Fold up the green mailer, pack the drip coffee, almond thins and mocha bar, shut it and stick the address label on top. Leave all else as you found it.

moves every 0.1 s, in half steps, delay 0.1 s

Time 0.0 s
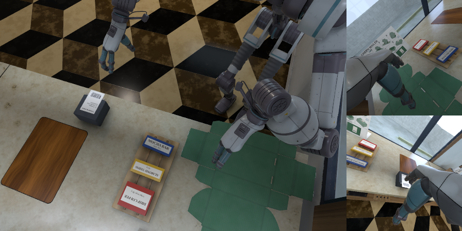C565 R433706414500600500436500423119t521486652i530630654m506630655e450686545 L539706315500600500565500576119t521514652i530370654m506370654e635733329

hold
B500499501
B499496503
B497491507
B495486510
B494482514
B493479516
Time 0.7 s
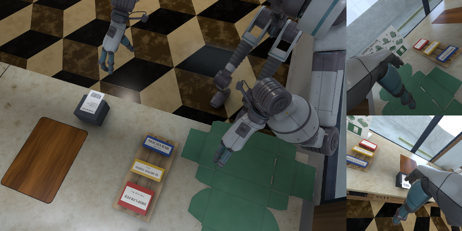C565 R432706414500600500438500422119t521486652i530630654m506630655e445686545 L541706317500600500563500578119t521514652i530370654m506370654e636734334

B492475520
B491471522
B491468525
B490465526
B489463528
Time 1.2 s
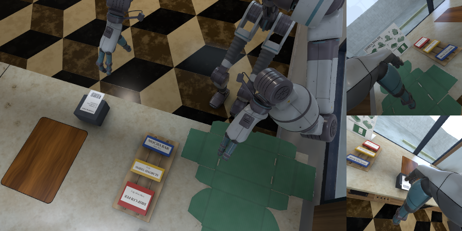C565 R428706413500600500444500417119t521486652i530630654m506630655e431686545 L544706325500600500557500582119t521514652i530370654m506370654e639734350

B488462530
B488461531
B488460531
B488460531
B488460531
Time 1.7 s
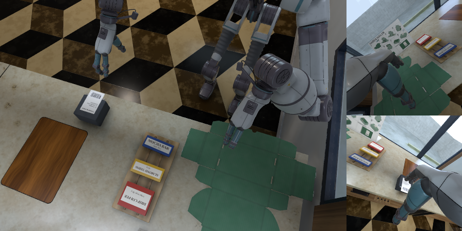C565 R424706411500600500453500412119t521486652i530630654m506630655e412686542 L549706336500600500547500588119t521514652i530370654m506370654e640734372

B488461530
B489462529
B489464527
B490466526
B491469524
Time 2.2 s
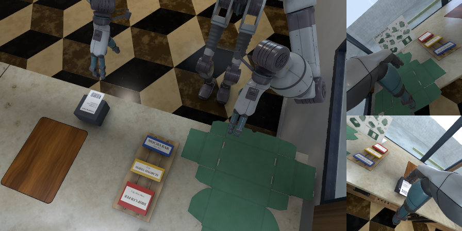C565 R419706409500600500463500407119t521486652i530630654m506630655e394686538 L552706347500600500538500593119t521514652i530370654m506370654e638734392

B492473521
B492477518
B493480515
B495484513
B497488509
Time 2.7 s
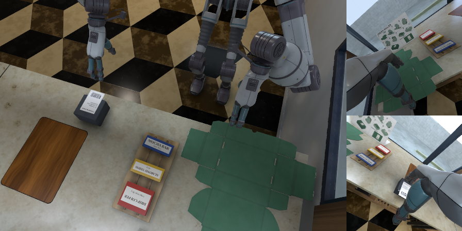C565 R417706407500600500469500405119t521486652i530630654m506630655e384686535 L553706355500600500531500595119t521514652i530370654m506370654e637734404

B498493506
hold
hold
hold
hold
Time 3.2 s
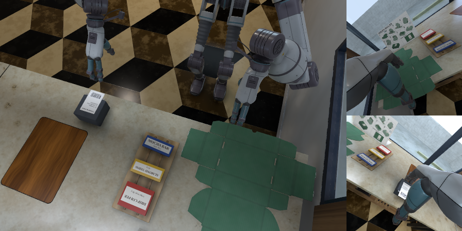C565 R417706407500600500471500404119t521486652i530630654m506630655e382686534 L553706356500600500530500595119t521514652i530370654m506370654e637733406

hold
R500498500 L500498500
R500488500e499482502 L500488500e497492501
R500472500e498462506 L500472500e497476501
R500456500e498446506 L500456500e496460502
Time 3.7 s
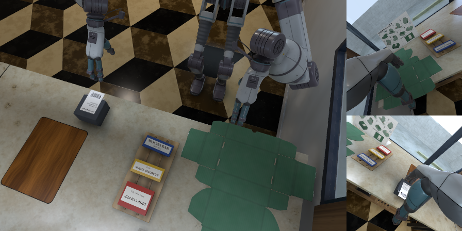C565 R417705407500600500471500404119t521486652i530630654m506630655e382682534 L553705356500600500530500595119t521514652i530370654m506370654e636731406

R500446500497500501500e499444504 L500446500497500501500e494452501
R500440500e500448500 L500440500e491450499
R500446500e500452500 L500446500e494452501
R500450500e502452501 L500450500e495452504
R500454500e502452501 L500454500e498454506
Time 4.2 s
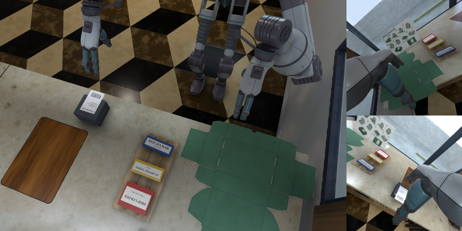C565 R417690407500600499471498404119t521486652i530630654m506630655e382669535 L553690356500600499530501595119t521514652i530370654m506370654e635719406

R500456500e503454502 L500458500e499456509
R500458500e503456502 L500460500e500456512
R500460500e503454502 L500458500e500454512
R500468500e504454505 L500466500e502458518
R500486500503500499500e505460508 L500486500503500499500e505470525
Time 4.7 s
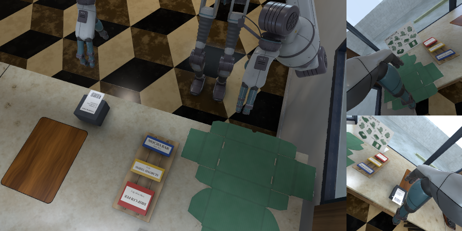C565 R416679407500600499471498404119t521486652i530630654m506630655e383657535 L553679356500600499530501595119t521514652i530370654m506370654e634707409

R500502500 L500502500e504488519
R500506500 L500508500e502502508
hold
hold
hold
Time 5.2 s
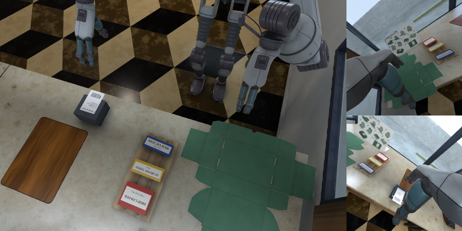C565 R417679407500600500471500404119t521486652i530630654m506630655e383654536 L553679356500600501530499595119t521514652i530370654m506370654e635706412

Lt502499500i500499500
Lt529481503i501488495m500494499
Lt564446493i503477488m500479496
Lt571411469i506461474m500460487
Lt536394447i506464471m500452476
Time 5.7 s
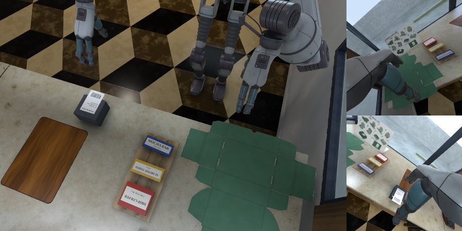C565 R417679407500600500471500404119t521486652i530630654m506630655e383654536 L553679356500600500530500595105t571481652i532355647m506355652e635706412

Lt488409447i505472475m501469481
Lt472446467i502488487
Lt483481490i501496496m500493493
Lt495500504i501508508m500512510
Lt493511514i502519517m500576526
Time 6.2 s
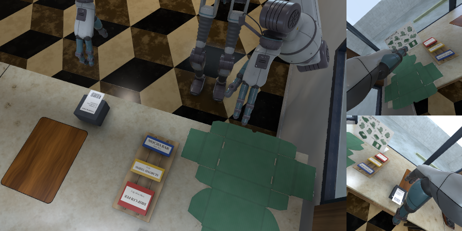C565 R417679407500600500471500404119t521486652i530630654m506630655e383654536 L553679356500600500530500595036t577375594i537324622m506313629e635706412

Lt483519519i503524519m501627493
Lt472524516i503526517m501612439
Lt475515509i502518510m502555430
Lt485508504i500511506m500510458
Lt495504500i499508504
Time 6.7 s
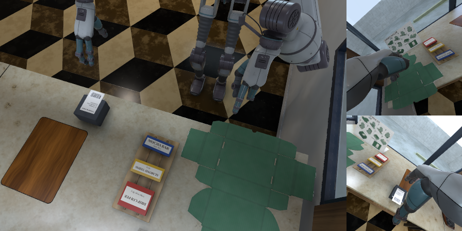C565 R417679407500600500471500404119t521486652i530630654m506630655e383654536 L553679356500600500530500595000t547400617i541358647m508450589e635706412

Lt500504501m500500494
Rt502501500i500501500
Rt530519503i501512495m500506499 Lt500502500
Rt564554493i503523488m500521496
Rt571589469i506540474m500540487
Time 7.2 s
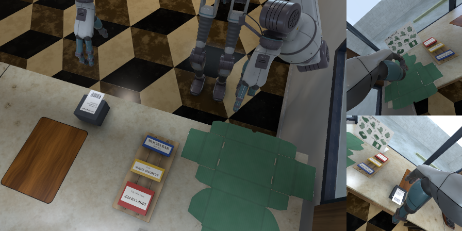C565 R417679407500600500471500404119t529491653i530632653m506632654e383654536 L553679356500600500530500595000t545404618i540364650m508450580e635706412

Rt536606447i506536471m501547476
Rt488591447i505527475m501531481
Rt471554468i502510489m500514489
Rt483518490i501504496m500507493
Rt496499504i501495505m500487510
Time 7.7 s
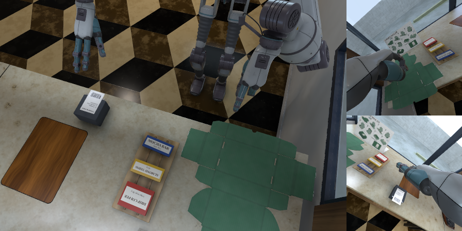C565 R417679407500600500471500404035t579624594i537674624m506685631e383654536 L553679356500600500530500595000t545404617i540364650m508450580e635706412

Rt494488514i502482515m500423526
Rt483482519i503469522m501373492
Rt471477517i503477515m501389439
Rt474483509i502487507m502444432
Rt485489504i500490505
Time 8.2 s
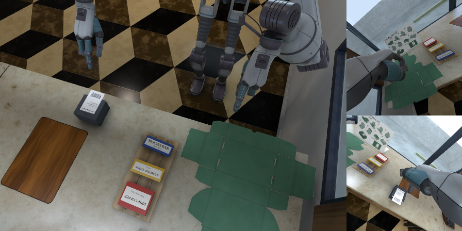C565 R417679407500600500471500404000t554603616i541645645m507552605e383654536 L553679356500600500530500595000t545404617i540364650m508450580e635706412

Rt495496500i499492504
Rt499498501m500501493
Rt500499500i500498501 L505510492
Rt500499500 L526540464496504502500
L545570439493508503500
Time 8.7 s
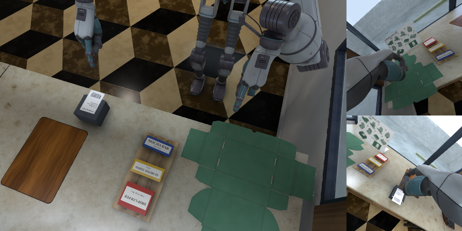C565 R416679407500600500471500404000t544596617i540637649m508550581e383654536 L554680355500600500530500595000t545404617i540364650m508450580e638707414

L555584426492508505500
L554584425492508505500
L552584424491508503500
L551584426491508503500
L554584425490508505500
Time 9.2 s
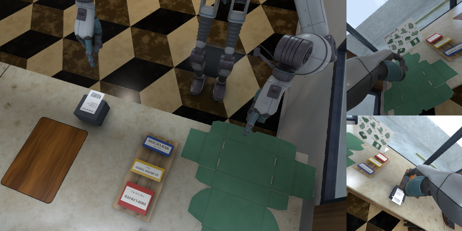C565 R417679407500600500471500404000t544596617i540636650m508550581e383654536 L567701336497600494538506592000t545404617i540364650m508450580e651712426

L554586425490510505500
L554586425490508505500
L554586425491508503500
L552586424491508503500
L552586424490508505500
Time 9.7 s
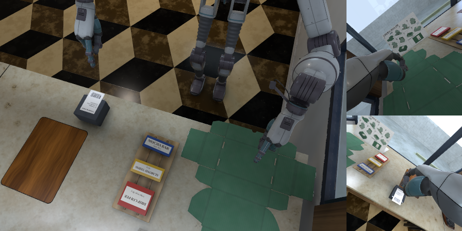C565 R417679407500600500471500404000t544596617i540636650m508550581e383654536 L580723317493599488545514588000t545404617i540364650m508450580e657714433

L552586424490508505500
L548574433491508503500
L528544461
L509514487
L500500500
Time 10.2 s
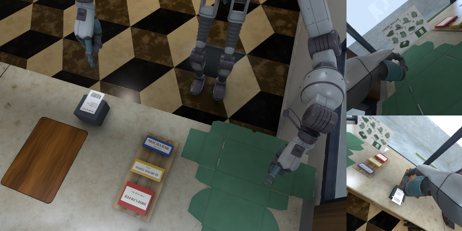C565 R417679406500600500471500404000t544596617i540636650m508550581e383654536 L590740301490598483549520585000t545404617i540364650m508450580e657714433

hold
L500500500e492508505
Le470524506
Le450538511
Le437542512
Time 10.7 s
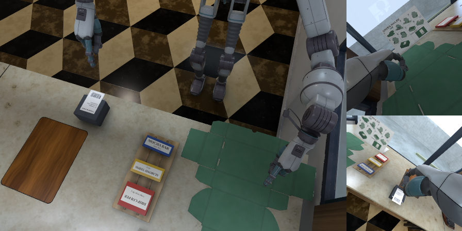C565 R417679407500600500471500404000t544596617i540636650m508550581e383654536 L590739302489598482549521585000t545404617i540364650m508450580e651718434

Le434540510
Le432538508
Le429534506
Le426530507
Le424526503
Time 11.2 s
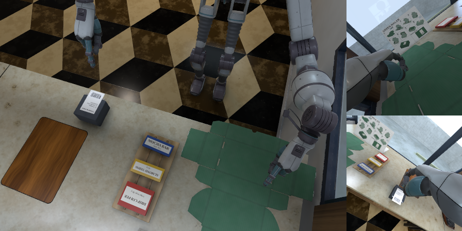C565 R417679407500600500471500404000t544596617i540636650m508550581e383654536 L590739302489598482549521585000t545404617i540364650m508450580e634728436

Le424522503
L500500500e423518500
Le422514499
Le423510497
hold
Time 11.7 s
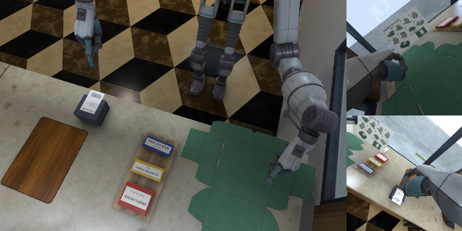C565 R417679407500600500471500404000t544596617i540636650m508550581e383654536 L590739302489598482549521585000t545404617i540364650m508450580e614732436

Le477500499
hold
L500500500
hold
hold
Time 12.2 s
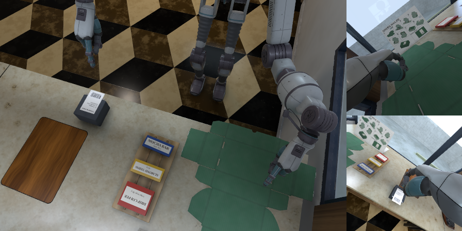C565 R417679407500600500471500404000t544596617i540636650m508550581e383654536 L590739302490598482549520585000t545404617i540364650m508450580e611732436

hold
R507504497499500494500
R517508489498502489500
R529512481496502483500
R542516472495502478500e503518481
R552520467492504471500e504518483
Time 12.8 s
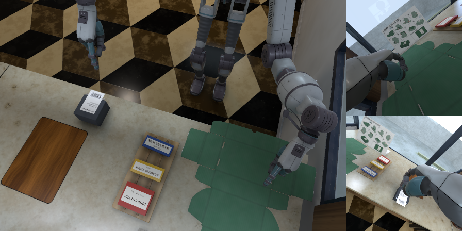C565 R423681403511599498470501405000t544596617i540636650m508550581e384657533 L590739302490598482549520585000t545404617i540364650m508450580e611732436

R566520462491506463500e505524482
R578520458492508454500e508532477
R585518453492510447500e511538472
R594516447493510441500e514542468
R603514445496512433500e516546465
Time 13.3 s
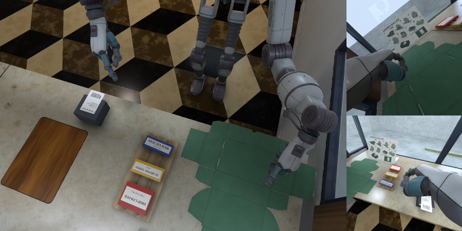C565 R445685392550586490465509407000t544596617i540636650m508550581e386666526 L590739302490598482549520585000t545404617i540364650m508450580e611732436

R606502443499516425500e518550464
R609496442502518420500e522554462
R609488439506520413500e527556455
R603484438511522407500e530560458
R596480436516524403500e536564456
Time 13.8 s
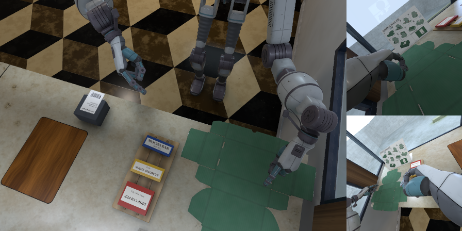C565 R475681376592533481468539414000t544596617i540636650m508550581e392680515 L590739302490598482549520585000t545404617i540364650m508450580e611732436

R587478433522524397500e539566454
R576480430528524394500e546566451
R563488429533522390500e551566452
R551494426537522388500e555566452
R542510425543522387500e561566451
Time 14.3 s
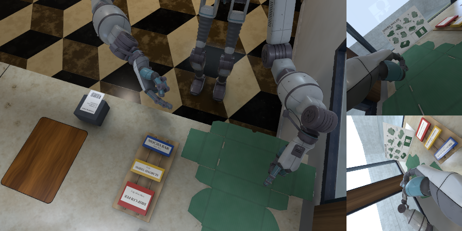C565 R493673357580455460508574433000t544596617i540636650m508550581e404696502 L590739302490598482549520585000t545404617i540364650m508450580e611732436

R533526424547522387500e565564452
R526540424548522386500e565558452
R518550425548520386500e566550450
R509552427548522386500e563540448
R501548429544522388500e561528447
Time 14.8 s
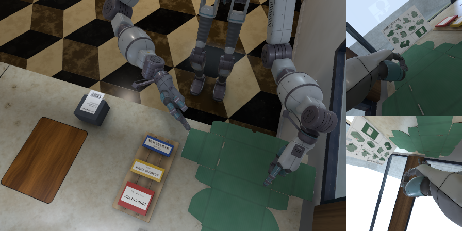C565 R495681337507433426569556455000t544596617i540636650m508550581e422712490 L590739301490598482549520585000t545404617i540364650m508450580e611732436

R495556430545524386500e560522444
R497556438539524389500e563522443
R505562448535524394500e559516446
R513568458535526399500e561514447
R524572468533526402500e563512451
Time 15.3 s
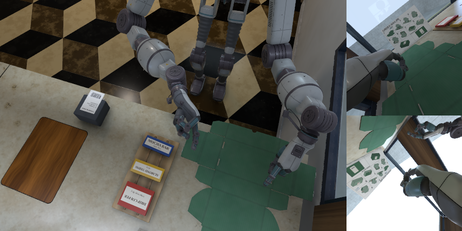C565 R493698321447486416585493448000t544596617i540636650m508550581e439718476 L590739301490598482549520585000t545404617i540364650m508450580e611732436

R533578479533526405500e563512455
R536576488531528408500e561510458
R534576496532532411500e557510463
R527572506532532414500e554510473
R518562512532530421500e543510482
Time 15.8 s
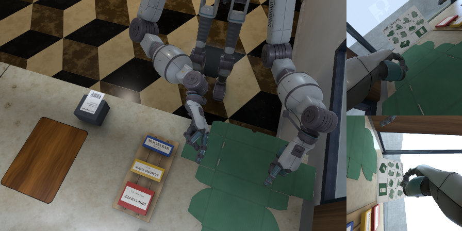C565 R501721319445555437544455422000t544596617i540636650m508550581e454721467 L590739302490598482549520585000t545404617i540364650m508450580e611732436

R510552518529528430500e533508490
R506546520527526441500e525508495
R506536520524522449500e521508497
R507530522522520455500e519508500
R510526521520518458500e516508501
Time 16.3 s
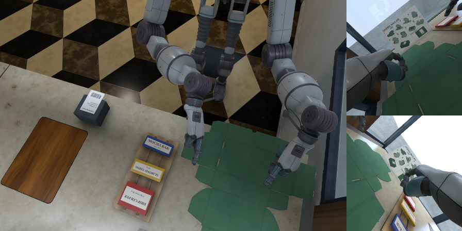C565 R504734326473589464503463407000t544596617i540636650m508550581e461724466 L590739302490598482549520585000t545404617i540364650m508450580e611732436

R511520519518514464500e514504500
R510518518516512472500e512504500
R507510514513510477500e510504499
R508508513510508480500e507504500
R506506509508506488500e506502499
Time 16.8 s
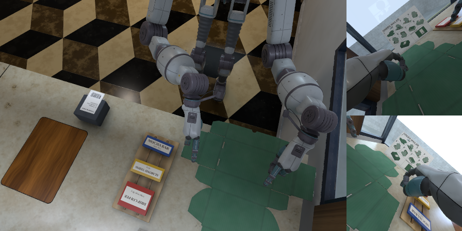C565 R508739331494597478485477404000t544596617i540636650m508550581e463725466 L590739302490598482549520585000t545404617i540364650m508450580e611732436

R504502505504504493500
R502502501
hold
hold
R496542499e469490504 L535526487500488500500
R491582499e468496513 L571550475500476500500
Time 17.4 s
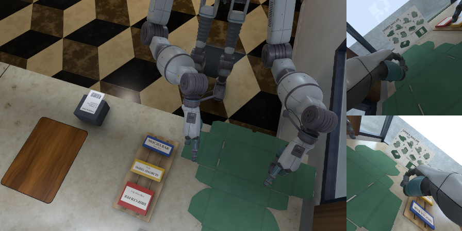C565 R509740331496598479483479404000t544596617i540636650m508550581e462724466 L590739301490598482549521585000t545404617i540364650m508450580e611732436

R485604497e486510522 L589566470500470500500
R492592497e505516522 L587564469498470499500
R494576498 L586562470498472499500
R496562499 L580560473498474499500
R497546501 L562554478498478499500
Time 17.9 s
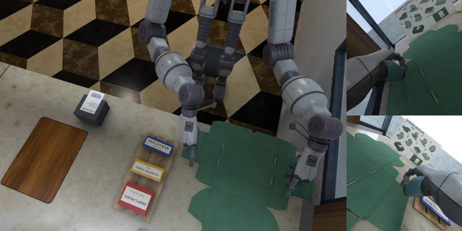C565 R507761331496598480483480404000t544596617i540636650m508550581e461727470 L611754294494598481528520594000t545404617i540364650m508450580e614732437

R499534502 L543550485498484499500
R500518500 L522542493
L508536498
R498512499i500497501 L501522498
hold
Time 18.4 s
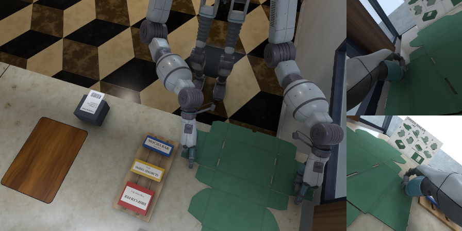C565 R506767331496597477483477404000t544596617i540638649m508550581e463728472 L621766291496598479517521596000t545404617i540364650m508450580e615732437

L498508499
Ri500496502
R501510498i500495502 L498506499i500501500
R514506500 L493502510503508499500
R528504504507500500500 L490498522506514499500
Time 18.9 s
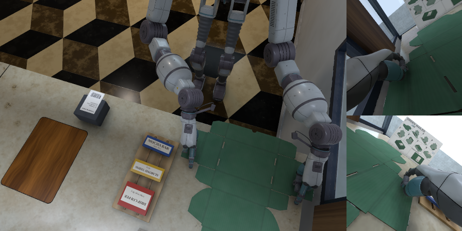C565 R507767331496597477483477404000t544596617i540638649m508550581e463729472 L621766291496598478518522596000t545404617i540363649m508450580e615733438

R535496516514498500500i501494502 L496492536514512497500i500502501
R534490532523498498500i502493503 L505486547522508495500i500503501
R528484549531498496500e495488485 L510482554526504493500e512498500
R521482564532498495500i501493503e489490491 L512482558526502493500
R509488570527496496500i501492503 L509488559519506496500i501503501
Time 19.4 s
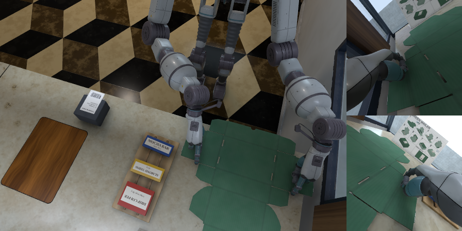C565 R514764339499600490482490402000t544596617i540638649m508550581e464728471 L621763303499600492526508596000t545404617i539363649m508450580e619734441

R496498572i501493502 L505494558513512499500i501503501
R468502560 L484500550507520500500
R443504547 L459500538503524499500
R425506535i499495502 L440502526503528499500
R425506530i498497501 L436502521503528499500
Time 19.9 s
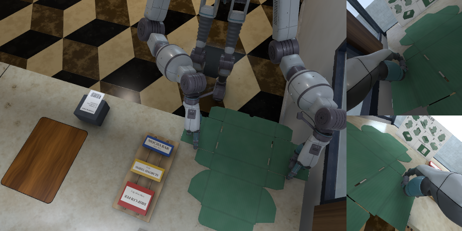C565 R508762354500600497484498401000t544596617i542634650m508550581e455730481 L617761316500600499539501592000t545404617i539365650m508450580e622737447

R451506520i497497501e464492519 L459502512503520499500i502501501
R477500509i497498501 L486498507
R487472494506494502500i496498501 L502472508501504503500i502500501
R480444482506484502500 L504450519497504505500i501500500e503502507
R471442467502468501500i499501500 L501458553491506506500e502520544
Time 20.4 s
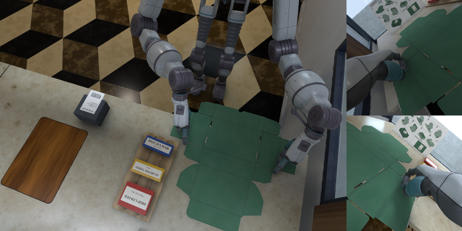C565 R498759356500600499487499401000t544596617i539633651m508550581e447726481 L611758319499600499550501587000t545404617i541365651m508450580e623737448

R467466459503452499500i501503499 L495492592489510510500i499499499e505538591
R474484452503444499500 L495512614488512511500e506544619
R484484447503442499500i501502499 L496512612485512512500e512536625
R501494443503442502500 L496516612485512512500e542524633
R512500438505444503500 L498518613486512515500e547516636
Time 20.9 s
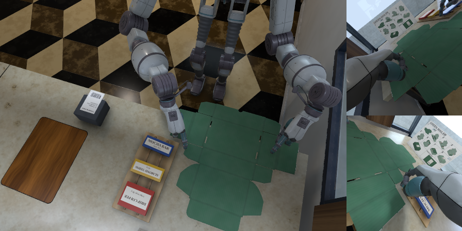C565 R493752345498600501531502405000t544596617i540636650m508550581e438713469 L609755343491599487557516581000t545404617i540364650m508450580e627746476

R524502437507444504500 L497514615486514515500e534508634
R526504438507444504500 L495516614486514515500e546496638
R529504438507442504500 L493516613487512513500e542488637
R529506438507444504500 L494520608487512513500e546478635
R532504437507444504500 L485526596487510513500e539474623
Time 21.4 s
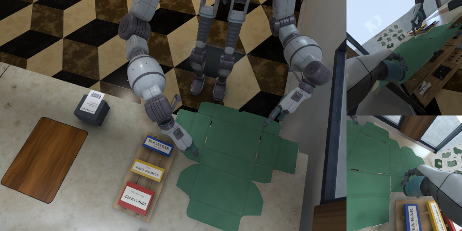C565 R499753329492600505574510433000t544596617i540636650m508550581e450698445 L607759371479595476563532571000t545404617i540364650m508450580e637745512

R527506444506448506500 L481538581487508513500e524474606
R518504464504466505500 L470554561488506514500e519476584
L462564544490504512500e516478563
L456572531491502511500e527478544
L456570524492500509500e508488532
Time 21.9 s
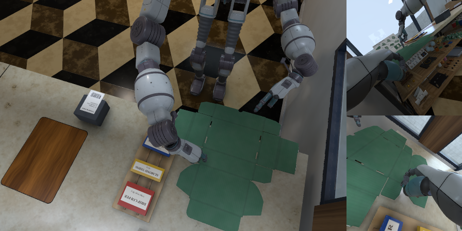C565 R503754320487599506590514459000t544596617i540636650m508550581e463688432 L599771388468589467562546563000t545404617i540364650m508450580e643739532

R500500500 L473548516e495496518
L490518505498500503500e493500507
hold
hold
R500502500
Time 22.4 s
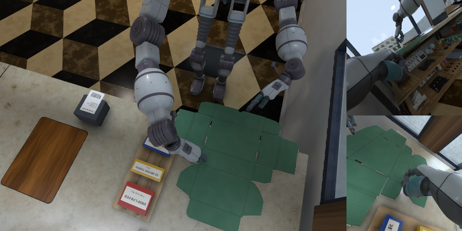C565 R503754320487599506590514459000t544596617i540636650m508550581e463688432 L594778390465587464561550562000t545404617i540364650m508450580e643738534

hold
R503510499 L494508491
R508530503500498500500 L483518475
R508544503 L477528461
R500544500 L475530455
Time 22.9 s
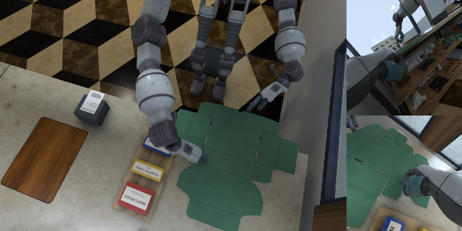C565 R505759320487599506590514459000t544596617i540636650m508550581e465690432 L592781386465587464561550562000t545404617i540364650m508450580e641740529

R493532500 L480500465502500497500
L492450483504502493500e507504478
R498528503 L501408491508504491500e521498478
Ri498497501 L502396489511504490500e531496468
L501394484511506490500i500499500e536498449
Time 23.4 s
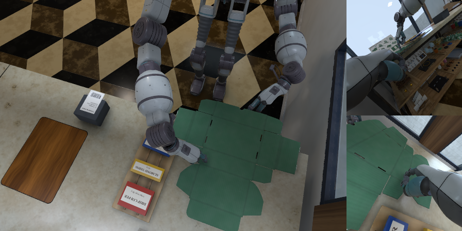C565 R504760320492600504591509459000t544596617i541638649m508550581e465691433 L589768381469590469565544563000t545404617i540365650m508450580e643741521

Ri498496502 L498396477511506490500e535498432
L495398468511506490500e535498413
L490400460510506488500i499498499e533494395
L488404452512506489500e530490381
Ri498496502 L486406445512506489500e525484366
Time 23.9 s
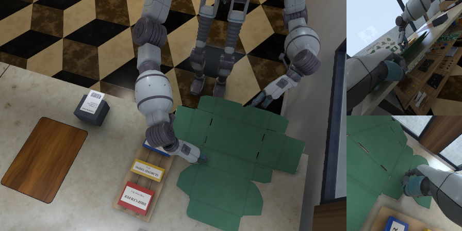C565 R504760320493600504591508459000t544596617i540637649m508550581e465691433 L588742375477595479572531562000t545404617i540365650m508450580e652740499

L484412437512506489500i500498499e521478358
L480418432509508489500e512472353
R498524499 L478422424509506489500i500498499e503464352
Ri499497501 L476430420510506488500e495458354
L473436413510506488500e486452357
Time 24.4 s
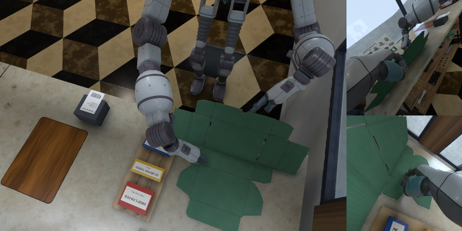C565 R504760320493600504591509460000t544596617i540637650m508550581e465691433 L584722358487599489578517560000t545404617i540364650m508450580e655732462

L472442410509506489500e476448365
Ri498496501 L478456428507504493500
L489478462503502495500
Ri497495501 L502510508499500502500i501499499
L518536550493496510500
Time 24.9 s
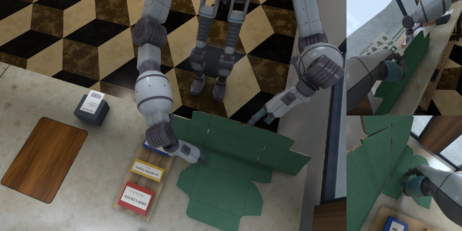C565 R504760320493600504591508460000t544596617i541637649m508550581e465691433 L580713346493600495581509558000t545404617i540363649m508450580e651724442

L526558577491494513500e524554628
Ri497494502 L529568583490492512500e518554648
Ri498495502 L525574579490492512500i499500501e509548651
L522580572491494513500i499501501e502540651
Ri498495503 L520588565491494513500i499501501e492532648
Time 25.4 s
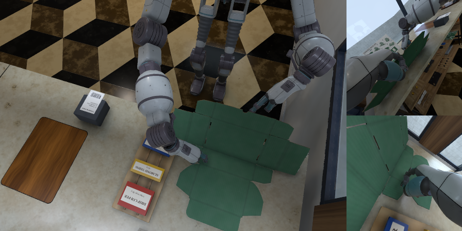C565 R504760320492600504591509460000t544596617i540637648m508550581e465691433 L586730366482597485575524561000t545404617i540363649m508450580e655736478

L518592557490494512500e484524642
Ri498493503 L515598550491494511500e476518635
L512602544491494511500e471510625
R509506501502500508500 L510604535491492511500e468506611
R528476504499494504500 L509606527491492511500e468504594
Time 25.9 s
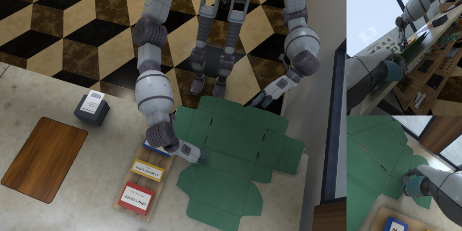C565 R504760320492600504591509460000t544596617i540636650m508550581e465691433 L589751378473593476569536562000t545404617i540364650m508450580e650740506

R547456519497492501500i499495502 L502602518491494511500e469502573
R558454535498494499500i501501500 L500592512488496511500e472502551
R558478557i502505498 L498584506489496510500e473502535
R562496566 L497578498489496510500e474506519
R552506563500498500500 L494572491489496510500e473508509
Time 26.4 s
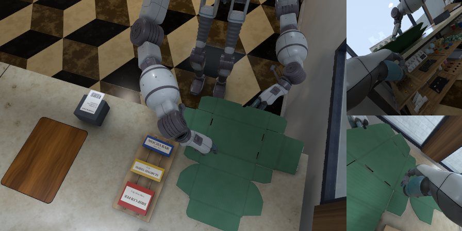C565 R519751330493600502593507463000t544596617i540635650m508550581e459698440 L589776380465587465561550561000t545404617i540364650m508450580e642741524

R541518555 L493574493489498510500e479506503
R525524542i500501500 L494556494493498507500e494502498
R517528533 L497528498e502498497
R509536523
R504534512
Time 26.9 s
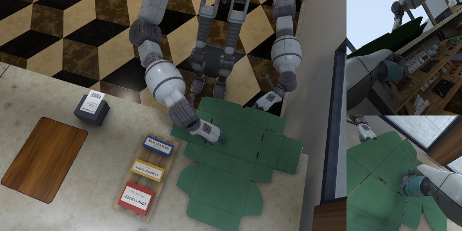C565 R525757341493600502593507464000t544596617i540636650m508550581e457705447 L588787379461583460558556559000t545404617i540364650m508450580e640742524

R497534505 L502502501
R492538505
R491538503
Ri499497501 L500502500500500500500
hold
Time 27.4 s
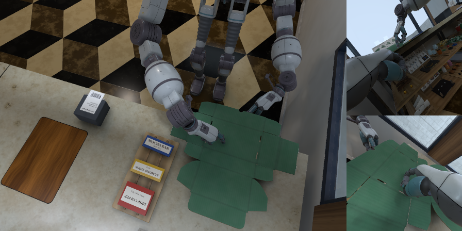C565 R524761341498600501593502464000t544596617i541641648m508550581e457707449 L588787380461583460558556559000t545404617i540364650m508450580e640742524

Ri499493502 L501502496
Ri499493503
hold
hold
Ri499491503 L501502496
Ri499490504 L502504494
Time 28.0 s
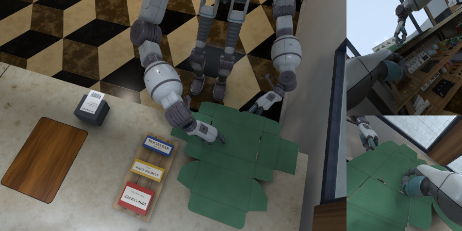C565 R525762341499600501593501464000t544596617i541640648m508550581e457708450 L588787379461583460558556559000t545404617i540364650m508450580e640742524

Ri498490504
Ri498490504
Ri498489504
L499496497
R496526502i498488504 L502470501
R496528502 L505440503502500497500
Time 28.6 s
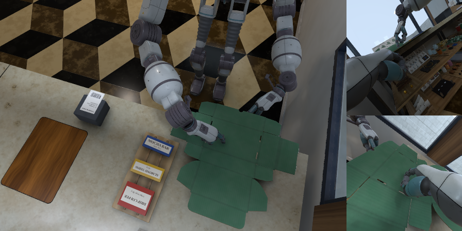C565 R525761341500600501593501464000t544596617i540639648m508550581e457708449 L588787379461583460558556559000t545404617i540364650m508450580e640742523

Ri498487505 L504420501505502496500
L502416494507502493500e530492486
R494528501i498486505 L498414484512504489500i500498499e528496464
L495414475517506485500e533498435
L492418461519508481500i500495498e536498404
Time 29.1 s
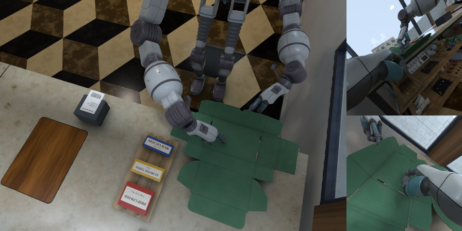C565 R525762341500600500593500464000t544596617i540639649m508550581e457708450 L589765378468589468564545562000t545404617i540368651m508450580e649740518

Ri498485505 L491426449521508478500e534498379
L483438434526508474500i500493497e524494349
L476450423530506469500i500493497e518484326
Ri498484505 L471470417531502468500i500492497e517468316
L471488417532500466500i500490496
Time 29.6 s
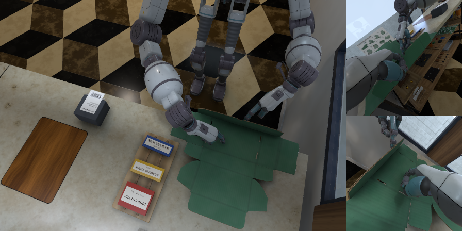C565 R525761341500600500593501464000t544596617i540638649m508550581e457708450 L585751364490599491576513564000t545404617i541368651m508450580e656736480

L480498439522498476500i499491496
Ri498483505 L492498471509498489500i498492497
L508506517492498509500i497492497e484524550
Ri498482505 L520510549478498526500i496493497e464552629
R495528504505500515500 L527522572471496534500i497496498e456554677
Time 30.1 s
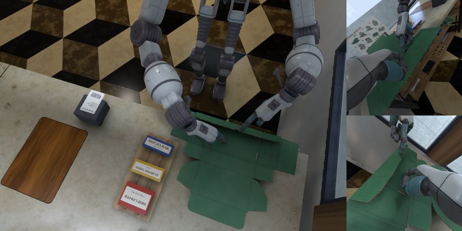C565 R525762341500600500593500464000t544596617i541637649m508550581e457708450 L585750362492599494576511564000t545404617i539359647m508450580e652737476

Ri497482505 L530530579471494534500i500497499e468534685
R491506503 L532510564480496520500e494508630
R489466502505502515500i498482505 L536464533497498501500e526488536
R479430499505510515500 L538428496510500488500i501503501e565466452
R473406494503522509500i501501500 L545428472516502482500i501508503e576456409
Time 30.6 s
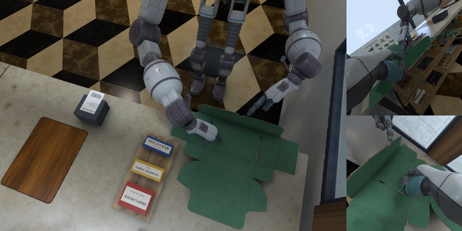C565 R523754342496600502592505461000t544596617i538620654m508550581e454706449 L593745374481596482572526564000t545404617i539357646m508450580e654739498

R463408495501530506500i502512497 L553448451518500483500
R457416493501532503500i502514496 L560468429517496485500
R455426481502532501500i501510497 L563480414514494485500
R454442465502532501500 L563488407513494487500
R453462448502530501500 L559500410510494488500e513466411
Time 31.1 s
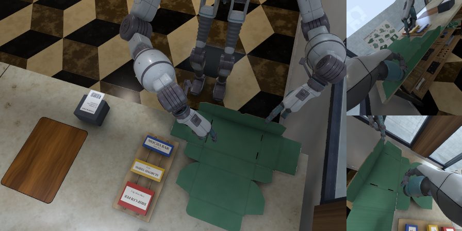C565 R512733337495600505577507437000t544596617i540635650m508550581e446699448 L608737356494600495573507568000t545404617i540364649m508450580e666728472

R449478431500528500500 L550516413509494489500e500474426
R450490420500528500500 L534540422505494492500e489486443
R449494414499526502500 L520560429502494497500e480498461
R450500412499526502500 L511576443499496497500e474508478
R449498410499526502500 L504574457498496499500
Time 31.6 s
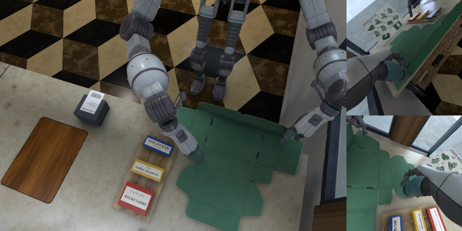C565 R499730317496600507559508420000t544596617i540636650m508550581e451690439 L617748337500600501570499572000t545404617i540364649m508450580e664725457

R449500410499526502500 L501566472
R451508413499524502500 L499560490
R459520421496520502500 L500552500
R470540433496512502500 L504548505
R482546455 L504536505
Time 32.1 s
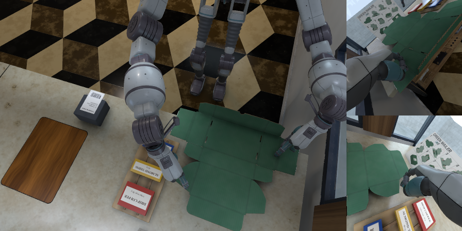C565 R488734296497600509543509410000t544596617i540636650m508550581e465676425 L618761333499600500569500573000t545404617i541363649m508450580e660727458

R493528478 L504526505i499502501
R498512492 Li499502501
hold
Li498503502
R499522497 L499518502i498504502
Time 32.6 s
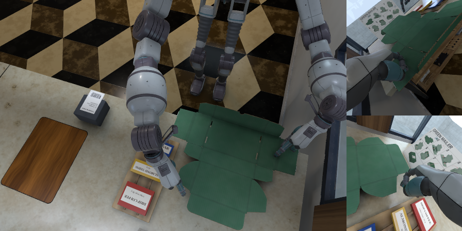C565 R487737294496600508543509410000t544596617i540636650m508550581e469674423 L618762334497600498569504573000t545404617i541360648m508450580e660728460

R497554501 L501522503i498504503
R498572511 L501524503i498506503
R505560522500502500500 Li498508504
R509526530498500499500e456552538 Li498509504
R510484533495498497500 Li498510504
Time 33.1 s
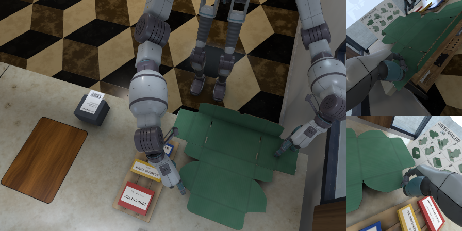C565 R487749298496600507543508410000t544596617i540636650m508550581e466683428 L619762334496600497569505572000t545404617i541360648m508450580e660728461

R510448535493496496500
R514432545492494495500 Li498510503
R518426557488492492500 Li498510503
R522426569487490491500i502499500
R527432582487488491500 Li498511504
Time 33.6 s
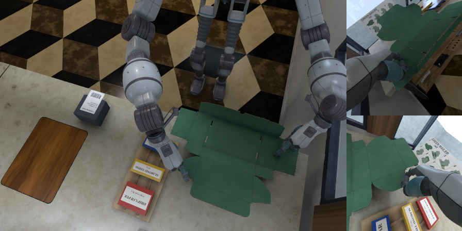C565 R491732311501600496547496412000t544596617i538637649m508550581e448694443 L618762334495600497569506573000t545404617i540361648m508450580e660728461

R532440590489488491500 Li499512504
R537458598489488491500i503498501
R539474602488488490500 Li499513505
R540492607489488491500i503496501e455546588
R541504610491488492500i503495502 Li498514505
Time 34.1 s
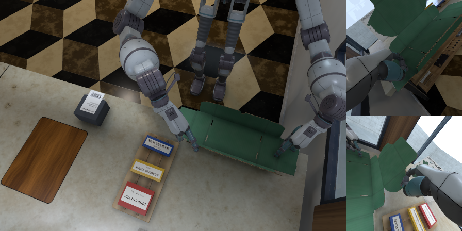C565 R499720336510598482553480417000t544596617i540638649m508550581e435706464 L618762334495600497568506573000t545404617i540361648m508450580e660728461

R540514607491490492500i502495502
R539520604493492493500 Li498515505
R538530603494494494500 Li498515505
R537540601494498494500 Li498516505
R537552593496498495500i500499500
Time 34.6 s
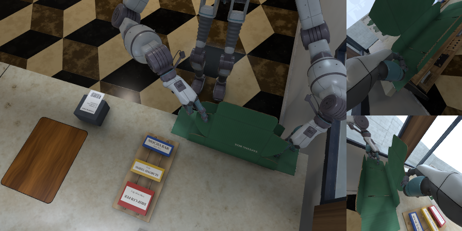C565 R509725364517595475555469422000t544596617i542635650m508550581e429717488 L618762334495600497568506573000t545404617i540362649m508450580e660728460

R534560584496498495500i499499500 Li498517505
R530562572i499500500
R525564564498500499500 Li498517505
R519550544498498499500
R510528521 Li498517505
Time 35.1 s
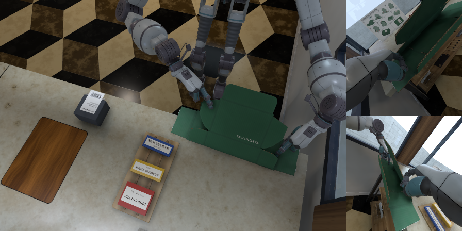C565 R516739382520594472554465423000t544596617i540636650m508550581e430725508 L618762334495600496568506573000t545404617i540363649m508450580e660728460

R495492482502500501500
R481456445503500502500i500499500 Li498518505
R470432414505500503500
R468430403507500504500 Li498518506
R466442399509500504500
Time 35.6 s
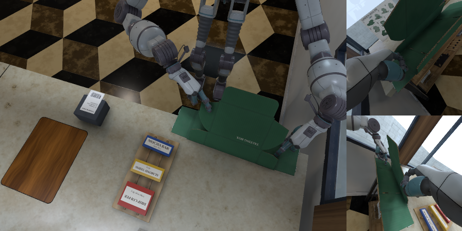C565 R511728369518595474555468423000t544596616i540635650m508550581e429719493 L618762334496600496568506573000t545404617i540363649m508450580e660728460

R464454393508500505500i500501500
R462466387510502507500t500499502 Li498518505
R461480384511504509500
R462492382512508510500 L494506498509508489500
R465502384512508510500 L478472490508520488500i498518505
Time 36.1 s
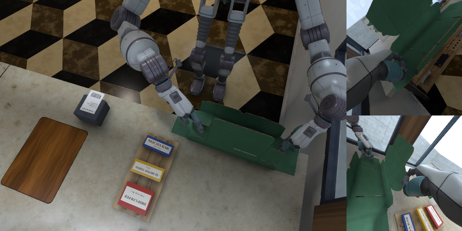C565 R501720341512598483555479419000t544596617i540636650m508550581e433707467 L618761333496600497569505572000t545404617i539366651m508450580e660728459

R459506394512508510500 L460454484507534490500e499468432
R446504410509508508500 L447460482505546492500i500503501e488466423
R428506439504502505500 L439478487504552493500i501490498
R414514468501492503500 L437492490503556492500i501488497
R406532491497480501500 L437496490502556494500i501489496
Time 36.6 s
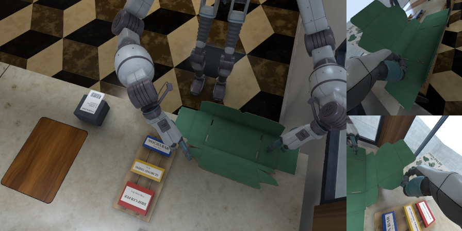C565 R486722321506599491555489417000t544596617i540636650m508550581e437696452 L605755330503600500592498540000t545404617i539372653m508450580e658720442

R412554507496470499500 L437498487502556497500i501492497
R434580517498464499500 L437500487504556498500
R460592522500466500500 L437500487502556497500
R484598525502470504500 L443504489502552497500
R500604529505472508500 L451514492502544497500
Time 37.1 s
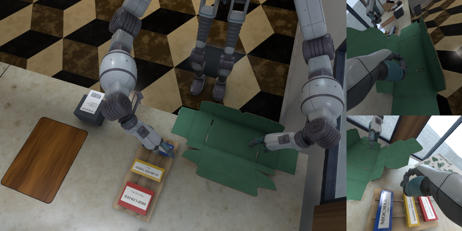C565 R471742325509599492576488436000t544596618i540636650m508550581e436697454 L590754327506600499599494491000t545404617i540364650m508450580e647713424

R508582524504478505500 L461522491502536497500
R507544514 L471530493501526498500
Rt500500499 L483536494500516500500
L496540495500508500500
R500502500 L505540496
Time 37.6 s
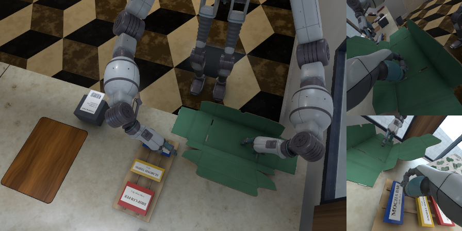C565 R472752329508600495582491444000t544596617i540636650m508550581e439699454 L583760325505600498595495470000t545404617i541362649m508450580e639710417

hold
Li499504501
Li499506502
Li499506502
hold
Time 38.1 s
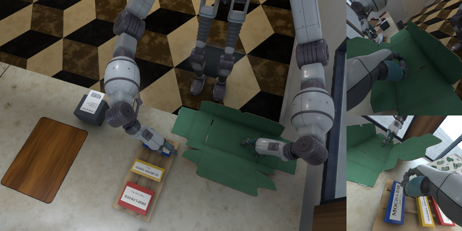C565 R472752329508600495582491443000t544596617i540636650m508550581e439700454 L584761324501600500595499469000t545404617i541361648m508450580e638710417

hold
R499502494 Li499505503
Li499506503
R499502494 Li499507503
Li498508503
Li498509503
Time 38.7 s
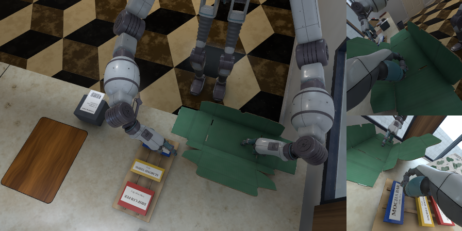C565 R472752329507600495582491443000t544596617i540636650m508550581e439699454 L583761324501600501595500469000t545404617i541362649m508450580e638710416

R506508499 L499528502
R535528509502502501500 L502528501i498509504
R568546520502504501500 L503526499
R580538531500504500500 Li498509504
R569516538
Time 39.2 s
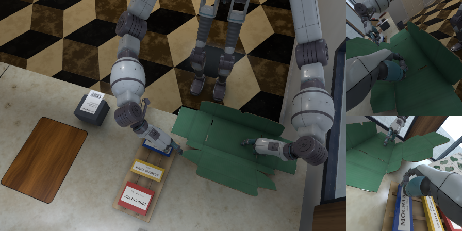C565 R483758333507600495581492442000t544596617i540636650m508550581e441705458 L584761324501600501595500469000t545404617i541361649m508450580e638710416

R548494548500504500500e477522542 Li498511504
R532484557503508502500
R527480561505512503500 Li498512504
R536482559505516503500 Li498510503
R545482551507522504500 Li498510503
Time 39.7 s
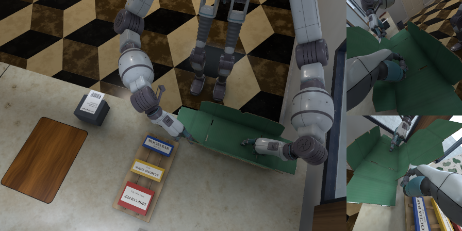C565 R493754348504600496575495434000t544596617i539636650m508550581e435711470 L583761324501600500595499469000t545404617i541362649m508450580e638710416

R554482542508528505500 Li497511503
R559482534510534507500 Li497512504
R565486525512538508500i501501499
R569490514512540508500 Li497513504
R574496500510540507500 Li497513505
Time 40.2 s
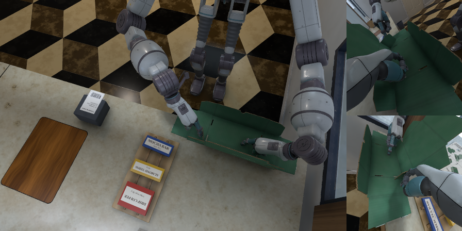C565 R508749357498600504551505414000t544596617i540635650m508550581e439716472 L583761325501600500595499469000t545404617i540362649m508450580e638710416

R573508488507536504500 Li497514505
R568518473505530503500
R554524457503524502500i501501500
R539526447502520501500
R521520461500512500500 Li498515505
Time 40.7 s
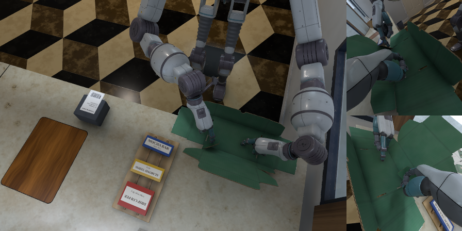C565 R523752350498600509526509404000t544596617i540635650m508550581e455719464 L583761325501600500595499469000t545404617i540362649m508450580e638710416

R504510486i501502500
R483490522
R464478551499500502500 Li497516505
R446474558497500501500i500502499
R438480555496500499500i499500500 Li497516505
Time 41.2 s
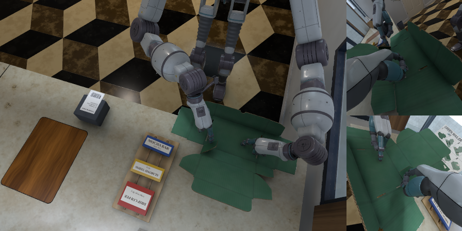C565 R518749357498600507524507403000t544596617i541638650m508550581e450721470 L583761325501600501595500469000t545404617i540363649m508450580e638710416

R443484566489504498500i499499500
R459488588483506496500 Li497516504
R484484602482508495500 L504528501
R504478603483506496500 Li496517504
R520476601485506497500
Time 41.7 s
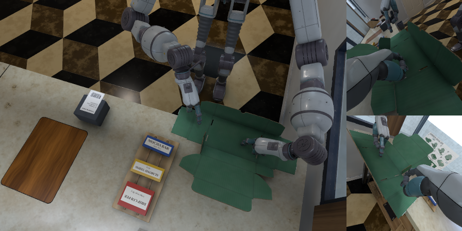C565 R509743379501600492519492402000t544596617i540636650m508550581e437726495 L583761325501600501595500469000t545404617i540364649m508450580e638710416

R528482597489506498500e487518582 Li497517505
R538496596492504497500e497518577
R544512591494502498500e507520574 Li497518505
R542536575496500499500
R534558551 Li497518506
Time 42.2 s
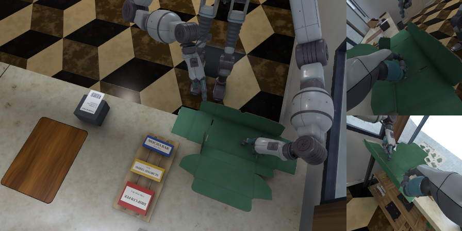C565 R518743403503598483515482403000t544596617i540637650m508550581e437731516 L583761325501600501595500469000t545404617i540363649m508450580e638710417

R519580519
R505586489
R487560461502496501500
R476522441504492501500e478482457
R470492433509484501500
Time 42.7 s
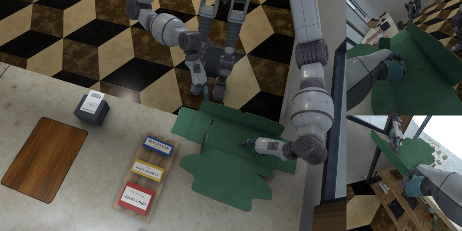C565 R519757400503599484518484403000t544596617i540636650m508550581e438732519 L583761325501600501595500469000t545404617i540364650m508450580e638710417

R469482430512474503500
R474476430514466504500
R484476430517462504500
R495476435517460506500
R503476437517460506500i499501499
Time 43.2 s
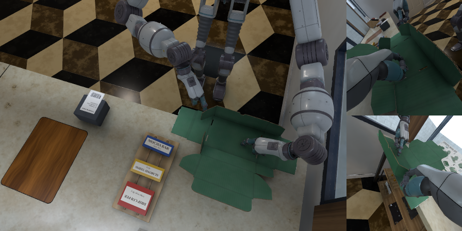C565 R513752384500600497547497412000t544596617i540635650m508550581e429720494 L583761325501600501595500469000t545404617i540364650m508450580e638710417

R515480443514458507500
R524486444514458507500i500502499
R539496451513456509500
R550504461512458510500 Li497518504
R560512482510460511500i501502499
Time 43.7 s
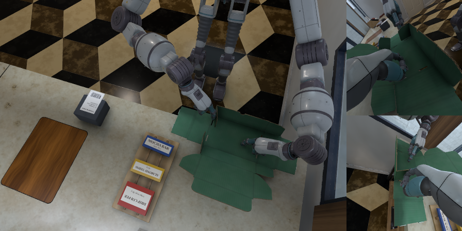C565 R520750373491599507576512436000t544596617i540635650m508550581e434710470 L583761325501600501595500469000t545404617i540364650m508450580e638710416

R559516498508466510500
R538512503506478506500
R509504497i501501500
R471492486
R441480481 Li496519505
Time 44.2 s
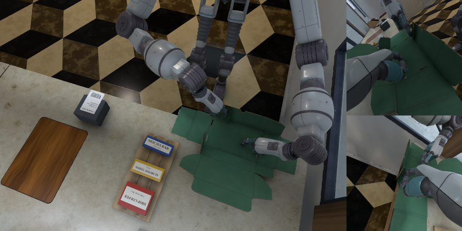C565 R526751372484598509585518450000t544596617i540638649m508550581e439708462 L583761325500600501595500469000t545404617i540364649m508450580e638710417

R427476491499502497500 Li496519506
R430484509498506496500i500499501
R438502529494518491500
R448518540488532485500
R456530550483540482500
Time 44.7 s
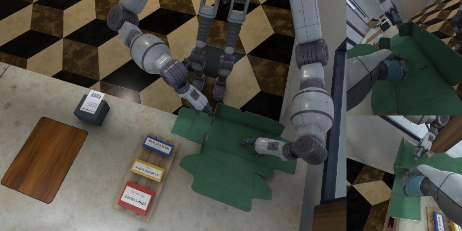C565 R510748376492600505579510439000t544596617i540637650m508550581e426708477 L583761325500600501595500469000t545404617i540364650m508450580e638710417

R462532551481542481500
R470534554480542482500
R477534554478544486500
R486532555477544487500
R492532557478542490500e517546631 Li497519505
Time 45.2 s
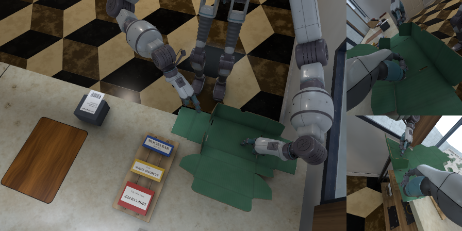C565 R503755390506599487549486414000t544596617i540636650m508550581e421718511 L583761325500600501595500469000t545404617i540364650m508450580e638710416

R493532558477542492500e522536624
R495534559477544492500e525528619
R496532557477546492500e533526617
R497532556477544492500e547528612 Li497518505
R499522535483530496500e539522576
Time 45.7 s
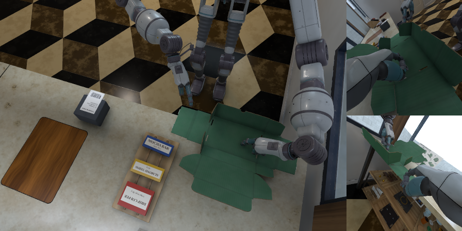C565 R500762404505594466512466407000t544596617i540636650m508550581e428725541 L583761325500600501595500469000t545404617i540364650m508450580e638710417

R500512514
hold
hold
hold
hold
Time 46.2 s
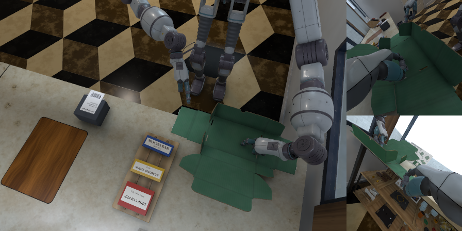C565 R500763406503593463507463408000t544596617i540636650m508550581e430727545 L583761325500600501595500469000t545404617i540364650m508450580e638710417

R502502497
R503504495 Li497518504
hold
hold
hold
R500540493488504500500 L506528499
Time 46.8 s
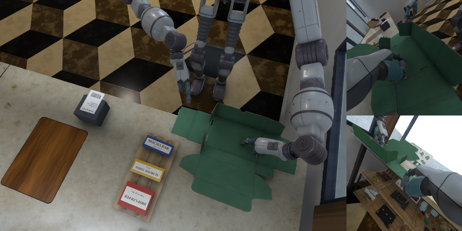C565 R501763406503593463507463408000t544596617i540636650m508550581e431727545 L583761325500600501595500469000t545404617i540364649m508450580e638710417

R498576489479506499500 Li497519505
R498594489477506499500
R493576478477506499500e586540544 L506528499
R486550462e553528506 Li497519506
R481516449494500501500e512512470
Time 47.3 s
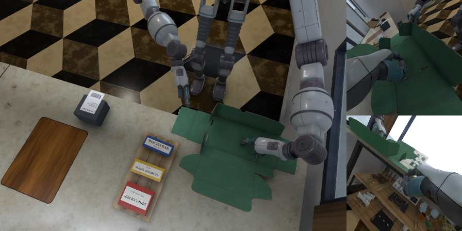C565 R499779402502585448502448415000t544596617i540636650m508550581e448736555 L583761325500600501595500469000t545404617i540364649m508450580e638710417

R485474454499498502500e469492456
R494448472503494499500i500501499e442476457 Li497518505
R499428483504490501500e422462454 Li496518505
R503422485507484500500e408450443
R505424477509476501500i500501499e394434424
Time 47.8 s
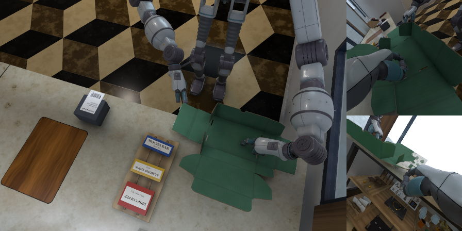C565 R497769394504585448507448415000t544596617i540636650m508550581e433729542 L583760325501600501595500469000t545404617i540365650m508450580e638710417

R506428468512470500500e389420406 Li497517505
R506430458513468502500e405418400
R508434451515466503500i499500500e428426398
R513440444515464503500e448436397 Li497517504
R516444439515462503500e463442392
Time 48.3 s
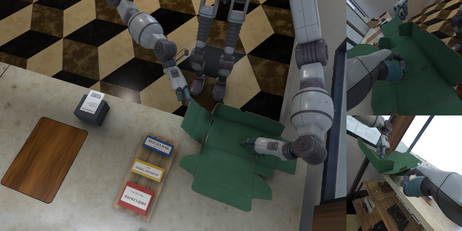C565 R500751386513590459531457415000t544596617i540636649m508550581e413712518 L583760325501600501595500469000t545404617i540365650m508450580e637710416

R522450433517462504500e479452389
R525454428516462505500e498462386 Li497516504
R533462428514462507500i501501500e513468384
R535466428515462510500e519460379
R542472432516460513500
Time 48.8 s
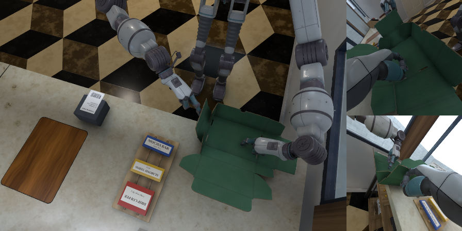C565 R506740370518595476560470426000t544596617i540635650m508550581e413702489 L583761325501600501595500469000t545404617i540365650m508450580e637710417

R547480435516460513500i500502500
R549492443516460515500 Li497515505
R545504448516462520500i500503499
R546526456517470525500i501503499
R543544463517480528500
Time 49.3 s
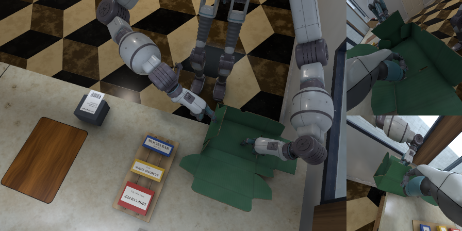C565 R517737357509599494586489449000t544596617i540637650m508550581e426692460 L583761325501600501595500469000t545404617i540364650m508450580e638710416

R529540478513490520500i501502499
R507518490507496512500i501502499
R478482505501498510500i501500500
R458452513499498516500i500498501
R458430513499496521500i500496501
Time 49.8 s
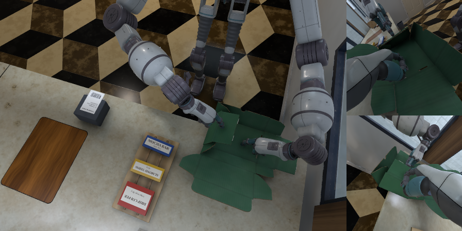C565 R519738355496600500590504456000t544596617i541642648m508550581e429687453 L583761325500600501595500469000t545404617i540364650m508450580e638710416

R471420508501496524500e476436478
R491410499501498527500i500497500e493426460 Li497515504
R505406492502498530500i499497501
R525426483502498525500i499497501
R545458475501500520500i499498501 Li497515504
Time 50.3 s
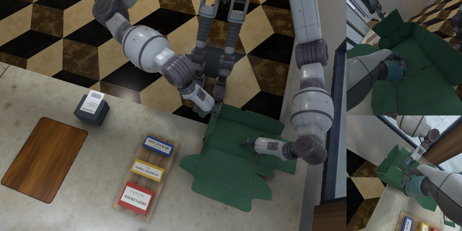C565 R513716356474596499588524459000t544596617i540635650m508550581e428671444 L583760325501600501595500469000t545404617i540364650m508450580e637710416

R566500464501500513500i500501500
R578528458501500506500
R572556459 Li498514504
R557570463
R535590475e539532492
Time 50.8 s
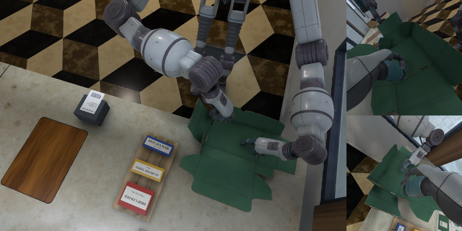C565 R528718349467594500586530459000t544596617i540636650m508550581e442671434 L583761325501600501595500469000t545404617i540364650m508450580e638710417

R518602483e525538502
R508612488e518546512
R505612489e519550515
R503600492e517542514
R500584493e513536513 Li497515504
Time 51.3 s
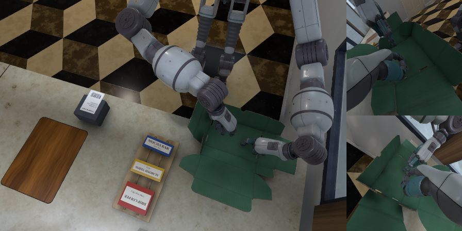C565 R534745345467594500586531459000t544596617i540636650m508550581e452682434 L583761325501600501595500469000t545404617i540364650m508450580e638710417

R498564496e508528510
R496548499
R497528498
hold
Ri500501500
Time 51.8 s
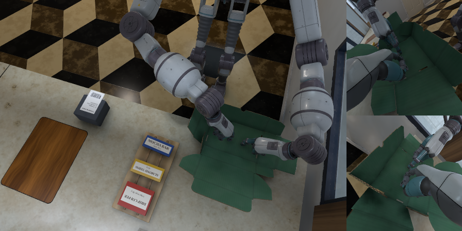C565 R534755345470595499587527459000t544596617i540635650m508550581e452687436 L583760325501600500595499469000t545404617i539365650m508450580e637710417

hold
Ri501502499 L504528498
R498516496i501503499 L503520499i498514505
R497512498 L497514501
R476512504i501503499 L480512506
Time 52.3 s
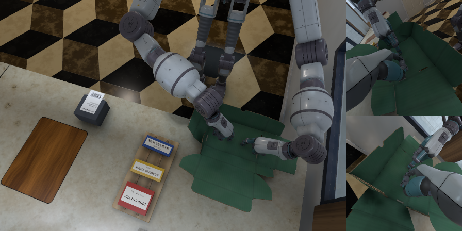C565 R534755345471596499587526459000t544596617i540635650m508550581e452687437 L583760325501600500595499469000t545404617i539366650m508450580e638710417

R455512511i500503499 L458516513i499511503
R440512516 L445520519495498490500i498510503
R435510515503498507500 L438524522
R434510514 L435528520497496491500i499495499
R434510514i500494502e457490522 L435530520497496491500i500487498
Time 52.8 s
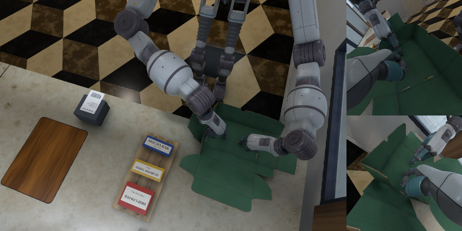C565 R523755348469595498587528460000t544596617i540643647m508550581e442687442 L572758329503600499595497470000t545405617i537389656m508450580e634713418

R434510514i500493503e457490522 L436530521i501485497
R434510514501498506500i500492503e460492524 L437530523i501482497
R435512515i500491503e462494525 L435530522497496491500i502480496
R438512515i500490504 L439528520i502480496
R453520510i499491504 L460526514i501483496
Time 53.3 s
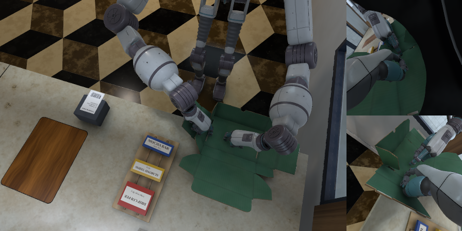C565 R508755352469595498588528461000t544596617i541640648m508550581e431685449 L557759333503600500596497471000t545404617i538377653m508450580e627716419

R473526504i499491504 L486518507495498492500i501486495
R487526501 L522488503497496498500i501488495
Ri498487505 L550456499499494502500i502489495
Ri498486505 L575444491501492506500i501498499
L587456483502490508500i500506502
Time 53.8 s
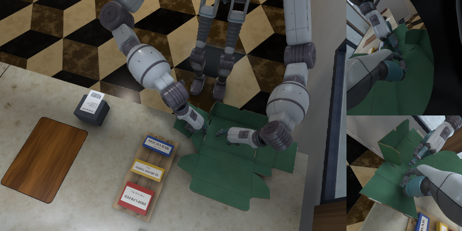C565 R504755353472596497589525461000t544596617i541641648m508550580e429686451 L560754335502600499596498474000t545404617i540355646m508450580e634716421

Ri498485505 L593482470503486509500i500508503e543492511
Ri498484505 L597498461502484508500
Ri498483506 L596510455502482508500
Ri497482506 L594510451502480508500
L578514450501474506500
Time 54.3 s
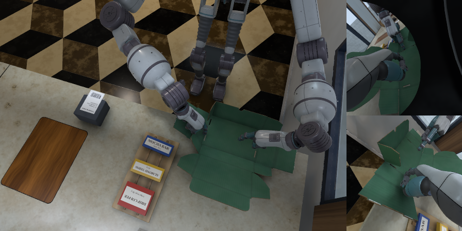C565 R505755353472596497589525461000t544596617i541640648m508550580e430686451 L584750327493600500599507487000t545404617i540363649m508450580e644713423

Ri497481506 L560516448501466503500
L533520445500460500500
Ri497481505 L516522439498460499500
Ri498481505 L494520432498472499500
L481520426498486499500
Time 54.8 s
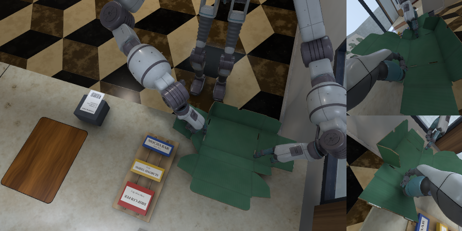C565 R505755353472596497589525461000t544596617i539632651m508550580e429686451 L596754312491600499598509518000t545404617i541363649m508450580e643712420

L470518418498498499500
L469518420498504499500i499501501
Ri499488503 L474510448
Ri499489503 L488504478498502496500
Ri499490503
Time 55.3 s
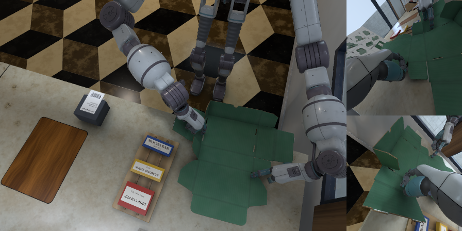C565 R505755352472596497589524461000t544596617i540631651m508550580e429686451 L590757296490600499598510518000t545404617i540364650m508450580e631702407

Ri499491503 Li499500500
Ri500492503 L500500500500498500500
Ri500493502 L508482510501488498500i500500499
Ri500494502 L517460521501478498500
Ri500495502 L525450524501470498500
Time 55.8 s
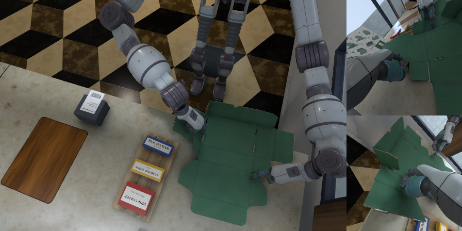C565 R504755352472596497589524461000t544596617i540632651m508550580e429686451 L591754298493600498597508523000t545404617i540365650m508450580e636705412

Ri500495502 L530452520502468497500i500499500
Ri500496501 L532462509504462498500
L536470500504456498500
Ri501497501 L543478490505452496500
L547482483503448495500
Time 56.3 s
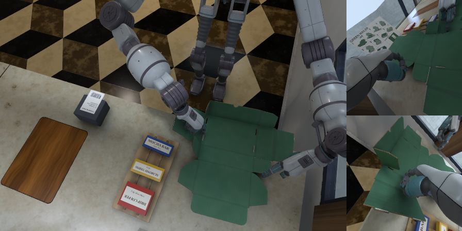C565 R504755353472596497589525461000t544596617i540633651m508550580e429686451 L600742301496600498584504555000t545404617i540363649m508450580e646710421

Ri501498501 L547484478502446494500
L544488481503450495500
L529494485502468497500
Ri501499500
L499506497498498499500
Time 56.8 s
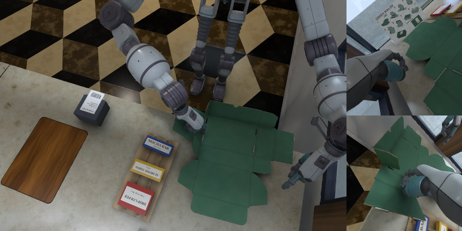C565 R504755353472596497588525461000t544596617i540634651m508550580e429686451 L611738298499600500557500582000t545404617i540363649m508450580e649711424

hold
R495524504504500512500i501500500
hold
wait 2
L499506497
Ri501500501
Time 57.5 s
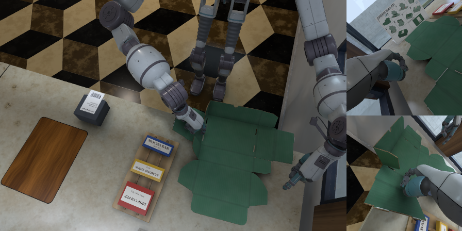C565 R504755353472596497588525461000t544596617i540635650m508550580e429686451 L610739298500600499557501582000t545404617i540363649m508450580e649712424

hold
Ri501501500
hold
hold
R499516502 L485528476501498498500
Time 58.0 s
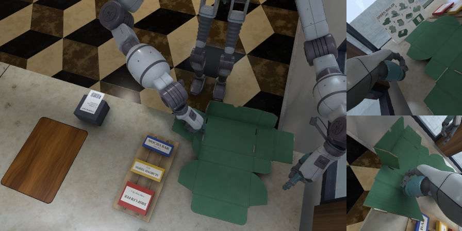C565 R504755353472596497588525461000t544596617i540635650m508550580e429686451 L610739298500600499557501582000t545404617i540363649m508450580e649712424

R502506501i501501499 L469552456501496498500
R503506499i502501499 L459564449503494499500
Ri502502499 L463560457
Ri501502500 L473554475
L478550493497498501500
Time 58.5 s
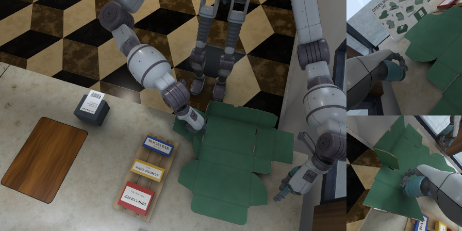C565 R504755352469595498588528461000t544596617i540635650m508550580e430685450 L602753288500600501554499584000t545404617i540363649m508450580e638711417

Ri501502500 L478532500
Ri501502499 L473518501498502499500
L470504490498506499500
Ri501503499 L473504480500508500500
L474502474500510500500
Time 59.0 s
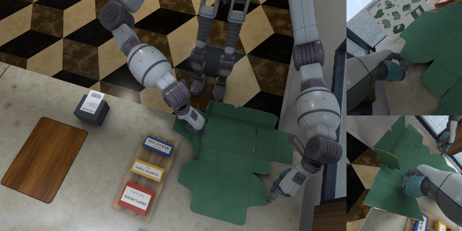C565 R504755353469595498588528461000t544596617i540636650m508550580e430685450 L596756286500600500556500583000t545404617i539363649m508450580e634711416

Ri501503499 L476504475500512500500i501501500
L476504475500512500500i502501500
L476504475500510500500
L484502485
R500504500 L495496497500504500500i503500501
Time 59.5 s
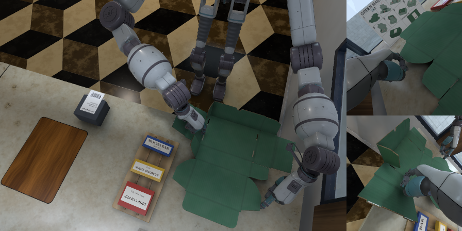C565 R504755353469595498588528461000t544596617i540637649m508550580e430685450 L590756280500600500562500578000t545404617i539364649m508450580e627706409

R508482498i501501499 L513466513500504500500
R518452498 L524436530498508499500
R521424497499506497500i500499500 L519438558499518497500
R516414498499514490500e487470494 L503466588503530499500i499500499
R502410494502522482500 L491490606504538498500e541534551
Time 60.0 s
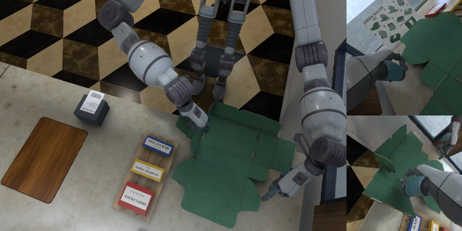C565 R508742352471596500586526457000t544596617i541637649m508550580e429681448 L593746291501600499571500570000t545404617i542364650m508450580e637709415

R488410482500528478500 L486496610504540498500
R471434460500534478500 L483502613506542499500
R459462438502534482500 L483504613506544499500i499500500
R449484417502534487500 L479516606507544497500
R445498405499534490500 L473530597506546494500
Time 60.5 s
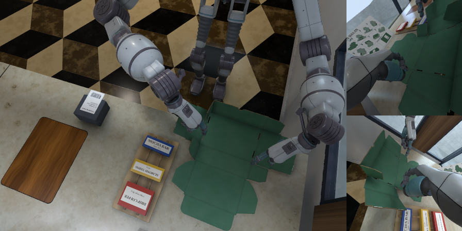C565 R501726340488599506574513434000t544596617i541637649m508550580e427677447 L589745319503600499592497539000t545404617i540364649m508450580e647716429

R444510399500534493500 L468548582506544494500
R444514399499534494500e536488464 L467558565505540496500
R447522401498532496500e542486461 L473560542506526499500
R449528402496530499500e551488459 L484554521504512498500
R453530403496530499500e561488454 L497546508503504499500
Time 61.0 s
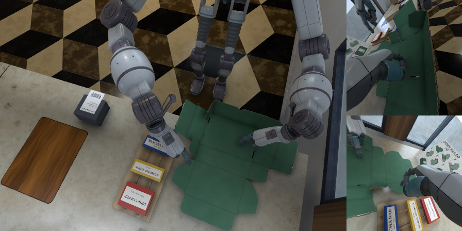C565 R487730315496599510553511416000t544596617i541637649m508550580e439674437 L582758334507600500599493512000t545404617i540364649m508450580e648720433

R456536407494528501500e569486452 L506542502
R463554418496518502500e577490452 L506536502
R473562432496508502500e582492455
R484550459498504503500 L499528502i500503502
R491520480
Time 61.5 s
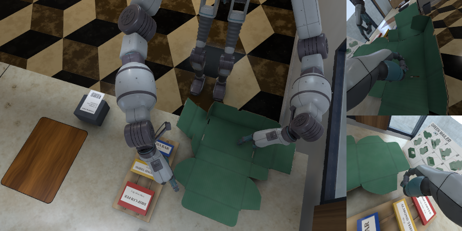C565 R480742297498600510540510409000t544596617i541637649m508550580e458671426 L583761334501600501599499512000t545404617i541360648m508450580e648721434

Li500505503
Li499507503
Li499507503
hold
Li500507503
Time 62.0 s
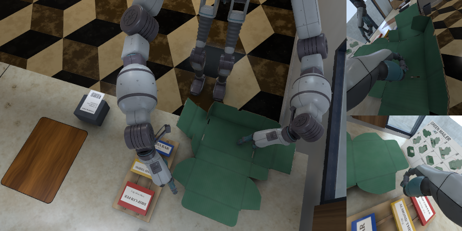C565 R479742297497600508540509409000t544596617i541637649m508550580e458671426 L582761334501600501599499512000t545404617i540361649m508450580e647721434

R499504494 L498524503
Li499508503
hold
hold
Li500508503
R492502519497488498500 Li500509503
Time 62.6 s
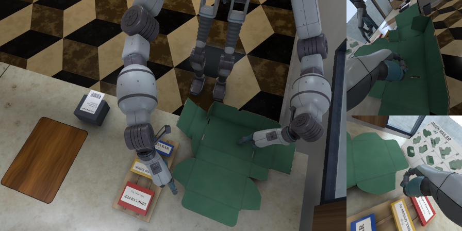C565 R479742297496600508540509409000t544596617i541637649m508550580e459671425 L582761334501600501599499512000t545404617i540362649m508450580e647721434

R482502557490470493500
R470504590488456490500 Li499510503
R468500601486450488500 Li499511504
R480504597487448487500e420542579 Li499511504
R498516592490448486500
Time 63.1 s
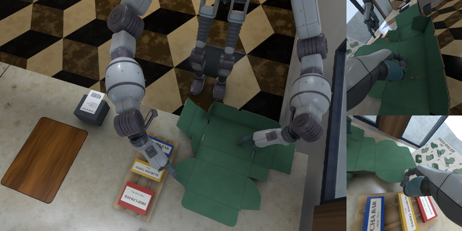C565 R474741314501600497567497425000t544596617i541637649m508550580e435683445 L582761334501600501599499512000t545404617i540363649m508450580e647721434

R515526584494450487500
R529538576496450488500 Li499510503
R537544560498458492500 Li499511503
R543548540501474496500
R548538517502488497500
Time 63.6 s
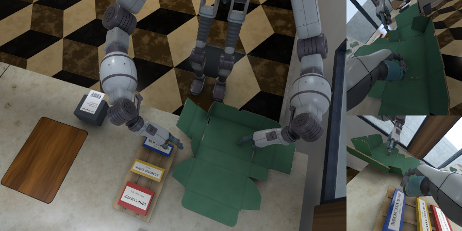C565 R480749334511599493590487458000t544596617i541637649m508550580e431692454 L582761334501600501599499512000t545404617i540363649m508450580e647721434

R549522498 Li499511504
R548506488e518500483 Li499512504
R548494486e515494481
R549490484
R548494481 Li499513505
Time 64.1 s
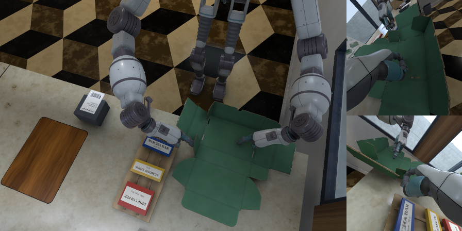C565 R493751334513599495591486461000t544596617i541637649m508550580e436693451 L582761334501600501599499512000t545404617i540363649m508450580e647721434

R538500482
R522502488i499500500
R497498498
R477488506501500503500 Li499513504
R472468510502500508500 L506506499
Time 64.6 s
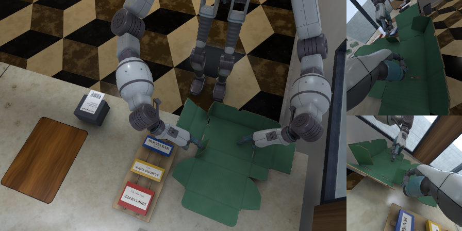C565 R498750332512599495591487461000t544596617i540636649m508550580e438693449 L582761334500600501599499512000t545404617i540363650m508450580e647721434

R481446507502500516500 L512472489501500484500i499514504
R502434504504500519500 L521446471499502483500
R523438508505500522500e484450480 L526434450499502487500i500502501
R553454518505502525500 L529448433501500491500i501491497
R577472524504502527500 L533466412502500494500i501489497
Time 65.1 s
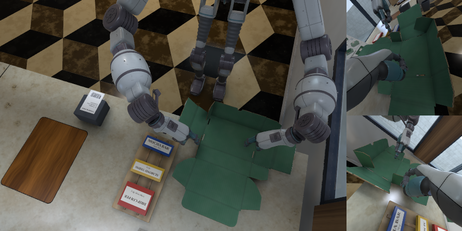C565 R497736334497600497592502460000t544596617i540636649m508550580e433683446 L586750326508600501599492511000t545404617i540374653m508450580e647713424

R598482526503502528500 L535476399502500494500i500492497
R602488526503502528500 L537482395499500494500
R599496524502502525500 L534482396499500494500
R590514523503502521500 L531486401499500494500i500499500
R576538516502500516500 L516496410
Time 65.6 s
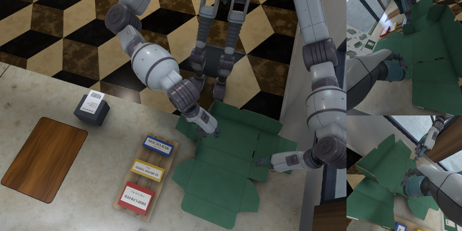C565 R520732341473596499588524458000t544596617i540636649m508550580e443679437 L596744301512599503599488511000t545404617i540365650m508450580e636695403

R562562512502500508500e547518483 L500514423
R549580506502500504500e542528491 L490522446
R539584502e539534499 L491512473
R531576504e530534505
R517556504
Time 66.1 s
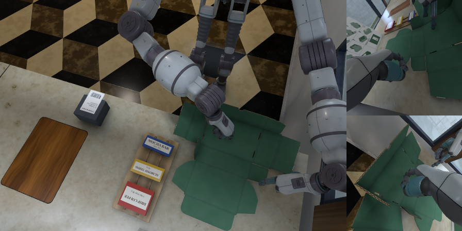C565 R534749343467594501586531458000t544596617i539636649m508550580e454686434 L596746287513599503598486511000t545404617i540364650m508450580e625683394

R503542502i501500500
R493540503498500499500
R491540503
R491538503
hold
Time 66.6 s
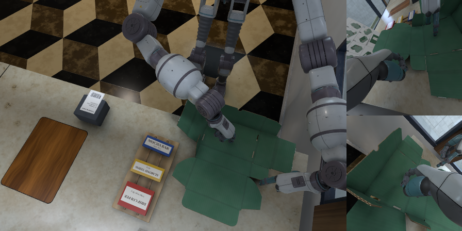C565 R535755343471596498587525458000t544596617i539636649m508550580e454689437 L596745287514599501598486511000t545404617i540364650m508450580e625683394

Ri501500501
Ri501500501
hold
hold
Ri501502499 L502502494
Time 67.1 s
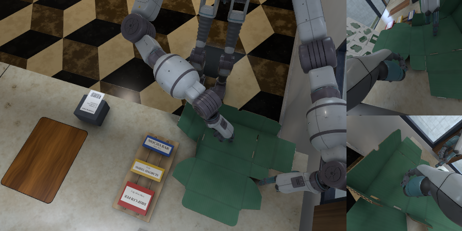C565 R535755343474596498588523458000t544596617i540635650m508550580e453690438 L596746287514599501598486511000t545404617i540364650m508450580e625683394

hold
Ri502502499
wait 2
R496528502i502502499 L503526495
R496524502 L503548495
L502558497
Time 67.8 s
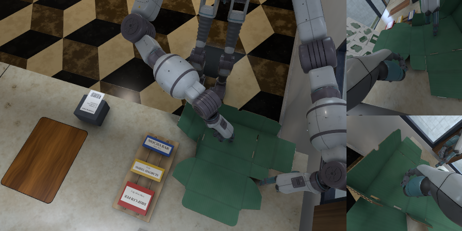C565 R534756343473596498588523458000t544596617i540636649m508550580e453690438 L597749287514599502598486511000t545404617i540364650m508450580e624683394

L502546497
L503536499
L503528502
L505516508
L508504513
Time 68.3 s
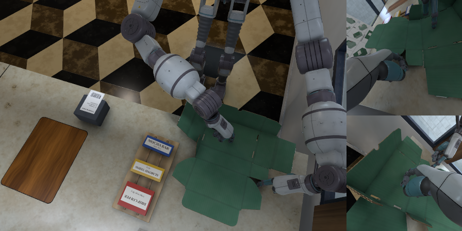C565 R534755343473596498587524458000t544596617i540637649m508550580e453690438 L597758288514599502598486511000t545404617i540364650m508450580e623685394

L511490517
L510480518
Ri501500500 L510474521
L512476525
L513478528i502501500
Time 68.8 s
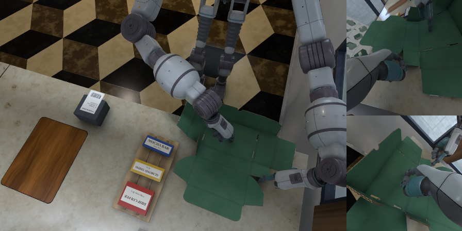C565 R534755343473596498587524458000t544596617i540637649m508550580e453690437 L599753293514599501598486512000t545404617i539363650m508450580e632692401

Ri501500501 L514482530
L515488536502496501500i503502500
Ri500500501 L513492542502492501500
Ri501501500 L512496548502488501500i503502500
Ri500499500 L508500553502486501500i503502501
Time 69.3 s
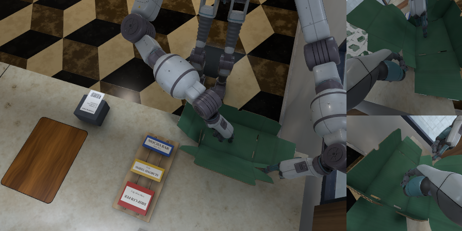C565 R534755343473596498587524458000t544596617i540636650m508550580e453690438 L602747302512599501598488517000t545404617i539364649m508450580e643701411

Ri501498500 L498502554502482501500i503502501
Ri501499500 L485504552501482503500
Ri501501499 L472504546501482503500i501499500
L461508541501482503500
L452512533501480503500i500497499
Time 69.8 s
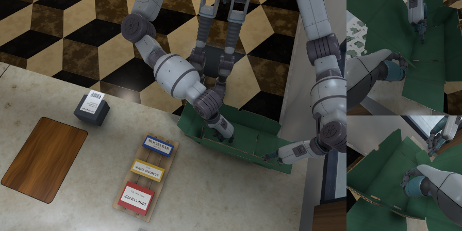C565 R535755343473596498587524458000t544596617i540636650m508550580e453690437 L599746316510599503594490533000t545404617i541366650m508450580e651711424

L449516527501480503500
Ri501500500 L449522517501480503500
L447528508500478500500i501497499
L448534499500480500500
L455536492500484500500
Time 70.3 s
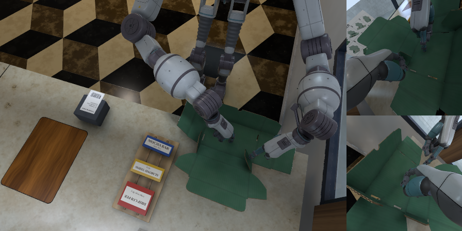C565 R535755343472596498587524458000t544596617i540637649m508550580e453690437 L586750322508600504586491550000t545404617i541364650m508450580e646718430

L473526490500490500500i500499499
Ri501499501 L494510491
L522486495
Ri501499501 L543470497i499499500
L559470491i499500500
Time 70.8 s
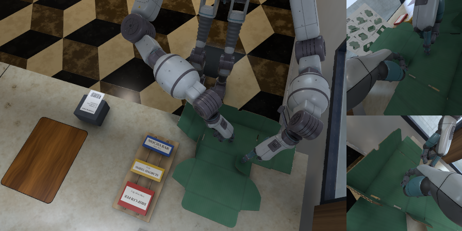C565 R534755343473596498587524458000t544596617i540637650m508550580e453690437 L584751321507600504583491555000t545404617i541363649m508450580e646718430

L563480488502498501500
Ri501499500 L568486506499492504500i500501501
L574484529495486508500
L574484555491484511500e562524588
L571482570490484512500i500501500e560528601
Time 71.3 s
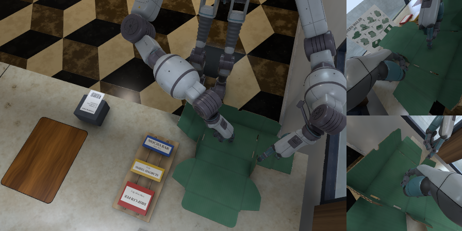C565 R535755343473596498587524458000t544596617i541636649m508550580e453690438 L601745324503600502579496561000t545404617i540363650m508450580e659719441

L562484581491486513500
L556484587491488513500
L551482590491492511500
L546484587491492511500e533516610
Ri501499501 L529492555e515512572
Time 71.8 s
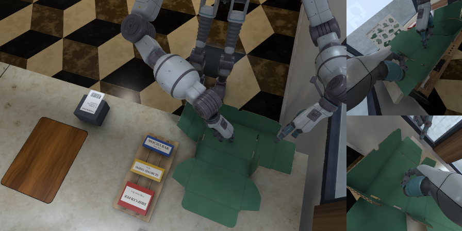C565 R535755343473596498587524458000t544596617i540636649m508550580e453690437 L616739346493599491572511568000t545404617i540364650m508450580e672724470

L510502521
hold
L499506494
R496526502i501499500
hold
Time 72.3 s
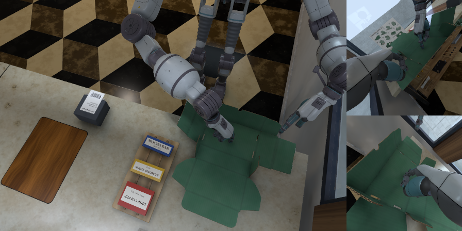C565 R535755343473596498587524458000t544596617i541636650m508550580e453690437 L618738351491599490571514570000t545404617i540364650m508450580e672724473

hold
L499504497
hold
Ri501498501
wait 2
Le486510500
Le462526499
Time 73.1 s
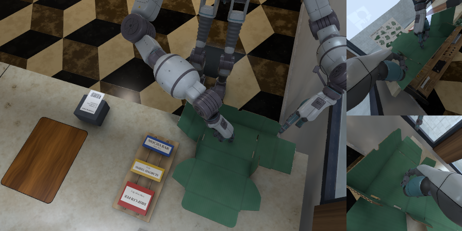C565 R535755343473596498587524458000t544596617i540636650m508550580e453690437 L618738351491599490571514570000t545404617i540364650m508450580e671725474

Le444538497
L499504497e437540495
Le433538492
Le433534490
Le444526490
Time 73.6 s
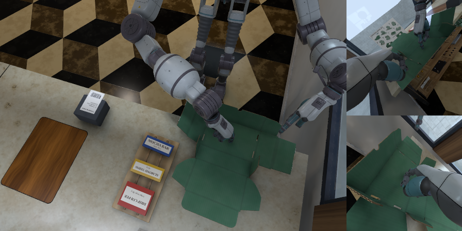C565 R535755343473596498587524458000t544596617i540636650m508550580e453690437 L618738351490599490571514569000t545404617i540364650m508450580e655735472

hold
Ri501497500
hold
Ri500497501
Ri500496502
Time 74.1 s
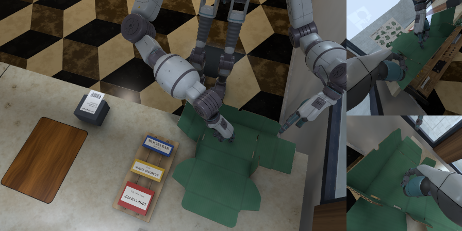C565 R535755343472596498587524458000t544596617i540636649m508550580e453690437 L618738351490599490571514569000t545404617i540364650m508450580e652736471

Ri500496502 L500504500
Ri500497501 L507514533499494502500
L515526576498486503500e486526598
L518536600498482503500e477532631
Ri500496502 L518542597498482503500e470526631
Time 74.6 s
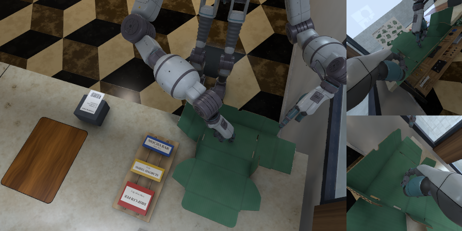C565 R535755343473596498587524458000t544596617i540636649m508550580e453690437 L620742364490599488565516575000t545404617i540364650m508450580e649740488

L510566566499488502500
Ri501496502 L499590528500494500500
L489584488
Ri501496502 L483556460e480508475
L482514440505506496500e498500434
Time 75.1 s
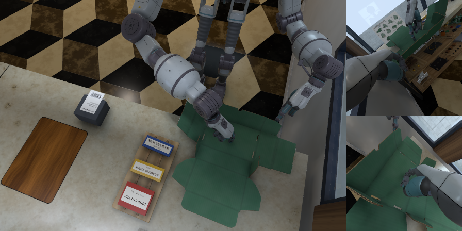C565 R535755343472596498587524458000t544596617i540636650m508550580e453690437 L620759369489598486560517578000t545404617i540364650m508450580e643744501

L482484433509512494500e518490407
Ri501497501 L481466430511522490500e534476386
L475468431512530489500e536468378
Ri501497501 L470468435512536486500e535462377
L468472446512540486500e529458383
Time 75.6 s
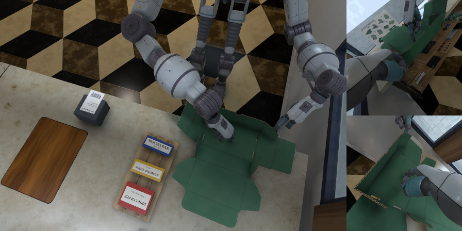C565 R535755343472596498587524458000t544596617i540636650m508550580e453689437 L614752353497600496576505564000t545404617i540365650m508450580e650737473

L465478455512542486500i500498499e519458393
L462482463509544487500e510458404
L461490472508546488500i500497499e502462416
L458496480506546487500i500496499e496466426
L455504488505546489500
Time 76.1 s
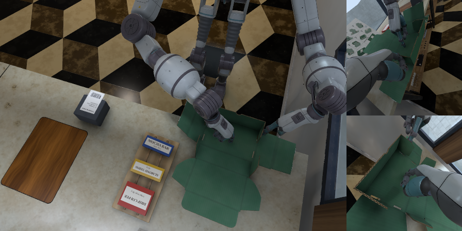C565 R535755343473596498587524458000t544596617i540636650m508550580e453690437 L605748346510599503595489529000t545404617i539364650m508450580e652727449

L454508497504546491500i501498499
Ri501497500 L460514510504546491500
L467518521501544491500
L480516520502530494500
Ri501496502 L491506506501514498500i501500500
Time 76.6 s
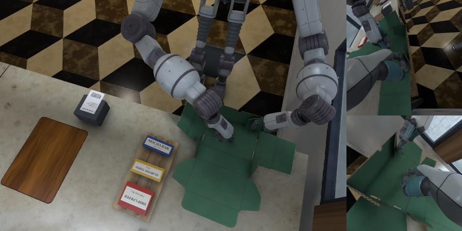C565 R535755343473596498587524458000t544596617i540636649m508550580e453690437 L596751349519598498598481492000t545404617i540362649m508450580e652723441

Ri501495502 L512492474
L530478446
Ri501496502 L550472442500496500500i501501501e522458462
L559478457500492500500e543458478
Ri500496502 L553486484501478503500i500501500e544480510
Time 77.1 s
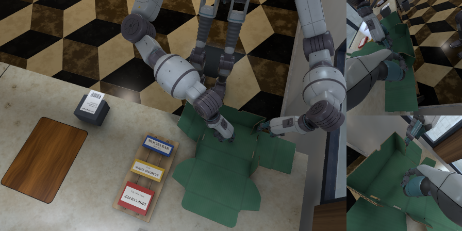C565 R535755343473596498587524458000t544596617i541636650m508550580e453689437 L605745339519598499598481493000t545404617i541363650m508450580e656715434

Ri500497502 L537494505498462506500i499501500
L523492513497452508500
L515490510497448508500
Ri501498500 L501480498496448509500
Ri501499500 L488470485494450513500
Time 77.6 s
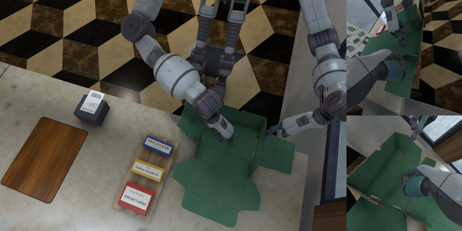C565 R535755343473596498587524458000t544596617i540636650m508550580e453690438 L610742342512599504593487533000t545404617i540364650m508450580e660720444

L475456472490450515500e469530515
Ri501497501 L463450462488450518500
L456444454488450518500
L454442453486454517500
L469460468490468512500
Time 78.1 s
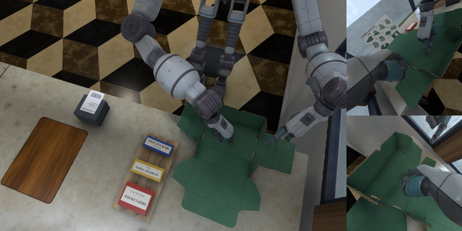C565 R535755343473596498587524458000t544596617i540636650m508550580e453690437 L600728332496600496570505571000t545404617i540364650m508450580e650727445

L487486484
Ri500497501
hold
hold
L498502496500500500500
Lt500501501
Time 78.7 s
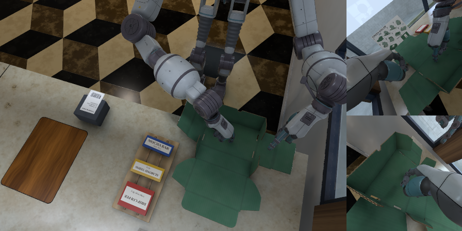C565 R535755343473596498587524458000t544596617i540636650m508550580e453690437 L599725331494600493566509575000t545404617i540364650m508450580e648728445

Lt499514515i498501501m500502511
Ri501497501 Lt494540532i494504503m500493542
Lt487585536i491506504m499461566
Lt482582523i492506503m498422559
Lt483564504m499430531
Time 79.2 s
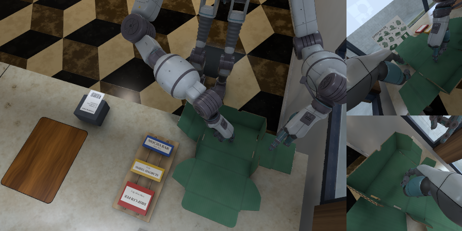C565 R535755343473596498587524458000t544596617i540636649m508550580e453690437 L598725330494600493566509575044t536463655i532368653m506430638e648728445

Lt489535494m500459506
Lm500485499
Lt498508498
hold
hold
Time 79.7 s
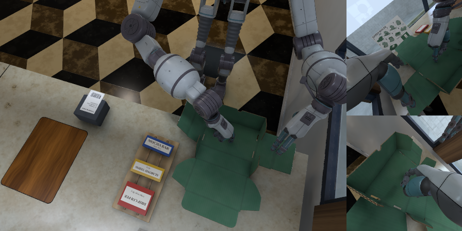C565 R535755343473596498587524458000t544596617i540636649m508550580e453690437 L598725330494600493566509575119t522514652i530371654m506370654e648728445

hold
L493506488506494509500t500493501i500503501m500503500
L486508481514488519500t500489501i500506501m500506500
L480508475517484525500t500488501i500509501m500509500
L481506474517484525500t500489500i500509500m500511500
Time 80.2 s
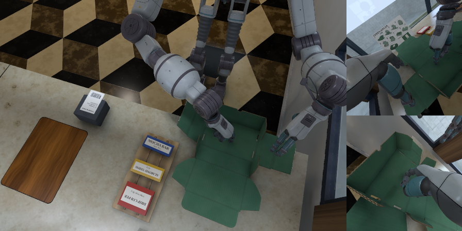C565 R535755343472596498587524458000t544596617i540636649m508550580e453690437 L596726329486599499561510579109t522505653i529376655m506374654e643728443

L482508476515486524500t500489500i500509500m500511500
L484508477516486523500t499489500i500510500m500511500e458506487
Ri501497502 L484510477516484523500t500489500i500510500m500511500e459506490
L480508475515484524500t500489500i500510500m500511500e462506489
L482508476515484524500t500489500i500510500m500511500
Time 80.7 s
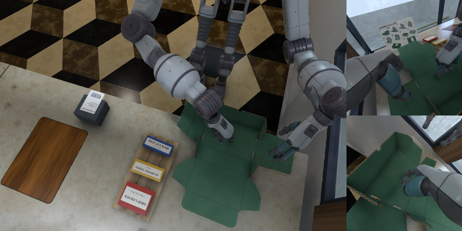C565 R535755343472596498587524458000t544596617i540636650m508550580e453689437 L591726324464593510547509588076t521488653i529392655m506392654e633730439

Ri501498501 L481510478516486523500t500490500i500511500m500511500
Ri501497501 L482508476516486523500t500492500i500511500m500511500
L484510477515484524500t500492500i500511500m500511500
L483510479515484524500t500493500i500506500m500506500
Ri501498500 L481510478515484524500t500498500i500506500m500505500
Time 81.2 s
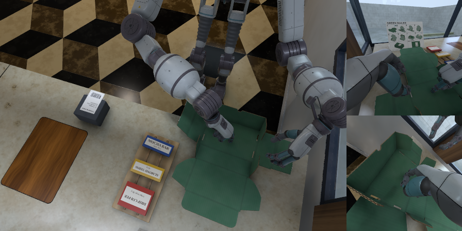C565 R535755343473596498587524458000t544596617i540636650m508550580e453690437 L585727319443581516533505594044t521474653i529409655m506409654e625731437

Ri501499500 L482508476516484523500t500498500m500504500
L481510478516484523500t500494499i500507499
Ri500498500 L483510479515486524500t499500500i501502500m500501500
L480512480515486524500t499500500
L481512478516484523500t500502500i500498500
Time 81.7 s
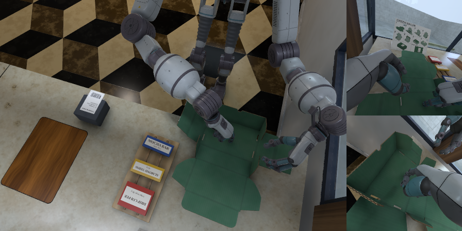C565 R535755343473596498587524458000t544596617i540637649m508550580e453690437 L580728315427566518522498598034t521469653i530416654m506414654e618731436

Ri501496501 L480512480516484523500e477504502
Ri501496502 L480510480515484524500e494504506
L481510481515484524500e493506507
L481512481515484524500e495506508
L479512481517484525500e499506509
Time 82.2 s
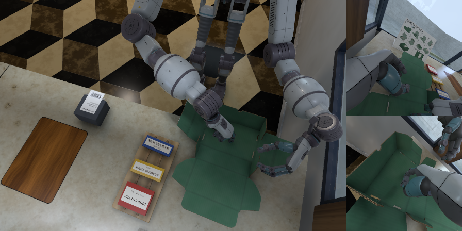C565 R535755343472596498587524458000t544596617i540636649m508550580e453689437 L574729310412546515510487599037t521470653i530414655m506413654e613732436

Ri501497502 L479512481518484524500e492506509
L479512481516484523500e492508509
L479514481515486521500e501508510
L482518484513488520500e510506511
Ri501498501 L488522485511488517500e508506513
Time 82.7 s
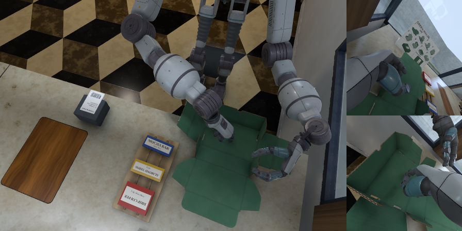C565 R535755343473596498587524458000t544596617i540636650m508550580e453690437 L567730305403523507501473596037t521471653i530414654m506413654e613734439

Ri501498500 L489526488508490513500e504506512
Ri500499500 L493536493506494509500
L496540495
Ri501497501 L498542496501498503500
L501542498
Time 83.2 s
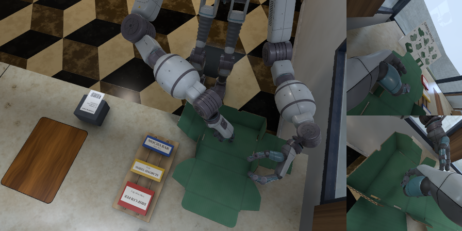C565 R535755343473596498587524458000t544596617i540637650m508550580e453690437 L565737303401514503498468595037t521471653i530414654m506413654e613735440

L505532508
L509514515
L511498524498502499500
L513490528496504499500
L515484529493506500500
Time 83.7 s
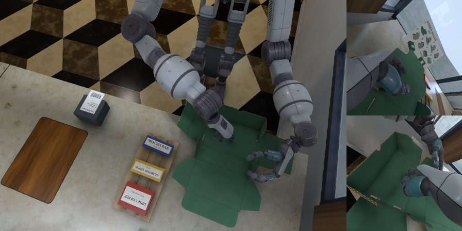C565 R535755343473596498587524458000t544596617i540636650m508550580e453690437 L567741307401514503498468595037t521471653i530414654m506413654e614737445

L515484529493508500500
Ri500497501 L516488527493510500500m499501500
L516492527493512503500
L516496530493512503500
L518498531494512501500
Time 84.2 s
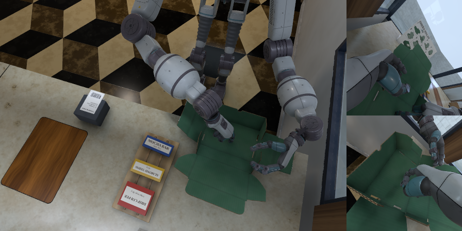C565 R535755343473596498587524458000t544596617i540636649m508550580e453690437 L571736316401514509506475597037t521470653i530414654m506413655e618739449

L518500531494514501500m500502499
L518504531494514501500
L519508529493514503500
L519510529494514501500
L517514528496512502500
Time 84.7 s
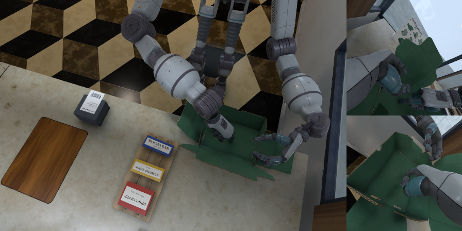C565 R535755343473596498587524458000t544596617i540636649m508550580e453690437 L575736325403514519517483597036t521470653i530414654m506414654e623739452

Ri501497502 L516514530496512502500m499501500
L516516530499514502500
L515516524499512502500m499501501
Ri501498501 L510514514500508500500
Ri501499500
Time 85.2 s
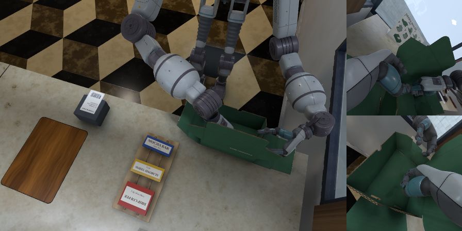C565 R535755343473596498587524458000t544596617i540636650m508550580e453690437 L580738333405514528527487596036t521470653i530414654m506414655e626739454

hold
hold
R500482514500504507500i501497501
R505440529497508501500
R512408536494510494500i500499500e456478512 Lm499500499
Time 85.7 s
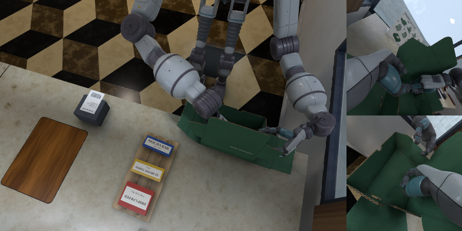C565 R535753345473596498587524456000t544596617i541635650m508550580e449689439 L580738333405514529527487595036t521470653i530414654m506415655e626739454

R518408543496512488500i499501499e459482516
R524432554497516486500i499502499 Lm499498500
R532456564498520484500
R545482577501524484500
R551498586501528484500 Lm500498500
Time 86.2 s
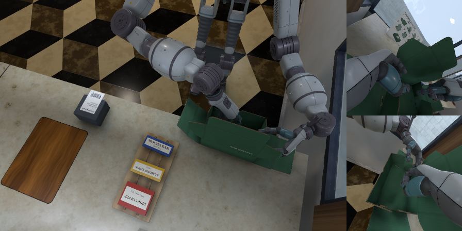C565 R541735359484599497581511443000t544596617i540636650m508550580e440691446 L580738333405514529528487595036t521470653i530414654m506415654e626739454

R557508592501528484500
R557512592501528484500
R554518583502524487500e510552540 Lm499498501
R549530568502520489500e515550536
R540552538502514494500e519544529
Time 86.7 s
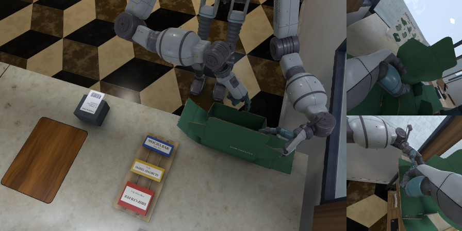C565 R556737381497600499566501425000t544596617i540636650m508550580e442705457 L580738333405514529527487595036t521470653i530414654m506414654e626739454

R528572511502506497500
R513560484
R501536469
R493516460498500499500
R490508457 L500508500502500501500
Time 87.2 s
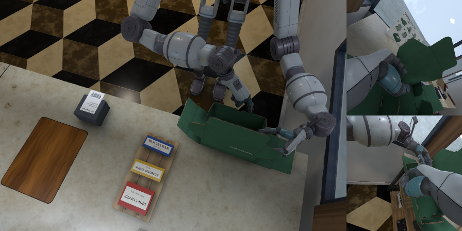C565 R560749381500600501563501422000t544596617i540636650m508550580e446710459 L580738333405514529527487595036t521470653i530414654m506414655e626739454

R487502454 L500510500493500503500
R488500456 L502514501484500506500
R491502473 L501516503478500507500
R496502488i500501500 L501516503478500507500
L501516503478500507500
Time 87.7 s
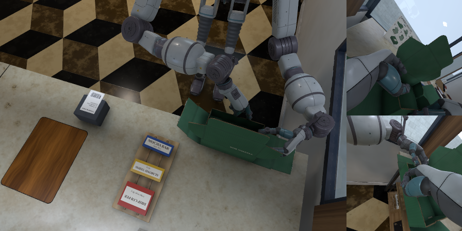C565 R558749372500600500563500422000t544596617i541635650m508550580e447708456 L580740333405514527528500596037t521470653i530414654m506413655e623740455

L501516503480500506500m499499500
Ri499502499 L499516502482498505500
R499496504 L500516500485498505500
R488472526498498499500i499503499 L498514499491500503500m499500500
R469446544495494497500e447482523
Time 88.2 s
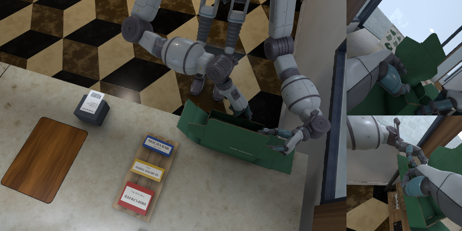C565 R558748372500600500563500422000t544596617i540636649m508550580e445708457 L581742334404514524526519595037t522470653i530414654m506413655e620741455

R443434532486482493500i500499500e418466535
R425434506476468489500 Lt498500500m499500500
R410436484471462486500 Lt497500500
R405442477469462485500 L498508499m499501500
R402450472472464484500
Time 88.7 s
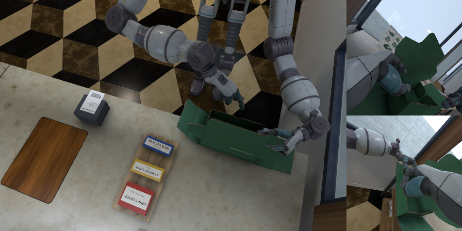C565 R541732375510598482578481440000t544596617i540636649m508550580e422697468 L580742334404514524527520594036t523470653i530414654m506413655e620741455

R398458469476468482500 L498508499t497500501
R393468466480472480500 Lt497501501
R388474463480476480500
R388478460481478481500 Lt497501500
R395480463483480482500 Lt496500499
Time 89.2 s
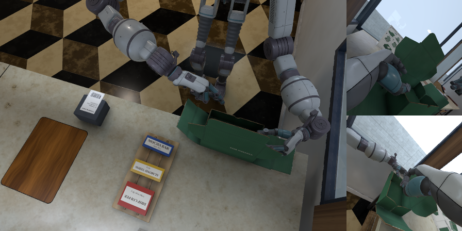C565 R516722367531589467586459469000t544596617i540636649m508550580e408688481 L581742334404514524527520594036t522470654i530414654m506413655e620741455

R434490476490486486500
R474498488
hold
Lt496501500m500501500
hold
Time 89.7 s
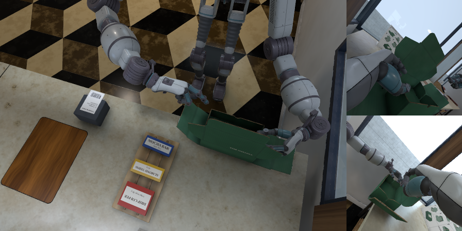C565 R505719363541584465584451479000t544596617i540636649m508550580e409691483 L580742334404514524527520594036t522470653i530414654m505413655e620741455

hold
R498500499
R499500502
Lt496502499m499501499
hold
hold
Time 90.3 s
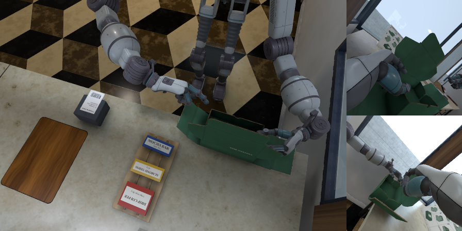C565 R505719363540585465584451478000t544596617i540636649m508550580e408691484 L580742334404514524527519594035t522470653i530414654m506414654e620741455

hold
Rt500498503 Lt495502500
Rt499482519i497499502m500498514
Rt492451535i493496503m499513548
Rt486417535i491494504m498552569
Rt482412517m498578555 Lt495502501m500500501
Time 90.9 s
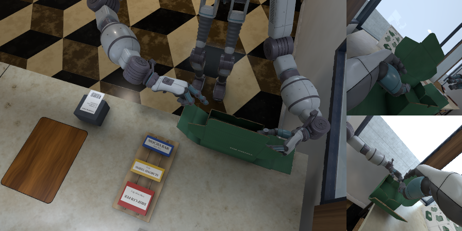C565 R505719363540585465584451478028t538549652i533633652m507562631e408691484 L580742334404514524527519594036t522470653i530414654m506414654e620741455

Rt484441501m499565524
Rt490469494m500533503 Lt495502500
Rm500512499 Lt495502500
hold
hold
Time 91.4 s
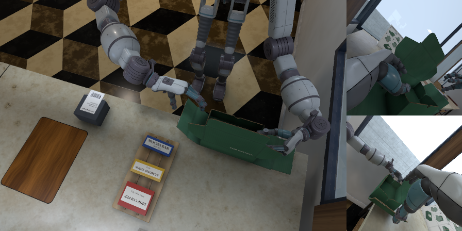C565 R505719363540585465584451478119t522487652i530630653m506630655e408691484 L580742334404514524527519594036t522470654i530414654m506414655e620741455

hold
Lt495502499
hold
hold
Lm499500499
hold
hold
hold
hold
Lt495503500
hold
Lm499500501
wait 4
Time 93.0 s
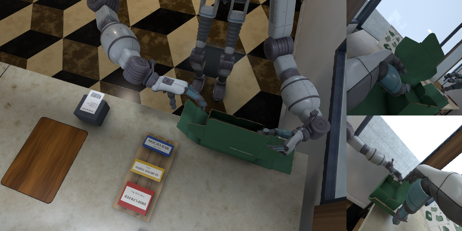C565 R505719363540585465584451478119t522486652i530630653m506630655e408691484 L580742334404514524527519594036t521470653i530414654m506414655e620741455

hold
Lm500501500
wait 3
Lt494503501m499501499
hold
hold
Lt495503500
R497502498t500507501i499495501m500498500
R484512502t500510501i499491501m500494500 L498512499t495502499m500499500
R474520507t500512501i500489501m500491500
R467526510t500511500i500490500m500490500
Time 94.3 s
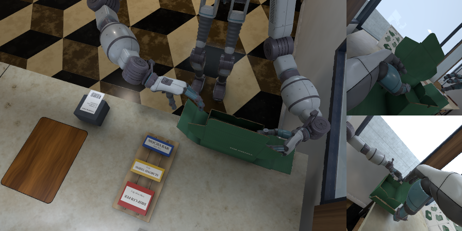C565 R502721364540585465584451478106t522496653i530621655m506625654e408692486 L581742334404514524527519594036t522470654i530414654m506414654e620741455

R466526509t500511500i500490500m500490500
R467526507t499511500i500490500m500489500e491500518 Lm499501500
R468526508t499511500i500490500m500489500
R467524507t500511500i500490500m500489500
R467526507t500511500i500489500m500489500 Lt494503499
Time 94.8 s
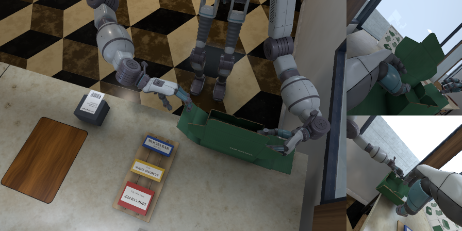C565 R493727367541584465584451478072t521514653i530604655m506607654e406693491 L580742334404514524527519594036t522470653i530414654m506414654e620741455

R467526507t500509500i500489500m500489500
R468526508502498501500t500502500i500495500m500489500
R468524508t500501500i500496500m500495500 Lm499500501
R468526508t500502500m500496500
R468528508t501508499i500493499m500498499 Lt498499500i500502500m500501500
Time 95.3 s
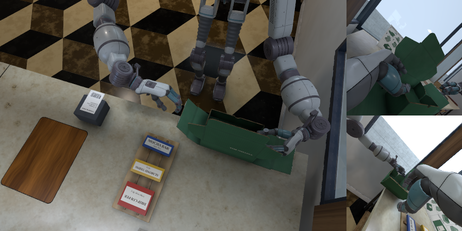C565 R485734370541585466585451479053t521521653i530594655m506595654e405695496 L580742334404514524527519594036t522470653i530414654m506413655e620741455

R472524506t501500500i500499500m500499500 Lt500494499i500505499m500502499
R478524505t500502500i500499500m500499500e496500509 Lt500492499i500506499m500503499
R483526504t499498500i500503500m500500501e498500506 L498510499t499494499i500503499
R490524501 Lt499498500i500499500m499501500
R498524499t500499500 Lt499502501
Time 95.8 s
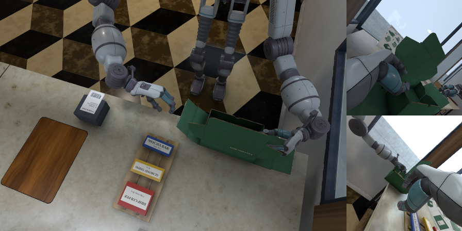C565 R480740371541585466585451479049t521523653i530593654m506593655e405696498 L581742334404514524527520594026t523463652i530419653m507415654e620741455

R505524496 Lt499503501i500498501m499500500
R510524495 Lt499504501i500498501
R514524493
R520522491 Li500499500m499499500
R521522490 Lt498503500i500499500
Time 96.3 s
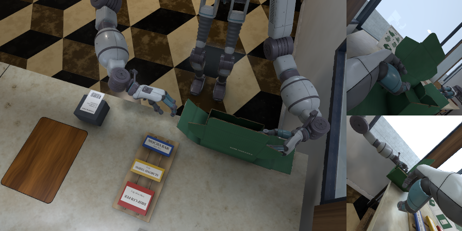C565 R483746370541585466585451479050t521523653i530593654m506593655e408699497 L580742334404514524527520594030t524466653i530416655m507415654e620741455

R523518491
R527508489 Lt498503500
R536496485e508500481
R544484481e506494476
R549476480e507494471 Li500499500
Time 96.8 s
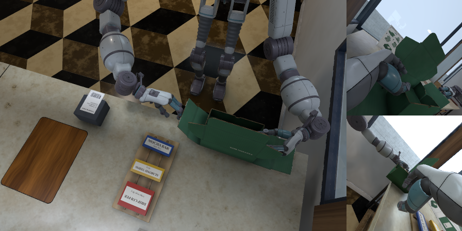C565 R491747367541585466585451479050t521523653i530593654m506593655e411701492 L580742334404514524527520594031t524466653i530415655m506414654e620741455

R551470476e509494468 Lt498503500
R554470476
R554470473
R554476476
R560486474
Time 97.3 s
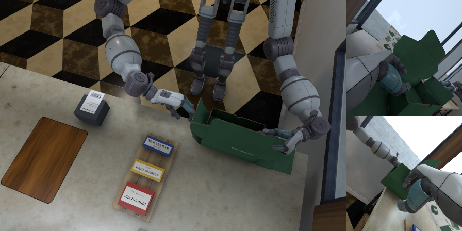C565 R502739361541585466584451479050t521523653i530593654m506592655e413700485 L581742334404514524527520594032t524467652i530414655m506414654e620741455

R562496474m500501499e525500459
R566508472m500502499e528500456
R563512469e531502456
R559520472e535508461 Lt499500500i500501500m500501500
R551526476501500503500t500502500i500499500m500499500e535510465
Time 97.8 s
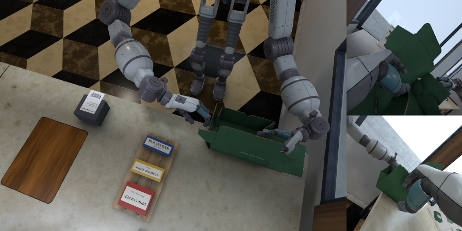C565 R520740354541585466584451479051t521523653i530593654m506594654e422701473 L581743334404514524527520594035t522469653i530414655m506413654e620741455

R542534480502502508500t500501500i500500501m500501500e526502467 Lt499499500
R534532484502502511500t501510499i500494500m500497500
R520522491502502508500t502523496i500485498m500493499
R508510498t503532492i500480495m500489498 Lt500501501
Rt499493501i500504500m500500501
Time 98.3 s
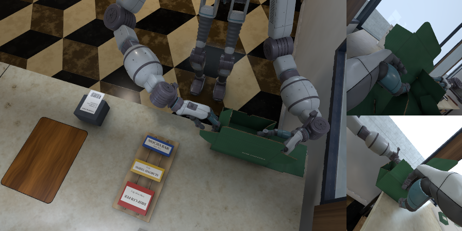C565 R527746350536587467587456477018t523544649i530579652m506586653e427701468 L580743334404514524527519594033t521468653i530415655m506414654e619741455

Rt498481504i500512502m500505502 Lt500501500i500499500
Rm500508503
Ri500504501m500507502
Rm500505501
R503504499502500504500t500501500i500499500m500503501
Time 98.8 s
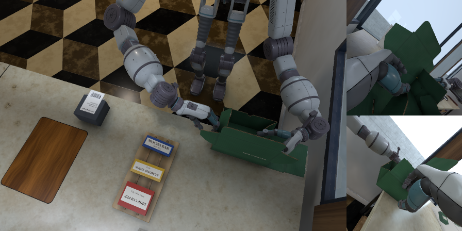C565 R526746350536587467587456477044t521526653i530590655m506590655e427701468 L580743334404514524527519594034t521469653i530414655m506414654e619741455

R507512497506504516500
R510520495510506528500m500501500
R513526494513508535500
R512524493515508536500t500502500i500499500m500497500
R510518495515508536500t500503500m500499500e515446440
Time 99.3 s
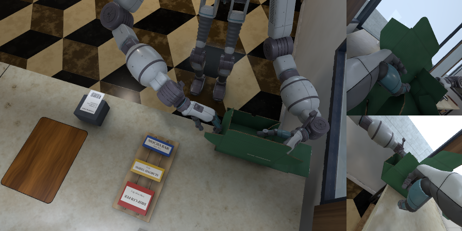C565 R527750350514595473593478470041t521528653i530589654m506589655e427692458 L580743334404514524527519594034t521469653i530414655m506414654e619741455

R508516495516508537500t501512498i500493499m500496499
R505516496515508539500t501520496i500487498m500494498
R507520497514508538500t501519495i500487497m500493498
R505520496515508536500t502524491i500483495m500490497
R505516496513506532500t503523491i500484495m501490497
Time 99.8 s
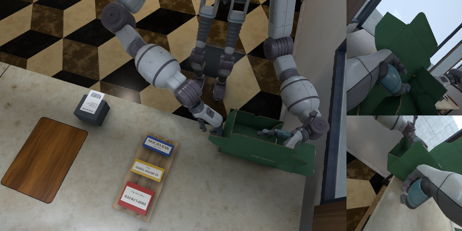C565 R527755349485598483593508463010t523548649i530575652m506581653e432684448 L580743334404514524527519594034t521469653i530414655m506414654e619741455

R502506497509504523500i500488496m501492498
R499504502504502512500t501510497i500491498
R496500499503502507500t501504499i500493499m500499501
R496500502t500499501i500496500m499501502
R497500501t499494503i500500501m499502503
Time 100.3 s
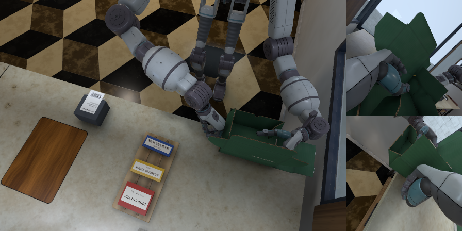C565 R526756349471595490589523461000t523556647i530570652m506572651e438680441 L580743334404514524527519594034t521469653i530414655m506414654e620741455

R496500502499498497500t499488504i500504502m500503503
R493496503496496488500t499489504i500505502
R492492505493496478500t501506498i500494498m500497499 Lt500501500
R490492505490494472500t503524490i499483493m500492496
R488492507487494468500t504530487i499480492m500490496e457522548
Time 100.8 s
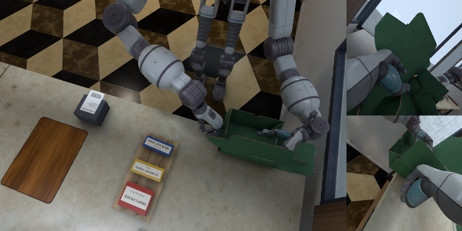C565 R526755350484597485593510463000t522554649i530568652m506570652e433683447 L580743334404514524527519594035t521469653i530414655m506414654e620741455

R487492506487492468500t502518492i499487495m500494498
R488492504487492468500t502510496i500491497m500500501
R488492504487492468500t501504498i500495498
R491494503488494471500t500497501i500499500m500503502
R494496501491496480500t499491502i500503501m500505502
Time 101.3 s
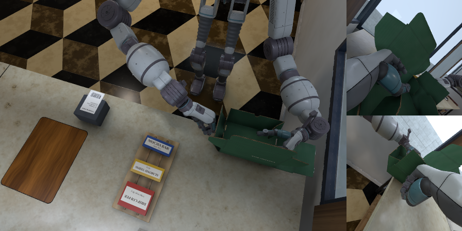C565 R524752351512596474593480470000t521555649i530569653m506567652e425690459 L580743334404514524527519594035t521469653i530414655m506414654e620741455

Rt499490503i500505502m500505502
R500502500t499492503i500504502m500499501
R501502498502502504500t500495502i500500501m500497501
R503506499506504513500t500499502i500497501
R507506497509504523500t501501501i500495500m500496500
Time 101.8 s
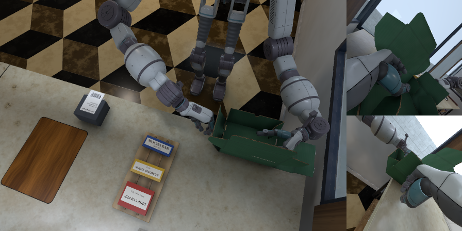C565 R524753351512596474593480469005t520544652i530572655m506568654e425690459 L580743334404514524527519594035t521469653i530414655m506414654e620741455

R509510497510506528500t501502500i500494500m500496500e517462456
R508510495512506529500t501504500i500495499e522462452
R507512497512508529500
R506514499514508530500t500503500
R507514497511506531500t500504500i499499500
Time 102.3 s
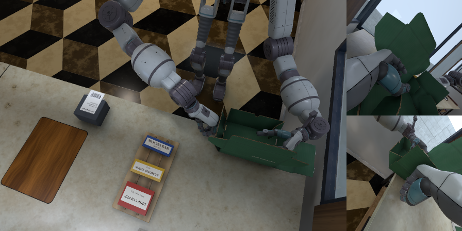C565 R524756351486598484593507463000t521548653i530566655m506564654e431683448 L580743334404514524527519594035t521469653i530414655m506414654e620741455

R506512494511506531500t501513496i499491497m500496498 Lt500499500
R507516497511506531500t503525489i499482492m500491495
R507512497510506528500t504527487i499480491m501491495
R504508498508504517500t503518492i498486494m501495498
R503502499503502507500t502510496i498491497m500499500 Lt500501500
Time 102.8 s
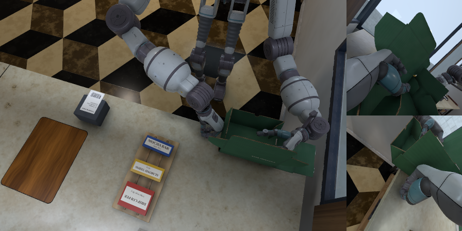C565 R525759350463593493586531461000t521553651i530564654m506561653e441678438 L580743334404514524527519594034t521468653i530414655m506414654e620741455

Rt501502499i500496499m499501501
Rt500497500i501500500m499503501
hold
Rm500502501
R496500499t500499499i500501500 L499500497
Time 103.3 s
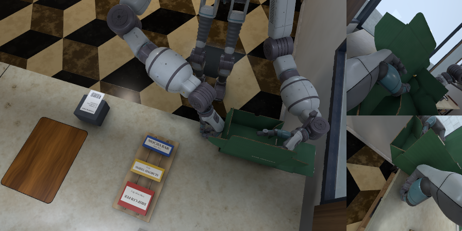C565 R525759350463593493586532460000t520549652i531564654m505564654e441678438 L580743334404514524527519594035t521469653i530414655m506414654e620741455

R481496504t500492501i501509502m500508501 L496496488
R466490511498500499500t500480501i501521502m500518501 L493492478
R460482514495496492500t501475501i500530502m500522500e450490532 L490492472
R463480516489492483500t501480500i500522499e437494545 L487496468
R465472518483488472500t501490500i499515497m500513499 L487498465
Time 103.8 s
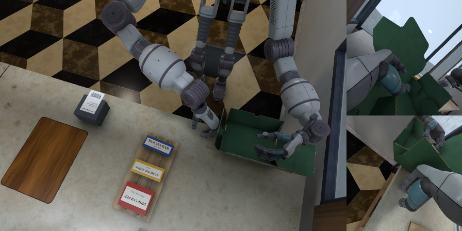C565 R517755353468594488589525461043t521525653i531592656m505585655e431677444 L579742328404514524527519594035t521469653i530414655m506414654e619738449

R467470521478484464500i499503498m500508500 L487498465t500501500
R466464519474482459500i499500499 L486494467
R468464520471480457500i499497500 L486488470
R468466520472480455500t500501500 L484472477
R469466518472480455500 L481456485
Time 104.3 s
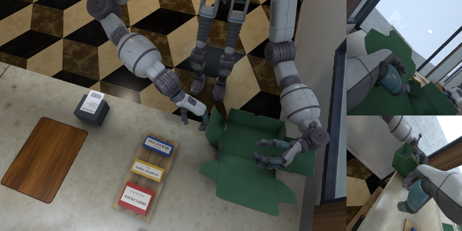C565 R511746357505594465596485475051t521522653i530594654m505593654e413682467 L575739320404514525527519594036t521470653i530414655m506414654e617735442

R470468516472480455500 L478442500499498497500
R470472514471484460500 L482434512497496493500t500499500i500502500m500502500
R481484507481490474500 L498440529490494482500i500501500m500501500
L518452543484492470500t501490499i500506499m500503499e530518548
L535464552478488460500t500499500i500501500m500501500e546518558
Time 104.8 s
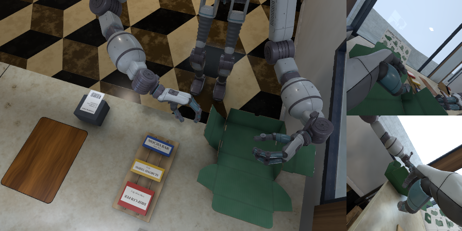C565 R506740359534581452590457492050t521523653i530593654m505593654e411695482 L573725325406528519526521594031t521468653i530416654m506416654e620738448

R503502499 L544472557476486456500t500498500i500502500m500501500
L543474562474486452500t501490497i500508498m500505499
L540476564474488452500t500501500i500499500m500500501
L534484565475488450500t500503501m500499501
L530498565475486450500t499507502e546508573
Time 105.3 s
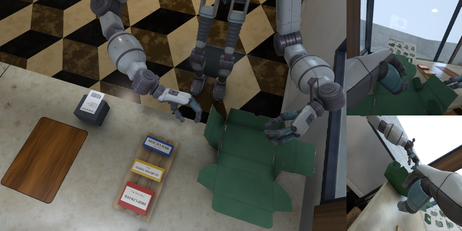C565 R507740359534581452590457492050t521523653i530593654m505593654e411695483 L584720339426567497525531592026t522464652i530419654m506417655e636741466

L524508566475486450500m500499500e534510580
L520518568476488453500e527510587
L515526572474488452500e517510595
L512536573475488450500e504512603
L510540573475486450500
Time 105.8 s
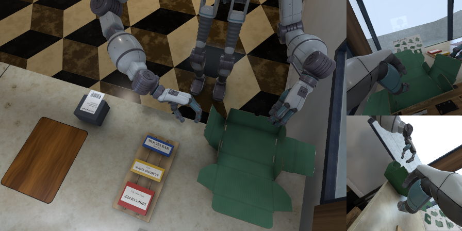C565 R507740359534581452590457492050t521523653i530593654m505593654e411695482 L591726356463589472530540587030t521467653i530417654m506417655e641744490

L508538565477488454500
L504524541487492472500
hold
L501502498
hold
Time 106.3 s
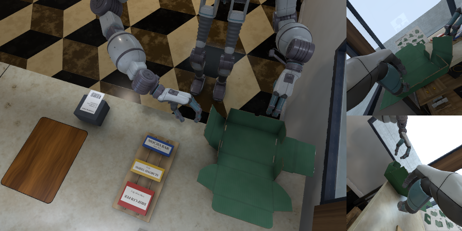C565 R507740359534581452590457491050t521523653i530593654m505593654e411695482 L593731365484591461533542584030t521467653i530417654m506417655e638745504

hold
hold
R501498503 L499498502
R501498503 L499498502
hold
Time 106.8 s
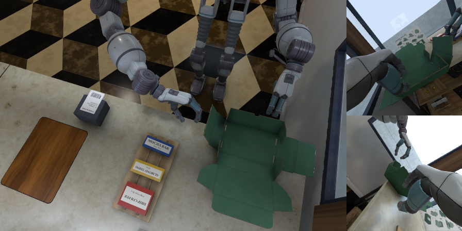C565 R507740360534581452590457491050t521523653i530593654m505593654e411695483 L593731365484591461533542584030t521467653i530417654m506417655e639745504

hold
L500524500494496501500t500499500m500502500
L500548500491490503500m500501500e484500550
L498558496491490503500t500493499i500503500m500502499e500496548
L497548491492494502500t500499500i500500501m500501500e500496529
R500500500 L497544486t500498500i500501500m500501500e494500513
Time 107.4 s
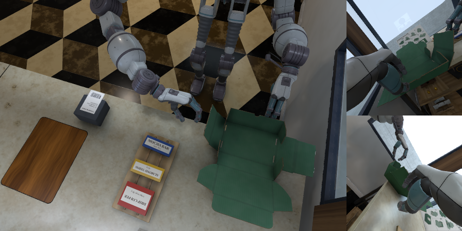C565 R507740360534581452590457491050t521523653i530593654m505593654e411695483 L593740364485588455528547584025t521464653i530418654m506418654e637745512

L494540484t500502500i500501500e489504502
L493536481500498500500t500501500e492504495
L494532484e493504493
L498520489e495502497
Le496500499
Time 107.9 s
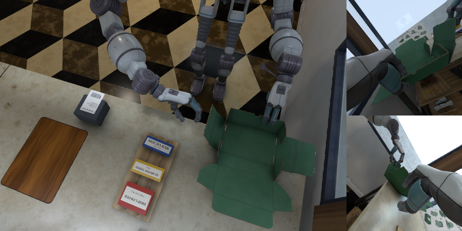C565 R507740360534581452590457491050t521523653i530593654m505593654e411695483 L592749360485588454527548584026t521465653i530419655m506419654e635746512

hold
Li500502500m500502500
Lt500496500i500505500m500505500
hold
Li500505500m500505500
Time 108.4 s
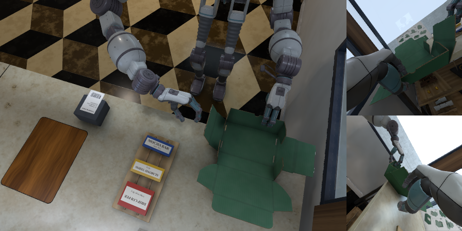C565 R507740360534581452590457491050t521523653i530593654m505593654e411695483 L592749360485588454527548584021t521463653i530422655m506422655e635745512

Lt500497500i500505500m500505500
Lt500497500i500505500m500505500
Lt500497500i500505500m500505500
Lt500497500i500506500m500505500
Lt500496500i500506500m500505500
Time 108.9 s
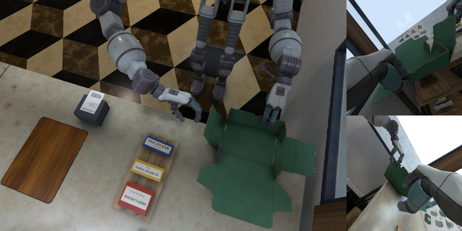C565 R507740360534581452590457491050t521523653i530593654m505593654e411695483 L592749360485588454527548584010t522459653i530429655m506429655e635745512

Li500505500m500505500
Lt500496501
Lt500501500m500501499
Lt501492497i500507497m500502498
Lt502483494i500512495m500505497
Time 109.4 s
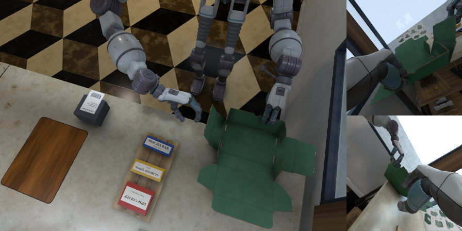C565 R507740360534581452590457491050t521523653i530593654m505593654e411695483 L592749360485588454527548584000t522455653i530435655m506434654e635745512

Lt502477491i499515493m500507496
Lm500506497
Li499515494m501507497
hold
hold
hold
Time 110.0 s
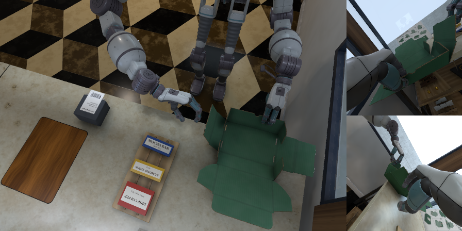C565 R507740360534581452590457491050t521523653i530593654m505593654e411695483 L592749360485588454527548583000t522454652i529436655m506435654e635745512

R473500511e485492516
R446500520500502500500e475488534 L494500501
R430500526e471490545 L476500508e504500501
R433500526e476492544 L454500515500502500500e503498502
R433502526e477492542 L445502519e490504505
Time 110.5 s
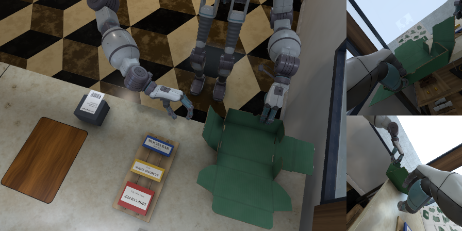C565 R495740364533581451590457491050t521523653i530593654m505593654e406692491 L587750361485588454527548583000t522454652i529436655m506436654e635745512

R434498524500502500500e477490542 L441498517e483504504
R433502526e479490543 L441500517i500516493m500505498e494502501
R433500526e481488540 L441500517500502500500e505498496
R433500526e481488540 L443500518e503500495
R434500524500502500500e482488538 L443500518e489504498
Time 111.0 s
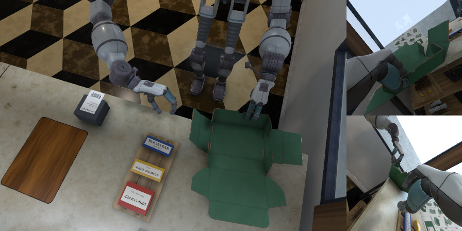C565 R477740371533581451590457490050t521523653i530593654m505593654e400690502 L572749366485588454527548583000t523454653i532435655m506437653e633746512

R434502524e483488537 L442500519500502500500e488504497
R437500523e485486533 L442500519500504500500e497502493
R460502514 L442500519e505500489
R485500505 L443500518t500478492m500503499e505500484
L443502518e505500482
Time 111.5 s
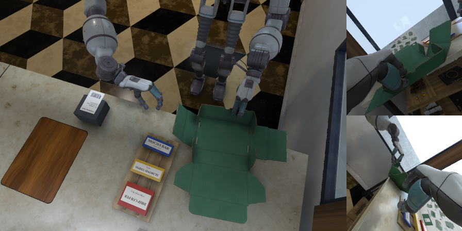C565 R465740375533580450589457489050t521523653i530593654m505593654e397687508 L557749371484588454528548583000t523454653i532436655m506437654e630747511

L447502516e505500482
R500500500 L466500511
hold
hold
hold
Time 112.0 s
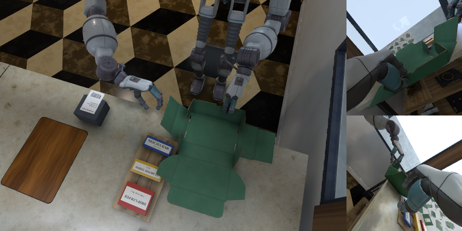C565 R465740375533581451590457489050t521523653i530593654m505593654e397687508 L550749373484588454529548583000t523454653i532436655m506436654e630747509

hold
L500500500500502500500
hold
R501500498
hold
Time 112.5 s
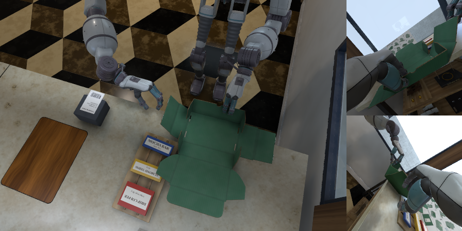C565 R465740375533581451590457489050t521523653i530593654m505593654e397687508 L550749373484587454529548582000t523454653i532436655m506436654e631747509

hold
hold
L500500500503498499500t500489497i498508497m500503499
L499500502503496499500t501500500i500501500m500501500
L499500502503496499500t500501500i500499500m500499500e496502499
L499500504503496499500e508498495
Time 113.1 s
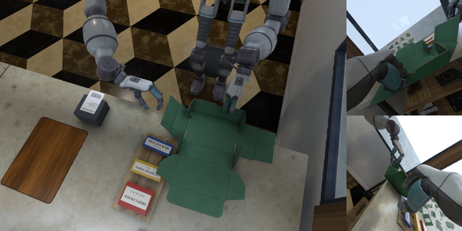C565 R465740375533581451590457489050t521523653i530593654m505593654e397687508 L550749373485588455528547584000t523456653i532435655m506435655e629747509

L501498506503496499500t500500499i500499499m500499499e513498492
L502492508t500498500i500501500m500501500e513498492
R500502500 L503474514500498500500t500502500i501497500m500497500e512498496
L506452520t500506500i500490500m500490500
L505444518502506497500t499511499i499486499m500485499
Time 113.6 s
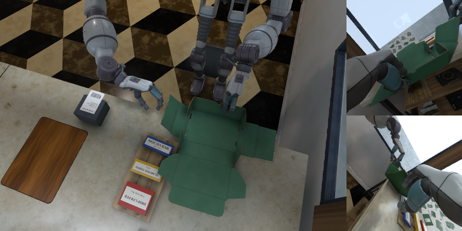C565 R465740375533581451590457489050t521523653i530593654m505593654e397687508 L551744376486589456526546585007t523458653i532431655m506431654e632747508

L502448504503518492500t499512500i498486500m500486500
L494458480503532488500t499511500i499489500m500489500
L488468459504542486500t500509500i499491500m500491500
L486474445506550483500t500505500m500494500
L483476441508554481500
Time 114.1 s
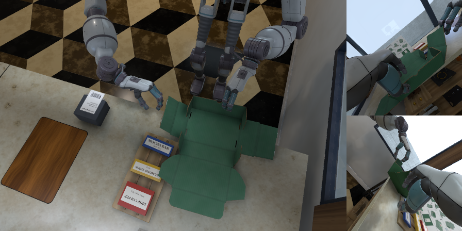C565 R465740375533581451590457489050t521523653i530593654m505593654e397687508 L549734371485591462554540575040t522474653i530413654m506413654e651739480

L483480441506556483500t500499500
L484486444506556483500
L486492448506556483500
L487500451506554483500
L487508454506554483500t499499500
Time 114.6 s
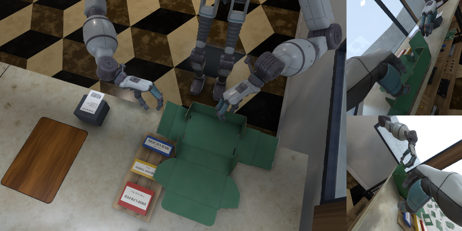C565 R465740375532581451590457489050t521523653i530593654m505593654e397687508 L545732358487595473588524541041t522473653i530412654m506412654e665716444

L486516455506554483500t499499501e481446409
L488522456506556483500e463460418
L486528460506554483500
L486532462506552483500t500498500
L486540467506548483500
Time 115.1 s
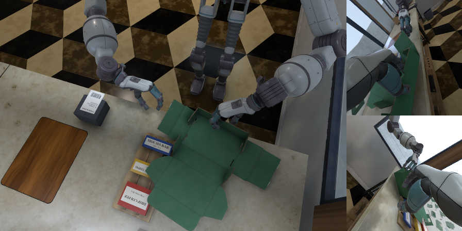C565 R465740375532581451590457489050t521523653i530593654m505593654e397687508 L542738349492598483600507496042t521474654i530412654m506412654e657706424

L486560477506536487500
L487580487503522492500
L491584496t498496499
L497572498
L500556500500500500500t499498499
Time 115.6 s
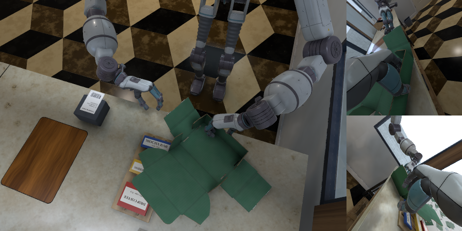C565 R465740375533581451590457489050t521523653i530593654m505593654e397687508 L540756345496599487598501478039t521471653i530412654m506412654e647708420

L500542500
L500526500t500501500
Lt500502500i500498501
hold
Li500496502
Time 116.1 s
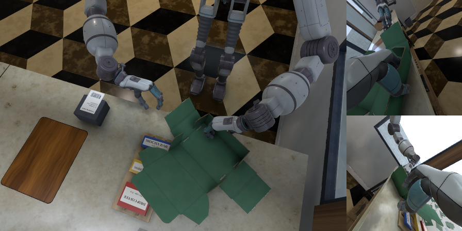C565 R465740375533581451590457489050t521523653i530593654m505593654e397687508 L539759346494599487597503478039t521472653i530415653m506412654e646709421

L504522498t501501500
L504510498i501495502
L503496499i501494502
L502486501498490499500
L502480504498480506500t500499500
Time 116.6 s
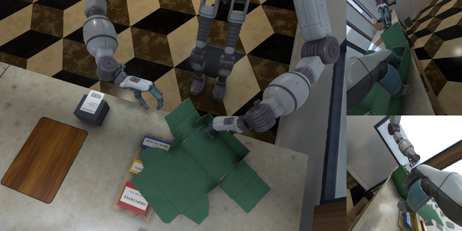C565 R465740375533581451590457489050t521523653i530593654m505593654e397688508 L540757345495599487598503480043t522473653i530409655m506412654e647709421

L508480505500472512500i500501499
L510484507502466516500i500503499
L509488508502462518500
L507492507501462517500
L507492507500462519500
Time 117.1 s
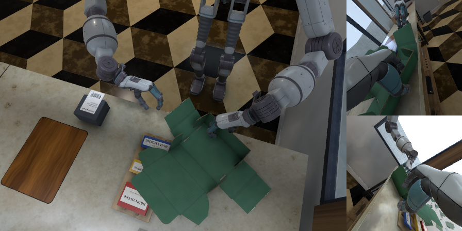C565 R465740375533581451590457489050t521523653i530593654m505593654e397687508 L542753347486598486598515511041t522473653i530412655m506412654e656713431

L509492508500462519500
L509492508500462519500
L509492508500462519500
L509494508500464519500
L509494508499464521500
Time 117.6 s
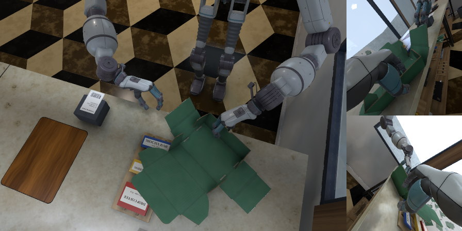C565 R465740375533581451590457489050t521523653i530593654m505593654e397687508 L543751349476595480585531542041t522473653i530412655m506412654e661721446

L506494509499462521500
L506496509500464519500
L504498505500478512500
hold
L499500497498498499500
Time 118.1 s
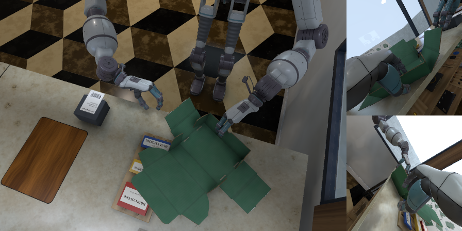C565 R465740375533581451590457489050t521523653i530593654m505593654e397687508 L544749350469591473568541560041t522473653i530412655m506412654e657730460

hold
L499502502
L499500502501500498500
L497498498506500494500
L494496494508500491500
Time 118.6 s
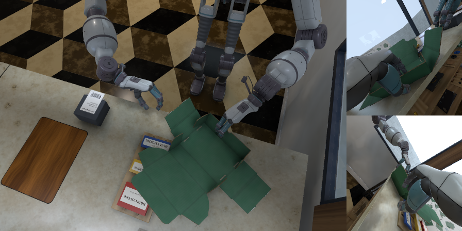C565 R465740375533581451590457489050t521523653i530593654m505593654e397687508 L544749350471592475569539561041t522473653i530412655m506412654e656730459

L496496495505500492500
L498498499503500495500
hold
Lt500499500i500502500m500501500
Lt500496500i500505500m500504500
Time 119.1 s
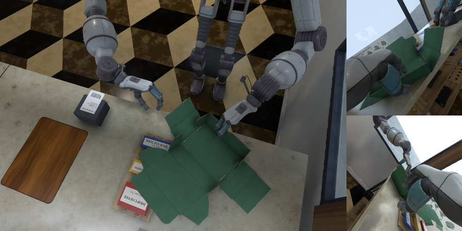C565 R465740375533581451590457489050t521523653i530593654m505593654e397687508 L544749349474594477570534562040t522472653i530412655m506412654e655729456

hold
Lt500496500i500505500m500504500
Lt500497500i500505500m500504500
Lt499497500i500505500m500504500
Lt499497500i500505500m500504500
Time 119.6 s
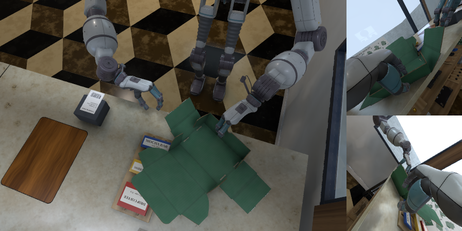C565 R465740375533581451590457489050t521523653i530593654m505593654e397687508 L544749349474594477570534562027t522467653i530420655m506418654e655729456

Lt500496500i500505500m500504500
Lt500496500i500505500m500504500
Lt500496500i500506500m500504500
Lt500496500i500506500m500504500
Lt500496500i500506500m500504500
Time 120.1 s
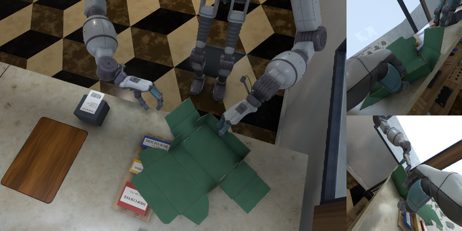C565 R465740375533581451590457489050t521523653i530593654m505593654e397687508 L544749349474594477570534562014t521461653i530429655m506424654e655729456

Lt500496500i500506499m500504500
Lt500496500i500506499m500504500
Lt500496500i500504500m500504500
Lt500496500m500504500
Lt500501500i500499500m500505500
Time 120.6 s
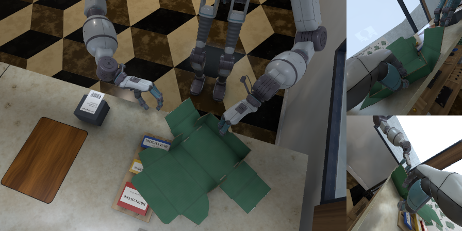C565 R465740375533581451590457489050t521523653i530593654m505593654e397687508 L544749349474594477570534562003t522456653i530435655m506431654e655729456

Lt500501500m500505500
Lt500494499i499504499m500500499
Lt501485496i499510497m500501499
Lt502477492i499516494m500503497
Lt502477491i499517492m501505497
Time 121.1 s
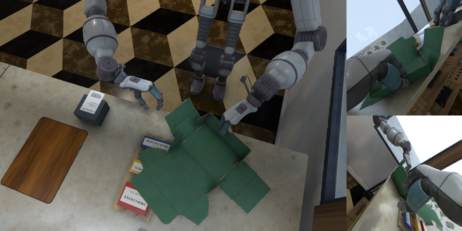C565 R465740375533581451590457489050t521523653i530593654m505593654e397687508 L544749349474594477570534562000t522454653i530436655m506434653e655729456

Li499518493m501505498
hold
hold
hold
L505500518500496500500
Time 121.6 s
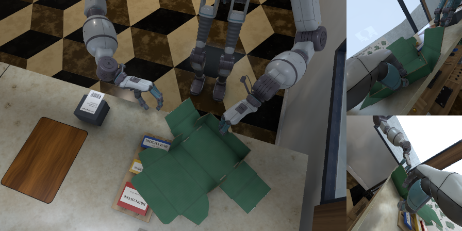C565 R465740375533581451590457489050t521523653i530593654m505593654e397687508 L544749349474594477570534562000t522454653i531436655m507435653e655729456

L509500534500490500500
L507502548500484500500
L500500548498480499500
L495502544499478497500
L490500541501478498500
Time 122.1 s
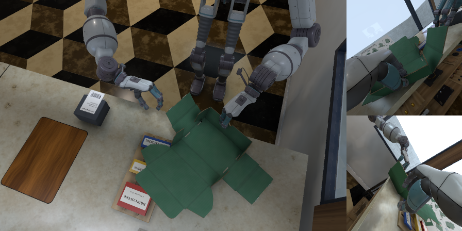C565 R465740375533581451590457489050t521523653i530593654m505593654e397687508 L545749359477594474560535572000t522454653i531437655m507434654e651736470

L487502539501478498500
L483502537499478497500
L479502536499476497500
L473502537500476500500
L469502537500478500500
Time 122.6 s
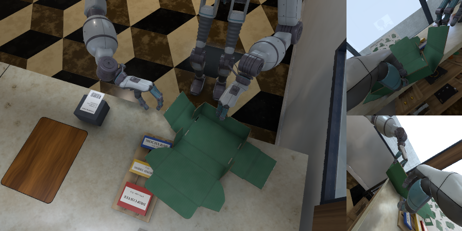C565 R465740375533581451590457489050t521523653i530593654m505593654e397687508 L541749369483594470545535583000t521454653i531437655m507434654e635745486

L468502534499478497500
L468502534499478497500t503477491m500505497e434518543
L468502531501478498500e456510524
L477500521e477504509
L490500508e490502501
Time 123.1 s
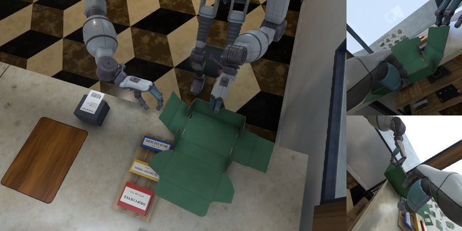C565 R465740375533581451590457489050t521523653i530593654m505593654e397687508 L534748376488594467530535589000t522454653i531437655m506434653e621749495

Le498500499
hold
hold
L500502500500496500500e501500496
L500502500500492500500e500500493
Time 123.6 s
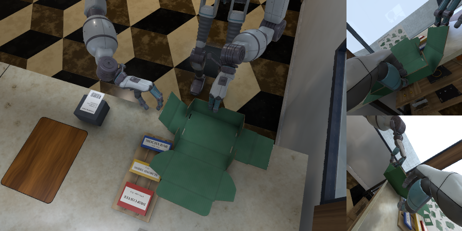C565 R465740375533581451590457489050t521523653i530593654m505593654e397687508 L533749376489594467529534589000t522454653i531437655m506434653e621749495

L498502499501490498500e499500490
L498500499499490497500t503483494i498512495m500504498e499500490
Lt501494498i499504498m500502499
L500502500500498500500t501500500i500499500m500501500
Lt501500500m500500499
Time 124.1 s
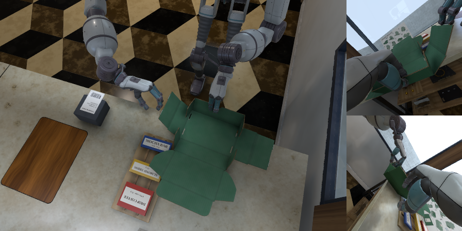C565 R465740375533581451590457489050t521523653i530593654m505593654e397688508 L533749376491594467523534591000t521455653i530437655m506433654e621749493

Lt501500500i501499501m500499500
Lt501500500i501499500
Lt500502500i500497500m500497500
Lt500507500i500489501m500492500
Lt500511499i499485499m500488500
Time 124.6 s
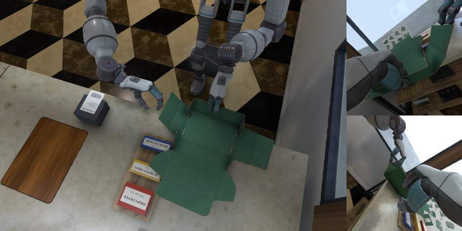C565 R465740375533581451590457489050t521523653i530593654m505593654e397687508 L533749376491594467523534591008t521458653i531432655m506429654e621749493

Lt500511500i499485499m500488501
hold
Lt500502500
Lt500499500
hold
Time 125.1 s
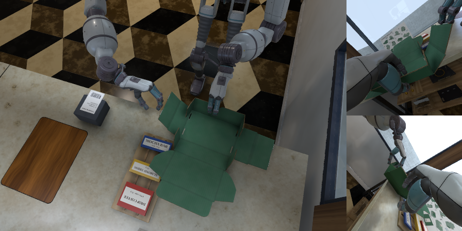C565 R465740375533581451590457489050t521523653i530593654m505593654e397687508 L533749376491594467523534591031t521468653i530417654m506417654e621749493

hold
hold
hold
hold
hold
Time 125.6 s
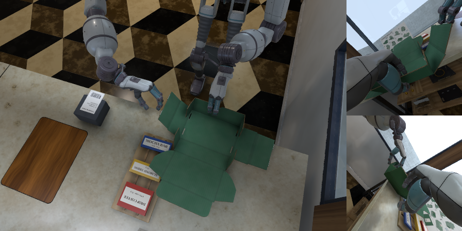C565 R465740375533581451590457489050t521523653i530593654m505593654e397687508 L533749376491594467523534591030t521467653i530417654m506417654e621749493

L503474509t500504500i500496500m500496500e519496481
L508450517t500505500i500495500m500495500e522494474
L512440515501504498500
L512448508502510497500m500498500
L512456489502524494500
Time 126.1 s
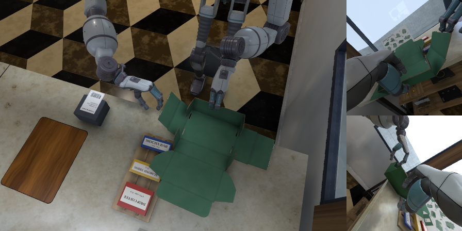C565 R465740375533581451590457489050t521523653i530593654m505593654e397687508 L535738379491594467527534590039t521472653i530412654m506412655e625748488

L511466472501538491500
L511474457500548488500
L510478452502552487500
L509482449503556488500
L508484451503556488500
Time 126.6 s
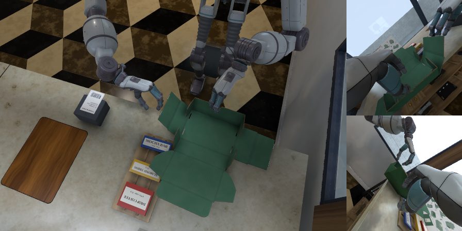C565 R465740375533581451590457489050t521523653i530593654m505593654e397687508 L538732370489595472564528571040t521472653i530412654m506412655e646736462

L508490451503556488500
L506494451503556488500
L504502453505556489500
L502510453506556487500
L499516454503556488500
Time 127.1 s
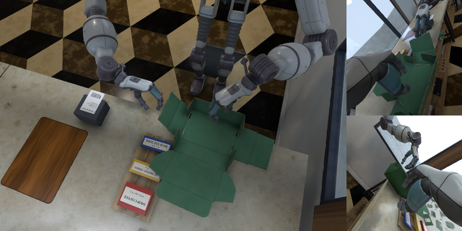C565 R465740375532581451590457489050t521523653i530593654m505593654e397687508 L539731358490597479593517532040t521472653i530412654m506412655e658717437

L496520455503556488500e478458431
L494528458503556488500
L491530458503554488500
L493534460503552488500
L492540464503548488500
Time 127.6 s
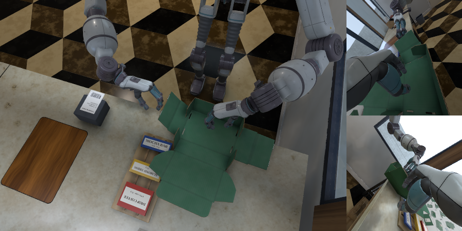C565 R465740375532581451590457489050t521523653i530593654m505593654e397687508 L538739348492599485599506484040t521472653i530412654m506412655e649708420

L495562475502536489500
L497580486500520493500
L499580494
L500568500
L500552500500500500500
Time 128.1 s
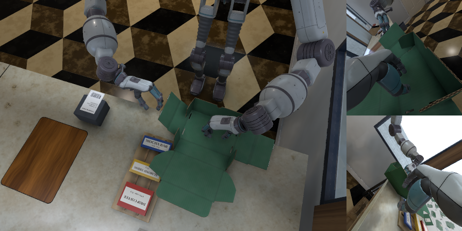C565 R465740375533581451590457489050t521523653i530593654m505593654e397687508 L537756344494599487594501467040t521472653i530412654m506412655e641709417

L500542500
L501530498
hold
hold
Li501498501
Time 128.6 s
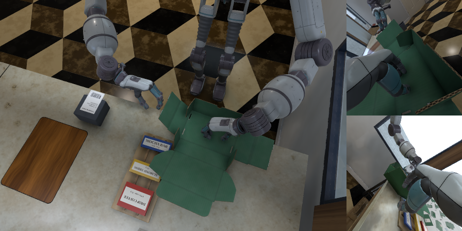C565 R465740376533581450590457489050t521523653i530593654m505593654e397688508 L537758344494599487594501467040t521473653i529413654m506412655e640710418

R501504496
R510522499505504496500
R522540503508508491500
R530540498508508491500 Lt500499501i500497502
R534520489506506494500 L503530499
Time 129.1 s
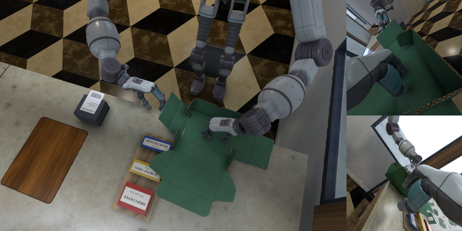C565 R469746377534581453587454484050t521523653i530593654m505593654e399691508 L537758344494599488594501467040t521473653i530413654m506412655e640710418

R539496480
R544480473503502499500e501492472
R543472471e500488467 Lt501499500i501496501
R543472471503500499500e503490466
R545476472e509496465 Li501496501
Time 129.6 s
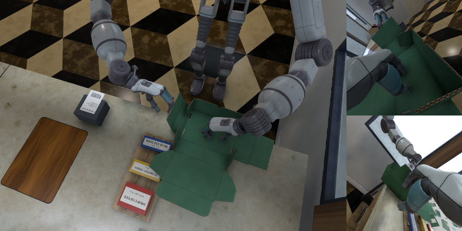C565 R480741371534582454586453481050t521523653i530593654m505593654e401691501 L537758344494599488594502467039t521472654i530413655m506412655e640710418

R547478471502500497500e510496463
R551486473504500498500 Li501495501
R552492472504500498500
R552498472507500497500m501500500
R551506473507500497500
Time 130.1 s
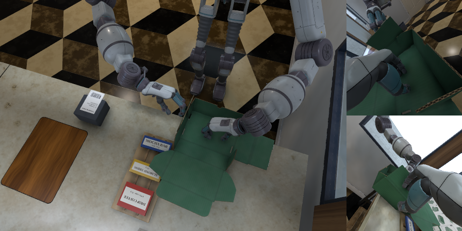C565 R494738365536583457585452479050t521523653i530593654m506593654e404691491 L537758344494599488594502467039t521472653i530413655m506412655e640710418

R548518474508500498500m501501500
R544530476510500499500m500501500e522506459 Li500495500
R535542480511502502500i500501501e518500462
R528548483511502505500m499500500
R514538490 Lt501500500i501495501
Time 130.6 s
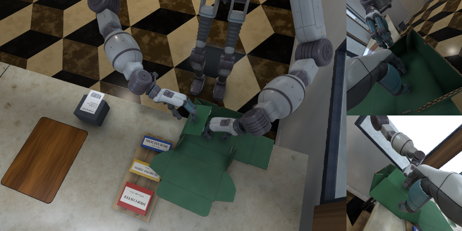C565 R504743361536586463585453475052t521523653i530595655m506594654e410692482 L537758344494599487594501467038t521470653i530410654m506413654e640710418

R503528495i500497501 L497530501t501502500
R491510499 Lt501503500i501497501m500498500
R478488505502500504500i501496500 Li501498501
R462476511501500503500i502495500
R446474517i501496499e469474532
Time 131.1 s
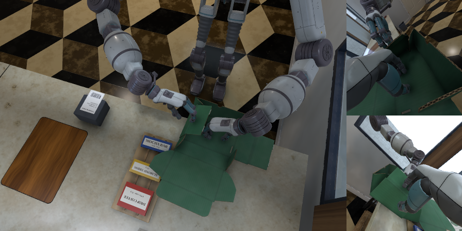C565 R500740363537586464585454475050t521523653i530593655m505594654e407691484 L537758344494599488594502467040t521472653i530412654m506411654e640710418

R440486523e469476537 Lt500496500i500501500m500502500
R440492523i500496500m500498500 Lt501490499i500505499m500504499
R440498523t500504500i500495500m500495500 Lt501487498i500506499m500505499
R442492519t500508500 Lm500503499
R452472519504502505500t500509501i499495500m500495500 Lt501492499i500505500
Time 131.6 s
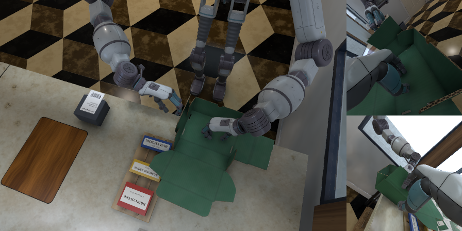C565 R485737369536586464585454475042t521526653i530587655m505589654e401686495 L536758344494599488594502467029t521464652i530414653m506416654e640710418

R470446516508504513500t500503500m500495500 Lt501500500m500499500
R496414509511506527500t500503500m500495500e470428488 Lt500504501i500501501m500498501
R519406503516506534500t500503499i500497499m500499499e485442469 Lt500505501i500500501m500497501
R518434498512504525500t501511498i500493498m500498499e498468470 Lt500506502i500499501
R508476495506502509500t500501500i500501500m500499500 Lt500507501i500498501
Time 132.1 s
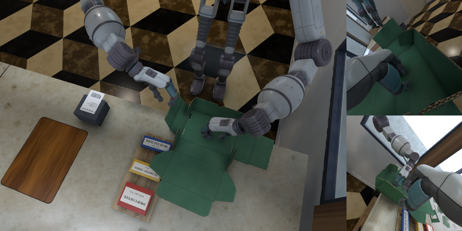C565 R482719373517594470591473468030t522533653i529582654m506584654e395675494 L536758344493599488594503467028t521463651i530415654m506414654e640711418

Rt500502500i500499500
Rt499496501i500504501 Lm500499500
Lt500507502i500498501
hold
R502504494
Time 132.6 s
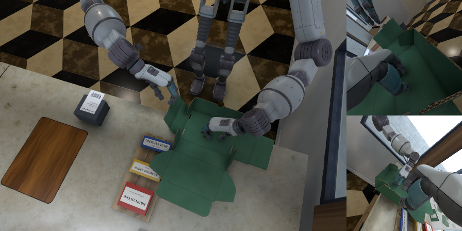C565 R482718373516594471591474467029t521534653i529583654m506583654e395673492 L536758344493599488594503467030t521465652i529415654m506412654e640710418

R501506491
Rt500499500
hold
hold
L507524497t500505501m500502500
L507498497499498497500t501502501i500501501m500503500
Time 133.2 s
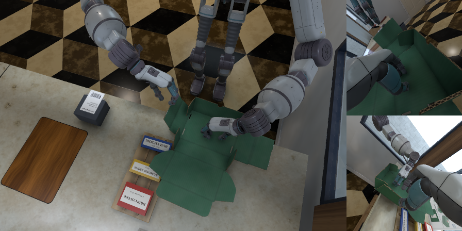C565 R483719372516594471591474467030t521533653i529583654m506583654e396674491 L536758344493599488594502467030t521464652i529415654m506412654e640710418

L510464495503496499500t501500500i501502500
L518426490508490505500t500499500
L529402485517484511500t500504501i500499500m500499500
L536408485522478514500
L525442488517484511500
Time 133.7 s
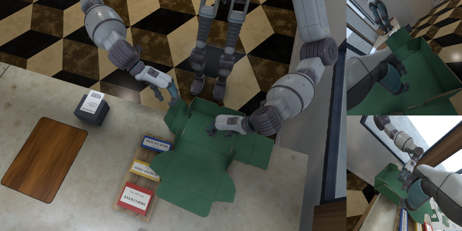C565 R483718372516594471591474467030t521533653i529583654m506583654e396674491 L542741342488599497597511478034t522469653i530415654m506414654e645706416

hold
hold
hold
hold
L507482497505494503500
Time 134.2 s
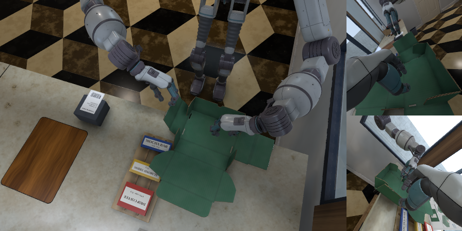C565 R483719372516594471591474467030t521533653i529583654m506583654e396674491 L543738341486599500597514481035t522470654i530414654m506414654e645706416

R508504495501502503500 L515466491512488508500
R546504480510506514500 L525454480522480514500
R588506464518508524500 L526456474530474520500
R610512452522510529500 L526466467535468523500
R607524453520510528500e571488372 L523482465537466524500
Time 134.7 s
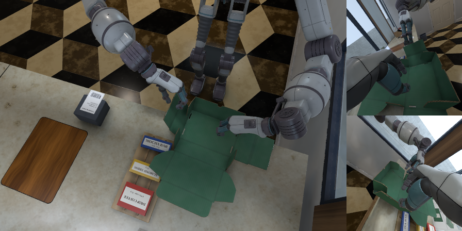C565 R496720366502598481591490461030t521533653i529583654m506583654e403672474 L547727337472595515596528504035t522470654i530414654m506414654e647705417

R598540456515508524500e577496385 L518490464537464524500
R588554460513506520500e579506401 L515490467537464524500
R576570464511504517500 L512494470537464524500
R564580468506502513500 L512496470537464524500
R544592476503502509500 L510500470536464521500
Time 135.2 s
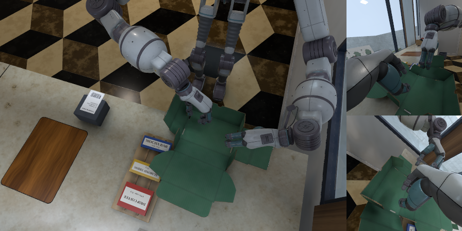C565 R517735356484598492589511456030t521533653i529583654m506583654e423675450 L550724329445577532581539544035t522470654i530414654m506414654e646710421

R525600488 L504502472536464521500
R508598495e525540502 L500506474537464520500
R500590500 L498508475540464519500
R497570501 L494510477541464517500
R501552503 L493516478541464517500
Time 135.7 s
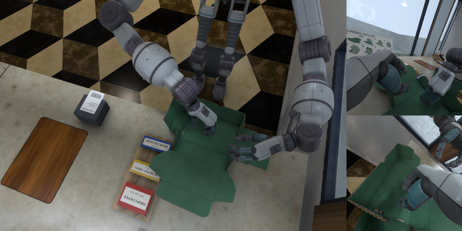C565 R520758355482598494589513456030t521533653i529583654m506583654e430684449 L550724322423554535555528579035t522470654i530414654m506414654e645716427

R502526501 L489518481541466515500
R496524502501500503500 L485522479541466515500e506518523
Ri501505502 L481524478543464514500
Ri501506502 L481524478543464514500
Ri502508502 L483520479542466516500
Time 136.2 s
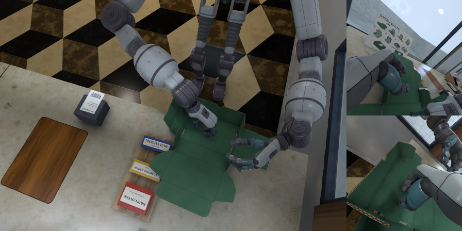C565 R521758354483598492589512456028t521533653i529579653m506583654e431685450 L546728316408530524525499597035t522470654i530414654m506414654e646720433

Ri502508503 L481520481542466516500
Ri502509503 L481520481543464514500
R495522504i501510503 L481516481540466512500
L487512487524480506500
Ri501511503 L494506494508492503500
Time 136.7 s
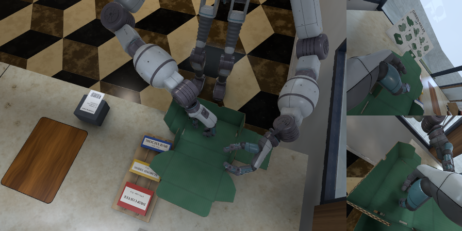C565 R521758354484598492589511456028t521533653i530580653m506583654e431685450 L542731311401514506502468595035t522470654i530414654m506414654e648721435

Ri501512503
hold
Ri501513503
Ri501514503
L499504494
Ri502515503 L500506493
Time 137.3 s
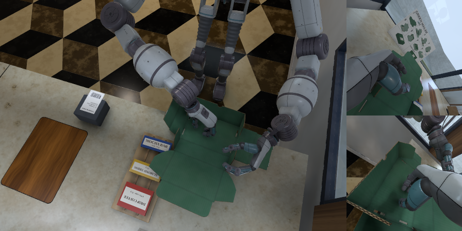C565 R521758354483598492589511456029t521533653i530580654m506583654e430685450 L542731311401514505501468595035t522470654i530414654m506414654e648721435

hold
Ri502516503
hold
Ri501517503
L499508497
R498520503i501518503 L501524496
L502540497503500499500
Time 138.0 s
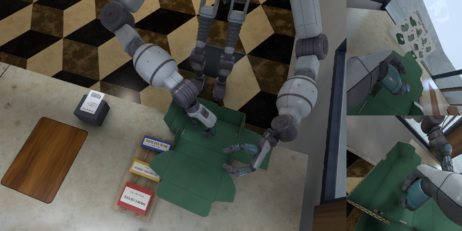C565 R521758354483598492589512456029t521533653i530581654m506583654e430685450 L542733311401514505501468595035t522470654i530414654m506414654e647722435

R499520502i502518503 L502546497
L504542501500500500500
L508526510497500501500
Ri501518502 L511510519496500499500
L512496525496502499500
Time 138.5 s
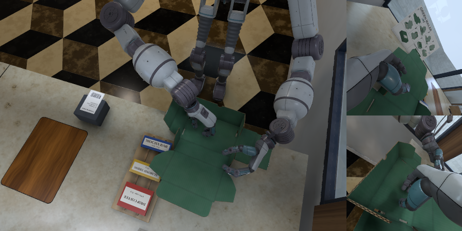C565 R520758354483598493589512456030t521533653i530582655m506583654e430685450 L543741313401514505501469595035t522470654i530414654m506414654e646725439

L514490526494506501500
R502520501i501518503 L517488525494508501500
L516490527493510500500
L516492527492512502500
L517494528493512503500
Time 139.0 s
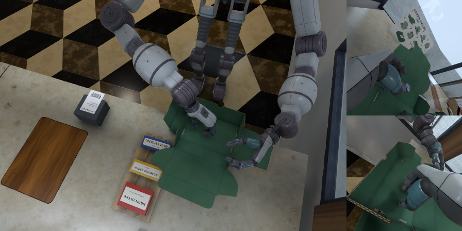C565 R520758354483598493589512456030t521533653i530583655m506583654e430685450 L547737321402514511507475597036t522470654i530414654m506413654e650725444

Ri501519502 L517498528494512501500m499501500
L517500528494514501500
L517504528494514501500m499502500
L519506529496512502500
L519510529496512502500e512500515
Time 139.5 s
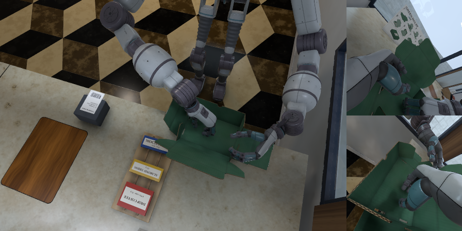C565 R520758354483598493589512456030t521533653i530583655m506583654e430685450 L552736329403514521518481597036t522470654i530414654m506414655e653727448

L517512528496514502500
L519514526496516502500
L518516524499518502500
L519516522499522502500
Ri502519502 L517516518500520500500
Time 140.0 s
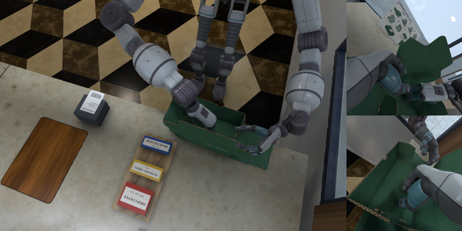C565 R520758355483598493589512456030t521533653i530583655m506583654e430685450 L556738337407514534532486594035t522470654i530414654m506415655e654726450

L511512509500512500500
hold
L501506498503502499500m499500499
Ri501519502
R503506502
R510466507500506500500 Lm499501500
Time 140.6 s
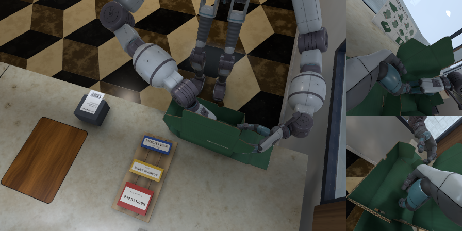C565 R520758355483598493589512456030t521533653i530583654m506583654e430685450 L558738339409514539537487592036t522470654i530414654m506413654e654726449

R518426512499510497500e481472500
R522400517498512496500i500494499e477464499
R526408529499514494500i499484498e480472501
R537432543501520491500i499484498
R545454556502524489500 L500508500
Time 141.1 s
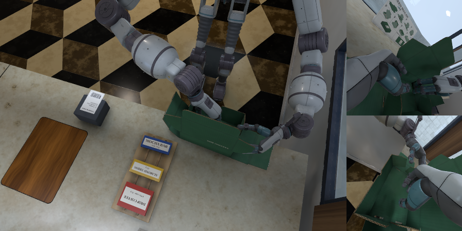C565 R525740358485599493585509448035t521532653i531592656m506583654e426679450 L558738338409514539537487592036t522470654i530414654m506414654e654726449

R557478570505528489500
R565492580506530487500
R567500587504530486500 Lm499500501
R565508580503530488500e514550523
R557528563504524491500
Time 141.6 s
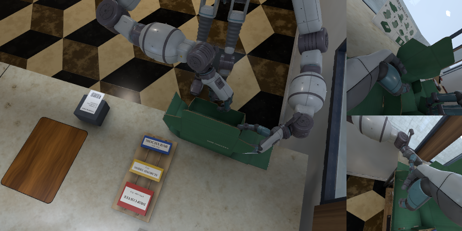C565 R541733379496600498568501427031t521532653i530584654m506583654e426689457 L558738338409514539537487592036t522470654i530414654m506414655e654726449

R544548538504516493500
R530568512
R518568490
R504546472 Lm499500499
R495522461 L500508500500500500500
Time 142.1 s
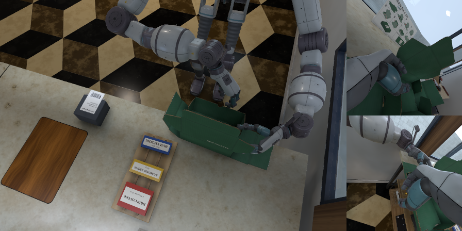C565 R551746385500600500561500420029t521532653i530584654m506580653e433699459 L558738339409514539537487592036t522470654i530414654m506414655e654726449

R486512452m500505502e504488486 L500512500492502505500m499501499
R486508455500500500500m500506502e503486485 L500514500483502508500
R490506472 L502514501479502510500
Rm499504501 L501514503477504509500m501500500
Rm499502501 L503510502477504509500
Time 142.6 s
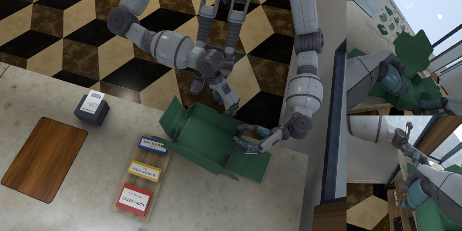C565 R549747376500600499561499421031t521533653i530584654m506584654e433697456 L558741339409514538539501592035t522470654i530414654m505414654e648730451

L502510501480504509500
R497504498 L502514501483502508500
R494492501t500496500i500503500m499503500 L500514500486502507500t497500499
R480460516500498500500t500493500i500507500m499508500
R465428525495492497500t500491500i500509500m500510499 Lt492501499
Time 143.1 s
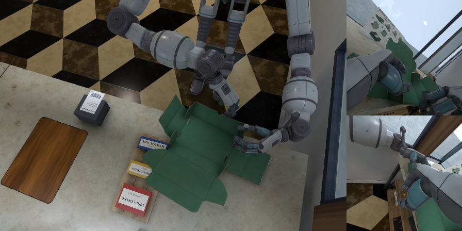C565 R548746377500600499561500421035t521531653i530585654m505587655e431695457 L559742339409514538540518590035t527469653i530414654m506414654e642733451

R439422520483480494500m501505499 Lt490501499
R419432511476470489500e404446564 Lt489502499
R404442504473464487500m500499500e396436575 Lt489502500
R400446499473464487500e402432581 Lt488502500
R397460497475468486500e415434583 L497512501499500502500t488501500
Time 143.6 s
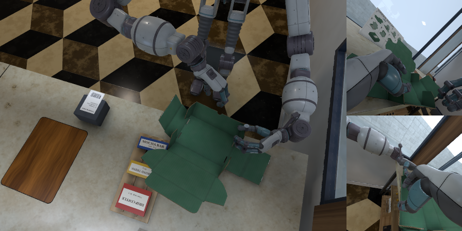C565 R530728380509598482576482438050t521523653i530593654m506594654e409682473 L559742339409514538540518590036t525470653i530414654m506414654e643732451

R393466495477472485500
R393480492481476485500 Lt487500499
R394488491485480486500
R393494488487484487500 Lt487500499
R391498488487484487500 Lt487500499
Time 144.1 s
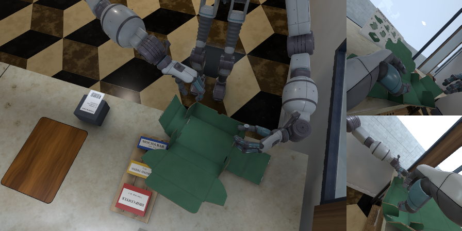C565 R504721379526591469585463462050t521523653i530593654m506594654e395672492 L559742340409514538540518590036t524470653i530414654m506414654e643732451

R388500489485484486500 Lt486500499
R390500490487484487500
R424500491492488490500e500520526
Lt486500498
R497502493
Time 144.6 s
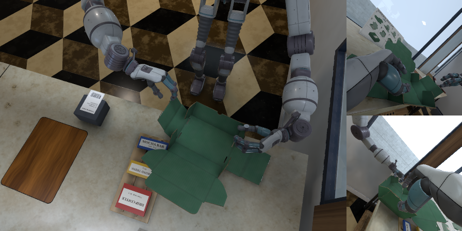C565 R481720377539584464584451476050t521523653i530593654m506594654e394678502 L559741340409515538540518590036t523470654i530414654m506414654e643732451

Lt485500498
hold
Lt486501499
R497502498
R494502498
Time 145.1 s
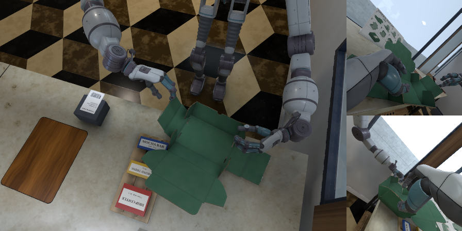C565 R481720377539585464584451476050t521523653i530593654m506594654e394678502 L559741340409515538540518590035t522470653i530414654m506414654e643732451

Lt486501498
hold
hold
hold
L493506500t486501499
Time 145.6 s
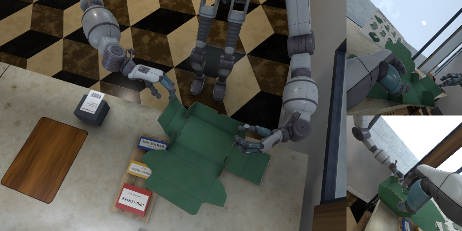C565 R481720377539585464584451476050t521523653i530593654m506594654e394678502 L559741340409515538541518590036t521470653i530414654m506414654e643732451

L494496501
R499502497 L496488499
L497484498
L493478493t496501499
L492472487
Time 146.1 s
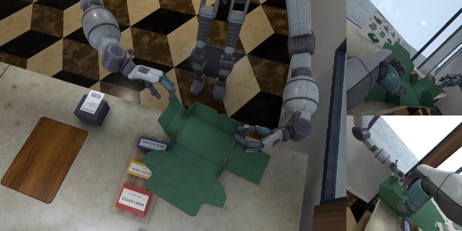C565 R481720377539585464584451476050t521523653i530593654m506594654e394678502 L559738339409514538540518590036t509471652i530414654m506414654e644732451

L489466481t508500501
L487468480t511499501
L491478485t510499501
hold
L500502500
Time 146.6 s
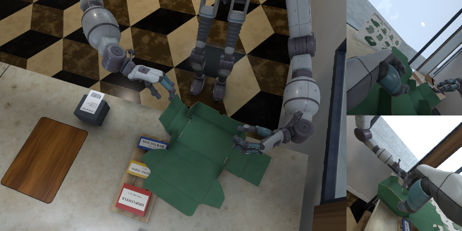C565 R480720377539585464584451476050t521523653i530593654m506594654e394678502 L556731335409514538540519590036t520471653i530414654m506414654e643730447

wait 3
L499502502
L501502503
L501500503
hold
hold
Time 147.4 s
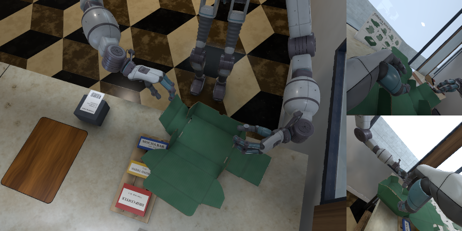C565 R481720377539585464584451476050t521523653i530593654m506594654e394678502 L556731336409514538540519590036t521471653i530414654m506414654e643731447

L500502500
R518492490502502501500 L512492493503496499500e516492498
R548474474504506505500 L535474480506490499500
R577472459508512510500 L546460466508480498500
R594490451512518518500 L540460457514468497500
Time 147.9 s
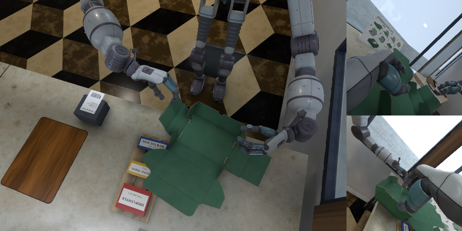C565 R489717372535587465584455471050t521523653i530593654m506594654e395675495 L561726332406513532534515593036t521471653i530414654m506414654e648728448

R599510450517522521500e521446394 L526470464514468497500
R599512450516524523500e533448388
R595516450515524521500e546468389 L501496496
R594524451514522519500e561492392
R593534453514518519500 L501500498500498500500
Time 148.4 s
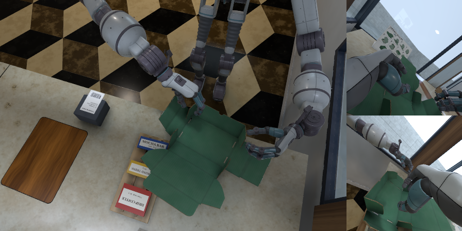C565 R513721360512596474583476449050t521523653i530593654m506594654e405666467 L564722326403513520521509597036t521471653i530414654m506414654e652728450

R591542456512516518500
R588550460512514515500
R586560463510510511500
R577568466508508510500e581530438
R564574475506506509500e571530453
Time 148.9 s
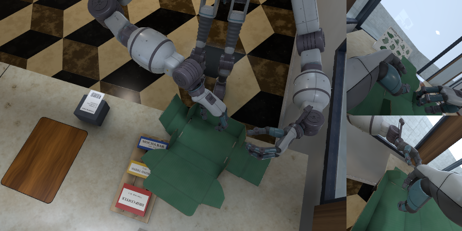C565 R534735350498599484579492439050t521523653i530593654m506594654e426672446 L565722326403513519520509598036t521471653i530414654m506414654e652728450

R547578483504504505500e556534472
R531584496
R518582502
R512572508499500502500
R511556512
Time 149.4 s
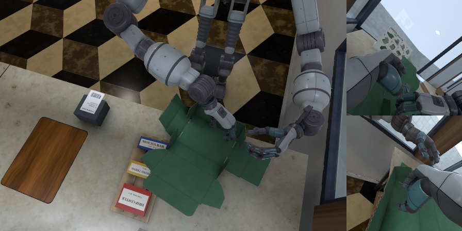C565 R542754349495599487578495437050t521523653i530593654m506594654e437682443 L564722326403513519520509598036t521471653i530414654m506414654e652728450

R513536516
R512522522500498500500
R509508527498492499500
R505508532500486500500e486494507
R504508534500484500500t503499501e483490504
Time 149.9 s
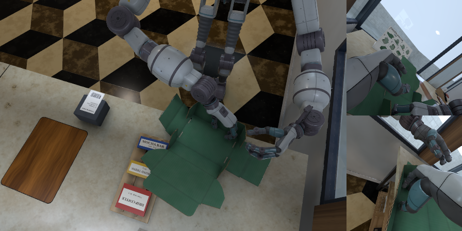C565 R545758354496599485581495442049t519525652i530593654m506594654e437684445 L565722326403513519520509597036t521471653i530414654m506414654e652728450

R504506534500484500500t504498501
R504506534501486498500t504497501
R504508534501486498500t505496501
R503508533501484498500t505496501
R494504527502486501500t502502500i500497500m500497500
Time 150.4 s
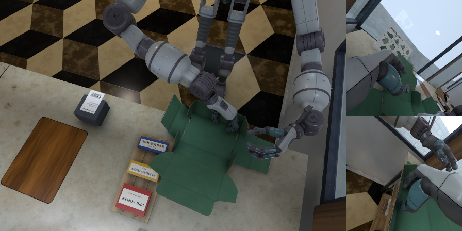C565 R546759362498599485588495453050t521523653i530593654m506594654e433682446 L565722326403513519520509598036t521471653i530414654m506414654e652728450

R477492506504490505500t500505500i500494500m500494500
R460484488506494509500i500491500
R451484480508496510500t499503500i500496500m500495500
R451488480508496510500t500504500i500496500m500495500
R451488480505496510500e492466490
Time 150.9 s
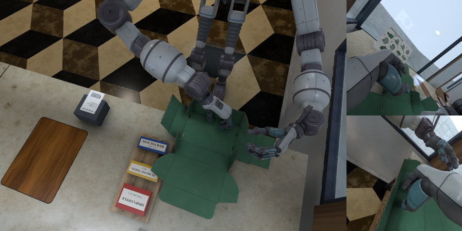C565 R537756361491599489591503459036t521529653i530586654m506586654e430676444 L564722326403513519520509598036t521471653i530414654m506414654e652728450

R449494479503496509500t500503500m500499500e493470493
R448498478503498509500t501517496i500489497m500495498
R449504479505498510500t500501500i500499500m500499500
R455506481505498508500t500506499i500496500m500497500
R468514486t499493502i500505502m500502501
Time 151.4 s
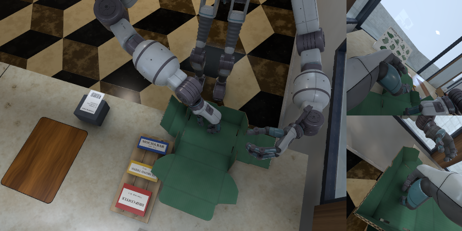C565 R523756355484598492592512462023t522537652i530580654m506582654e429670443 L564722326403513519520509598036t521471653i530414654m506414654e652728450

R483526494501500503500
R493528496
hold
Ri500505501
Ri500506501 L498504496
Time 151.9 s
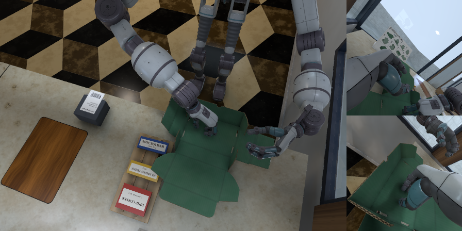C565 R522758355484598492592512462027t521533653i530579654m506583654e429672444 L565722327403513519520509598036t521471653i530414654m506414654e652728451

Ri500507502
Ri500508502
Ri500508502
Ri500509502 L499500494
Ri500509502
Ri500510503
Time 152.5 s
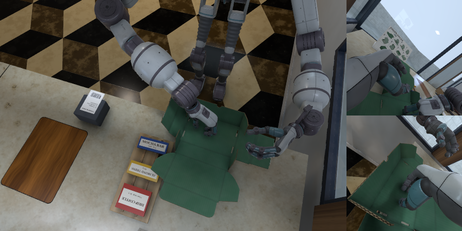C565 R522758355484598492592512462028t521533653i530580653m506583654e429672444 L564722326403513519520509597036t521471653i530414654m506414654e652728450

Ri500511503
R496518499
Ri500512503 L497504493
L470516476518490498500
Ri500512502 L438530452537480495500
Ri500513502 L421538441547474495500
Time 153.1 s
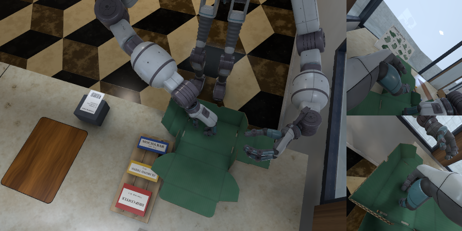C565 R522758355484598492592512462028t521533653i530581654m506583654e429672444 L559724322402512515514497599036t521471653i530414654m506414654e652726447

Ri500514502 L421542441547472495500
L438544452538476493500
Ri499514503 L456544464528482494500
L474548481517490496500e493492481
Ri499515503 L488548492507494497500
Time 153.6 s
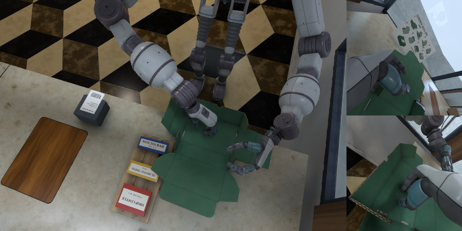C565 R521758355484598492592512462029t521533653i530581654m506583654e429672444 L544735311401513502498468595036t521471653i530414654m506414654e650721437

L503536507499498497500
L509516520496500499500
Ri500516502 L513502528494504498500
Ri500516502 L513494528493508500500
Ri500517502 L516488527493512500500
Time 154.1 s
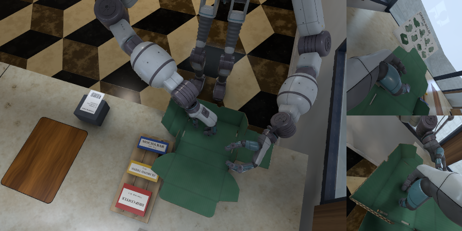C565 R521758355484598492592512462029t521533653i529582654m506583654e429672444 L546738317401514503499471596036t521471653i530414654m506414654e653723442

L516490530494512501500
Ri500517503 L516494530494512501500
L515498531494514501500
L516500530494514501500
Ri501517503 L518504531496514502500m500501500
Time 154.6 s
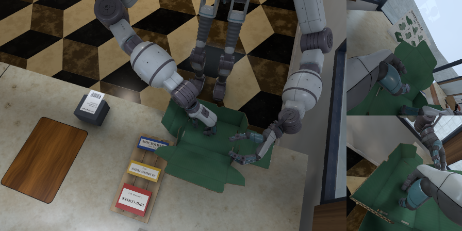C565 R521758355484598492592512462029t521533653i530582654m506583654e429672444 L550736326402514513510478597036t521471653i530414654m506413654e657724447

L518506531496514502500
L518510531494514501500
Ri500518502 L517512528496516502500
L516516527497518501500
L517518525499520502500m499500500
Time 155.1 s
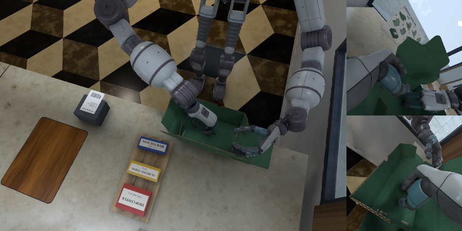C565 R521758355484598492592512462029t521533653i530582654m506583654e429672444 L555737335404514525522483596036t521471653i530414654m506414654e658725451

L516520523499522502500
Ri500518502 L513516513m498500501
hold
Ri500519502 L502510497503502499500
hold
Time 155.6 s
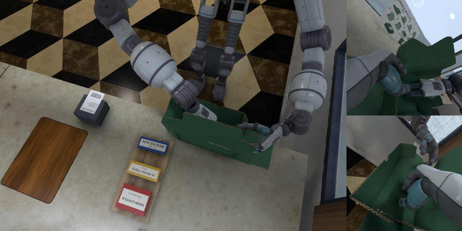C565 R521758355484598492592512462030t521533653i530583654m506583654e429672444 L558738339407514534532485594037t521471653i530414654m506413655e657725451

Lm499502499
R501516498
R508482503493504503500i500518503 L499514497
R517440511486506500500e472470510 L499518497
R523412520479506499500i500501500e463462516 L500518500
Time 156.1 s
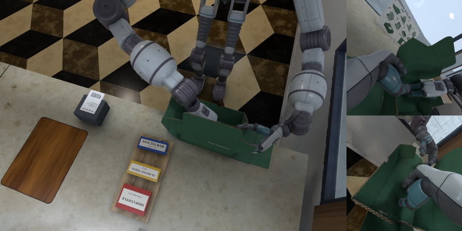C565 R523753356484598488591510460038t521533653i530600657m506583654e426670445 L558739338407514534532486594035t521471653i530414654m507416654e657726451

R524408530479506499500i500487498 L501516503
R531434544478506500500i500485498 Lm497497500
R541456555476504501500i500489499
R548484572476504501500i500495499 Lm497498500
R556498582473504501500
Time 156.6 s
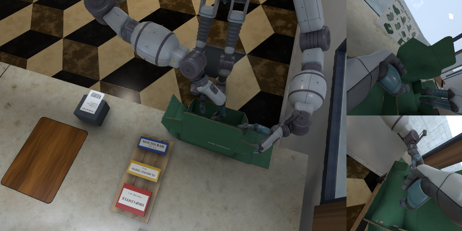C565 R531736367483593468589501454030t521533653i530584655m506583654e419669452 L558738338407514534532486594035t521471653i530414654m506416654e657726451

R558512590472504503500 Lm497497501
R559518589472504503500e514584538
R553530573472502503500e522584536 Lm497497501
R545544551473502504500e529582533 Lm497497501
R532564528477500506500 Lm497497501
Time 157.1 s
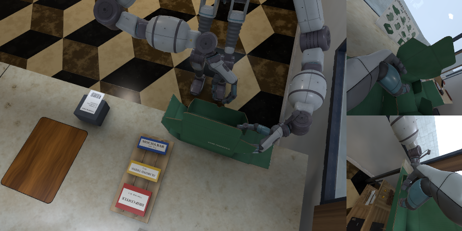C565 R545740386480582447587490452030t521533653i530583654m506583654e423690461 L558738338407514534532486594036t521471653i530414654m506415654e657726451

R522576507478500507500 Lm497496501
R513574492483500508500
R506566483487500506500e522540517
R497542472 Lm496496501
R491520466500498500500
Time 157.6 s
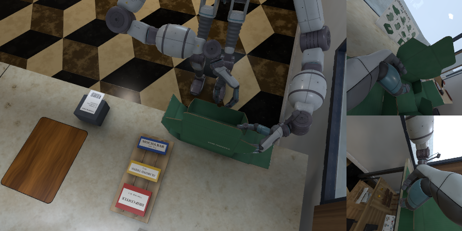C565 R548756384476573436588488454030t521533653i530583654m506583654e429702466 L558738338407514534532486594036t521471653i530414654m506414654e657726451

R489494466507500497500
R490484472516500494500
R491480473522500493500
R489478469523500491500 Lm497496501
R489480469525500490500
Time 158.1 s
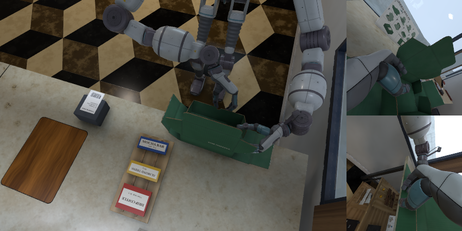C565 R545752377480582446587490453030t521533653i530583654m506583654e427694460 L558738338407514534532487594036t521471653i530414654m505414655e657726451

R488482471525500490500e490444465
R493486478516500494500e493460474
Rm500500501e498482489
hold
hold
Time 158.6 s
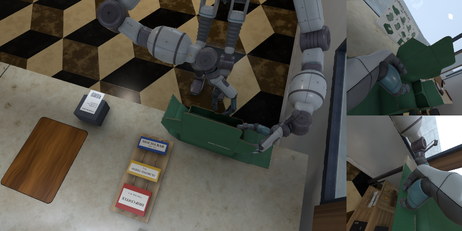C565 R544750374483588455587492452030t521533653i530583654m506583655e426686455 L558738338407514534532487594036t521471653i530414654m506414655e657726451

Rm500501500 L502522501496502502500
L503524502487504506500
L503526502483504508500
L503524502480504509500m498496500
L502524501480502509500
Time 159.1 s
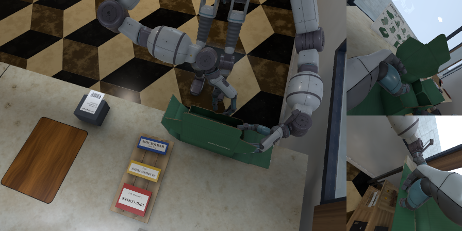C565 R544750374483588455587492452030t521533653i530583654m506583654e426686455 L559740339407515534535503594037t521471653i530414654m505413655e650730453

L502522501483502508500
Rm500502500 L500520500486504507500
R498496499504502498500 L498520499488504507500m498498501
R488466511513508492500 L499516497495502504500
R474432521521512485500t500498500i500501500m500501500 Lt499500500
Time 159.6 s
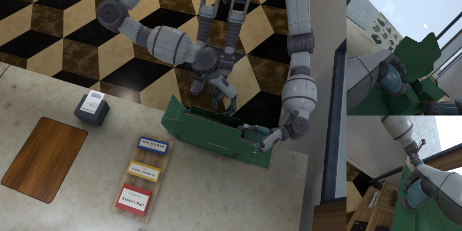C565 R543747375485590459586492449031t521533653i530583654m506584654e424685456 L559742339407514533536520591036t523470653i530414654m505412655e643734454

R453416517527510484500t500494500i500505500m500504500 Lm499499500
R435422508529504485500t500491500i500508500m500507500e439414513
R422430495526498486500t500492500i500508500m500508500e438406519 Lt497501500m499500500
R416436490525496488500 L497512498
R409440489523494486500 Lt496501500m499500500
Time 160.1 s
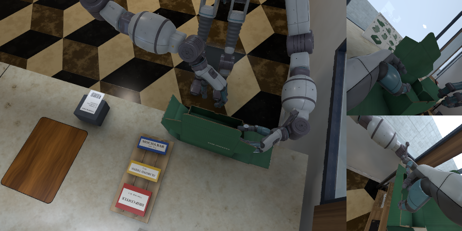C565 R527728378495598480584493446048t521524653i530592654m506593654e410665460 L559742339407514533536520591036t523470653i530414654m506413654e643733454

R407446489517492485500 L498512499503500499500
R404458490511490483500 Lm499500500
R400470492505490482500 Lt496501500
R395480493497488479500 Lt495501500
R390490497492486476500
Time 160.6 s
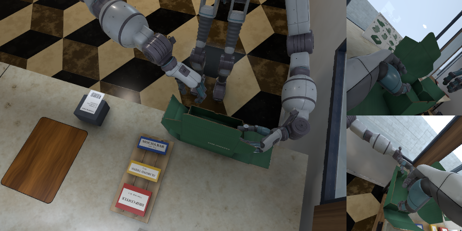C565 R504718377511598487587484453050t521523653i530593654m506594654e397657476 L559742339407514533536520591036t523470653i530414654m506413654e643733454

R387498498488484475500e467528588 Lm499501501
R385506497483484475500e477538583 Lt494501499
R388510496483484475500e486546572
R392516497483486475500e497552560 Lt494502500m499500500
R406530494481488478500e505556544
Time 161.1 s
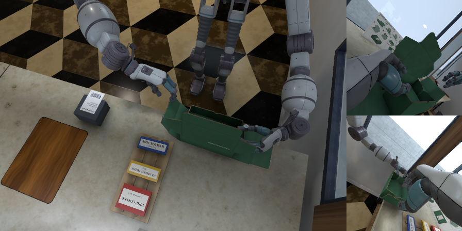C565 R477718377535591477586459470050t521523653i530593654m506594654e392667496 L559742340407514533536520591035t523470653i530414654m506414655e644733454

R422546492479490481500e511556531 Lt494502500m499500499
R440568490479492484500 Lt494501500
R453574488480496487500
R473554490487500494500 Lt493502500
hold
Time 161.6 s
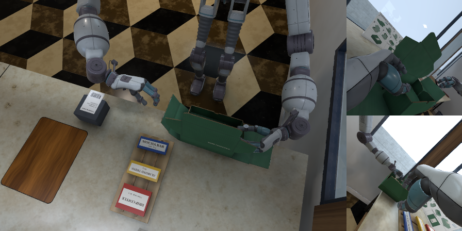C565 R463731374548580465581444483050t521523653i530593654m506594654e396681502 L559742339407514533536519591036t522470654i530414654m506414654e644733454

R499502497499500502500
Lt493501499m499499500
hold
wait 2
R502500497
hold
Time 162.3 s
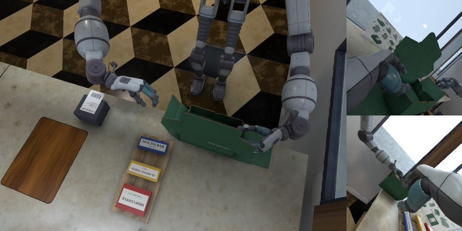C565 R462731374548580464581444483050t521523653i530593654m506594654e396681502 L559742340407514533536519591036t522470653i530414654m506414654e644733454

hold
R501502498 Lt492502499m499499501
hold
hold
hold
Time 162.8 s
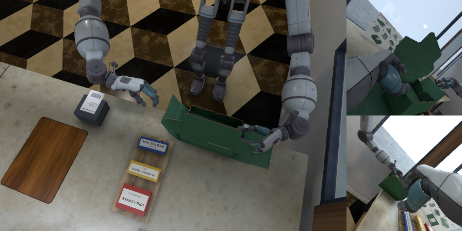C565 R463731374548580464581444483050t521523653i530593654m506594654e396681501 L559742340407514533536519591036t522470653i530414654m506413655e644733454

hold
R514534490499498494500 L498516499
R528562483496498488500e530548479 L498520499
R540568478496498488500e535552475 Lt492503500
R539544477497498491500e529536478 Lm500500499
R542516480
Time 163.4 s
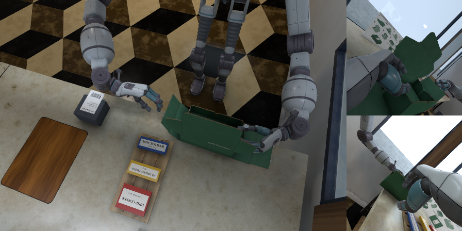C565 R469740371554576463577438486050t521523653i530593654m506594654e402690497 L559742339407514533536519591036t522470653i530414654m506414655e644733454

R544496481502500501500 L498518499m499500500
R543480478502502504500 Lt490503500
R543478478501502506500
R546478477501502506500 Lt489503500
R549480477501502506500e503486473
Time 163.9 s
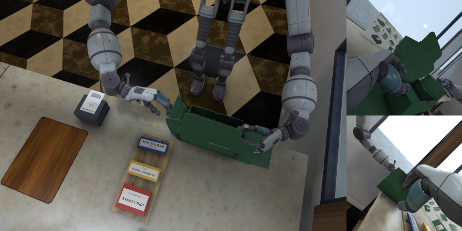C565 R479738367553577463578439485048t521523653i530593654m506590654e404690492 L560742339407514533536519591037t522471654i530414654m506414655e644733453

R553488477503500507500e504484469
R555494478505500508500m500506501e506484466 Lt490501499
R555500478505502510500m500506501e506486466
R553500477503502509500e507484464
R554506480504502512500m500504501
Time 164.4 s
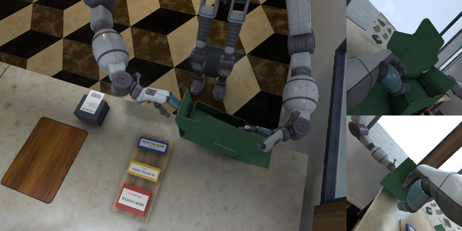C565 R492735362548580464581444483050t521523653i530593654m506593654e405687484 L560742339407515534536519591034t520469653i530414654m506414654e644733453

R550508482504502512500 Lt492504499
R534506489 Lt493504499
R513504494m500503501 Lt492505499
Ri500503501
Ri500504501
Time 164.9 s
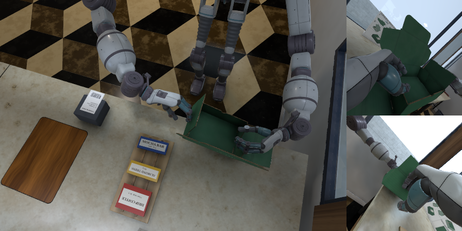C565 R499735359543583464583448480048t521523653i530590654m505592654e406685480 L560742339407515534537518591035t521469653i530414654m505413655e644733453

R508508498i500505501 Lm501500500
R502512501i500506501 Lt493505500
R493516503i501507501m501505501 L490516505t493506500
R487516506m501505501 L488514504m500501500
R481514507i501506501 L490514505
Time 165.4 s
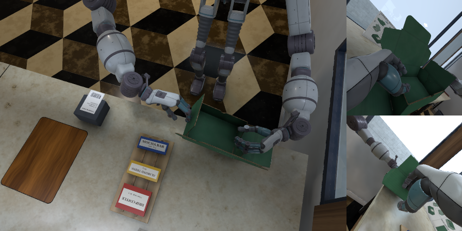C565 R497737360543583465583449481051t521523653i530593655m506595655e406686481 L560742339407515534536518591036t522470653i530414654m506413655e644733453

R476514508i500504500 L488514507
R467514510e491494513 L488514507
R462514511i500498500m500500499 L488512507e497502505
R456514512i500496500m500499500 L490512505t491506500m499501499e498502503
R454518513501498496500m500498500 L492512505e494506506
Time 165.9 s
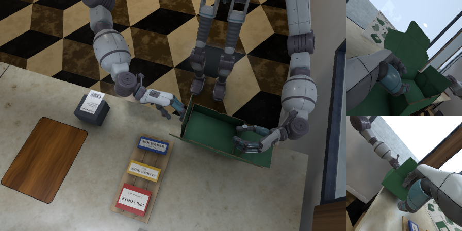C565 R489740363543583465584449481052t521523653i530595655m506596655e404685485 L558742339407515534536519591035t522470653i530414654m506414654e645733453

R451518513498496492500m500498500 L492512505
R445520514496496488500 L492512505t492506500
R444520513494496487500 L491512506
R444522513495494485500m500499500 L491512506
R444522513495494485500 L492510505
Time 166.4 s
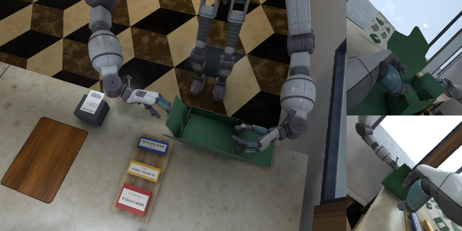C565 R475744367552577464579440486051t521523653i530593655m506594655e405692492 L556742340407515534536519591037t520471653i530414654m506414654e644733454

R444524513495494485500e521538511 L493510503t494505499m500501500
R447522511495494485500e526542507 L493510503m500501501
R468518508497496491500e519530503 Lt495504500
hold
R501502498500500500500 Lt495503500
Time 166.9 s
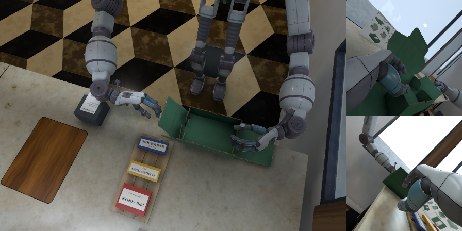C565 R465748369561570463573432491050t521523654i530593655m506593655e409699494 L555741341407515534536519591038t520472653i530414654m506414655e644733454

Lt496503500
L499510502502500501500t499498500i500501500m499503500
L498512503t501494500i500505500m500506500
L498512503503500499500t501490500i500508500
L498510503504500501500i500509500m500506499
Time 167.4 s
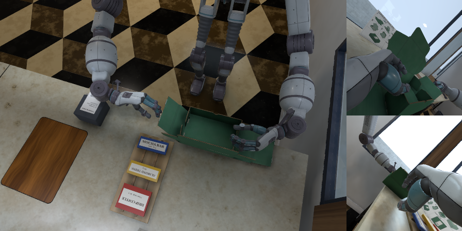C565 R465748369561570463573432491050t521523654i530593655m506593655e409699494 L555742341407515534536519591028t521467654i530419655m507419655e644734454

L499510504i500505500m499506500
L499510504506500502500t500496500i500504500m499505500
L498510503507500500500t500492498i500505499m499503499
L499510502t501483495i500511497m500505498
L499510502506500499500t501480493i500513495m500507497
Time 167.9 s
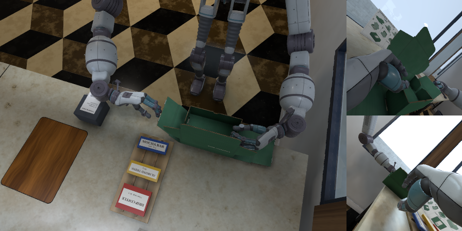C565 R465748369561570463573432491050t521523654i530593655m506593655e409699494 L556742342407514534536517592006t522454652i529429653m506425654e645734455

L501510503t501488496i500508497m500505498
L499510504507500500500t500497499i500502499m499502499
Lt500501501i500500501m499499501
Lt499504502i500499501m499498502
Lt499505502i500498501m499497502
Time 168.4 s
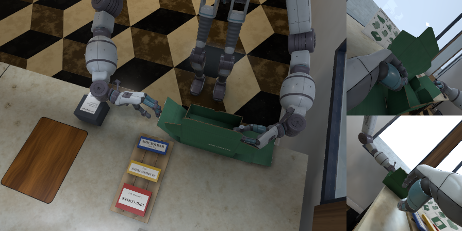C565 R465748369561570463573432491050t521523654i530593655m506593655e409699494 L556742343407514534536515592000t523448650i530431653m506429653e646734456

R501502498 Lt499506502i500497501
R501500498 Lt498507502
R509492494 Lt498507501i500497500m500498500
R515482488500498500500 Lt497507501i500498500
R521476485502498501500
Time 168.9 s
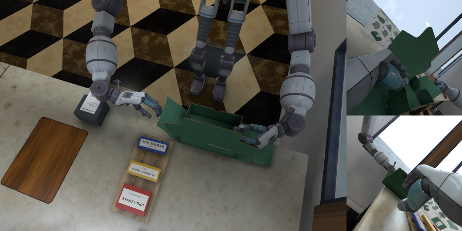C565 R467746368561570464573432491050t521523654i530593655m506593655e409699493 L556742343407514534536515592004t525451651i530427654m506427654e646734456

R525476488
R527478489501500503500 Lt496506502
R528478487501500506500
R528478487
R530480486502500504500e495486490 Li500499500
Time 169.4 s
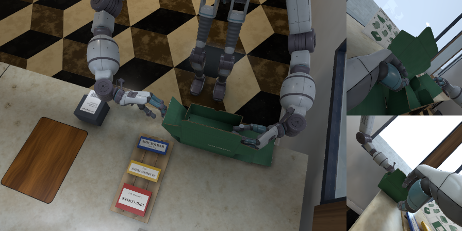C565 R473740365559572465575434491050t521523654i530593655m506593655e409697490 L556742343407514534536515592005t525452652i530427654m507426654e646733456

R532484487501502506500e495486490 Lt496506501
R532482487501502506500e495486490
R534484489501502506500
R535486490503502507500
R536486488503502507500
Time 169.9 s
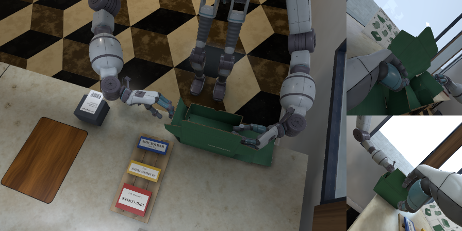C565 R482736362555576465578439489050t521523654i530593655m506593655e408694487 L556742343407514534536515592006t525452652i530426654m507426654e646733456

R534488489501500506500
R522494493501500503500m499500500
Rm499500499
hold
hold
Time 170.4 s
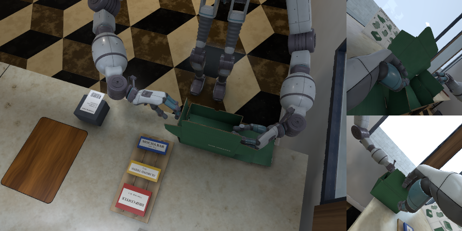C565 R486734361553578466580441488050t521523654i530593655m505593654e408693486 L556742343407514534536515592006t525453652i530426654m507426654e646733456

R514500493501500503500
R529498485503502507500
R537498484503502507500e503486478
R534498484503502507500m501501501
R535504487503502507500
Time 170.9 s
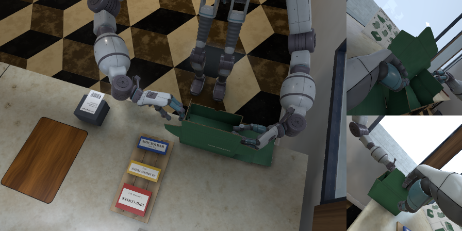C565 R493734358549581466582445486050t521523654i530593655m506593654e409691481 L556742343407514534536515592006t526453652i530426654m507426654e646733456

R535506487503502507500
R534512489503502507500
R532516487502502508500
R528524490i499503500
R524530492501500506500
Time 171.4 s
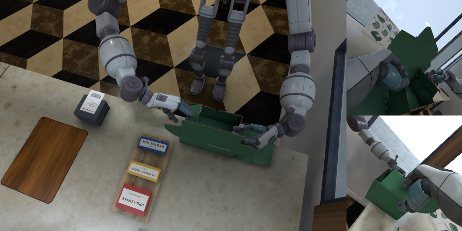C565 R500737356543584467585450484049t521523654i530591655m506594655e412690476 L556742343407514534536515592006t526453652i530426654m507426654e646733456

R519536493e510506488
R513536494i500504500
R508526495
R504514498
hold
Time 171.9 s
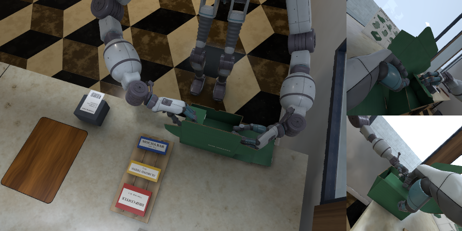C565 R503743355543584468585451484051t521523654i529595654m506594655e414692475 L556742343407514534536515592006t525453652i530426654m507426654e646734456

hold
R507518493504504512500t500502500m499498500
R515530488508506524500t500504500i501496501m499495500
R518532488510508533500t500502499i501499500m500499499
R513528492513508535500t501506499i500497500m500498499 Lt496504501
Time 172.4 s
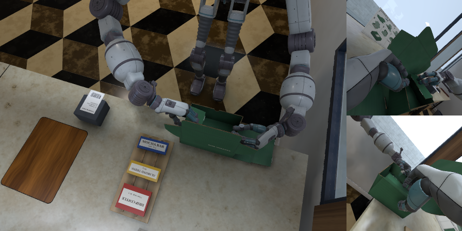C565 R505746353530590470590463479048t521525653i530595655m505592654e414687470 L556742343407514534536515592007t525453652i530426654m507426654e646734456

R508530495514508538500i500497499e496426447 Li500501500
R506536494514508538500e504428443
R504546493514508540500
R502554494516508541500
R497564493518510545500
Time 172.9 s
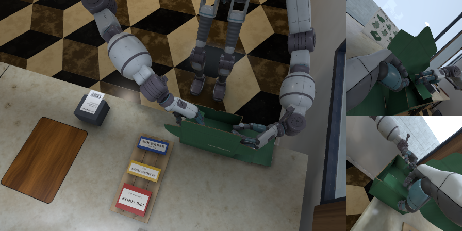C565 R507745353504597476595489471050t521524653i529597653m506590652e414670458 L556742344407514534536515592007t525453652i530427654m506425654e645733456

R495574492520510546500i501494501 Lt497505501i500499500
R491582492519510548500t501509499
R484588492518508545500t501512498i501494502 L498514489503500499500
R496512488501498496500 L499510487
Rt501518498m500500501
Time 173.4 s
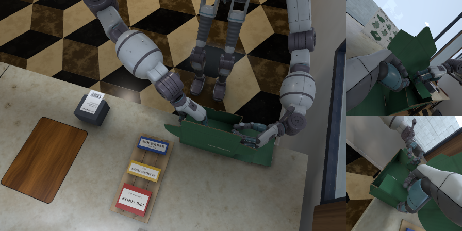C565 R509744352492598482595502468054t522517654i529592652m505590654e417665451 L557742344407514535536515592008t527454652i530426654m507425654e646734456

Rt500519497i501497501 L493508493
Rt500516498i500494500 L496508499502500501500
hold
Rt500516497i500491499m500498499 L502510497t497500500i500501500
Li500502500
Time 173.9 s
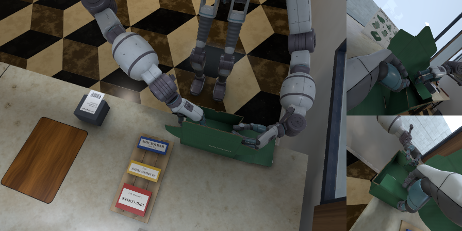C565 R508745351494598481595499468049t522522654i530594654m505589654e416666453 L556742343407514534536515592009t525456653i530426654m506426654e646734456

Rt500519497i500491499 Lt497500500
hold
Rt501520496i500489499m500499500 Lt497501500i500499500
Rt501521496i500488499 Lt497502500
R501508498t500517497i500490499m501500500 L499508497507500500500
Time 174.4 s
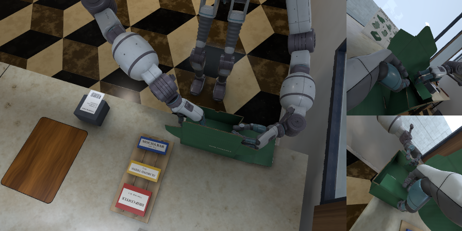C565 R508745351494598481595500468048t522523653i530595654m506587653e416666453 L556742343407514534536515592009t524455652i530427654m506426654e646734456

R501506498t500508499i500494500m500503501 L499506497512500496500
R501502498t499501499i500498500m500506501 L499504497515500495500
R501498498501500503500t499500500e501488496 L499502497514500497500t499500500
R498498499499498497500 L498504499513500499500t499503500i500498500m499497500
R494498501497496491500i500498500 L500504500t500509501i500491501m499491501
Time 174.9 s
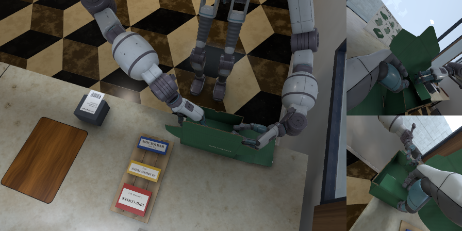C565 R508744351495598480595499469053t522520654i530595655m506593654e416664453 L556741343407513535536506593011t522457652i530426654m506426654e649732455

R491500503494496484500 L501506503508500498500t500515501i500486501m499488501
R488500504493496478500t500504499i500497500 Lt500514500i500488500m499487500
R490500505492494476500 L499508502m499490500
R488502504492494476500 L499510502t500503500m499492500
R489502502492494476500 L501510503507502500500
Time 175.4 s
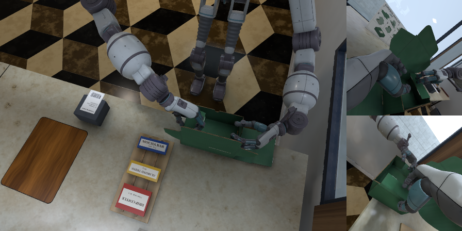C565 R507743352514596474594480474049t521524653i530592655m506593654e412674462 L556740343407514535536505593042t521473653i530412654m506410654e651731456

R489504502492494476500 L501508503
R489504502492492476500e503548533 L499508502507500500500
R489504502492492476500i501500500 L498508503507500500500m498500500
R489502502492494476500t500499501 L499508502m498501500
R491504503492494476500 Lm498502500
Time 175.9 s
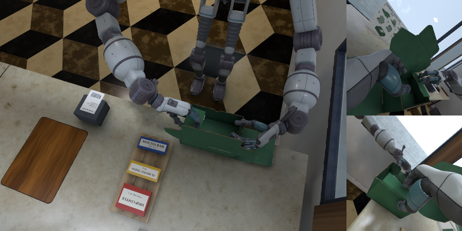C565 R505742353535588469589458482049t521524653i530592655m506593654e413686470 L556740344408514536536502593043t522473653i530412654m506408654e652731456

R492502502495496482500
Lm499501500
Ri499501500 Lm499501500
hold
hold
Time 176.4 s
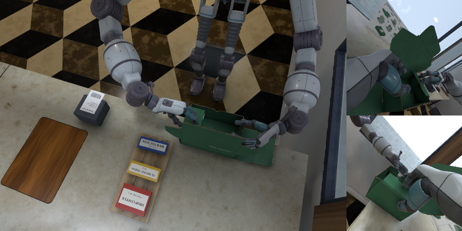C565 R504742353542585468586451484050t521523654i530593655m506593654e415691473 L557740344408514536536502593041t522473653i530411654m506411654e652731456

hold
R502504501
hold
L498508499
hold
hold
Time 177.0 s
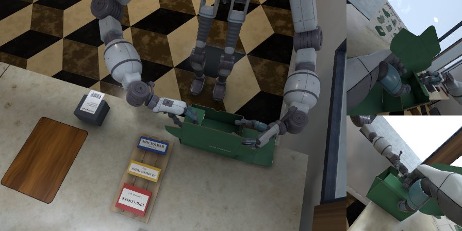C565 R504742354542585468586451484050t521523654i529594655m506593654e415691473 L557740344408514536536502593041t522473653i530411654m506412654e652731456

L498508499t500503500i500497500m498496500
Ri501499500 L500510500502500501500t500504500i500495500m498494500
Lt500504500i500496500m498493500
L499510502502500501500
R501502498 L497512501501502503500m499496500
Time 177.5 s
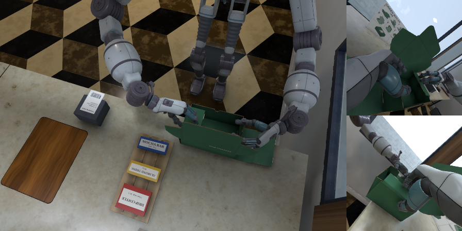C565 R504742354542585468586451484050t521523654i530593655m506593654e415691473 L557741345407514535536504593050t521477653i530407654m505406654e652731457

L497516501498502503500t500497500i500501500m499500500
Lt500493500i500505500m500506500
Rt500500499 L498514496502500501500t499490500i500508500m500510500
L498514496502500501500t498489500i500510500m500511500
Lt498490500i500511500m499511500
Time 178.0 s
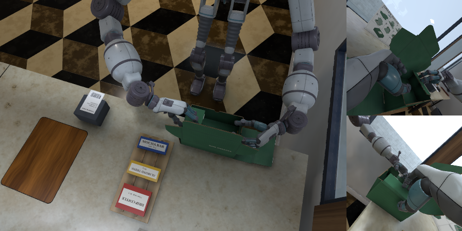C565 R504742354542585468586451484050t521522653i530593655m506593654e415691473 L557742345407515535536508593033t523467653i530415655m507414654e650732457

Ri499499499 L497512498501500503500t498497499i500502500m499501500
Lt499488497i500508498m499504499
L497512498501502503500t501480493i500513496m500507497
L498512496t501479494i500515496m500508498
L498512496501500503500m499506498
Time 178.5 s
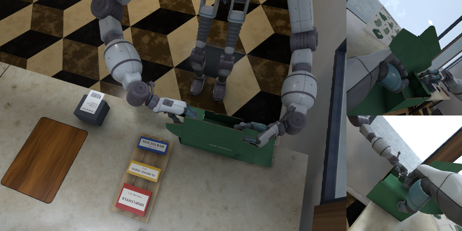C565 R504742354542585468586451484050t521522653i529593654m506593654e415691473 L557743344407515535536511592003t524449649i530429652m507423653e648733457

Ri500500501 Lm499504499
L497512498502500501500t499497499i499504499m499503500
L497512498502502501500t499501501i499502500m499501501
Ri501500500 L497512498502502501500t499505502i500500501m499500501
Lt499507502i500498501m499499501
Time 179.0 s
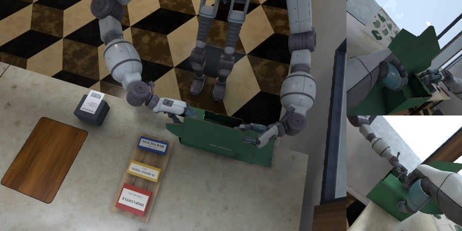C565 R504742354542585468586451484050t521522653i529593655m506593654e415691473 L556743344407515535537514592000t524447650i529430653m507427653e646733457

Lt498508502i500497501m499498501
Lt498509502i500496501
Lt497508502m499498501
Lt497508502i500498501
Lt496507502i500498501
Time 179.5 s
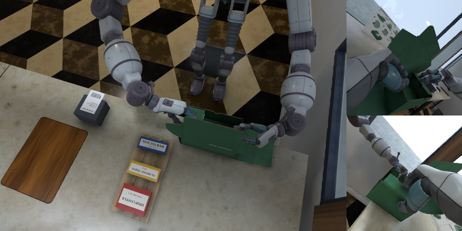C565 R504742354542585468586451484050t521522653i530593655m506593654e415691473 L556743344407515535537514592007t526453651i530425654m506425654e647733457

Lm499498500
Lt496506501i500499500
L499512502503500502500t496501500i500503499m500501500
L497514501t496497500i500505499m500503500
L498514499t497493498i500508498m500504499
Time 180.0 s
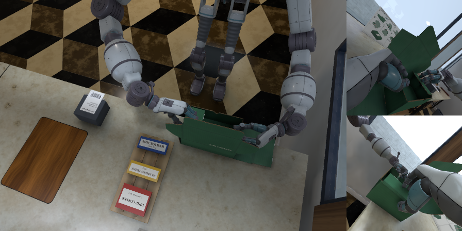C565 R504742354542585468586451484050t521522653i530593655m506593654e415691473 L556743344407515534536514592005t526452651i530427654m507425654e646733457

Ri499500500 L498512499501500503500t497493498i500507498m499504499
L498512499t498498499i500504499
Lt498503501i500500501m499501500
L497512498503500502500t498505501i500498500m499500500
Lt498506501i500498500m499499500
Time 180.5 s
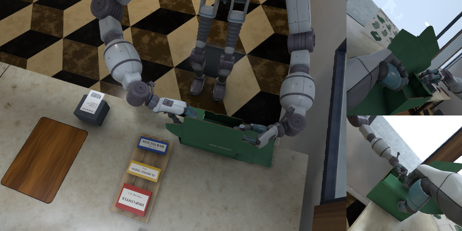C565 R504742354542585468586451484051t521522653i529593655m506593654e415691473 L556743344407515534536516592000t524449651i530431654m506428654e646734457

Lt497506501i500498500
Ri501500500 Lt497506502i500498501
Li500498501m500499501
R501504498t500502500i501498500m500498500 Lt497506502m500498501
R502508497502500504500i500498500m500500501
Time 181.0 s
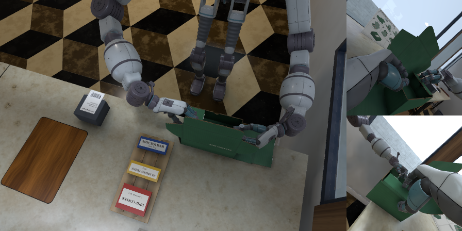C565 R504742354542585468586451484050t521522653i530593655m506593654e415691473 L556743343407515534536516592004t525452652i530427654m507427654e645734457

R503512495503502507500t501517498i500489498m500495499 Li500499500
R503512495503502507500t501511499i500493499m500498500
R505514496501502506500t500504500i500497500
R505512496501500506500t500501500i500499500m500499500
R508516495503500507500
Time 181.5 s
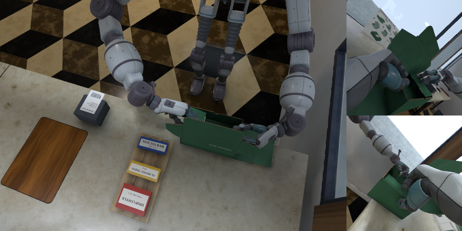C565 R505744353538587468588456482038t522530652i530587654m506590654e415689471 L556743343407515534536516592006t525453652i530427654m507427654e645734457

R508516495505502508500t500502500i500498500m500498500
R508516495504502512500m500498500e496478483
R509516494503502514500t501503500e497472479
R509516494505502515500
R510518495506504516500t501502500
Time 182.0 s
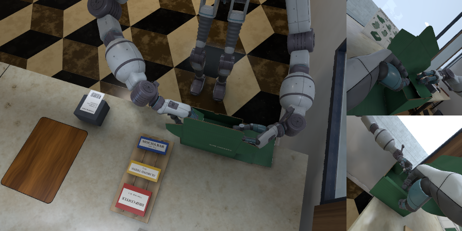C565 R505747353528592471592466479036t521530653i530586654m506587654e414684467 L556743343407515534536516592006t525453652i530427654m507426654e645734457

R510518495507504519500t501501500i500501500m500501500
R510518495507504522500t501500500
R510516495508504524500t501504499
R509516494508506524500t501507499i500498500m500499500
R508516495508506524500t501508499i500497500m500498500e512454460
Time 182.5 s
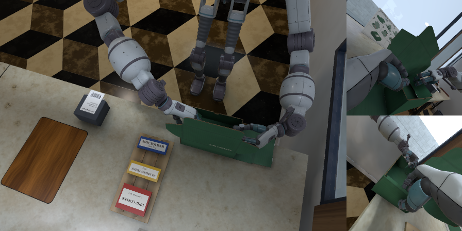C565 R506750352508597476595485474039t522528653i530587654m506588654e415674459 L556743343407515534536516592006t525453652i530427654m507426654e645734457

R508516495509504523500t501509499i500496500e515458459
R508516495507504522500t501509499i500496500m500498500e518464462
R508520495507506522500t501511498i500496499m500498499
R508518495507506522500t502512498i500496499m500497499
R508518495508504524500t502512498m500497500
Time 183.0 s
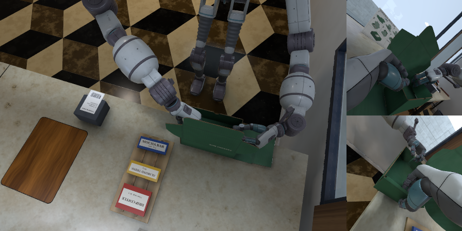C565 R506753352488598482595506469031t521531652i530581653m506584653e419664450 L556743344407515534536516592006t525453652i530427654m507426654e645734457

R508518495508504524500t502513498i500497500
R508518495507504522500t502510498i500498500
Rt502507499i500501501
Rt501504500i500504501m500501500
Rt501503500m500502500
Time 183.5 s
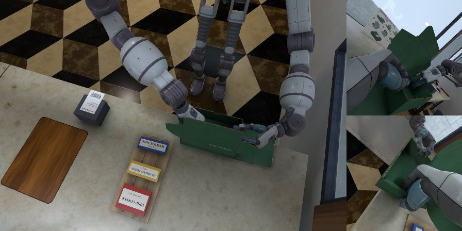C565 R506755352474596487592520467030t521532653i530581654m506582654e423661444 L556743343407515534536516592006t525453652i530427654m507426654e645734457

Rt501502500i500503501
Rt501502500m500502501
Rt501501500i500501500
Ri500501500
Rt502510498i500497499m500498499
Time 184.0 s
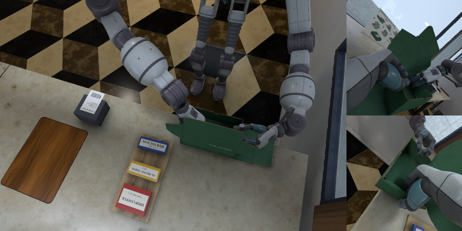C565 R506755352474596486592520467035t521530653i530584655m506585655e424661444 L556743343407515534536516592006t525453652i530427654m507426654e645734457

R500504500501500503500t503522494i500489497m500494498
R500504500502500504500t503525493i499486496m500493497
R501502498502500504500t503525493i499487496m500493498
R501502498502502504500t502519494i500490497m500495499
R503500499t502519494i500489497
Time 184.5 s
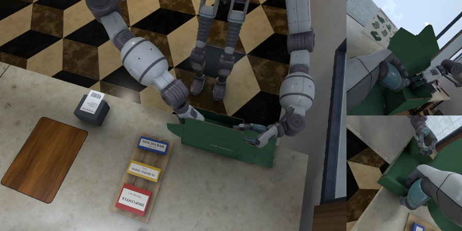C565 R504756352471595488591523466014t522542651i529577653m506577652e424661443 L556743343407515534536516592007t525453653i530426654m507426654e645734457

R502500501499498494500t502519494i500488497m500496499
R499496502495494485500t502520493i500487496m500495499
R495494504493494474500t502522493i500486496m500495499e466518538
R493492503490494467500t503522492i500484495m501494498
R491494503490492467500t503523492i499484495m501493498
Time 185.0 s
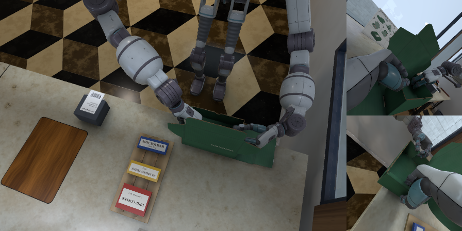C565 R504754353486598483595508469009t522546650i530575654m506575653e418664450 L556743343407515534536516592007t526453653i530426654m507426654e645734457

R491492503490492467500t503522492i499481493m501491497
R491492503489492466500t503522492i499480492m500490496
R489494502489492466500i500478491m500488495
R490496501491494473500t503522491
R494498498496498483500i499476491m501486494
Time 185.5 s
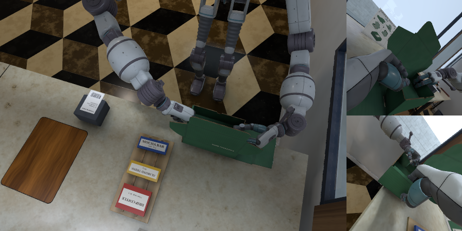C565 R503752353514596474595479476005t523551649i531576654m506576654e413677463 L556743343407515534536516592007t526454653i530426654m507426654e646734457

Re499506509
Ri498475489m500485493
R501502498501500506500
R503508499505502515500
R507508497508506524500
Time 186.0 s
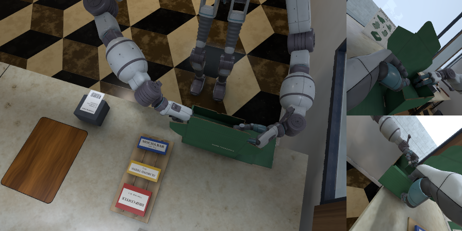C565 R503753353512596475595482475002t522551649i530574654m505574654e413675462 L556743343407515534536516592007t526454653i530426654m507426654e645734457

R508512495510508528500
R508510495509508530500e518444450
R508512495509506530500i499479490e524448449
R508512495509506530500
R507516497512506529500
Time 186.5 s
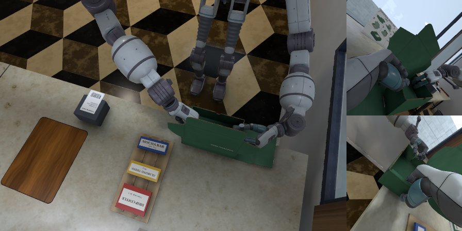C565 R503756353485597483595509469003t522548650i531572653m505572653e418662450 L556743343407515534536516592007t526454653i530426654m507426654e645734457

R505516496511508531500t503524490i498481492m501489494
R505522496511508531500
R503524495510506525500
hold
Rt504530487m501494498
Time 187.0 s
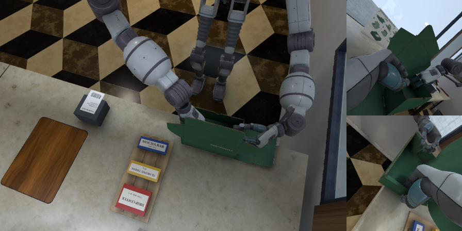C565 R504756353464593490589531466005t521545651i528569652m505570651e427657440 L556743344407514534536516592007t525454653i530426654m507425654e645734457

R494520498501500503500
hold
hold
hold
R500526500505504508500
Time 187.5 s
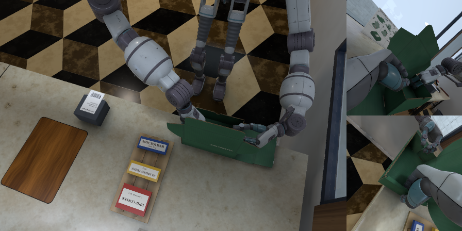C565 R504756353464593490589531466005t521545651i528569652m506570652e427657440 L556743344407514534536516592008t525454653i530426654m507425654e645734457

R504530501505506510500
R504530501506504509500
hold
hold
R499520502498498492500e488508511
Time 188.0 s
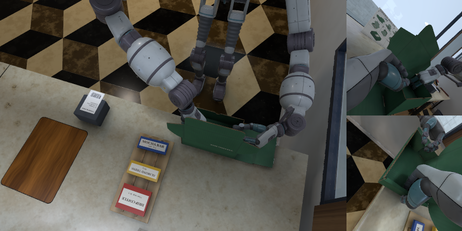C565 R504757353460591492587535464006t520543651i528568652m506570651e429656438 L556743344407515534536516592008t525454653i530426654m507425654e645734457

R494512501494496480500
R493506500492494471500
R493500500491492470500
R494496498491492470500
R496492499491494470500
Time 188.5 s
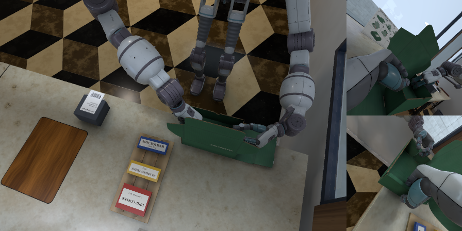C565 R504756353483597484594511467004t521546651i528569653m506571652e419662448 L556743344407515534536516592008t526455653i530426654m507426654e645734457

R496490499491494470500t505528488i501482492
R496494499491494473500
R496496499491494473500t505526489m500492496e483540541
R494498501491494473500
R494498501490494472500
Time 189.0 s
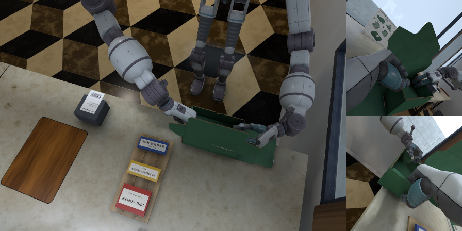C565 R503753353508597476595486472003t520548650i528571653m506572653e414671459 L556743343407515534536516592009t526455653i530426654m507426654e645734457

R494500501490494475500
R497500501495496482500t505524490i501479490m501490494
hold
Rt504522491m501488494
hold
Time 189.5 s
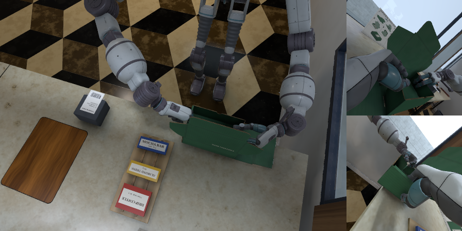C565 R503753353520594473593473476003t522549650i532572654m506573653e413679465 L556743343407515534536516592009t526456653i530426654m507426654e645734457

hold
R506506499504502512500
R508508498508504524500e501442458
R510506495510506528500e508430448
R510510495512506529500
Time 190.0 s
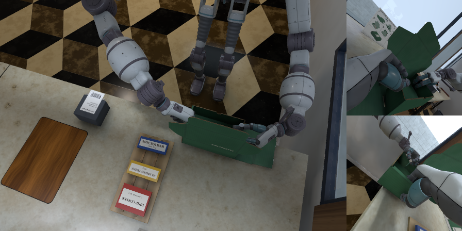C565 R503754353506597476595487472003t522548650i532571653m506572653e414670458 L556743344407515534536516592009t526455653i530426654m507426654e645734457

R510510495511506531500
R509514497511506531500
R509516497511508531500
R509516494511508531500
R508520495511506531500t503527489m500493496e545466446
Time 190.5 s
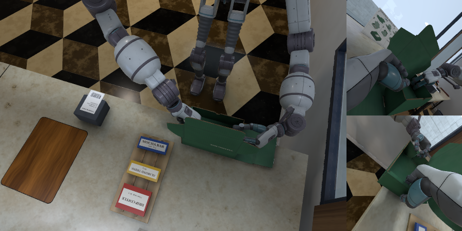C565 R504756353479597485593515466004t522545651i532568652m506569651e421659446 L556743344407515534536516592008t526455653i530426654m507426654e645734457

R506526494511506531500
R502524497507504522500
Rt504532486i498486494m501497499
R497522498
hold
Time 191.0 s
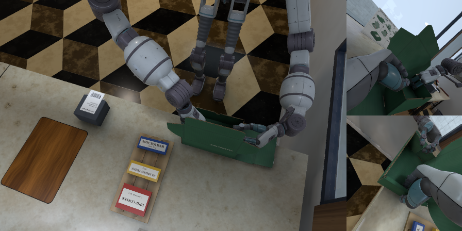C565 R505757352465593490589529465004t522543652i531567651m507569651e427654439 L556743344407515534536516592008t525454653i530426654m507425654e645734457

hold
hold
R497526498
R497530498
hold
hold
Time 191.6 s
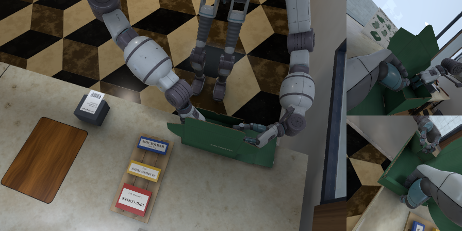C565 R505757352465593489589529465004t522543652i531567651m507568650e427654439 L556743344407515534536516592008t525454653i530426654m507425654e645734457

R497534498504502505500
R495538497
R495540497505502508500
R493542496505500508500
hold
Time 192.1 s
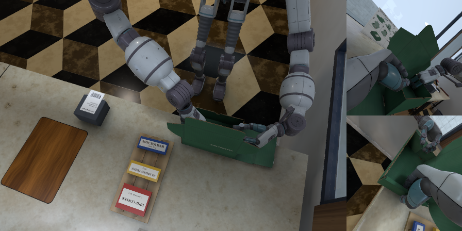C565 R505757352463592491588532464005t521542652i531566650m507568650e429654438 L556743344407514534536516592008t525454653i530426654m507425655e645734456

R492540497
hold
hold
R491530499502500501500
R490520501499500497500
R491510503499498494500
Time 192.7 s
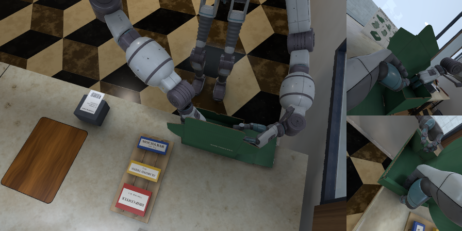C565 R505757352464593490588531464004t521542652i531566650m507568650e427655439 L556743344407514534536516592008t525454653i530426654m507425655e645734457

R491502503499498494500t503525491i499491496
R493502503501498496500t501508498i499496499m500499500
Rt500498500i500498499m500499499
Rt500498500i500498499m500499499
R496504499t500498500i500499499m500500499
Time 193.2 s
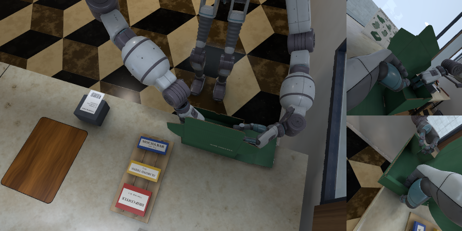C565 R504756353469594489590526465007t521542652i530568651m507570651e425655441 L556743344407515534536516592009t526456653i530426654m507426654e645734457

Rt500498499i500499499m500501499
Rt500496500i500501500m500503500
Rt500493500i500508501m500508501
Rt500494501i500512502m500511502
Ri499515502m499508502
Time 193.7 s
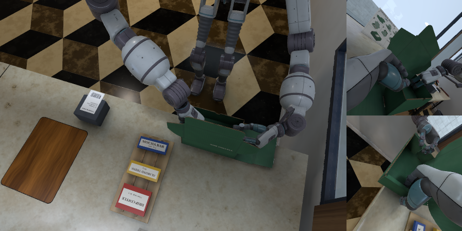C565 R504756353468594489590527465019t521536652i531575652m507576652e425655441 L556743344407514534536516592009t525456653i530426654m507426654e645734457

Rt500498501i499512502m499505502
Ri499509502
Ri500499501m500501502
Ri500495500m500501501
Ri500493499
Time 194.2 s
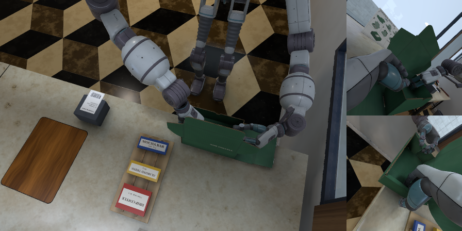C565 R504756353468594489590527465032t521533653i530588655m506584655e425655441 L556743343407514534536516592009t525455653i530426654m507426654e645734457

Ri500497499
Ri500498500
R499504497
hold
R498504499
R498504499
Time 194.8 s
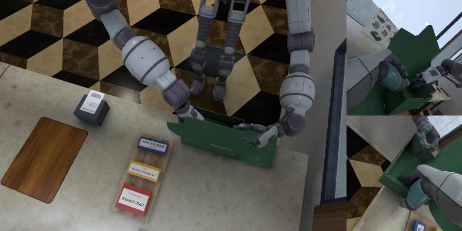C565 R504757353468594489590527465031t521533653i530584655m506584655e425655441 L556743343407515534536516592008t525455653i530426654m507426654e645734457

hold
Ri500499500
R502502494t500503500m500496500
R506500487504500498500t500504500m500495500
R506500483505500496500t500504500m500495500
R505498482506500494500t500504501m500501500
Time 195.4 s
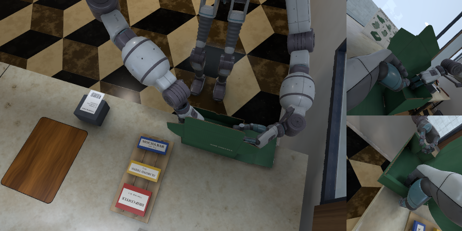C565 R505757352469595491590526466026t521536653i530583655m506581655e426656440 L556743343407515534536516592008t525455653i530426654m507426654e645734457

R502500487505502496500t500503501
R498500492t500505499i500496499m500497499
R497500498501500498500t502518494i500487497m500490497
R494500498501498496500t503531488i500479493m500486495
R494498501498498489500t503533486i500480493m501488495e483504515
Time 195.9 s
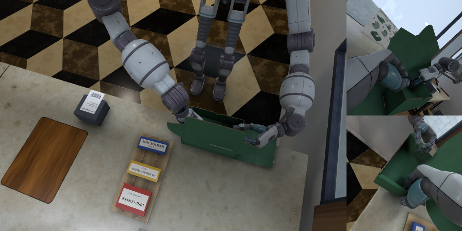C565 R504756350471596493591525466014t522542652i530575653m506576653e426657440 L556743343407515534536516592008t525455653i530426654m507426654e645734457

R497496501494496480500t503530487i499485494m501491497
R496494502490496472500m501491497
R495494504489494469500t503526489i499484494m500490497
R493494503490494467500i500483494m500489496
R493494500490496467500t503526489i500482493m500488495
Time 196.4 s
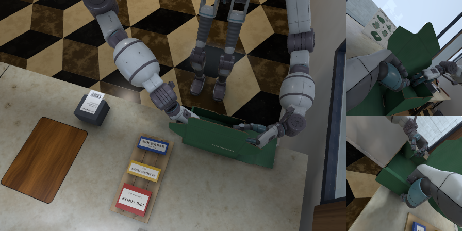C565 R503754350492599486595503469003t522549650i529573653m506573654e418665450 L556743344407515534536516592009t525455653i530426654m507426654e645734457

R492496502490496467500e479552551
R492496502487494468500
R493498500490496475500t504524490i500480492m501486494
hold
R498500496
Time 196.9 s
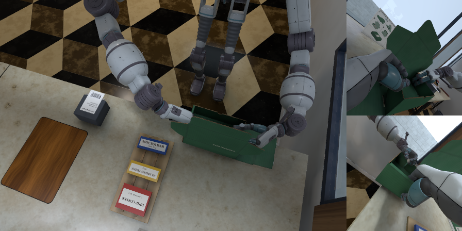C565 R503753351517596478594477473003t521551650i529574654m506574655e415676460 L556743344407515534536516592009t526455653i530426654m507426654e645734457

Rt503522491i500478491m501484492
R501504498502502504500
R504506498506504516500
R507508497510504525500
R508510495509504530500e513438451
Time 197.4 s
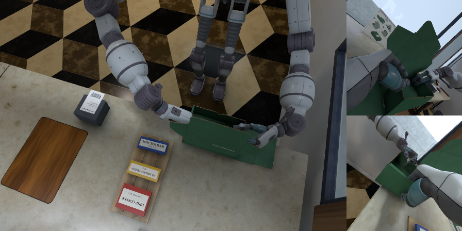C565 R503754351510598481595485471003t521551650i528573654m506574655e416671456 L556743344407515534536516592009t526455653i530426654m507426654e645734457

R508514495509506530500
R508514495511506531500
R506510494508504524500t503525489i501481492m500487493
R502506497504502512500
L500512500
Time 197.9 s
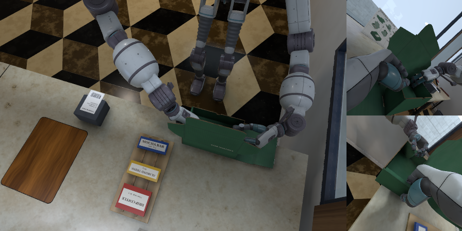C565 R503756350486598488594510468003t521548651i529571653m505572654e421660446 L556743343407515534536516592008t525455653i530426654m507426654e645734457

hold
hold
R504508498503502509500
R508514498507504519500
R509520497508504524500
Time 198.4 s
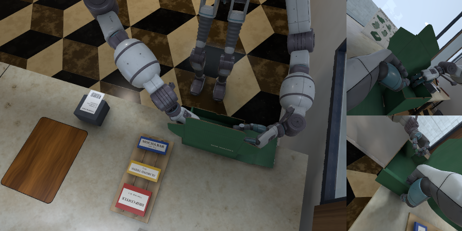C565 R503757350482598489593514467004t521547652i529571653m505572653e424658443 L556743344407515534536516592008t525454653i530426654m507426654e645734457

R507524497509504523500t503529487i500484493m501489495e538478463
R504524498506502516500
Rt505531486m501492497
hold
hold
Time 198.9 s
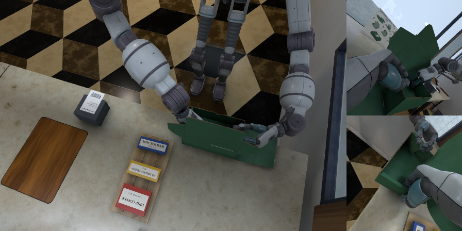C565 R504757350469595493590527466004t521545652i529569652m505570652e428654438 L556743344407514534536516592008t525454653i530426654m507425654e645734457

hold
hold
R500524500503500502500t504528489i500488495m501493498
R500526500504500505500t503525490i500490496m501494498
R500526500505502508500t503523491i500491496m501495498
R500528500505502508500t503522492i500493497m500496498
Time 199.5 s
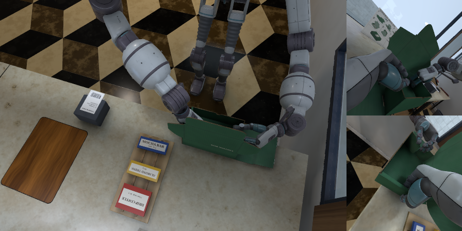C565 R504757350468594494590528466005t521544652i529568652m506570652e430654437 L556743344407515534536516592008t525454653i530426654m507425655e645734457

R500532500505502510500t503521493
R500534500507502514500t502521493i500494498m500497499
Rt502520494i500495499m500497500
Ri500496499
hold
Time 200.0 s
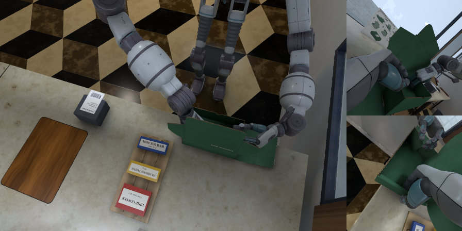C565 R504758350462592496587535465006t521542652i529567651m506570652e433653435 L556743344407514534536516592008t525454653i530426654m507425655e645734457

hold
R496522502499498490500t503520494 L498494496t496504500
R492512505494496477500 L498478499500500500500t496506500i500498500m499499500
R490504505490494467500 L494468501484504499500t498507500i500496500m499497500
R490498505490494467500e454532549 L491464506468510498500i500496500
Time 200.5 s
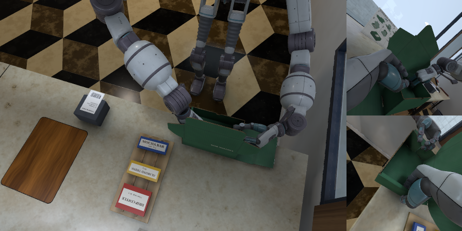C565 R504758350472596493591524466005t521543652i529568651m506569653e425657441 L556740344407515534537517591013t521458653i530426654m506425654e646733457

R495500504493496478500 L491468511457514496500
Rt502516495i500493498m501495498 L491474513453516496500m500499500
R503502499i500491497m501493497 L492476516450516496500e489494481
L489476517450516496500e490494482
L484480518448516495500e488496482
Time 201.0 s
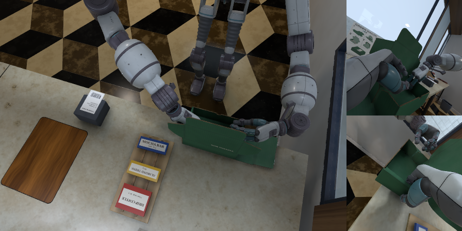C565 R504757350485598488594510468005t521546652i530570652m506571654e422660445 L554733347413533535548549572019t522462653i530422654m506422655e643733452

L477484521448516495500e485498483
L471488522450516496500
L466490523450516496500
L459494526451516494500
L453498529449516493500
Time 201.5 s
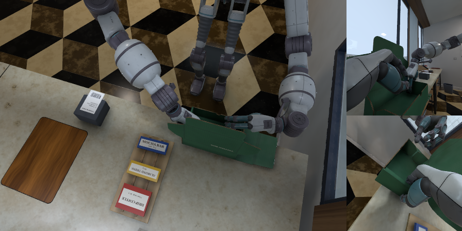C565 R504757350485598488594510468004t521545652i530570652m506571654e422660445 L547729352419552526558573536019t522462653i530422654m506422655e639733449

L444502531448516495500
L442506531450516496500
L440506533451516494500
L438508533451516494500
L439510532451516494500
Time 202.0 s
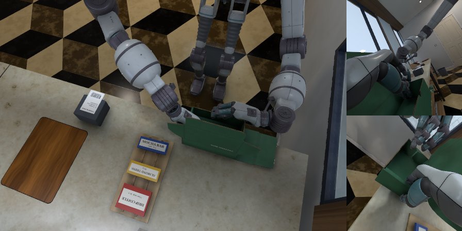C565 R504757350485598488594510468004t521545652i530570652m506570654e422660445 L532730360424564510564576492019t522462653i530422654m506422655e632734448

L441514528454514497500
L445516522462512497500
L449522512471510498500
L455526504478506497500
L460530500485504497500
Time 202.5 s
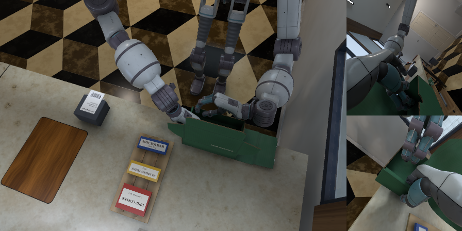C565 R504757350485598488594510468004t521545652i530570652m506570654e422660445 L518735364427568495564566460019t522462653i530422654m506422655e626736447

L474522500492502497500
hold
Ri500490497m500493497 L500502500500500500500
hold
hold
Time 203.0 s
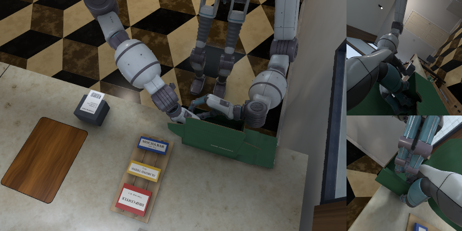C565 R504757350485598488594510468004t521545652i530569653m506570654e422660445 L514738364427568492564563456019t522462653i530422654m506422655e623736446

hold
L502500501
hold
hold
L500502500
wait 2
L500504500
L500508500
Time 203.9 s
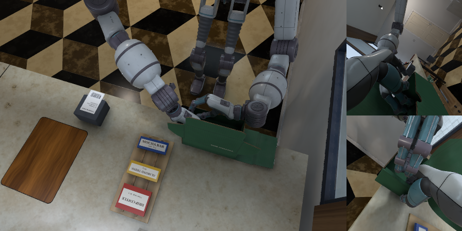C565 R504757350485598488594510468004t521545652i530569653m506570654e422660445 L514738364427568492564563456019t522462653i530422654m506422655e624736447

L500510500
L500512500
L500512500
L502512501
L500512500
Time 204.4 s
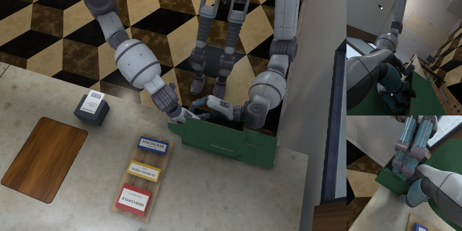C565 R504757350485598488594510468004t521545652i530569653m506570654e422660445 L514741364427568492564563456019t522462653i530422654m506422655e623736447

L500512500
L500512500
L500514500
L498516499i500501500
L496520499
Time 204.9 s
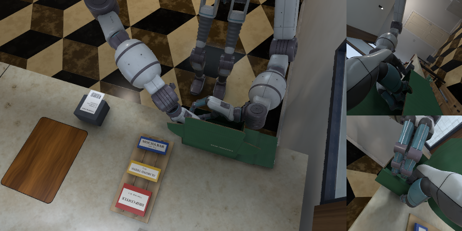C565 R504757350485598488594510468004t521545653i530569653m506570654e422660445 L514743364427568492563564456021t522462653i529418655m506422655e623736448

L496520499i501505500
Li501507499
Li501510499
L496514502i501513498
Li501514497
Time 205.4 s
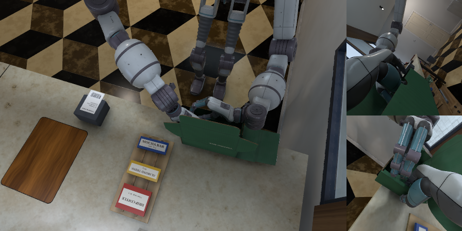C565 R504757350485598488594510468005t521544653i530569653m506570653e422660445 L514743364426567492563564456023t522462653i529414657m506422655e623737448

L497514501499500494500i501515496
R501504498502500501500 L497512501496498488500i501516496
R501504498502502504500 L499510502494494484500i501517496
L499510502493494481500i501517496
R500506500501500503500 L500512500494494480500i501517495e526492493
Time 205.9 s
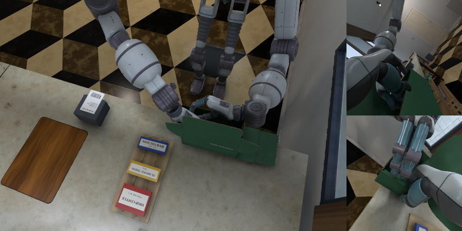C565 R504757350484598489594512467005t521544653i530569653m506570653e423660444 L515742365431571489568559457022t522462653i529418656m506422655e625736448

R500506500502500504500i499490496 L498512499494494480500i501517495e525490490
L498514499494494480500i501517495
R498506499502500504500 L501514498494494480500i500517495
R498508499503500507500 L504514498494494480500
R501514498505502515500 L504516498493494481500i500518494
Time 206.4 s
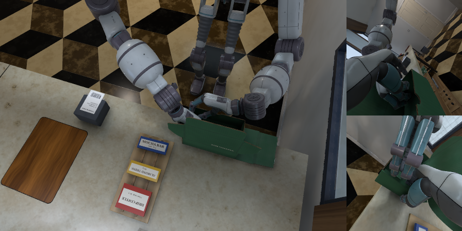C565 R504757350481598490593515467004t521545653i529569653m506570653e424659443 L515741365442580483578548459021t522462653i530419655m506422655e630734445

R501516498505504518500 L505516496493494481500
R498516499504502512500 L505520496495496485500i500519494
L505526496i499520493
R496514499 L505530496
L506530494i500522493
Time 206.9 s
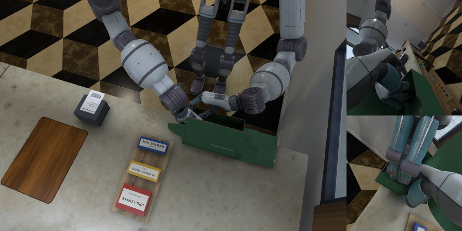C565 R504758350473596492591523466005t520544653i529568652m506569653e427656440 L515741365448583480582542461022t522462653i529418655m506422655e631733445

L505530492i501522493
Li501523492
Li500524492
Li500525492
L503526495i500526491
L503516495
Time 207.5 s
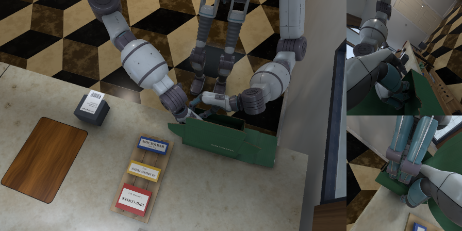C565 R504758350473596492591523466005t520544653i529568652m506569653e427656440 L515741365447582480581543461022t522462653i530418655m506422655e631733445

L505506496i500527491
L505496496
L507494497i499525491
Rt504517495 L508506495i498513495
L501510498i500485506
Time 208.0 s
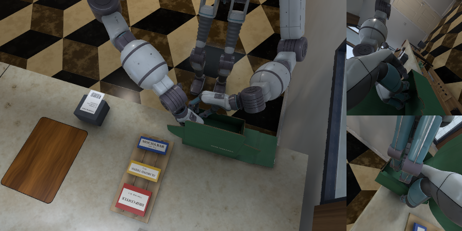C565 R504758350473596492591523467005t521543653i529567652m506569653e427656439 L516740365449584479583540461009t522462653i530444647m506422655e632732444

R497514501502500501500 L498514499i500480507
L499514497i500484505
L501514498
L501514498i500497501
L501512498
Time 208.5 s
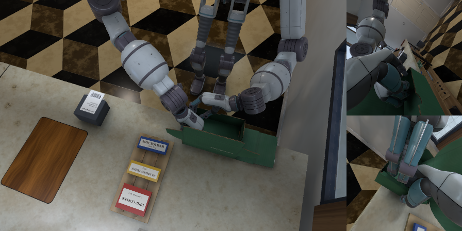C565 R505758350473596493591524467005t521543653i529567652m506569653e427656439 L516742365450584479583539460019t522462653i530423654m506422655e632733445

L499512497
hold
hold
Li500499500
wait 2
Li500498500
L498504499
hold
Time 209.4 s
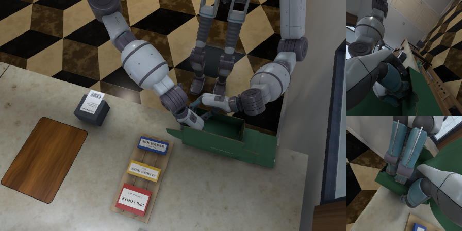C565 R505758350473596493591524467005t521543653i529567652m506569653e427656439 L516744364450584479583539460019t522462653i530423654m506422655e632733445

L498504499
hold
Li500498501
hold
L498494496
L499482494
L493474496i501497501
L489478498
L490490501i500501500
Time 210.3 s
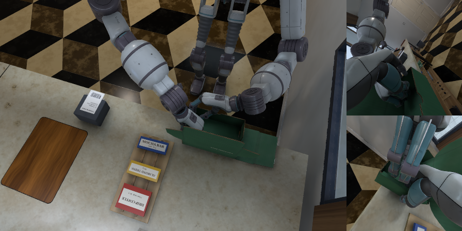C565 R505758350473596493591524467005t521543653i529567652m506569653e427656439 L515740364450584479583539460021t522462653i530420655m506422655e632732443

L493504500
L496512499
L498514499i500501499
L501514498
L501516498
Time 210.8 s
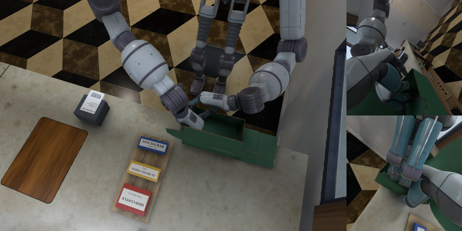C565 R504758350473596493591524467005t521543653i529567652m506569653e427656439 L514740364450584479583540460021t522462653i530420655m506422655e631732443

L501520498
L502524497i500504499
L504526498i500506499
L502530497i501508499
L502532497i501509499
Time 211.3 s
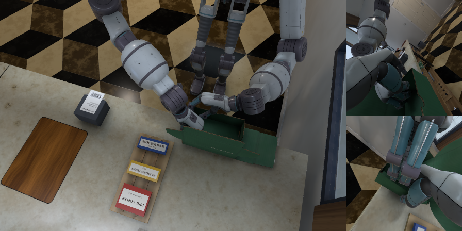C565 R505758350473596493591523467005t521543653i529567652m506569653e427656439 L515741364448583479582541460023t522462653i528416655m506422655e631733444

L502532497i502511498
L501534496i502513498
Li502515497
Li502516497
R496512499 Li502518496
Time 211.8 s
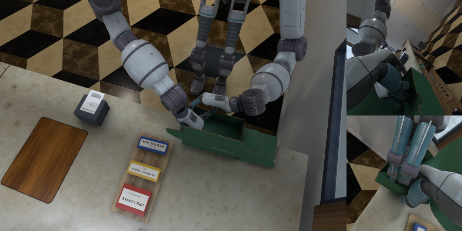C565 R504758350473596493591524466005t521543653i529567652m506569653e427656439 L515742364447582479581542460024t522462653i529414656m506422655e631733445

R498504496 Li502519496
Li501520495
R498506496500500500500 Li501521495
Li501522494
R499504497 Li501522494
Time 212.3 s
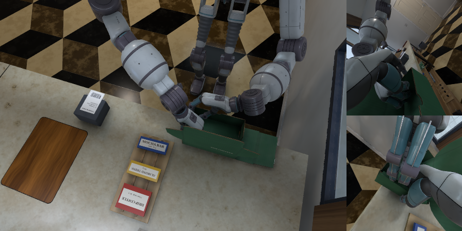C565 R504758350473596493591523467005t521543653i529568652m506569653e427656439 L515742364447582480581543461023t522462653i530416656m506422655e631733445

Li501523494
Li500524493
hold
Li500525492
hold
Li500526491
hold
Li499527491
Rt502512497i500493498m500497499 Li499527491
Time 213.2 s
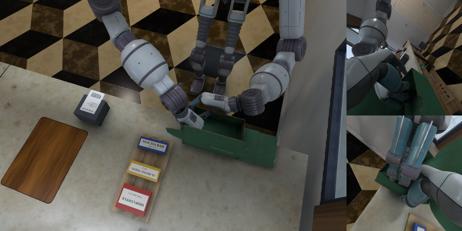C565 R504757350473596492591523467005t521543653i529568652m506569653e427656439 L514741364447582480581543461021t522462653i530419655m506422655e631733445

R501504496t500503499i500498499m500499499 Li500527490
Rt500499500i500501500m500501500 Li500527490
Li500528490
Ri500501500m500501500
Li500528489
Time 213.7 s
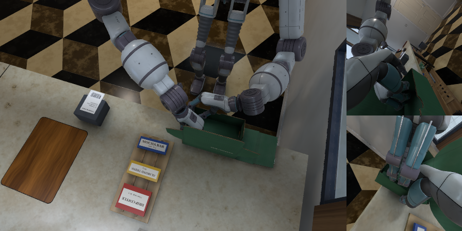C565 R505757350473596493591524466009t521541653i529570653m506571653e427656439 L514741365447582480581543460021t522462653i529420655m506422655e631733445

Li500529489
hold
Li501529489
hold
Li501530488
R499506494
R500506493 Li498530488
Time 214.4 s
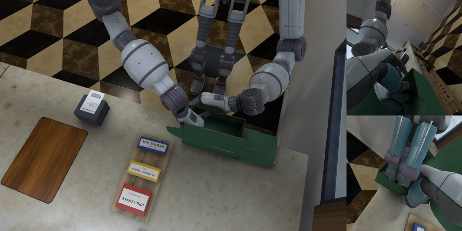C565 R504757350473596492591523466009t521541653i529570653m506571653e427656439 L514741365446582480581543460021t522462653i534421655m506422655e631733445

R500506493i500499499 Li495530488
Rt501501499
Li496530488
Ri500499500
L508534491
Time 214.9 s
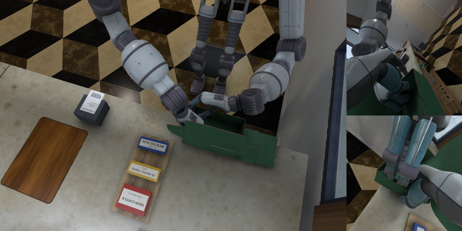C565 R504758350473596492591524466009t522541653i529570652m506571653e428656439 L514741365447582480581543461020t522462653i530421655m506422655e631733445

Ri500506502m500501501 L508528491i499531488
Rt500505499i500503501m500499500 L508522491
Rt501510498i501500500m500498499 L507518493i497530487
L510518495497500491500
Rt500506499i500498500m500497499 L510514492i492521490
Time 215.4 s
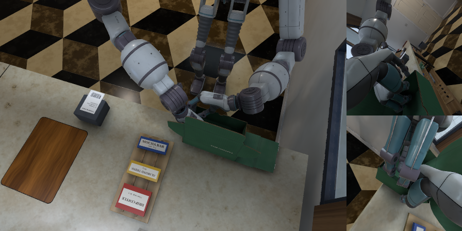C565 R505757350473596493591523467007t522545652i530573653m506572654e428656439 L514740365448583480582542461015t522462653i536432652m506422655e631733444

Rt499503499i500499500 L507508493i493518491
Rt499501500i500498500m500498500 L506500494i496512495
Rt497500500i500499500m500501501 L501490498i499499501
Rt497499500 L502484501i498494503
Rt498499500i500499500 L501486503i498486506
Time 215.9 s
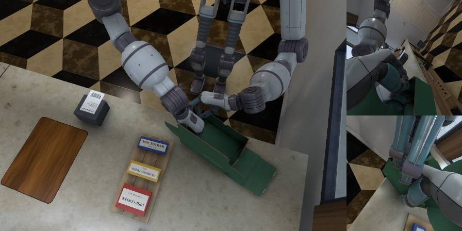C565 R505758349473596493591524466009t522544653i530576654m506570654e427656439 L515738364450584479583539460009t521462653i529444647m506422655e632732442

Rt498499500m500501500 Li500481507
Rt499501500m500499500 L500502500i502484505
Rt499501500m500499500 Li502490503
Rt500501500m500499500 Li501495501
Rm500501500 L509490497t500504501i500494501m500496500
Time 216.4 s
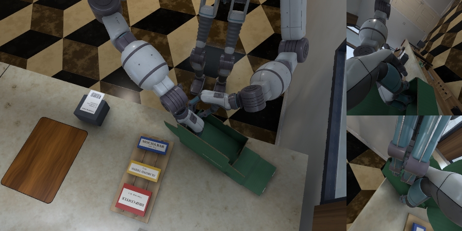C565 R504758349472596493591524466010t522543653i530576655m506570654e427656439 L515737364450584479583539460019t522462653i530423655m506422655e632731442

L523474494504498501500t500507501i500492500m500493500
L535466487516492505500t500508500i500493500m500493500
L541474484531486508500t500505500
L544482481543482511500i500498500
L544486481549480513500
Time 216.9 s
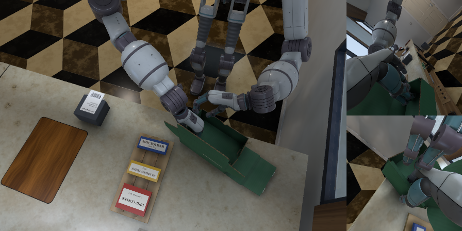C565 R505758349473596493591524466010t522543653i530575655m506571654e427656439 L523730361447585490584549476036t521470653i530414655m506414655e636730441

R500504500499508497500t499500500i500499500 L544488481551478514500
R499508502499520494500t500499500i500501500 L544490481552478512500
R499506502497528493500m500501500 L542492480552476512500
R501504498495530492500t500499500i500502500 L540492478550476511500
R502500497494530491500t500499500i500503500m500502500 L541498477550476511500
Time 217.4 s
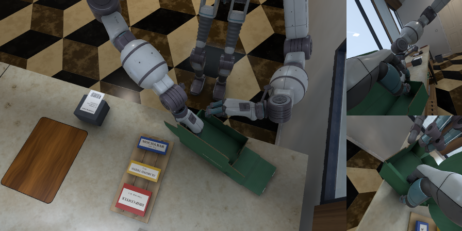C565 R505758349476597495585519451012t522542653i530575654m506572654e425657441 L534727357437576516578560519036t521470653i530414655m506414655e638731445

R502498497494530491500t500498500i500504500m500503500 L541500474550476511500
R501500498497522493500t500497500m500503500e491500506 L537504472550476511500
Rt501498500i500501501 L535504472549478508500
Ri500499501 L535508472549478508500
Ri500498500 L534510470549476508500
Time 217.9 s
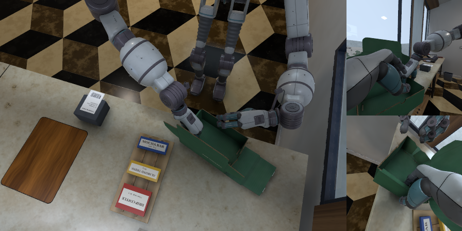C565 R505758348480598496577514438019t522538654i530579655m506576654e424657442 L543726351426558534565548559036t521470653i530414655m506414655e641732448

Rt500501500 L534512470549476508500
L531510470551476507500
L533510471551476507500
L533512471549474508500
Rm500499499 L532512473549474508500
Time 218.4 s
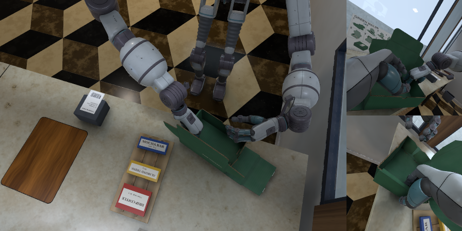C565 R505758348479598496577514438018t522538654i530577655m506576654e424657442 L552728343415536538546518587036t521470653i530414655m506414655e644732451

L532512473549476508500
R500500500t500501499 L532510473549476508500
Rm500498500 L531510475551476507500
L524506482537482505500
hold
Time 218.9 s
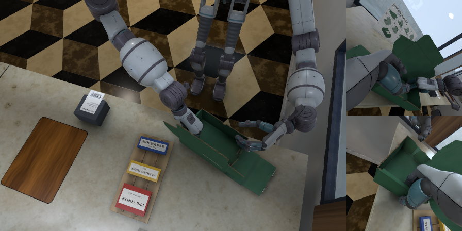C565 R505758348479598496577514438018t522538653i530577655m506575654e424657442 L559729337406514531528482594036t521470653i530414655m506414655e650731454

L501502498
hold
Rt500502500
hold
R499500502
R499498504 L499498502
R499498504t500502500
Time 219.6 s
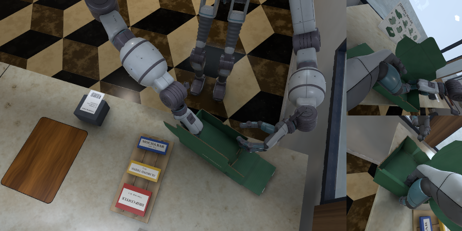C565 R505758349479598496577514438017t522539653i530577655m506575654e423657443 L559729336406514530527481594036t521470653i530414655m506414655e650731454

L499498502
hold
hold
L495512468488518507500
L487522439477534514500
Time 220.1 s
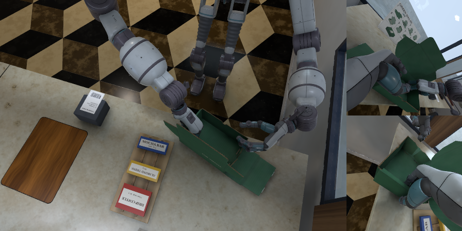C565 R505757349479598496577514438017t522539654i530577654m506575654e423657443 L559730335407514534531484594036t521470653i530414655m506414655e648730451

L480524425470540516500
L480524432472536513500
L483520441475532512500
L487518454479528510500
Rm501498499 L492522468484520506500
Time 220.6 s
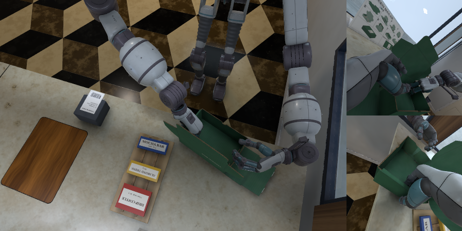C565 R505757349479598496577514438017t522539654i530577654m506575654e423657443 L555735320420512558559511580036t521470653i530414655m506414655e624716418

Rt500501499 L497526486489510502500
L501528498494504501500
L504522505497500501500
L506514506497500501500
Rm499498500 L506514506494500501500
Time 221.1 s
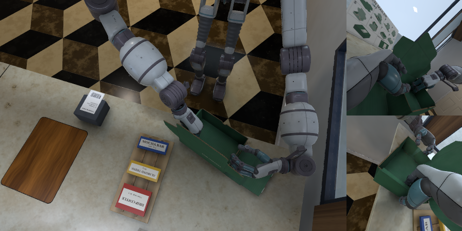C565 R505757349479598496577514438017t522539653i530577654m507575654e423657443 L555741319422513561562517576036t522470653i530414655m506413655e619711412

R500500500t500502500 L504514505
hold
Rm500499499 Lt497502500
Lt495504500
hold
L502510501499500502500t494505500
L503512499494502506500t493506500
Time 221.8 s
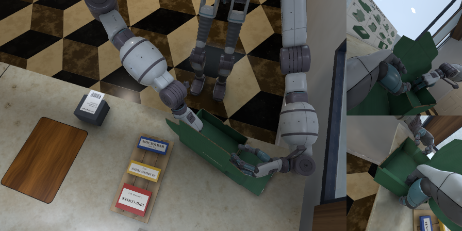C565 R505757349479598496577514438016t522539653i530577654m506575654e423657443 L556741319422514561562520576033t525467653i530414655m506413655e619710411

R502496501501500503500t500501500 L503512499493502507500
R508490505500502507500 Lt492508501
R515484510501504510500
R517480511501504513500 Lt492508501
R515482510502502511500t500501500i500497500m500501500 L501510503t492508500
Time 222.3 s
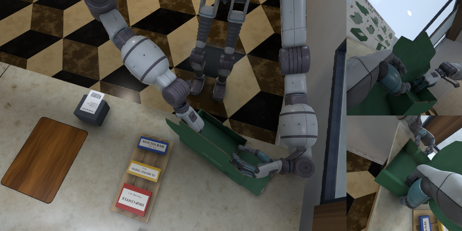C565 R506755351474597497575518437017t522539654i530577654m506575654e424654441 L556742319422514561562525574034t523468653i530414655m506414655e617708409

R510488507502502508500i500495500 Lt492508500m499501499
R505494503 Lt492508500
Rt501511497i500496498m500498499 Lt492508500
R498498499498500499500t502521493i500492496m500494498
R497496501494498494500t503529490i500487494m500492497 Lt491508500
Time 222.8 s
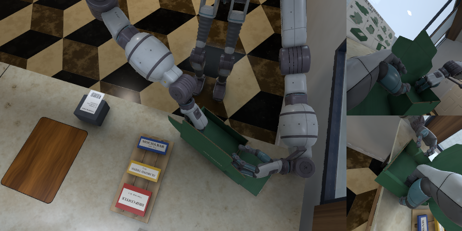C565 R508753352470595498574522436014t521539653i530573654m506575654e425653440 L556742319422514561562525574035t522469653i530414655m506414654e617708409

R499494502492496487500t503526491 Lm499500501
R499494502488494482500t503521493 Lt491508500
R499496502483494479500i499490497e464514541
R498496503482494476500t503519493i499489496m501496498
R498494503482494476500m501495498 Lm500499500
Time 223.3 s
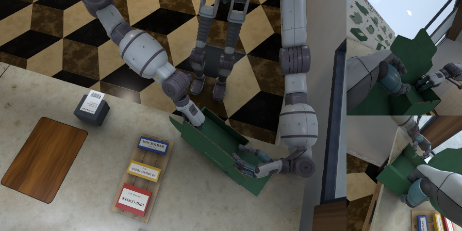C565 R507752353482598487578506437004t521547652i530571653m505571653e417655449 L556741319422514561562525574036t522470653i530414655m505414655e616707408

R498496503482494476500
R496496502480492475500
R496496502480492475500
R499498502484494480500t503516494i500487495m500493496
R500498500
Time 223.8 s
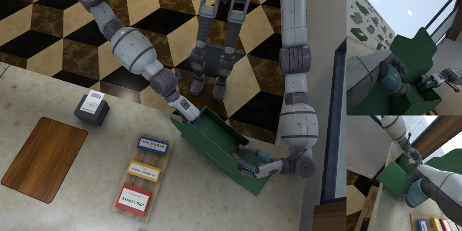C565 R507750354503596471580480443004t521548651i530573654m506573654e409661459 L556741319422514561562525574036t522470653i530414655m506414654e617707408

hold
Lt491507500m500498501
hold
Lt490508500
Lm500499500
hold
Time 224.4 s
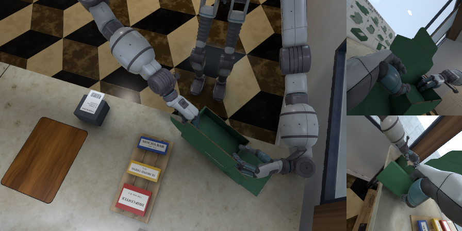C565 R507750353504595470580479443005t521547651i530572654m506572653e409661459 L556741319422514561562524574037t522471653i530414655m506413655e617707408

Rt503512497i499491497
Rt503509498i499493498m500494497
R500504500498500496500t502506498i499494498m500495497 Lt490507499
R499514502499502497500t502505498i499495498 Lm500500499
R499524502501504498500t502505499m501496498
R499528502504504501500t502504500i500496499
R500528500505504503500t502503500i500497499 Lt493506500
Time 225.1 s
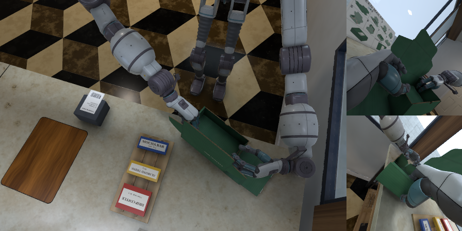C565 R506754354504596472578480441006t521546652i529572653m506572653e410665460 L556741319422514561562524574036t522470653i530414655m506413654e617707408

R501522498507506507500t502504499i500496499 Lt498498500i500503499m500501500
R504518498511506512500t501506498m500496498 Lt500492499i500506499m500503500
R505510496515506517500 Lt500487497i500509498m500504499
R506506494519506522500t501505499 Lt499490498i500505499
R506508494521506523500m500497499e534472448 Lt499497500i500501500m499504499
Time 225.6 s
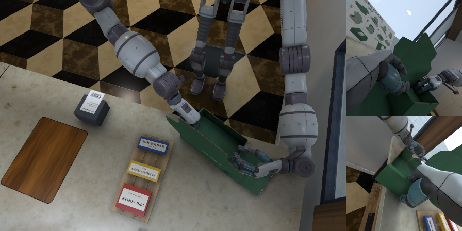C565 R507757354491598482577495436006t522545652i529570653m506571652e415664454 L556742319422514561562525574021t523459651i530422653m507413654e616707408

R506510494522506524500i500498500 Lt498511503i500492502m499500501
R503510495522508524500t502507498m500499500
R503510495517506521500 Lt498511502m498500501
Rm500498500 Lt498509501
R500508500504500505500 Lt497509501m499502500
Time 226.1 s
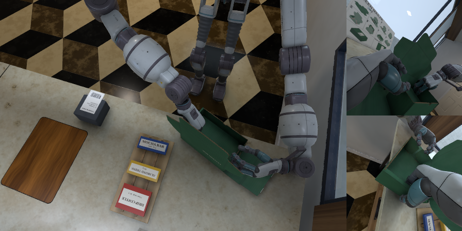C565 R507758353474596497573518433006t522543653i529570654m506570652e423659443 L556742319422514561562526574033t524467653i530414655m506413655e616708409

Lt496508500m499502499
hold
Lt495507500
Rt502511497i500496498m500497499
Rt502514496i500494498m500496498 Lt494507500
R498508499503502502500
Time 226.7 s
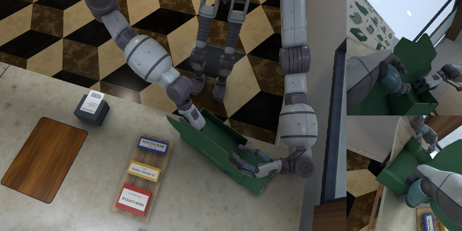C565 R507758354473596498573519434006t521544653i529570653m506570652e424659443 L556742319422514561562526574035t524470653i530414655m506414654e616708409

R499510497506502506500 Lt493507500
R501512498509504508500
R501516498510504511500
R499516497510502511500 Lt493507501
hold
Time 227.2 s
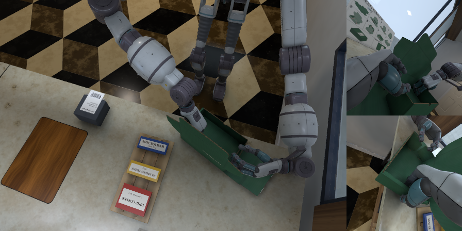C565 R507758353467594504569527433005t521544653i530569653m506569652e428657439 L556742319422514561562525574035t523470653i530414655m505414654e616708409

Lm500501500
Lt492507500
hold
Rt503522493i500491497m500495499 Lt492508500
Rt504526491i500489496m500493498
R497516501502502501500t504527490i500488495
R497520501503502502500m501493497
R497524501505502503500 Lt492508500
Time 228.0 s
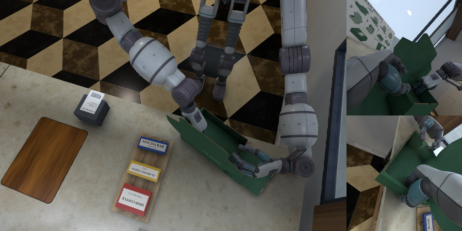C565 R507758353466594504569528433005t521544653i530568653m506569652e429657438 L556741319422514561562525574035t522470653i530414655m506414655e617708409

R497526501507502504500
R497528501t503528489i499488495m500495499 Lt492508500
hold
Lt492508499m500501499
Lt492509499
hold
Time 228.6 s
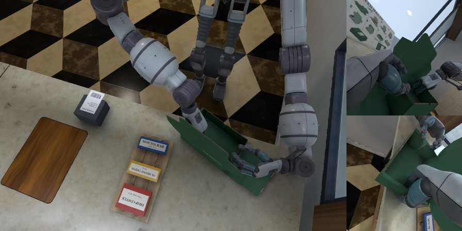C565 R507758353465593506568530433005t521543653i529567653m506568652e430657438 L556741319422514561562525574035t522469653i530414655m506414654e616708408

R494522501501500498500t503523492i500491497m500497499 L501504498t497500501i500504500m500503501
R493516503495498490500t502519494i500494498m500498500 L504488501t499498501i500506500m500504501
R492506505490496482500t502516495i500496498m500499500e464510534 L504472505497500501500t500497501i500506500
R492498505488496475500t502514496i500497499m500500501e458510542 L500460514489502498500t502495500i500504500m500505500
R493496503490496479500t502512496i500497499 L496460528477506495500t501495500
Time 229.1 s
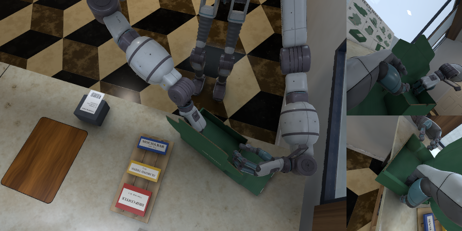C565 R507758353476597499573518434005t521544653i530569653m506570653e423659444 L557736321423517561563527573026t521466653i530420655m506419655e620712413

R496496502493498488500t501510497 L494468546463510490500t501498499i500503499m500501499
R501500503t501508498 L491470558454514489500t501494499i500505499m500502499
Rt501507498i500496499 L490472563452516490500t500498500i501500500m500501500
R497504498500496500500 L487474561450516489500t500498500i500501500m500501500
R494504494501490498500 L481476559450514489500t500501500i500498500e536518533
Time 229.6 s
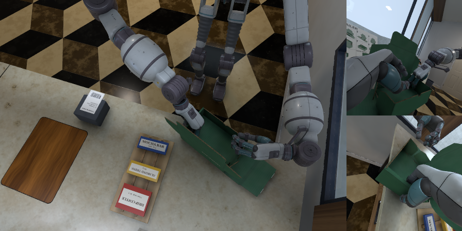C565 R507757353481598495575512435006t521544653i530570654m506570654e421660446 L554729334433548556574544551018t522461653i530423654m506422654e629719424

R490502489501484498500t500507498 L476478556450514489500t500501500e534514529
R492502487501482498500 L471484552450516489500
R492502487500482500500t500506498 L463490550451516487500
R492502487498482499500m500499499 L456494545451514487500
R491500485498482499500 L450498544450514489500
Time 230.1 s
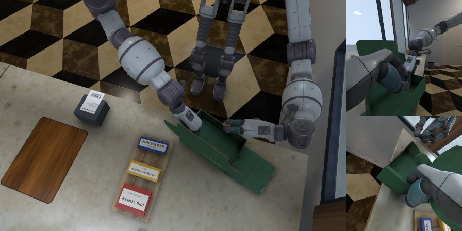C565 R505757350482598492584511447006t522544653i530571654m506569653e421659445 L546726347446577535584551518019t522462653i530422654m506422654e635723430

R492502487499482497500e506502494 L445500541450516489500
R493502486501482498500e507502493 L440504537451516487500
R493502486501482498500e508506495 L437506535451514487500
R493502486500480500500e509514497 L437510535453514488500
R490500486498480499500e508512498 L438510533456514490500
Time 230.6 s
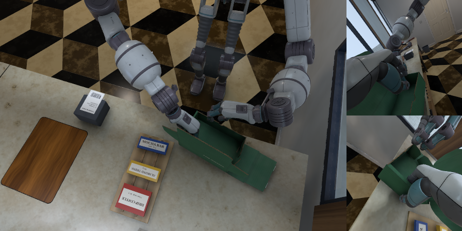C565 R503757346485598489592509461006t522544653i530571654m506569653e423660444 L531728355459591503590541485020t522462653i530422654m506422654e634725433

R492502490498484499500 L441516528461512491500
L445518522467510493500
L451518516474506495500
Rt498505499 L457522510481504497500
L460524507487504498500
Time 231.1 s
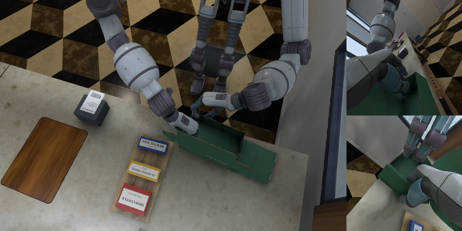C565 R502758345487598487594509468006t522544653i530571654m506570653e424662444 L518732359464591480590529468020t522462653i530422654m506422654e630727434

L462524504489504498500
L468520501492502497500
L483512501
hold
hold
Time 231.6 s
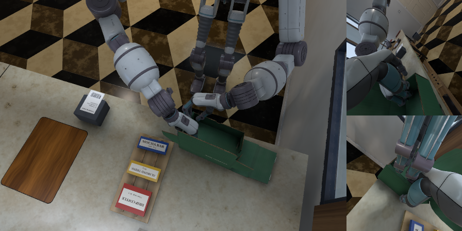C565 R502758345487598487594509468006t522544653i530571654m506570653e424662444 L511736360466591476590525465020t522462653i530422654m506422654e627728434

hold
L503502499
L506504499
L508508498
L508510495
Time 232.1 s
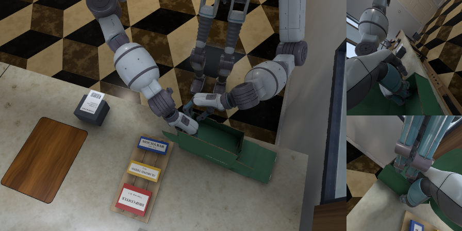C565 R502758345487598487594509468006t522544653i530571654m506570653e424662444 L512737359465591476590525465020t522462653i530422654m506422654e628728435

L507510497
L504510498
L503510499
L501510498
L500510500
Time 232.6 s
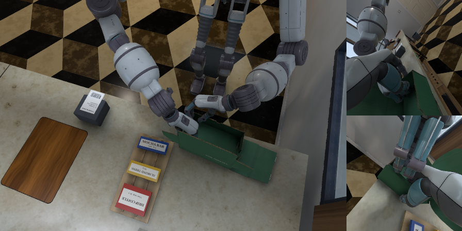C565 R502758345487598488594509468006t522544653i530571654m506570653e424662444 L513739359465591476590525465020t522462653i530422654m506422654e628728436

Ri500494498m500499500 L500514500
L500516500i500501500
L501518498
L503522499
L503526499
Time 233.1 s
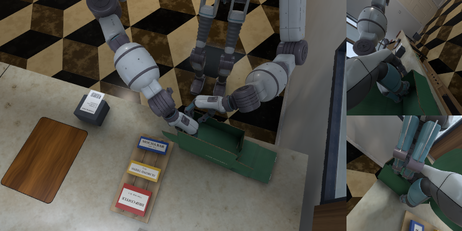C565 R502758345487598487594509468006t521544653i530571654m506570653e424662444 L513740359464590476590527465021t522462653i529420654m506422654e628729436

L501530498499500497500
L501532498i501504500
L501536498
L501538498
L499540497i502506500
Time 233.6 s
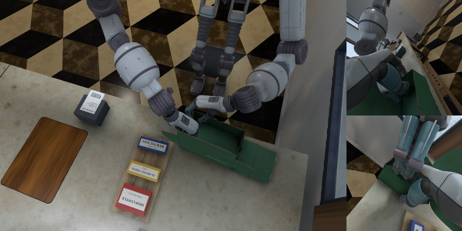C565 R502758345487598487594509468006t521544653i530571654m506570653e424662444 L514740359462589476589529465021t522462653i529419655m506422654e629729437

L499538497
Li502507500
Rt500507498m500498499 Li502509499
hold
Li502510498
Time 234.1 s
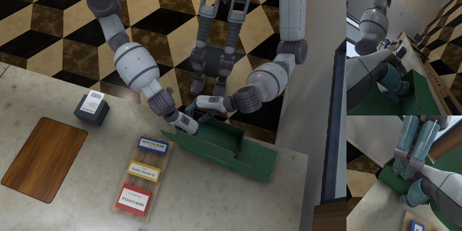C565 R502758345487598487594509468006t521544653i530571654m506569653e424662444 L514740359462589476589529466021t522462653i529419656m506422654e628729437

L499536497
L499530497i502510498
L498524499
L500518500i501509498
R498498499 L500512500i501509498
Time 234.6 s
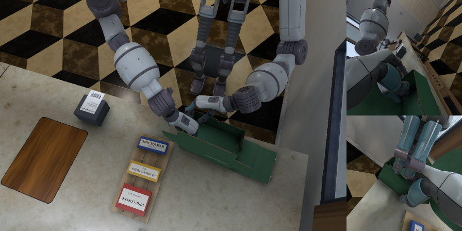C565 R502758345487598487594509468006t521544653i530571654m506569653e424662444 L513740359463590476590528466020t522462653i531422655m506422654e628729437

L500506500
L499500502i500508498
L501494503
Rt500503499i500496499m500499500 L502492501
Rt499500500i500499500m500500501 L500494500i500503499
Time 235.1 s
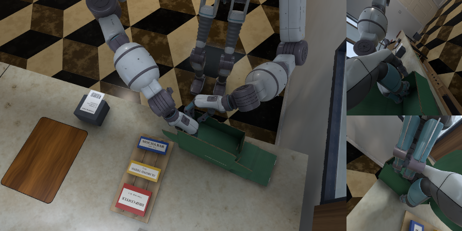C565 R502757345487598487594509468006t521544653i530571654m506569653e424662444 L513738359465590476590526465017t522462653i531428654m506422654e628728435

Ri500501500m500501500 Li500501499
Rt500499500 Li500498500
Ri500501500m500502500 Li499495501
Rt500499500i500501500m500502500 Li499494501
Rt500499500 Li499495501
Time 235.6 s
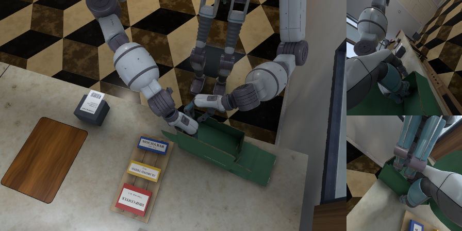C565 R501757345487598487594509468011t521542653i530574655m506571653e424662444 L513738359465591476590525465019t522462653i530424654m506422654e628728435

Ri500500499
Rt499500499
hold
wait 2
Ri500498500 L501506498
Rt499502500 L503508499
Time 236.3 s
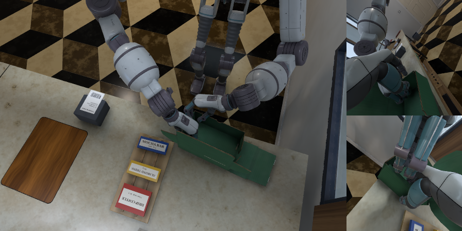C565 R502757345487598487594509468013t521540653i530575654m506572653e424662444 L513738359465591476590525465020t522462653i530422654m506422654e628728435

L503510499e496506507
L501510498
L500512500
Rt500502499i500498499 L501514498
Rt500502499 Li500501500
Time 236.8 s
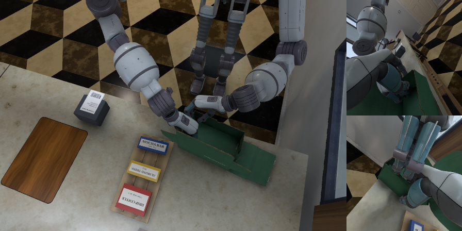C565 R501757345487598487594509468012t521541653i530574654m506572653e424662444 L513740359465590476590526465020t522462653i529421654m506422654e627729436

hold
Rt500502500 Li501502500
hold
Rt501500500i499502500m500501501 Li501503500
R499502497502508501500t501499500i500502501m500497501
R499502497502518501500
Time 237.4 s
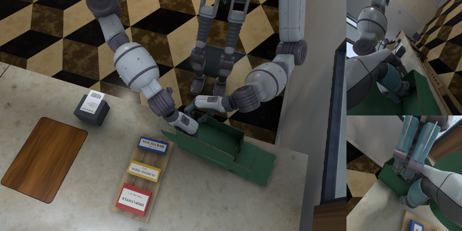C565 R502757345487598488594509467013t521540653i530575654m506572654e424661444 L513740359464590476590527465020t522462653i530421655m506422654e627729436

R499502497502522501500t500501500i500501500m500501500
R498502496502520501500t501506499i500498499m500501499 Li500503500
R498502496499512502500t501511497i500494498m500499499
Rt501514496i500492497m501495498
Rt501512496 Li500503499
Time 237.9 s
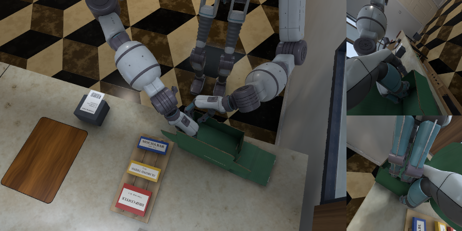C565 R501758345483598491588510454008t522544652i530572653m505572654e423659444 L513740359464590476590527465020t522462653i530422655m506422654e627729436

Rt501510497
Ri500497499
L503512499
hold
Rm500496498 L504516498
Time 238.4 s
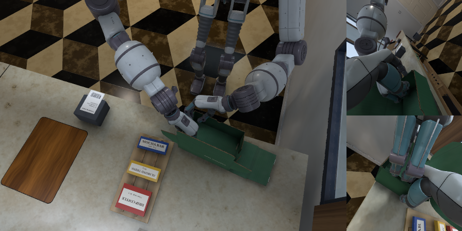C565 R501758344484598490588510454006t522545652i530571653m506571654e423659444 L513740359464590476590527465020t522462653i529422655m506422654e628729436

L504520498
L504524498i501503499
L504528498
L504532498
L505536496
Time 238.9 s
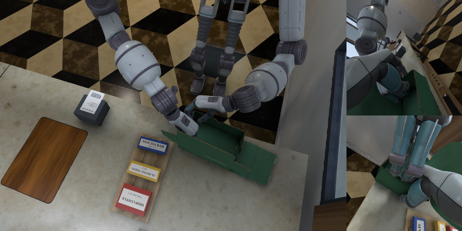C565 R501758345484598490588510454006t522545652i530571653m506571654e423659444 L513740359463590476590528465021t522462653i529420654m506422654e628729437

L505540496
L505544496i501506500
Li502507500
L502544497
Li502509499
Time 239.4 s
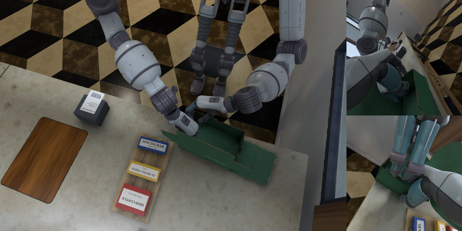C565 R501758345484598490588510454006t521545652i530571653m506571654e424660444 L514740359461589476589529465022t522462653i529418655m506422654e628730437

Li502510499
Rt501507498m500497499
Rt500502500i500499500m500499500 Li502511498
Rt500499500i500501500m500501500
Li501511497
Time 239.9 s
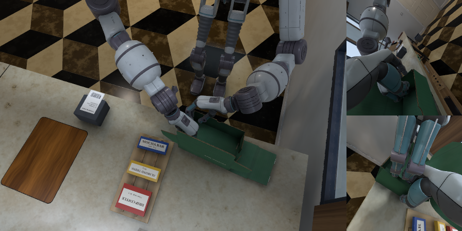C565 R501758345484598490588510454008t521543653i530571653m506572654e423660444 L514740359461589476589530466021t522462653i530420655m506422654e628730438

Ri500501500m500501500 Li501511497
Rt500500499i500501500m500501500 Li501511497
Rt500497500i500503500m500503500 Li502512498
Rt500493500i500508501m500508500
Rt500493501i500511501m500509500
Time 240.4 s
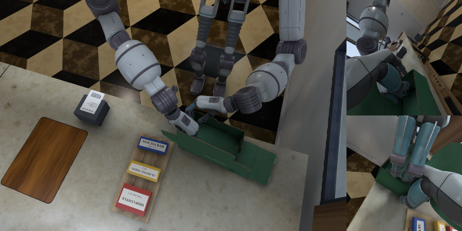C565 R501757345484598490588510454016t521540652i530576653m506576654e423659444 L514740359461589476589530466021t522462653i530420655m506422654e628730438

Ri500511501m500508500 Li501513497
Rm500503500
Ri500501500
Ri500497500m500499500 Li501513496
Ri500495500m500498500 Li501514496
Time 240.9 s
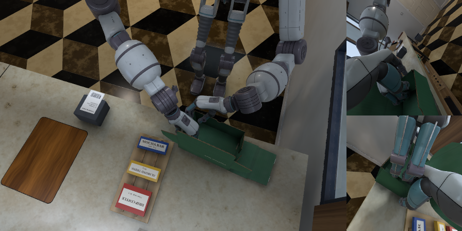C565 R501757345484598490588510454029t521535653i530585654m506584654e423659444 L514740359461589476589530466021t522462653i530420655m506422654e628730438

hold
Rm500498500
Ri499498500
R499504494m500498500 Li501514497
R498506492
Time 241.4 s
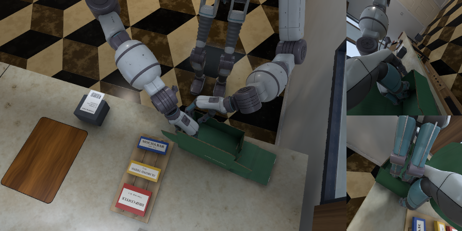C565 R501757345484598490588510454027t521535653i530582654m506582654e423659444 L513740359461589476589530466021t522462653i530421655m506422654e628730438

R498508492i500498500 Li501515497
hold
hold
Li500515496
R499502494501500498500t501501500m500498500
R501492496499498490500t501502500i500499500m500499500
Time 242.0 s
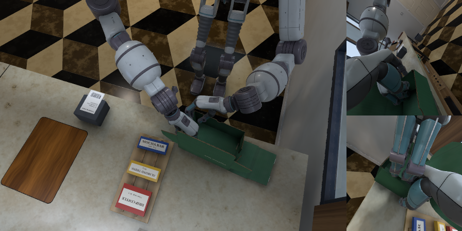C565 R501758344484598490588510454025t521535653i529580654m506581654e424660444 L513740359461589476589530466020t522462653i530421655m506422654e628730438

R501480496495496482500t501506499i500496499m500499499e476510525 Li501515495
R498476496493496478500t501510498i500494499m500498499e472514532
R498478496493496478500t501512497i500492498m500497499e475520531
R498488496494498484500m500497499
R499498497497498491500t500510497i500493498m500496499
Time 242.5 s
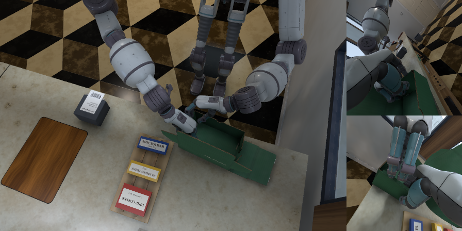C565 R501752344499599485590494456015t522542652i530575654m506578653e418664450 L513740359461589476589530466020t522462653i530422654m506422654e628730437

R501498496497498493500
R499500497t501510497
R499500497498500496500m500499500
R499500497498500496500m500499500
R499502497499500494500i500496499
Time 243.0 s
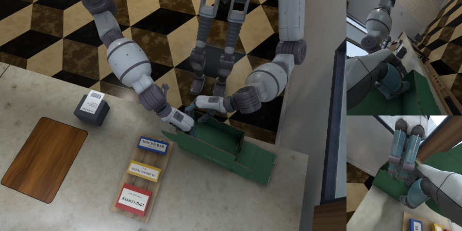C565 R501752345504598482590489457009t522544652i530572653m506574652e416666453 L513740359461589476589530466020t522462653i530422654m506422654e628730437

R498502496t501509498m500499500 L507544497
L507534497
Ri500496499m500498500 L508524495
R502502497500498500500 L508512495i501514496
Rt500508498i500495499m500498500 L509502497t500503500i501511497m500497500
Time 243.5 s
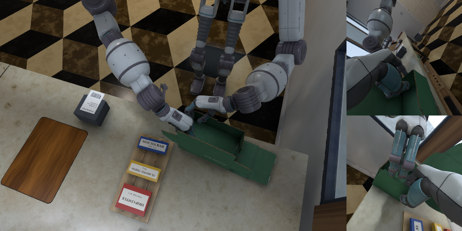C565 R501752345506598482589486457006t522546652i530572653m506573653e416667454 L513740359462590476590529466020t522462653i531422654m506422654e628730437

R499502497500500500500m500497500 L517492499t500506500i500505498m500493500
Ri500492498 L525480502t500507500i501498499m500492500
Rt499508497 L533472500504498501500i501493500
Rt499509497i500491497m500498499 L541474496512494503500i499488502
L545478482527488506500i498489502
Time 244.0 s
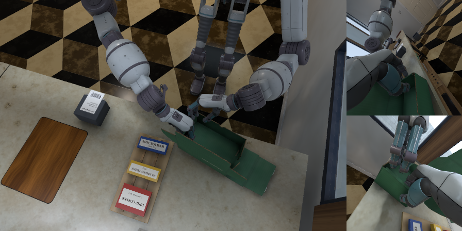C565 R501751344506598481590486458005t523546652i530572654m506571653e416667454 L519735358464591477590528467030t521469653i532424653m506414654e633728436

Rm500498499 L544478469541484510500
L544480462549480513500
L544482462549478513500
L544484462549478513500
L541488462549478513500
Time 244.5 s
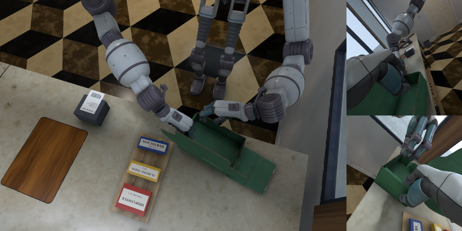C565 R501752344506598481590486458005t523546652i530572654m506571653e416667454 L530729351456590505590544496035t521470653i530415654m506413654e633725433

L541494460548478514500
L541498460548478514500
L540504461548478514500
L538508460548478514500
L535514461547478516500
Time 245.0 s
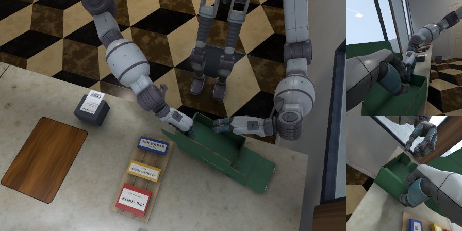C565 R501752344506598481590486458005t523546652i530572654m506571653e416667454 L540727342442575532581549533035t521470653i530414654m506413654e632725431

L533518460547478516500
L533522460548480517500
L533522460547480519500
L532524461546478518500
L531526463547478516500
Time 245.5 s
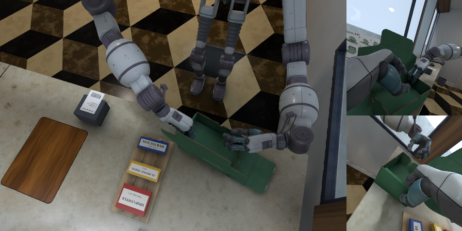C565 R501752344506598481590486458005t523546652i530572654m506571653e416667454 L549730332424546547564539566035t521470653i530414654m506413654e629726431

L531524463547478516500
L531524463545480515500
L525526473536484514500
L518526480524488511500
Rt498509497m500497499 L509528494510494507500
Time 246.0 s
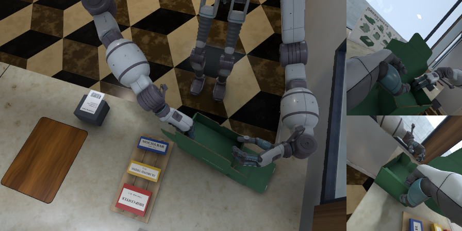C565 R501752344506598481590486458005t523546652i530572654m506571653e416667454 L556734324412517545548517586035t521470653i530414654m506413654e627727432

L504526501501498503500
L502526504497500501500
L502522504496500502500
L502518504496500502500
L504516505494500501500
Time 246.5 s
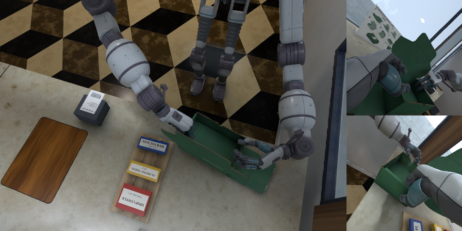C565 R501752344506598481590486458005t522546652i530572654m506571653e416667454 L557740324411513544546518587035t521470653i530414654m506413654e625728433

L503512507
L502514508497502501500t498502500
hold
L499510502499500502500t495504501
Lt493506501
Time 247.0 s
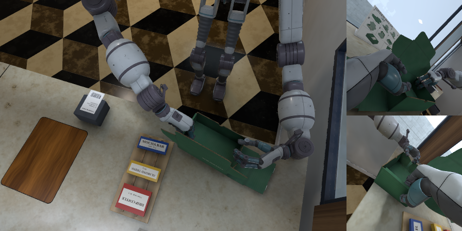C565 R501752344506598481590486458005t522546652i530572654m506571653e416667454 L558742325411514544546520586032t526467653i530414654m506413654e625728433

Lt492506501
Lt491506500
L498506503t490506500
L499492502t489507500
L498480496500502500500t489507500
L491476480503506499500
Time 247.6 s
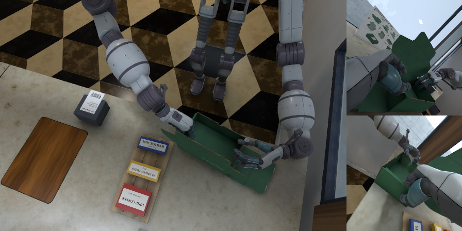C565 R501752344506598481590486458005t522546652i530572654m506571653e416668454 L557740324411514544546520586036t520470653i530414654m506413654e625728433

Ri499493498m501496498 L484478466506510499500
L481482459507512497500t504498500
L485492464505510496500t506496500
L493506478501506498500t506496500
L499518494498502499500
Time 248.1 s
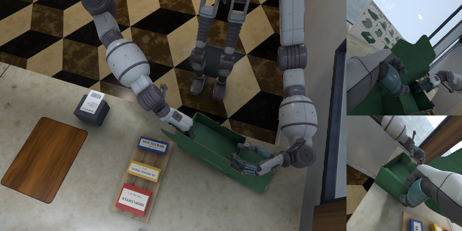C565 R501752344506598482590486458005t522546652i529572654m507571653e416667454 L554736317415513552553516583038t519472653i530414654m506413654e620718419

L502522504497502501500
L504518505
L504514505497500501500
L503514507497500501500
L503510507496500502500
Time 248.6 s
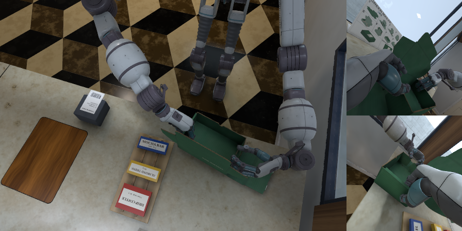C565 R501752344506598482590486458005t522546652i529572654m507571653e416667454 L555741318416514552554518582036t521470653i530414654m506413654e620718419

L503512507
L504512505m500502500
Lt497504500
Lt495505500
Lt494506500
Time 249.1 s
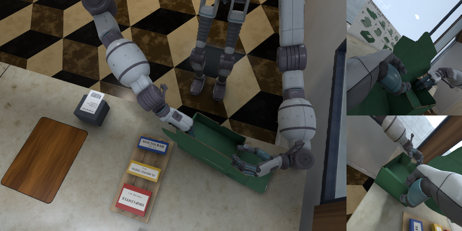C565 R501752344506598481590486458005t522546652i529572654m507571653e416668454 L555741318416514552554520582033t525466653i530414654m506413654e620718419

Rt499506498i500494498m500497498 Lt494507500m499503500
Rt498504499i500496499m500498499 Lt493507500
Rt498502500i500497499m500499500 Lt493508501
Rt499502500 Lt492508501
Rt499501499i500498499m499500500 Lt492508501
Rt499501500i500498500 Lt491509501
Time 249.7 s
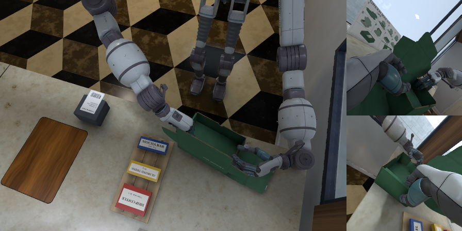C565 R501752344506598481590486458007t522545652i529573654m506571653e416667454 L555741318416514552554520582034t524468653i530414654m506414655e620718419

hold
Rt499501500 Lt491509500
Ri500498499m501500500 Lt490509500
Lt494502500i500501500m500503499
L501512503t497500500i500499500m500501500
Rt500500499 Lt499491498i500506499m500504499
Lt500482495i500512497m500507498
Lt500479493i500515496m500509497
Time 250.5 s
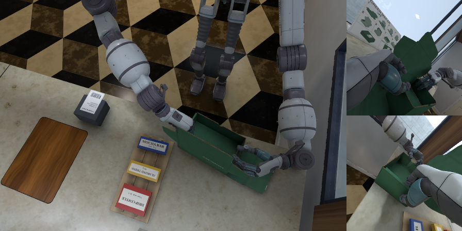C565 R501752344506598481590486458007t521545652i529573654m506572653e416668454 L556742318416514552554520582025t524462652i530418654m506416654e620718419

Rm499501501 L498506499t500486496i500509498
Rt501501501i500499500 Lt498516504i500491503m500497502
Lm499495503
Lm499494503
Ri500497500m500499500 Lt498510502
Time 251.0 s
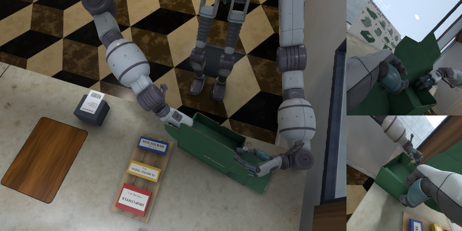C565 R501752344506598481590486458008t522544653i529573655m505573654e416667454 L555742318416514552554521582022t523460652i530418654m506418655e619718419

Rt500502499 Lt498508502
Ri500496499 L500502500500500500500t497508502m499499500
R500502500 L500502500t496508501
Lm499500499
Lt495506500
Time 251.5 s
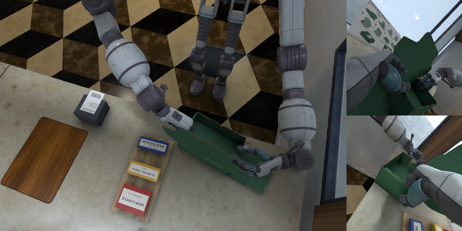C565 R501752344506598481590486458007t522545652i530572655m505572654e416667454 L555741318416514552554521582030t523466654i530417655m505415655e619718419

hold
hold
L499510502t495505500m500501500
L496514502t497501500i500502500m501502500
L496516502t498500500i500501500m501501500
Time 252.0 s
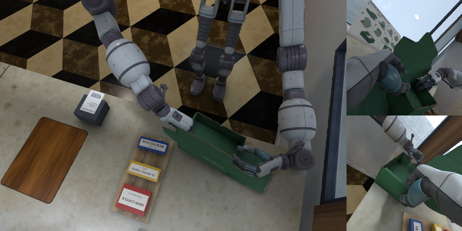C565 R501752344506598481590486458007t522545652i530572655m505572654e416667454 L555741318416514552554521582029t523466653i530417655m506417655e619717418

Lt499487497i500508498m500504499
Lt500475492i500517495m500509497
R499500497 L499510502503500499500t501468488i499521493m500512496
Lt502479492i499514495
L500508500t498518506i500490504m499496502
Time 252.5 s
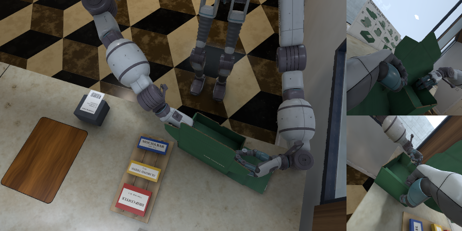C565 R501752344506598481590486458007t522545653i530572655m506572654e416668454 L555742318416514552554521582000t522444647i529431651m507426652e619717418

Rt500502500 Lm499494503
Lm498494503
R500502500 Lm498496502
Rm500499500 L499502497500500500500t499507501
Lt498507501m498497501
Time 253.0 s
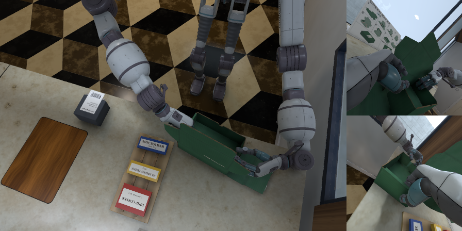C565 R501752344506598481590486458007t522545653i530572655m506572654e416668454 L555742318416514552554521582019t523460653i530421655m506420655e619717418

R499500497
L499506502t498505501
Lm499499501
Lm499500500
Lt498503500m500501500
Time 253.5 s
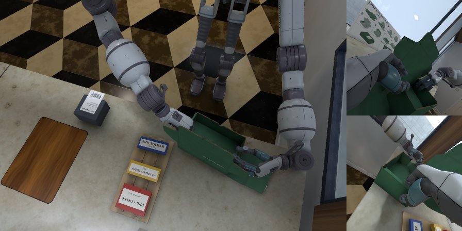C565 R501751344506598481590486458007t522545653i530572655m506571654e416667454 L555741318416514552554522582023t522464653i530421655m505420655e619717418

Lm500501499
hold
Lt497502500
L499510502503500499500
L499514502
L501514503503500499500
L501512503m500501500
Lt496503501
hold
L499512502t497500501i500502500m500503500
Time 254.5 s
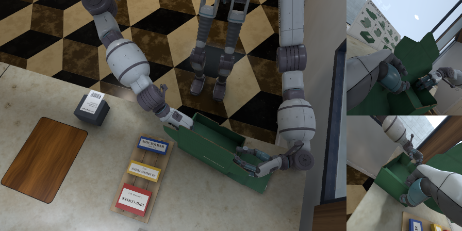C565 R501752344506598481590486458007t522545653i530572655m505571654e416668454 L555742318416514552554521582021t523463653i530421655m506420655e619717418

Lt499495499i500505499m500502499
L497512501t500484495i500511497m500506498
L497512498t501479493i500513495m499507497
Lt501488497i500507498m499505499
L498510499t499512504i500492503m499498502
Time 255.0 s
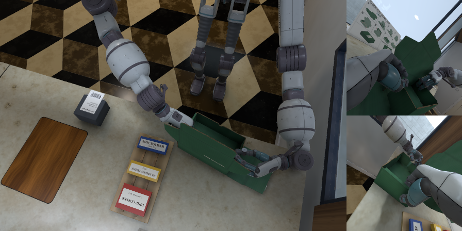C565 R501751344506598481590486458007t522545653i530572655m505571654e416667454 L555742317416514552554522582000t523447649i530432652m507426653e618717417

Lt499514504
Lm499496502
Li500498500m498497501
L499502497500500500500m498497501
Lt499502500
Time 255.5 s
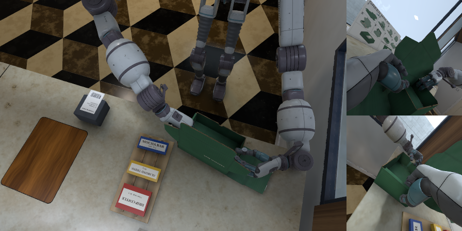C565 R501751344506598481590486458007t522545653i530572655m505571654e416668454 L555742317415514551553522582015t522459653i530424655m506424655e618717418

hold
hold
hold
L501512503506500499500m499499500
L499516504507502497500
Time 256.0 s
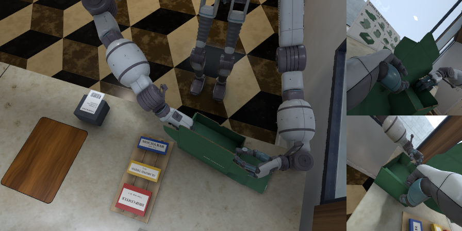C565 R501751344506598481590486458007t522545653i530572655m505571654e416667454 L555742317415514551553523582017t521461653i530424654m506423655e618717418

hold
Lm499499500
hold
L500514500m499499500
Lt499500500i500501500m500501500
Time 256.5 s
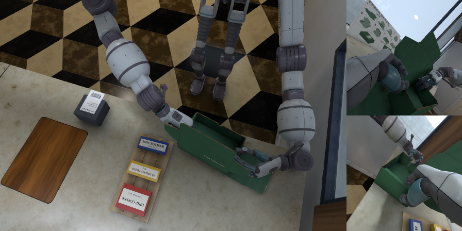C565 R501751344506598481590486458007t522545653i530572655m505571654e416668454 L555742317416515552554522581015t522459653i530424654m506424654e618717417

L500516500502500501500t500497499i500503499
L497516501499500502500t500488497i500508498m500504499
L497516501498500503500t501481494i500512496m500507497
L498514499498500503500t501483494i500511496
L498514499497500505500t499510503i500494502m499499501
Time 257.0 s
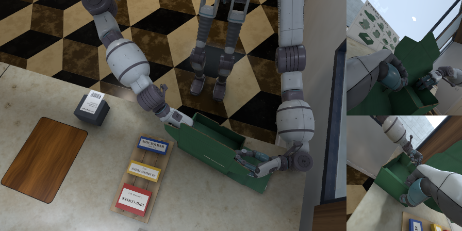C565 R501751344506598481590486458007t522545653i530572655m505571654e416668454 L555743317415514551553527580000t522446649i530432652m507427653e617716416

L499514502496500502500
hold
L499512502503502499500t498509503
Lt497510502m498498501
Lt496510502
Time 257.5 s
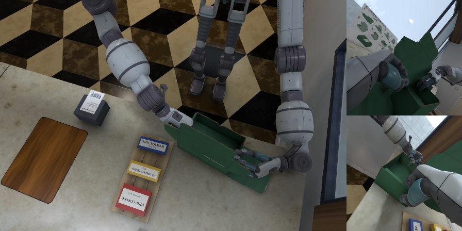C565 R501751344506598481590486458007t522545653i530572655m505571654e416668454 L555743317415514551553531579007t524454652i530426654m506426654e616715415

Lt496510502
L501502498500500500500t495510502
Lt495511502
Lt495510501m499499501
L499508502
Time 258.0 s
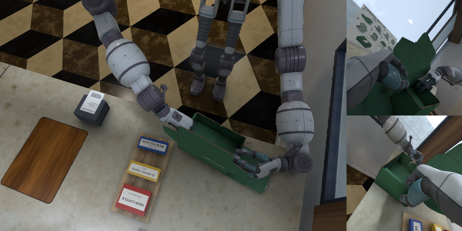C565 R501752344506598481590486458007t522545653i530572655m505571654e416667454 L555742316415515551553531579014t522459654i530426654m505424655e616715415

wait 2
Lm500501499
hold
Lt496506501
L499514504503500499500t495505501m500501499
L499518504504500501500
L499520504
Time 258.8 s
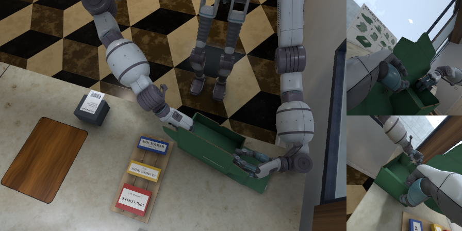C565 R501751344506598481590486458007t522545653i530572655m505571654e416667454 L554742317415514551553531579013t522458653i530426654m505425654e616714414

L499518504m500501500
Lm500501500
L499516504504500498500
hold
Lt494509501
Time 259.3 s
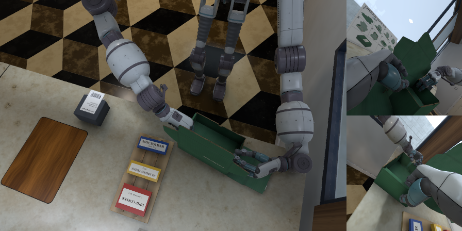C565 R501752344506598481590486458007t522545653i530572655m505571654e416668454 L554743317415515551553530579011t522457653i530426654m506425654e616714415

hold
R500502500497502498500
R499500502493506493500
R498500503489510491500 Lt494510501
R498500506489510488500 Lm499501501
R499500504491508492500i500497499 Lt494511501
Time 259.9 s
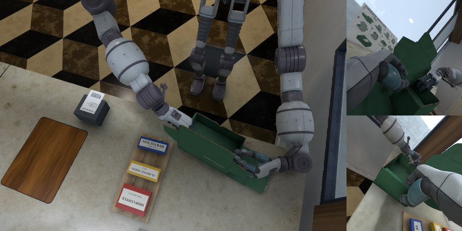C565 R501751344510597476587480454007t522545653i530572655m505572655e413670458 L554743317415515551553530579011t522457653i530426654m506426654e616714415

Lt494511501
Rm500498499 Lt494511501
Lm499500499
Lt494512501
hold
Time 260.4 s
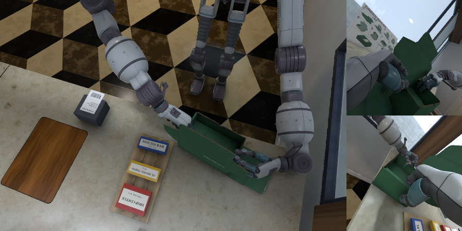C565 R501751345511596473585476453007t522545653i530572655m505572655e412670460 L554743317415515551553530579011t521457653i530426654m506426655e616714415

hold
R500498500 Lt494512502
R502498501
Lt494513502
Lm499499500
hold
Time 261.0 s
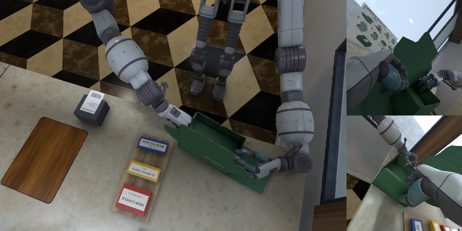C565 R501751345512595473585476453007t522545653i530572655m505572655e412670460 L554743317415515551553530579012t521458653i530426654m506426654e616714414

Rt501506499i500495499m501497499
Rt502513496i500490497m501494498 Lt495513502
R501502498503500502500t503521492i500485494m501492496 Lm500499501
R505506496510502511500t503523492i499484494m500491496
R506508494515504521500t503522492i499484494m500491496
R509510494516506527500e526440445
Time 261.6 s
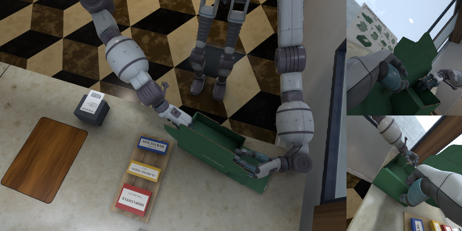C565 R501752345507597477586482451004t522546653i530570654m506570654e414665455 L554743317415515551553530579012t522459653i530426654m506426654e616714414

R507512493517506528500t503523491e532446444
R506518494517506528500m501493497e538458446
R504524493517506528500
R504528493517506528500
R503534495519506529500 Lt494513502
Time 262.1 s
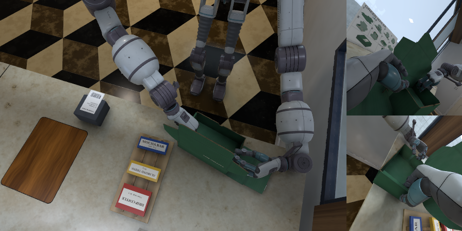C565 R502752345482598490584510446003t522544653i530567653m506568653e423654442 L554742317415515551553530579012t522458653i530426654m506425655e616714414

R502540494520506528500 Lm499500500
R499542497517504525500
R497540498511502517500
Lt494514501
R492536502
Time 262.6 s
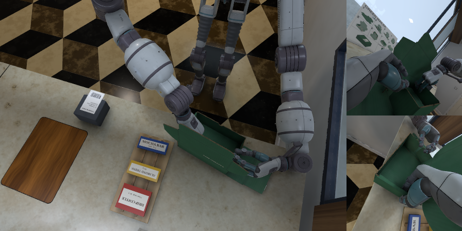C565 R503753344465594501578530446004t521540654i530564652m506565651e432651434 L554742317415515551553530579012t522458654i530426654m505425655e616714414

hold
hold
Rt503534488i500488495m500496499 Lt494515501m500501499
R492538502505502503500t505540484i499484493m500494498
R491542503t505541483
R491546506m500494497 Lt493516502m500501500
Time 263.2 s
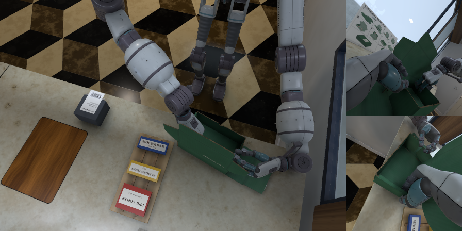C565 R503753344465594501578530445004t521540654i528564652m506565652e432651435 L554742317415515551553530579012t522458652i530426654m506425654e616714414

R491550506504502505500i502484493
R491554506e509514497
Re509514497 Lt492514502
R490554508
Lt491513502
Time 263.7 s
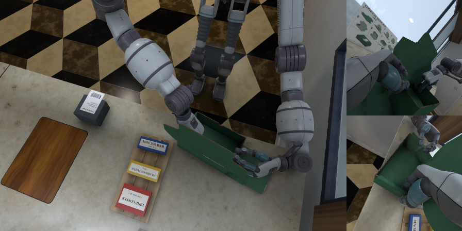C565 R503753344465594501578529444004t520541653i530564652m506566652e432650434 L554742317416515551553530579014t523460654i530426654m506425654e616714414

hold
hold
L498520496499498502500t491512501
L497520493496498499500
L495520492496500499500t490511500
L495520492496500499500
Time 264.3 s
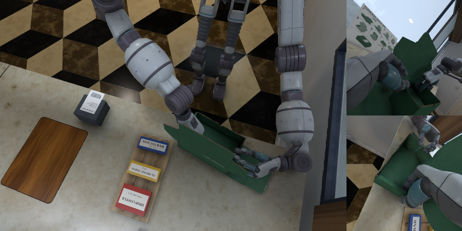C565 R503753344465594501578529444004t520541653i530564652m506566652e432651434 L554742317415517551553532579014t523461654i530426654m506426654e615713414

L495520492496500499500
L495520492494500498500t490509500m500499501
L494520494t489508500m500498501
hold
Lt490507499
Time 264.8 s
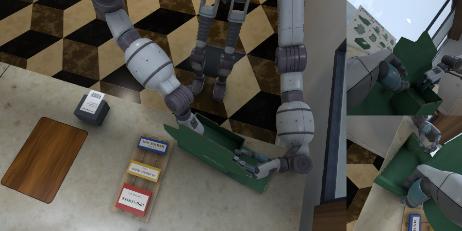C565 R503753344465594501578529444004t520541653i530564652m506566652e432651434 L553743316416519550554534577015t521462654i530426654m506426655e615712412

Lt491506499
hold
R492554509507502504500 Lt492506500m500499500
R491560506513504513500 Lt492506501
R491564503517504521500
R490564505516502520500 Lt493505501m499499500
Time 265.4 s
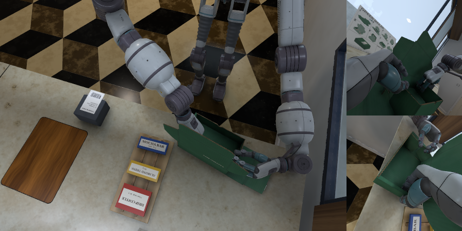C565 R503754344462593504576533444005t520540653i530564652m506567651e435650432 L553743316416520550554534577014t520460653i530426654m506425655e615712412

R488562507
hold
Lt494505500
hold
Lt495504500
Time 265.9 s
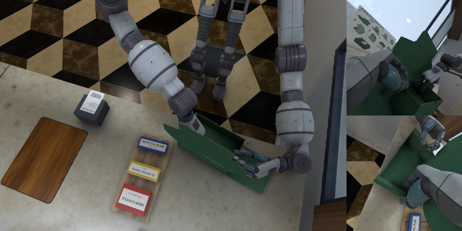C565 R503754344460592505575535444006t521539653i530563651m506566651e436650432 L553743316416519550554534577014t520460653i530426654m505425655e615712412

hold
Lm501501500
R488558507 Lt495504500
R491548506508502510500 Lt496504500
R493536503506502506500
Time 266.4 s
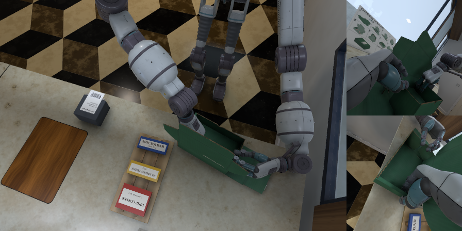C565 R503754344461592504575535444006t521539653i530564651m506566651e435650432 L553743316416519550554534577013t520458653i530426654m506425655e615712412

R497524501504500505500 Lt496505501
R498514499502500504500e506494494
R501512498 Lm499500500
hold
hold
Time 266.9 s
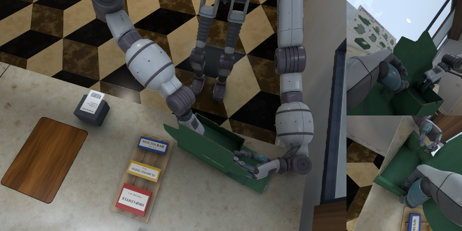C565 R503753344463593502576532444005t521540653i530564652m506567652e433649433 L553743315416519550553535577013t520460653i530426654m506426654e615713413

Lt497504500
Lt498503500
R499502497500500500500 Lm499499500
hold
Lt499503501
R503512499
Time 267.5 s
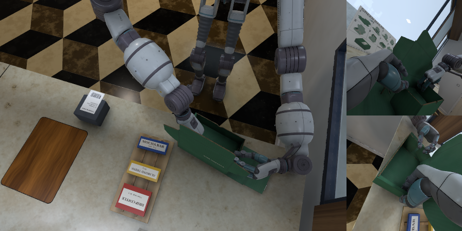C565 R502752343465594501577529444004t521542653i531565652m506567652e431649434 L553743315415519550553535577013t520459653i530426654m506426654e615712413

hold
Lm500498501
Rt502521493i499491496m500496498 Lt499502500
Rt500499500i500499500m500499500 Lt500502500
Ri500501500m500501500
hold
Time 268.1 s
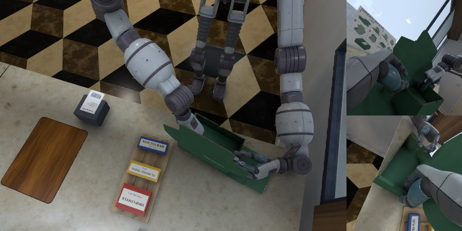C565 R503753343465594501577530444006t521540654i530565652m506567652e432649434 L553743315415519550553535577013t521459653i530426654m506425654e615713413

Rt500501499i500501500m500502500
Ri500501500m500502500 Lm499501500
Rt501499499i500504500m500504500
Rm500503500
R499504502501500498500t501497500i500506501m500505501
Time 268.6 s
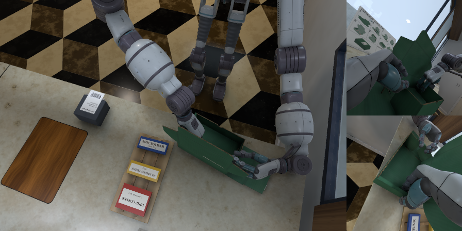C565 R503753343463593502576532444013t521537653i531569652m506571652e433649433 L553743315415519550553535577014t521459653i530426654m506424655e615712412

R497506505497496491500t500495500i500511501m500508501 Lt499502500m499502499
R493504507490494482500t500496500i500512501m500508501 Lm499503499
R487498508486494474500t500499500i499511501m500506501
R488494507488496478500t500502500i499508501
R493500503493498488500i499500501m500501501
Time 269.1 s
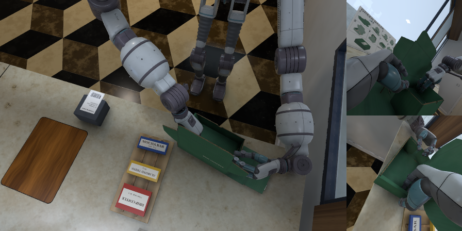C565 R502752345476597495582517445030t521533653i530584654m506582654e424653441 L553743315415519550553536577013t522459653i530426654m506425655e615712412

Ri500496500 Lt498501501m499502500
hold
Rm500498499
R497504501501500498500i500498500
Ri500498500
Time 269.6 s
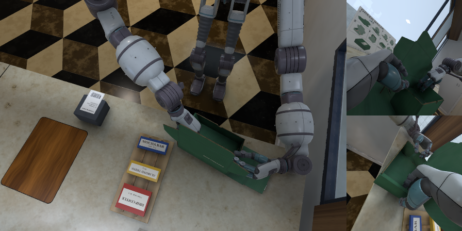C565 R502752345479597493582514445027t522535653i530583654m506582655e423654442 L553744315415519550553536577013t521459654i530426654m506426655e615712412

Ri500497500 Lt499501500
R499502497m501499500 Lm500501499
hold
Rm500499500 Lt499501499
Lt499501499
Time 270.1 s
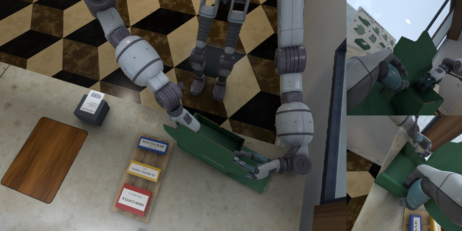C565 R502752345479598493583514445027t522535653i530581655m506581655e423654442 L553744315415519550553536577012t521458653i530426654m506426654e615712413

Rm499500500
Lm499500500
hold
Lt499502501
R501502498499500497500t500497500i500502499m500504500
R501498496495498492500t500496500i500503499
R501496496492496490500i500503499 Lm498501500
R501494496493496488500i500502500e486506515 Lt500502500
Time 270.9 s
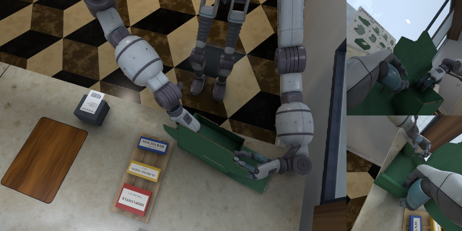C565 R502752344482598491583510446033t521532653i530584654m505585655e421655444 L553744315415519550553536577013t521459653i530426654m506425654e615712412

R503494495493498488500t500497500i500503500m500503500
R504494493492498487500t500495500i500506500m500505500
R503494495492496487500i500506500
R502492497493496486500 Lm500501500
R500492500491498485500t500505500m500495500 Lt499501501
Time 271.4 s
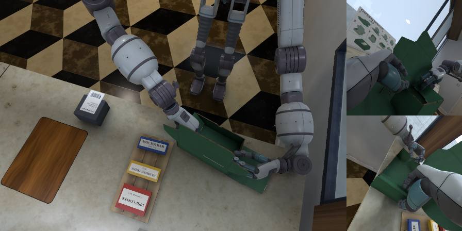C565 R504749343493598483585497448044t521527653i530592654m505590655e418658448 L553743315415520549553536577013t522459653i530426654m505425654e615713413

R498494503489498483500
R497494508488496482500t500501500m500499500
R496492509489496481500t501513497i500492499m501498498
R495494511489496481500t503526493i500483497m501494497
R493494510489496481500t504535488i499478495m501489496 Lt498501500
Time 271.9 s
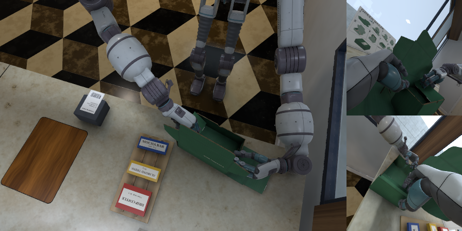C565 R504746345509596474585479452033t521534652i530588654m506586654e412666458 L553744315415520549553536577013t522459654i530426654m506426654e615713413

R495494511489496481500t503526490e485544541
R498494511489496481500t502521492i500484495m500491498
R501496506491496485500t502514496i500486496m500492499 Lt498502500
Rm500491498
Rt502511497i500487496m500491498
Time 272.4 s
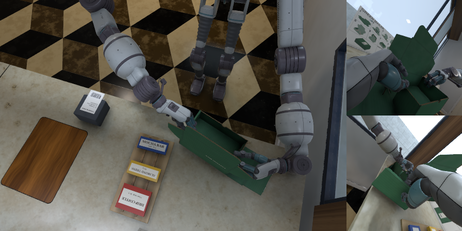C565 R503744347524591466582463457005t522552648i530577652m506577652e409676467 L553744315415519550553535577011t522457653i530426654m506426654e615713413

Rt501506499i500492498m500493498
Rt500500501i500496499m500496499 Lt498503500
R500502500t500495502i500499500m500498499
Rt499492503i500502500
R500502500t499492502i500503500m500499499 Lt497504500
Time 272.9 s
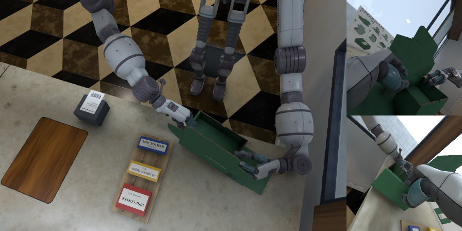C565 R503744347524591466582462457008t522548650i530577653m506576653e409676467 L553744315415519550553535577011t522457653i530426654m506426655e615713413

R499502502t500494502i500503501m500501500
R499502502i500502501m500501501
Rt501498501i500502501 Lt497504501
Ri500499500m500499500
Ri500499500 Lt497505501
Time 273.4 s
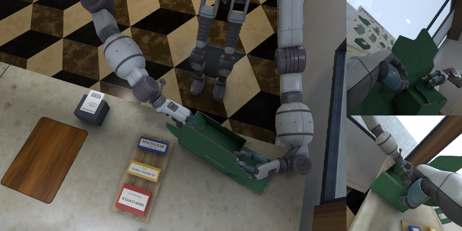C565 R503744348524591466582462457021t522539653i530583655m506579655e409676467 L553744315415519550553535577012t521458653i530426654m506425655e615713412

Rt500501500i500499500
hold
Rt499501500
Lt498505501
hold
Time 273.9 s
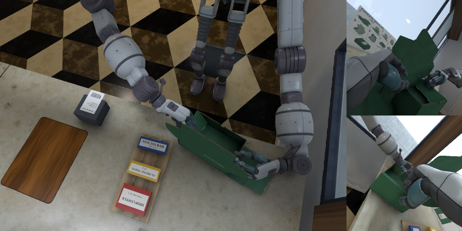C565 R503744348524591466582462457022t521538654i530582655m506579654e409676467 L553744315416519550553535577012t521458653i530426654m506425655e615713412

hold
R502504501500502500500t500505498i500498499
R504508505500504500500t500509497i500496498m500498499
R505510508500504500500t501511497i500494498m500497499 Lt498505501
R505510508502504501500t502514496i500491498m500495498
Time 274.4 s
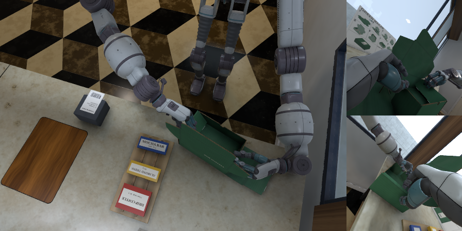C565 R504745348523591465581462455018t521542652i530581654m506578654e409676468 L553744315416519550553535577013t521459653i530426654m506425655e615713412

R504508505502504501500t503523492i500485496m500491497
R502508504502504504500t505529487i499480493m501488495
R502506501504502505500t505526489
R500504500506502506500t505524490i499483494m501488496 Lt498504501
hold
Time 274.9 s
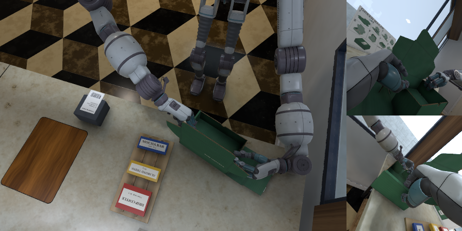C565 R504747350519593467581466452004t520551650i529575653m506575653e408671465 L553744315416519550553535577013t521459653i530426654m506425655e615713412

R501502498501500503500t505525489i500482493m500487495
Rt506526488i500482493 Lm500502499
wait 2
Lt498503500
R498500499
R499500497
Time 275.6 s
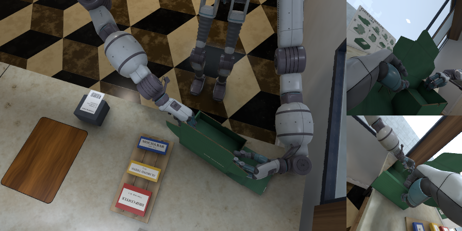C565 R504747350518593468581468452003t520550650i529574653m505574654e408669465 L553744315416519550554535577013t522459653i530426654m506425654e615713412

R499500497
hold
hold
hold
R502510497504504505500m501487494 Lm499502500
R503516495510508511500e509452465 L502510504t497504501
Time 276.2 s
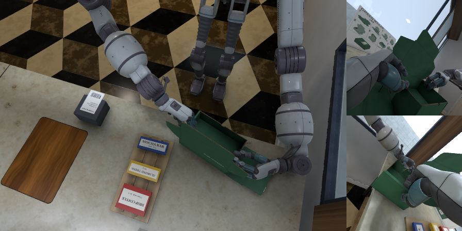C565 R504747350518593468581468452003t520550650i529574653m505574654e408668463 L553744315416519550553535577013t522459653i530426654m506425654e615713412

R506518494512508515500e514444457
R506522494513506516500e518458457
R504530493514504519500
R504536493516504520500t505529487m501490496 L503514499t499504500
R504542493517504521500
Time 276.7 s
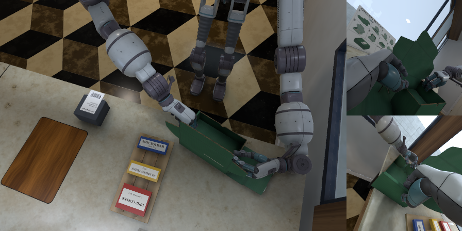C565 R504748349503597476582484445003t520549650i529572652m506572652e412657454 L553743316416519550554535577012t520458653i530426654m505425655e615713413

R503550492517506521500 L502514497m500502499
R503556492517506521500 Lt499506501
R502560494517504521500
R500562493515502514500 Lt499507501
hold
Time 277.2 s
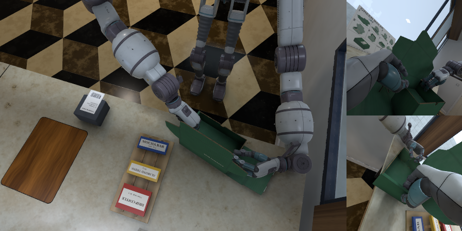C565 R504750349486598487581504441003t519548651i529571651m507572652e419653446 L553744317416519550554535577011t522457653i530426654m506426654e615713413

Lt497507501
hold
R497540498 Lt496507502
Lm500501499
Lt496507502
Lt496507501
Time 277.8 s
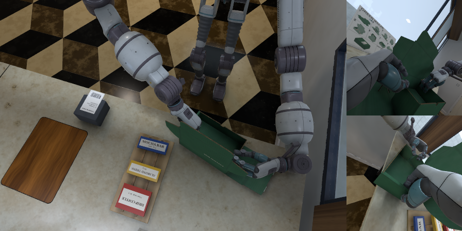C565 R504752348485598489580506441003t519547651i529570651m507571652e419654445 L554744316416519550554535577012t522458654i530426654m506426654e615713413

R497536498 L501510496t496509501i500498500m500498500
R498522499502500501500 L503494495t496513501i500495501m500494501
R500508500500500500500 L508480495503498499500t497518500i500492500m500489501
R499506504500494500500e496494502 L518480505505494496500t498521499i500490500m500488500
R497506508500490500500e499492502 L528490519510490492500t499520498i500489500m500489500
R497506512500488500500 L536498528513486492500t500517498i500491500m500493500
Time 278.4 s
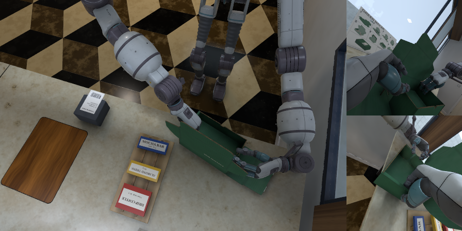C565 R504751349485598487582505443004t519548651i529571652m507572653e418652446 L556740316415520549553531579040t520475653i530416655m506414654e620719420

R497506515502486501500 L537500531513486492500
R497508515502486501500 L536502533514486490500t499506500
R496508514502486501500 L534500532514486490500t499501501
R496508514503486499500 L535500535514486493500t500494501
R496508514503486499500 L535500535514486493500t501489501
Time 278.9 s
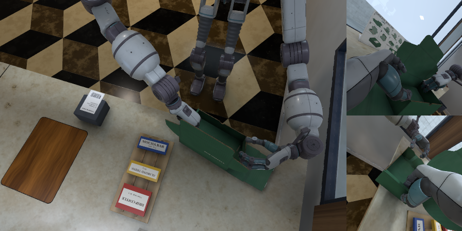C565 R503751352486598486588505452004t520548651i529572652m507571653e417652448 L564739324412523540545517588059t520488653i530409655m506409654e633729438

R496508514502486501500t505529487i500482493 L536500536513486492500t501489500
R497508515502486501500 L534500536513488492500
R500508514500486500500 L533502538514488493500
R498508513500486500500e496502502 L529500536513488494500
L521500523509492497500
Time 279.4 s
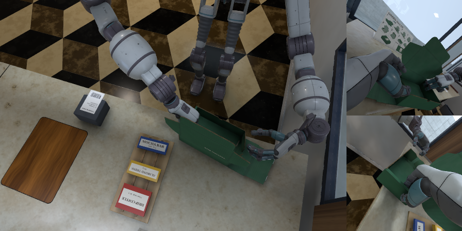C565 R503751354489598484593505463003t521548651i529573652m507570652e415653449 L573739333409526533535503594047t521476653i530409655m506409654e645733453

R499508504502496501500
hold
Rt503529487
L497504501
hold
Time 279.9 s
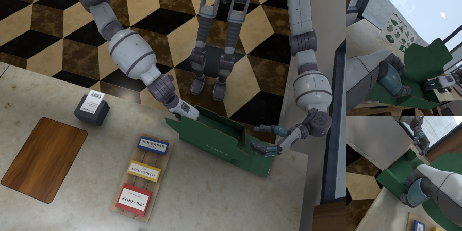C565 R503751355489598484594505466003t521548651i529573652m507571653e415653449 L575739335409526531532500595047t521476653i530409655m506409654e646733455

hold
L500504500
hold
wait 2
R499504502
R499502502 L498504499
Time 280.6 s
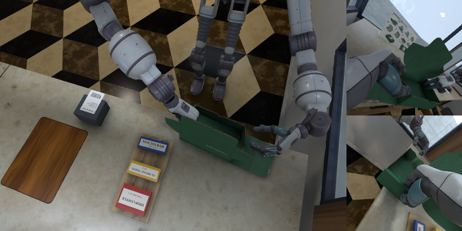C565 R503751355489598484594505465003t521548651i529573652m507571653e415653449 L575739335409526531532500595047t521476653i530409655m506409654e646733455

R499502502500494500500 L498514499498500496500
R501502503500488500500 L497524501497500491500
R500502500500484500500t502529488 L499528502496500488500
R500502500502482501500 L499528502496500488500
R500502500502482501500 L499530502497500491500
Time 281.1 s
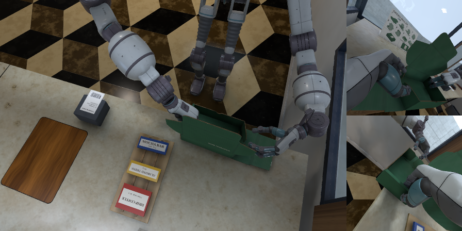C565 R503751355491598484597505475004t520548652i529573652m507571653e415655450 L574744335411533531533500595047t521476653i530409655m506409654e647733455

R500502500499484502500 L496530502497500491500
R500506500499490502500 L481520507e504500505
R500510500 L466508511e499502509
R500512500 L459502516e491506511
L457504515e485510512
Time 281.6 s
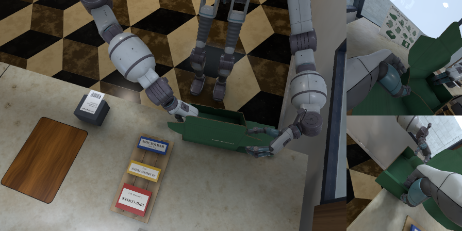C565 R503751355491598482598506482004t520548652i529572652m507571653e416656449 L569748337412537530533500594046t521475653i530409655m506409654e646734456

L457504515501500498500t501500501e486512510
L458504513t501499500i500502500m500501500
L473502509t501495500i500504500m500502500
L489500502t501492499i500504500
Lt500495500i500501500
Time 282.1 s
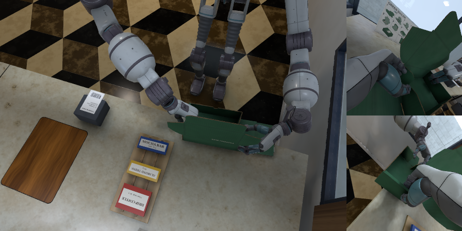C565 R503751355491598482598506482004t519548652i529572652m507571653e416656449 L562749340412538530532500595039t522470653i530414654m505410654e644736458

Rt502529486 Lt499500500i500499500m500501500
Lt499503500i500497500
L494502498t500504500i500496500m500499500
R500510500502504501500 L493502493t500504500
R500508500502506501500 L492502487
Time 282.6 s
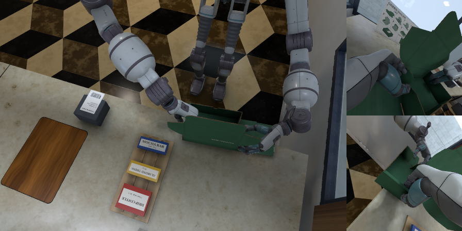C565 R503751355491598483598506481004t519548651i529571652m507571653e416656449 L561749340412538530532500595041t521472653i530412654m505410654e644736458

R500508500500508500500 L492502483
R500506500500510500500 L495500482t500501500
R500506500500510500500e499488497 L495500482
R500504500500510500500 L495500482
R500506500 L495500482
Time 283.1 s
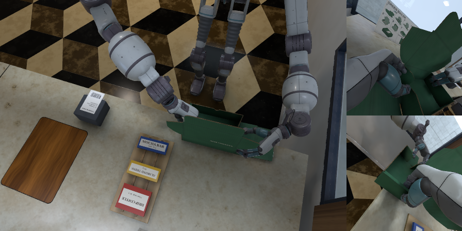C565 R502751355490598483596505473004t519548651i529571652m507571653e415654449 L560749336412537530533500594042t521473653i530412654m505409654e641735454

R500508500 L499502487
R500508500502500501500 L513500494499500497500
L531496504498498496500t500501500i500498500
L545492508499498494500t500502500i500497500m500499500
L548490510499500494500t500503501i500497501m500498501
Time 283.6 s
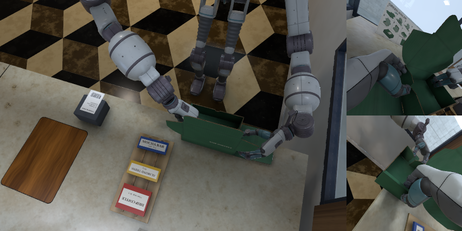C565 R502751355489598484596506472004t519548651i529571652m507571653e415654449 L565748335413540529532500595044t521474652i530410654m505409654e645733454

L551482509497500493500t500503501i500497501m500498500
L548478510497500493500
L532484506
hold
hold
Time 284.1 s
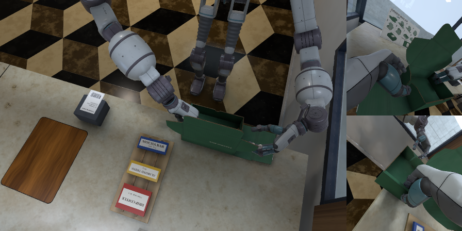C565 R502751355489598484596506472004t519548651i529571652m507571653e415654449 L574744337415544529532500595050t521477653i530407655m505407654e652731457

hold
L501500498
hold
hold
L502498497
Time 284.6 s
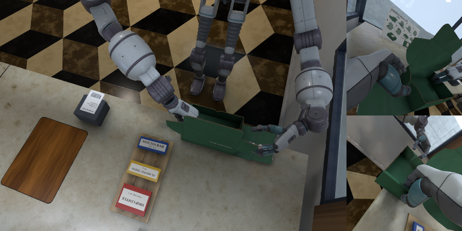C565 R502751355489598484596506472004t519548651i529571652m507571653e415654449 L574744337415544529532500595050t521477653i530407655m505407654e652731456

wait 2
L500502500
hold
Rt501519493i500489496m500494498
Rt500505498i500497499m500499499
R502506501t500499500i500501500m500501500
R500504500
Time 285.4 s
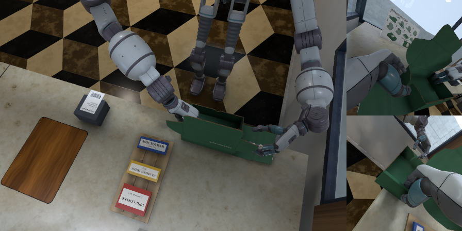C565 R503751355489598484596506472005t519546652i529572652m506572653e416654449 L575744337415544529532500595050t521477653i530407655m505407654e652731456

R501502498i500501500m500501500 L502498501494502498500
R501500498t500500499i500501500m500501500 L511488509477510492500
R503498499t500497500i500504500m500504500 L518480516461516487500
R502494501t501489501i500511501m500510501 L520476520453520484500
R502482504499502497500t502485501i500513501m500510501 L521478523452522486500
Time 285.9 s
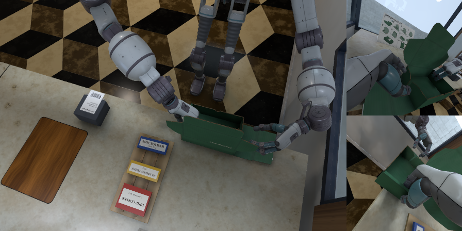C565 R503751355489598484596506472012t519543652i529576652m506575653e416653449 L577742339420555526540516590050t521477653i530407655m505407654e655730458

R503454509496504495500t502490501i500509502 L522478521452522486500
R513432513496506495500t501497501i500502501m499501501e479462515 L522480521452520486500
R534428510498506499500m499500501e497452493 L519480522452520486500
R558448502505508503500i500497500e525456466 L520486525455522485500
R580480490512508510500e555468438 L519490522455522485500
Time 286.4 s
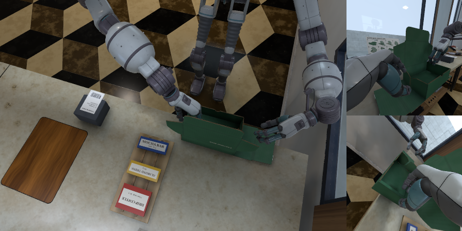C565 R507737357491598482595503468032t521532653i529586654m506583655e414645448 L583737344433573511559544568050t521477653i530407655m505407654e659729462

R582512484516508513500e572486430 L520492520453520484500
R561552487511506509500e564514446 L519496522453520484500
R532576492504504505500e544534469 L517496525452522486500
R509592501e529550485 L516500527455522485500
R500584500500500500500e518548495 L514502526455522485500
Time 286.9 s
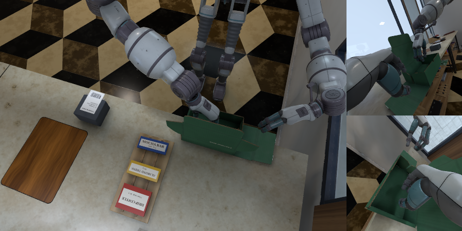C565 R522747355482598492592514464031t521532653i529584654m505583655e428649436 L588736349444582488576557533050t521477653i530407655m505407654e663729468

R498566499e513538499 L517504525453520484500
R500548500e507528500 L519510526452520486500
R500522500 L517508525452522486500
R498514503 L517510525453522484500
L515512524453520484500
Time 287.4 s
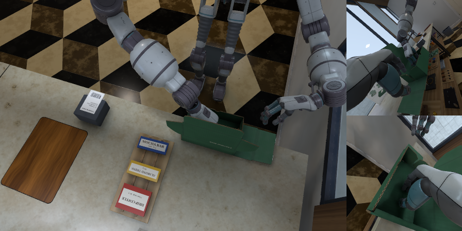C565 R522758355483598492592513464030t521532653i529581653m505583655e430654436 L593737355451578462586551494050t521477653i530407655m505407654e665730476

Ri501503502 L516512523455520485500
L519512522455520485500
Ri501504502 L517514521455520485500
R496514502i501505502 L517526518458516484500
L516536513463510483500
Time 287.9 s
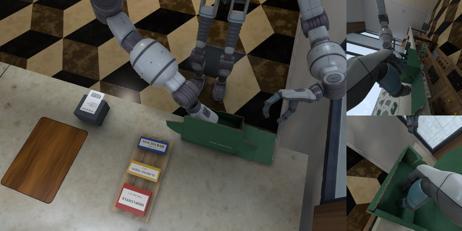C565 R522758355484598491592512464029t521532653i529581654m505583655e430654436 L598740360452564440587529461050t521477653i530407655m505407654e666731486

Ri501506502 L513552506470502483500
L512568500477496485500
Ri501507501 L510586495483488486500
L511598490487482487500
Ri501508501 L508604488489480488500
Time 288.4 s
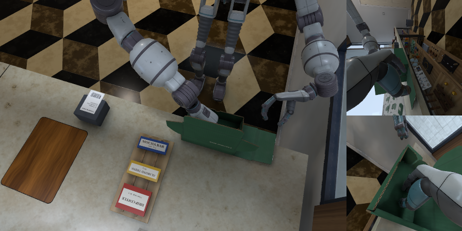C565 R522758355484598491592512464029t521532653i530581654m505583655e430655436 L602756360462555425591508459050t521477653i530407655m505407654e661735497

L507594490492480490500
L504556493495488492500
Ri501508502 L502518497
hold
Ri501508502
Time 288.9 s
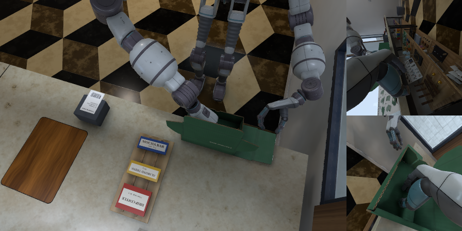C565 R522758355484598491592512464030t521532653i530582654m505583655e430654436 L603771358473552419595500468050t521477653i530407655m505407654e656738501

Ri501509502
hold
L497502498
Le490504501
Ri501510502
hold
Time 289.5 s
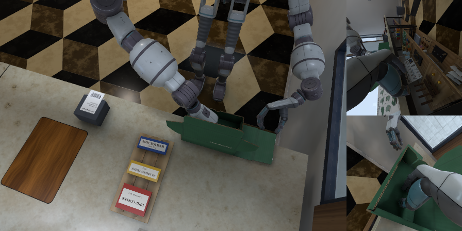C565 R522758355484598491592512464030t521532653i530582654m505583655e430654437 L603771358473553419595500468050t521477653i530407655m505407654e655738501

hold
R499522502i501510502 L495504475
R499530502 L487506454
R499532502i501511502 L487500446502500501500
L493492455503502502500
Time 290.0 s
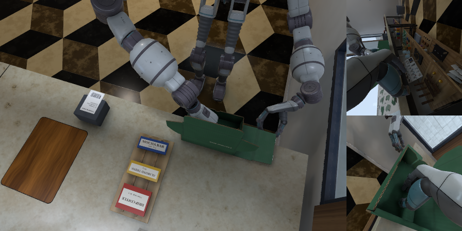C565 R522758355484598491592511464029t521532653i530580653m505583655e430655437 L601771352473553419595500468050t521477653i530407655m505407654e653739494

Ri501513503 L502466468504506505500
Ri501514504 L510444478506510509500
Ri501515504 L507432478512512515500
Ri501516504 L499432476519512519500
L484436473522508521500
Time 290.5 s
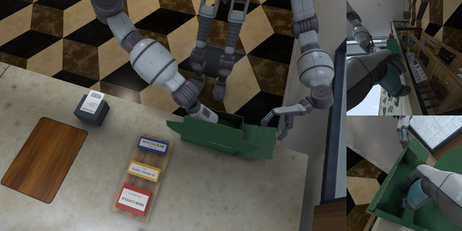C565 R523758355485598491592511464029t521532653i530580654m505583655e430655437 L601758346461556426591512461050t521477653i530407655m506407654e658735482

Ri501517503 L471440474524506522500
Ri501518503 L459448475524510518500m500499501
Ri501519503 L453452474523518513500t500499500i500501500m500500501
L446460472523524508500
Ri501519503 L444466473523526505500
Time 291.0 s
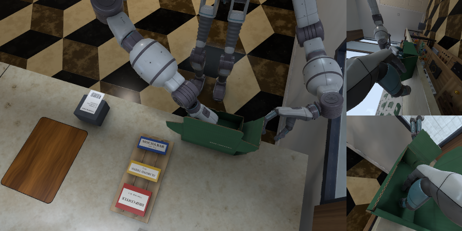C565 R522758355485598491592511464029t521533653i530580654m505583655e430655437 L591745341445563445583532455049t521476653i530408655m506407655e657731463

Ri501520503 L439472477522524503500
L435476479523522498500t500498500i500502500m500502500
Ri501521503 L433482482525518495500t500496499i500503499m500503499
L434486483528516494500t501490499i500507499m500504499
Ri502522503 L438496486532512495500t502480496i500513497m500507498
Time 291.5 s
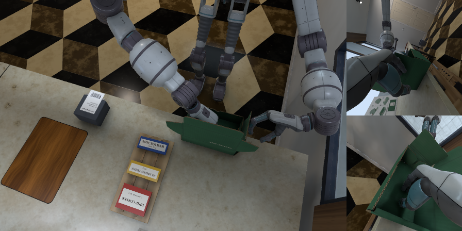C565 R522758355485598491593511464029t521533653i530581654m505583655e430655437 L574739338438572470574542448040t521472653i530411654m506411654e650725442

Ri502522502 L441504488535508497500t503471492i500519495m500509497
Ri502523502 L446518491540504497500t502478494i500515497m500509498
L454526494537504498500t498516504i500490503m500495502
L472522496524502499500m500490504
Ri501523503 Li500479505m500487504
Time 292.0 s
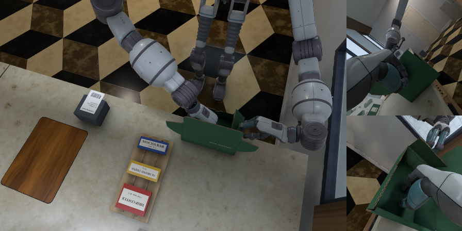C565 R522758355484598491593511464030t521533653i530582653m505583655e430655437 L564740338438579496573555459020t522464652i530430650m506418653e641721431

Li500476506m499489504
Lt500502500i501474506m499492503
Ri501525504 Li501472506
Li501484502m500502499
Li501494500m501505498
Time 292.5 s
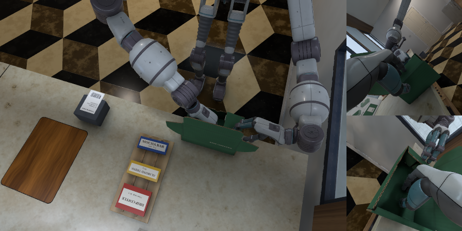C565 R522758355485598491593511464031t521533653i530583655m505583655e430655437 L561742339438579497573555459047t521471653i530401656m505408656e639722431

Li501500500
Li500504499
Li500508499
Li500511499
Ri502524503 Li500511499
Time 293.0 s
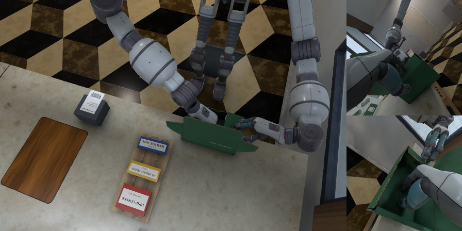C565 R522758355485598491593511464030t521533653i530583655m505583655e430655437 L561741339438579496573555459044t521472653i530403655m506412655e640722431

Ri502524502 Li500511499
Li500510499
Ri502525502 Li500509499
hold
Ri501525502 Li499506499
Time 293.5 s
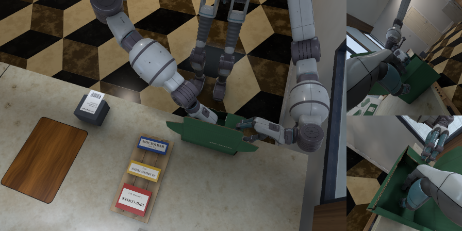C565 R522758355485598491593511464030t521533653i530583654m505583655e430655437 L562741339438578496573555459038t521471653i530413655m506412655e640722431

hold
hold
Li500502500
hold
Ri501525503 L502504494501500496500t500501500i500500499
L504490493503496485500
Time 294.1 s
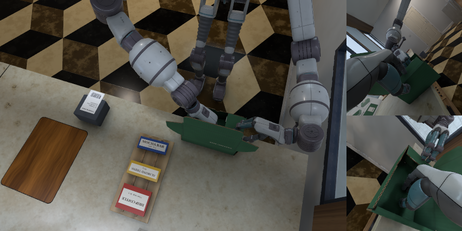C565 R522758355485598491593511464030t521533653i530583654m505583655e430655437 L562741339438579496573555459038t521471653i529415655m506412655e640722431

L505478496505494477500i501499500m500499500
L497482498506494480500t500501500i501498500
L486498500506498487500t500499500i500499501m500501500
L480512501506500494500
Ri502526502 L480518501505500496500t500497500m500503500
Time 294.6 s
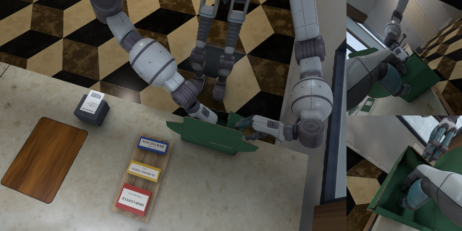C565 R522758355485598491593511464030t521533653i530583655m505583655e430655437 L561738339450587498581546464039t521472653i530414654m506412655e642719429

L486524500502498494500t500495500i500503500m500505500
L491526496498498492500t501495499m500502499
L496524495498498492500t502484496i500510498m500505498
L499522494497498493500t502480495i500514497m500507498
L499518494498498492500t501483496i500512497m500506499
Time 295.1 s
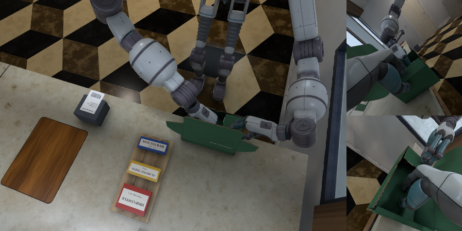C565 R522758355485598491593511464030t521533653i530583655m505583655e430655437 L559742340456590498584541465025t522464652i530418654m506418653e642719429

Ri501526502 L498518496497498491500t501491498i500506499m500502500
L494516498496498488500t501499500i500501500m500498501
Ri501527502 L492518497495498485500t500504501i500498500m500496501
L492520497496498483500
L495518497496498483500
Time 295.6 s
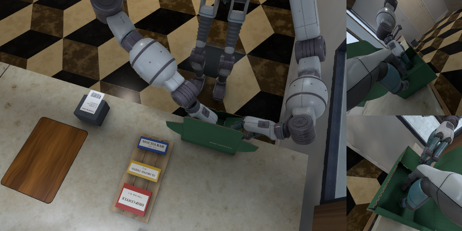C565 R522758355484598491593511464031t521533653i530583655m505583655e430655437 L559744340465594493589531465021t521461652i530421653m506419654e643718429

L499512494498498489500
Lt501499500
hold
Ri502526502
hold
hold
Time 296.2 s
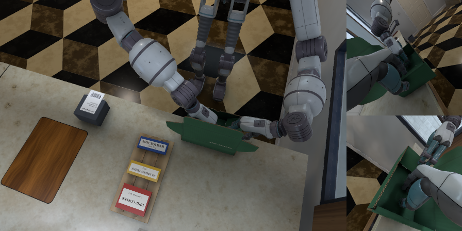C565 R522758355485598491593511464031t521533653i530583655m505583655e430655437 L559745340471595492591525466023t522462652i530419653m506418654e644718428

R502532501
L502510494498500499500
L503510495499500497500
L503510495499500494500
L503510495499498494500
L503510495499498494500
L504510493499500497500
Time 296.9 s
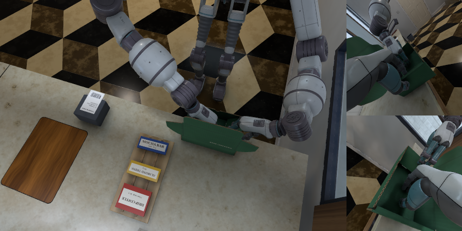C565 R522758355485598491593511464031t521533653i530584655m505583655e430655437 L559745340474596491592522467023t522462652i530419654m506418654e644718428

L504510493502502504500i500502500
Ri501525502 L505510492503502509500
L504510493502502508500
hold
L503508495500500500500
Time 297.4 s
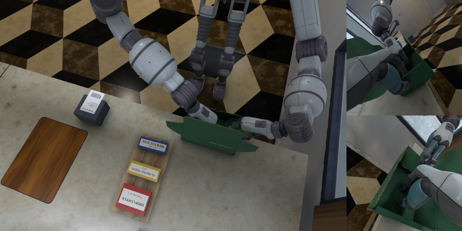C565 R522758355485598491593511464031t521533653i530583654m505583655e430655437 L559745339469595492590526466024t522462652i530418654m506418654e644718429

hold
R501504496500500500500 L501506496
hold
Ri501517501
Ri501504501 L502504497
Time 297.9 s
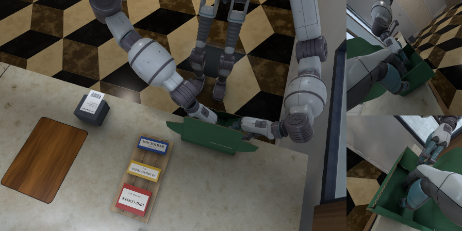C565 R522757355486599491593510464040t521533653i531601657m505583655e429655437 L559745339469595492590526466024t522462652i530418654m506418654e644718429

Ri500499501
Ri500495500
Ri500493499
Ri500490499
Ri500487498 L501508498500500500500
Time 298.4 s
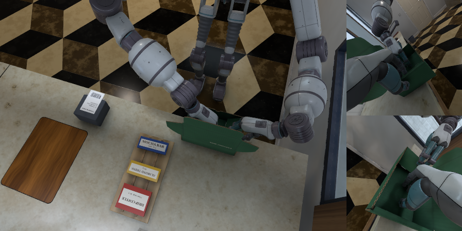C565 R522757354486599491593510464039t521532653i531599657m505583655e429655437 L559745339469595492590526466024t522462652i530417654m506418654e644718429

Ri500486498
Ri499487498
Ri499491498
Ri500494499
Ri500497499
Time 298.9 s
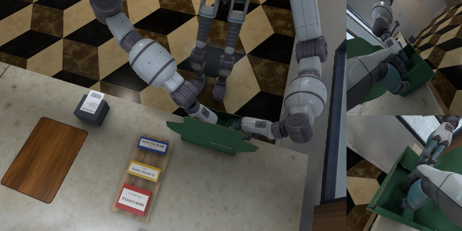C565 R522758355485598491593511464030t521532653i530581654m505583655e429655437 L559745339469595492590527466023t522462652i530418654m506418654e644718429

hold
Ri500502500 L501506498
Ri500504501
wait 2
Ri500502501
Ri500502501
Ri500503501
hold
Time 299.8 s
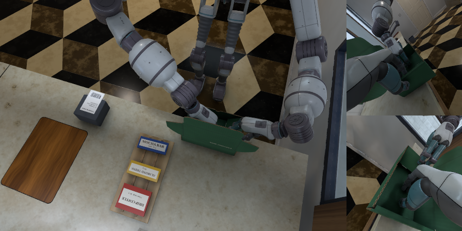C565 R522758355485598491593511464030t521533653i530583654m505583655e429655437 L559745339469595492590527466023t522462652i530418654m506418654e644718429

hold
hold
Ri500504500
hold
hold
hold
Ri501503501
hold
hold
Ri500503501 L504508498501502506500
L508508498504502512500
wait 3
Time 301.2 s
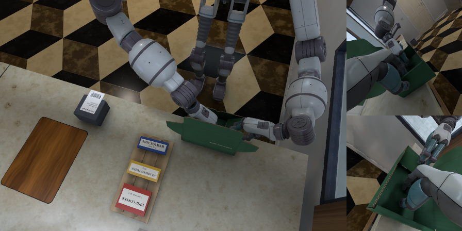C565 R522758355485598491593511464030t521533653i530583655m505583655e429655437 L560746339464593494588532466024t522462652i530417654m506418654e643719429

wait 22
Ri499503500
hold
hold
hold
Ri500503501
Ri501503501
hold
hold
hold
hold
hold
hold
hold
Ri500502501
hold
hold
hold
hold
hold
hold
Ri501503501
hold
hold
hold
Ri500503500
hold
hold
hold
hold
hold
hold
hold
Ri500502501
hold
hold
hold
hold
hold
hold
hold
Ri500503500
hold
hold
hold
hold
hold
Ri500502501
hold
hold
hold
Ri501502500
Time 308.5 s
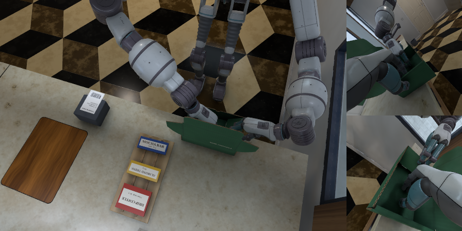C565 R522758355485598491593511464030t521533653i530583655m505583655e429655437 L560746339464593494588532466024t522462652i530417654m506418654e644719429

hold
hold
hold
hold
hold
Ri500502501
hold
hold
hold
hold
hold
hold
hold
hold
hold
Ri500502500
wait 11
Ri500501501
hold
hold
Ri500502501
hold
hold
hold
hold
R498516499i500503500 L498504499498498489500
R498524499 L494502501494496477500
R497526501 L492502502491496473500
L490504501491496473500
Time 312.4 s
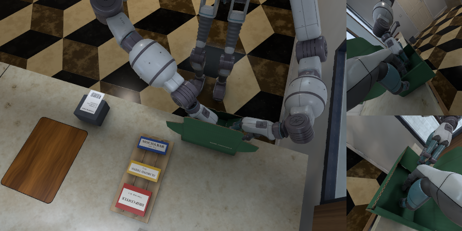C565 R523758354486599491593510464029t521533653i529580654m505583655e430656437 L559745339473596491592522467024t522462652i530418654m506418654e645717428

Ri501506502 L491506499491496473500
Ri501507502 L492504497491496473500
Ri501508502 L494506498490496475500
L495506497492496476500
Ri501509502 L495508497492496476500
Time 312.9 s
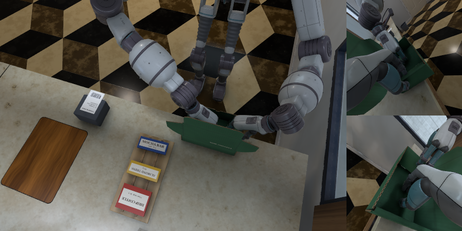C565 R523758354487599490593509464029t521533653i529580654m505583655e429657438 L558746340496598483595499469023t522462652i530420654m506418654e645714425

L495508497492496476500
Ri502510503 L495508497492496476500
L496508495493496478500
Ri502510503
Ri501511502 L499506497499498494500
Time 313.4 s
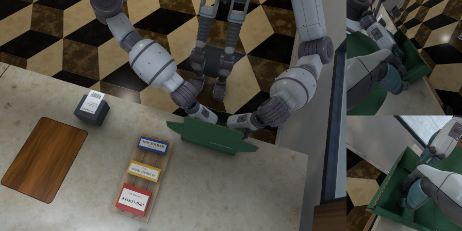C565 R522758354487599490593509464029t521533653i530581654m505583655e429657438 L558746340516596477594478473023t522463652i530420654m506418654e644712422

Ri501511502 Lt500498500i500501500m500501500
hold
Ri501512503 L499504497
Lt500497499i500502500m500501500
Ri501513503
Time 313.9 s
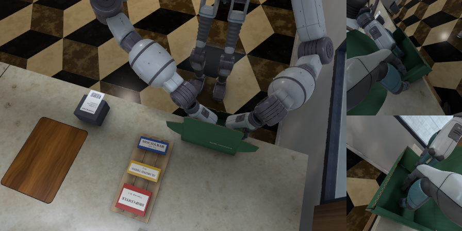C565 R522758354487599490593509464029t521533653i530581654m505583655e429657438 L558746340517596477594477474023t522463653i530420654m506419654e644712422

R497524501 Lt500496499i500502500
Li500502500m500501500
Ri501514503 Lt500498500i500501500
Lt500501500i500499500m500499500
hold
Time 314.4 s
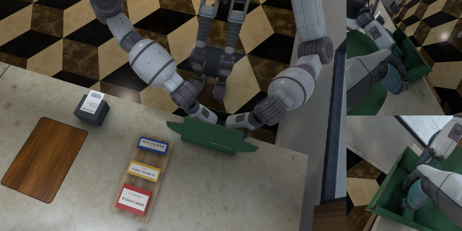C565 R522758354486599491593509464029t521533653i530581654m505583655e429657438 L558746340517596477594477474023t522463653i530421654m506420654e644712422

Ri500515502 Lt500501500i500498500m500498500
Lt500501500i500498500m500498500
Ri500516502 Lt500502500i500497500m500497500
Ri501516502 Lm500498500
Lt500501501i500497501m500500501
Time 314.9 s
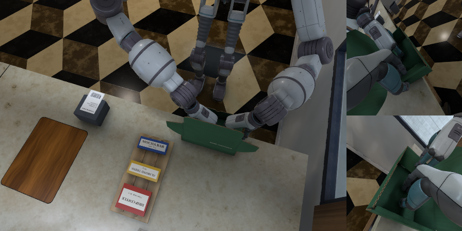C565 R522758355486599491593509464030t521533653i529582654m505583655e429657438 L558746340517596477594477474027t522465653i530418654m506417654e644712422

Ri501516503 Lt500497501i500497501m500504501
Ri501516503 L503506495499500497500m500501500
L503508495499500494500t500495500m500499500
Ri501517503 L502508494499498494500t500494500
L501508496499498494500
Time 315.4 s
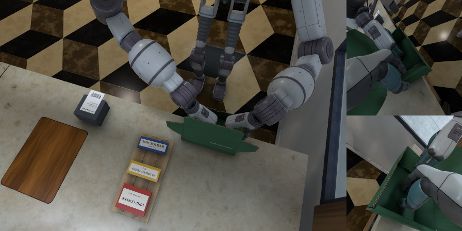C565 R522758355486599491593509464030t521533653i530582654m505583655e429657438 L558747340519595476593475474027t522463654i530414655m506416654e643712421

Lt500494498i500505499m500503499
L501506496502502501500
L503506495503502509500t500493498i500506499m500505499
L506502494507502519500t500492498
Ri501518502 L510500495510504525500t500491498i500505499
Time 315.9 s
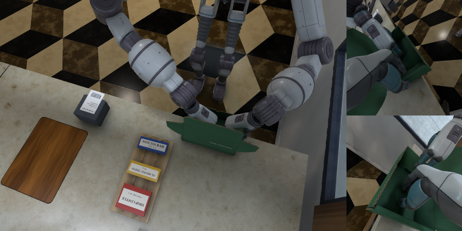C565 R522758355486599491593509464030t521533653i530582654m505583655e429657438 L558747339516596477594478474022t522460653i530417654m506417654e644712422

L510500495510506528500t501491497
L508500495509506530500t501491498i500505499m500503499
L508500495509506530500t501492498i500506499m500503499
Ri501519503 L508500495510506528500t501491497i500507498m500503499
L508500495510506528500t501490497i500508498m500503499
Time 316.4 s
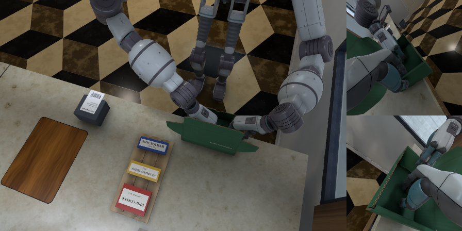C565 R522758354486599491593509464030t521533653i530582654m505583655e429657438 L560746339490598485595505468017t521457652i530419654m506420654e646715426

L508500495510504528500t501489497i500508498
L508500495509504527500t501488496i500508498
Ri501519503 L508500495509506527500t502487496i500508498m500502500
L507500497507504519500t502486496i500508498m500503500
Lt502485495i500509497
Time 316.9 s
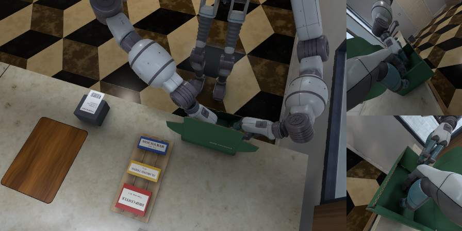C565 R522758354486599491593509464030t521533653i530583654m505583655e429656438 L560746339465594494589531465013t522455652i530421654m506422653e645718429

Lt502485495i500510497m500504499
Ri501520503 Lt502483495i500511497
Lt502482494i500511497m500504498
Lt502481493i499512496m500505498
Ri500520502 L499502497t502480493i499513496
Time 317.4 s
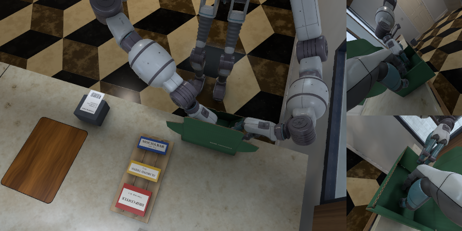C565 R522758354486599491593509464030t521533653i530582655m505583655e429656438 L561746339464593494588532466012t522455652i530422654m506423653e645718429

Lt503479492m500506498
Li500514496
Lt503478492
Ri501521503 Lt503477491i500515495m501506498
hold
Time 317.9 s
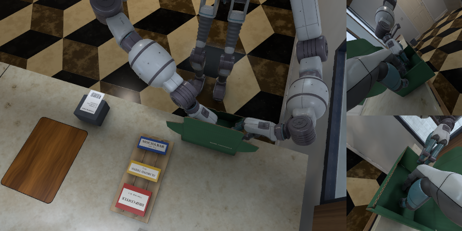C565 R522758355486599491593509464030t521533653i530582654m505583655e429656438 L561746339464593494588532466009t521454652i530423654m505424653e645718429

Lt503475490i500515494m501507497
Ri501521502
Lt504474489i499516494m500507497
hold
Ri501522502 L498500499497500493500t504473489i499517494m500508497
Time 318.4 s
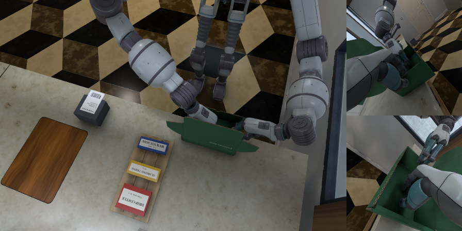C565 R522758354486599491593509464030t521533653i530583654m505583655e429656438 L561746339464593494588531466008t522453652i530425653m506425653e645718429

L493500500493496481500t504472489
L490502501491494470500t504471488i500518493m500509497
L488504500490494465500t505470487i500519493
L488508500490494465500t505468486
L488510500490492465500t505467485m501508497
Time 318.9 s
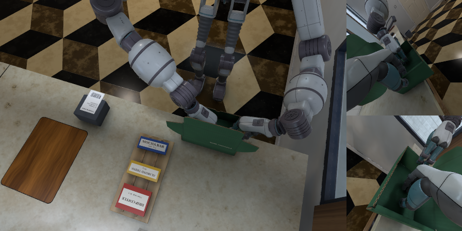C565 R522758355486599491593510464030t521533653i530583654m505583655e429656438 L560746339485598486594509467007t522454653i530426653m506427653e647714426

L489512498488492464500t505465484
L489516498489494462500
L492516497491494470500t502480493i500508497m500503499
Lt500498500i500499501m500500501
Lt500498499i500497501m500499501
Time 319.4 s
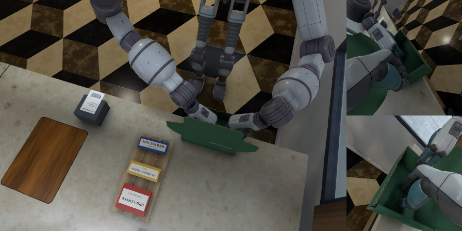C565 R522758355486599491593509464031t521533653i530584654m505583655e429657438 L559746340513597477594481473010t522458654i530429652m506428652e646711422

Ri501520503 L504514493501500496500t500497499m500498501
Lt500498499i500498500
L502512494i500498500m500499500
Lt500501499i500496501m500496500
Li500496501
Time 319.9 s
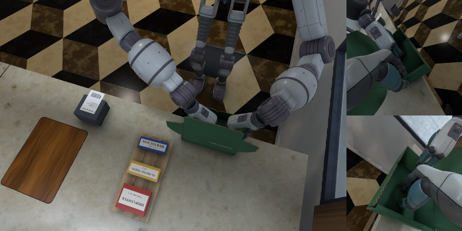C565 R522758355486599491593509464030t521533653i530583655m505583655e429657438 L559746339514596477594480473015t522460654i530424653m506425653e645711422

Lt500501499i500496500m499497500
Ri502520502 Lt500500499m499498500
Lt500494499i500500501m500499501
Li500502501
L502506497
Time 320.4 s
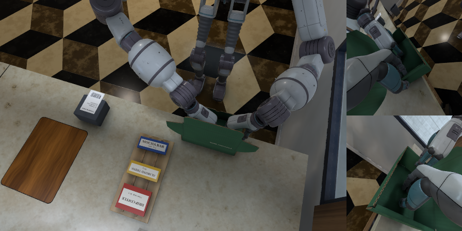C565 R522758354486599491593509464030t521533653i530583655m505583655e429656438 L559747339515596477594479473019t522459653i530420654m506420654e645711422

Lt500495499i500503499m500501500
Ri501521502 Lt501494499i500504499m500502500
Lt501493498
Lt501492498i500505499m500502499
Lt501491497i500506498m500503499
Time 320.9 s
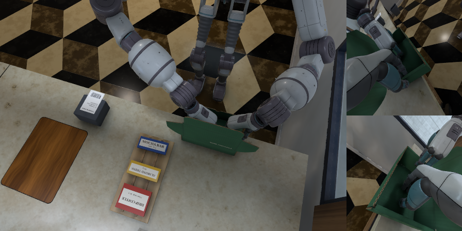C565 R522758355486599491593509464030t521533653i530583655m505583655e429656438 L559747339515596477594479473016t522457653i530421654m506421654e645711422

Lt501490497i500507498
Lt501490497
Lt501489497i500507498
Ri500521502 L501506496503500507500t501488497m500503499
L502506497505502515500t502487496i500508498
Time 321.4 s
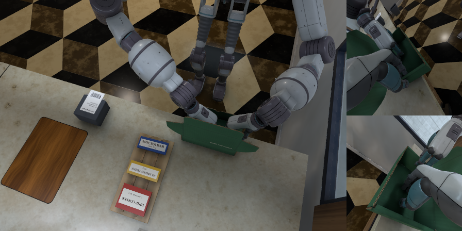C565 R522758355486599491593509464030t521533653i530583655m505583655e429656438 L559747339514596477594480473014t521457652i530422654m506422654e646712422

L505508496507504522500t502486496i500508498
L505510496508506524500t502485495i499509497m500503499
Ri501521502 L505512496510506525500t502485495i499510497
L502514497510506525500t502485495m500504499
L502514497510506525500t503484495i500511497
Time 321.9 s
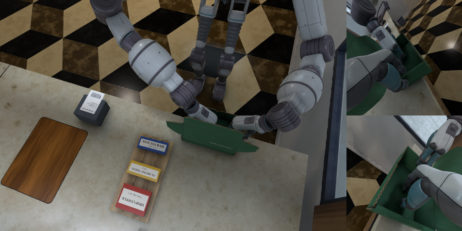C565 R522758355486599491593509464030t521533653i529583654m505583655e429657438 L560747339494598483595500469011t521455652i529423654m506423654e647714426

L502516497510506525500t503484495
L499516497509504520500t503483494i500512496m501504498
Ri502521502 L498516499505502510500t503483494i500513495m501505498
Lt503482494i500514495
hold
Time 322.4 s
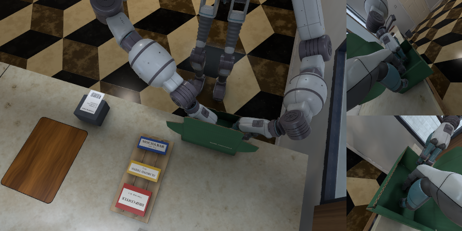C565 R522758355486599491593510464030t521533653i530583654m505583655e429657438 L560747339478597488593517467010t521453651i529423654m506423654e647716428

Lt504481494i500515495m500506498
L501504496500500500500
Lt504480493i500516494m500507497
R500524500i501521503 L498506496t504479492i499517493
hold
L501504496t504478491i499519493m500508496
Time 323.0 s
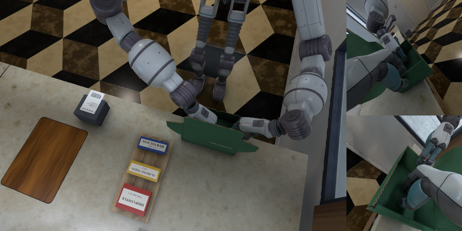C565 R522758355486599491593509464031t521533653i530584654m505583655e429656438 L560747339478597488593517467009t521453652i529423654m506423654e647716428

Ri501520503
Lt504476490
Li500520492m501509496
hold
L501504496t505474490i500522492
Ri501520502 Lt505474489i500522491m500510496
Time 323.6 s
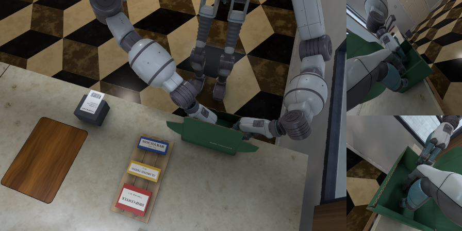C565 R522758355486599491593509464030t521533653i530583655m505583655e429656438 L561747339478597488593517467009t521452651i529423654m506423654e647716428

Lt505473488
hold
Lt503483494i501514495m501506497
Lt501497499i500502499m500501499
Lt500501500i500499500m500499500
L499504497
Lt500501500i499500500m500499500
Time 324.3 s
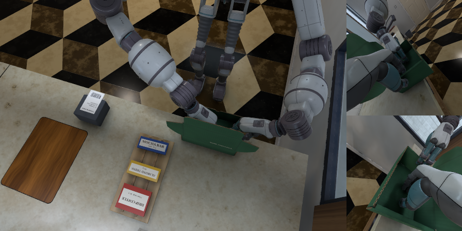C565 R522758355486599491593509464030t521533653i530583655m505583655e429656438 L561747339478597488593517467014t521455652i529420654m506421654e647716428

hold
Lt501494499i501506499m500503499
Lt502481493i501514495m501508497
Lt504469487i501523492m501512495
Lt504469486m501511495
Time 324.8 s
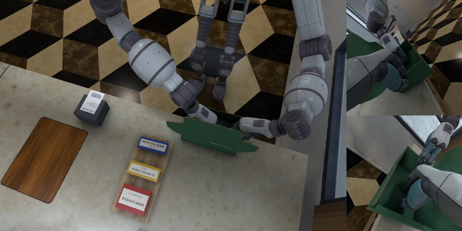C565 R522758355486599491593509464030t521533653i530583655m505583655e429656438 L561747339478597488593517467009t521452651i530423654m506423654e647716428

Ri501520502 Lt504471487
hold
hold
Lm500511496
Ri501520502
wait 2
L498506499503502507500
L497508501507504514500
L498506499507504519500
L501502498507504519500
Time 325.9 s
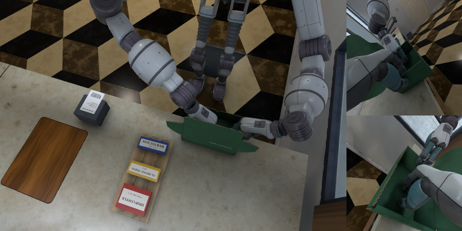C565 R522758354486599491593509464030t521533653i530583654m505583655e429656438 L561747339472596491591524466008t521452651i530423654m506424654e646717428

L502498497507504519500
L502494497507506519500
L502492497507506519500
L502488497507504519500
Ri500521503 L502490497505502515500
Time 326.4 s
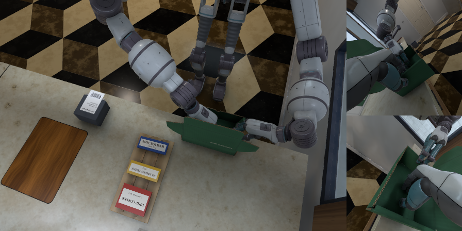C565 R522758354486599491593509464030t521533653i530583654m505583655e429656438 L561747339458591497585539465007t522452651i530424654m506424654e644718429

hold
hold
hold
hold
hold
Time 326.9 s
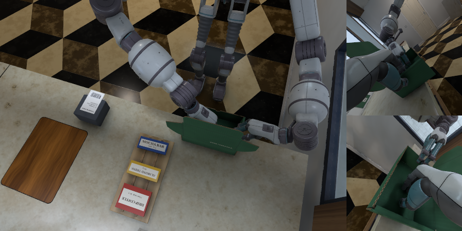C565 R522758355487599491593509464030t521533653i530583654m505583655e429656438 L561746339454589498583543465006t522451651i530426654m506425654e643719429

L499492497
L499494497500500500500
Ri501522502 L496502499498498492500
L491510499494498484500
L490514501493496478500
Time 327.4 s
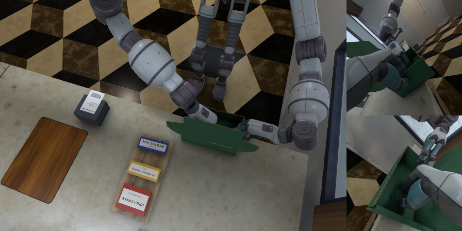C565 R522758355486599491593509464030t521533653i530583654m505583655e429656438 L561747339458591497586538465004t522451651i530426653m506426653e644718429

L490520501492496476500
L487528501493496474500
L488534500493494474500
Ri501520503 L488542500492494471500
L486548500492496471500
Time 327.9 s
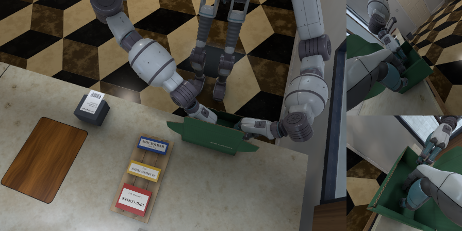C565 R522758355486599490593510464031t521533653i529584654m505583655e429657438 L561748339479597488593516467003t521450650i530427653m506426653e647715427

Ri501519503 L486554500492496471500
Ri502519502 L487560498494496472500
L488560497498496482500
hold
Ri502519502
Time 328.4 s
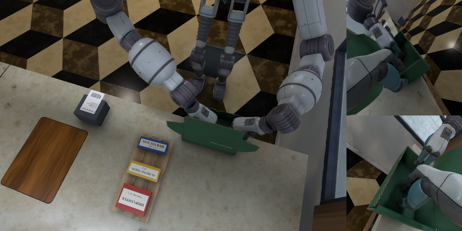C565 R522758355486599490593509464031t521533653i529584655m505583655e429657438 L560751339499598481595495471003t520452651i530429652m506428651e647714426

hold
R499522497 L493536496
R499502497i503519502 L497520498
R502480494t500499500i503519501m500501500 L499504494500500500500
R500478474500500500500t500496500i502518500m500504500 L495500478
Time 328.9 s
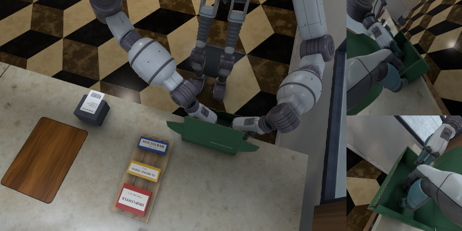C565 R522757355486599491593510464039t521533653i532599657m505584655e428656438 L560750339499598481595496470004t520452651i530428652m506427652e648714426

R496486455498500496500t500495500i499497499m500505500 L493502460
R494500451497500493500i498487499e520514491 L489502450500498500500
R495504449497500493500i498485499e521516490 L489502450
R496502447497500493500i499491499e521520490 L491504449499496497500
R497506450497500493500e522528493 L492504450
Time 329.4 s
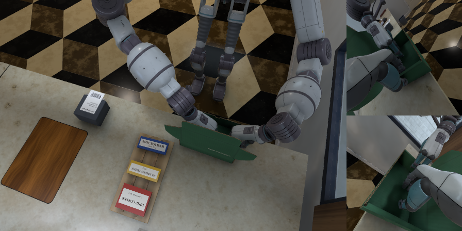C565 R521755342491599489593505464041t521528653i530589655m505588655e433659435 L558750327499598481596496472004t520451651i530428652m506426653e640711419

R495504449495500492500e523526494 L489502450498498499500
R496504452495500492500 L492504454
R496504469 L494504472498498499500
hold
hold
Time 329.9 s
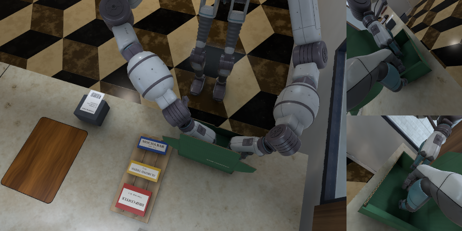C565 R520755333495599487593500464040t521528653i530588655m505588655e437663434 L556750318499598481596495472004t520451651i530428652m506426653e634708413

hold
hold
R500504500
R500506500 L500504500
L500506500
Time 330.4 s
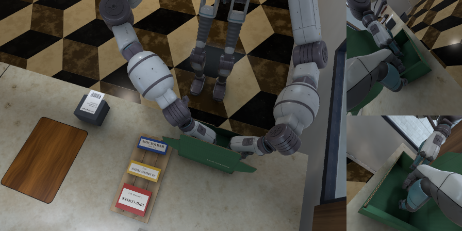C565 R521755333495599487593500464040t521528653i530588655m505588655e437663434 L556750318499598480596495473004t520451651i530428652m506426653e634708413

hold
hold
R500504500
hold
R502510501
R505522503500502500500
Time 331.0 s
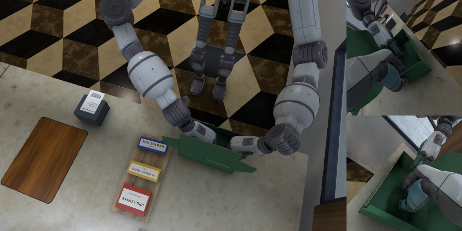C565 R521755333495599487593500464040t521528653i530588655m505588655e437664434 L556750318499598480596495473004t520451651i530428652m506426653e634708413

R508534503 Lt503486495i499508497m500505498
R508538503500504500500 Lt501500500i500501500m500501500
R504530501 Lt500501500i500499500m500499500
Rt501500500 L500506500
Ri500504501 Lt501499499i500499500m500499500
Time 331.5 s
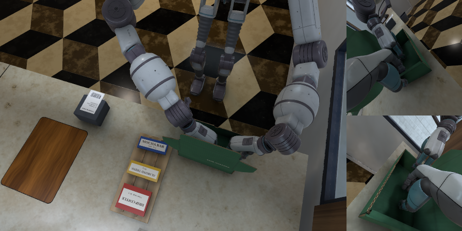C565 R522759333496599486592499461039t520527653i529585654m505588655e439667434 L556750319500598480596495473008t519454651i530427652m506425653e634708413

Lt501500499i500498500m500498500
R498528503t503501500i501505501 L499502497502500501500t501504500i500494500m500495500
Ri501506501 Lt502514501i500488501m500490501
Ri501507501 L499484497501502503500t502517502i500488502m500491501
L499458497499508504500t502511502m500494501
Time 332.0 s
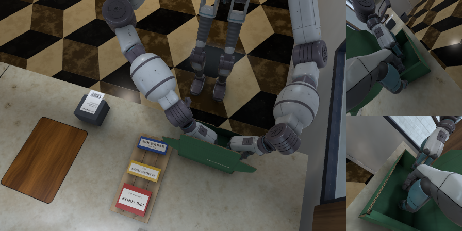C565 R522759333496599486592499461039t520527653i529586654m505588655e439666434 L556751319499598481596496473025t520463652i530418653m506417653e634708414

Rt504501501i501507502 L501436498503508507500t501504501m500499501
R499528502i501507502 L506434499508504510500i499500500
Ri501508502 L512448496517494514500i499501500
L522464493528480516500i500501500
Rt504500500 L527480489537472517500m500499500
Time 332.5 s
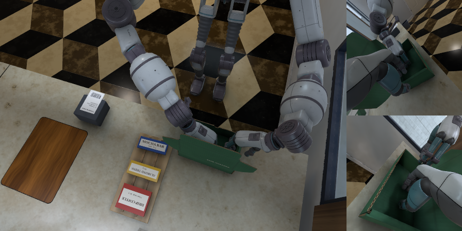C565 R522759333495599486592499462039t520528653i530586654m505588655e439666434 L558735320490599488596506472036t521470653i530413654m506414655e636704411

Ri501509502 L529488488538468518500
Rt505500500 L529490488540466519500
Ri501510502 L531492489540466519500
L532492487538466518500
Ri501511502 L530496486538466518500
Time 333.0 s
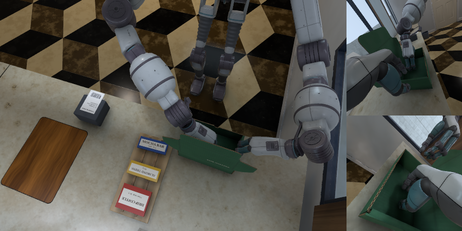C565 R522759333496599486592499462039t521528653i530586654m505588655e439667434 L565731319473595517596526507036t521470653i530414654m506413655e636705412

L527500484538464518500
L524504482536464518500
Ri500512501 L521504478536462518500
Rt505499500 L520508477536462518500
L518512476533462519500
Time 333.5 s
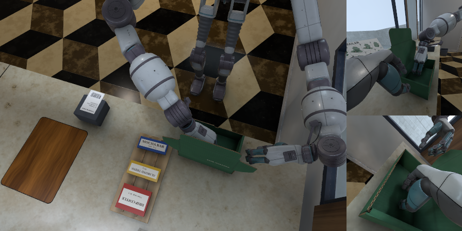C565 R522759333496599486592499462039t521528653i530586654m505588655e439667434 L570729317452582533585532543036t521470653i530414654m506413655e637708415

Ri500512502 L516516475533460519500
L513516473533460519500
L511518472530458520500
Rt505499501i501513502 L510520470530458520500
L508524469530458520500
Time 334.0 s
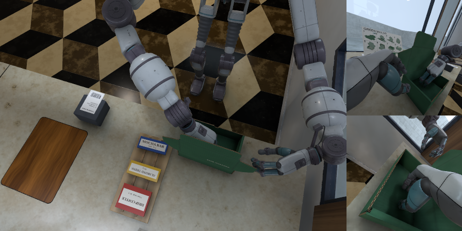C565 R522759333496599486593499462039t521528653i530587654m505588655e439667434 L573731310425558532554525580036t521470653i530414654m506413655e637717423

Ri501513502 L506522466530460517500
Rt505498501i501513502 L502522461528464516500
Ri500514502 L492516447525470516500
L481516430522478514500
L470510414517486511500
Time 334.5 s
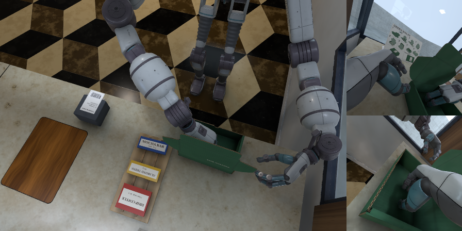C565 R522759333495599486592499462039t522529653i530588654m505588655e439667434 L573734299410538519524508597036t521470653i530414654m506413655e632719424

Rt505497501 L464506405513494509500
Ri501514502 L457494419511506505500
Rt504497501 L452474449506522502500
L457464474501528498500
Rt504497500 L474476488499520497500
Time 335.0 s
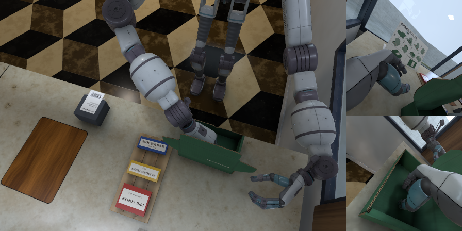C565 R522759333496599486592499462040t522528654i530588655m505588655e439666434 L563731283409529529530500595036t521470653i530414654m506413655e617696400

L492494495
Rt503497500
hold
hold
hold
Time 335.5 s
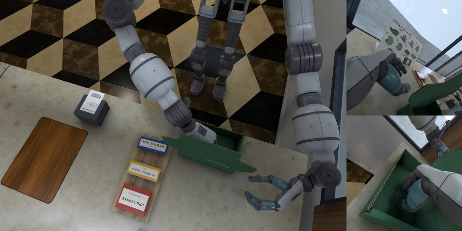C565 R522759333496599486592498462041t522528653i530589655m505588655e439667434 L561728282411530534535500594036t521470653i530414654m506413655e616692397

L499506494
Rt502497501 L498508492
Ri501512502
hold
hold
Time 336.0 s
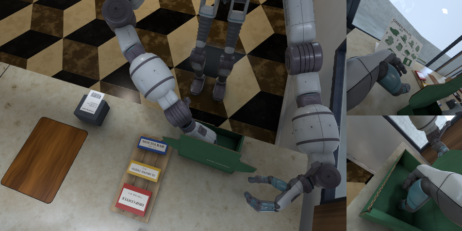C565 R522759333496599486592498462041t522528653i530588655m505588655e439667434 L560729282411531534535500594036t521470653i530414654m506413655e616691396

Rt501497501
Ri501513501 L498504506
L494502527
Rt501497500 L494504546
L503504550500500500500e540578564
Ri501511501 L513504546t500501500
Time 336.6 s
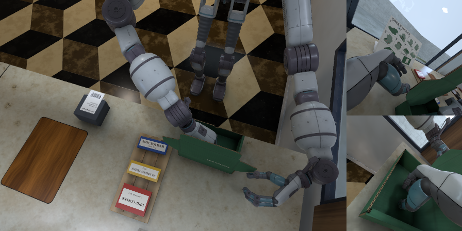C565 R522759333496599487592499462041t522528653i530589655m505588655e439667434 L560728289411531534535500594036t521469653i530414654m506413655e621705408

Rt500498500 L513504546
L504504545
L493504543t500503501
L482506538t501504501
Rt500498501 L470506531t501505501
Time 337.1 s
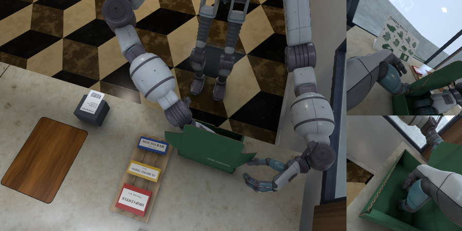C565 R522759333496599486592499461041t522527653i530589655m505588655e439667434 L561728301411532533535500594033t520467653i530414654m506413655e628717420

L457504522t501500501i500502501m500503500
L446504510t501496501i500505501m500507500
L443506503t501492500i500509500m500510500
L448508499t500489500i500511500m500511500
Ri501510502 L452506497t500492500i500507500m500501500
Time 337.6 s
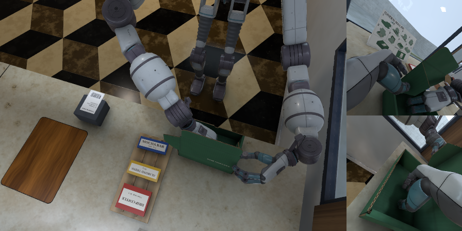C565 R522759333495599487592499461041t522528653i530589655m505588655e439666434 L549728306411531534536500593023t521464654i530421655m506421655e623720422

L451506494t500501500i500506500
Rt499498500i501510501 L458506494t501496498i500505498m500503499
L476506494t501494498m500505499
Rt499499500 Lt502490498m500506499
Li500502499
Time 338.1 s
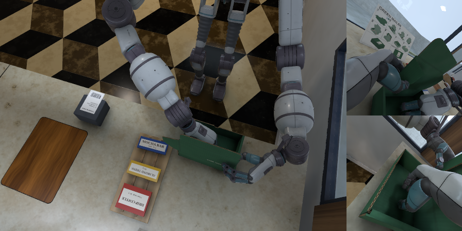C565 R522759333496599487592499461041t522528653i530589654m505588655e439667434 L541728305411531534536500593010t521458652i530429654m506426654e619720422

Lt501494498i500503499
Ri501509502 Lt501494498i499505499m500502499
Lt501493498i499506499
Lt501492498m500502499
Ri501509502 Lt502491498i500506498m500502500
Lt502490497i500507498m500503500
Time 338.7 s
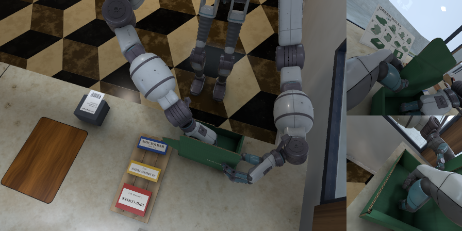C565 R522759333496599486592498461041t522527653i530588655m505588655e439667434 L541728305411531534535500593004t521455652i529430654m506430654e619721422

Lt502488496i500508497m500503499
Lt502487496i500509497m500504499
Ri502509501e508536510 Lt502486496i500510497
R501530503e509560520 Lt502485495m500504498
Re511570524 Lt502484495i500511496m500505498
Re515570524 Lt502482494i499512496
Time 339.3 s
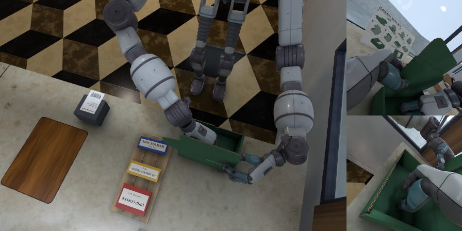C565 R522759333496599486592498461041t522527653i530589655m505588655e439675437 L541728305411531534535500594003t521454652i530431654m506431653e619721422

Re520570525 L499504497
Ri501508501e522570524 Lt503481493i499513495m501506497
Rt499500501e525570524 Lt503480493
Re530568524 Lt503479492i500514494m501507497
Rt499500500e534568525 Lt503478492
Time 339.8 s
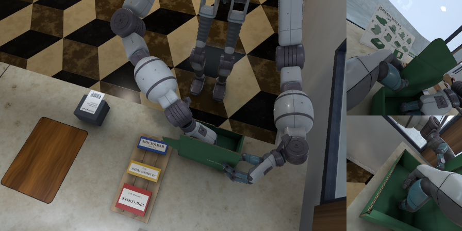C565 R522759333496599487592499461041t521528654i530589655m505588655e443690443 L541728305411531534535500594003t521454652i529431654m506431653e619721422

Re539566525 Lt503477492i500514494
Re541566525 Lt503476491i500515494m500507496
R501530503i502507501e541556522 Li499515494
Ri502506501e527536513 Lt504475490i499516493m500508496
Rt500499500
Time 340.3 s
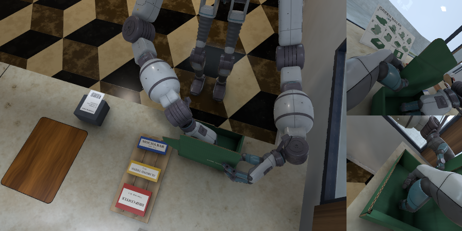C565 R522759333496599487592499461041t521527653i530589655m505588655e451702448 L541728305411531534535500593002t521454653i530431654m506431653e619720422

Lt504476491i499515494
Rt501500500
Ri501505501
Lt502484495i500510497m501505498
L502506497t501496499i501502499m500501499
L506506499t500501500i501500500m500499500
Rt501501501 L510506499i500499500
L516504501t500501500
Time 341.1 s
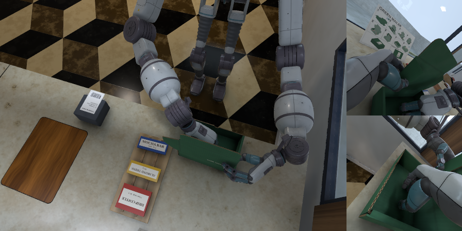C565 R522759333496599486592498461042t521527653i530589654m505588655e451703448 L541728305411531534536500593006t521456653i530430655m506430654e620721422

Ri501504502 L524504499i500499499m500500499
R501532503502498501500i501503501 L531504496t500502499i500497499m500497499
Rt501500500 L543504490t500506499i500492499m500493499
L556504484t501511499i500488499m500489499
Ri501503501 L576500478498502499500t501515500i500484500m501486500
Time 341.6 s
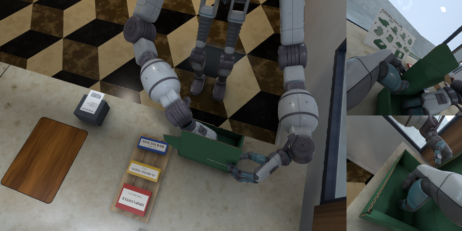C565 R522759333496599486592499461041t521527654i530589655m505588655e451702448 L549728305411531534535500593019t521462652i530423654m505422654e624720422

R499518504t501502499i500501500 L583496487493508496500t500510501i500490501
R498478506502498504500t501508498i500496499m500497499 L570492517479518489500t500504501i500496501m500495501
R500434507502500504500t501513497i500492498m500496498 L550490547466528483500m500500501
R496396507503502502500t501517496i500488497m500494498 L540488567460532481500i500501500
R487394513503506499500t501514497i500491498 L538486573458534480500m500501500e553494521
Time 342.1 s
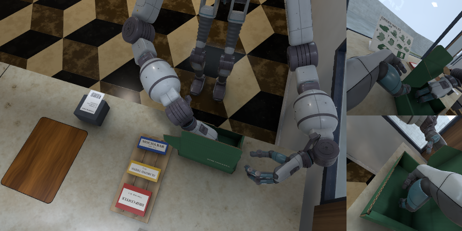C565 R522750334494599487592500461027t522537651i530583653m505585653e448699447 L566727309419545539548512587042t521473653i530411655m506411655e635717422

R484432513504506498500t499490503i500505502m500502502 L528496556469526485500
R490474505t499485504 L512500525486514493500
Rm500503501
R499506497501500498500
hold
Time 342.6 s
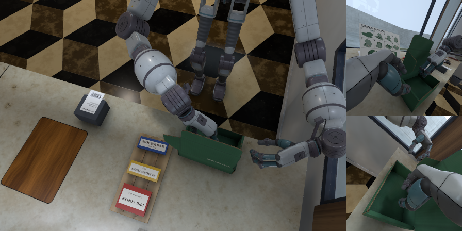C565 R520738336495599489591500458035t521531653i530586655m505586654e444696447 L571726318430559540562522575041t521473653i530411655m506412654e640716425

hold
R490480508502506497500 L507496522487510494500
R475462512505512492500 L513496539477520487500
R450456522508520481500 L511496550466528483500
R429466532511528472500 L498498554462534482500
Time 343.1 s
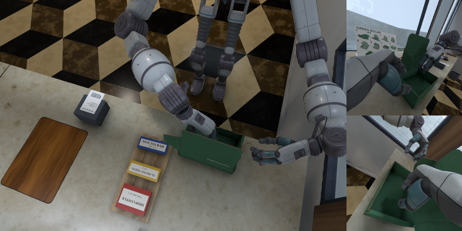C565 R517733337499600491588497453036t521530653i530586655m505586654e440696450 L573726323437567539570526567041t521473653i530411655m506412654e644716427

R411478538515534467500 L481502552461536479500
R405482536514538464500 L464504544461536479500
R405490532515540462500 L451506535461538479500
R410494525515540462500 L443506529460538481500
R416496515515540462500 L438508526460536481500
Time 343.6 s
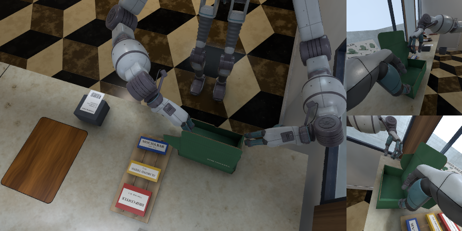C565 R497727346524597499568482429036t521530653i530586655m505586654e428702466 L568727333459587529589530534041t521473653i530411655m506412654e646715427

R421500504515540462500e475520557 L437512523460536481500
R426504492515540462500 L436514513461536479500
R432508484515540462500 L436518503461536479500
R438512474515540462500 L433520492460536481500
R444514466514540464500 L437528487462534482500
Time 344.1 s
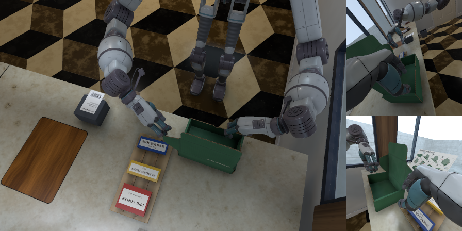C565 R477726345557582496527477407036t521530653i530586655m505586654e423708481 L551731336484599501598516490041t521473653i530411655m506412654e639713420

R454512458514540464500 L444540487469530485500
R462512449514540464500 L454558489476522489500
R474512438514540464500 L467580495486514493500
R486510426514540464500 L480594501492506497500
R496508418513540465500 L491590503
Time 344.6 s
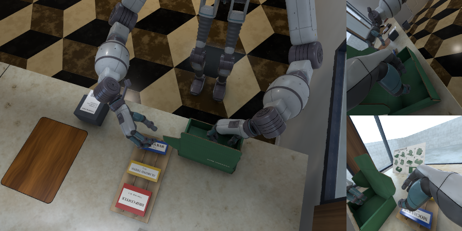C565 R468728331578561482487488402036t521530653i530586655m505586654e430713478 L539746333493598482595501468041t521473653i530411655m506412654e631714418

R500506419512538467500 L496576502
R502504446507526478500 L497556501
L498544503
L502532501
L502532501
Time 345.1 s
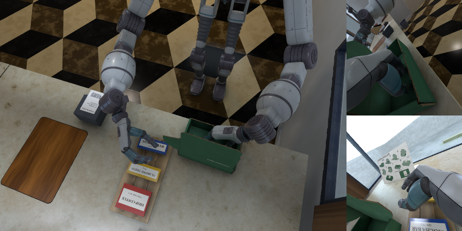C565 R468728318583546469465500406036t521530653i530586655m505586654e436714473 L538758334492598480595502468041t521473653i529413654m506412654e630717421

Lt501498500i501498501
Li501497501
R502502494 L503532499t502497500
Li501497502
R500500493 Li502496502
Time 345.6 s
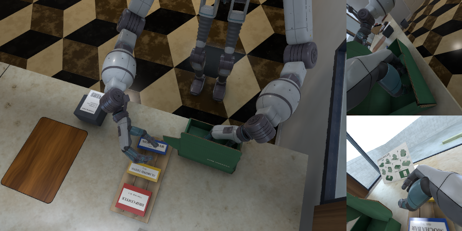C565 R468728318583547469465500406036t521530653i530586655m505586654e437714473 L538758334492598480595502468041t520474653i529413654m506412654e630717421

R499500490
R499500490 Lt502496500
Lt502496500i502495502
R499502494
Li502494501
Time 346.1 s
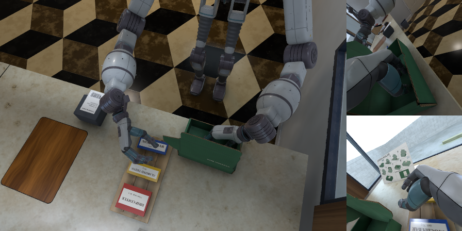C565 R468728318583547469465500406036t521530653i530586655m505586654e437714472 L538758333491598481595503468040t521473654i530413655m506412654e630717421

R504502493 Lt502496499
R533502486
R560504482 Lt503496499
R560504499e508510505 Li501494502
R541506525502502501500e492514531
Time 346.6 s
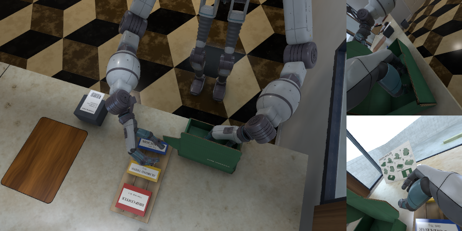C565 R478728316583547469465500406036t521530653i530586655m505586654e439715471 L538758333491598481595503468040t521472653i530412654m506412654e630717421

R524506540 Li501494502
R520504542
R524504537
R529504533 Lt502498501i501492502
R534504525t500498500
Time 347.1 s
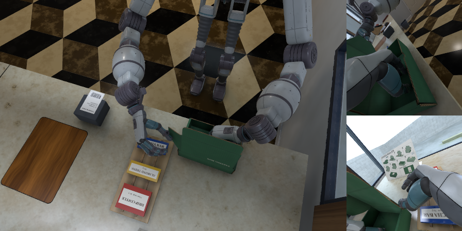C565 R484728327582547468464500407033t521533653i530586655m505586654e437720481 L538758333490598481595503468038t522471653i530413654m506412654e630717421

R539504513t500496500 Li501492502
R543504500t501494500
R546504487t501498501i500497500m500499500 Lt502500500i501491502
R548504474t501503501i500494500m500495500
R546504466t501508501i500491500m500492500 Lt502500500
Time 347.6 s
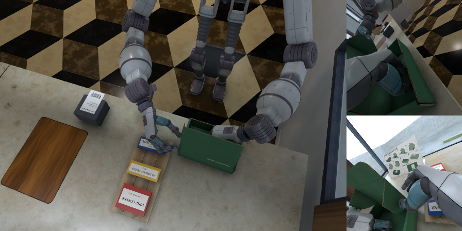C565 R494728328582547468464500407032t521532653i530583655m505585654e441722481 L538758333491598481595503468038t522471653i530413655m506412654e630717421

R540506464t501511500i500490500m500490500 Lt502501500i502490501
R536508466t501511500i500494500m500489500
R533506467t501498500i500499500m500495500 Li502490501
R530504465t501499500i500498499m501500500
R521502475t502513496i500490497m501497498 Lt501502500i502490502
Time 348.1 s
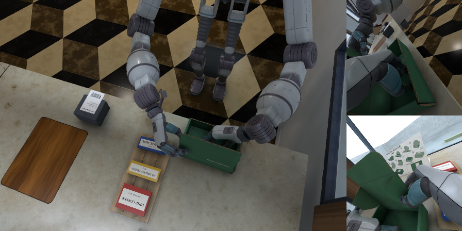C565 R503728320582547468464500407016t521538654i530575655m506574655e448722473 L538758333491598481595502468038t522471653i530413654m506412654e630717421

Rt504529490i500481493m501492496 Li501489502
Rt505536485i499476490m500489495
Rt503523491i499484494m500494498 Lt501503501
R498504496t501507498i500495498m500499500
R494506498t501498500i501501500m500502500 Lt501504501
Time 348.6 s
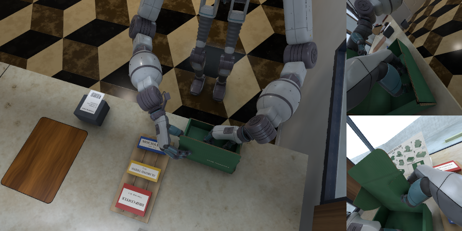C565 R505728320582547468464500407004t521546652i529570654m506570653e449722472 L538758333491598481595503468038t522471653i530412654m506412654e630717421

R492506505t500498500i501501500m500503500
R489504510t500498500i500501500 Li502489502
R485506512t500499500i500501500m500502500 Lt501505501
R479506515t500498500i500502499m500503500
R467504517t500493500i500507499m500508500 Lt501506501i502488502
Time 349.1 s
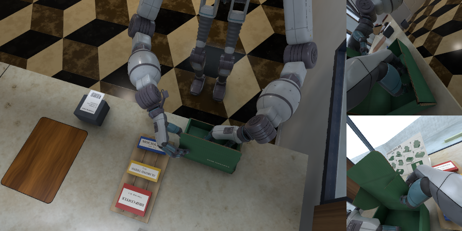C565 R502729323582547468464500407014t521541653i530575654m506576654e447723476 L538758333491598481595503468038t522471653i530413654m506412654e630717421

R454502520t500497500i500503500m500503500
R437500528499498502500t500495500i500505500m500504500e451488535
R424498536497496505500t500493501i500506501m500505501 Lt500506501
R439492539491492521500t500491501i500509501m500508501 Lt500507501
R466490538484486535500t500490501i500510501m500510501
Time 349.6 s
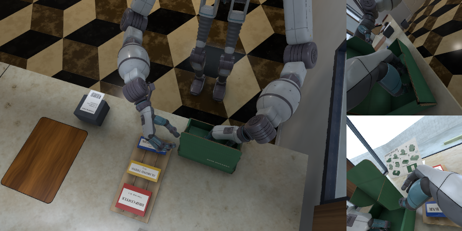C565 R488728330581549468465497406031t521532653i530583654m506583654e438721483 L538758333491598481595502468038t522471653i530413654m506412654e630717421

R488486537481482545500t500489500i500510500m500511500 Lt500507501i501487502
R492488538479480546500t500489500i500510500m500511500
R492488538478480548500t500488500i500511500m500511500 Li501486502
R490488537478480548500i500509500m500508500 Lt500508501
R492488538478480548500i500505500
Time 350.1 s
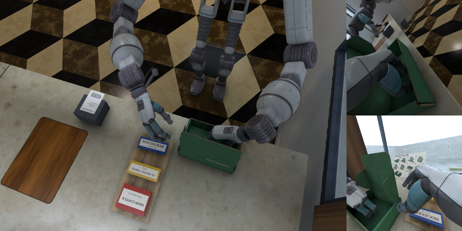C565 R483724342558575467490466406067t521515654i530601655m506601655e423714492 L538758333491598481595502468039t521471653i530413654m506412654e630717421

R492490538479480546500
R494492539479480546500 Li502485503
R494492539478480548500
R493492541478480548500
R492494538481482545500
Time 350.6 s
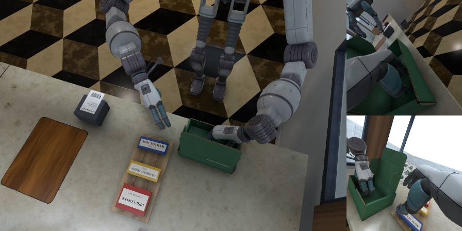C565 R480721353529586457525450417070t521513654i530603655m506603655e413707500 L539758333490598481595503468044t521477654i530412655m506412654e630717421

R493498522489488528500 Lt501502500
Lt501501500i502485501
Lt501500500
Lt501499501
Lt501498500
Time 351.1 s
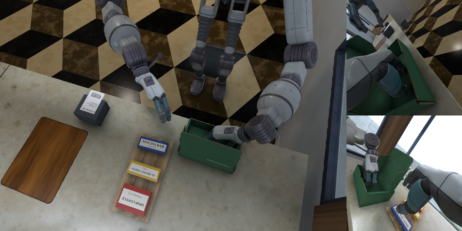C565 R479720356520586454535450421070t521513654i530603655m506603655e410704502 L539758333491598481595503468044t521476654i530411655m506412654e630717421

Lt501498500
R498506496 Lt501497500
R497508498
Lt501496500
Lt501496500i501487501
Lt501495499
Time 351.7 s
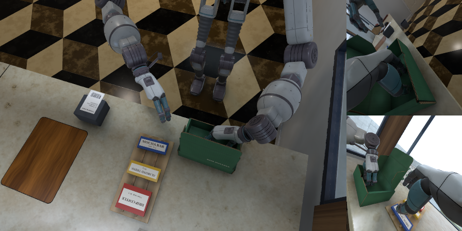C565 R479720357520587454535450421070t521513654i530603655m506603655e410704503 L539758333491598481595502468044t521475654i530410655m506412654e630717421

Li501488501
R486508477504506501500t500497500i500503500m500503500 L496512502i501497500
R464514441513520506500t500493500i500506500m500507500 L496468502t501489498i500505499m500503499
R447518413521530511500t500490500i500509500m500509500 L498422499t501481496i500513498m500506498
R442516405523536513500t500489500i500511500m500510500 L508390495500496500500t502474493i499520496m500509498
R443518408523536513500t500489500i500511500m500511500 L522398500502490504500t499507502i500499501m500499501
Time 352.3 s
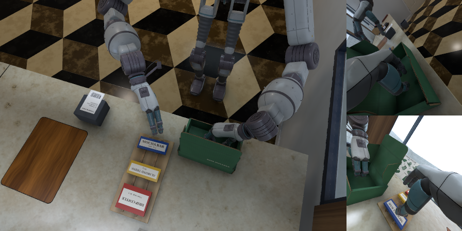C565 R468724342508592463522462410089t521503654i530613655m506613655e417706489 L538745333492598481595501469014t522454649i529422653m506417653e632714418

R464516438515524510500t500489500i500511500m500511500 L522438500502490504500
Rt501490499i500509500m500511500
R498508499501504503500t501491498i500509499m500510500 Lt500507501
L499502502i500499500
hold
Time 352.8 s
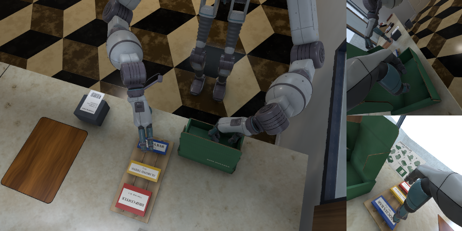C565 R463726334500595468514469406119t522488652i530628654m506629655e421706481 L541737333491598481596503473036t521470653i530414655m506414654e634712417

hold
R499502494502502501500 L503498499
R484508473508510503500 L516480498502492504500
R468518446513518506500 L534460496506482506500
R465526422518526509500 L562454493510468511500
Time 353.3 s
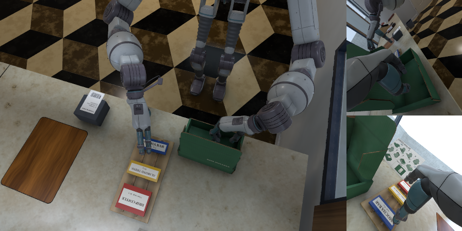C565 R460727329497596473508473404119t522487652i530627654m506630655e424705475 L545732333491598482598506479036t521470653i530414655m506414654e637712418

R468532410520530510500 L583454490512458518500
R477532406520530510500 L596460491513450520500
R482534410518530512500 L598462492511448519500
R487536410518528512500 L593464493511446517500
R489536414517526511500 L588468497507444514500
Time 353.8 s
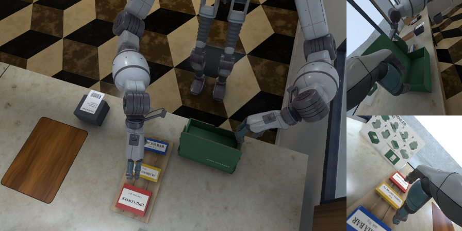C565 R454736307485599493484491402119t522487652i530627654m506630655e443697448 L567721331482597486595521523036t521470653i530414655m506414654e654714430

R496522445509518508500 L581472500507444512500e545518563
R499508480 L578474501506444509500e537518560
L573472505505442508500e531518556
L566474505503446507500
R500502500 L543486504501466503500
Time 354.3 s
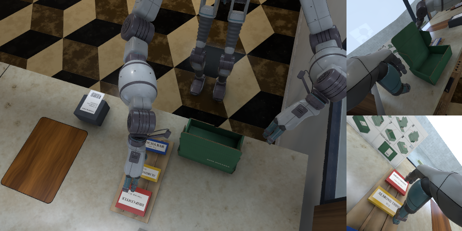C565 R452738300481598499477494403119t522487652i530627654m506630655e451692440 L587713331481597482570526567036t521470653i530414655m506414654e663718445

L517498499
hold
L498504499501500498500
hold
hold
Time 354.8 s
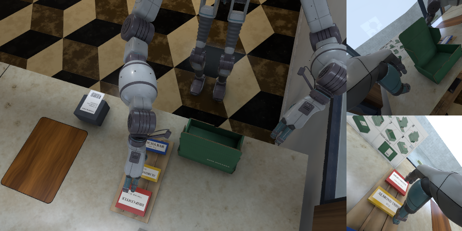C565 R453739300481598498477494403119t522487652i530627654m506630655e451692440 L589713331482597481566526571036t521470653i530414655m506414654e664719446

hold
hold
R502500501 L500500500
R502498504 L501498503
hold
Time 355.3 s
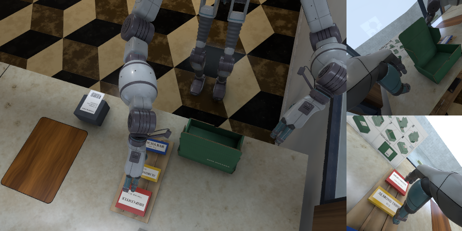C565 R453738300481598498477494403119t522487652i530627654m506630655e451692440 L589713331482597481566526571036t521470653i530414655m506414654e664719446

hold
hold
hold
B505498500
B517494500
B533488500
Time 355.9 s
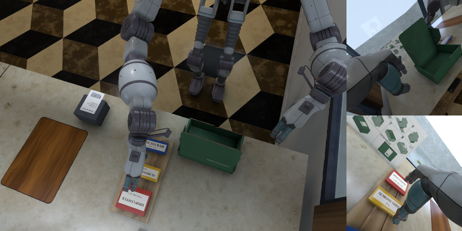C565 R452737299480598498477493403119t522487652i530627654m506630655e449692438 L588712330482596481566526571036t521470653i530414655m506414654e663719444

B544484500
B545484499
B537487499
R504494505 B521493500
hold
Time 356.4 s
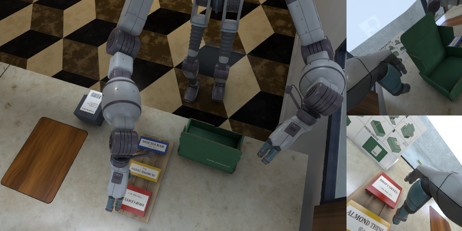C565 R438740281481598499477495403119t522487652i530627654m506630655e437692422 L574714311483597482566525571036t521470653i530414655m506414654e650719428

hold
hold
hold
hold
hold
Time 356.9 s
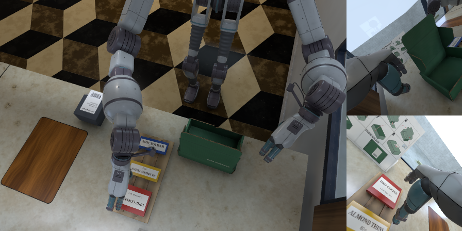C565 R439739283481598499477494403119t522487652i530627654m506630655e437692422 L576713313482597481566526571036t521470653i530414655m506414654e651719429

hold
hold
hold
hold
R515520484503504502500
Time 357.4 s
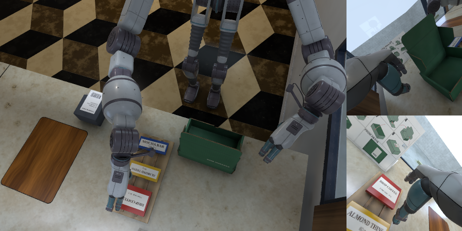C565 R440738283481598498477494403119t522487652i530627654m506630655e437692422 L576713313482597481566526571036t521470653i530414655m506414654e651719428

R531536470507508504500
R543544463508508505500
R539542466508508505500
R529544474507506504500
R517544485
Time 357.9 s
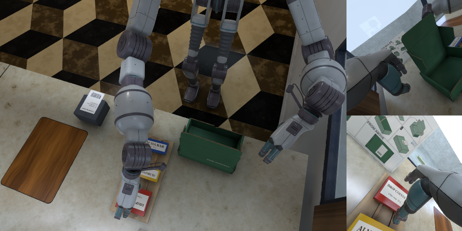C565 R448749275478597507471500404119t522487652i530627654m506630655e454685411 L576713313482597481566526571036t521470653i530414655m506414654e651719428

R504546493501502503500
R502542497
R501526498
hold
hold
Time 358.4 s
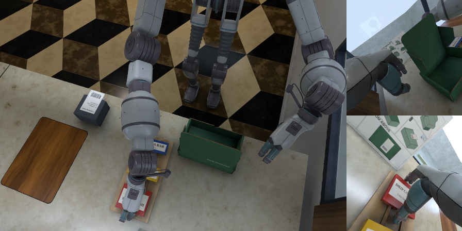C565 R449757274477597507470500405119t522487652i530627654m506630655e460684409 L576713313482597481566526571036t521470653i530414655m506414654e651719428

Rt500506501i500499500m500499500
Rt500509501i500495500m500495500
Rt500512501i500493500m500492500
Rt500511500i500494499m500490500
Rt499500500i500508498m500490500
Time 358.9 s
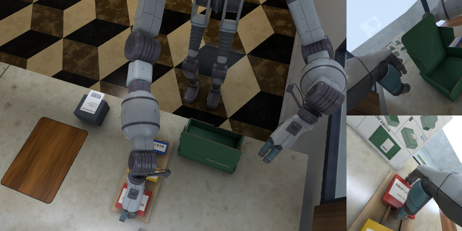C565 R448757275477597507470500405100t522499653i530618656m506622655e459684409 L576713313482597481566526571036t521470653i530414655m506414654e651719428

Rt499499500i500508499m500496500
Rt500505501i500498500m500501500
Rt500513501i500489501m500501500
Rt500515501i500491500m500499500
Ri500494500
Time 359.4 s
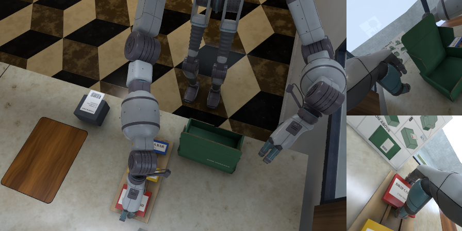C565 R448757275477597507470500405096t521502654i530618656m506619655e459684409 L576713313482597481566526571036t521470653i530414655m506414654e651719428

Ri500495500m500497500
Rt501511500m500496500
hold
R500496500i500494501
R496476502
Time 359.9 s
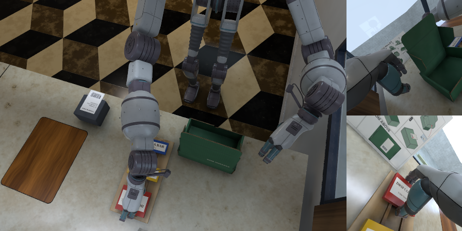C565 R448757275477597507470500405095t521504653i530619655m506619654e459684409 L576713313482597481566526571036t521470653i530414655m506414654e651719428

R493452507
R490434522500496500500
R490430541500490500500e425526542
R492442567501484498500e408542564
R498456587501476498500
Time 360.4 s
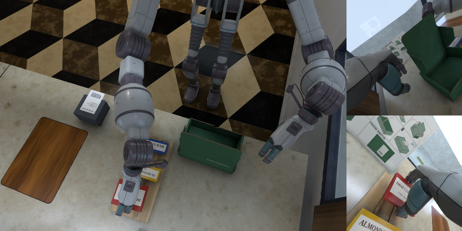C565 R446741282476597505476499403095t522504653i530619655m506619654e444690418 L576712313482597481566526571036t521470653i530414655m506414654e651719428

R507472603503472499500
R513472604503472499500
R523478603503474499500
R532488602504474498500e439528575
R542496601504476498500e447524570
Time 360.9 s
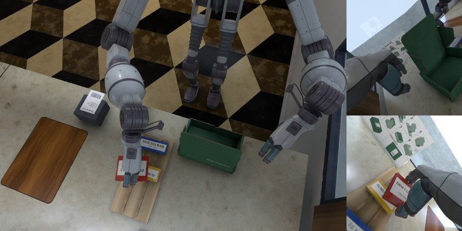C565 R451735308475597499500499400095t522504653i530619655m506619654e424703440 L576713313482597481566526571036t521470653i530414655m506414654e651719428

R547498600503478499500
R552502600503478499500
R552502600504478498500
R552504600504478498500
R552504600503478499500t499510501e468510560
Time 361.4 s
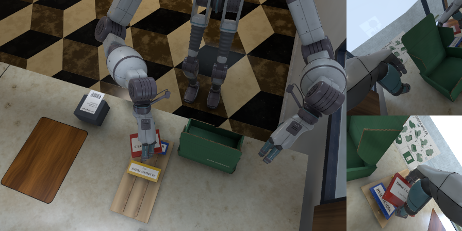C565 R463734334476597494520499402095t522504653i530619655m506619654e414709458 L576713313482597481566526571036t521470653i530414655m506414654e651719428

R553504599503478499500
R554502597503476499500
R559504589504470498500
R565502580503464499500
R573502567503458499500
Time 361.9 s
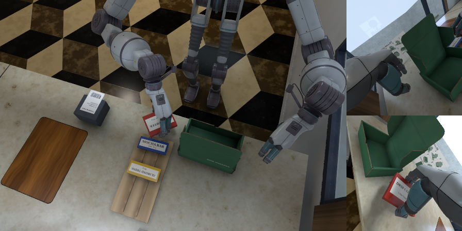C565 R478735358478597488543499410095t521504654i530618655m506619654e407710472 L576713313482597481566526571036t521470653i530414655m506414654e651719428

R581502555503452499500
R586502537503450499500
R590500520503454499500
R594500499502460497500
R599502481502464497500
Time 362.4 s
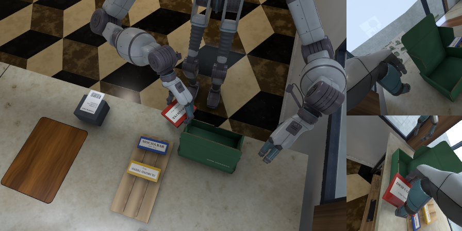C565 R500735366483597481575500434095t521504654i530618655m506619654e409710467 L576713313483597481566526571036t521470653i530414655m506414654e651719428

R598500463501468498500e549498422
R600500456501472498500
R598500452501474498500
R597500451501474498500
R579500444498478499500
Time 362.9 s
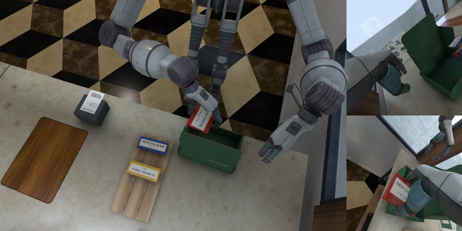C565 R525735355489597479590501456095t521504654i530618655m506619654e424709447 L576713313483597481566526571036t521470653i530414655m506414654e651719428

R559504438498482499500
R531508430498488499500
R508510422
R494520425
R489532436
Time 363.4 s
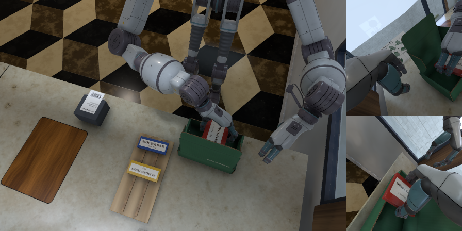C565 R533738337491597478593500464095t521504654i530618655m506619654e436706434 L576713313483597481566526571036t521470653i530414655m506414654e651719428

R490550457
R493566478
R495574492
R498570499
R500556500t501510500m500495500
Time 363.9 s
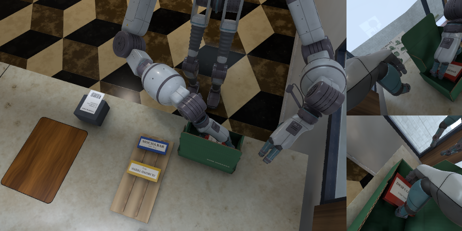C565 R532754331491597478593500464095t521504654i530618655m506619654e440710435 L576713313482597481566526571036t521470653i530414655m506414654e651719428

R499544502t501508500i500495500m500496500
R500524500t500503500i500498500m500499500
Rt499500500i500501500m500501500
Rt499500500
Rt500500501i501502500m500501500
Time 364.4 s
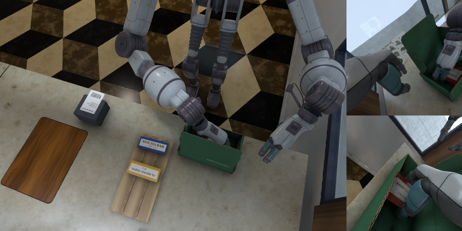C565 R532759331492597477593499464098t521502653i529619655m506620654e440712437 L576712313482597481566526571036t521470653i530414655m506414654e651719428

Rt500499500m500502500
Rt500498500i501504500m500503500
Rt500491500i500505500m500506500
Rt501490500i501506500m500504500
Rt502490499i500506499m500501500
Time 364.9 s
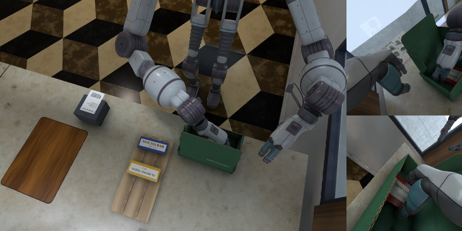C565 R532759331492597477593499464112t521493654i529624655m506626654e441712437 L576713313482597481566526571036t521470653i530414655m506414654e651719428

Rt501497499i501507497
hold
hold
hold
R500480500i501506497
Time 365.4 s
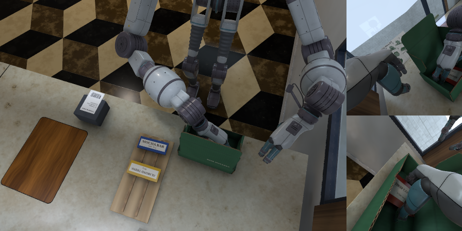C565 R532759331492597477593499464115t521490653i530627655m506625654e441712437 L576713313482597481566526571036t521470653i530414655m506414654e651719428

R499452502t500501500
R502420504i500504498
R502404511t500504500i499500500m500498500e480466480
R502408530503512499500t500507500i500496500m500495500
R498426551505524496500t500509500i500494500m500491500
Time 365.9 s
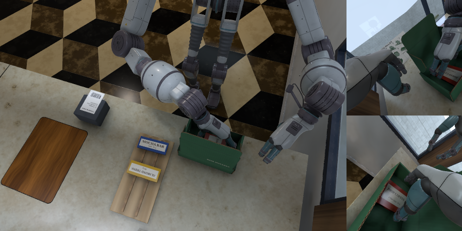C565 R532740333491597477592500461108t522495653i529624655m506623654e436706434 L576712313482597481566526571036t521470653i530414655m506414654e651719428

R497454577504538493500t500510500i500492499m500490500
R490468592503550492500m500489500
R475484593505554492500t500506500i500495499m500495500
R456486581505554492500i500496500m500496500
R433494566505552492500i500495500
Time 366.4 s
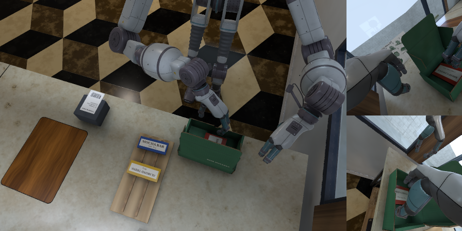C565 R527732355491598485568495427086t522506653i530613655m506611654e430716449 L576712313482597481566526571036t521470653i530414655m506414654e651719428

R413498553504550493500t500502500i500499500m500499500
R398500543506548494500t500505500i500498500m500499500
R392500537506548494500t499500500i500497500
R393502528504546493500i500497500
R400504518503544495500t500498500
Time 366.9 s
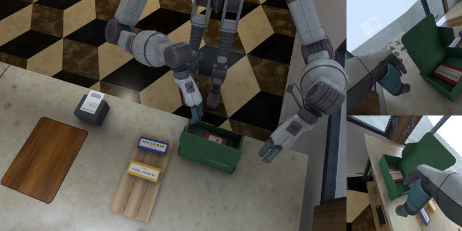C565 R502731366493599492531494405081t521508653i529609655m506609654e421721469 L576713313482597481566526571036t521470653i530414655m506414654e651719428

R407504504505540496500
R415506488505538496500
R421506468504534498500e490494505
R431506452504530498500e496492488
R440504435501524498500
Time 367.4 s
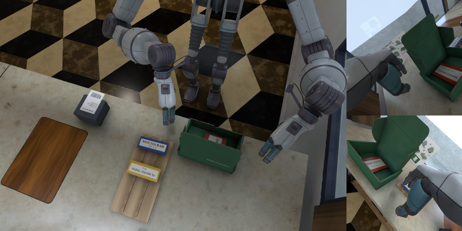C565 R481732362496600497499497400081t521507653i529609655m506609654e417720474 L576712313482597481566526571036t521470653i530414655m506414654e651719428

R450506420501520498500
R457506405501518498500
R463506395501516498500
R467506390498514499500
R466506387498514499500e530476429
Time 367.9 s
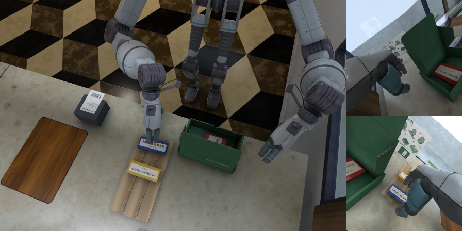C565 R470733338498600500483500401081t521507653i529609655m506609654e424717459 L576713313483597481566526571036t521470653i530414655m506414654e651719428

R466506387498514499500e529472426
R465506389498514499500e534470426
R467512393498514499500e538472431
R466516402498512499500e536470437
R468542429497508501500e527484463
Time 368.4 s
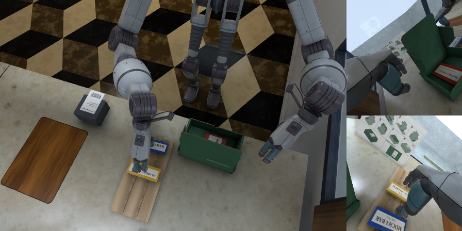C565 R462736310501600501471501404081t521507653i529609655m506609654e432709440 L576713313483597481566526571036t521470653i530414655m506414654e651719428

R469560456e515500488
R479550481
R492520495497500501500
hold
hold
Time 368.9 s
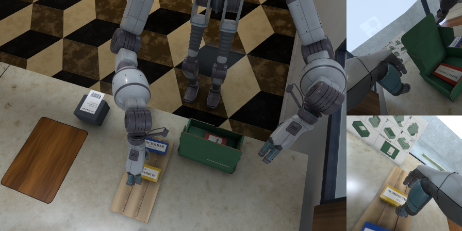C565 R457744304500600500469500405081t521507653i529609655m506609654e434709438 L576712313482597481566526571036t521470653i530414655m506414654e651719428

hold
hold
R497520501
R494538501
R497544501
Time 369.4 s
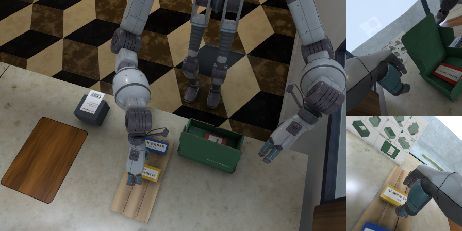C565 R457748304500600500469500405081t521507653i529609655m506609654e435710439 L576713313482597481566526571036t521470653i530414655m506414654e651719428

R498536499
R500534500
R500534500
R500520500
R500508500
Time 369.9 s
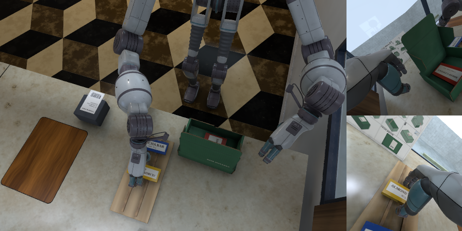C565 R457757304500600500469500405081t521507653i529609655m506609654e437712440 L576713313482597481566526571036t521470653i530414655m506414654e651719428

hold
Rt500503500i500498500m500498500
Rt500506500i500495500m500495500
Rt500509500i500492500m500492500
Rt500511500i500490500m500490500
Rt500511500i500489500m500489500
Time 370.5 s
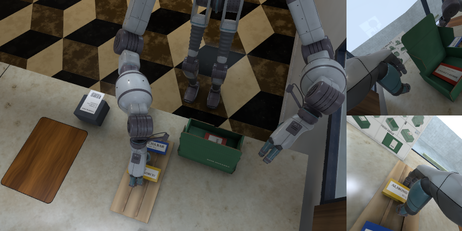C565 R457757304500600500469500405068t522514653i529602655m506602654e437712441 L576713313482597481566526571036t521470653i530414655m506414654e651719428

Rt500499500i501500500m499500500
Rt500502500i500499500m500501500
Rt500506499i500497499m500500499
Rt501512499i500491499m500495499
hold
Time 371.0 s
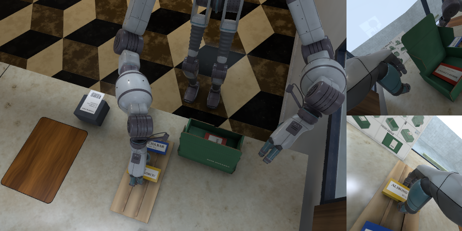C565 R457757304500600500469500405056t521521653i530596654m506598654e437713441 L576713313482597481566526571036t521470653i530414655m506414654e651719428

Rt501510499i500492499m500495500
Rt501511499
hold
Ri500492499
hold
hold
R502498501
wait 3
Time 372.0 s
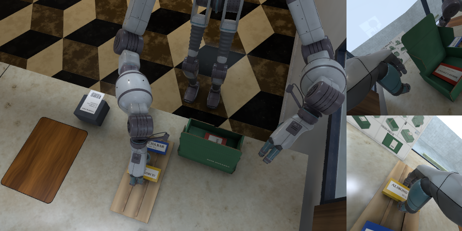C565 R457756304500600500469500405053t522522653i530595654m506596654e437713441 L576713313482597481566526571036t521470653i530414655m506414654e651719428

R500474500
R501448506
R507430519e478488505
R514438540
R523454567
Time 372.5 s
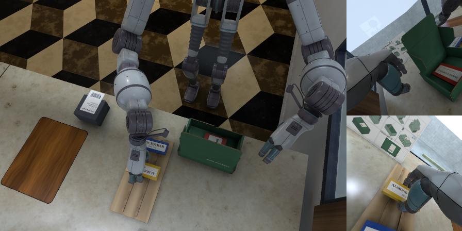C565 R458746307500600500470500405053t522522653i530595654m506596654e433711442 L576713313482597481566526571036t521470653i530414655m506414654e651719428

R529474591
R535484604502502501500
R535482604e476528563
R537484605503502499500e478524560
R537486605e481524559
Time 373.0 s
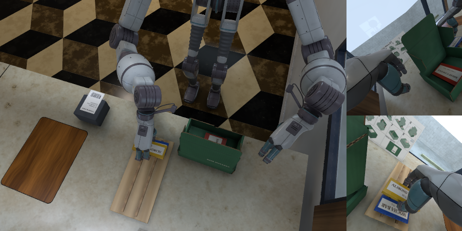C565 R466739331499600499468498405053t522522653i530595654m506596654e427719458 L576713313482597481566526571036t521470653i530414655m506414654e651719428

R538488606e487524556
R542486601503502499500e492522549
R553488592e503520540
R566494581e517522525
R581498567504502501500e532524509
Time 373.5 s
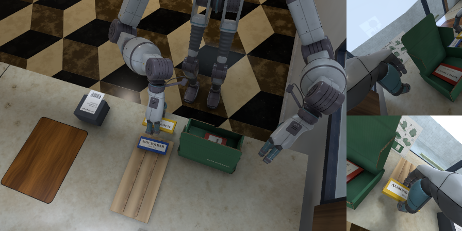C565 R477735356500600498467498406053t522522653i530595654m506596654e426725471 L576712313482597481566526571036t521470653i530414655m506414654e651719428

R590500552e545526493
R600500527e558522473
R603502507503502499500e567518460
R602500483
R603500467
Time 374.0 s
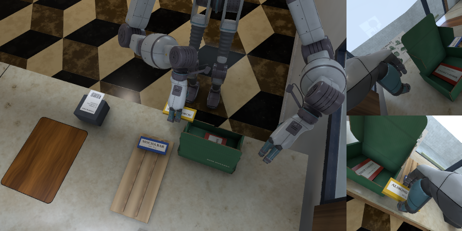C565 R501735365500600500465500406053t522522653i530595654m506596654e441730464 L576713313483597481566526571036t521470653i530414655m506414654e651719428

R602500457
R602500454e581494438
R598498452e576488438
R592502450e575486444
R573506443498502499500e563486451
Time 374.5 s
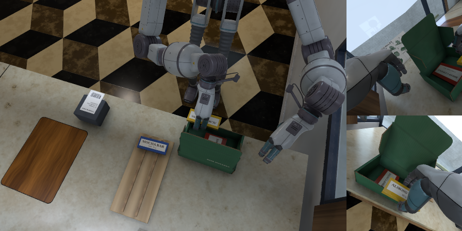C565 R527735353500600501465501406053t522522653i530595654m506596654e462729448 L576713313483597481566526571036t521470653i530414655m506414654e651719428

R546506432
R519512424
R499518421
R489534436
R490550457
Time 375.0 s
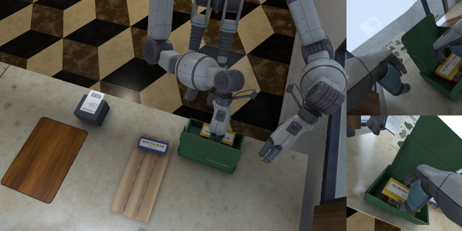C565 R535738335500600501464501407053t522522653i530595654m506596654e471724438 L576713313483597481566526571036t521470653i530414655m506414654e651719428

R494564480e494508513
R495568492e492512519
R496560499e493514522
R496546502t500508499i499494500
R499524502t500503500i500498500m500499500
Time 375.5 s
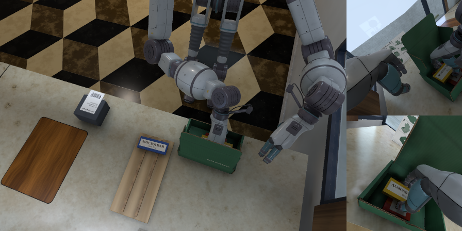C565 R534753331500600501464501407053t522522653i530595654m506596654e471726442 L576713313482597481566526571036t521470653i530414655m506414654e651719428

Rt500499500i500501500m500501500
hold
Rt500499500i500501500m500501500
Rt500499500i500501500m500501500
Rt500496500i500503500m500504500
Rt500491500i500508500m500508500
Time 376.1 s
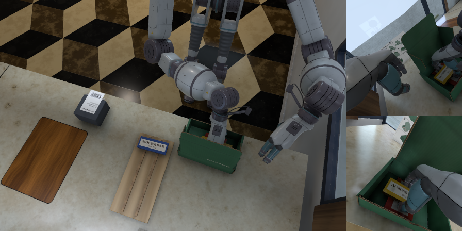C565 R535755331500600500464500407057t521520653i530597654m506598654e471726442 L576713313482597481566526571036t521470653i530414655m506414654e651719428

Rt500489500i500510500m500510500
Rt500489500i500510500m500509500
Rt500492500i500507500m500507500
hold
Rt500499500i500501500m500501501
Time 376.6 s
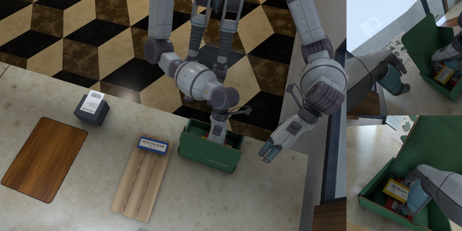C565 R535755331500600500464500407079t521508653i530609654m506607654e471726442 L576713313482597481566526571036t521470653i530414655m506414654e651719428

Rt500504500i500499500
Rt500509500i500495500m500498500
Rt501514500i500492500m500496500
Rt501514500i500492500m500495500
R497502498i500494500m500495500
R498484499t500504500
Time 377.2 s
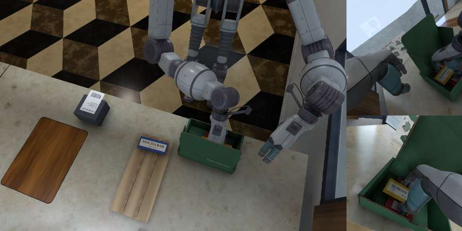C565 R535755331500600500464500407061t522520653i530601654m506603654e471726442 L576713313482597481566526571036t521470653i530414655m506414654e651719428

R499458502t500498500i500499500m500499500
R500424507t499493500i500503500m500502500
R501408517t499492500i500504500m500503500e494480477
R497418546t500493500i500505500m500503500
R490444574502498501500t500494500i500505500m500504500
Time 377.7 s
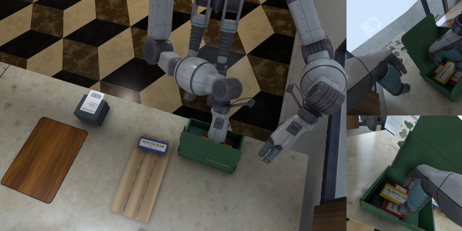C565 R534737335501600499464499407070t521514653i530603655m506604654e469724439 L576712313482597481566526571036t521470653i530414655m506414654e651719428

R479468594502496501500t500495500i500504500m500504500
R468476596502496501500t500496500i500503500
R449486586502496501500e441518550
R430492571e430512550
R409496555504496501500e420508553
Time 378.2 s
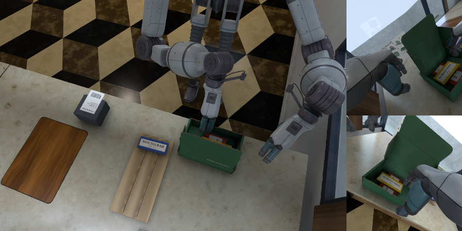C565 R524731357500600498467498406079t521508653i530607655m506608654e456729452 L576712313482597481566526571036t521470653i530414655m506414654e651719428

R396500547e417504558
R390500541502498501500e414498563
R389502538502498501500e414494566
R395502529e420490560
R401502517503498499500e427486553
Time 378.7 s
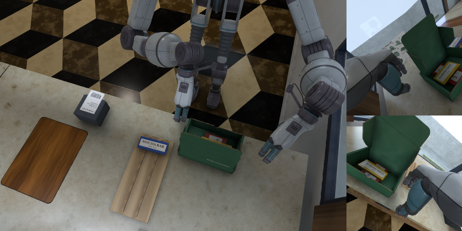C565 R497731367500600499470499405079t521508653i530608655m506608654e434729468 L576713313482597481566526571036t521470653i530414655m506414654e651719428

R413504498e442482538
R422506478500498500500
R434508455
R444510432500498500500
R454510413
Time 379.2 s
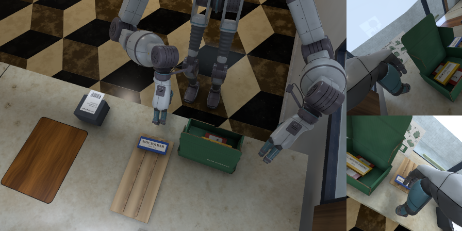C565 R478733360500600500472500404079t521508653i530608655m506608654e424724471 L576713313482597481566526571036t521470653i530414655m506414654e651719428

R463512399
R465516396e507478445
R467522404497498501500
R467544430
R469560456
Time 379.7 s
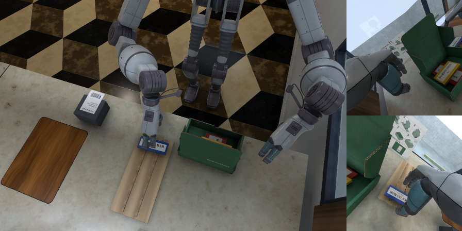C565 R468739336500600501473501404079t521508653i530608655m506608654e426719459 L576713313483597481566526571036t521470653i530414655m506414654e651719428

R481548481
R494518494
R502502501
hold
hold
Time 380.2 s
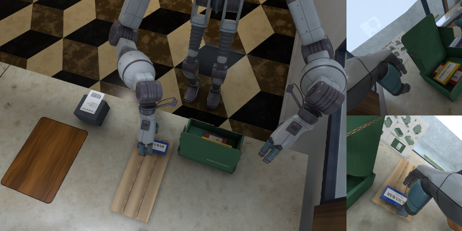C565 R466745333500600500473500404079t521508653i530608655m506608654e427720460 L576713313482597481566526571036t521470653i530414655m506414654e651719428

hold
R497520501
R496538499
R497544501
R498536499
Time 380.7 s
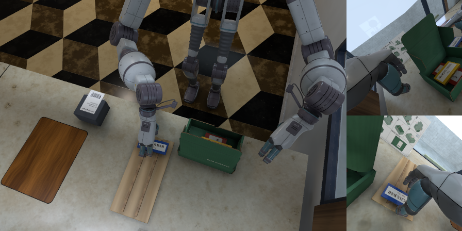C565 R465751333500600500473500404079t521508653i530608655m506608654e427722462 L576713313482597481566526571036t521470653i530414655m506414654e651719428

R500536500
R500534500
R500520500
hold
hold
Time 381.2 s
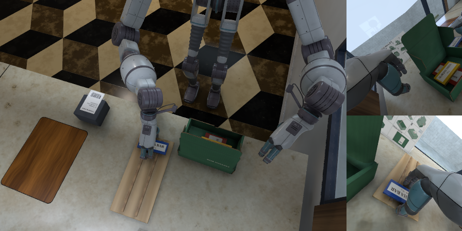C565 R465757333500600500473500404079t521508653i530608655m506608654e429723464 L576713313482597481566526571036t521470653i530414655m506414654e651719428

Rt500502500i500498500m500498500
Rt500506500i500494500m500495500
Rt500509500i500491500m500492500
Rt500511500i500490500m500490500
Rt500511500i500490500m500489500
Rt500510500i500495500m500490500
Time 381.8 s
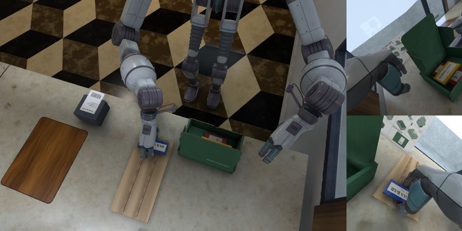C565 R465757333500600500473500404059t521519653i530597655m506598654e429723464 L576713313482597481566526571036t521470653i530414655m506414654e651719428

Rt500502500i500499500m500496500
Ri500498500m500501500
Rt500505499i500495499m500499499
Rt500510498i500492499m500498499
Rm500497499
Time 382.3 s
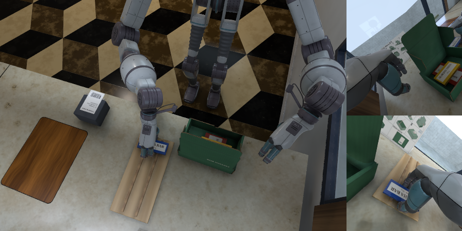C565 R465757333500600500473500404052t521521653i530594654m506594654e429723464 L576713313482597481566526571036t521470653i530414655m506414654e651719428

Rt501512498i500492499m500495499
Rt501511499
hold
hold
R502474501e491490492
R504448505e486486488
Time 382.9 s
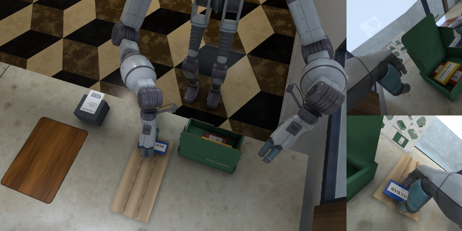C565 R465757333500600500473500404052t521521653i530593654m506594654e428723463 L576713313482597481566526571036t521470653i530414655m506414654e651719428

R507428519500502500500e486486493
R514432538
R523442563500502500500
R534458584502504501500
R545470592503504499500
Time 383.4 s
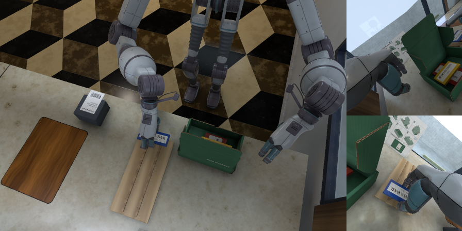C565 R469741343500600499471499404052t521521653i530593654m506594654e425723467 L576713313482597481566526571036t521470653i530414655m506414654e651719428

R556472587503504499500e505516529
R570484576502504501500e517518518
R582492565502504501500e532522506
R593498548503504499500e548526488
R598498528
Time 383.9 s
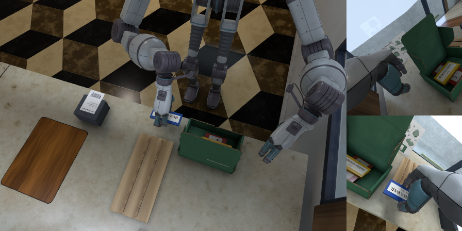C565 R486736363500600499468499405052t521521653i530593654m506594654e430728472 L576713313482597481566526571036t521470653i530414655m506414654e651719428

R602502504502502501500
R602502483502502501500
R603502467e580504435
R602500457e580496433
R602498454500502500500e581492434
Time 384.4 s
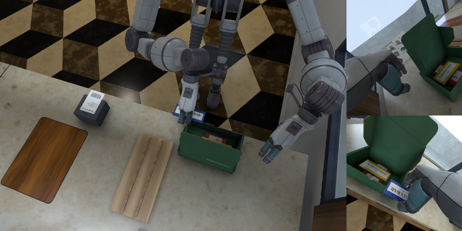C565 R512736360500600500466500406052t521521653i530593654m506594654e450731458 L576713313483597481566526571036t521470653i530414655m506414654e651719428

R600500453500502500500e583490439
R589502448e577488445
R571502442e565484452
R544506433e546480456
R519510424498502499500e529478459
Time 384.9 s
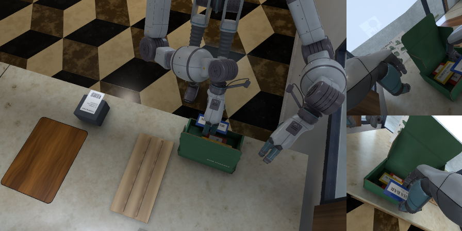C565 R534736347499600501465501406052t521521653i530593654m506594654e468727444 L576713313483597481566526571036t521470653i530414655m506414654e651719428

R498520422e516480468
R491528430e507484478
R491546456
R493560481
R497558498
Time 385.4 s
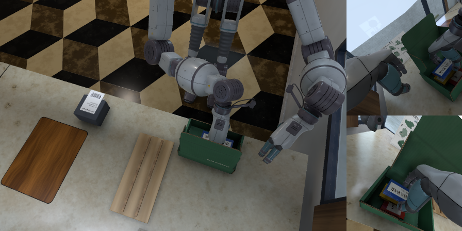C565 R535744331499600501464501407052t521521653i530593654m506594654e472725439 L576713313483597481566526571036t521470653i530414655m506414654e651719428

R497544501t501509499i500494499m500497500
R497524501t500503500i500498500m500499500
R497510501t500499500i500501500m500501500
hold
Rt500499500i500501500m500501500
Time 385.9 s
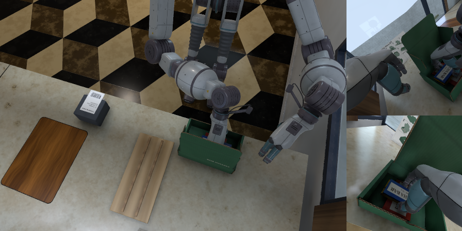C565 R534752331500600500464500407054t521520653i530594654m506594654e472726442 L576713313482597481566526571036t521470653i530414655m506414654e651719428

Ri500501500m500501500
Rt500497500i500503500m500503500
Rt500494500i500508500m500508500
Rt500494500i500510500m500510500
Ri500506500m500505500
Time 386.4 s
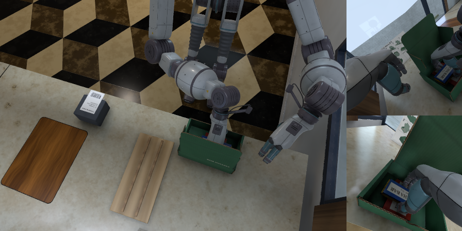C565 R534752331500600500464500407064t521516653i530600655m505600654e471727442 L576713313482597481566526571036t521470653i530414655m506414654e651719428

Ri500501500
hold
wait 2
Le487510501
Le464526500
Le442536501
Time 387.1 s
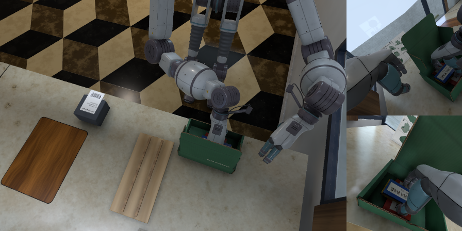C565 R534752331500600500464500407070t521513653i530603655m505604654e471727442 L576713313482597481566526571036t521470653i530414655m506414654e647721429

Le435538501
Le433534500
Le433532497
Le431530496
Le434526495
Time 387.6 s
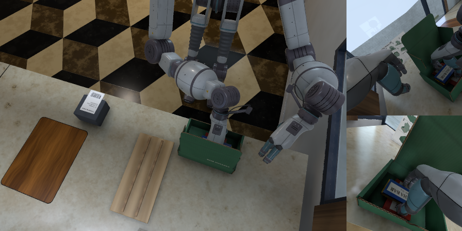C565 R534752331500600500464500407070t521513653i530603655m505604654e471726442 L576713313482596481566526571036t521470653i530414655m506414654e630730428

hold
Le482504498
hold
hold
hold
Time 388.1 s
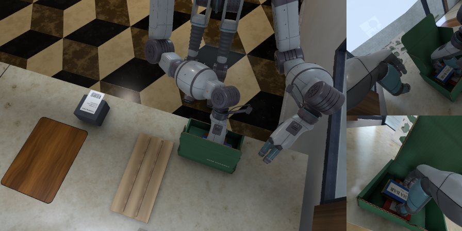C565 R534752331500600500464500407070t521513653i530603655m505604654e471726442 L576713313482597481566526571036t521470653i530414655m506414654e625732428

hold
Re486492493
Re465480480
Re452468471
Re451462468
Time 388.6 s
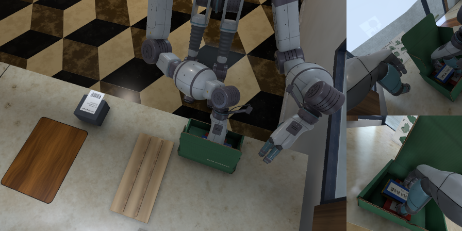C565 R534752331499600500464499407070t521513653i530603655m505604654e466723438 L576713313482597481566526571036t521470653i530414655m506414654e625732428

Re452458467
Re459462471
hold
R500498500
hold
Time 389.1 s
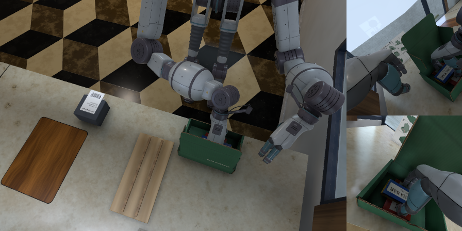C565 R534752331500600500464500407070t521513653i530603655m505604654e458716433 L576713313482597481566526571036t521470653i530414655m506414654e625732428

hold
hold
R500478500
R501454503t500502500i500498500m500499500 L496496502500498500500t500497500i500502500m500502500
R499426509500498500500t500506500i500495500m500495500e487478484 L473470511499490502500m500501500
R493418522497496501500t500509500i500491500m500492500e474478488 L450444522497482501500t501489498i500507499m500503499
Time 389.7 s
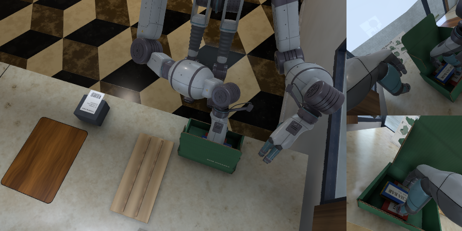C565 R534744332500600500465500406067t521515653i530601655m505602654e457714431 L574711314482597481564526572033t521468653i530416655m506415654e623732428

R469432547492488502500t500511500i500490500m500490500e440490516 L435426527496478502500t500499500i500501500m499500500
R445462574488478504500t500510500i500489500m500489500 L431426529496478502500m500502500
R428480585485474505500t500510500i500489500m500489500 L429426528496478502500
R422484583485476505500t500508500i500495500m500495500e382504583 L430426526497476501500e442494465
R418488575486480503500t500503500i500496500m500496500e383494584 L434430524497478501500e435490460
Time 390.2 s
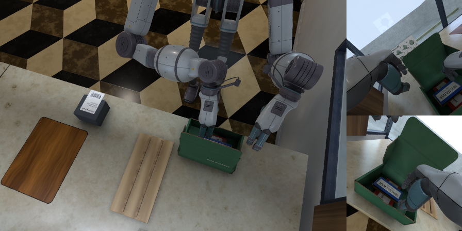C565 R521732348498599488481487403036t521530653i530585655m506586654e435714443 L557692320485595474547530583030t521467653i530417655m506417654e610732421

R411490564489484502500t500499500i499500500m500501500e388486587 L434432521496480502500
R402494551492490502500t500502499i500497499m500498500e397480585 L429442511497482501500
R396494542493494500500t500501500i500499500m500499500e403474587 L422454499497486501500
R392498537496496499500t500502500m501500500e409468589 L416470486500490500500e445476460
R392496534496498499500t500506499i500497500m500499500e414462587 L412482474e477468454
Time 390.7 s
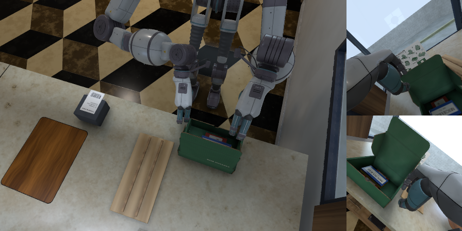C565 R496730361498598479490479403032t521532653i530584654m506585654e408708466 L538678322488595470535532588030t521467653i530417655m506417654e594728411

R392496534494500501500t500501500i500499500e418458590 L411492464498498499500e483466456
R393498536494500501500t500502500i500499500m500499500e423454593 L417500463
R394498538493500500500t500498500i500501500m500499500e427448598 L446500477
R394498541493500500500e431440603 L477498492
R397500545493500500500i500501500e437434607
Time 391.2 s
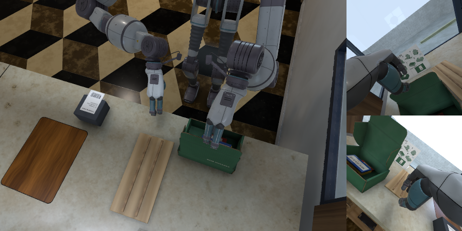C565 R468730370497596473491473404029t521534653i530583654m506584654e388695490 L521677315489595470534532589030t521467653i530417655m506417654e588722403

R399498549493498500500e442426608
R400502552491498499500e447420611
R398504553490498501500e453412608
R398502553490498501500
R399502556490498501500
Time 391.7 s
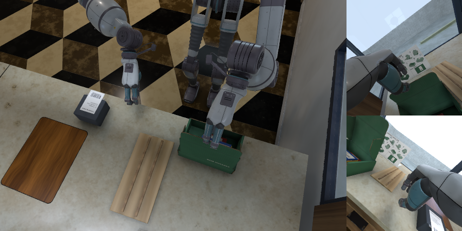C565 R442730383497594465493465407030t521533653i530583654m506584654e375674518 L521677315489595470534532588030t521467653i530417655m506417654e588722404

R401502557490498501500
R401502557490498501500
R400504554491498499500
R400504554491498499500
R403504554492498502500
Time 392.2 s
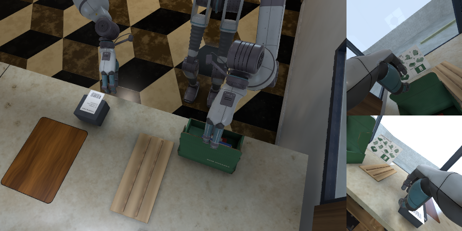C565 R416730397498590457494457410030t521533653i530583654m506584654e371646538 L522677315489595470534532588030t521467653i530417655m506417654e588722404

R407504551492498502500
R411502549492498502500
R411502549493498500500e506426520 Le500500500
R432502539494500498500
R465502520
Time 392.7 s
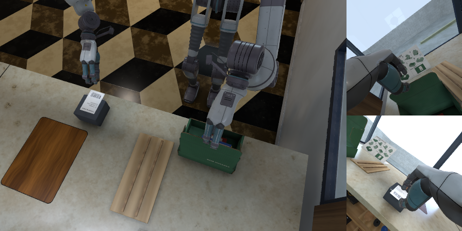C565 R394730409498587450497450413030t521533653i530583654m506584654e372625544 L522677315489595470534532588030t521467653i530417655m506417654e588722404

hold
hold
hold
hold
hold
hold
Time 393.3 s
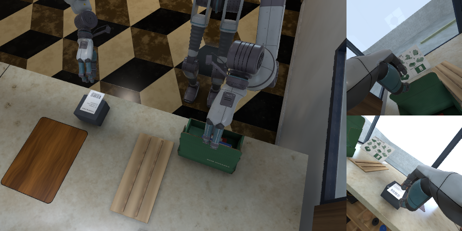C565 R393731410498587450496450413030t521533653i530583654m506584654e372624544 L522677315489595470534532588030t521467653i530417655m506417654e588722404

L502500501
hold
hold
hold
L499516497503500499500
L497532493506500499500
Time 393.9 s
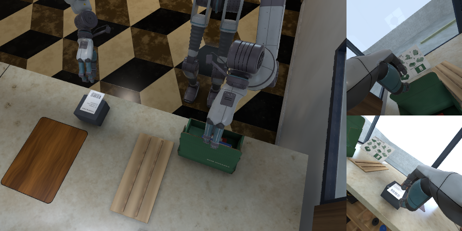C565 R393731410498587450496450413030t521533653i530583654m506584654e372624544 L522678315489595470534532588030t521467653i530417655m506417654e589723404

L498544492506500499500
L498542492506500499500
L500542493504500498500
L499538494504500498500
L499526497
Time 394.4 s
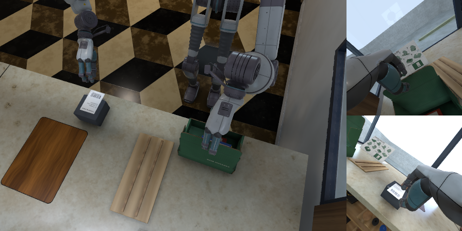C565 R393731410498587450496450413030t521533653i530583654m506584654e372624544 L522689313491596475534527590030t521467653i530417655m506417654e590726407

hold
hold
Lt500498500i500502500m500501500
Lt500495500i500505500m500504500
Lt500495500m500504500
Lt500495500i500505500m500504500
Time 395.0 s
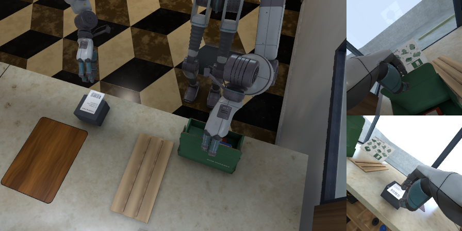C565 R393731410498587450496450413030t521533653i530583654m506584654e372624544 L521690313491596475534527590022t522463653i530421655m506420654e590726408

Lt500495500i500505500m500504500
Lt500496500i500505500m500504500
Lt500496500i500505500m500504500
Lt500495500i500505500m500505500
Lt500495500i500505500m500505500
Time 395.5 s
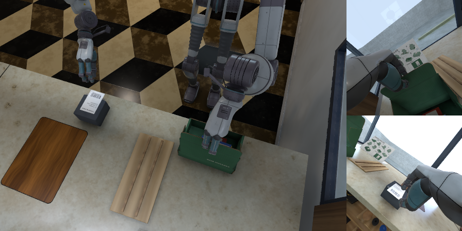C565 R393731410498587450496450413030t521533653i530583654m506584654e372624544 L521690313491596475534527590009t522457653i530428655m506426654e590726408

Lt500495500i500506500m500505500
Lt500495500i500506500m500505500
Lt500499500i500503500m500505500
Lt500498499i500503499m500502500
Lt500494498i500505498m500500499
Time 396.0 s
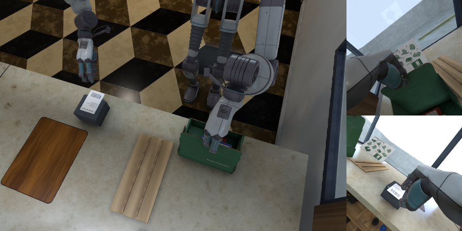C565 R393731410498587450496450413030t521533653i530583654m506584654e372624544 L521690313491596475534527590001t522454654i530433655m506433655e590726408

Lt501488496i500507497m500501498
Lt501486495i500509496m500502498
L500500500499500502500t501487496i499509497m500503499
L505502510484500506500i499509497
L509504523471500512500
L511508531462500514500
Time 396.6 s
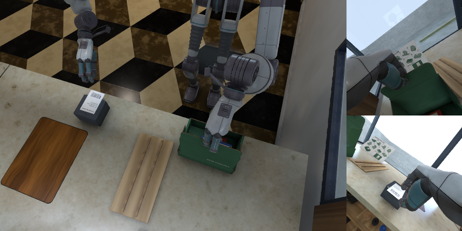C565 R393731409498587450496450413030t521533653i530583654m506584654e372624544 L522690315487593466533537587000t522452653i530433655m506432654e593730414

L512510529461500515500
L511514527460500514500
L510520525460500514500
L508524524461500515500
L509526523461500515500
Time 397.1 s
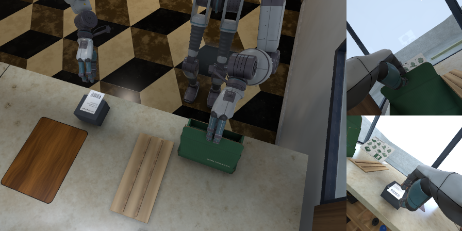C565 R393731410498587450496450413030t521533653i530583654m506584654e372624544 L524691321476574437526568569000t521451653i530432655m506431655e602742439

L509532520461500513500e526530610
R499500497 L508536517461500513500e529522602
L506544516461500515500e505522606
L506552513461500515500
L503564509462500514500
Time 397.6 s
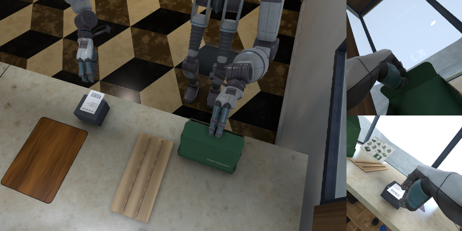C565 R393731410498587450496450413030t521533653i530583654m506584654e372624544 L526696326468544416515590542000t522449652i530431656m506430655e604749466

L501568506462500514500t501493498i500509497m500504498
L498564503466500511500t500498499i500503499m500501499
L494554498473500509500t500500499i500499500m500499500
L493542493484500506500t500500499
L494536491i500499500m500499500e474498507
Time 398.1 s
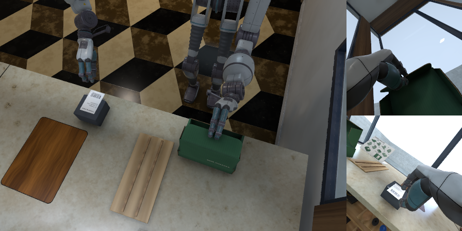C565 R393730410498587450496450413030t521533653i530583654m506584654e372624544 L526708327465518408507598516002t522451652i530428656m505428655e584751484

L495532490t500501500m500499500e494498498
L495530490t500502500i500499499m500498500e501500496
L493528488t500507500i500494498m500495499e500500493
L493528486t500512500i500491498m501492498e501500491
L494530484t500513501i500492497m501491498e500500488
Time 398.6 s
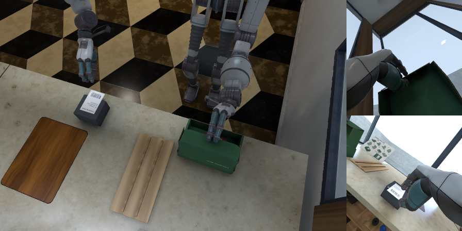C565 R393730410498587450496450413030t521533653i530583654m506584654e372624544 L525713325465517408506599516020t521458653i530418655m505417656e583751482

L493530486t500512501i500492497m501491498e502502489
L495524490t500511500i499492497m501492498e505502492
L498516496t500509500i499495498m501494498e509500497
L504500512507500497500e520500510
L509482527513500494500i500502500e531500522
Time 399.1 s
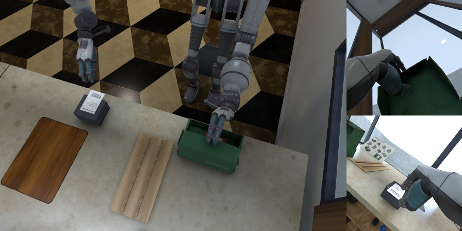C565 R393730409498587450496450413030t521533653i530583654m506584654e372624544 L525717324465518408506598517052t521474653i529403652m506402653e585751482

L509464530522500493500i500504501m500502500
L507452522528500490500i500505501m500503501
L507448514532500487500i500505501m499504501
L508448510533500486500i501505501m499504501
L506446509535500487500i501504501m499504501
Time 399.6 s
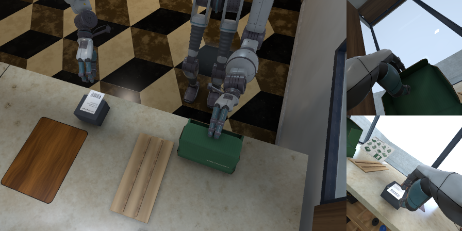C565 R393730409498587450496450413030t521533653i530583654m506584654e372624544 L527706329468543415515590540048t521475653i530407654m506406654e597750479

L505446508535500487500i500504501m500503501e566486407
L503448502535500487500i500501500e568478384
L503452495536500485500i500499500e546472375
L499456487538500486500e511470373
L493460481538500486500
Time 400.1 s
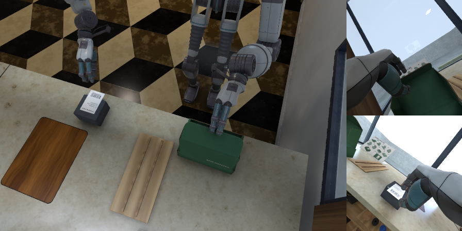C565 R393730409498587450496450413030t521533653i530583654m506584654e372624544 L528695330475570433525571566046t521475653i530409655m506409655e608745451

L490464479538500486500
L489466476538500486500
L490476472538500486500
L489486466536502485500
L485500461536502485500
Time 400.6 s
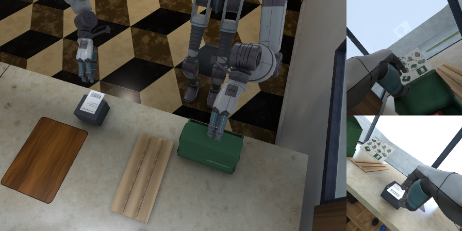C565 R393730409498587450496450413030t521533653i530583654m506584654e372624544 L526689324485590460532543584046t521475653i530409655m506409655e599734422

L482508457536500488500
L482514455536498488500
L484516459532500487500
L490510472520500491500
hold
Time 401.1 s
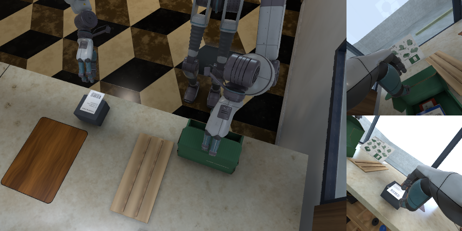C565 R393731409498587450496450413030t521533653i530583654m506584654e372624544 L522692315495599487535514592046t521476653i530409655m506409655e589723404

hold
L501500503500500500500
L500502500
Lt501499500
hold
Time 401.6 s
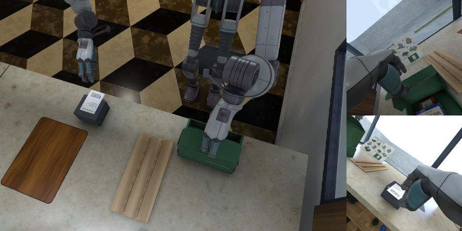C565 R393730410498587450496450413030t521533653i530583654m506584654e372624544 L522692315495599488535513593046t521476653i530409655m506409655e589723404

hold
hold
L499482497
L499468494
L498470496
L498490499
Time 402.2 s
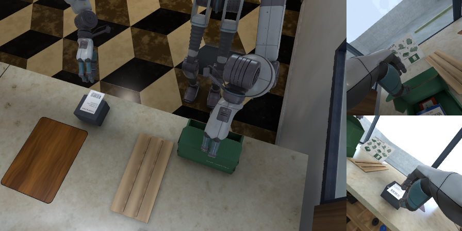C565 R393730409498587450496450413030t521533653i530583654m506584654e372624544 L522688315495599487535514593046t522475653i530409655m506409655e588720401

hold
hold
L499508497t500501500i500499500m500499500
L496516495
L495522492
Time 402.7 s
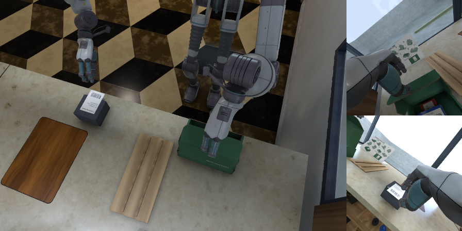C565 R393730409498587450496450413030t521533653i530583654m506584654e372624544 L522689314495599487535514593047t522476653i530408655m506408655e588721402

L498520496
L506524516
L514526538
L517530544497498501500
L515530539
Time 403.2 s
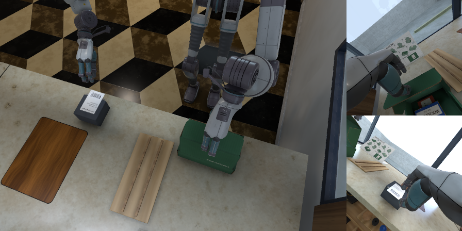C565 R393730409498587450496450413030t521533653i530583654m506584654e372624544 L524695319495599486535515593047t522476653i530408655m506408655e591726408

L510536525497500501500t499501500
L505536515
L501536503
L499534497t500499500i500502500m500502500
L497534493503500499500t500496500i500505500m500506500
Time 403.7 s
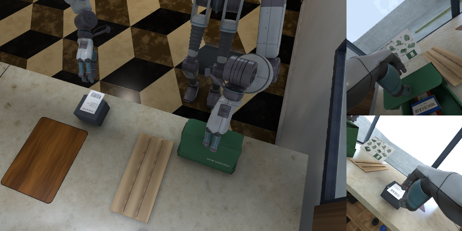C565 R393730410498587450496450413030t521533653i530583654m506584654e372624544 L525703323495599485534516593047t521475653i530408655m506408655e595731415

L497536493507500497500
L499536494509500497500t500496500i500505500m500505500
L499536497509500497500t500497500
L501538510507500497500t500498500
L502544518506500499500t501494499i500502499m500501499
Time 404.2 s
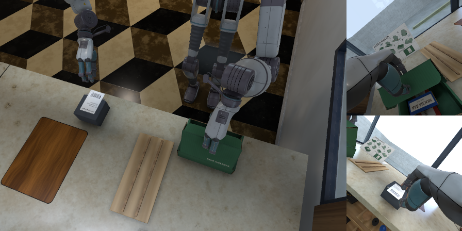C565 R393730410498587450496450414030t521533653i530583654m506584654e372624544 L525710324497600492535508593038t520474653i530415655m506415655e594731416

L501536513503500499500m500501499
L499520502
Lt502495500
hold
hold
L503510509491500503500
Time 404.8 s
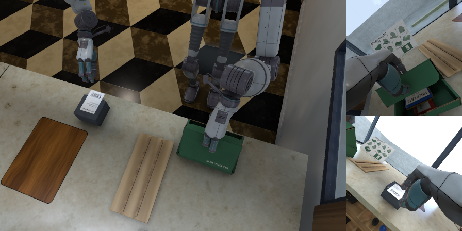C565 R393730410498587450496450413030t521533653i530583654m506584654e372624544 L525714326498600494535507594036t520472653i530416654m506416654e595733419

L509514523484500506500
L514518533480500509500
L514518533477500509500i500501500
L514522533476500508500i500502500
L514526530475500510500i500504500m500503500
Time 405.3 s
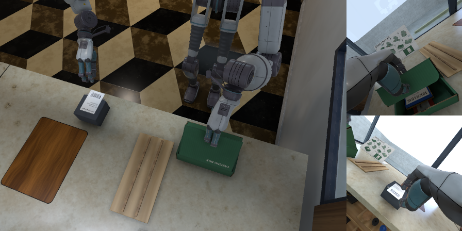C565 R393730410498587450496450413030t521533653i530583654m506584654e372624544 L528717332492597479534522591036t521471653i530414654m506414654e604740435

L512528529472500510500t500496499m500504499
L510528525473500511500
L506520516483500508500
hold
L501502498
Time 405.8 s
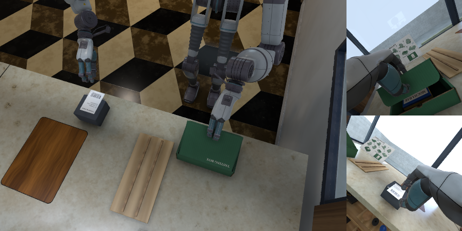C565 R393730410498587450496450413030t521533653i530583654m506584654e372624544 L530722337485591461532542585036t521471653i530415655m506415654e611745452

L501502498
R504500493t500497500i500503500m500502500
R527496465502494501500t500494500i500506500m500506500 Lt499495499
R551494433503490502500t500491500i500509500m500509500
R560492419504488501500t500490500i500510500m500510500
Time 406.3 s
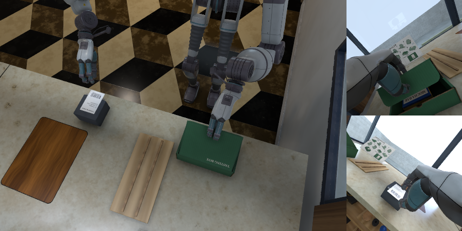C565 R397730405499587451499451413038t521529653i530587654m506588654e371631542 L530722337485591461532542585036t521471653i530415655m506415654e611745452

R557490423504490501500
R555488426503490499500
R557490427503490499500
R556490425503488499500
R562492419504486501500e503574433
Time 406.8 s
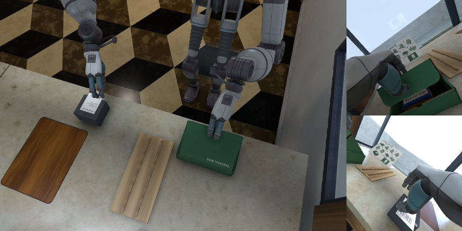C565 R411728386503589454507454411055t521520653i530596654m506596654e371652532 L530722337485591461532542585036t521471653i530415655m506415654e611745452

R566492414506484502500e507578423
R570496414507482500500e511574414
R571494413507480500500 Lt498495500
R572496415507478500500
R572496415507478500500
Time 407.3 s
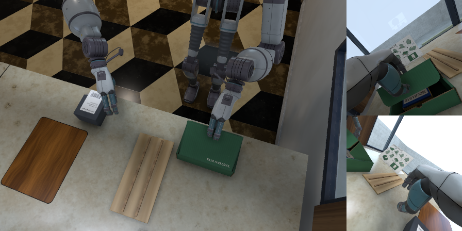C565 R429727364510592461521460411055t521520653i530596654m506596654e373667508 L530722337485591461532542585036t521472653i530415655m506415654e611745452

R573498417510476499500
R573500417510474499500
R573502417512472500500
R575506418513470499500
R578504417513470499500
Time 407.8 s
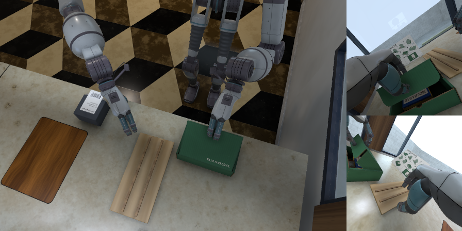C565 R449727343518595473542468415055t521520653i530596654m506596654e379668477 L530722337485591461532541585035t520471653i530415655m506415654e611745452

R577504419513470499500
R579506423512470500500e562514383
R580508425510470499500e569514387
R579510430510472499500
R579516434510474499500
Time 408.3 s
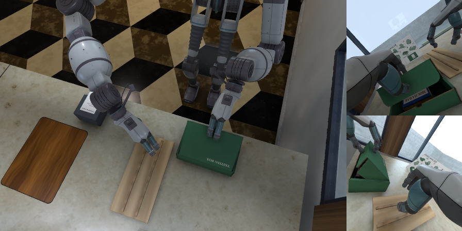C565 R470729323524597490564476427055t521520653i530596654m506596654e396672447 L530722337485591461532541585035t520471654i530415655m506416654e611745452

R580518440510476499500
R581522445509478501500e587508411
R579526451509480501500e590504418
R579528456506480502500e592506424
R581530460506482502500e597506432
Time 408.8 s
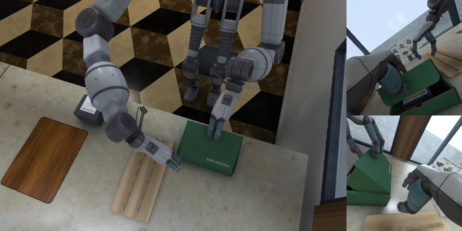C565 R490735310525597504578482440055t521520653i530596654m506596654e420676424 L530722337485591461532541585035t520471654i530415655m506416654e611745452

R581532464506482502500e600504434
R580532466507484500500e608500437
R576534468507484500500e611500443
R567534477504488501500e595500457
R553534492502492501500e568506473
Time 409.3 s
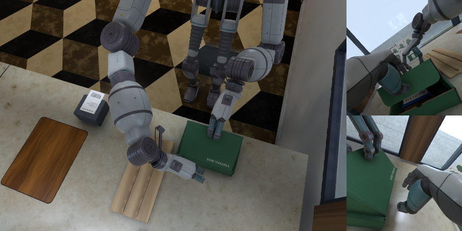C565 R511743302525596514586485452055t521520653i530596654m506596654e447676409 L530722337485591461532541585035t520471654i530415655m506416654e611745452

R534528503501496503500 L500500500498500499500
R521522511
R514516519
R510504518 L499502497
R505500510 L497506493499502502500m501502500
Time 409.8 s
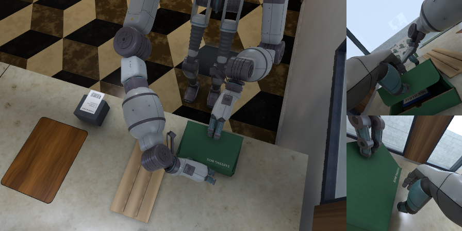C565 R518749304523596515588486454055t521520653i530596654m506596654e449679409 L530722337486591461532542585035t520471653i530416655m506416654e611745452

L495512492
R502502501 L495518490496500502500
L497522491493500503500
L498524496491500503500
Rt502500501 L498524499488500504500
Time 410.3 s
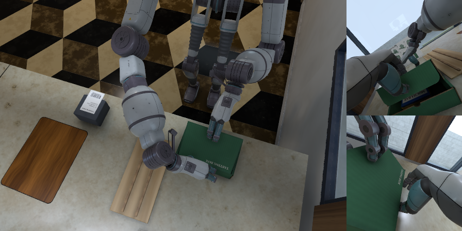C565 R519749305523596515588486454055t520520653i530596654m506596654e449679410 L529725336484589458531545584034t519472654i530417654m507417654e612746456

hold
L498512496
Lt501493498m499499500
Rt504499500
hold
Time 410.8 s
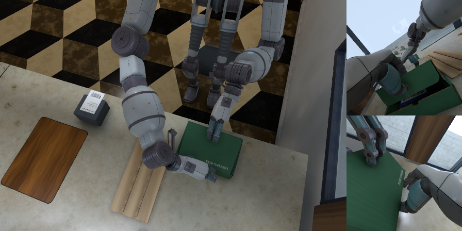C565 R518749305523596515588486454055t519521653i530596654m506596654e449679410 L529727336483587454530549582035t518472653i530418654m506416654e612746459

Rt505499500 L498506496499500502500
L500514500492500505500
L501522503487502506500t502493499m500501500
L502530504481500507500
Rt505499500 L502530504481500507500
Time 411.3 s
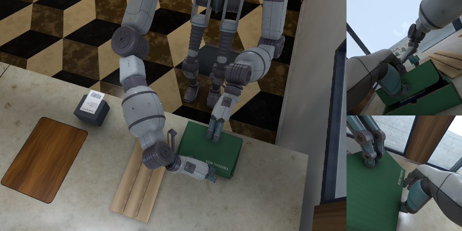C565 R518749305523596515588486454055t520521653i530596654m506596654e449679410 L529729337480583448529556578036t518473653i530418654m506416654e614747466

Rt506499501i501499501 L501530506481500507500
L502524504485500505500t502495500
L501518506500502500500t500498500i500501500
Rt506499500 L501510506513502494500t500501500i500499500m500499500
L502504504527502489500
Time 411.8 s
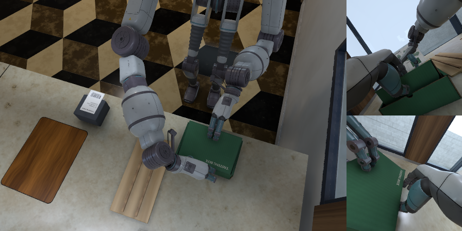C565 R518749305523596515588486454055t521520654i530596655m506596654e449679410 L530734339478580444529560575038t519475653i530417654m506416654e616747473

R502502501t506499500i500499499 L501504503535500487500i500499500m500499500
L501506503539500485500t500498500i500499500m500499500e499488418
R496498499t501502500i500496499m500498500 L499512504540500486500t500501500i500496500m500497500
R478482490500502500500t498506500i500493500m500495500 L501514503539500485500m500496500
R452466486498506499500t497510500i500490500m500492500 L501518503535500487500
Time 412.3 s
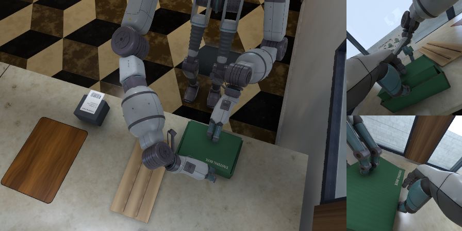C565 R517748304523596515588486454051t523521653i530591654m506594654e448679410 L531737341489596472535530589044t519477653i530413654m506412654e615745455

R425458501493516500500t498511500i500496500m500490500e412488533 L500518500528500490500t500499500
R408460528490522501500t499504500i500496500m500495500e368496564 L500522500522500493500
R400458544491526499500t500504500i500497500m500495500e353496583 L497518501513500494500
R401456550489528498500t500502499i499498500m501500500e364492588 L498518503i500501500
R404462552489528498500t500507498i499496499m500498499e375488593 Lm500501500
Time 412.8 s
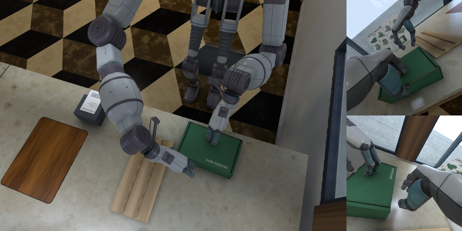C565 R494737310524597503577482439032t521531653i530583654m506584654e419676425 L531741342495599488536513592044t519476653i530412654m506410654e612744448

R406464553488528500500t500500499i500501500m500501500 L502502501503500499500
R407474559491528499500t500503500i500498500m500499500 L508468498503502499500m500502500
R409476563489528498500t500506499i500496499m500498500 L515438491501508498500t503497500i500502500
R412480569488530500500t501510498i500493498m500496499e413474608 L527434473498522499500t503494500i500503500m500504500
R415486576490530501500t500497501i500502501m500500501e420470612 L538456456497536501500t502491500i500504500m500504500
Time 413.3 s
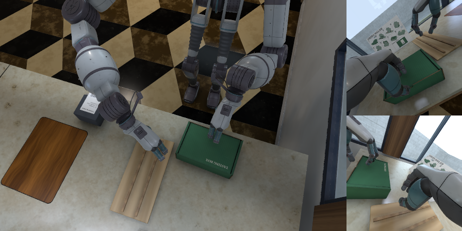C565 R470729324523596486559475423021t522539651i530578653m506582654e392671451 L534732340495599488542513590040t521473653i530413654m506413654e615741441

R419490581490530501500m500501501e429474613 L547472442498546503500t501490500m500504500
R422496583488528500500 L550480435498550503500t500497500i500504500m500504500
R421498585488528500500 L548482433499552502500t500497500i500504500m500504500
R419496584488530500500 L545482434499552502500t500498500m500504500
R421498585490528501500 L541486436498550499500t500494499i500503500m500501500
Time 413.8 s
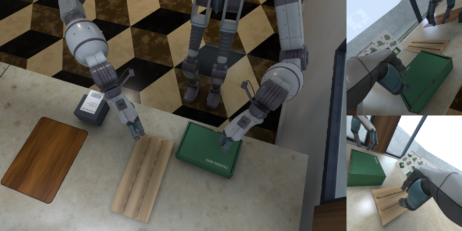C565 R449727345517594470537466413030t521533653i530583655m506583655e377667483 L546726324489599490576515563025t522465653i530420654m506420654e632727425

R423500586490528501500 L539490437501550496500t500501500i500500501e520444432
R423502586490526501500 L537494440501550491500t500498500i500501500m500501500e506442425
R423504586490524501500 L533496443502550487500t501489498i500507498m500505499e497440424
R423506586493522500500 L530500446501548484500t500500501i500501500m500501501
R423506586493520500500e492462604 L527498451500544486500m500499501
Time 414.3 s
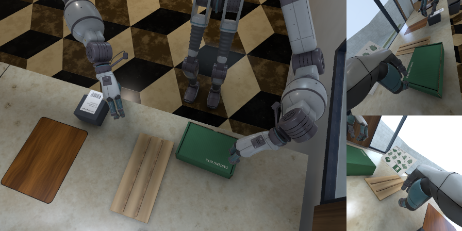C565 R429726366508591459517458411030t521533653i530583655m506583655e372665514 L555725310495600494597507523013t522457652i530425654m506423654e634712406

R426510588494518501500e491442594 L517500470501526491500t499506501i500496501
R426510588494516501500e492428586 Lm500499500
R431508584494514501500e494418572 L500500500501500498500
R435512582496512499500e497418560
R437510578496510499500
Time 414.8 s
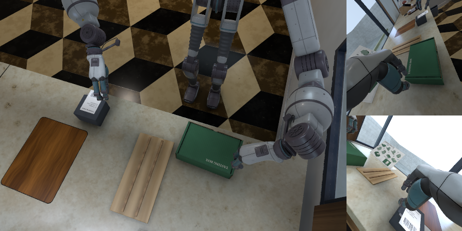C565 R410728388502588453505453412030t521533653i530583655m506583655e370647535 L557725306498600495599503512022t521463653i530421655m506421655e633708400

R437516578497510501500
R436512580497510501500
R433512585496510499500
R444508571496508499500
R472504536
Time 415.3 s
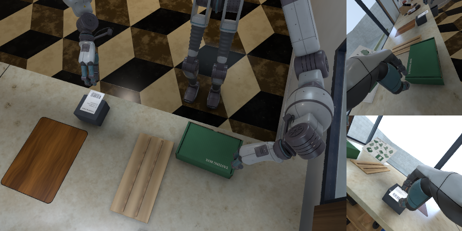C565 R394730408498586450497450414030t521533653i530583655m506583655e372625544 L557725306498600495599503512022t521463653i530421655m506421655e632708400

L500500500
R499502497
hold
hold
R512536482483502501500
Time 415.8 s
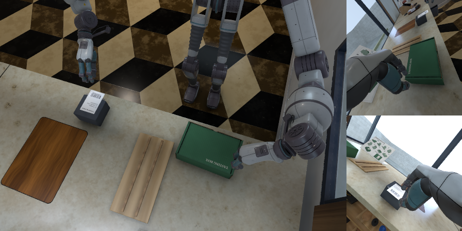C565 R393731409498586450497450414030t521533653i530583655m506583655e372624545 L557725306498600495599503512022t521463653i530421655m506421655e633708400

R525568461466502501500
R528574454468500501500
R512546453480500501500
R501522462
R497508472497500501500t500502500i500497500m500498500
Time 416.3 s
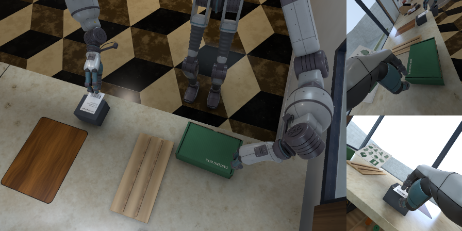C565 R397743398497575433497433425030t522533653i530583655m506583655e371649539 L557725306498600495599502512022t521463653i530421655m506421655e633708400

R495498485t500506500i500494500m500495500
R499500494i500494500m500495500
Rt500505500i500493500m500495500
Rt500504500i500493500m500495500
Rt500504500i500493500m500495500
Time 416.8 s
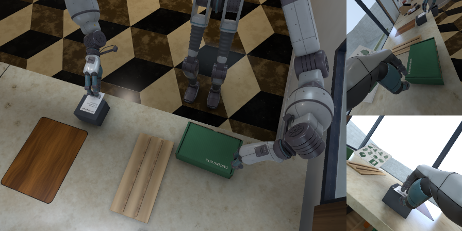C565 R396743396497574433497433426015t522540653i530574655m506576655e372650538 L557725306498600495599502512022t521463653i530421655m506421655e633708400

Rt500504500i500493500m500495500
Rt500504500i500493499m500495500
Rt500502500i500498499m500495500
Rt499500500m500494500
Rm500494499
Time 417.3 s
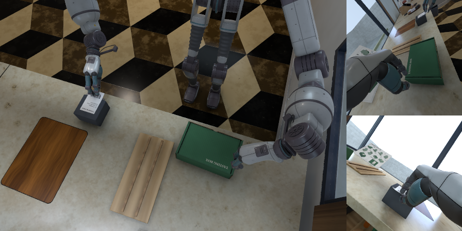C565 R396743396497574433497433426007t522542654i530569655m506569655e372650538 L557725306498600495599503512022t521463653i530421655m506421655e633708400

Rt500507498i500494499m500499499
Rt500509498i500494499m500499498
hold
Ri500495498
hold
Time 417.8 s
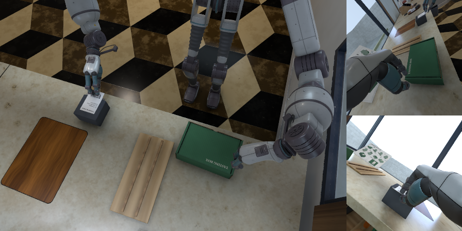C565 R396742397497574433497433426004t521544654i530568655m506568654e372650538 L557725306498600495599503512022t521463653i530421655m506421655e633708400

Ri500494498
R500500500t501508498i499493498
R501486506500500500500t501509497i499492497m500498499
R504470512497500501500
R509450520493500500500t501508497i500490496
R513436520488500500500t500507498m500498499
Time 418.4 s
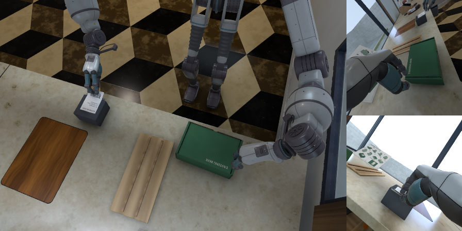C565 R397738398497573432497432427000t522548652i529564654m506567653e371645540 L557725306498600495599502512022t521463653i530421655m506421655e633708400

R528436509487498501500m500497499
R546448492490498501500t501508498i500493498
R569464471490500501500t501509497i499492497m500496499
R587474459491502499500t501507498i499493498
R598482452493500500500t500506498i499494498m501497499
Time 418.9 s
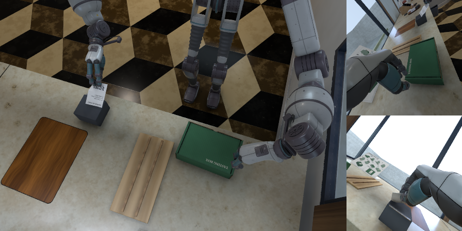C565 R408725396497566425497425434000t522549652i530563654m506566653e371646539 L557725306498600495599503512022t521463653i530421655m506421655e633708400

R599480450493500500500m501498499e506578461
R601480451492500502500i500495498
R601480451492500502500
R600486453493500500500
R598484452491500499500
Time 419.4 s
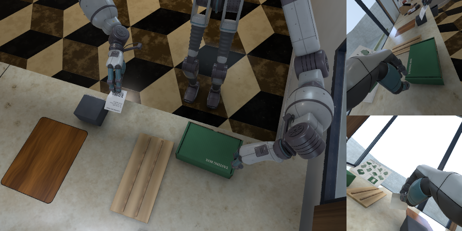C565 R434719384495561421497421439000t521548652i529563654m506566653e374668528 L557725306498600495599502512022t521463653i530421655m506421655e633708401

R595488452491500499500e529592438
R595490452492500502500e534590434
R595492452492500502500e540588431
R594496454493500500500e546588432
R591500456491500499500e551584433
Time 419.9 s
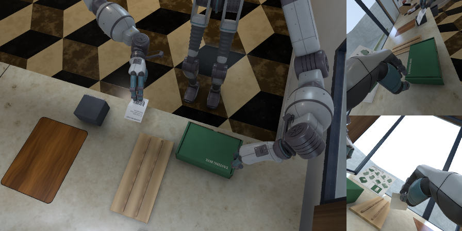C565 R459716371495556417497417444000t521548652i529563654m506566653e384692511 L557725306498600495599502512022t521463653i530421655m506421655e633708400

R589500455490500501500e557580434
R589502455490502501500e561576435
R588506457493502500500e566572436
R587510459493500500500e568566439
R587510459490500501500e569560442
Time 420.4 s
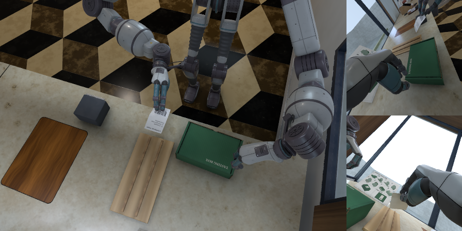C565 R482717359493550413497413451000t521548652i529563654m506566653e400711495 L557725306498600495599502512022t521463653i530421655m506421655e633708401

R584512459490500501500e572556444
R584514459490500501500e574552445
R584514459490500501500m500497498e574546445
R584514459490500501500t500506498e575542447
R582514458492502502500e577538448
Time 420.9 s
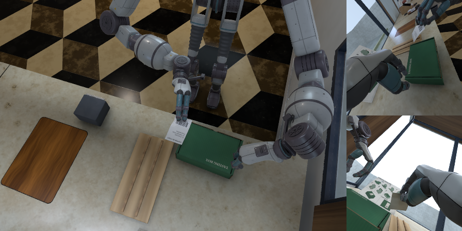C565 R504720349493541409497409459000t521548652i529563654m506566653e419724480 L557725306498600495599502512022t521463653i530421655m506421655e633708401

R584514459493500500500e579532449
R584512459491500499500e579526449
R577512462490500501500e574522453
R550508475m500498499e548512470
R520504491e517504489
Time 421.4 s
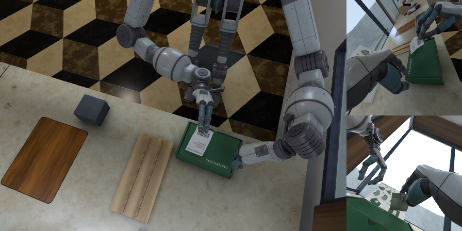C565 R524723338491534406497406466000t521548652i529563654m506565653e438731468 L557725306498600495599502512022t521463653i530421655m506421655e633708401

hold
hold
hold
hold
R501514503490504489500 L468504513501508498500
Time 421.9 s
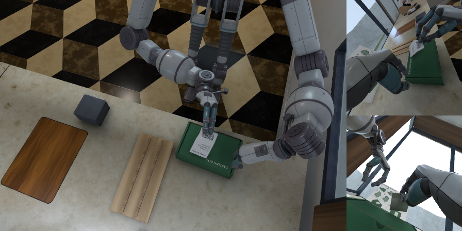C565 R525723338492534406497406466000t521548652i529563654m506565653e438731468 L557725306498600495599502512022t521463653i530421655m506421655e633708401

R501528506478506479500 L435508527501514498500
R502538508473506473500m500497499 L414512533501516498500
R502534508473506475500t501508498i500494498e544518498 L417510532501516498500
R505532508480506480500t501509497i500493497m500496498e541514496 L417510532504518498500
R506530506488506482500t501510497i500492497e536512500 L419510533504518498500
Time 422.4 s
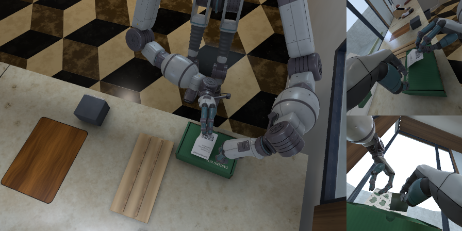C565 R526729340492517402478404485000t521548652i530563654m506565653e447736470 L540727313499600496600501500022t521463653i530421655m506421655e622710398

R505530508499504487500t500508498i500493497e524512506 L417508532501516498500
R503528509507502493500t500506499i500495498m500497499 L420512534501514498500
R501518506i499495498 L432524532503510499500
Rt500506498 L446532527
L468538520
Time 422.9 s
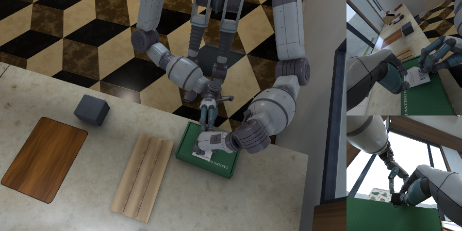C565 R526735341492518402470406485000t521548653i530563654m505565653e451738471 L521731321501600499599499487022t521463653i530421655m506421655e612712396

R501502498 L481536511499500502500
R499504497 L492534505
R498504496 L496532502
L500520500
Rt500507498i500494498m501498499
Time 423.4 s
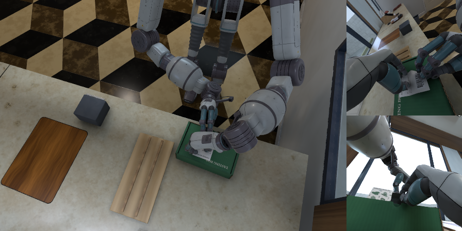C565 R526736341492518402470406485000t521548653i529563654m505564653e451737471 L517739323500600498599500488022t520463653i530421655m506421655e610715399

Rt500506498
Lt502501501
Rt500505499i500495498
Rt500502500i500499500m500499500 Lt503501501
R499498494t499500500i500501500m499500500
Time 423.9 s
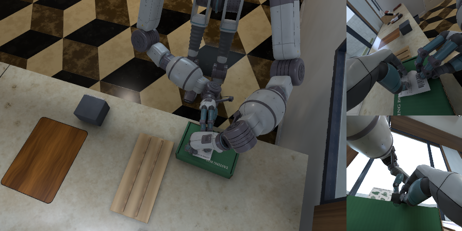C565 R526736341492518402470406485000t522547653i530562654m506565653e451738471 L517739323500600498599499487022t520463653i530421655m506421655e610715399

R499496494t500499500m500501500
R499496494i500501500 Lt503501500
R499496497t500499500m500502500
R500496500t500498500i500503500m500503500
R506494513t500493499i499509499m500508500
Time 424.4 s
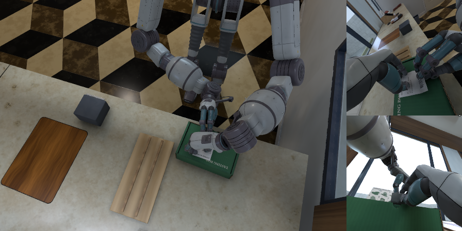C565 R526735340491518402470406485001t521545653i530565655m506567653e451737471 L517739323500600498599500487022t521463653i530421654m506421654e610715399

R514496530t501490499i500514500m500510501
R518494543t501491499i500510500m500508501
R520494549t502494499m500505501
R523494556t502496500
R521494559t502496500i500503500m500504500e494508532 Lt497500500
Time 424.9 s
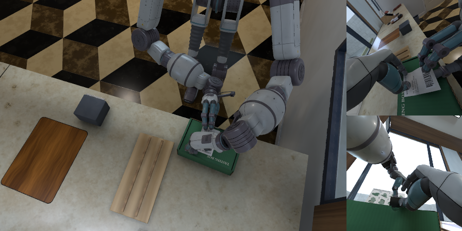C565 R529733349491518402470406485026t521532653i530578654m506578654e451740477 L517739324500600498599500487022t525464653i530422654m506421654e611715399

R500490562504498505500t501494500i500506500m500506500e470500538 Li499499501
R470488561506498509500t501491499i500509500m500509500e443492547 Lt495500500
R440488556510496511500t500488499i500511500m500511500e417480554
R423490555510494514500t500488499i500509500m500510500e402470558 Lt498500500
R416486552511496517500t500491500i500506500m500506500e395460558 Li500498500
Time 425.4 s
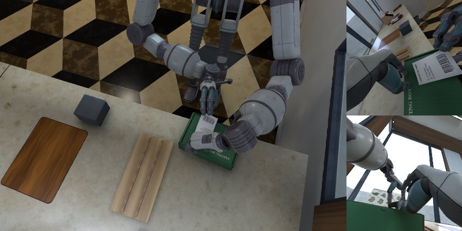C565 R523730364492523403477405479049t522520652i530589654m506589654e435736489 L517739324500600498599500487022t522464653i529422655m506421655e611715399

R421488549511496517500 Lt498499500
R450492529t500499500 Li500497500
R481498511502498504500t499502501
Rt499504501 Li501497501
Rt499504501
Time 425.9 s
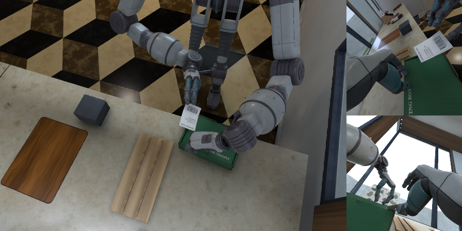C565 R510728373493528404486405473059t522514652i530593654m506593654e422730497 L517739324500600498599500488022t521463653i529421654m506421655e611715399

Rt500504500
Rt500504500
R499502497t500504500
R498502496 Lt498501500
hold
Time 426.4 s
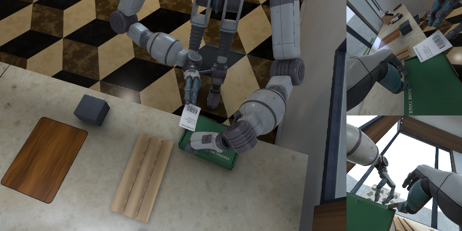C565 R510729373492528404486405473053t521520653i530593654m506593654e422730497 L517739323500600498599500488021t521463653i530421654m506421655e611715399

Li500497501
hold
hold
R501488498t500501501 L509484497
R502476497 L520460494
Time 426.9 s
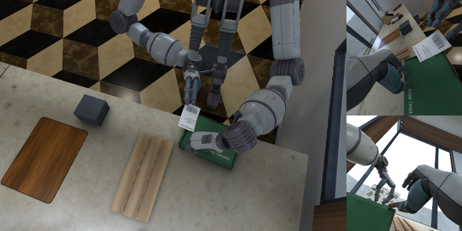C565 R510728373492528404486405473052t521521653i530593654m506593654e422730497 L517739323500600498599500488022t521463653i530421655m506421655e611715399

R508470491499504494500 L550452489499498502500t500501500i500499500
R517474485498506489500 L580464488499496502500t501500500i500502499
R529480474496508483500t500499499e550526471 L602476486499494502500
R537484462495510478500e566530462 L609478483499494502500t501500500
R540490457495512475500e581534460 L609484483500494500500
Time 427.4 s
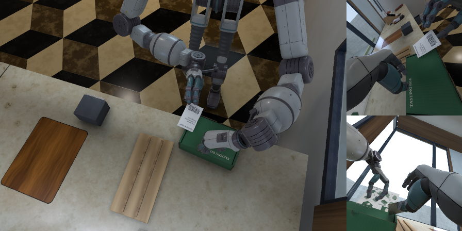C565 R514722368491527404477406476051t522522654i530593654m506593654e431735491 L535729320499600497600501491023t520464653i530420654m506421655e625712400

R540490457496512473500e587532461 L602484483500494500500
R540492457496512473500t499499500 L564490489
R542496458496512473500 L524498496
R540498457495514475500
R536498459496512476500 L498500499
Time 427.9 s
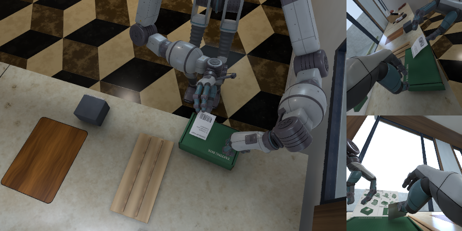C565 R524720357487526404453414483053t521520653i530593654m506593654e455742482 L552727318499600497600501494023t521464653i530421654m506421655e633709402

R525498473498508484500
R511500490
Rt501500500
hold
hold
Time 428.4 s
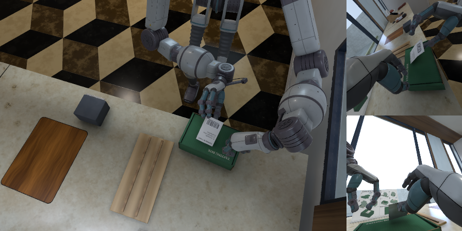C565 R528719352484525405444418487053t521520653i530593654m506593654e462743479 L552727318499600497600501494023t521464653i530421654m506421655e633709402

hold
L501502498
R502500501
hold
hold
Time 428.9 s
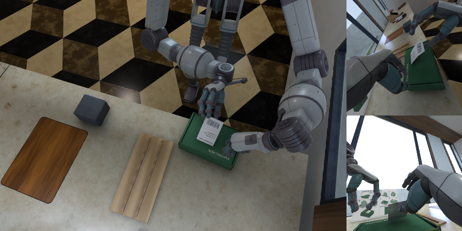C565 R528719352485526405444418487053t522520653i530593654m506593654e462743479 L552727317499600497600501494023t521464653i530421654m506421655e633709402

hold
R493498493497500493500
R484498485494500487500e495496490
R481500481495500490500
R484506480497500493500t500500501
R492514487
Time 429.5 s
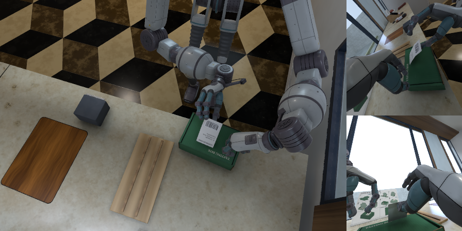C565 R526719349486524404439421489053t522520653i530593654m506593654e461743477 L551727317499600497600501494023t521464653i530421654m506421655e633709402

R498522496501500498500
R503528507508500498500
R506530513513500494500 L493502503
R506532516517500492500 L461506520500506500500
R506534513517500492500t500500499 L424510536501512498500
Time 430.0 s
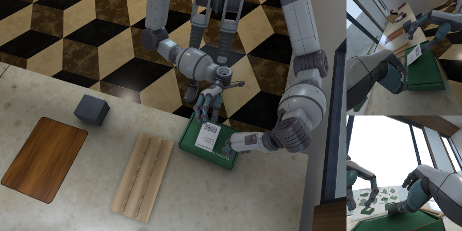C565 R526726350487530405436424485053t521520654i530593654m506593654e463744481 L551727318499600497600501494023t521464653i530421654m506421655e632710402

R503530509517500492500 L404512545502514497500
R501526506517500492500e508504510 L407514544502512497500e444520494
R501516503 L419522540503510499500
R500506500504500498500t499500500 L433528533
L451532523
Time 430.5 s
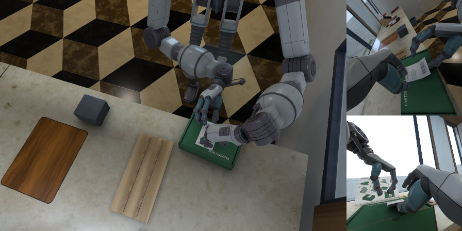C565 R526733352489542410432430476053t522520653i530593654m506593654e465745483 L528731329501600498599499483023t521464653i530421654m506421655e619715401

R499500497 L466534519
L481534511
L492532505
L500526500
L502522501
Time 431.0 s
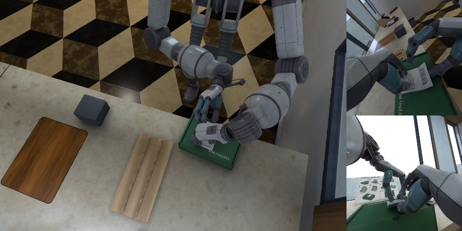C565 R526733352490542410432431476053t521520653i530593654m506593654e465745483 L522739332500600499599500483023t521464653i530421654m506421655e617718404

hold
Rt500501500 Lt501499500
R499502497 Li500500501
Rt501501500
hold
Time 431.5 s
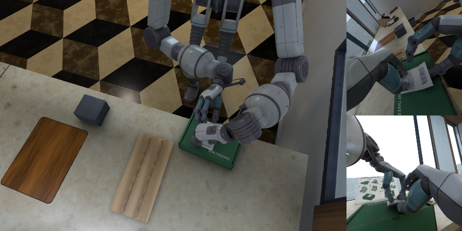C565 R526733352490542410432431476053t521520653i530593654m506593654e465745483 L522739332500600498599500483023t521464653i530421654m506421654e617718404

hold
R498500496
Lt502498500
hold
hold
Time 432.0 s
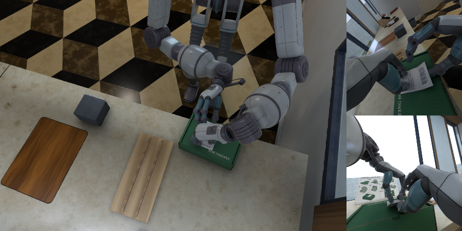C565 R526733352490542410432431476052t522521653i530593654m506593654e465745483 L522739332500600499599500483023t521464653i530422655m506421655e617718404

R501500498t499500500 Lt502497500i500498500
R502500504
R505500508
R505500508
R505500510
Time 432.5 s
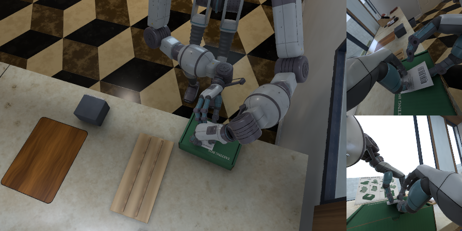C565 R527733353489542410432431476052t521521653i530593654m506593654e465745484 L522739332500600498599500483022t521463653i530421654m506421654e617718403

R505500510t500501500
R506502509
R506502509t500502500
R505502508 Lt502498499
R505500508
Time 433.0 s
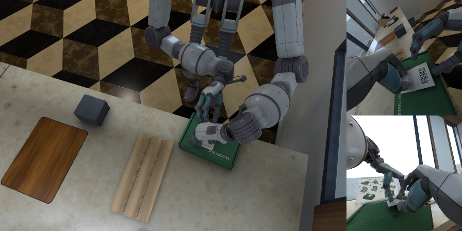C565 R528733356490542410432431476051t521522653i530593654m506593654e466746486 L522739332500600498599500483022t521463653i530421654m506421654e617718403

R502500504 Li499500501
L501520498
hold
Li500497501
Lt500499500m501499500
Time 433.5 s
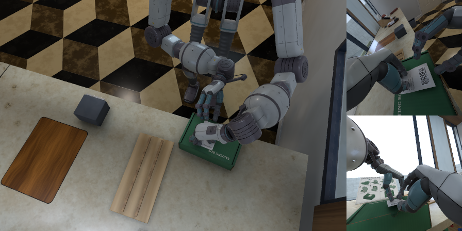C565 R529732357490542410432431476051t521522653i530593654m506593654e466746487 L522739332499600499599501483020t523462653i529423654m506421654e617718404

hold
Li500496501
R501504496 Lt499500501
Lt499501501m499500500
hold
Li500496501
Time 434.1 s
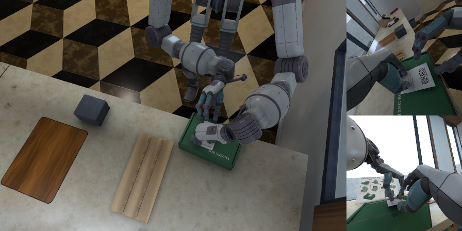C565 R529733357490542410432431476051t521522653i530593654m506593654e466746487 L522739332499600499599500483020t523461653i530422654m506420654e617718404

Lt498503500
R505504510t500503500i500497500m500497500
R518506535t500507500i500494500m500494500e502504518 L499516494i501496501
R527512551t500510500i500491500m500491500e506506528 L495512490t498503501
R528518552t500511500i500490500m500489500e511508531 L490512482t497503501i500495501
R526530541t500501500i500499500m500499500e513506528 L486512477t497503501i500495502
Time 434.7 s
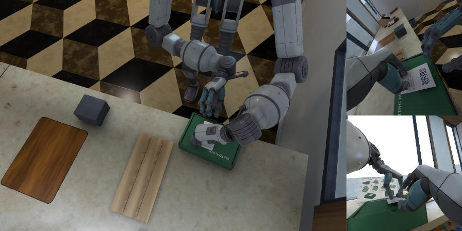C565 R533734365490542410432431476035t521530653i530586654m506586654e467747492 L521739331500600499599500483021t523463653i530422654m506421654e615717402

R522542521t500505499i500497500m500498500e512504518 L483514475
R518554505t500501500i500498500m500498500e514504507 L485514479t496501500
R516566494t500504500i500495500m500495500e516504501
R513566487t500503500i500496500m500496500e517502496 Li499495501
R509554482t500505499i500497499m500498499e515500491 Lt498499500
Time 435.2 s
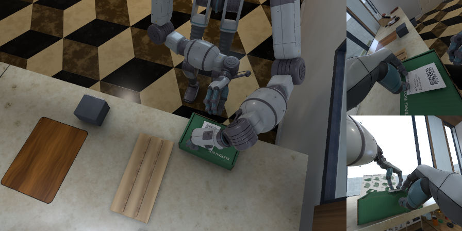C565 R538746369489542410432431476024t521536653i530580655m506580654e471748494 L518739327500600499599500483024t521465654i531422655m506421654e612716400

R503538478t500499500i500499500m500499500e509498487
R493522474503500499500t500501500i500499500 L501514496498500499500i499495500
R489508473t500505499i500497500m500498500 L503516502t499499499
R490502479t500499500i500500501m500499500 L507516514
R493502486t500499500i500501500 L513516528
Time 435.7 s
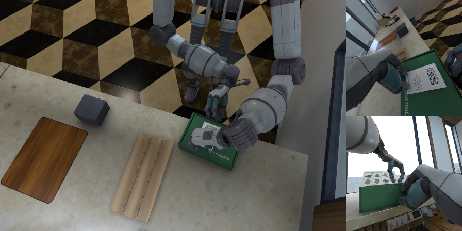C565 R538753363489542410432431476016t522540652i530576654m506577654e472748491 L518739327500600498599500483024t520464653i529419654m506421654e613716401

R494502484t500498501m500502501 L517516533t501500500
R491504480i500504501m500503501 L517514533t502497500i501500500m500501500
R490504479i500505501m500504501 L517514533t503492498i501505499m500502499
R491504480m500505502 L517514533t503487497i501509498m500504499
R492502483i500506502m500505502 L517514533
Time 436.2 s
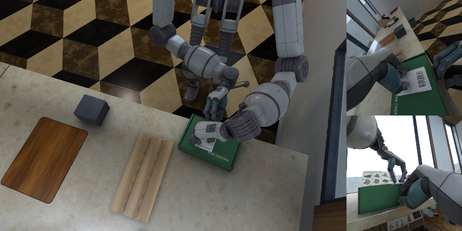C565 R536753361489542410432431476018t521538653i530576654m506576654e472748489 L522739336499600498599500483016t521458652i529421654m506422654e619719406

R492502483 L517512533
R492500483i500505502 L518510531t499511503i500494503m500496502
R494500487 L514508526t499513503i500491503
Ri500505501 Li500491503m500494502
R495502492 Lt500506501i501492502
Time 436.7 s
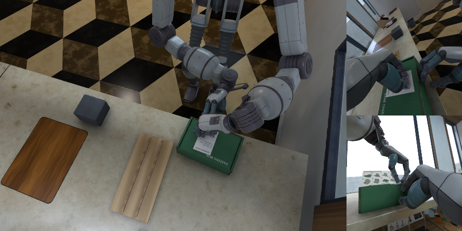C565 R535753358489542410432431476020t521538653i530577655m506579655e472747488 L526740343500600498599500483018t521460653i529423654m506422654e624721411

Ri500506501 L500512500i501493502
Rm499501500
Li501493502
R501498503 L506512499
R509492520 L518512495
R512484536502498501500t500497500i501508501m500503500e492504519 L520512487
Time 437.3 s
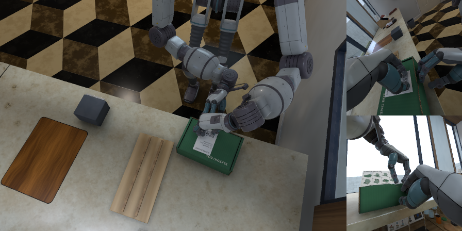C565 R535752359489542410432431476022t521538653i530581655m505580655e472747489 L526740343499600498599500483025t522464653i530420655m506419655e625721411

R505482544505496503500t500493500i500505499m501505500e479502525 L512514474t500499500m500501500
R486478543507494507500t500490500i500505499m501508500e460500531 L499514461i499502500m500502500
R465476542512492510500t500489500i500506499m500510500e440494537 L487514451i498504499
R449474541516488513500t500489500i500508500m500511500 L479512448i498504499
R442472538517486514500t500489500i500510500m500511500 L477512447i498502499
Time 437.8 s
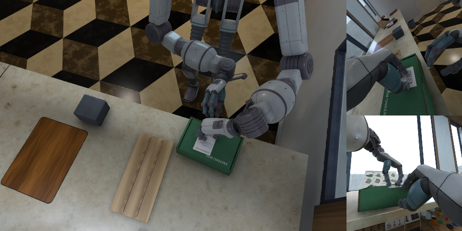C565 R532747371491548413438429467043t521527653i530590655m506590655e460747498 L527739335499600499598501483024t522464653i531419655m506421655e621718405

R440472537518486516500t500489500i500511500m500511500 L479512448i499500500
R438472533516486515500t500489500i500511500m500510500e409474529 L481512449m500499500
R436474525517488514500t500492500m500507500e408468521 L480506451t497504500i500495500m500495500
R430476516518488512500e411464516 L481492456t497508500i500490500m500490500
R428476508518488512500e413458513 L493468467497498501500t497513500i500485500m500486500
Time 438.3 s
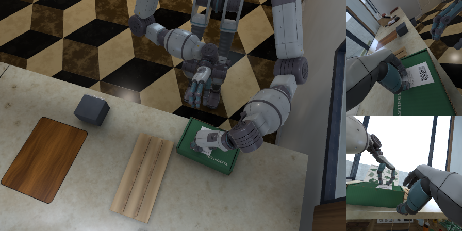C565 R516740380494560421452429449073t521511653i530605655m506605655e437740505 L521739323500600499599500483025t522465653i530419654m506419654e612713397

R425478506517488511500e411454509 L515434481498492503500t499512500i500488500m500488500
R426476504515488510500e411448504 L543412490498482506500t500510500i500491500m500491500
R425480501517490511500e414444504 L569416490501474510500t501509500i500492500m500492500
R424478496517490511500e416438500 L585424486501468510500t501510500i500491500m500491500
R423480493517490511500e416434500 L589430484502466511500t501510500i500491500m500491500
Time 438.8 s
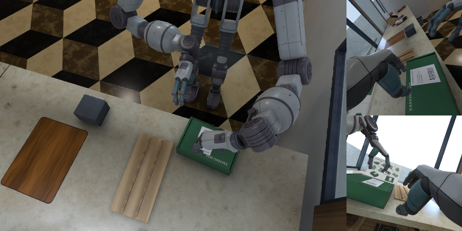C565 R497735381496571430465433434075t521510653i530605655m506606655e414726506 L530721318495600498600505497060t521482653i530401654m506402654e621710397

R424482496518490509500e418430501 L588432486501464513500e557502525
R423480497518490509500e421426504 L588428486501464513500e553500525
R436484499513492509500e437436505 L571442489501472510500
R465490499507496504500 L539470495501486506500
hold
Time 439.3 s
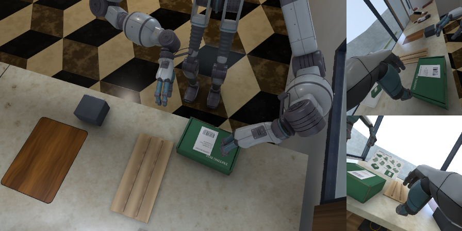C565 R479731380495580440477440423075t521510653i530605655m506606655e397710507 L550704315486599496596514525075t521490653i530394654m506394654e633710403

L499504497501500498500
R501500498500500500500
hold
hold
hold
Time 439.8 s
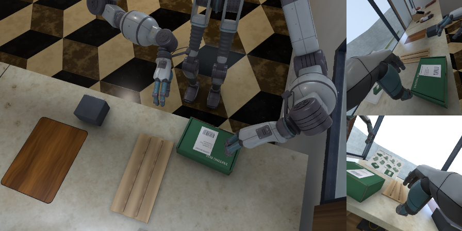C565 R479730380495580440477441423075t521510653i530605655m506606655e397710506 L550705315487599496596514525075t521490653i530394654m506394654e633710403

R500502500
hold
hold
hold
hold
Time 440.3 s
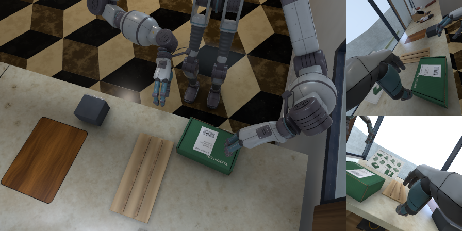C565 R479731380495580440477441423075t521510653i530605655m506606655e397710507 L550705315487599496596514525075t521490653i530394654m506394654e633710403

hold
hold
hold
hold
hold
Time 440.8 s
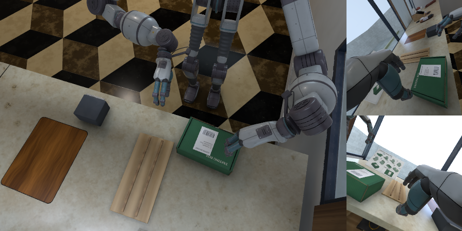C565 R479731380495580440477441423075t521510653i530605655m506606655e397710507 L550705315487599496596514525075t521490653i530394654m506394654e633710403

done
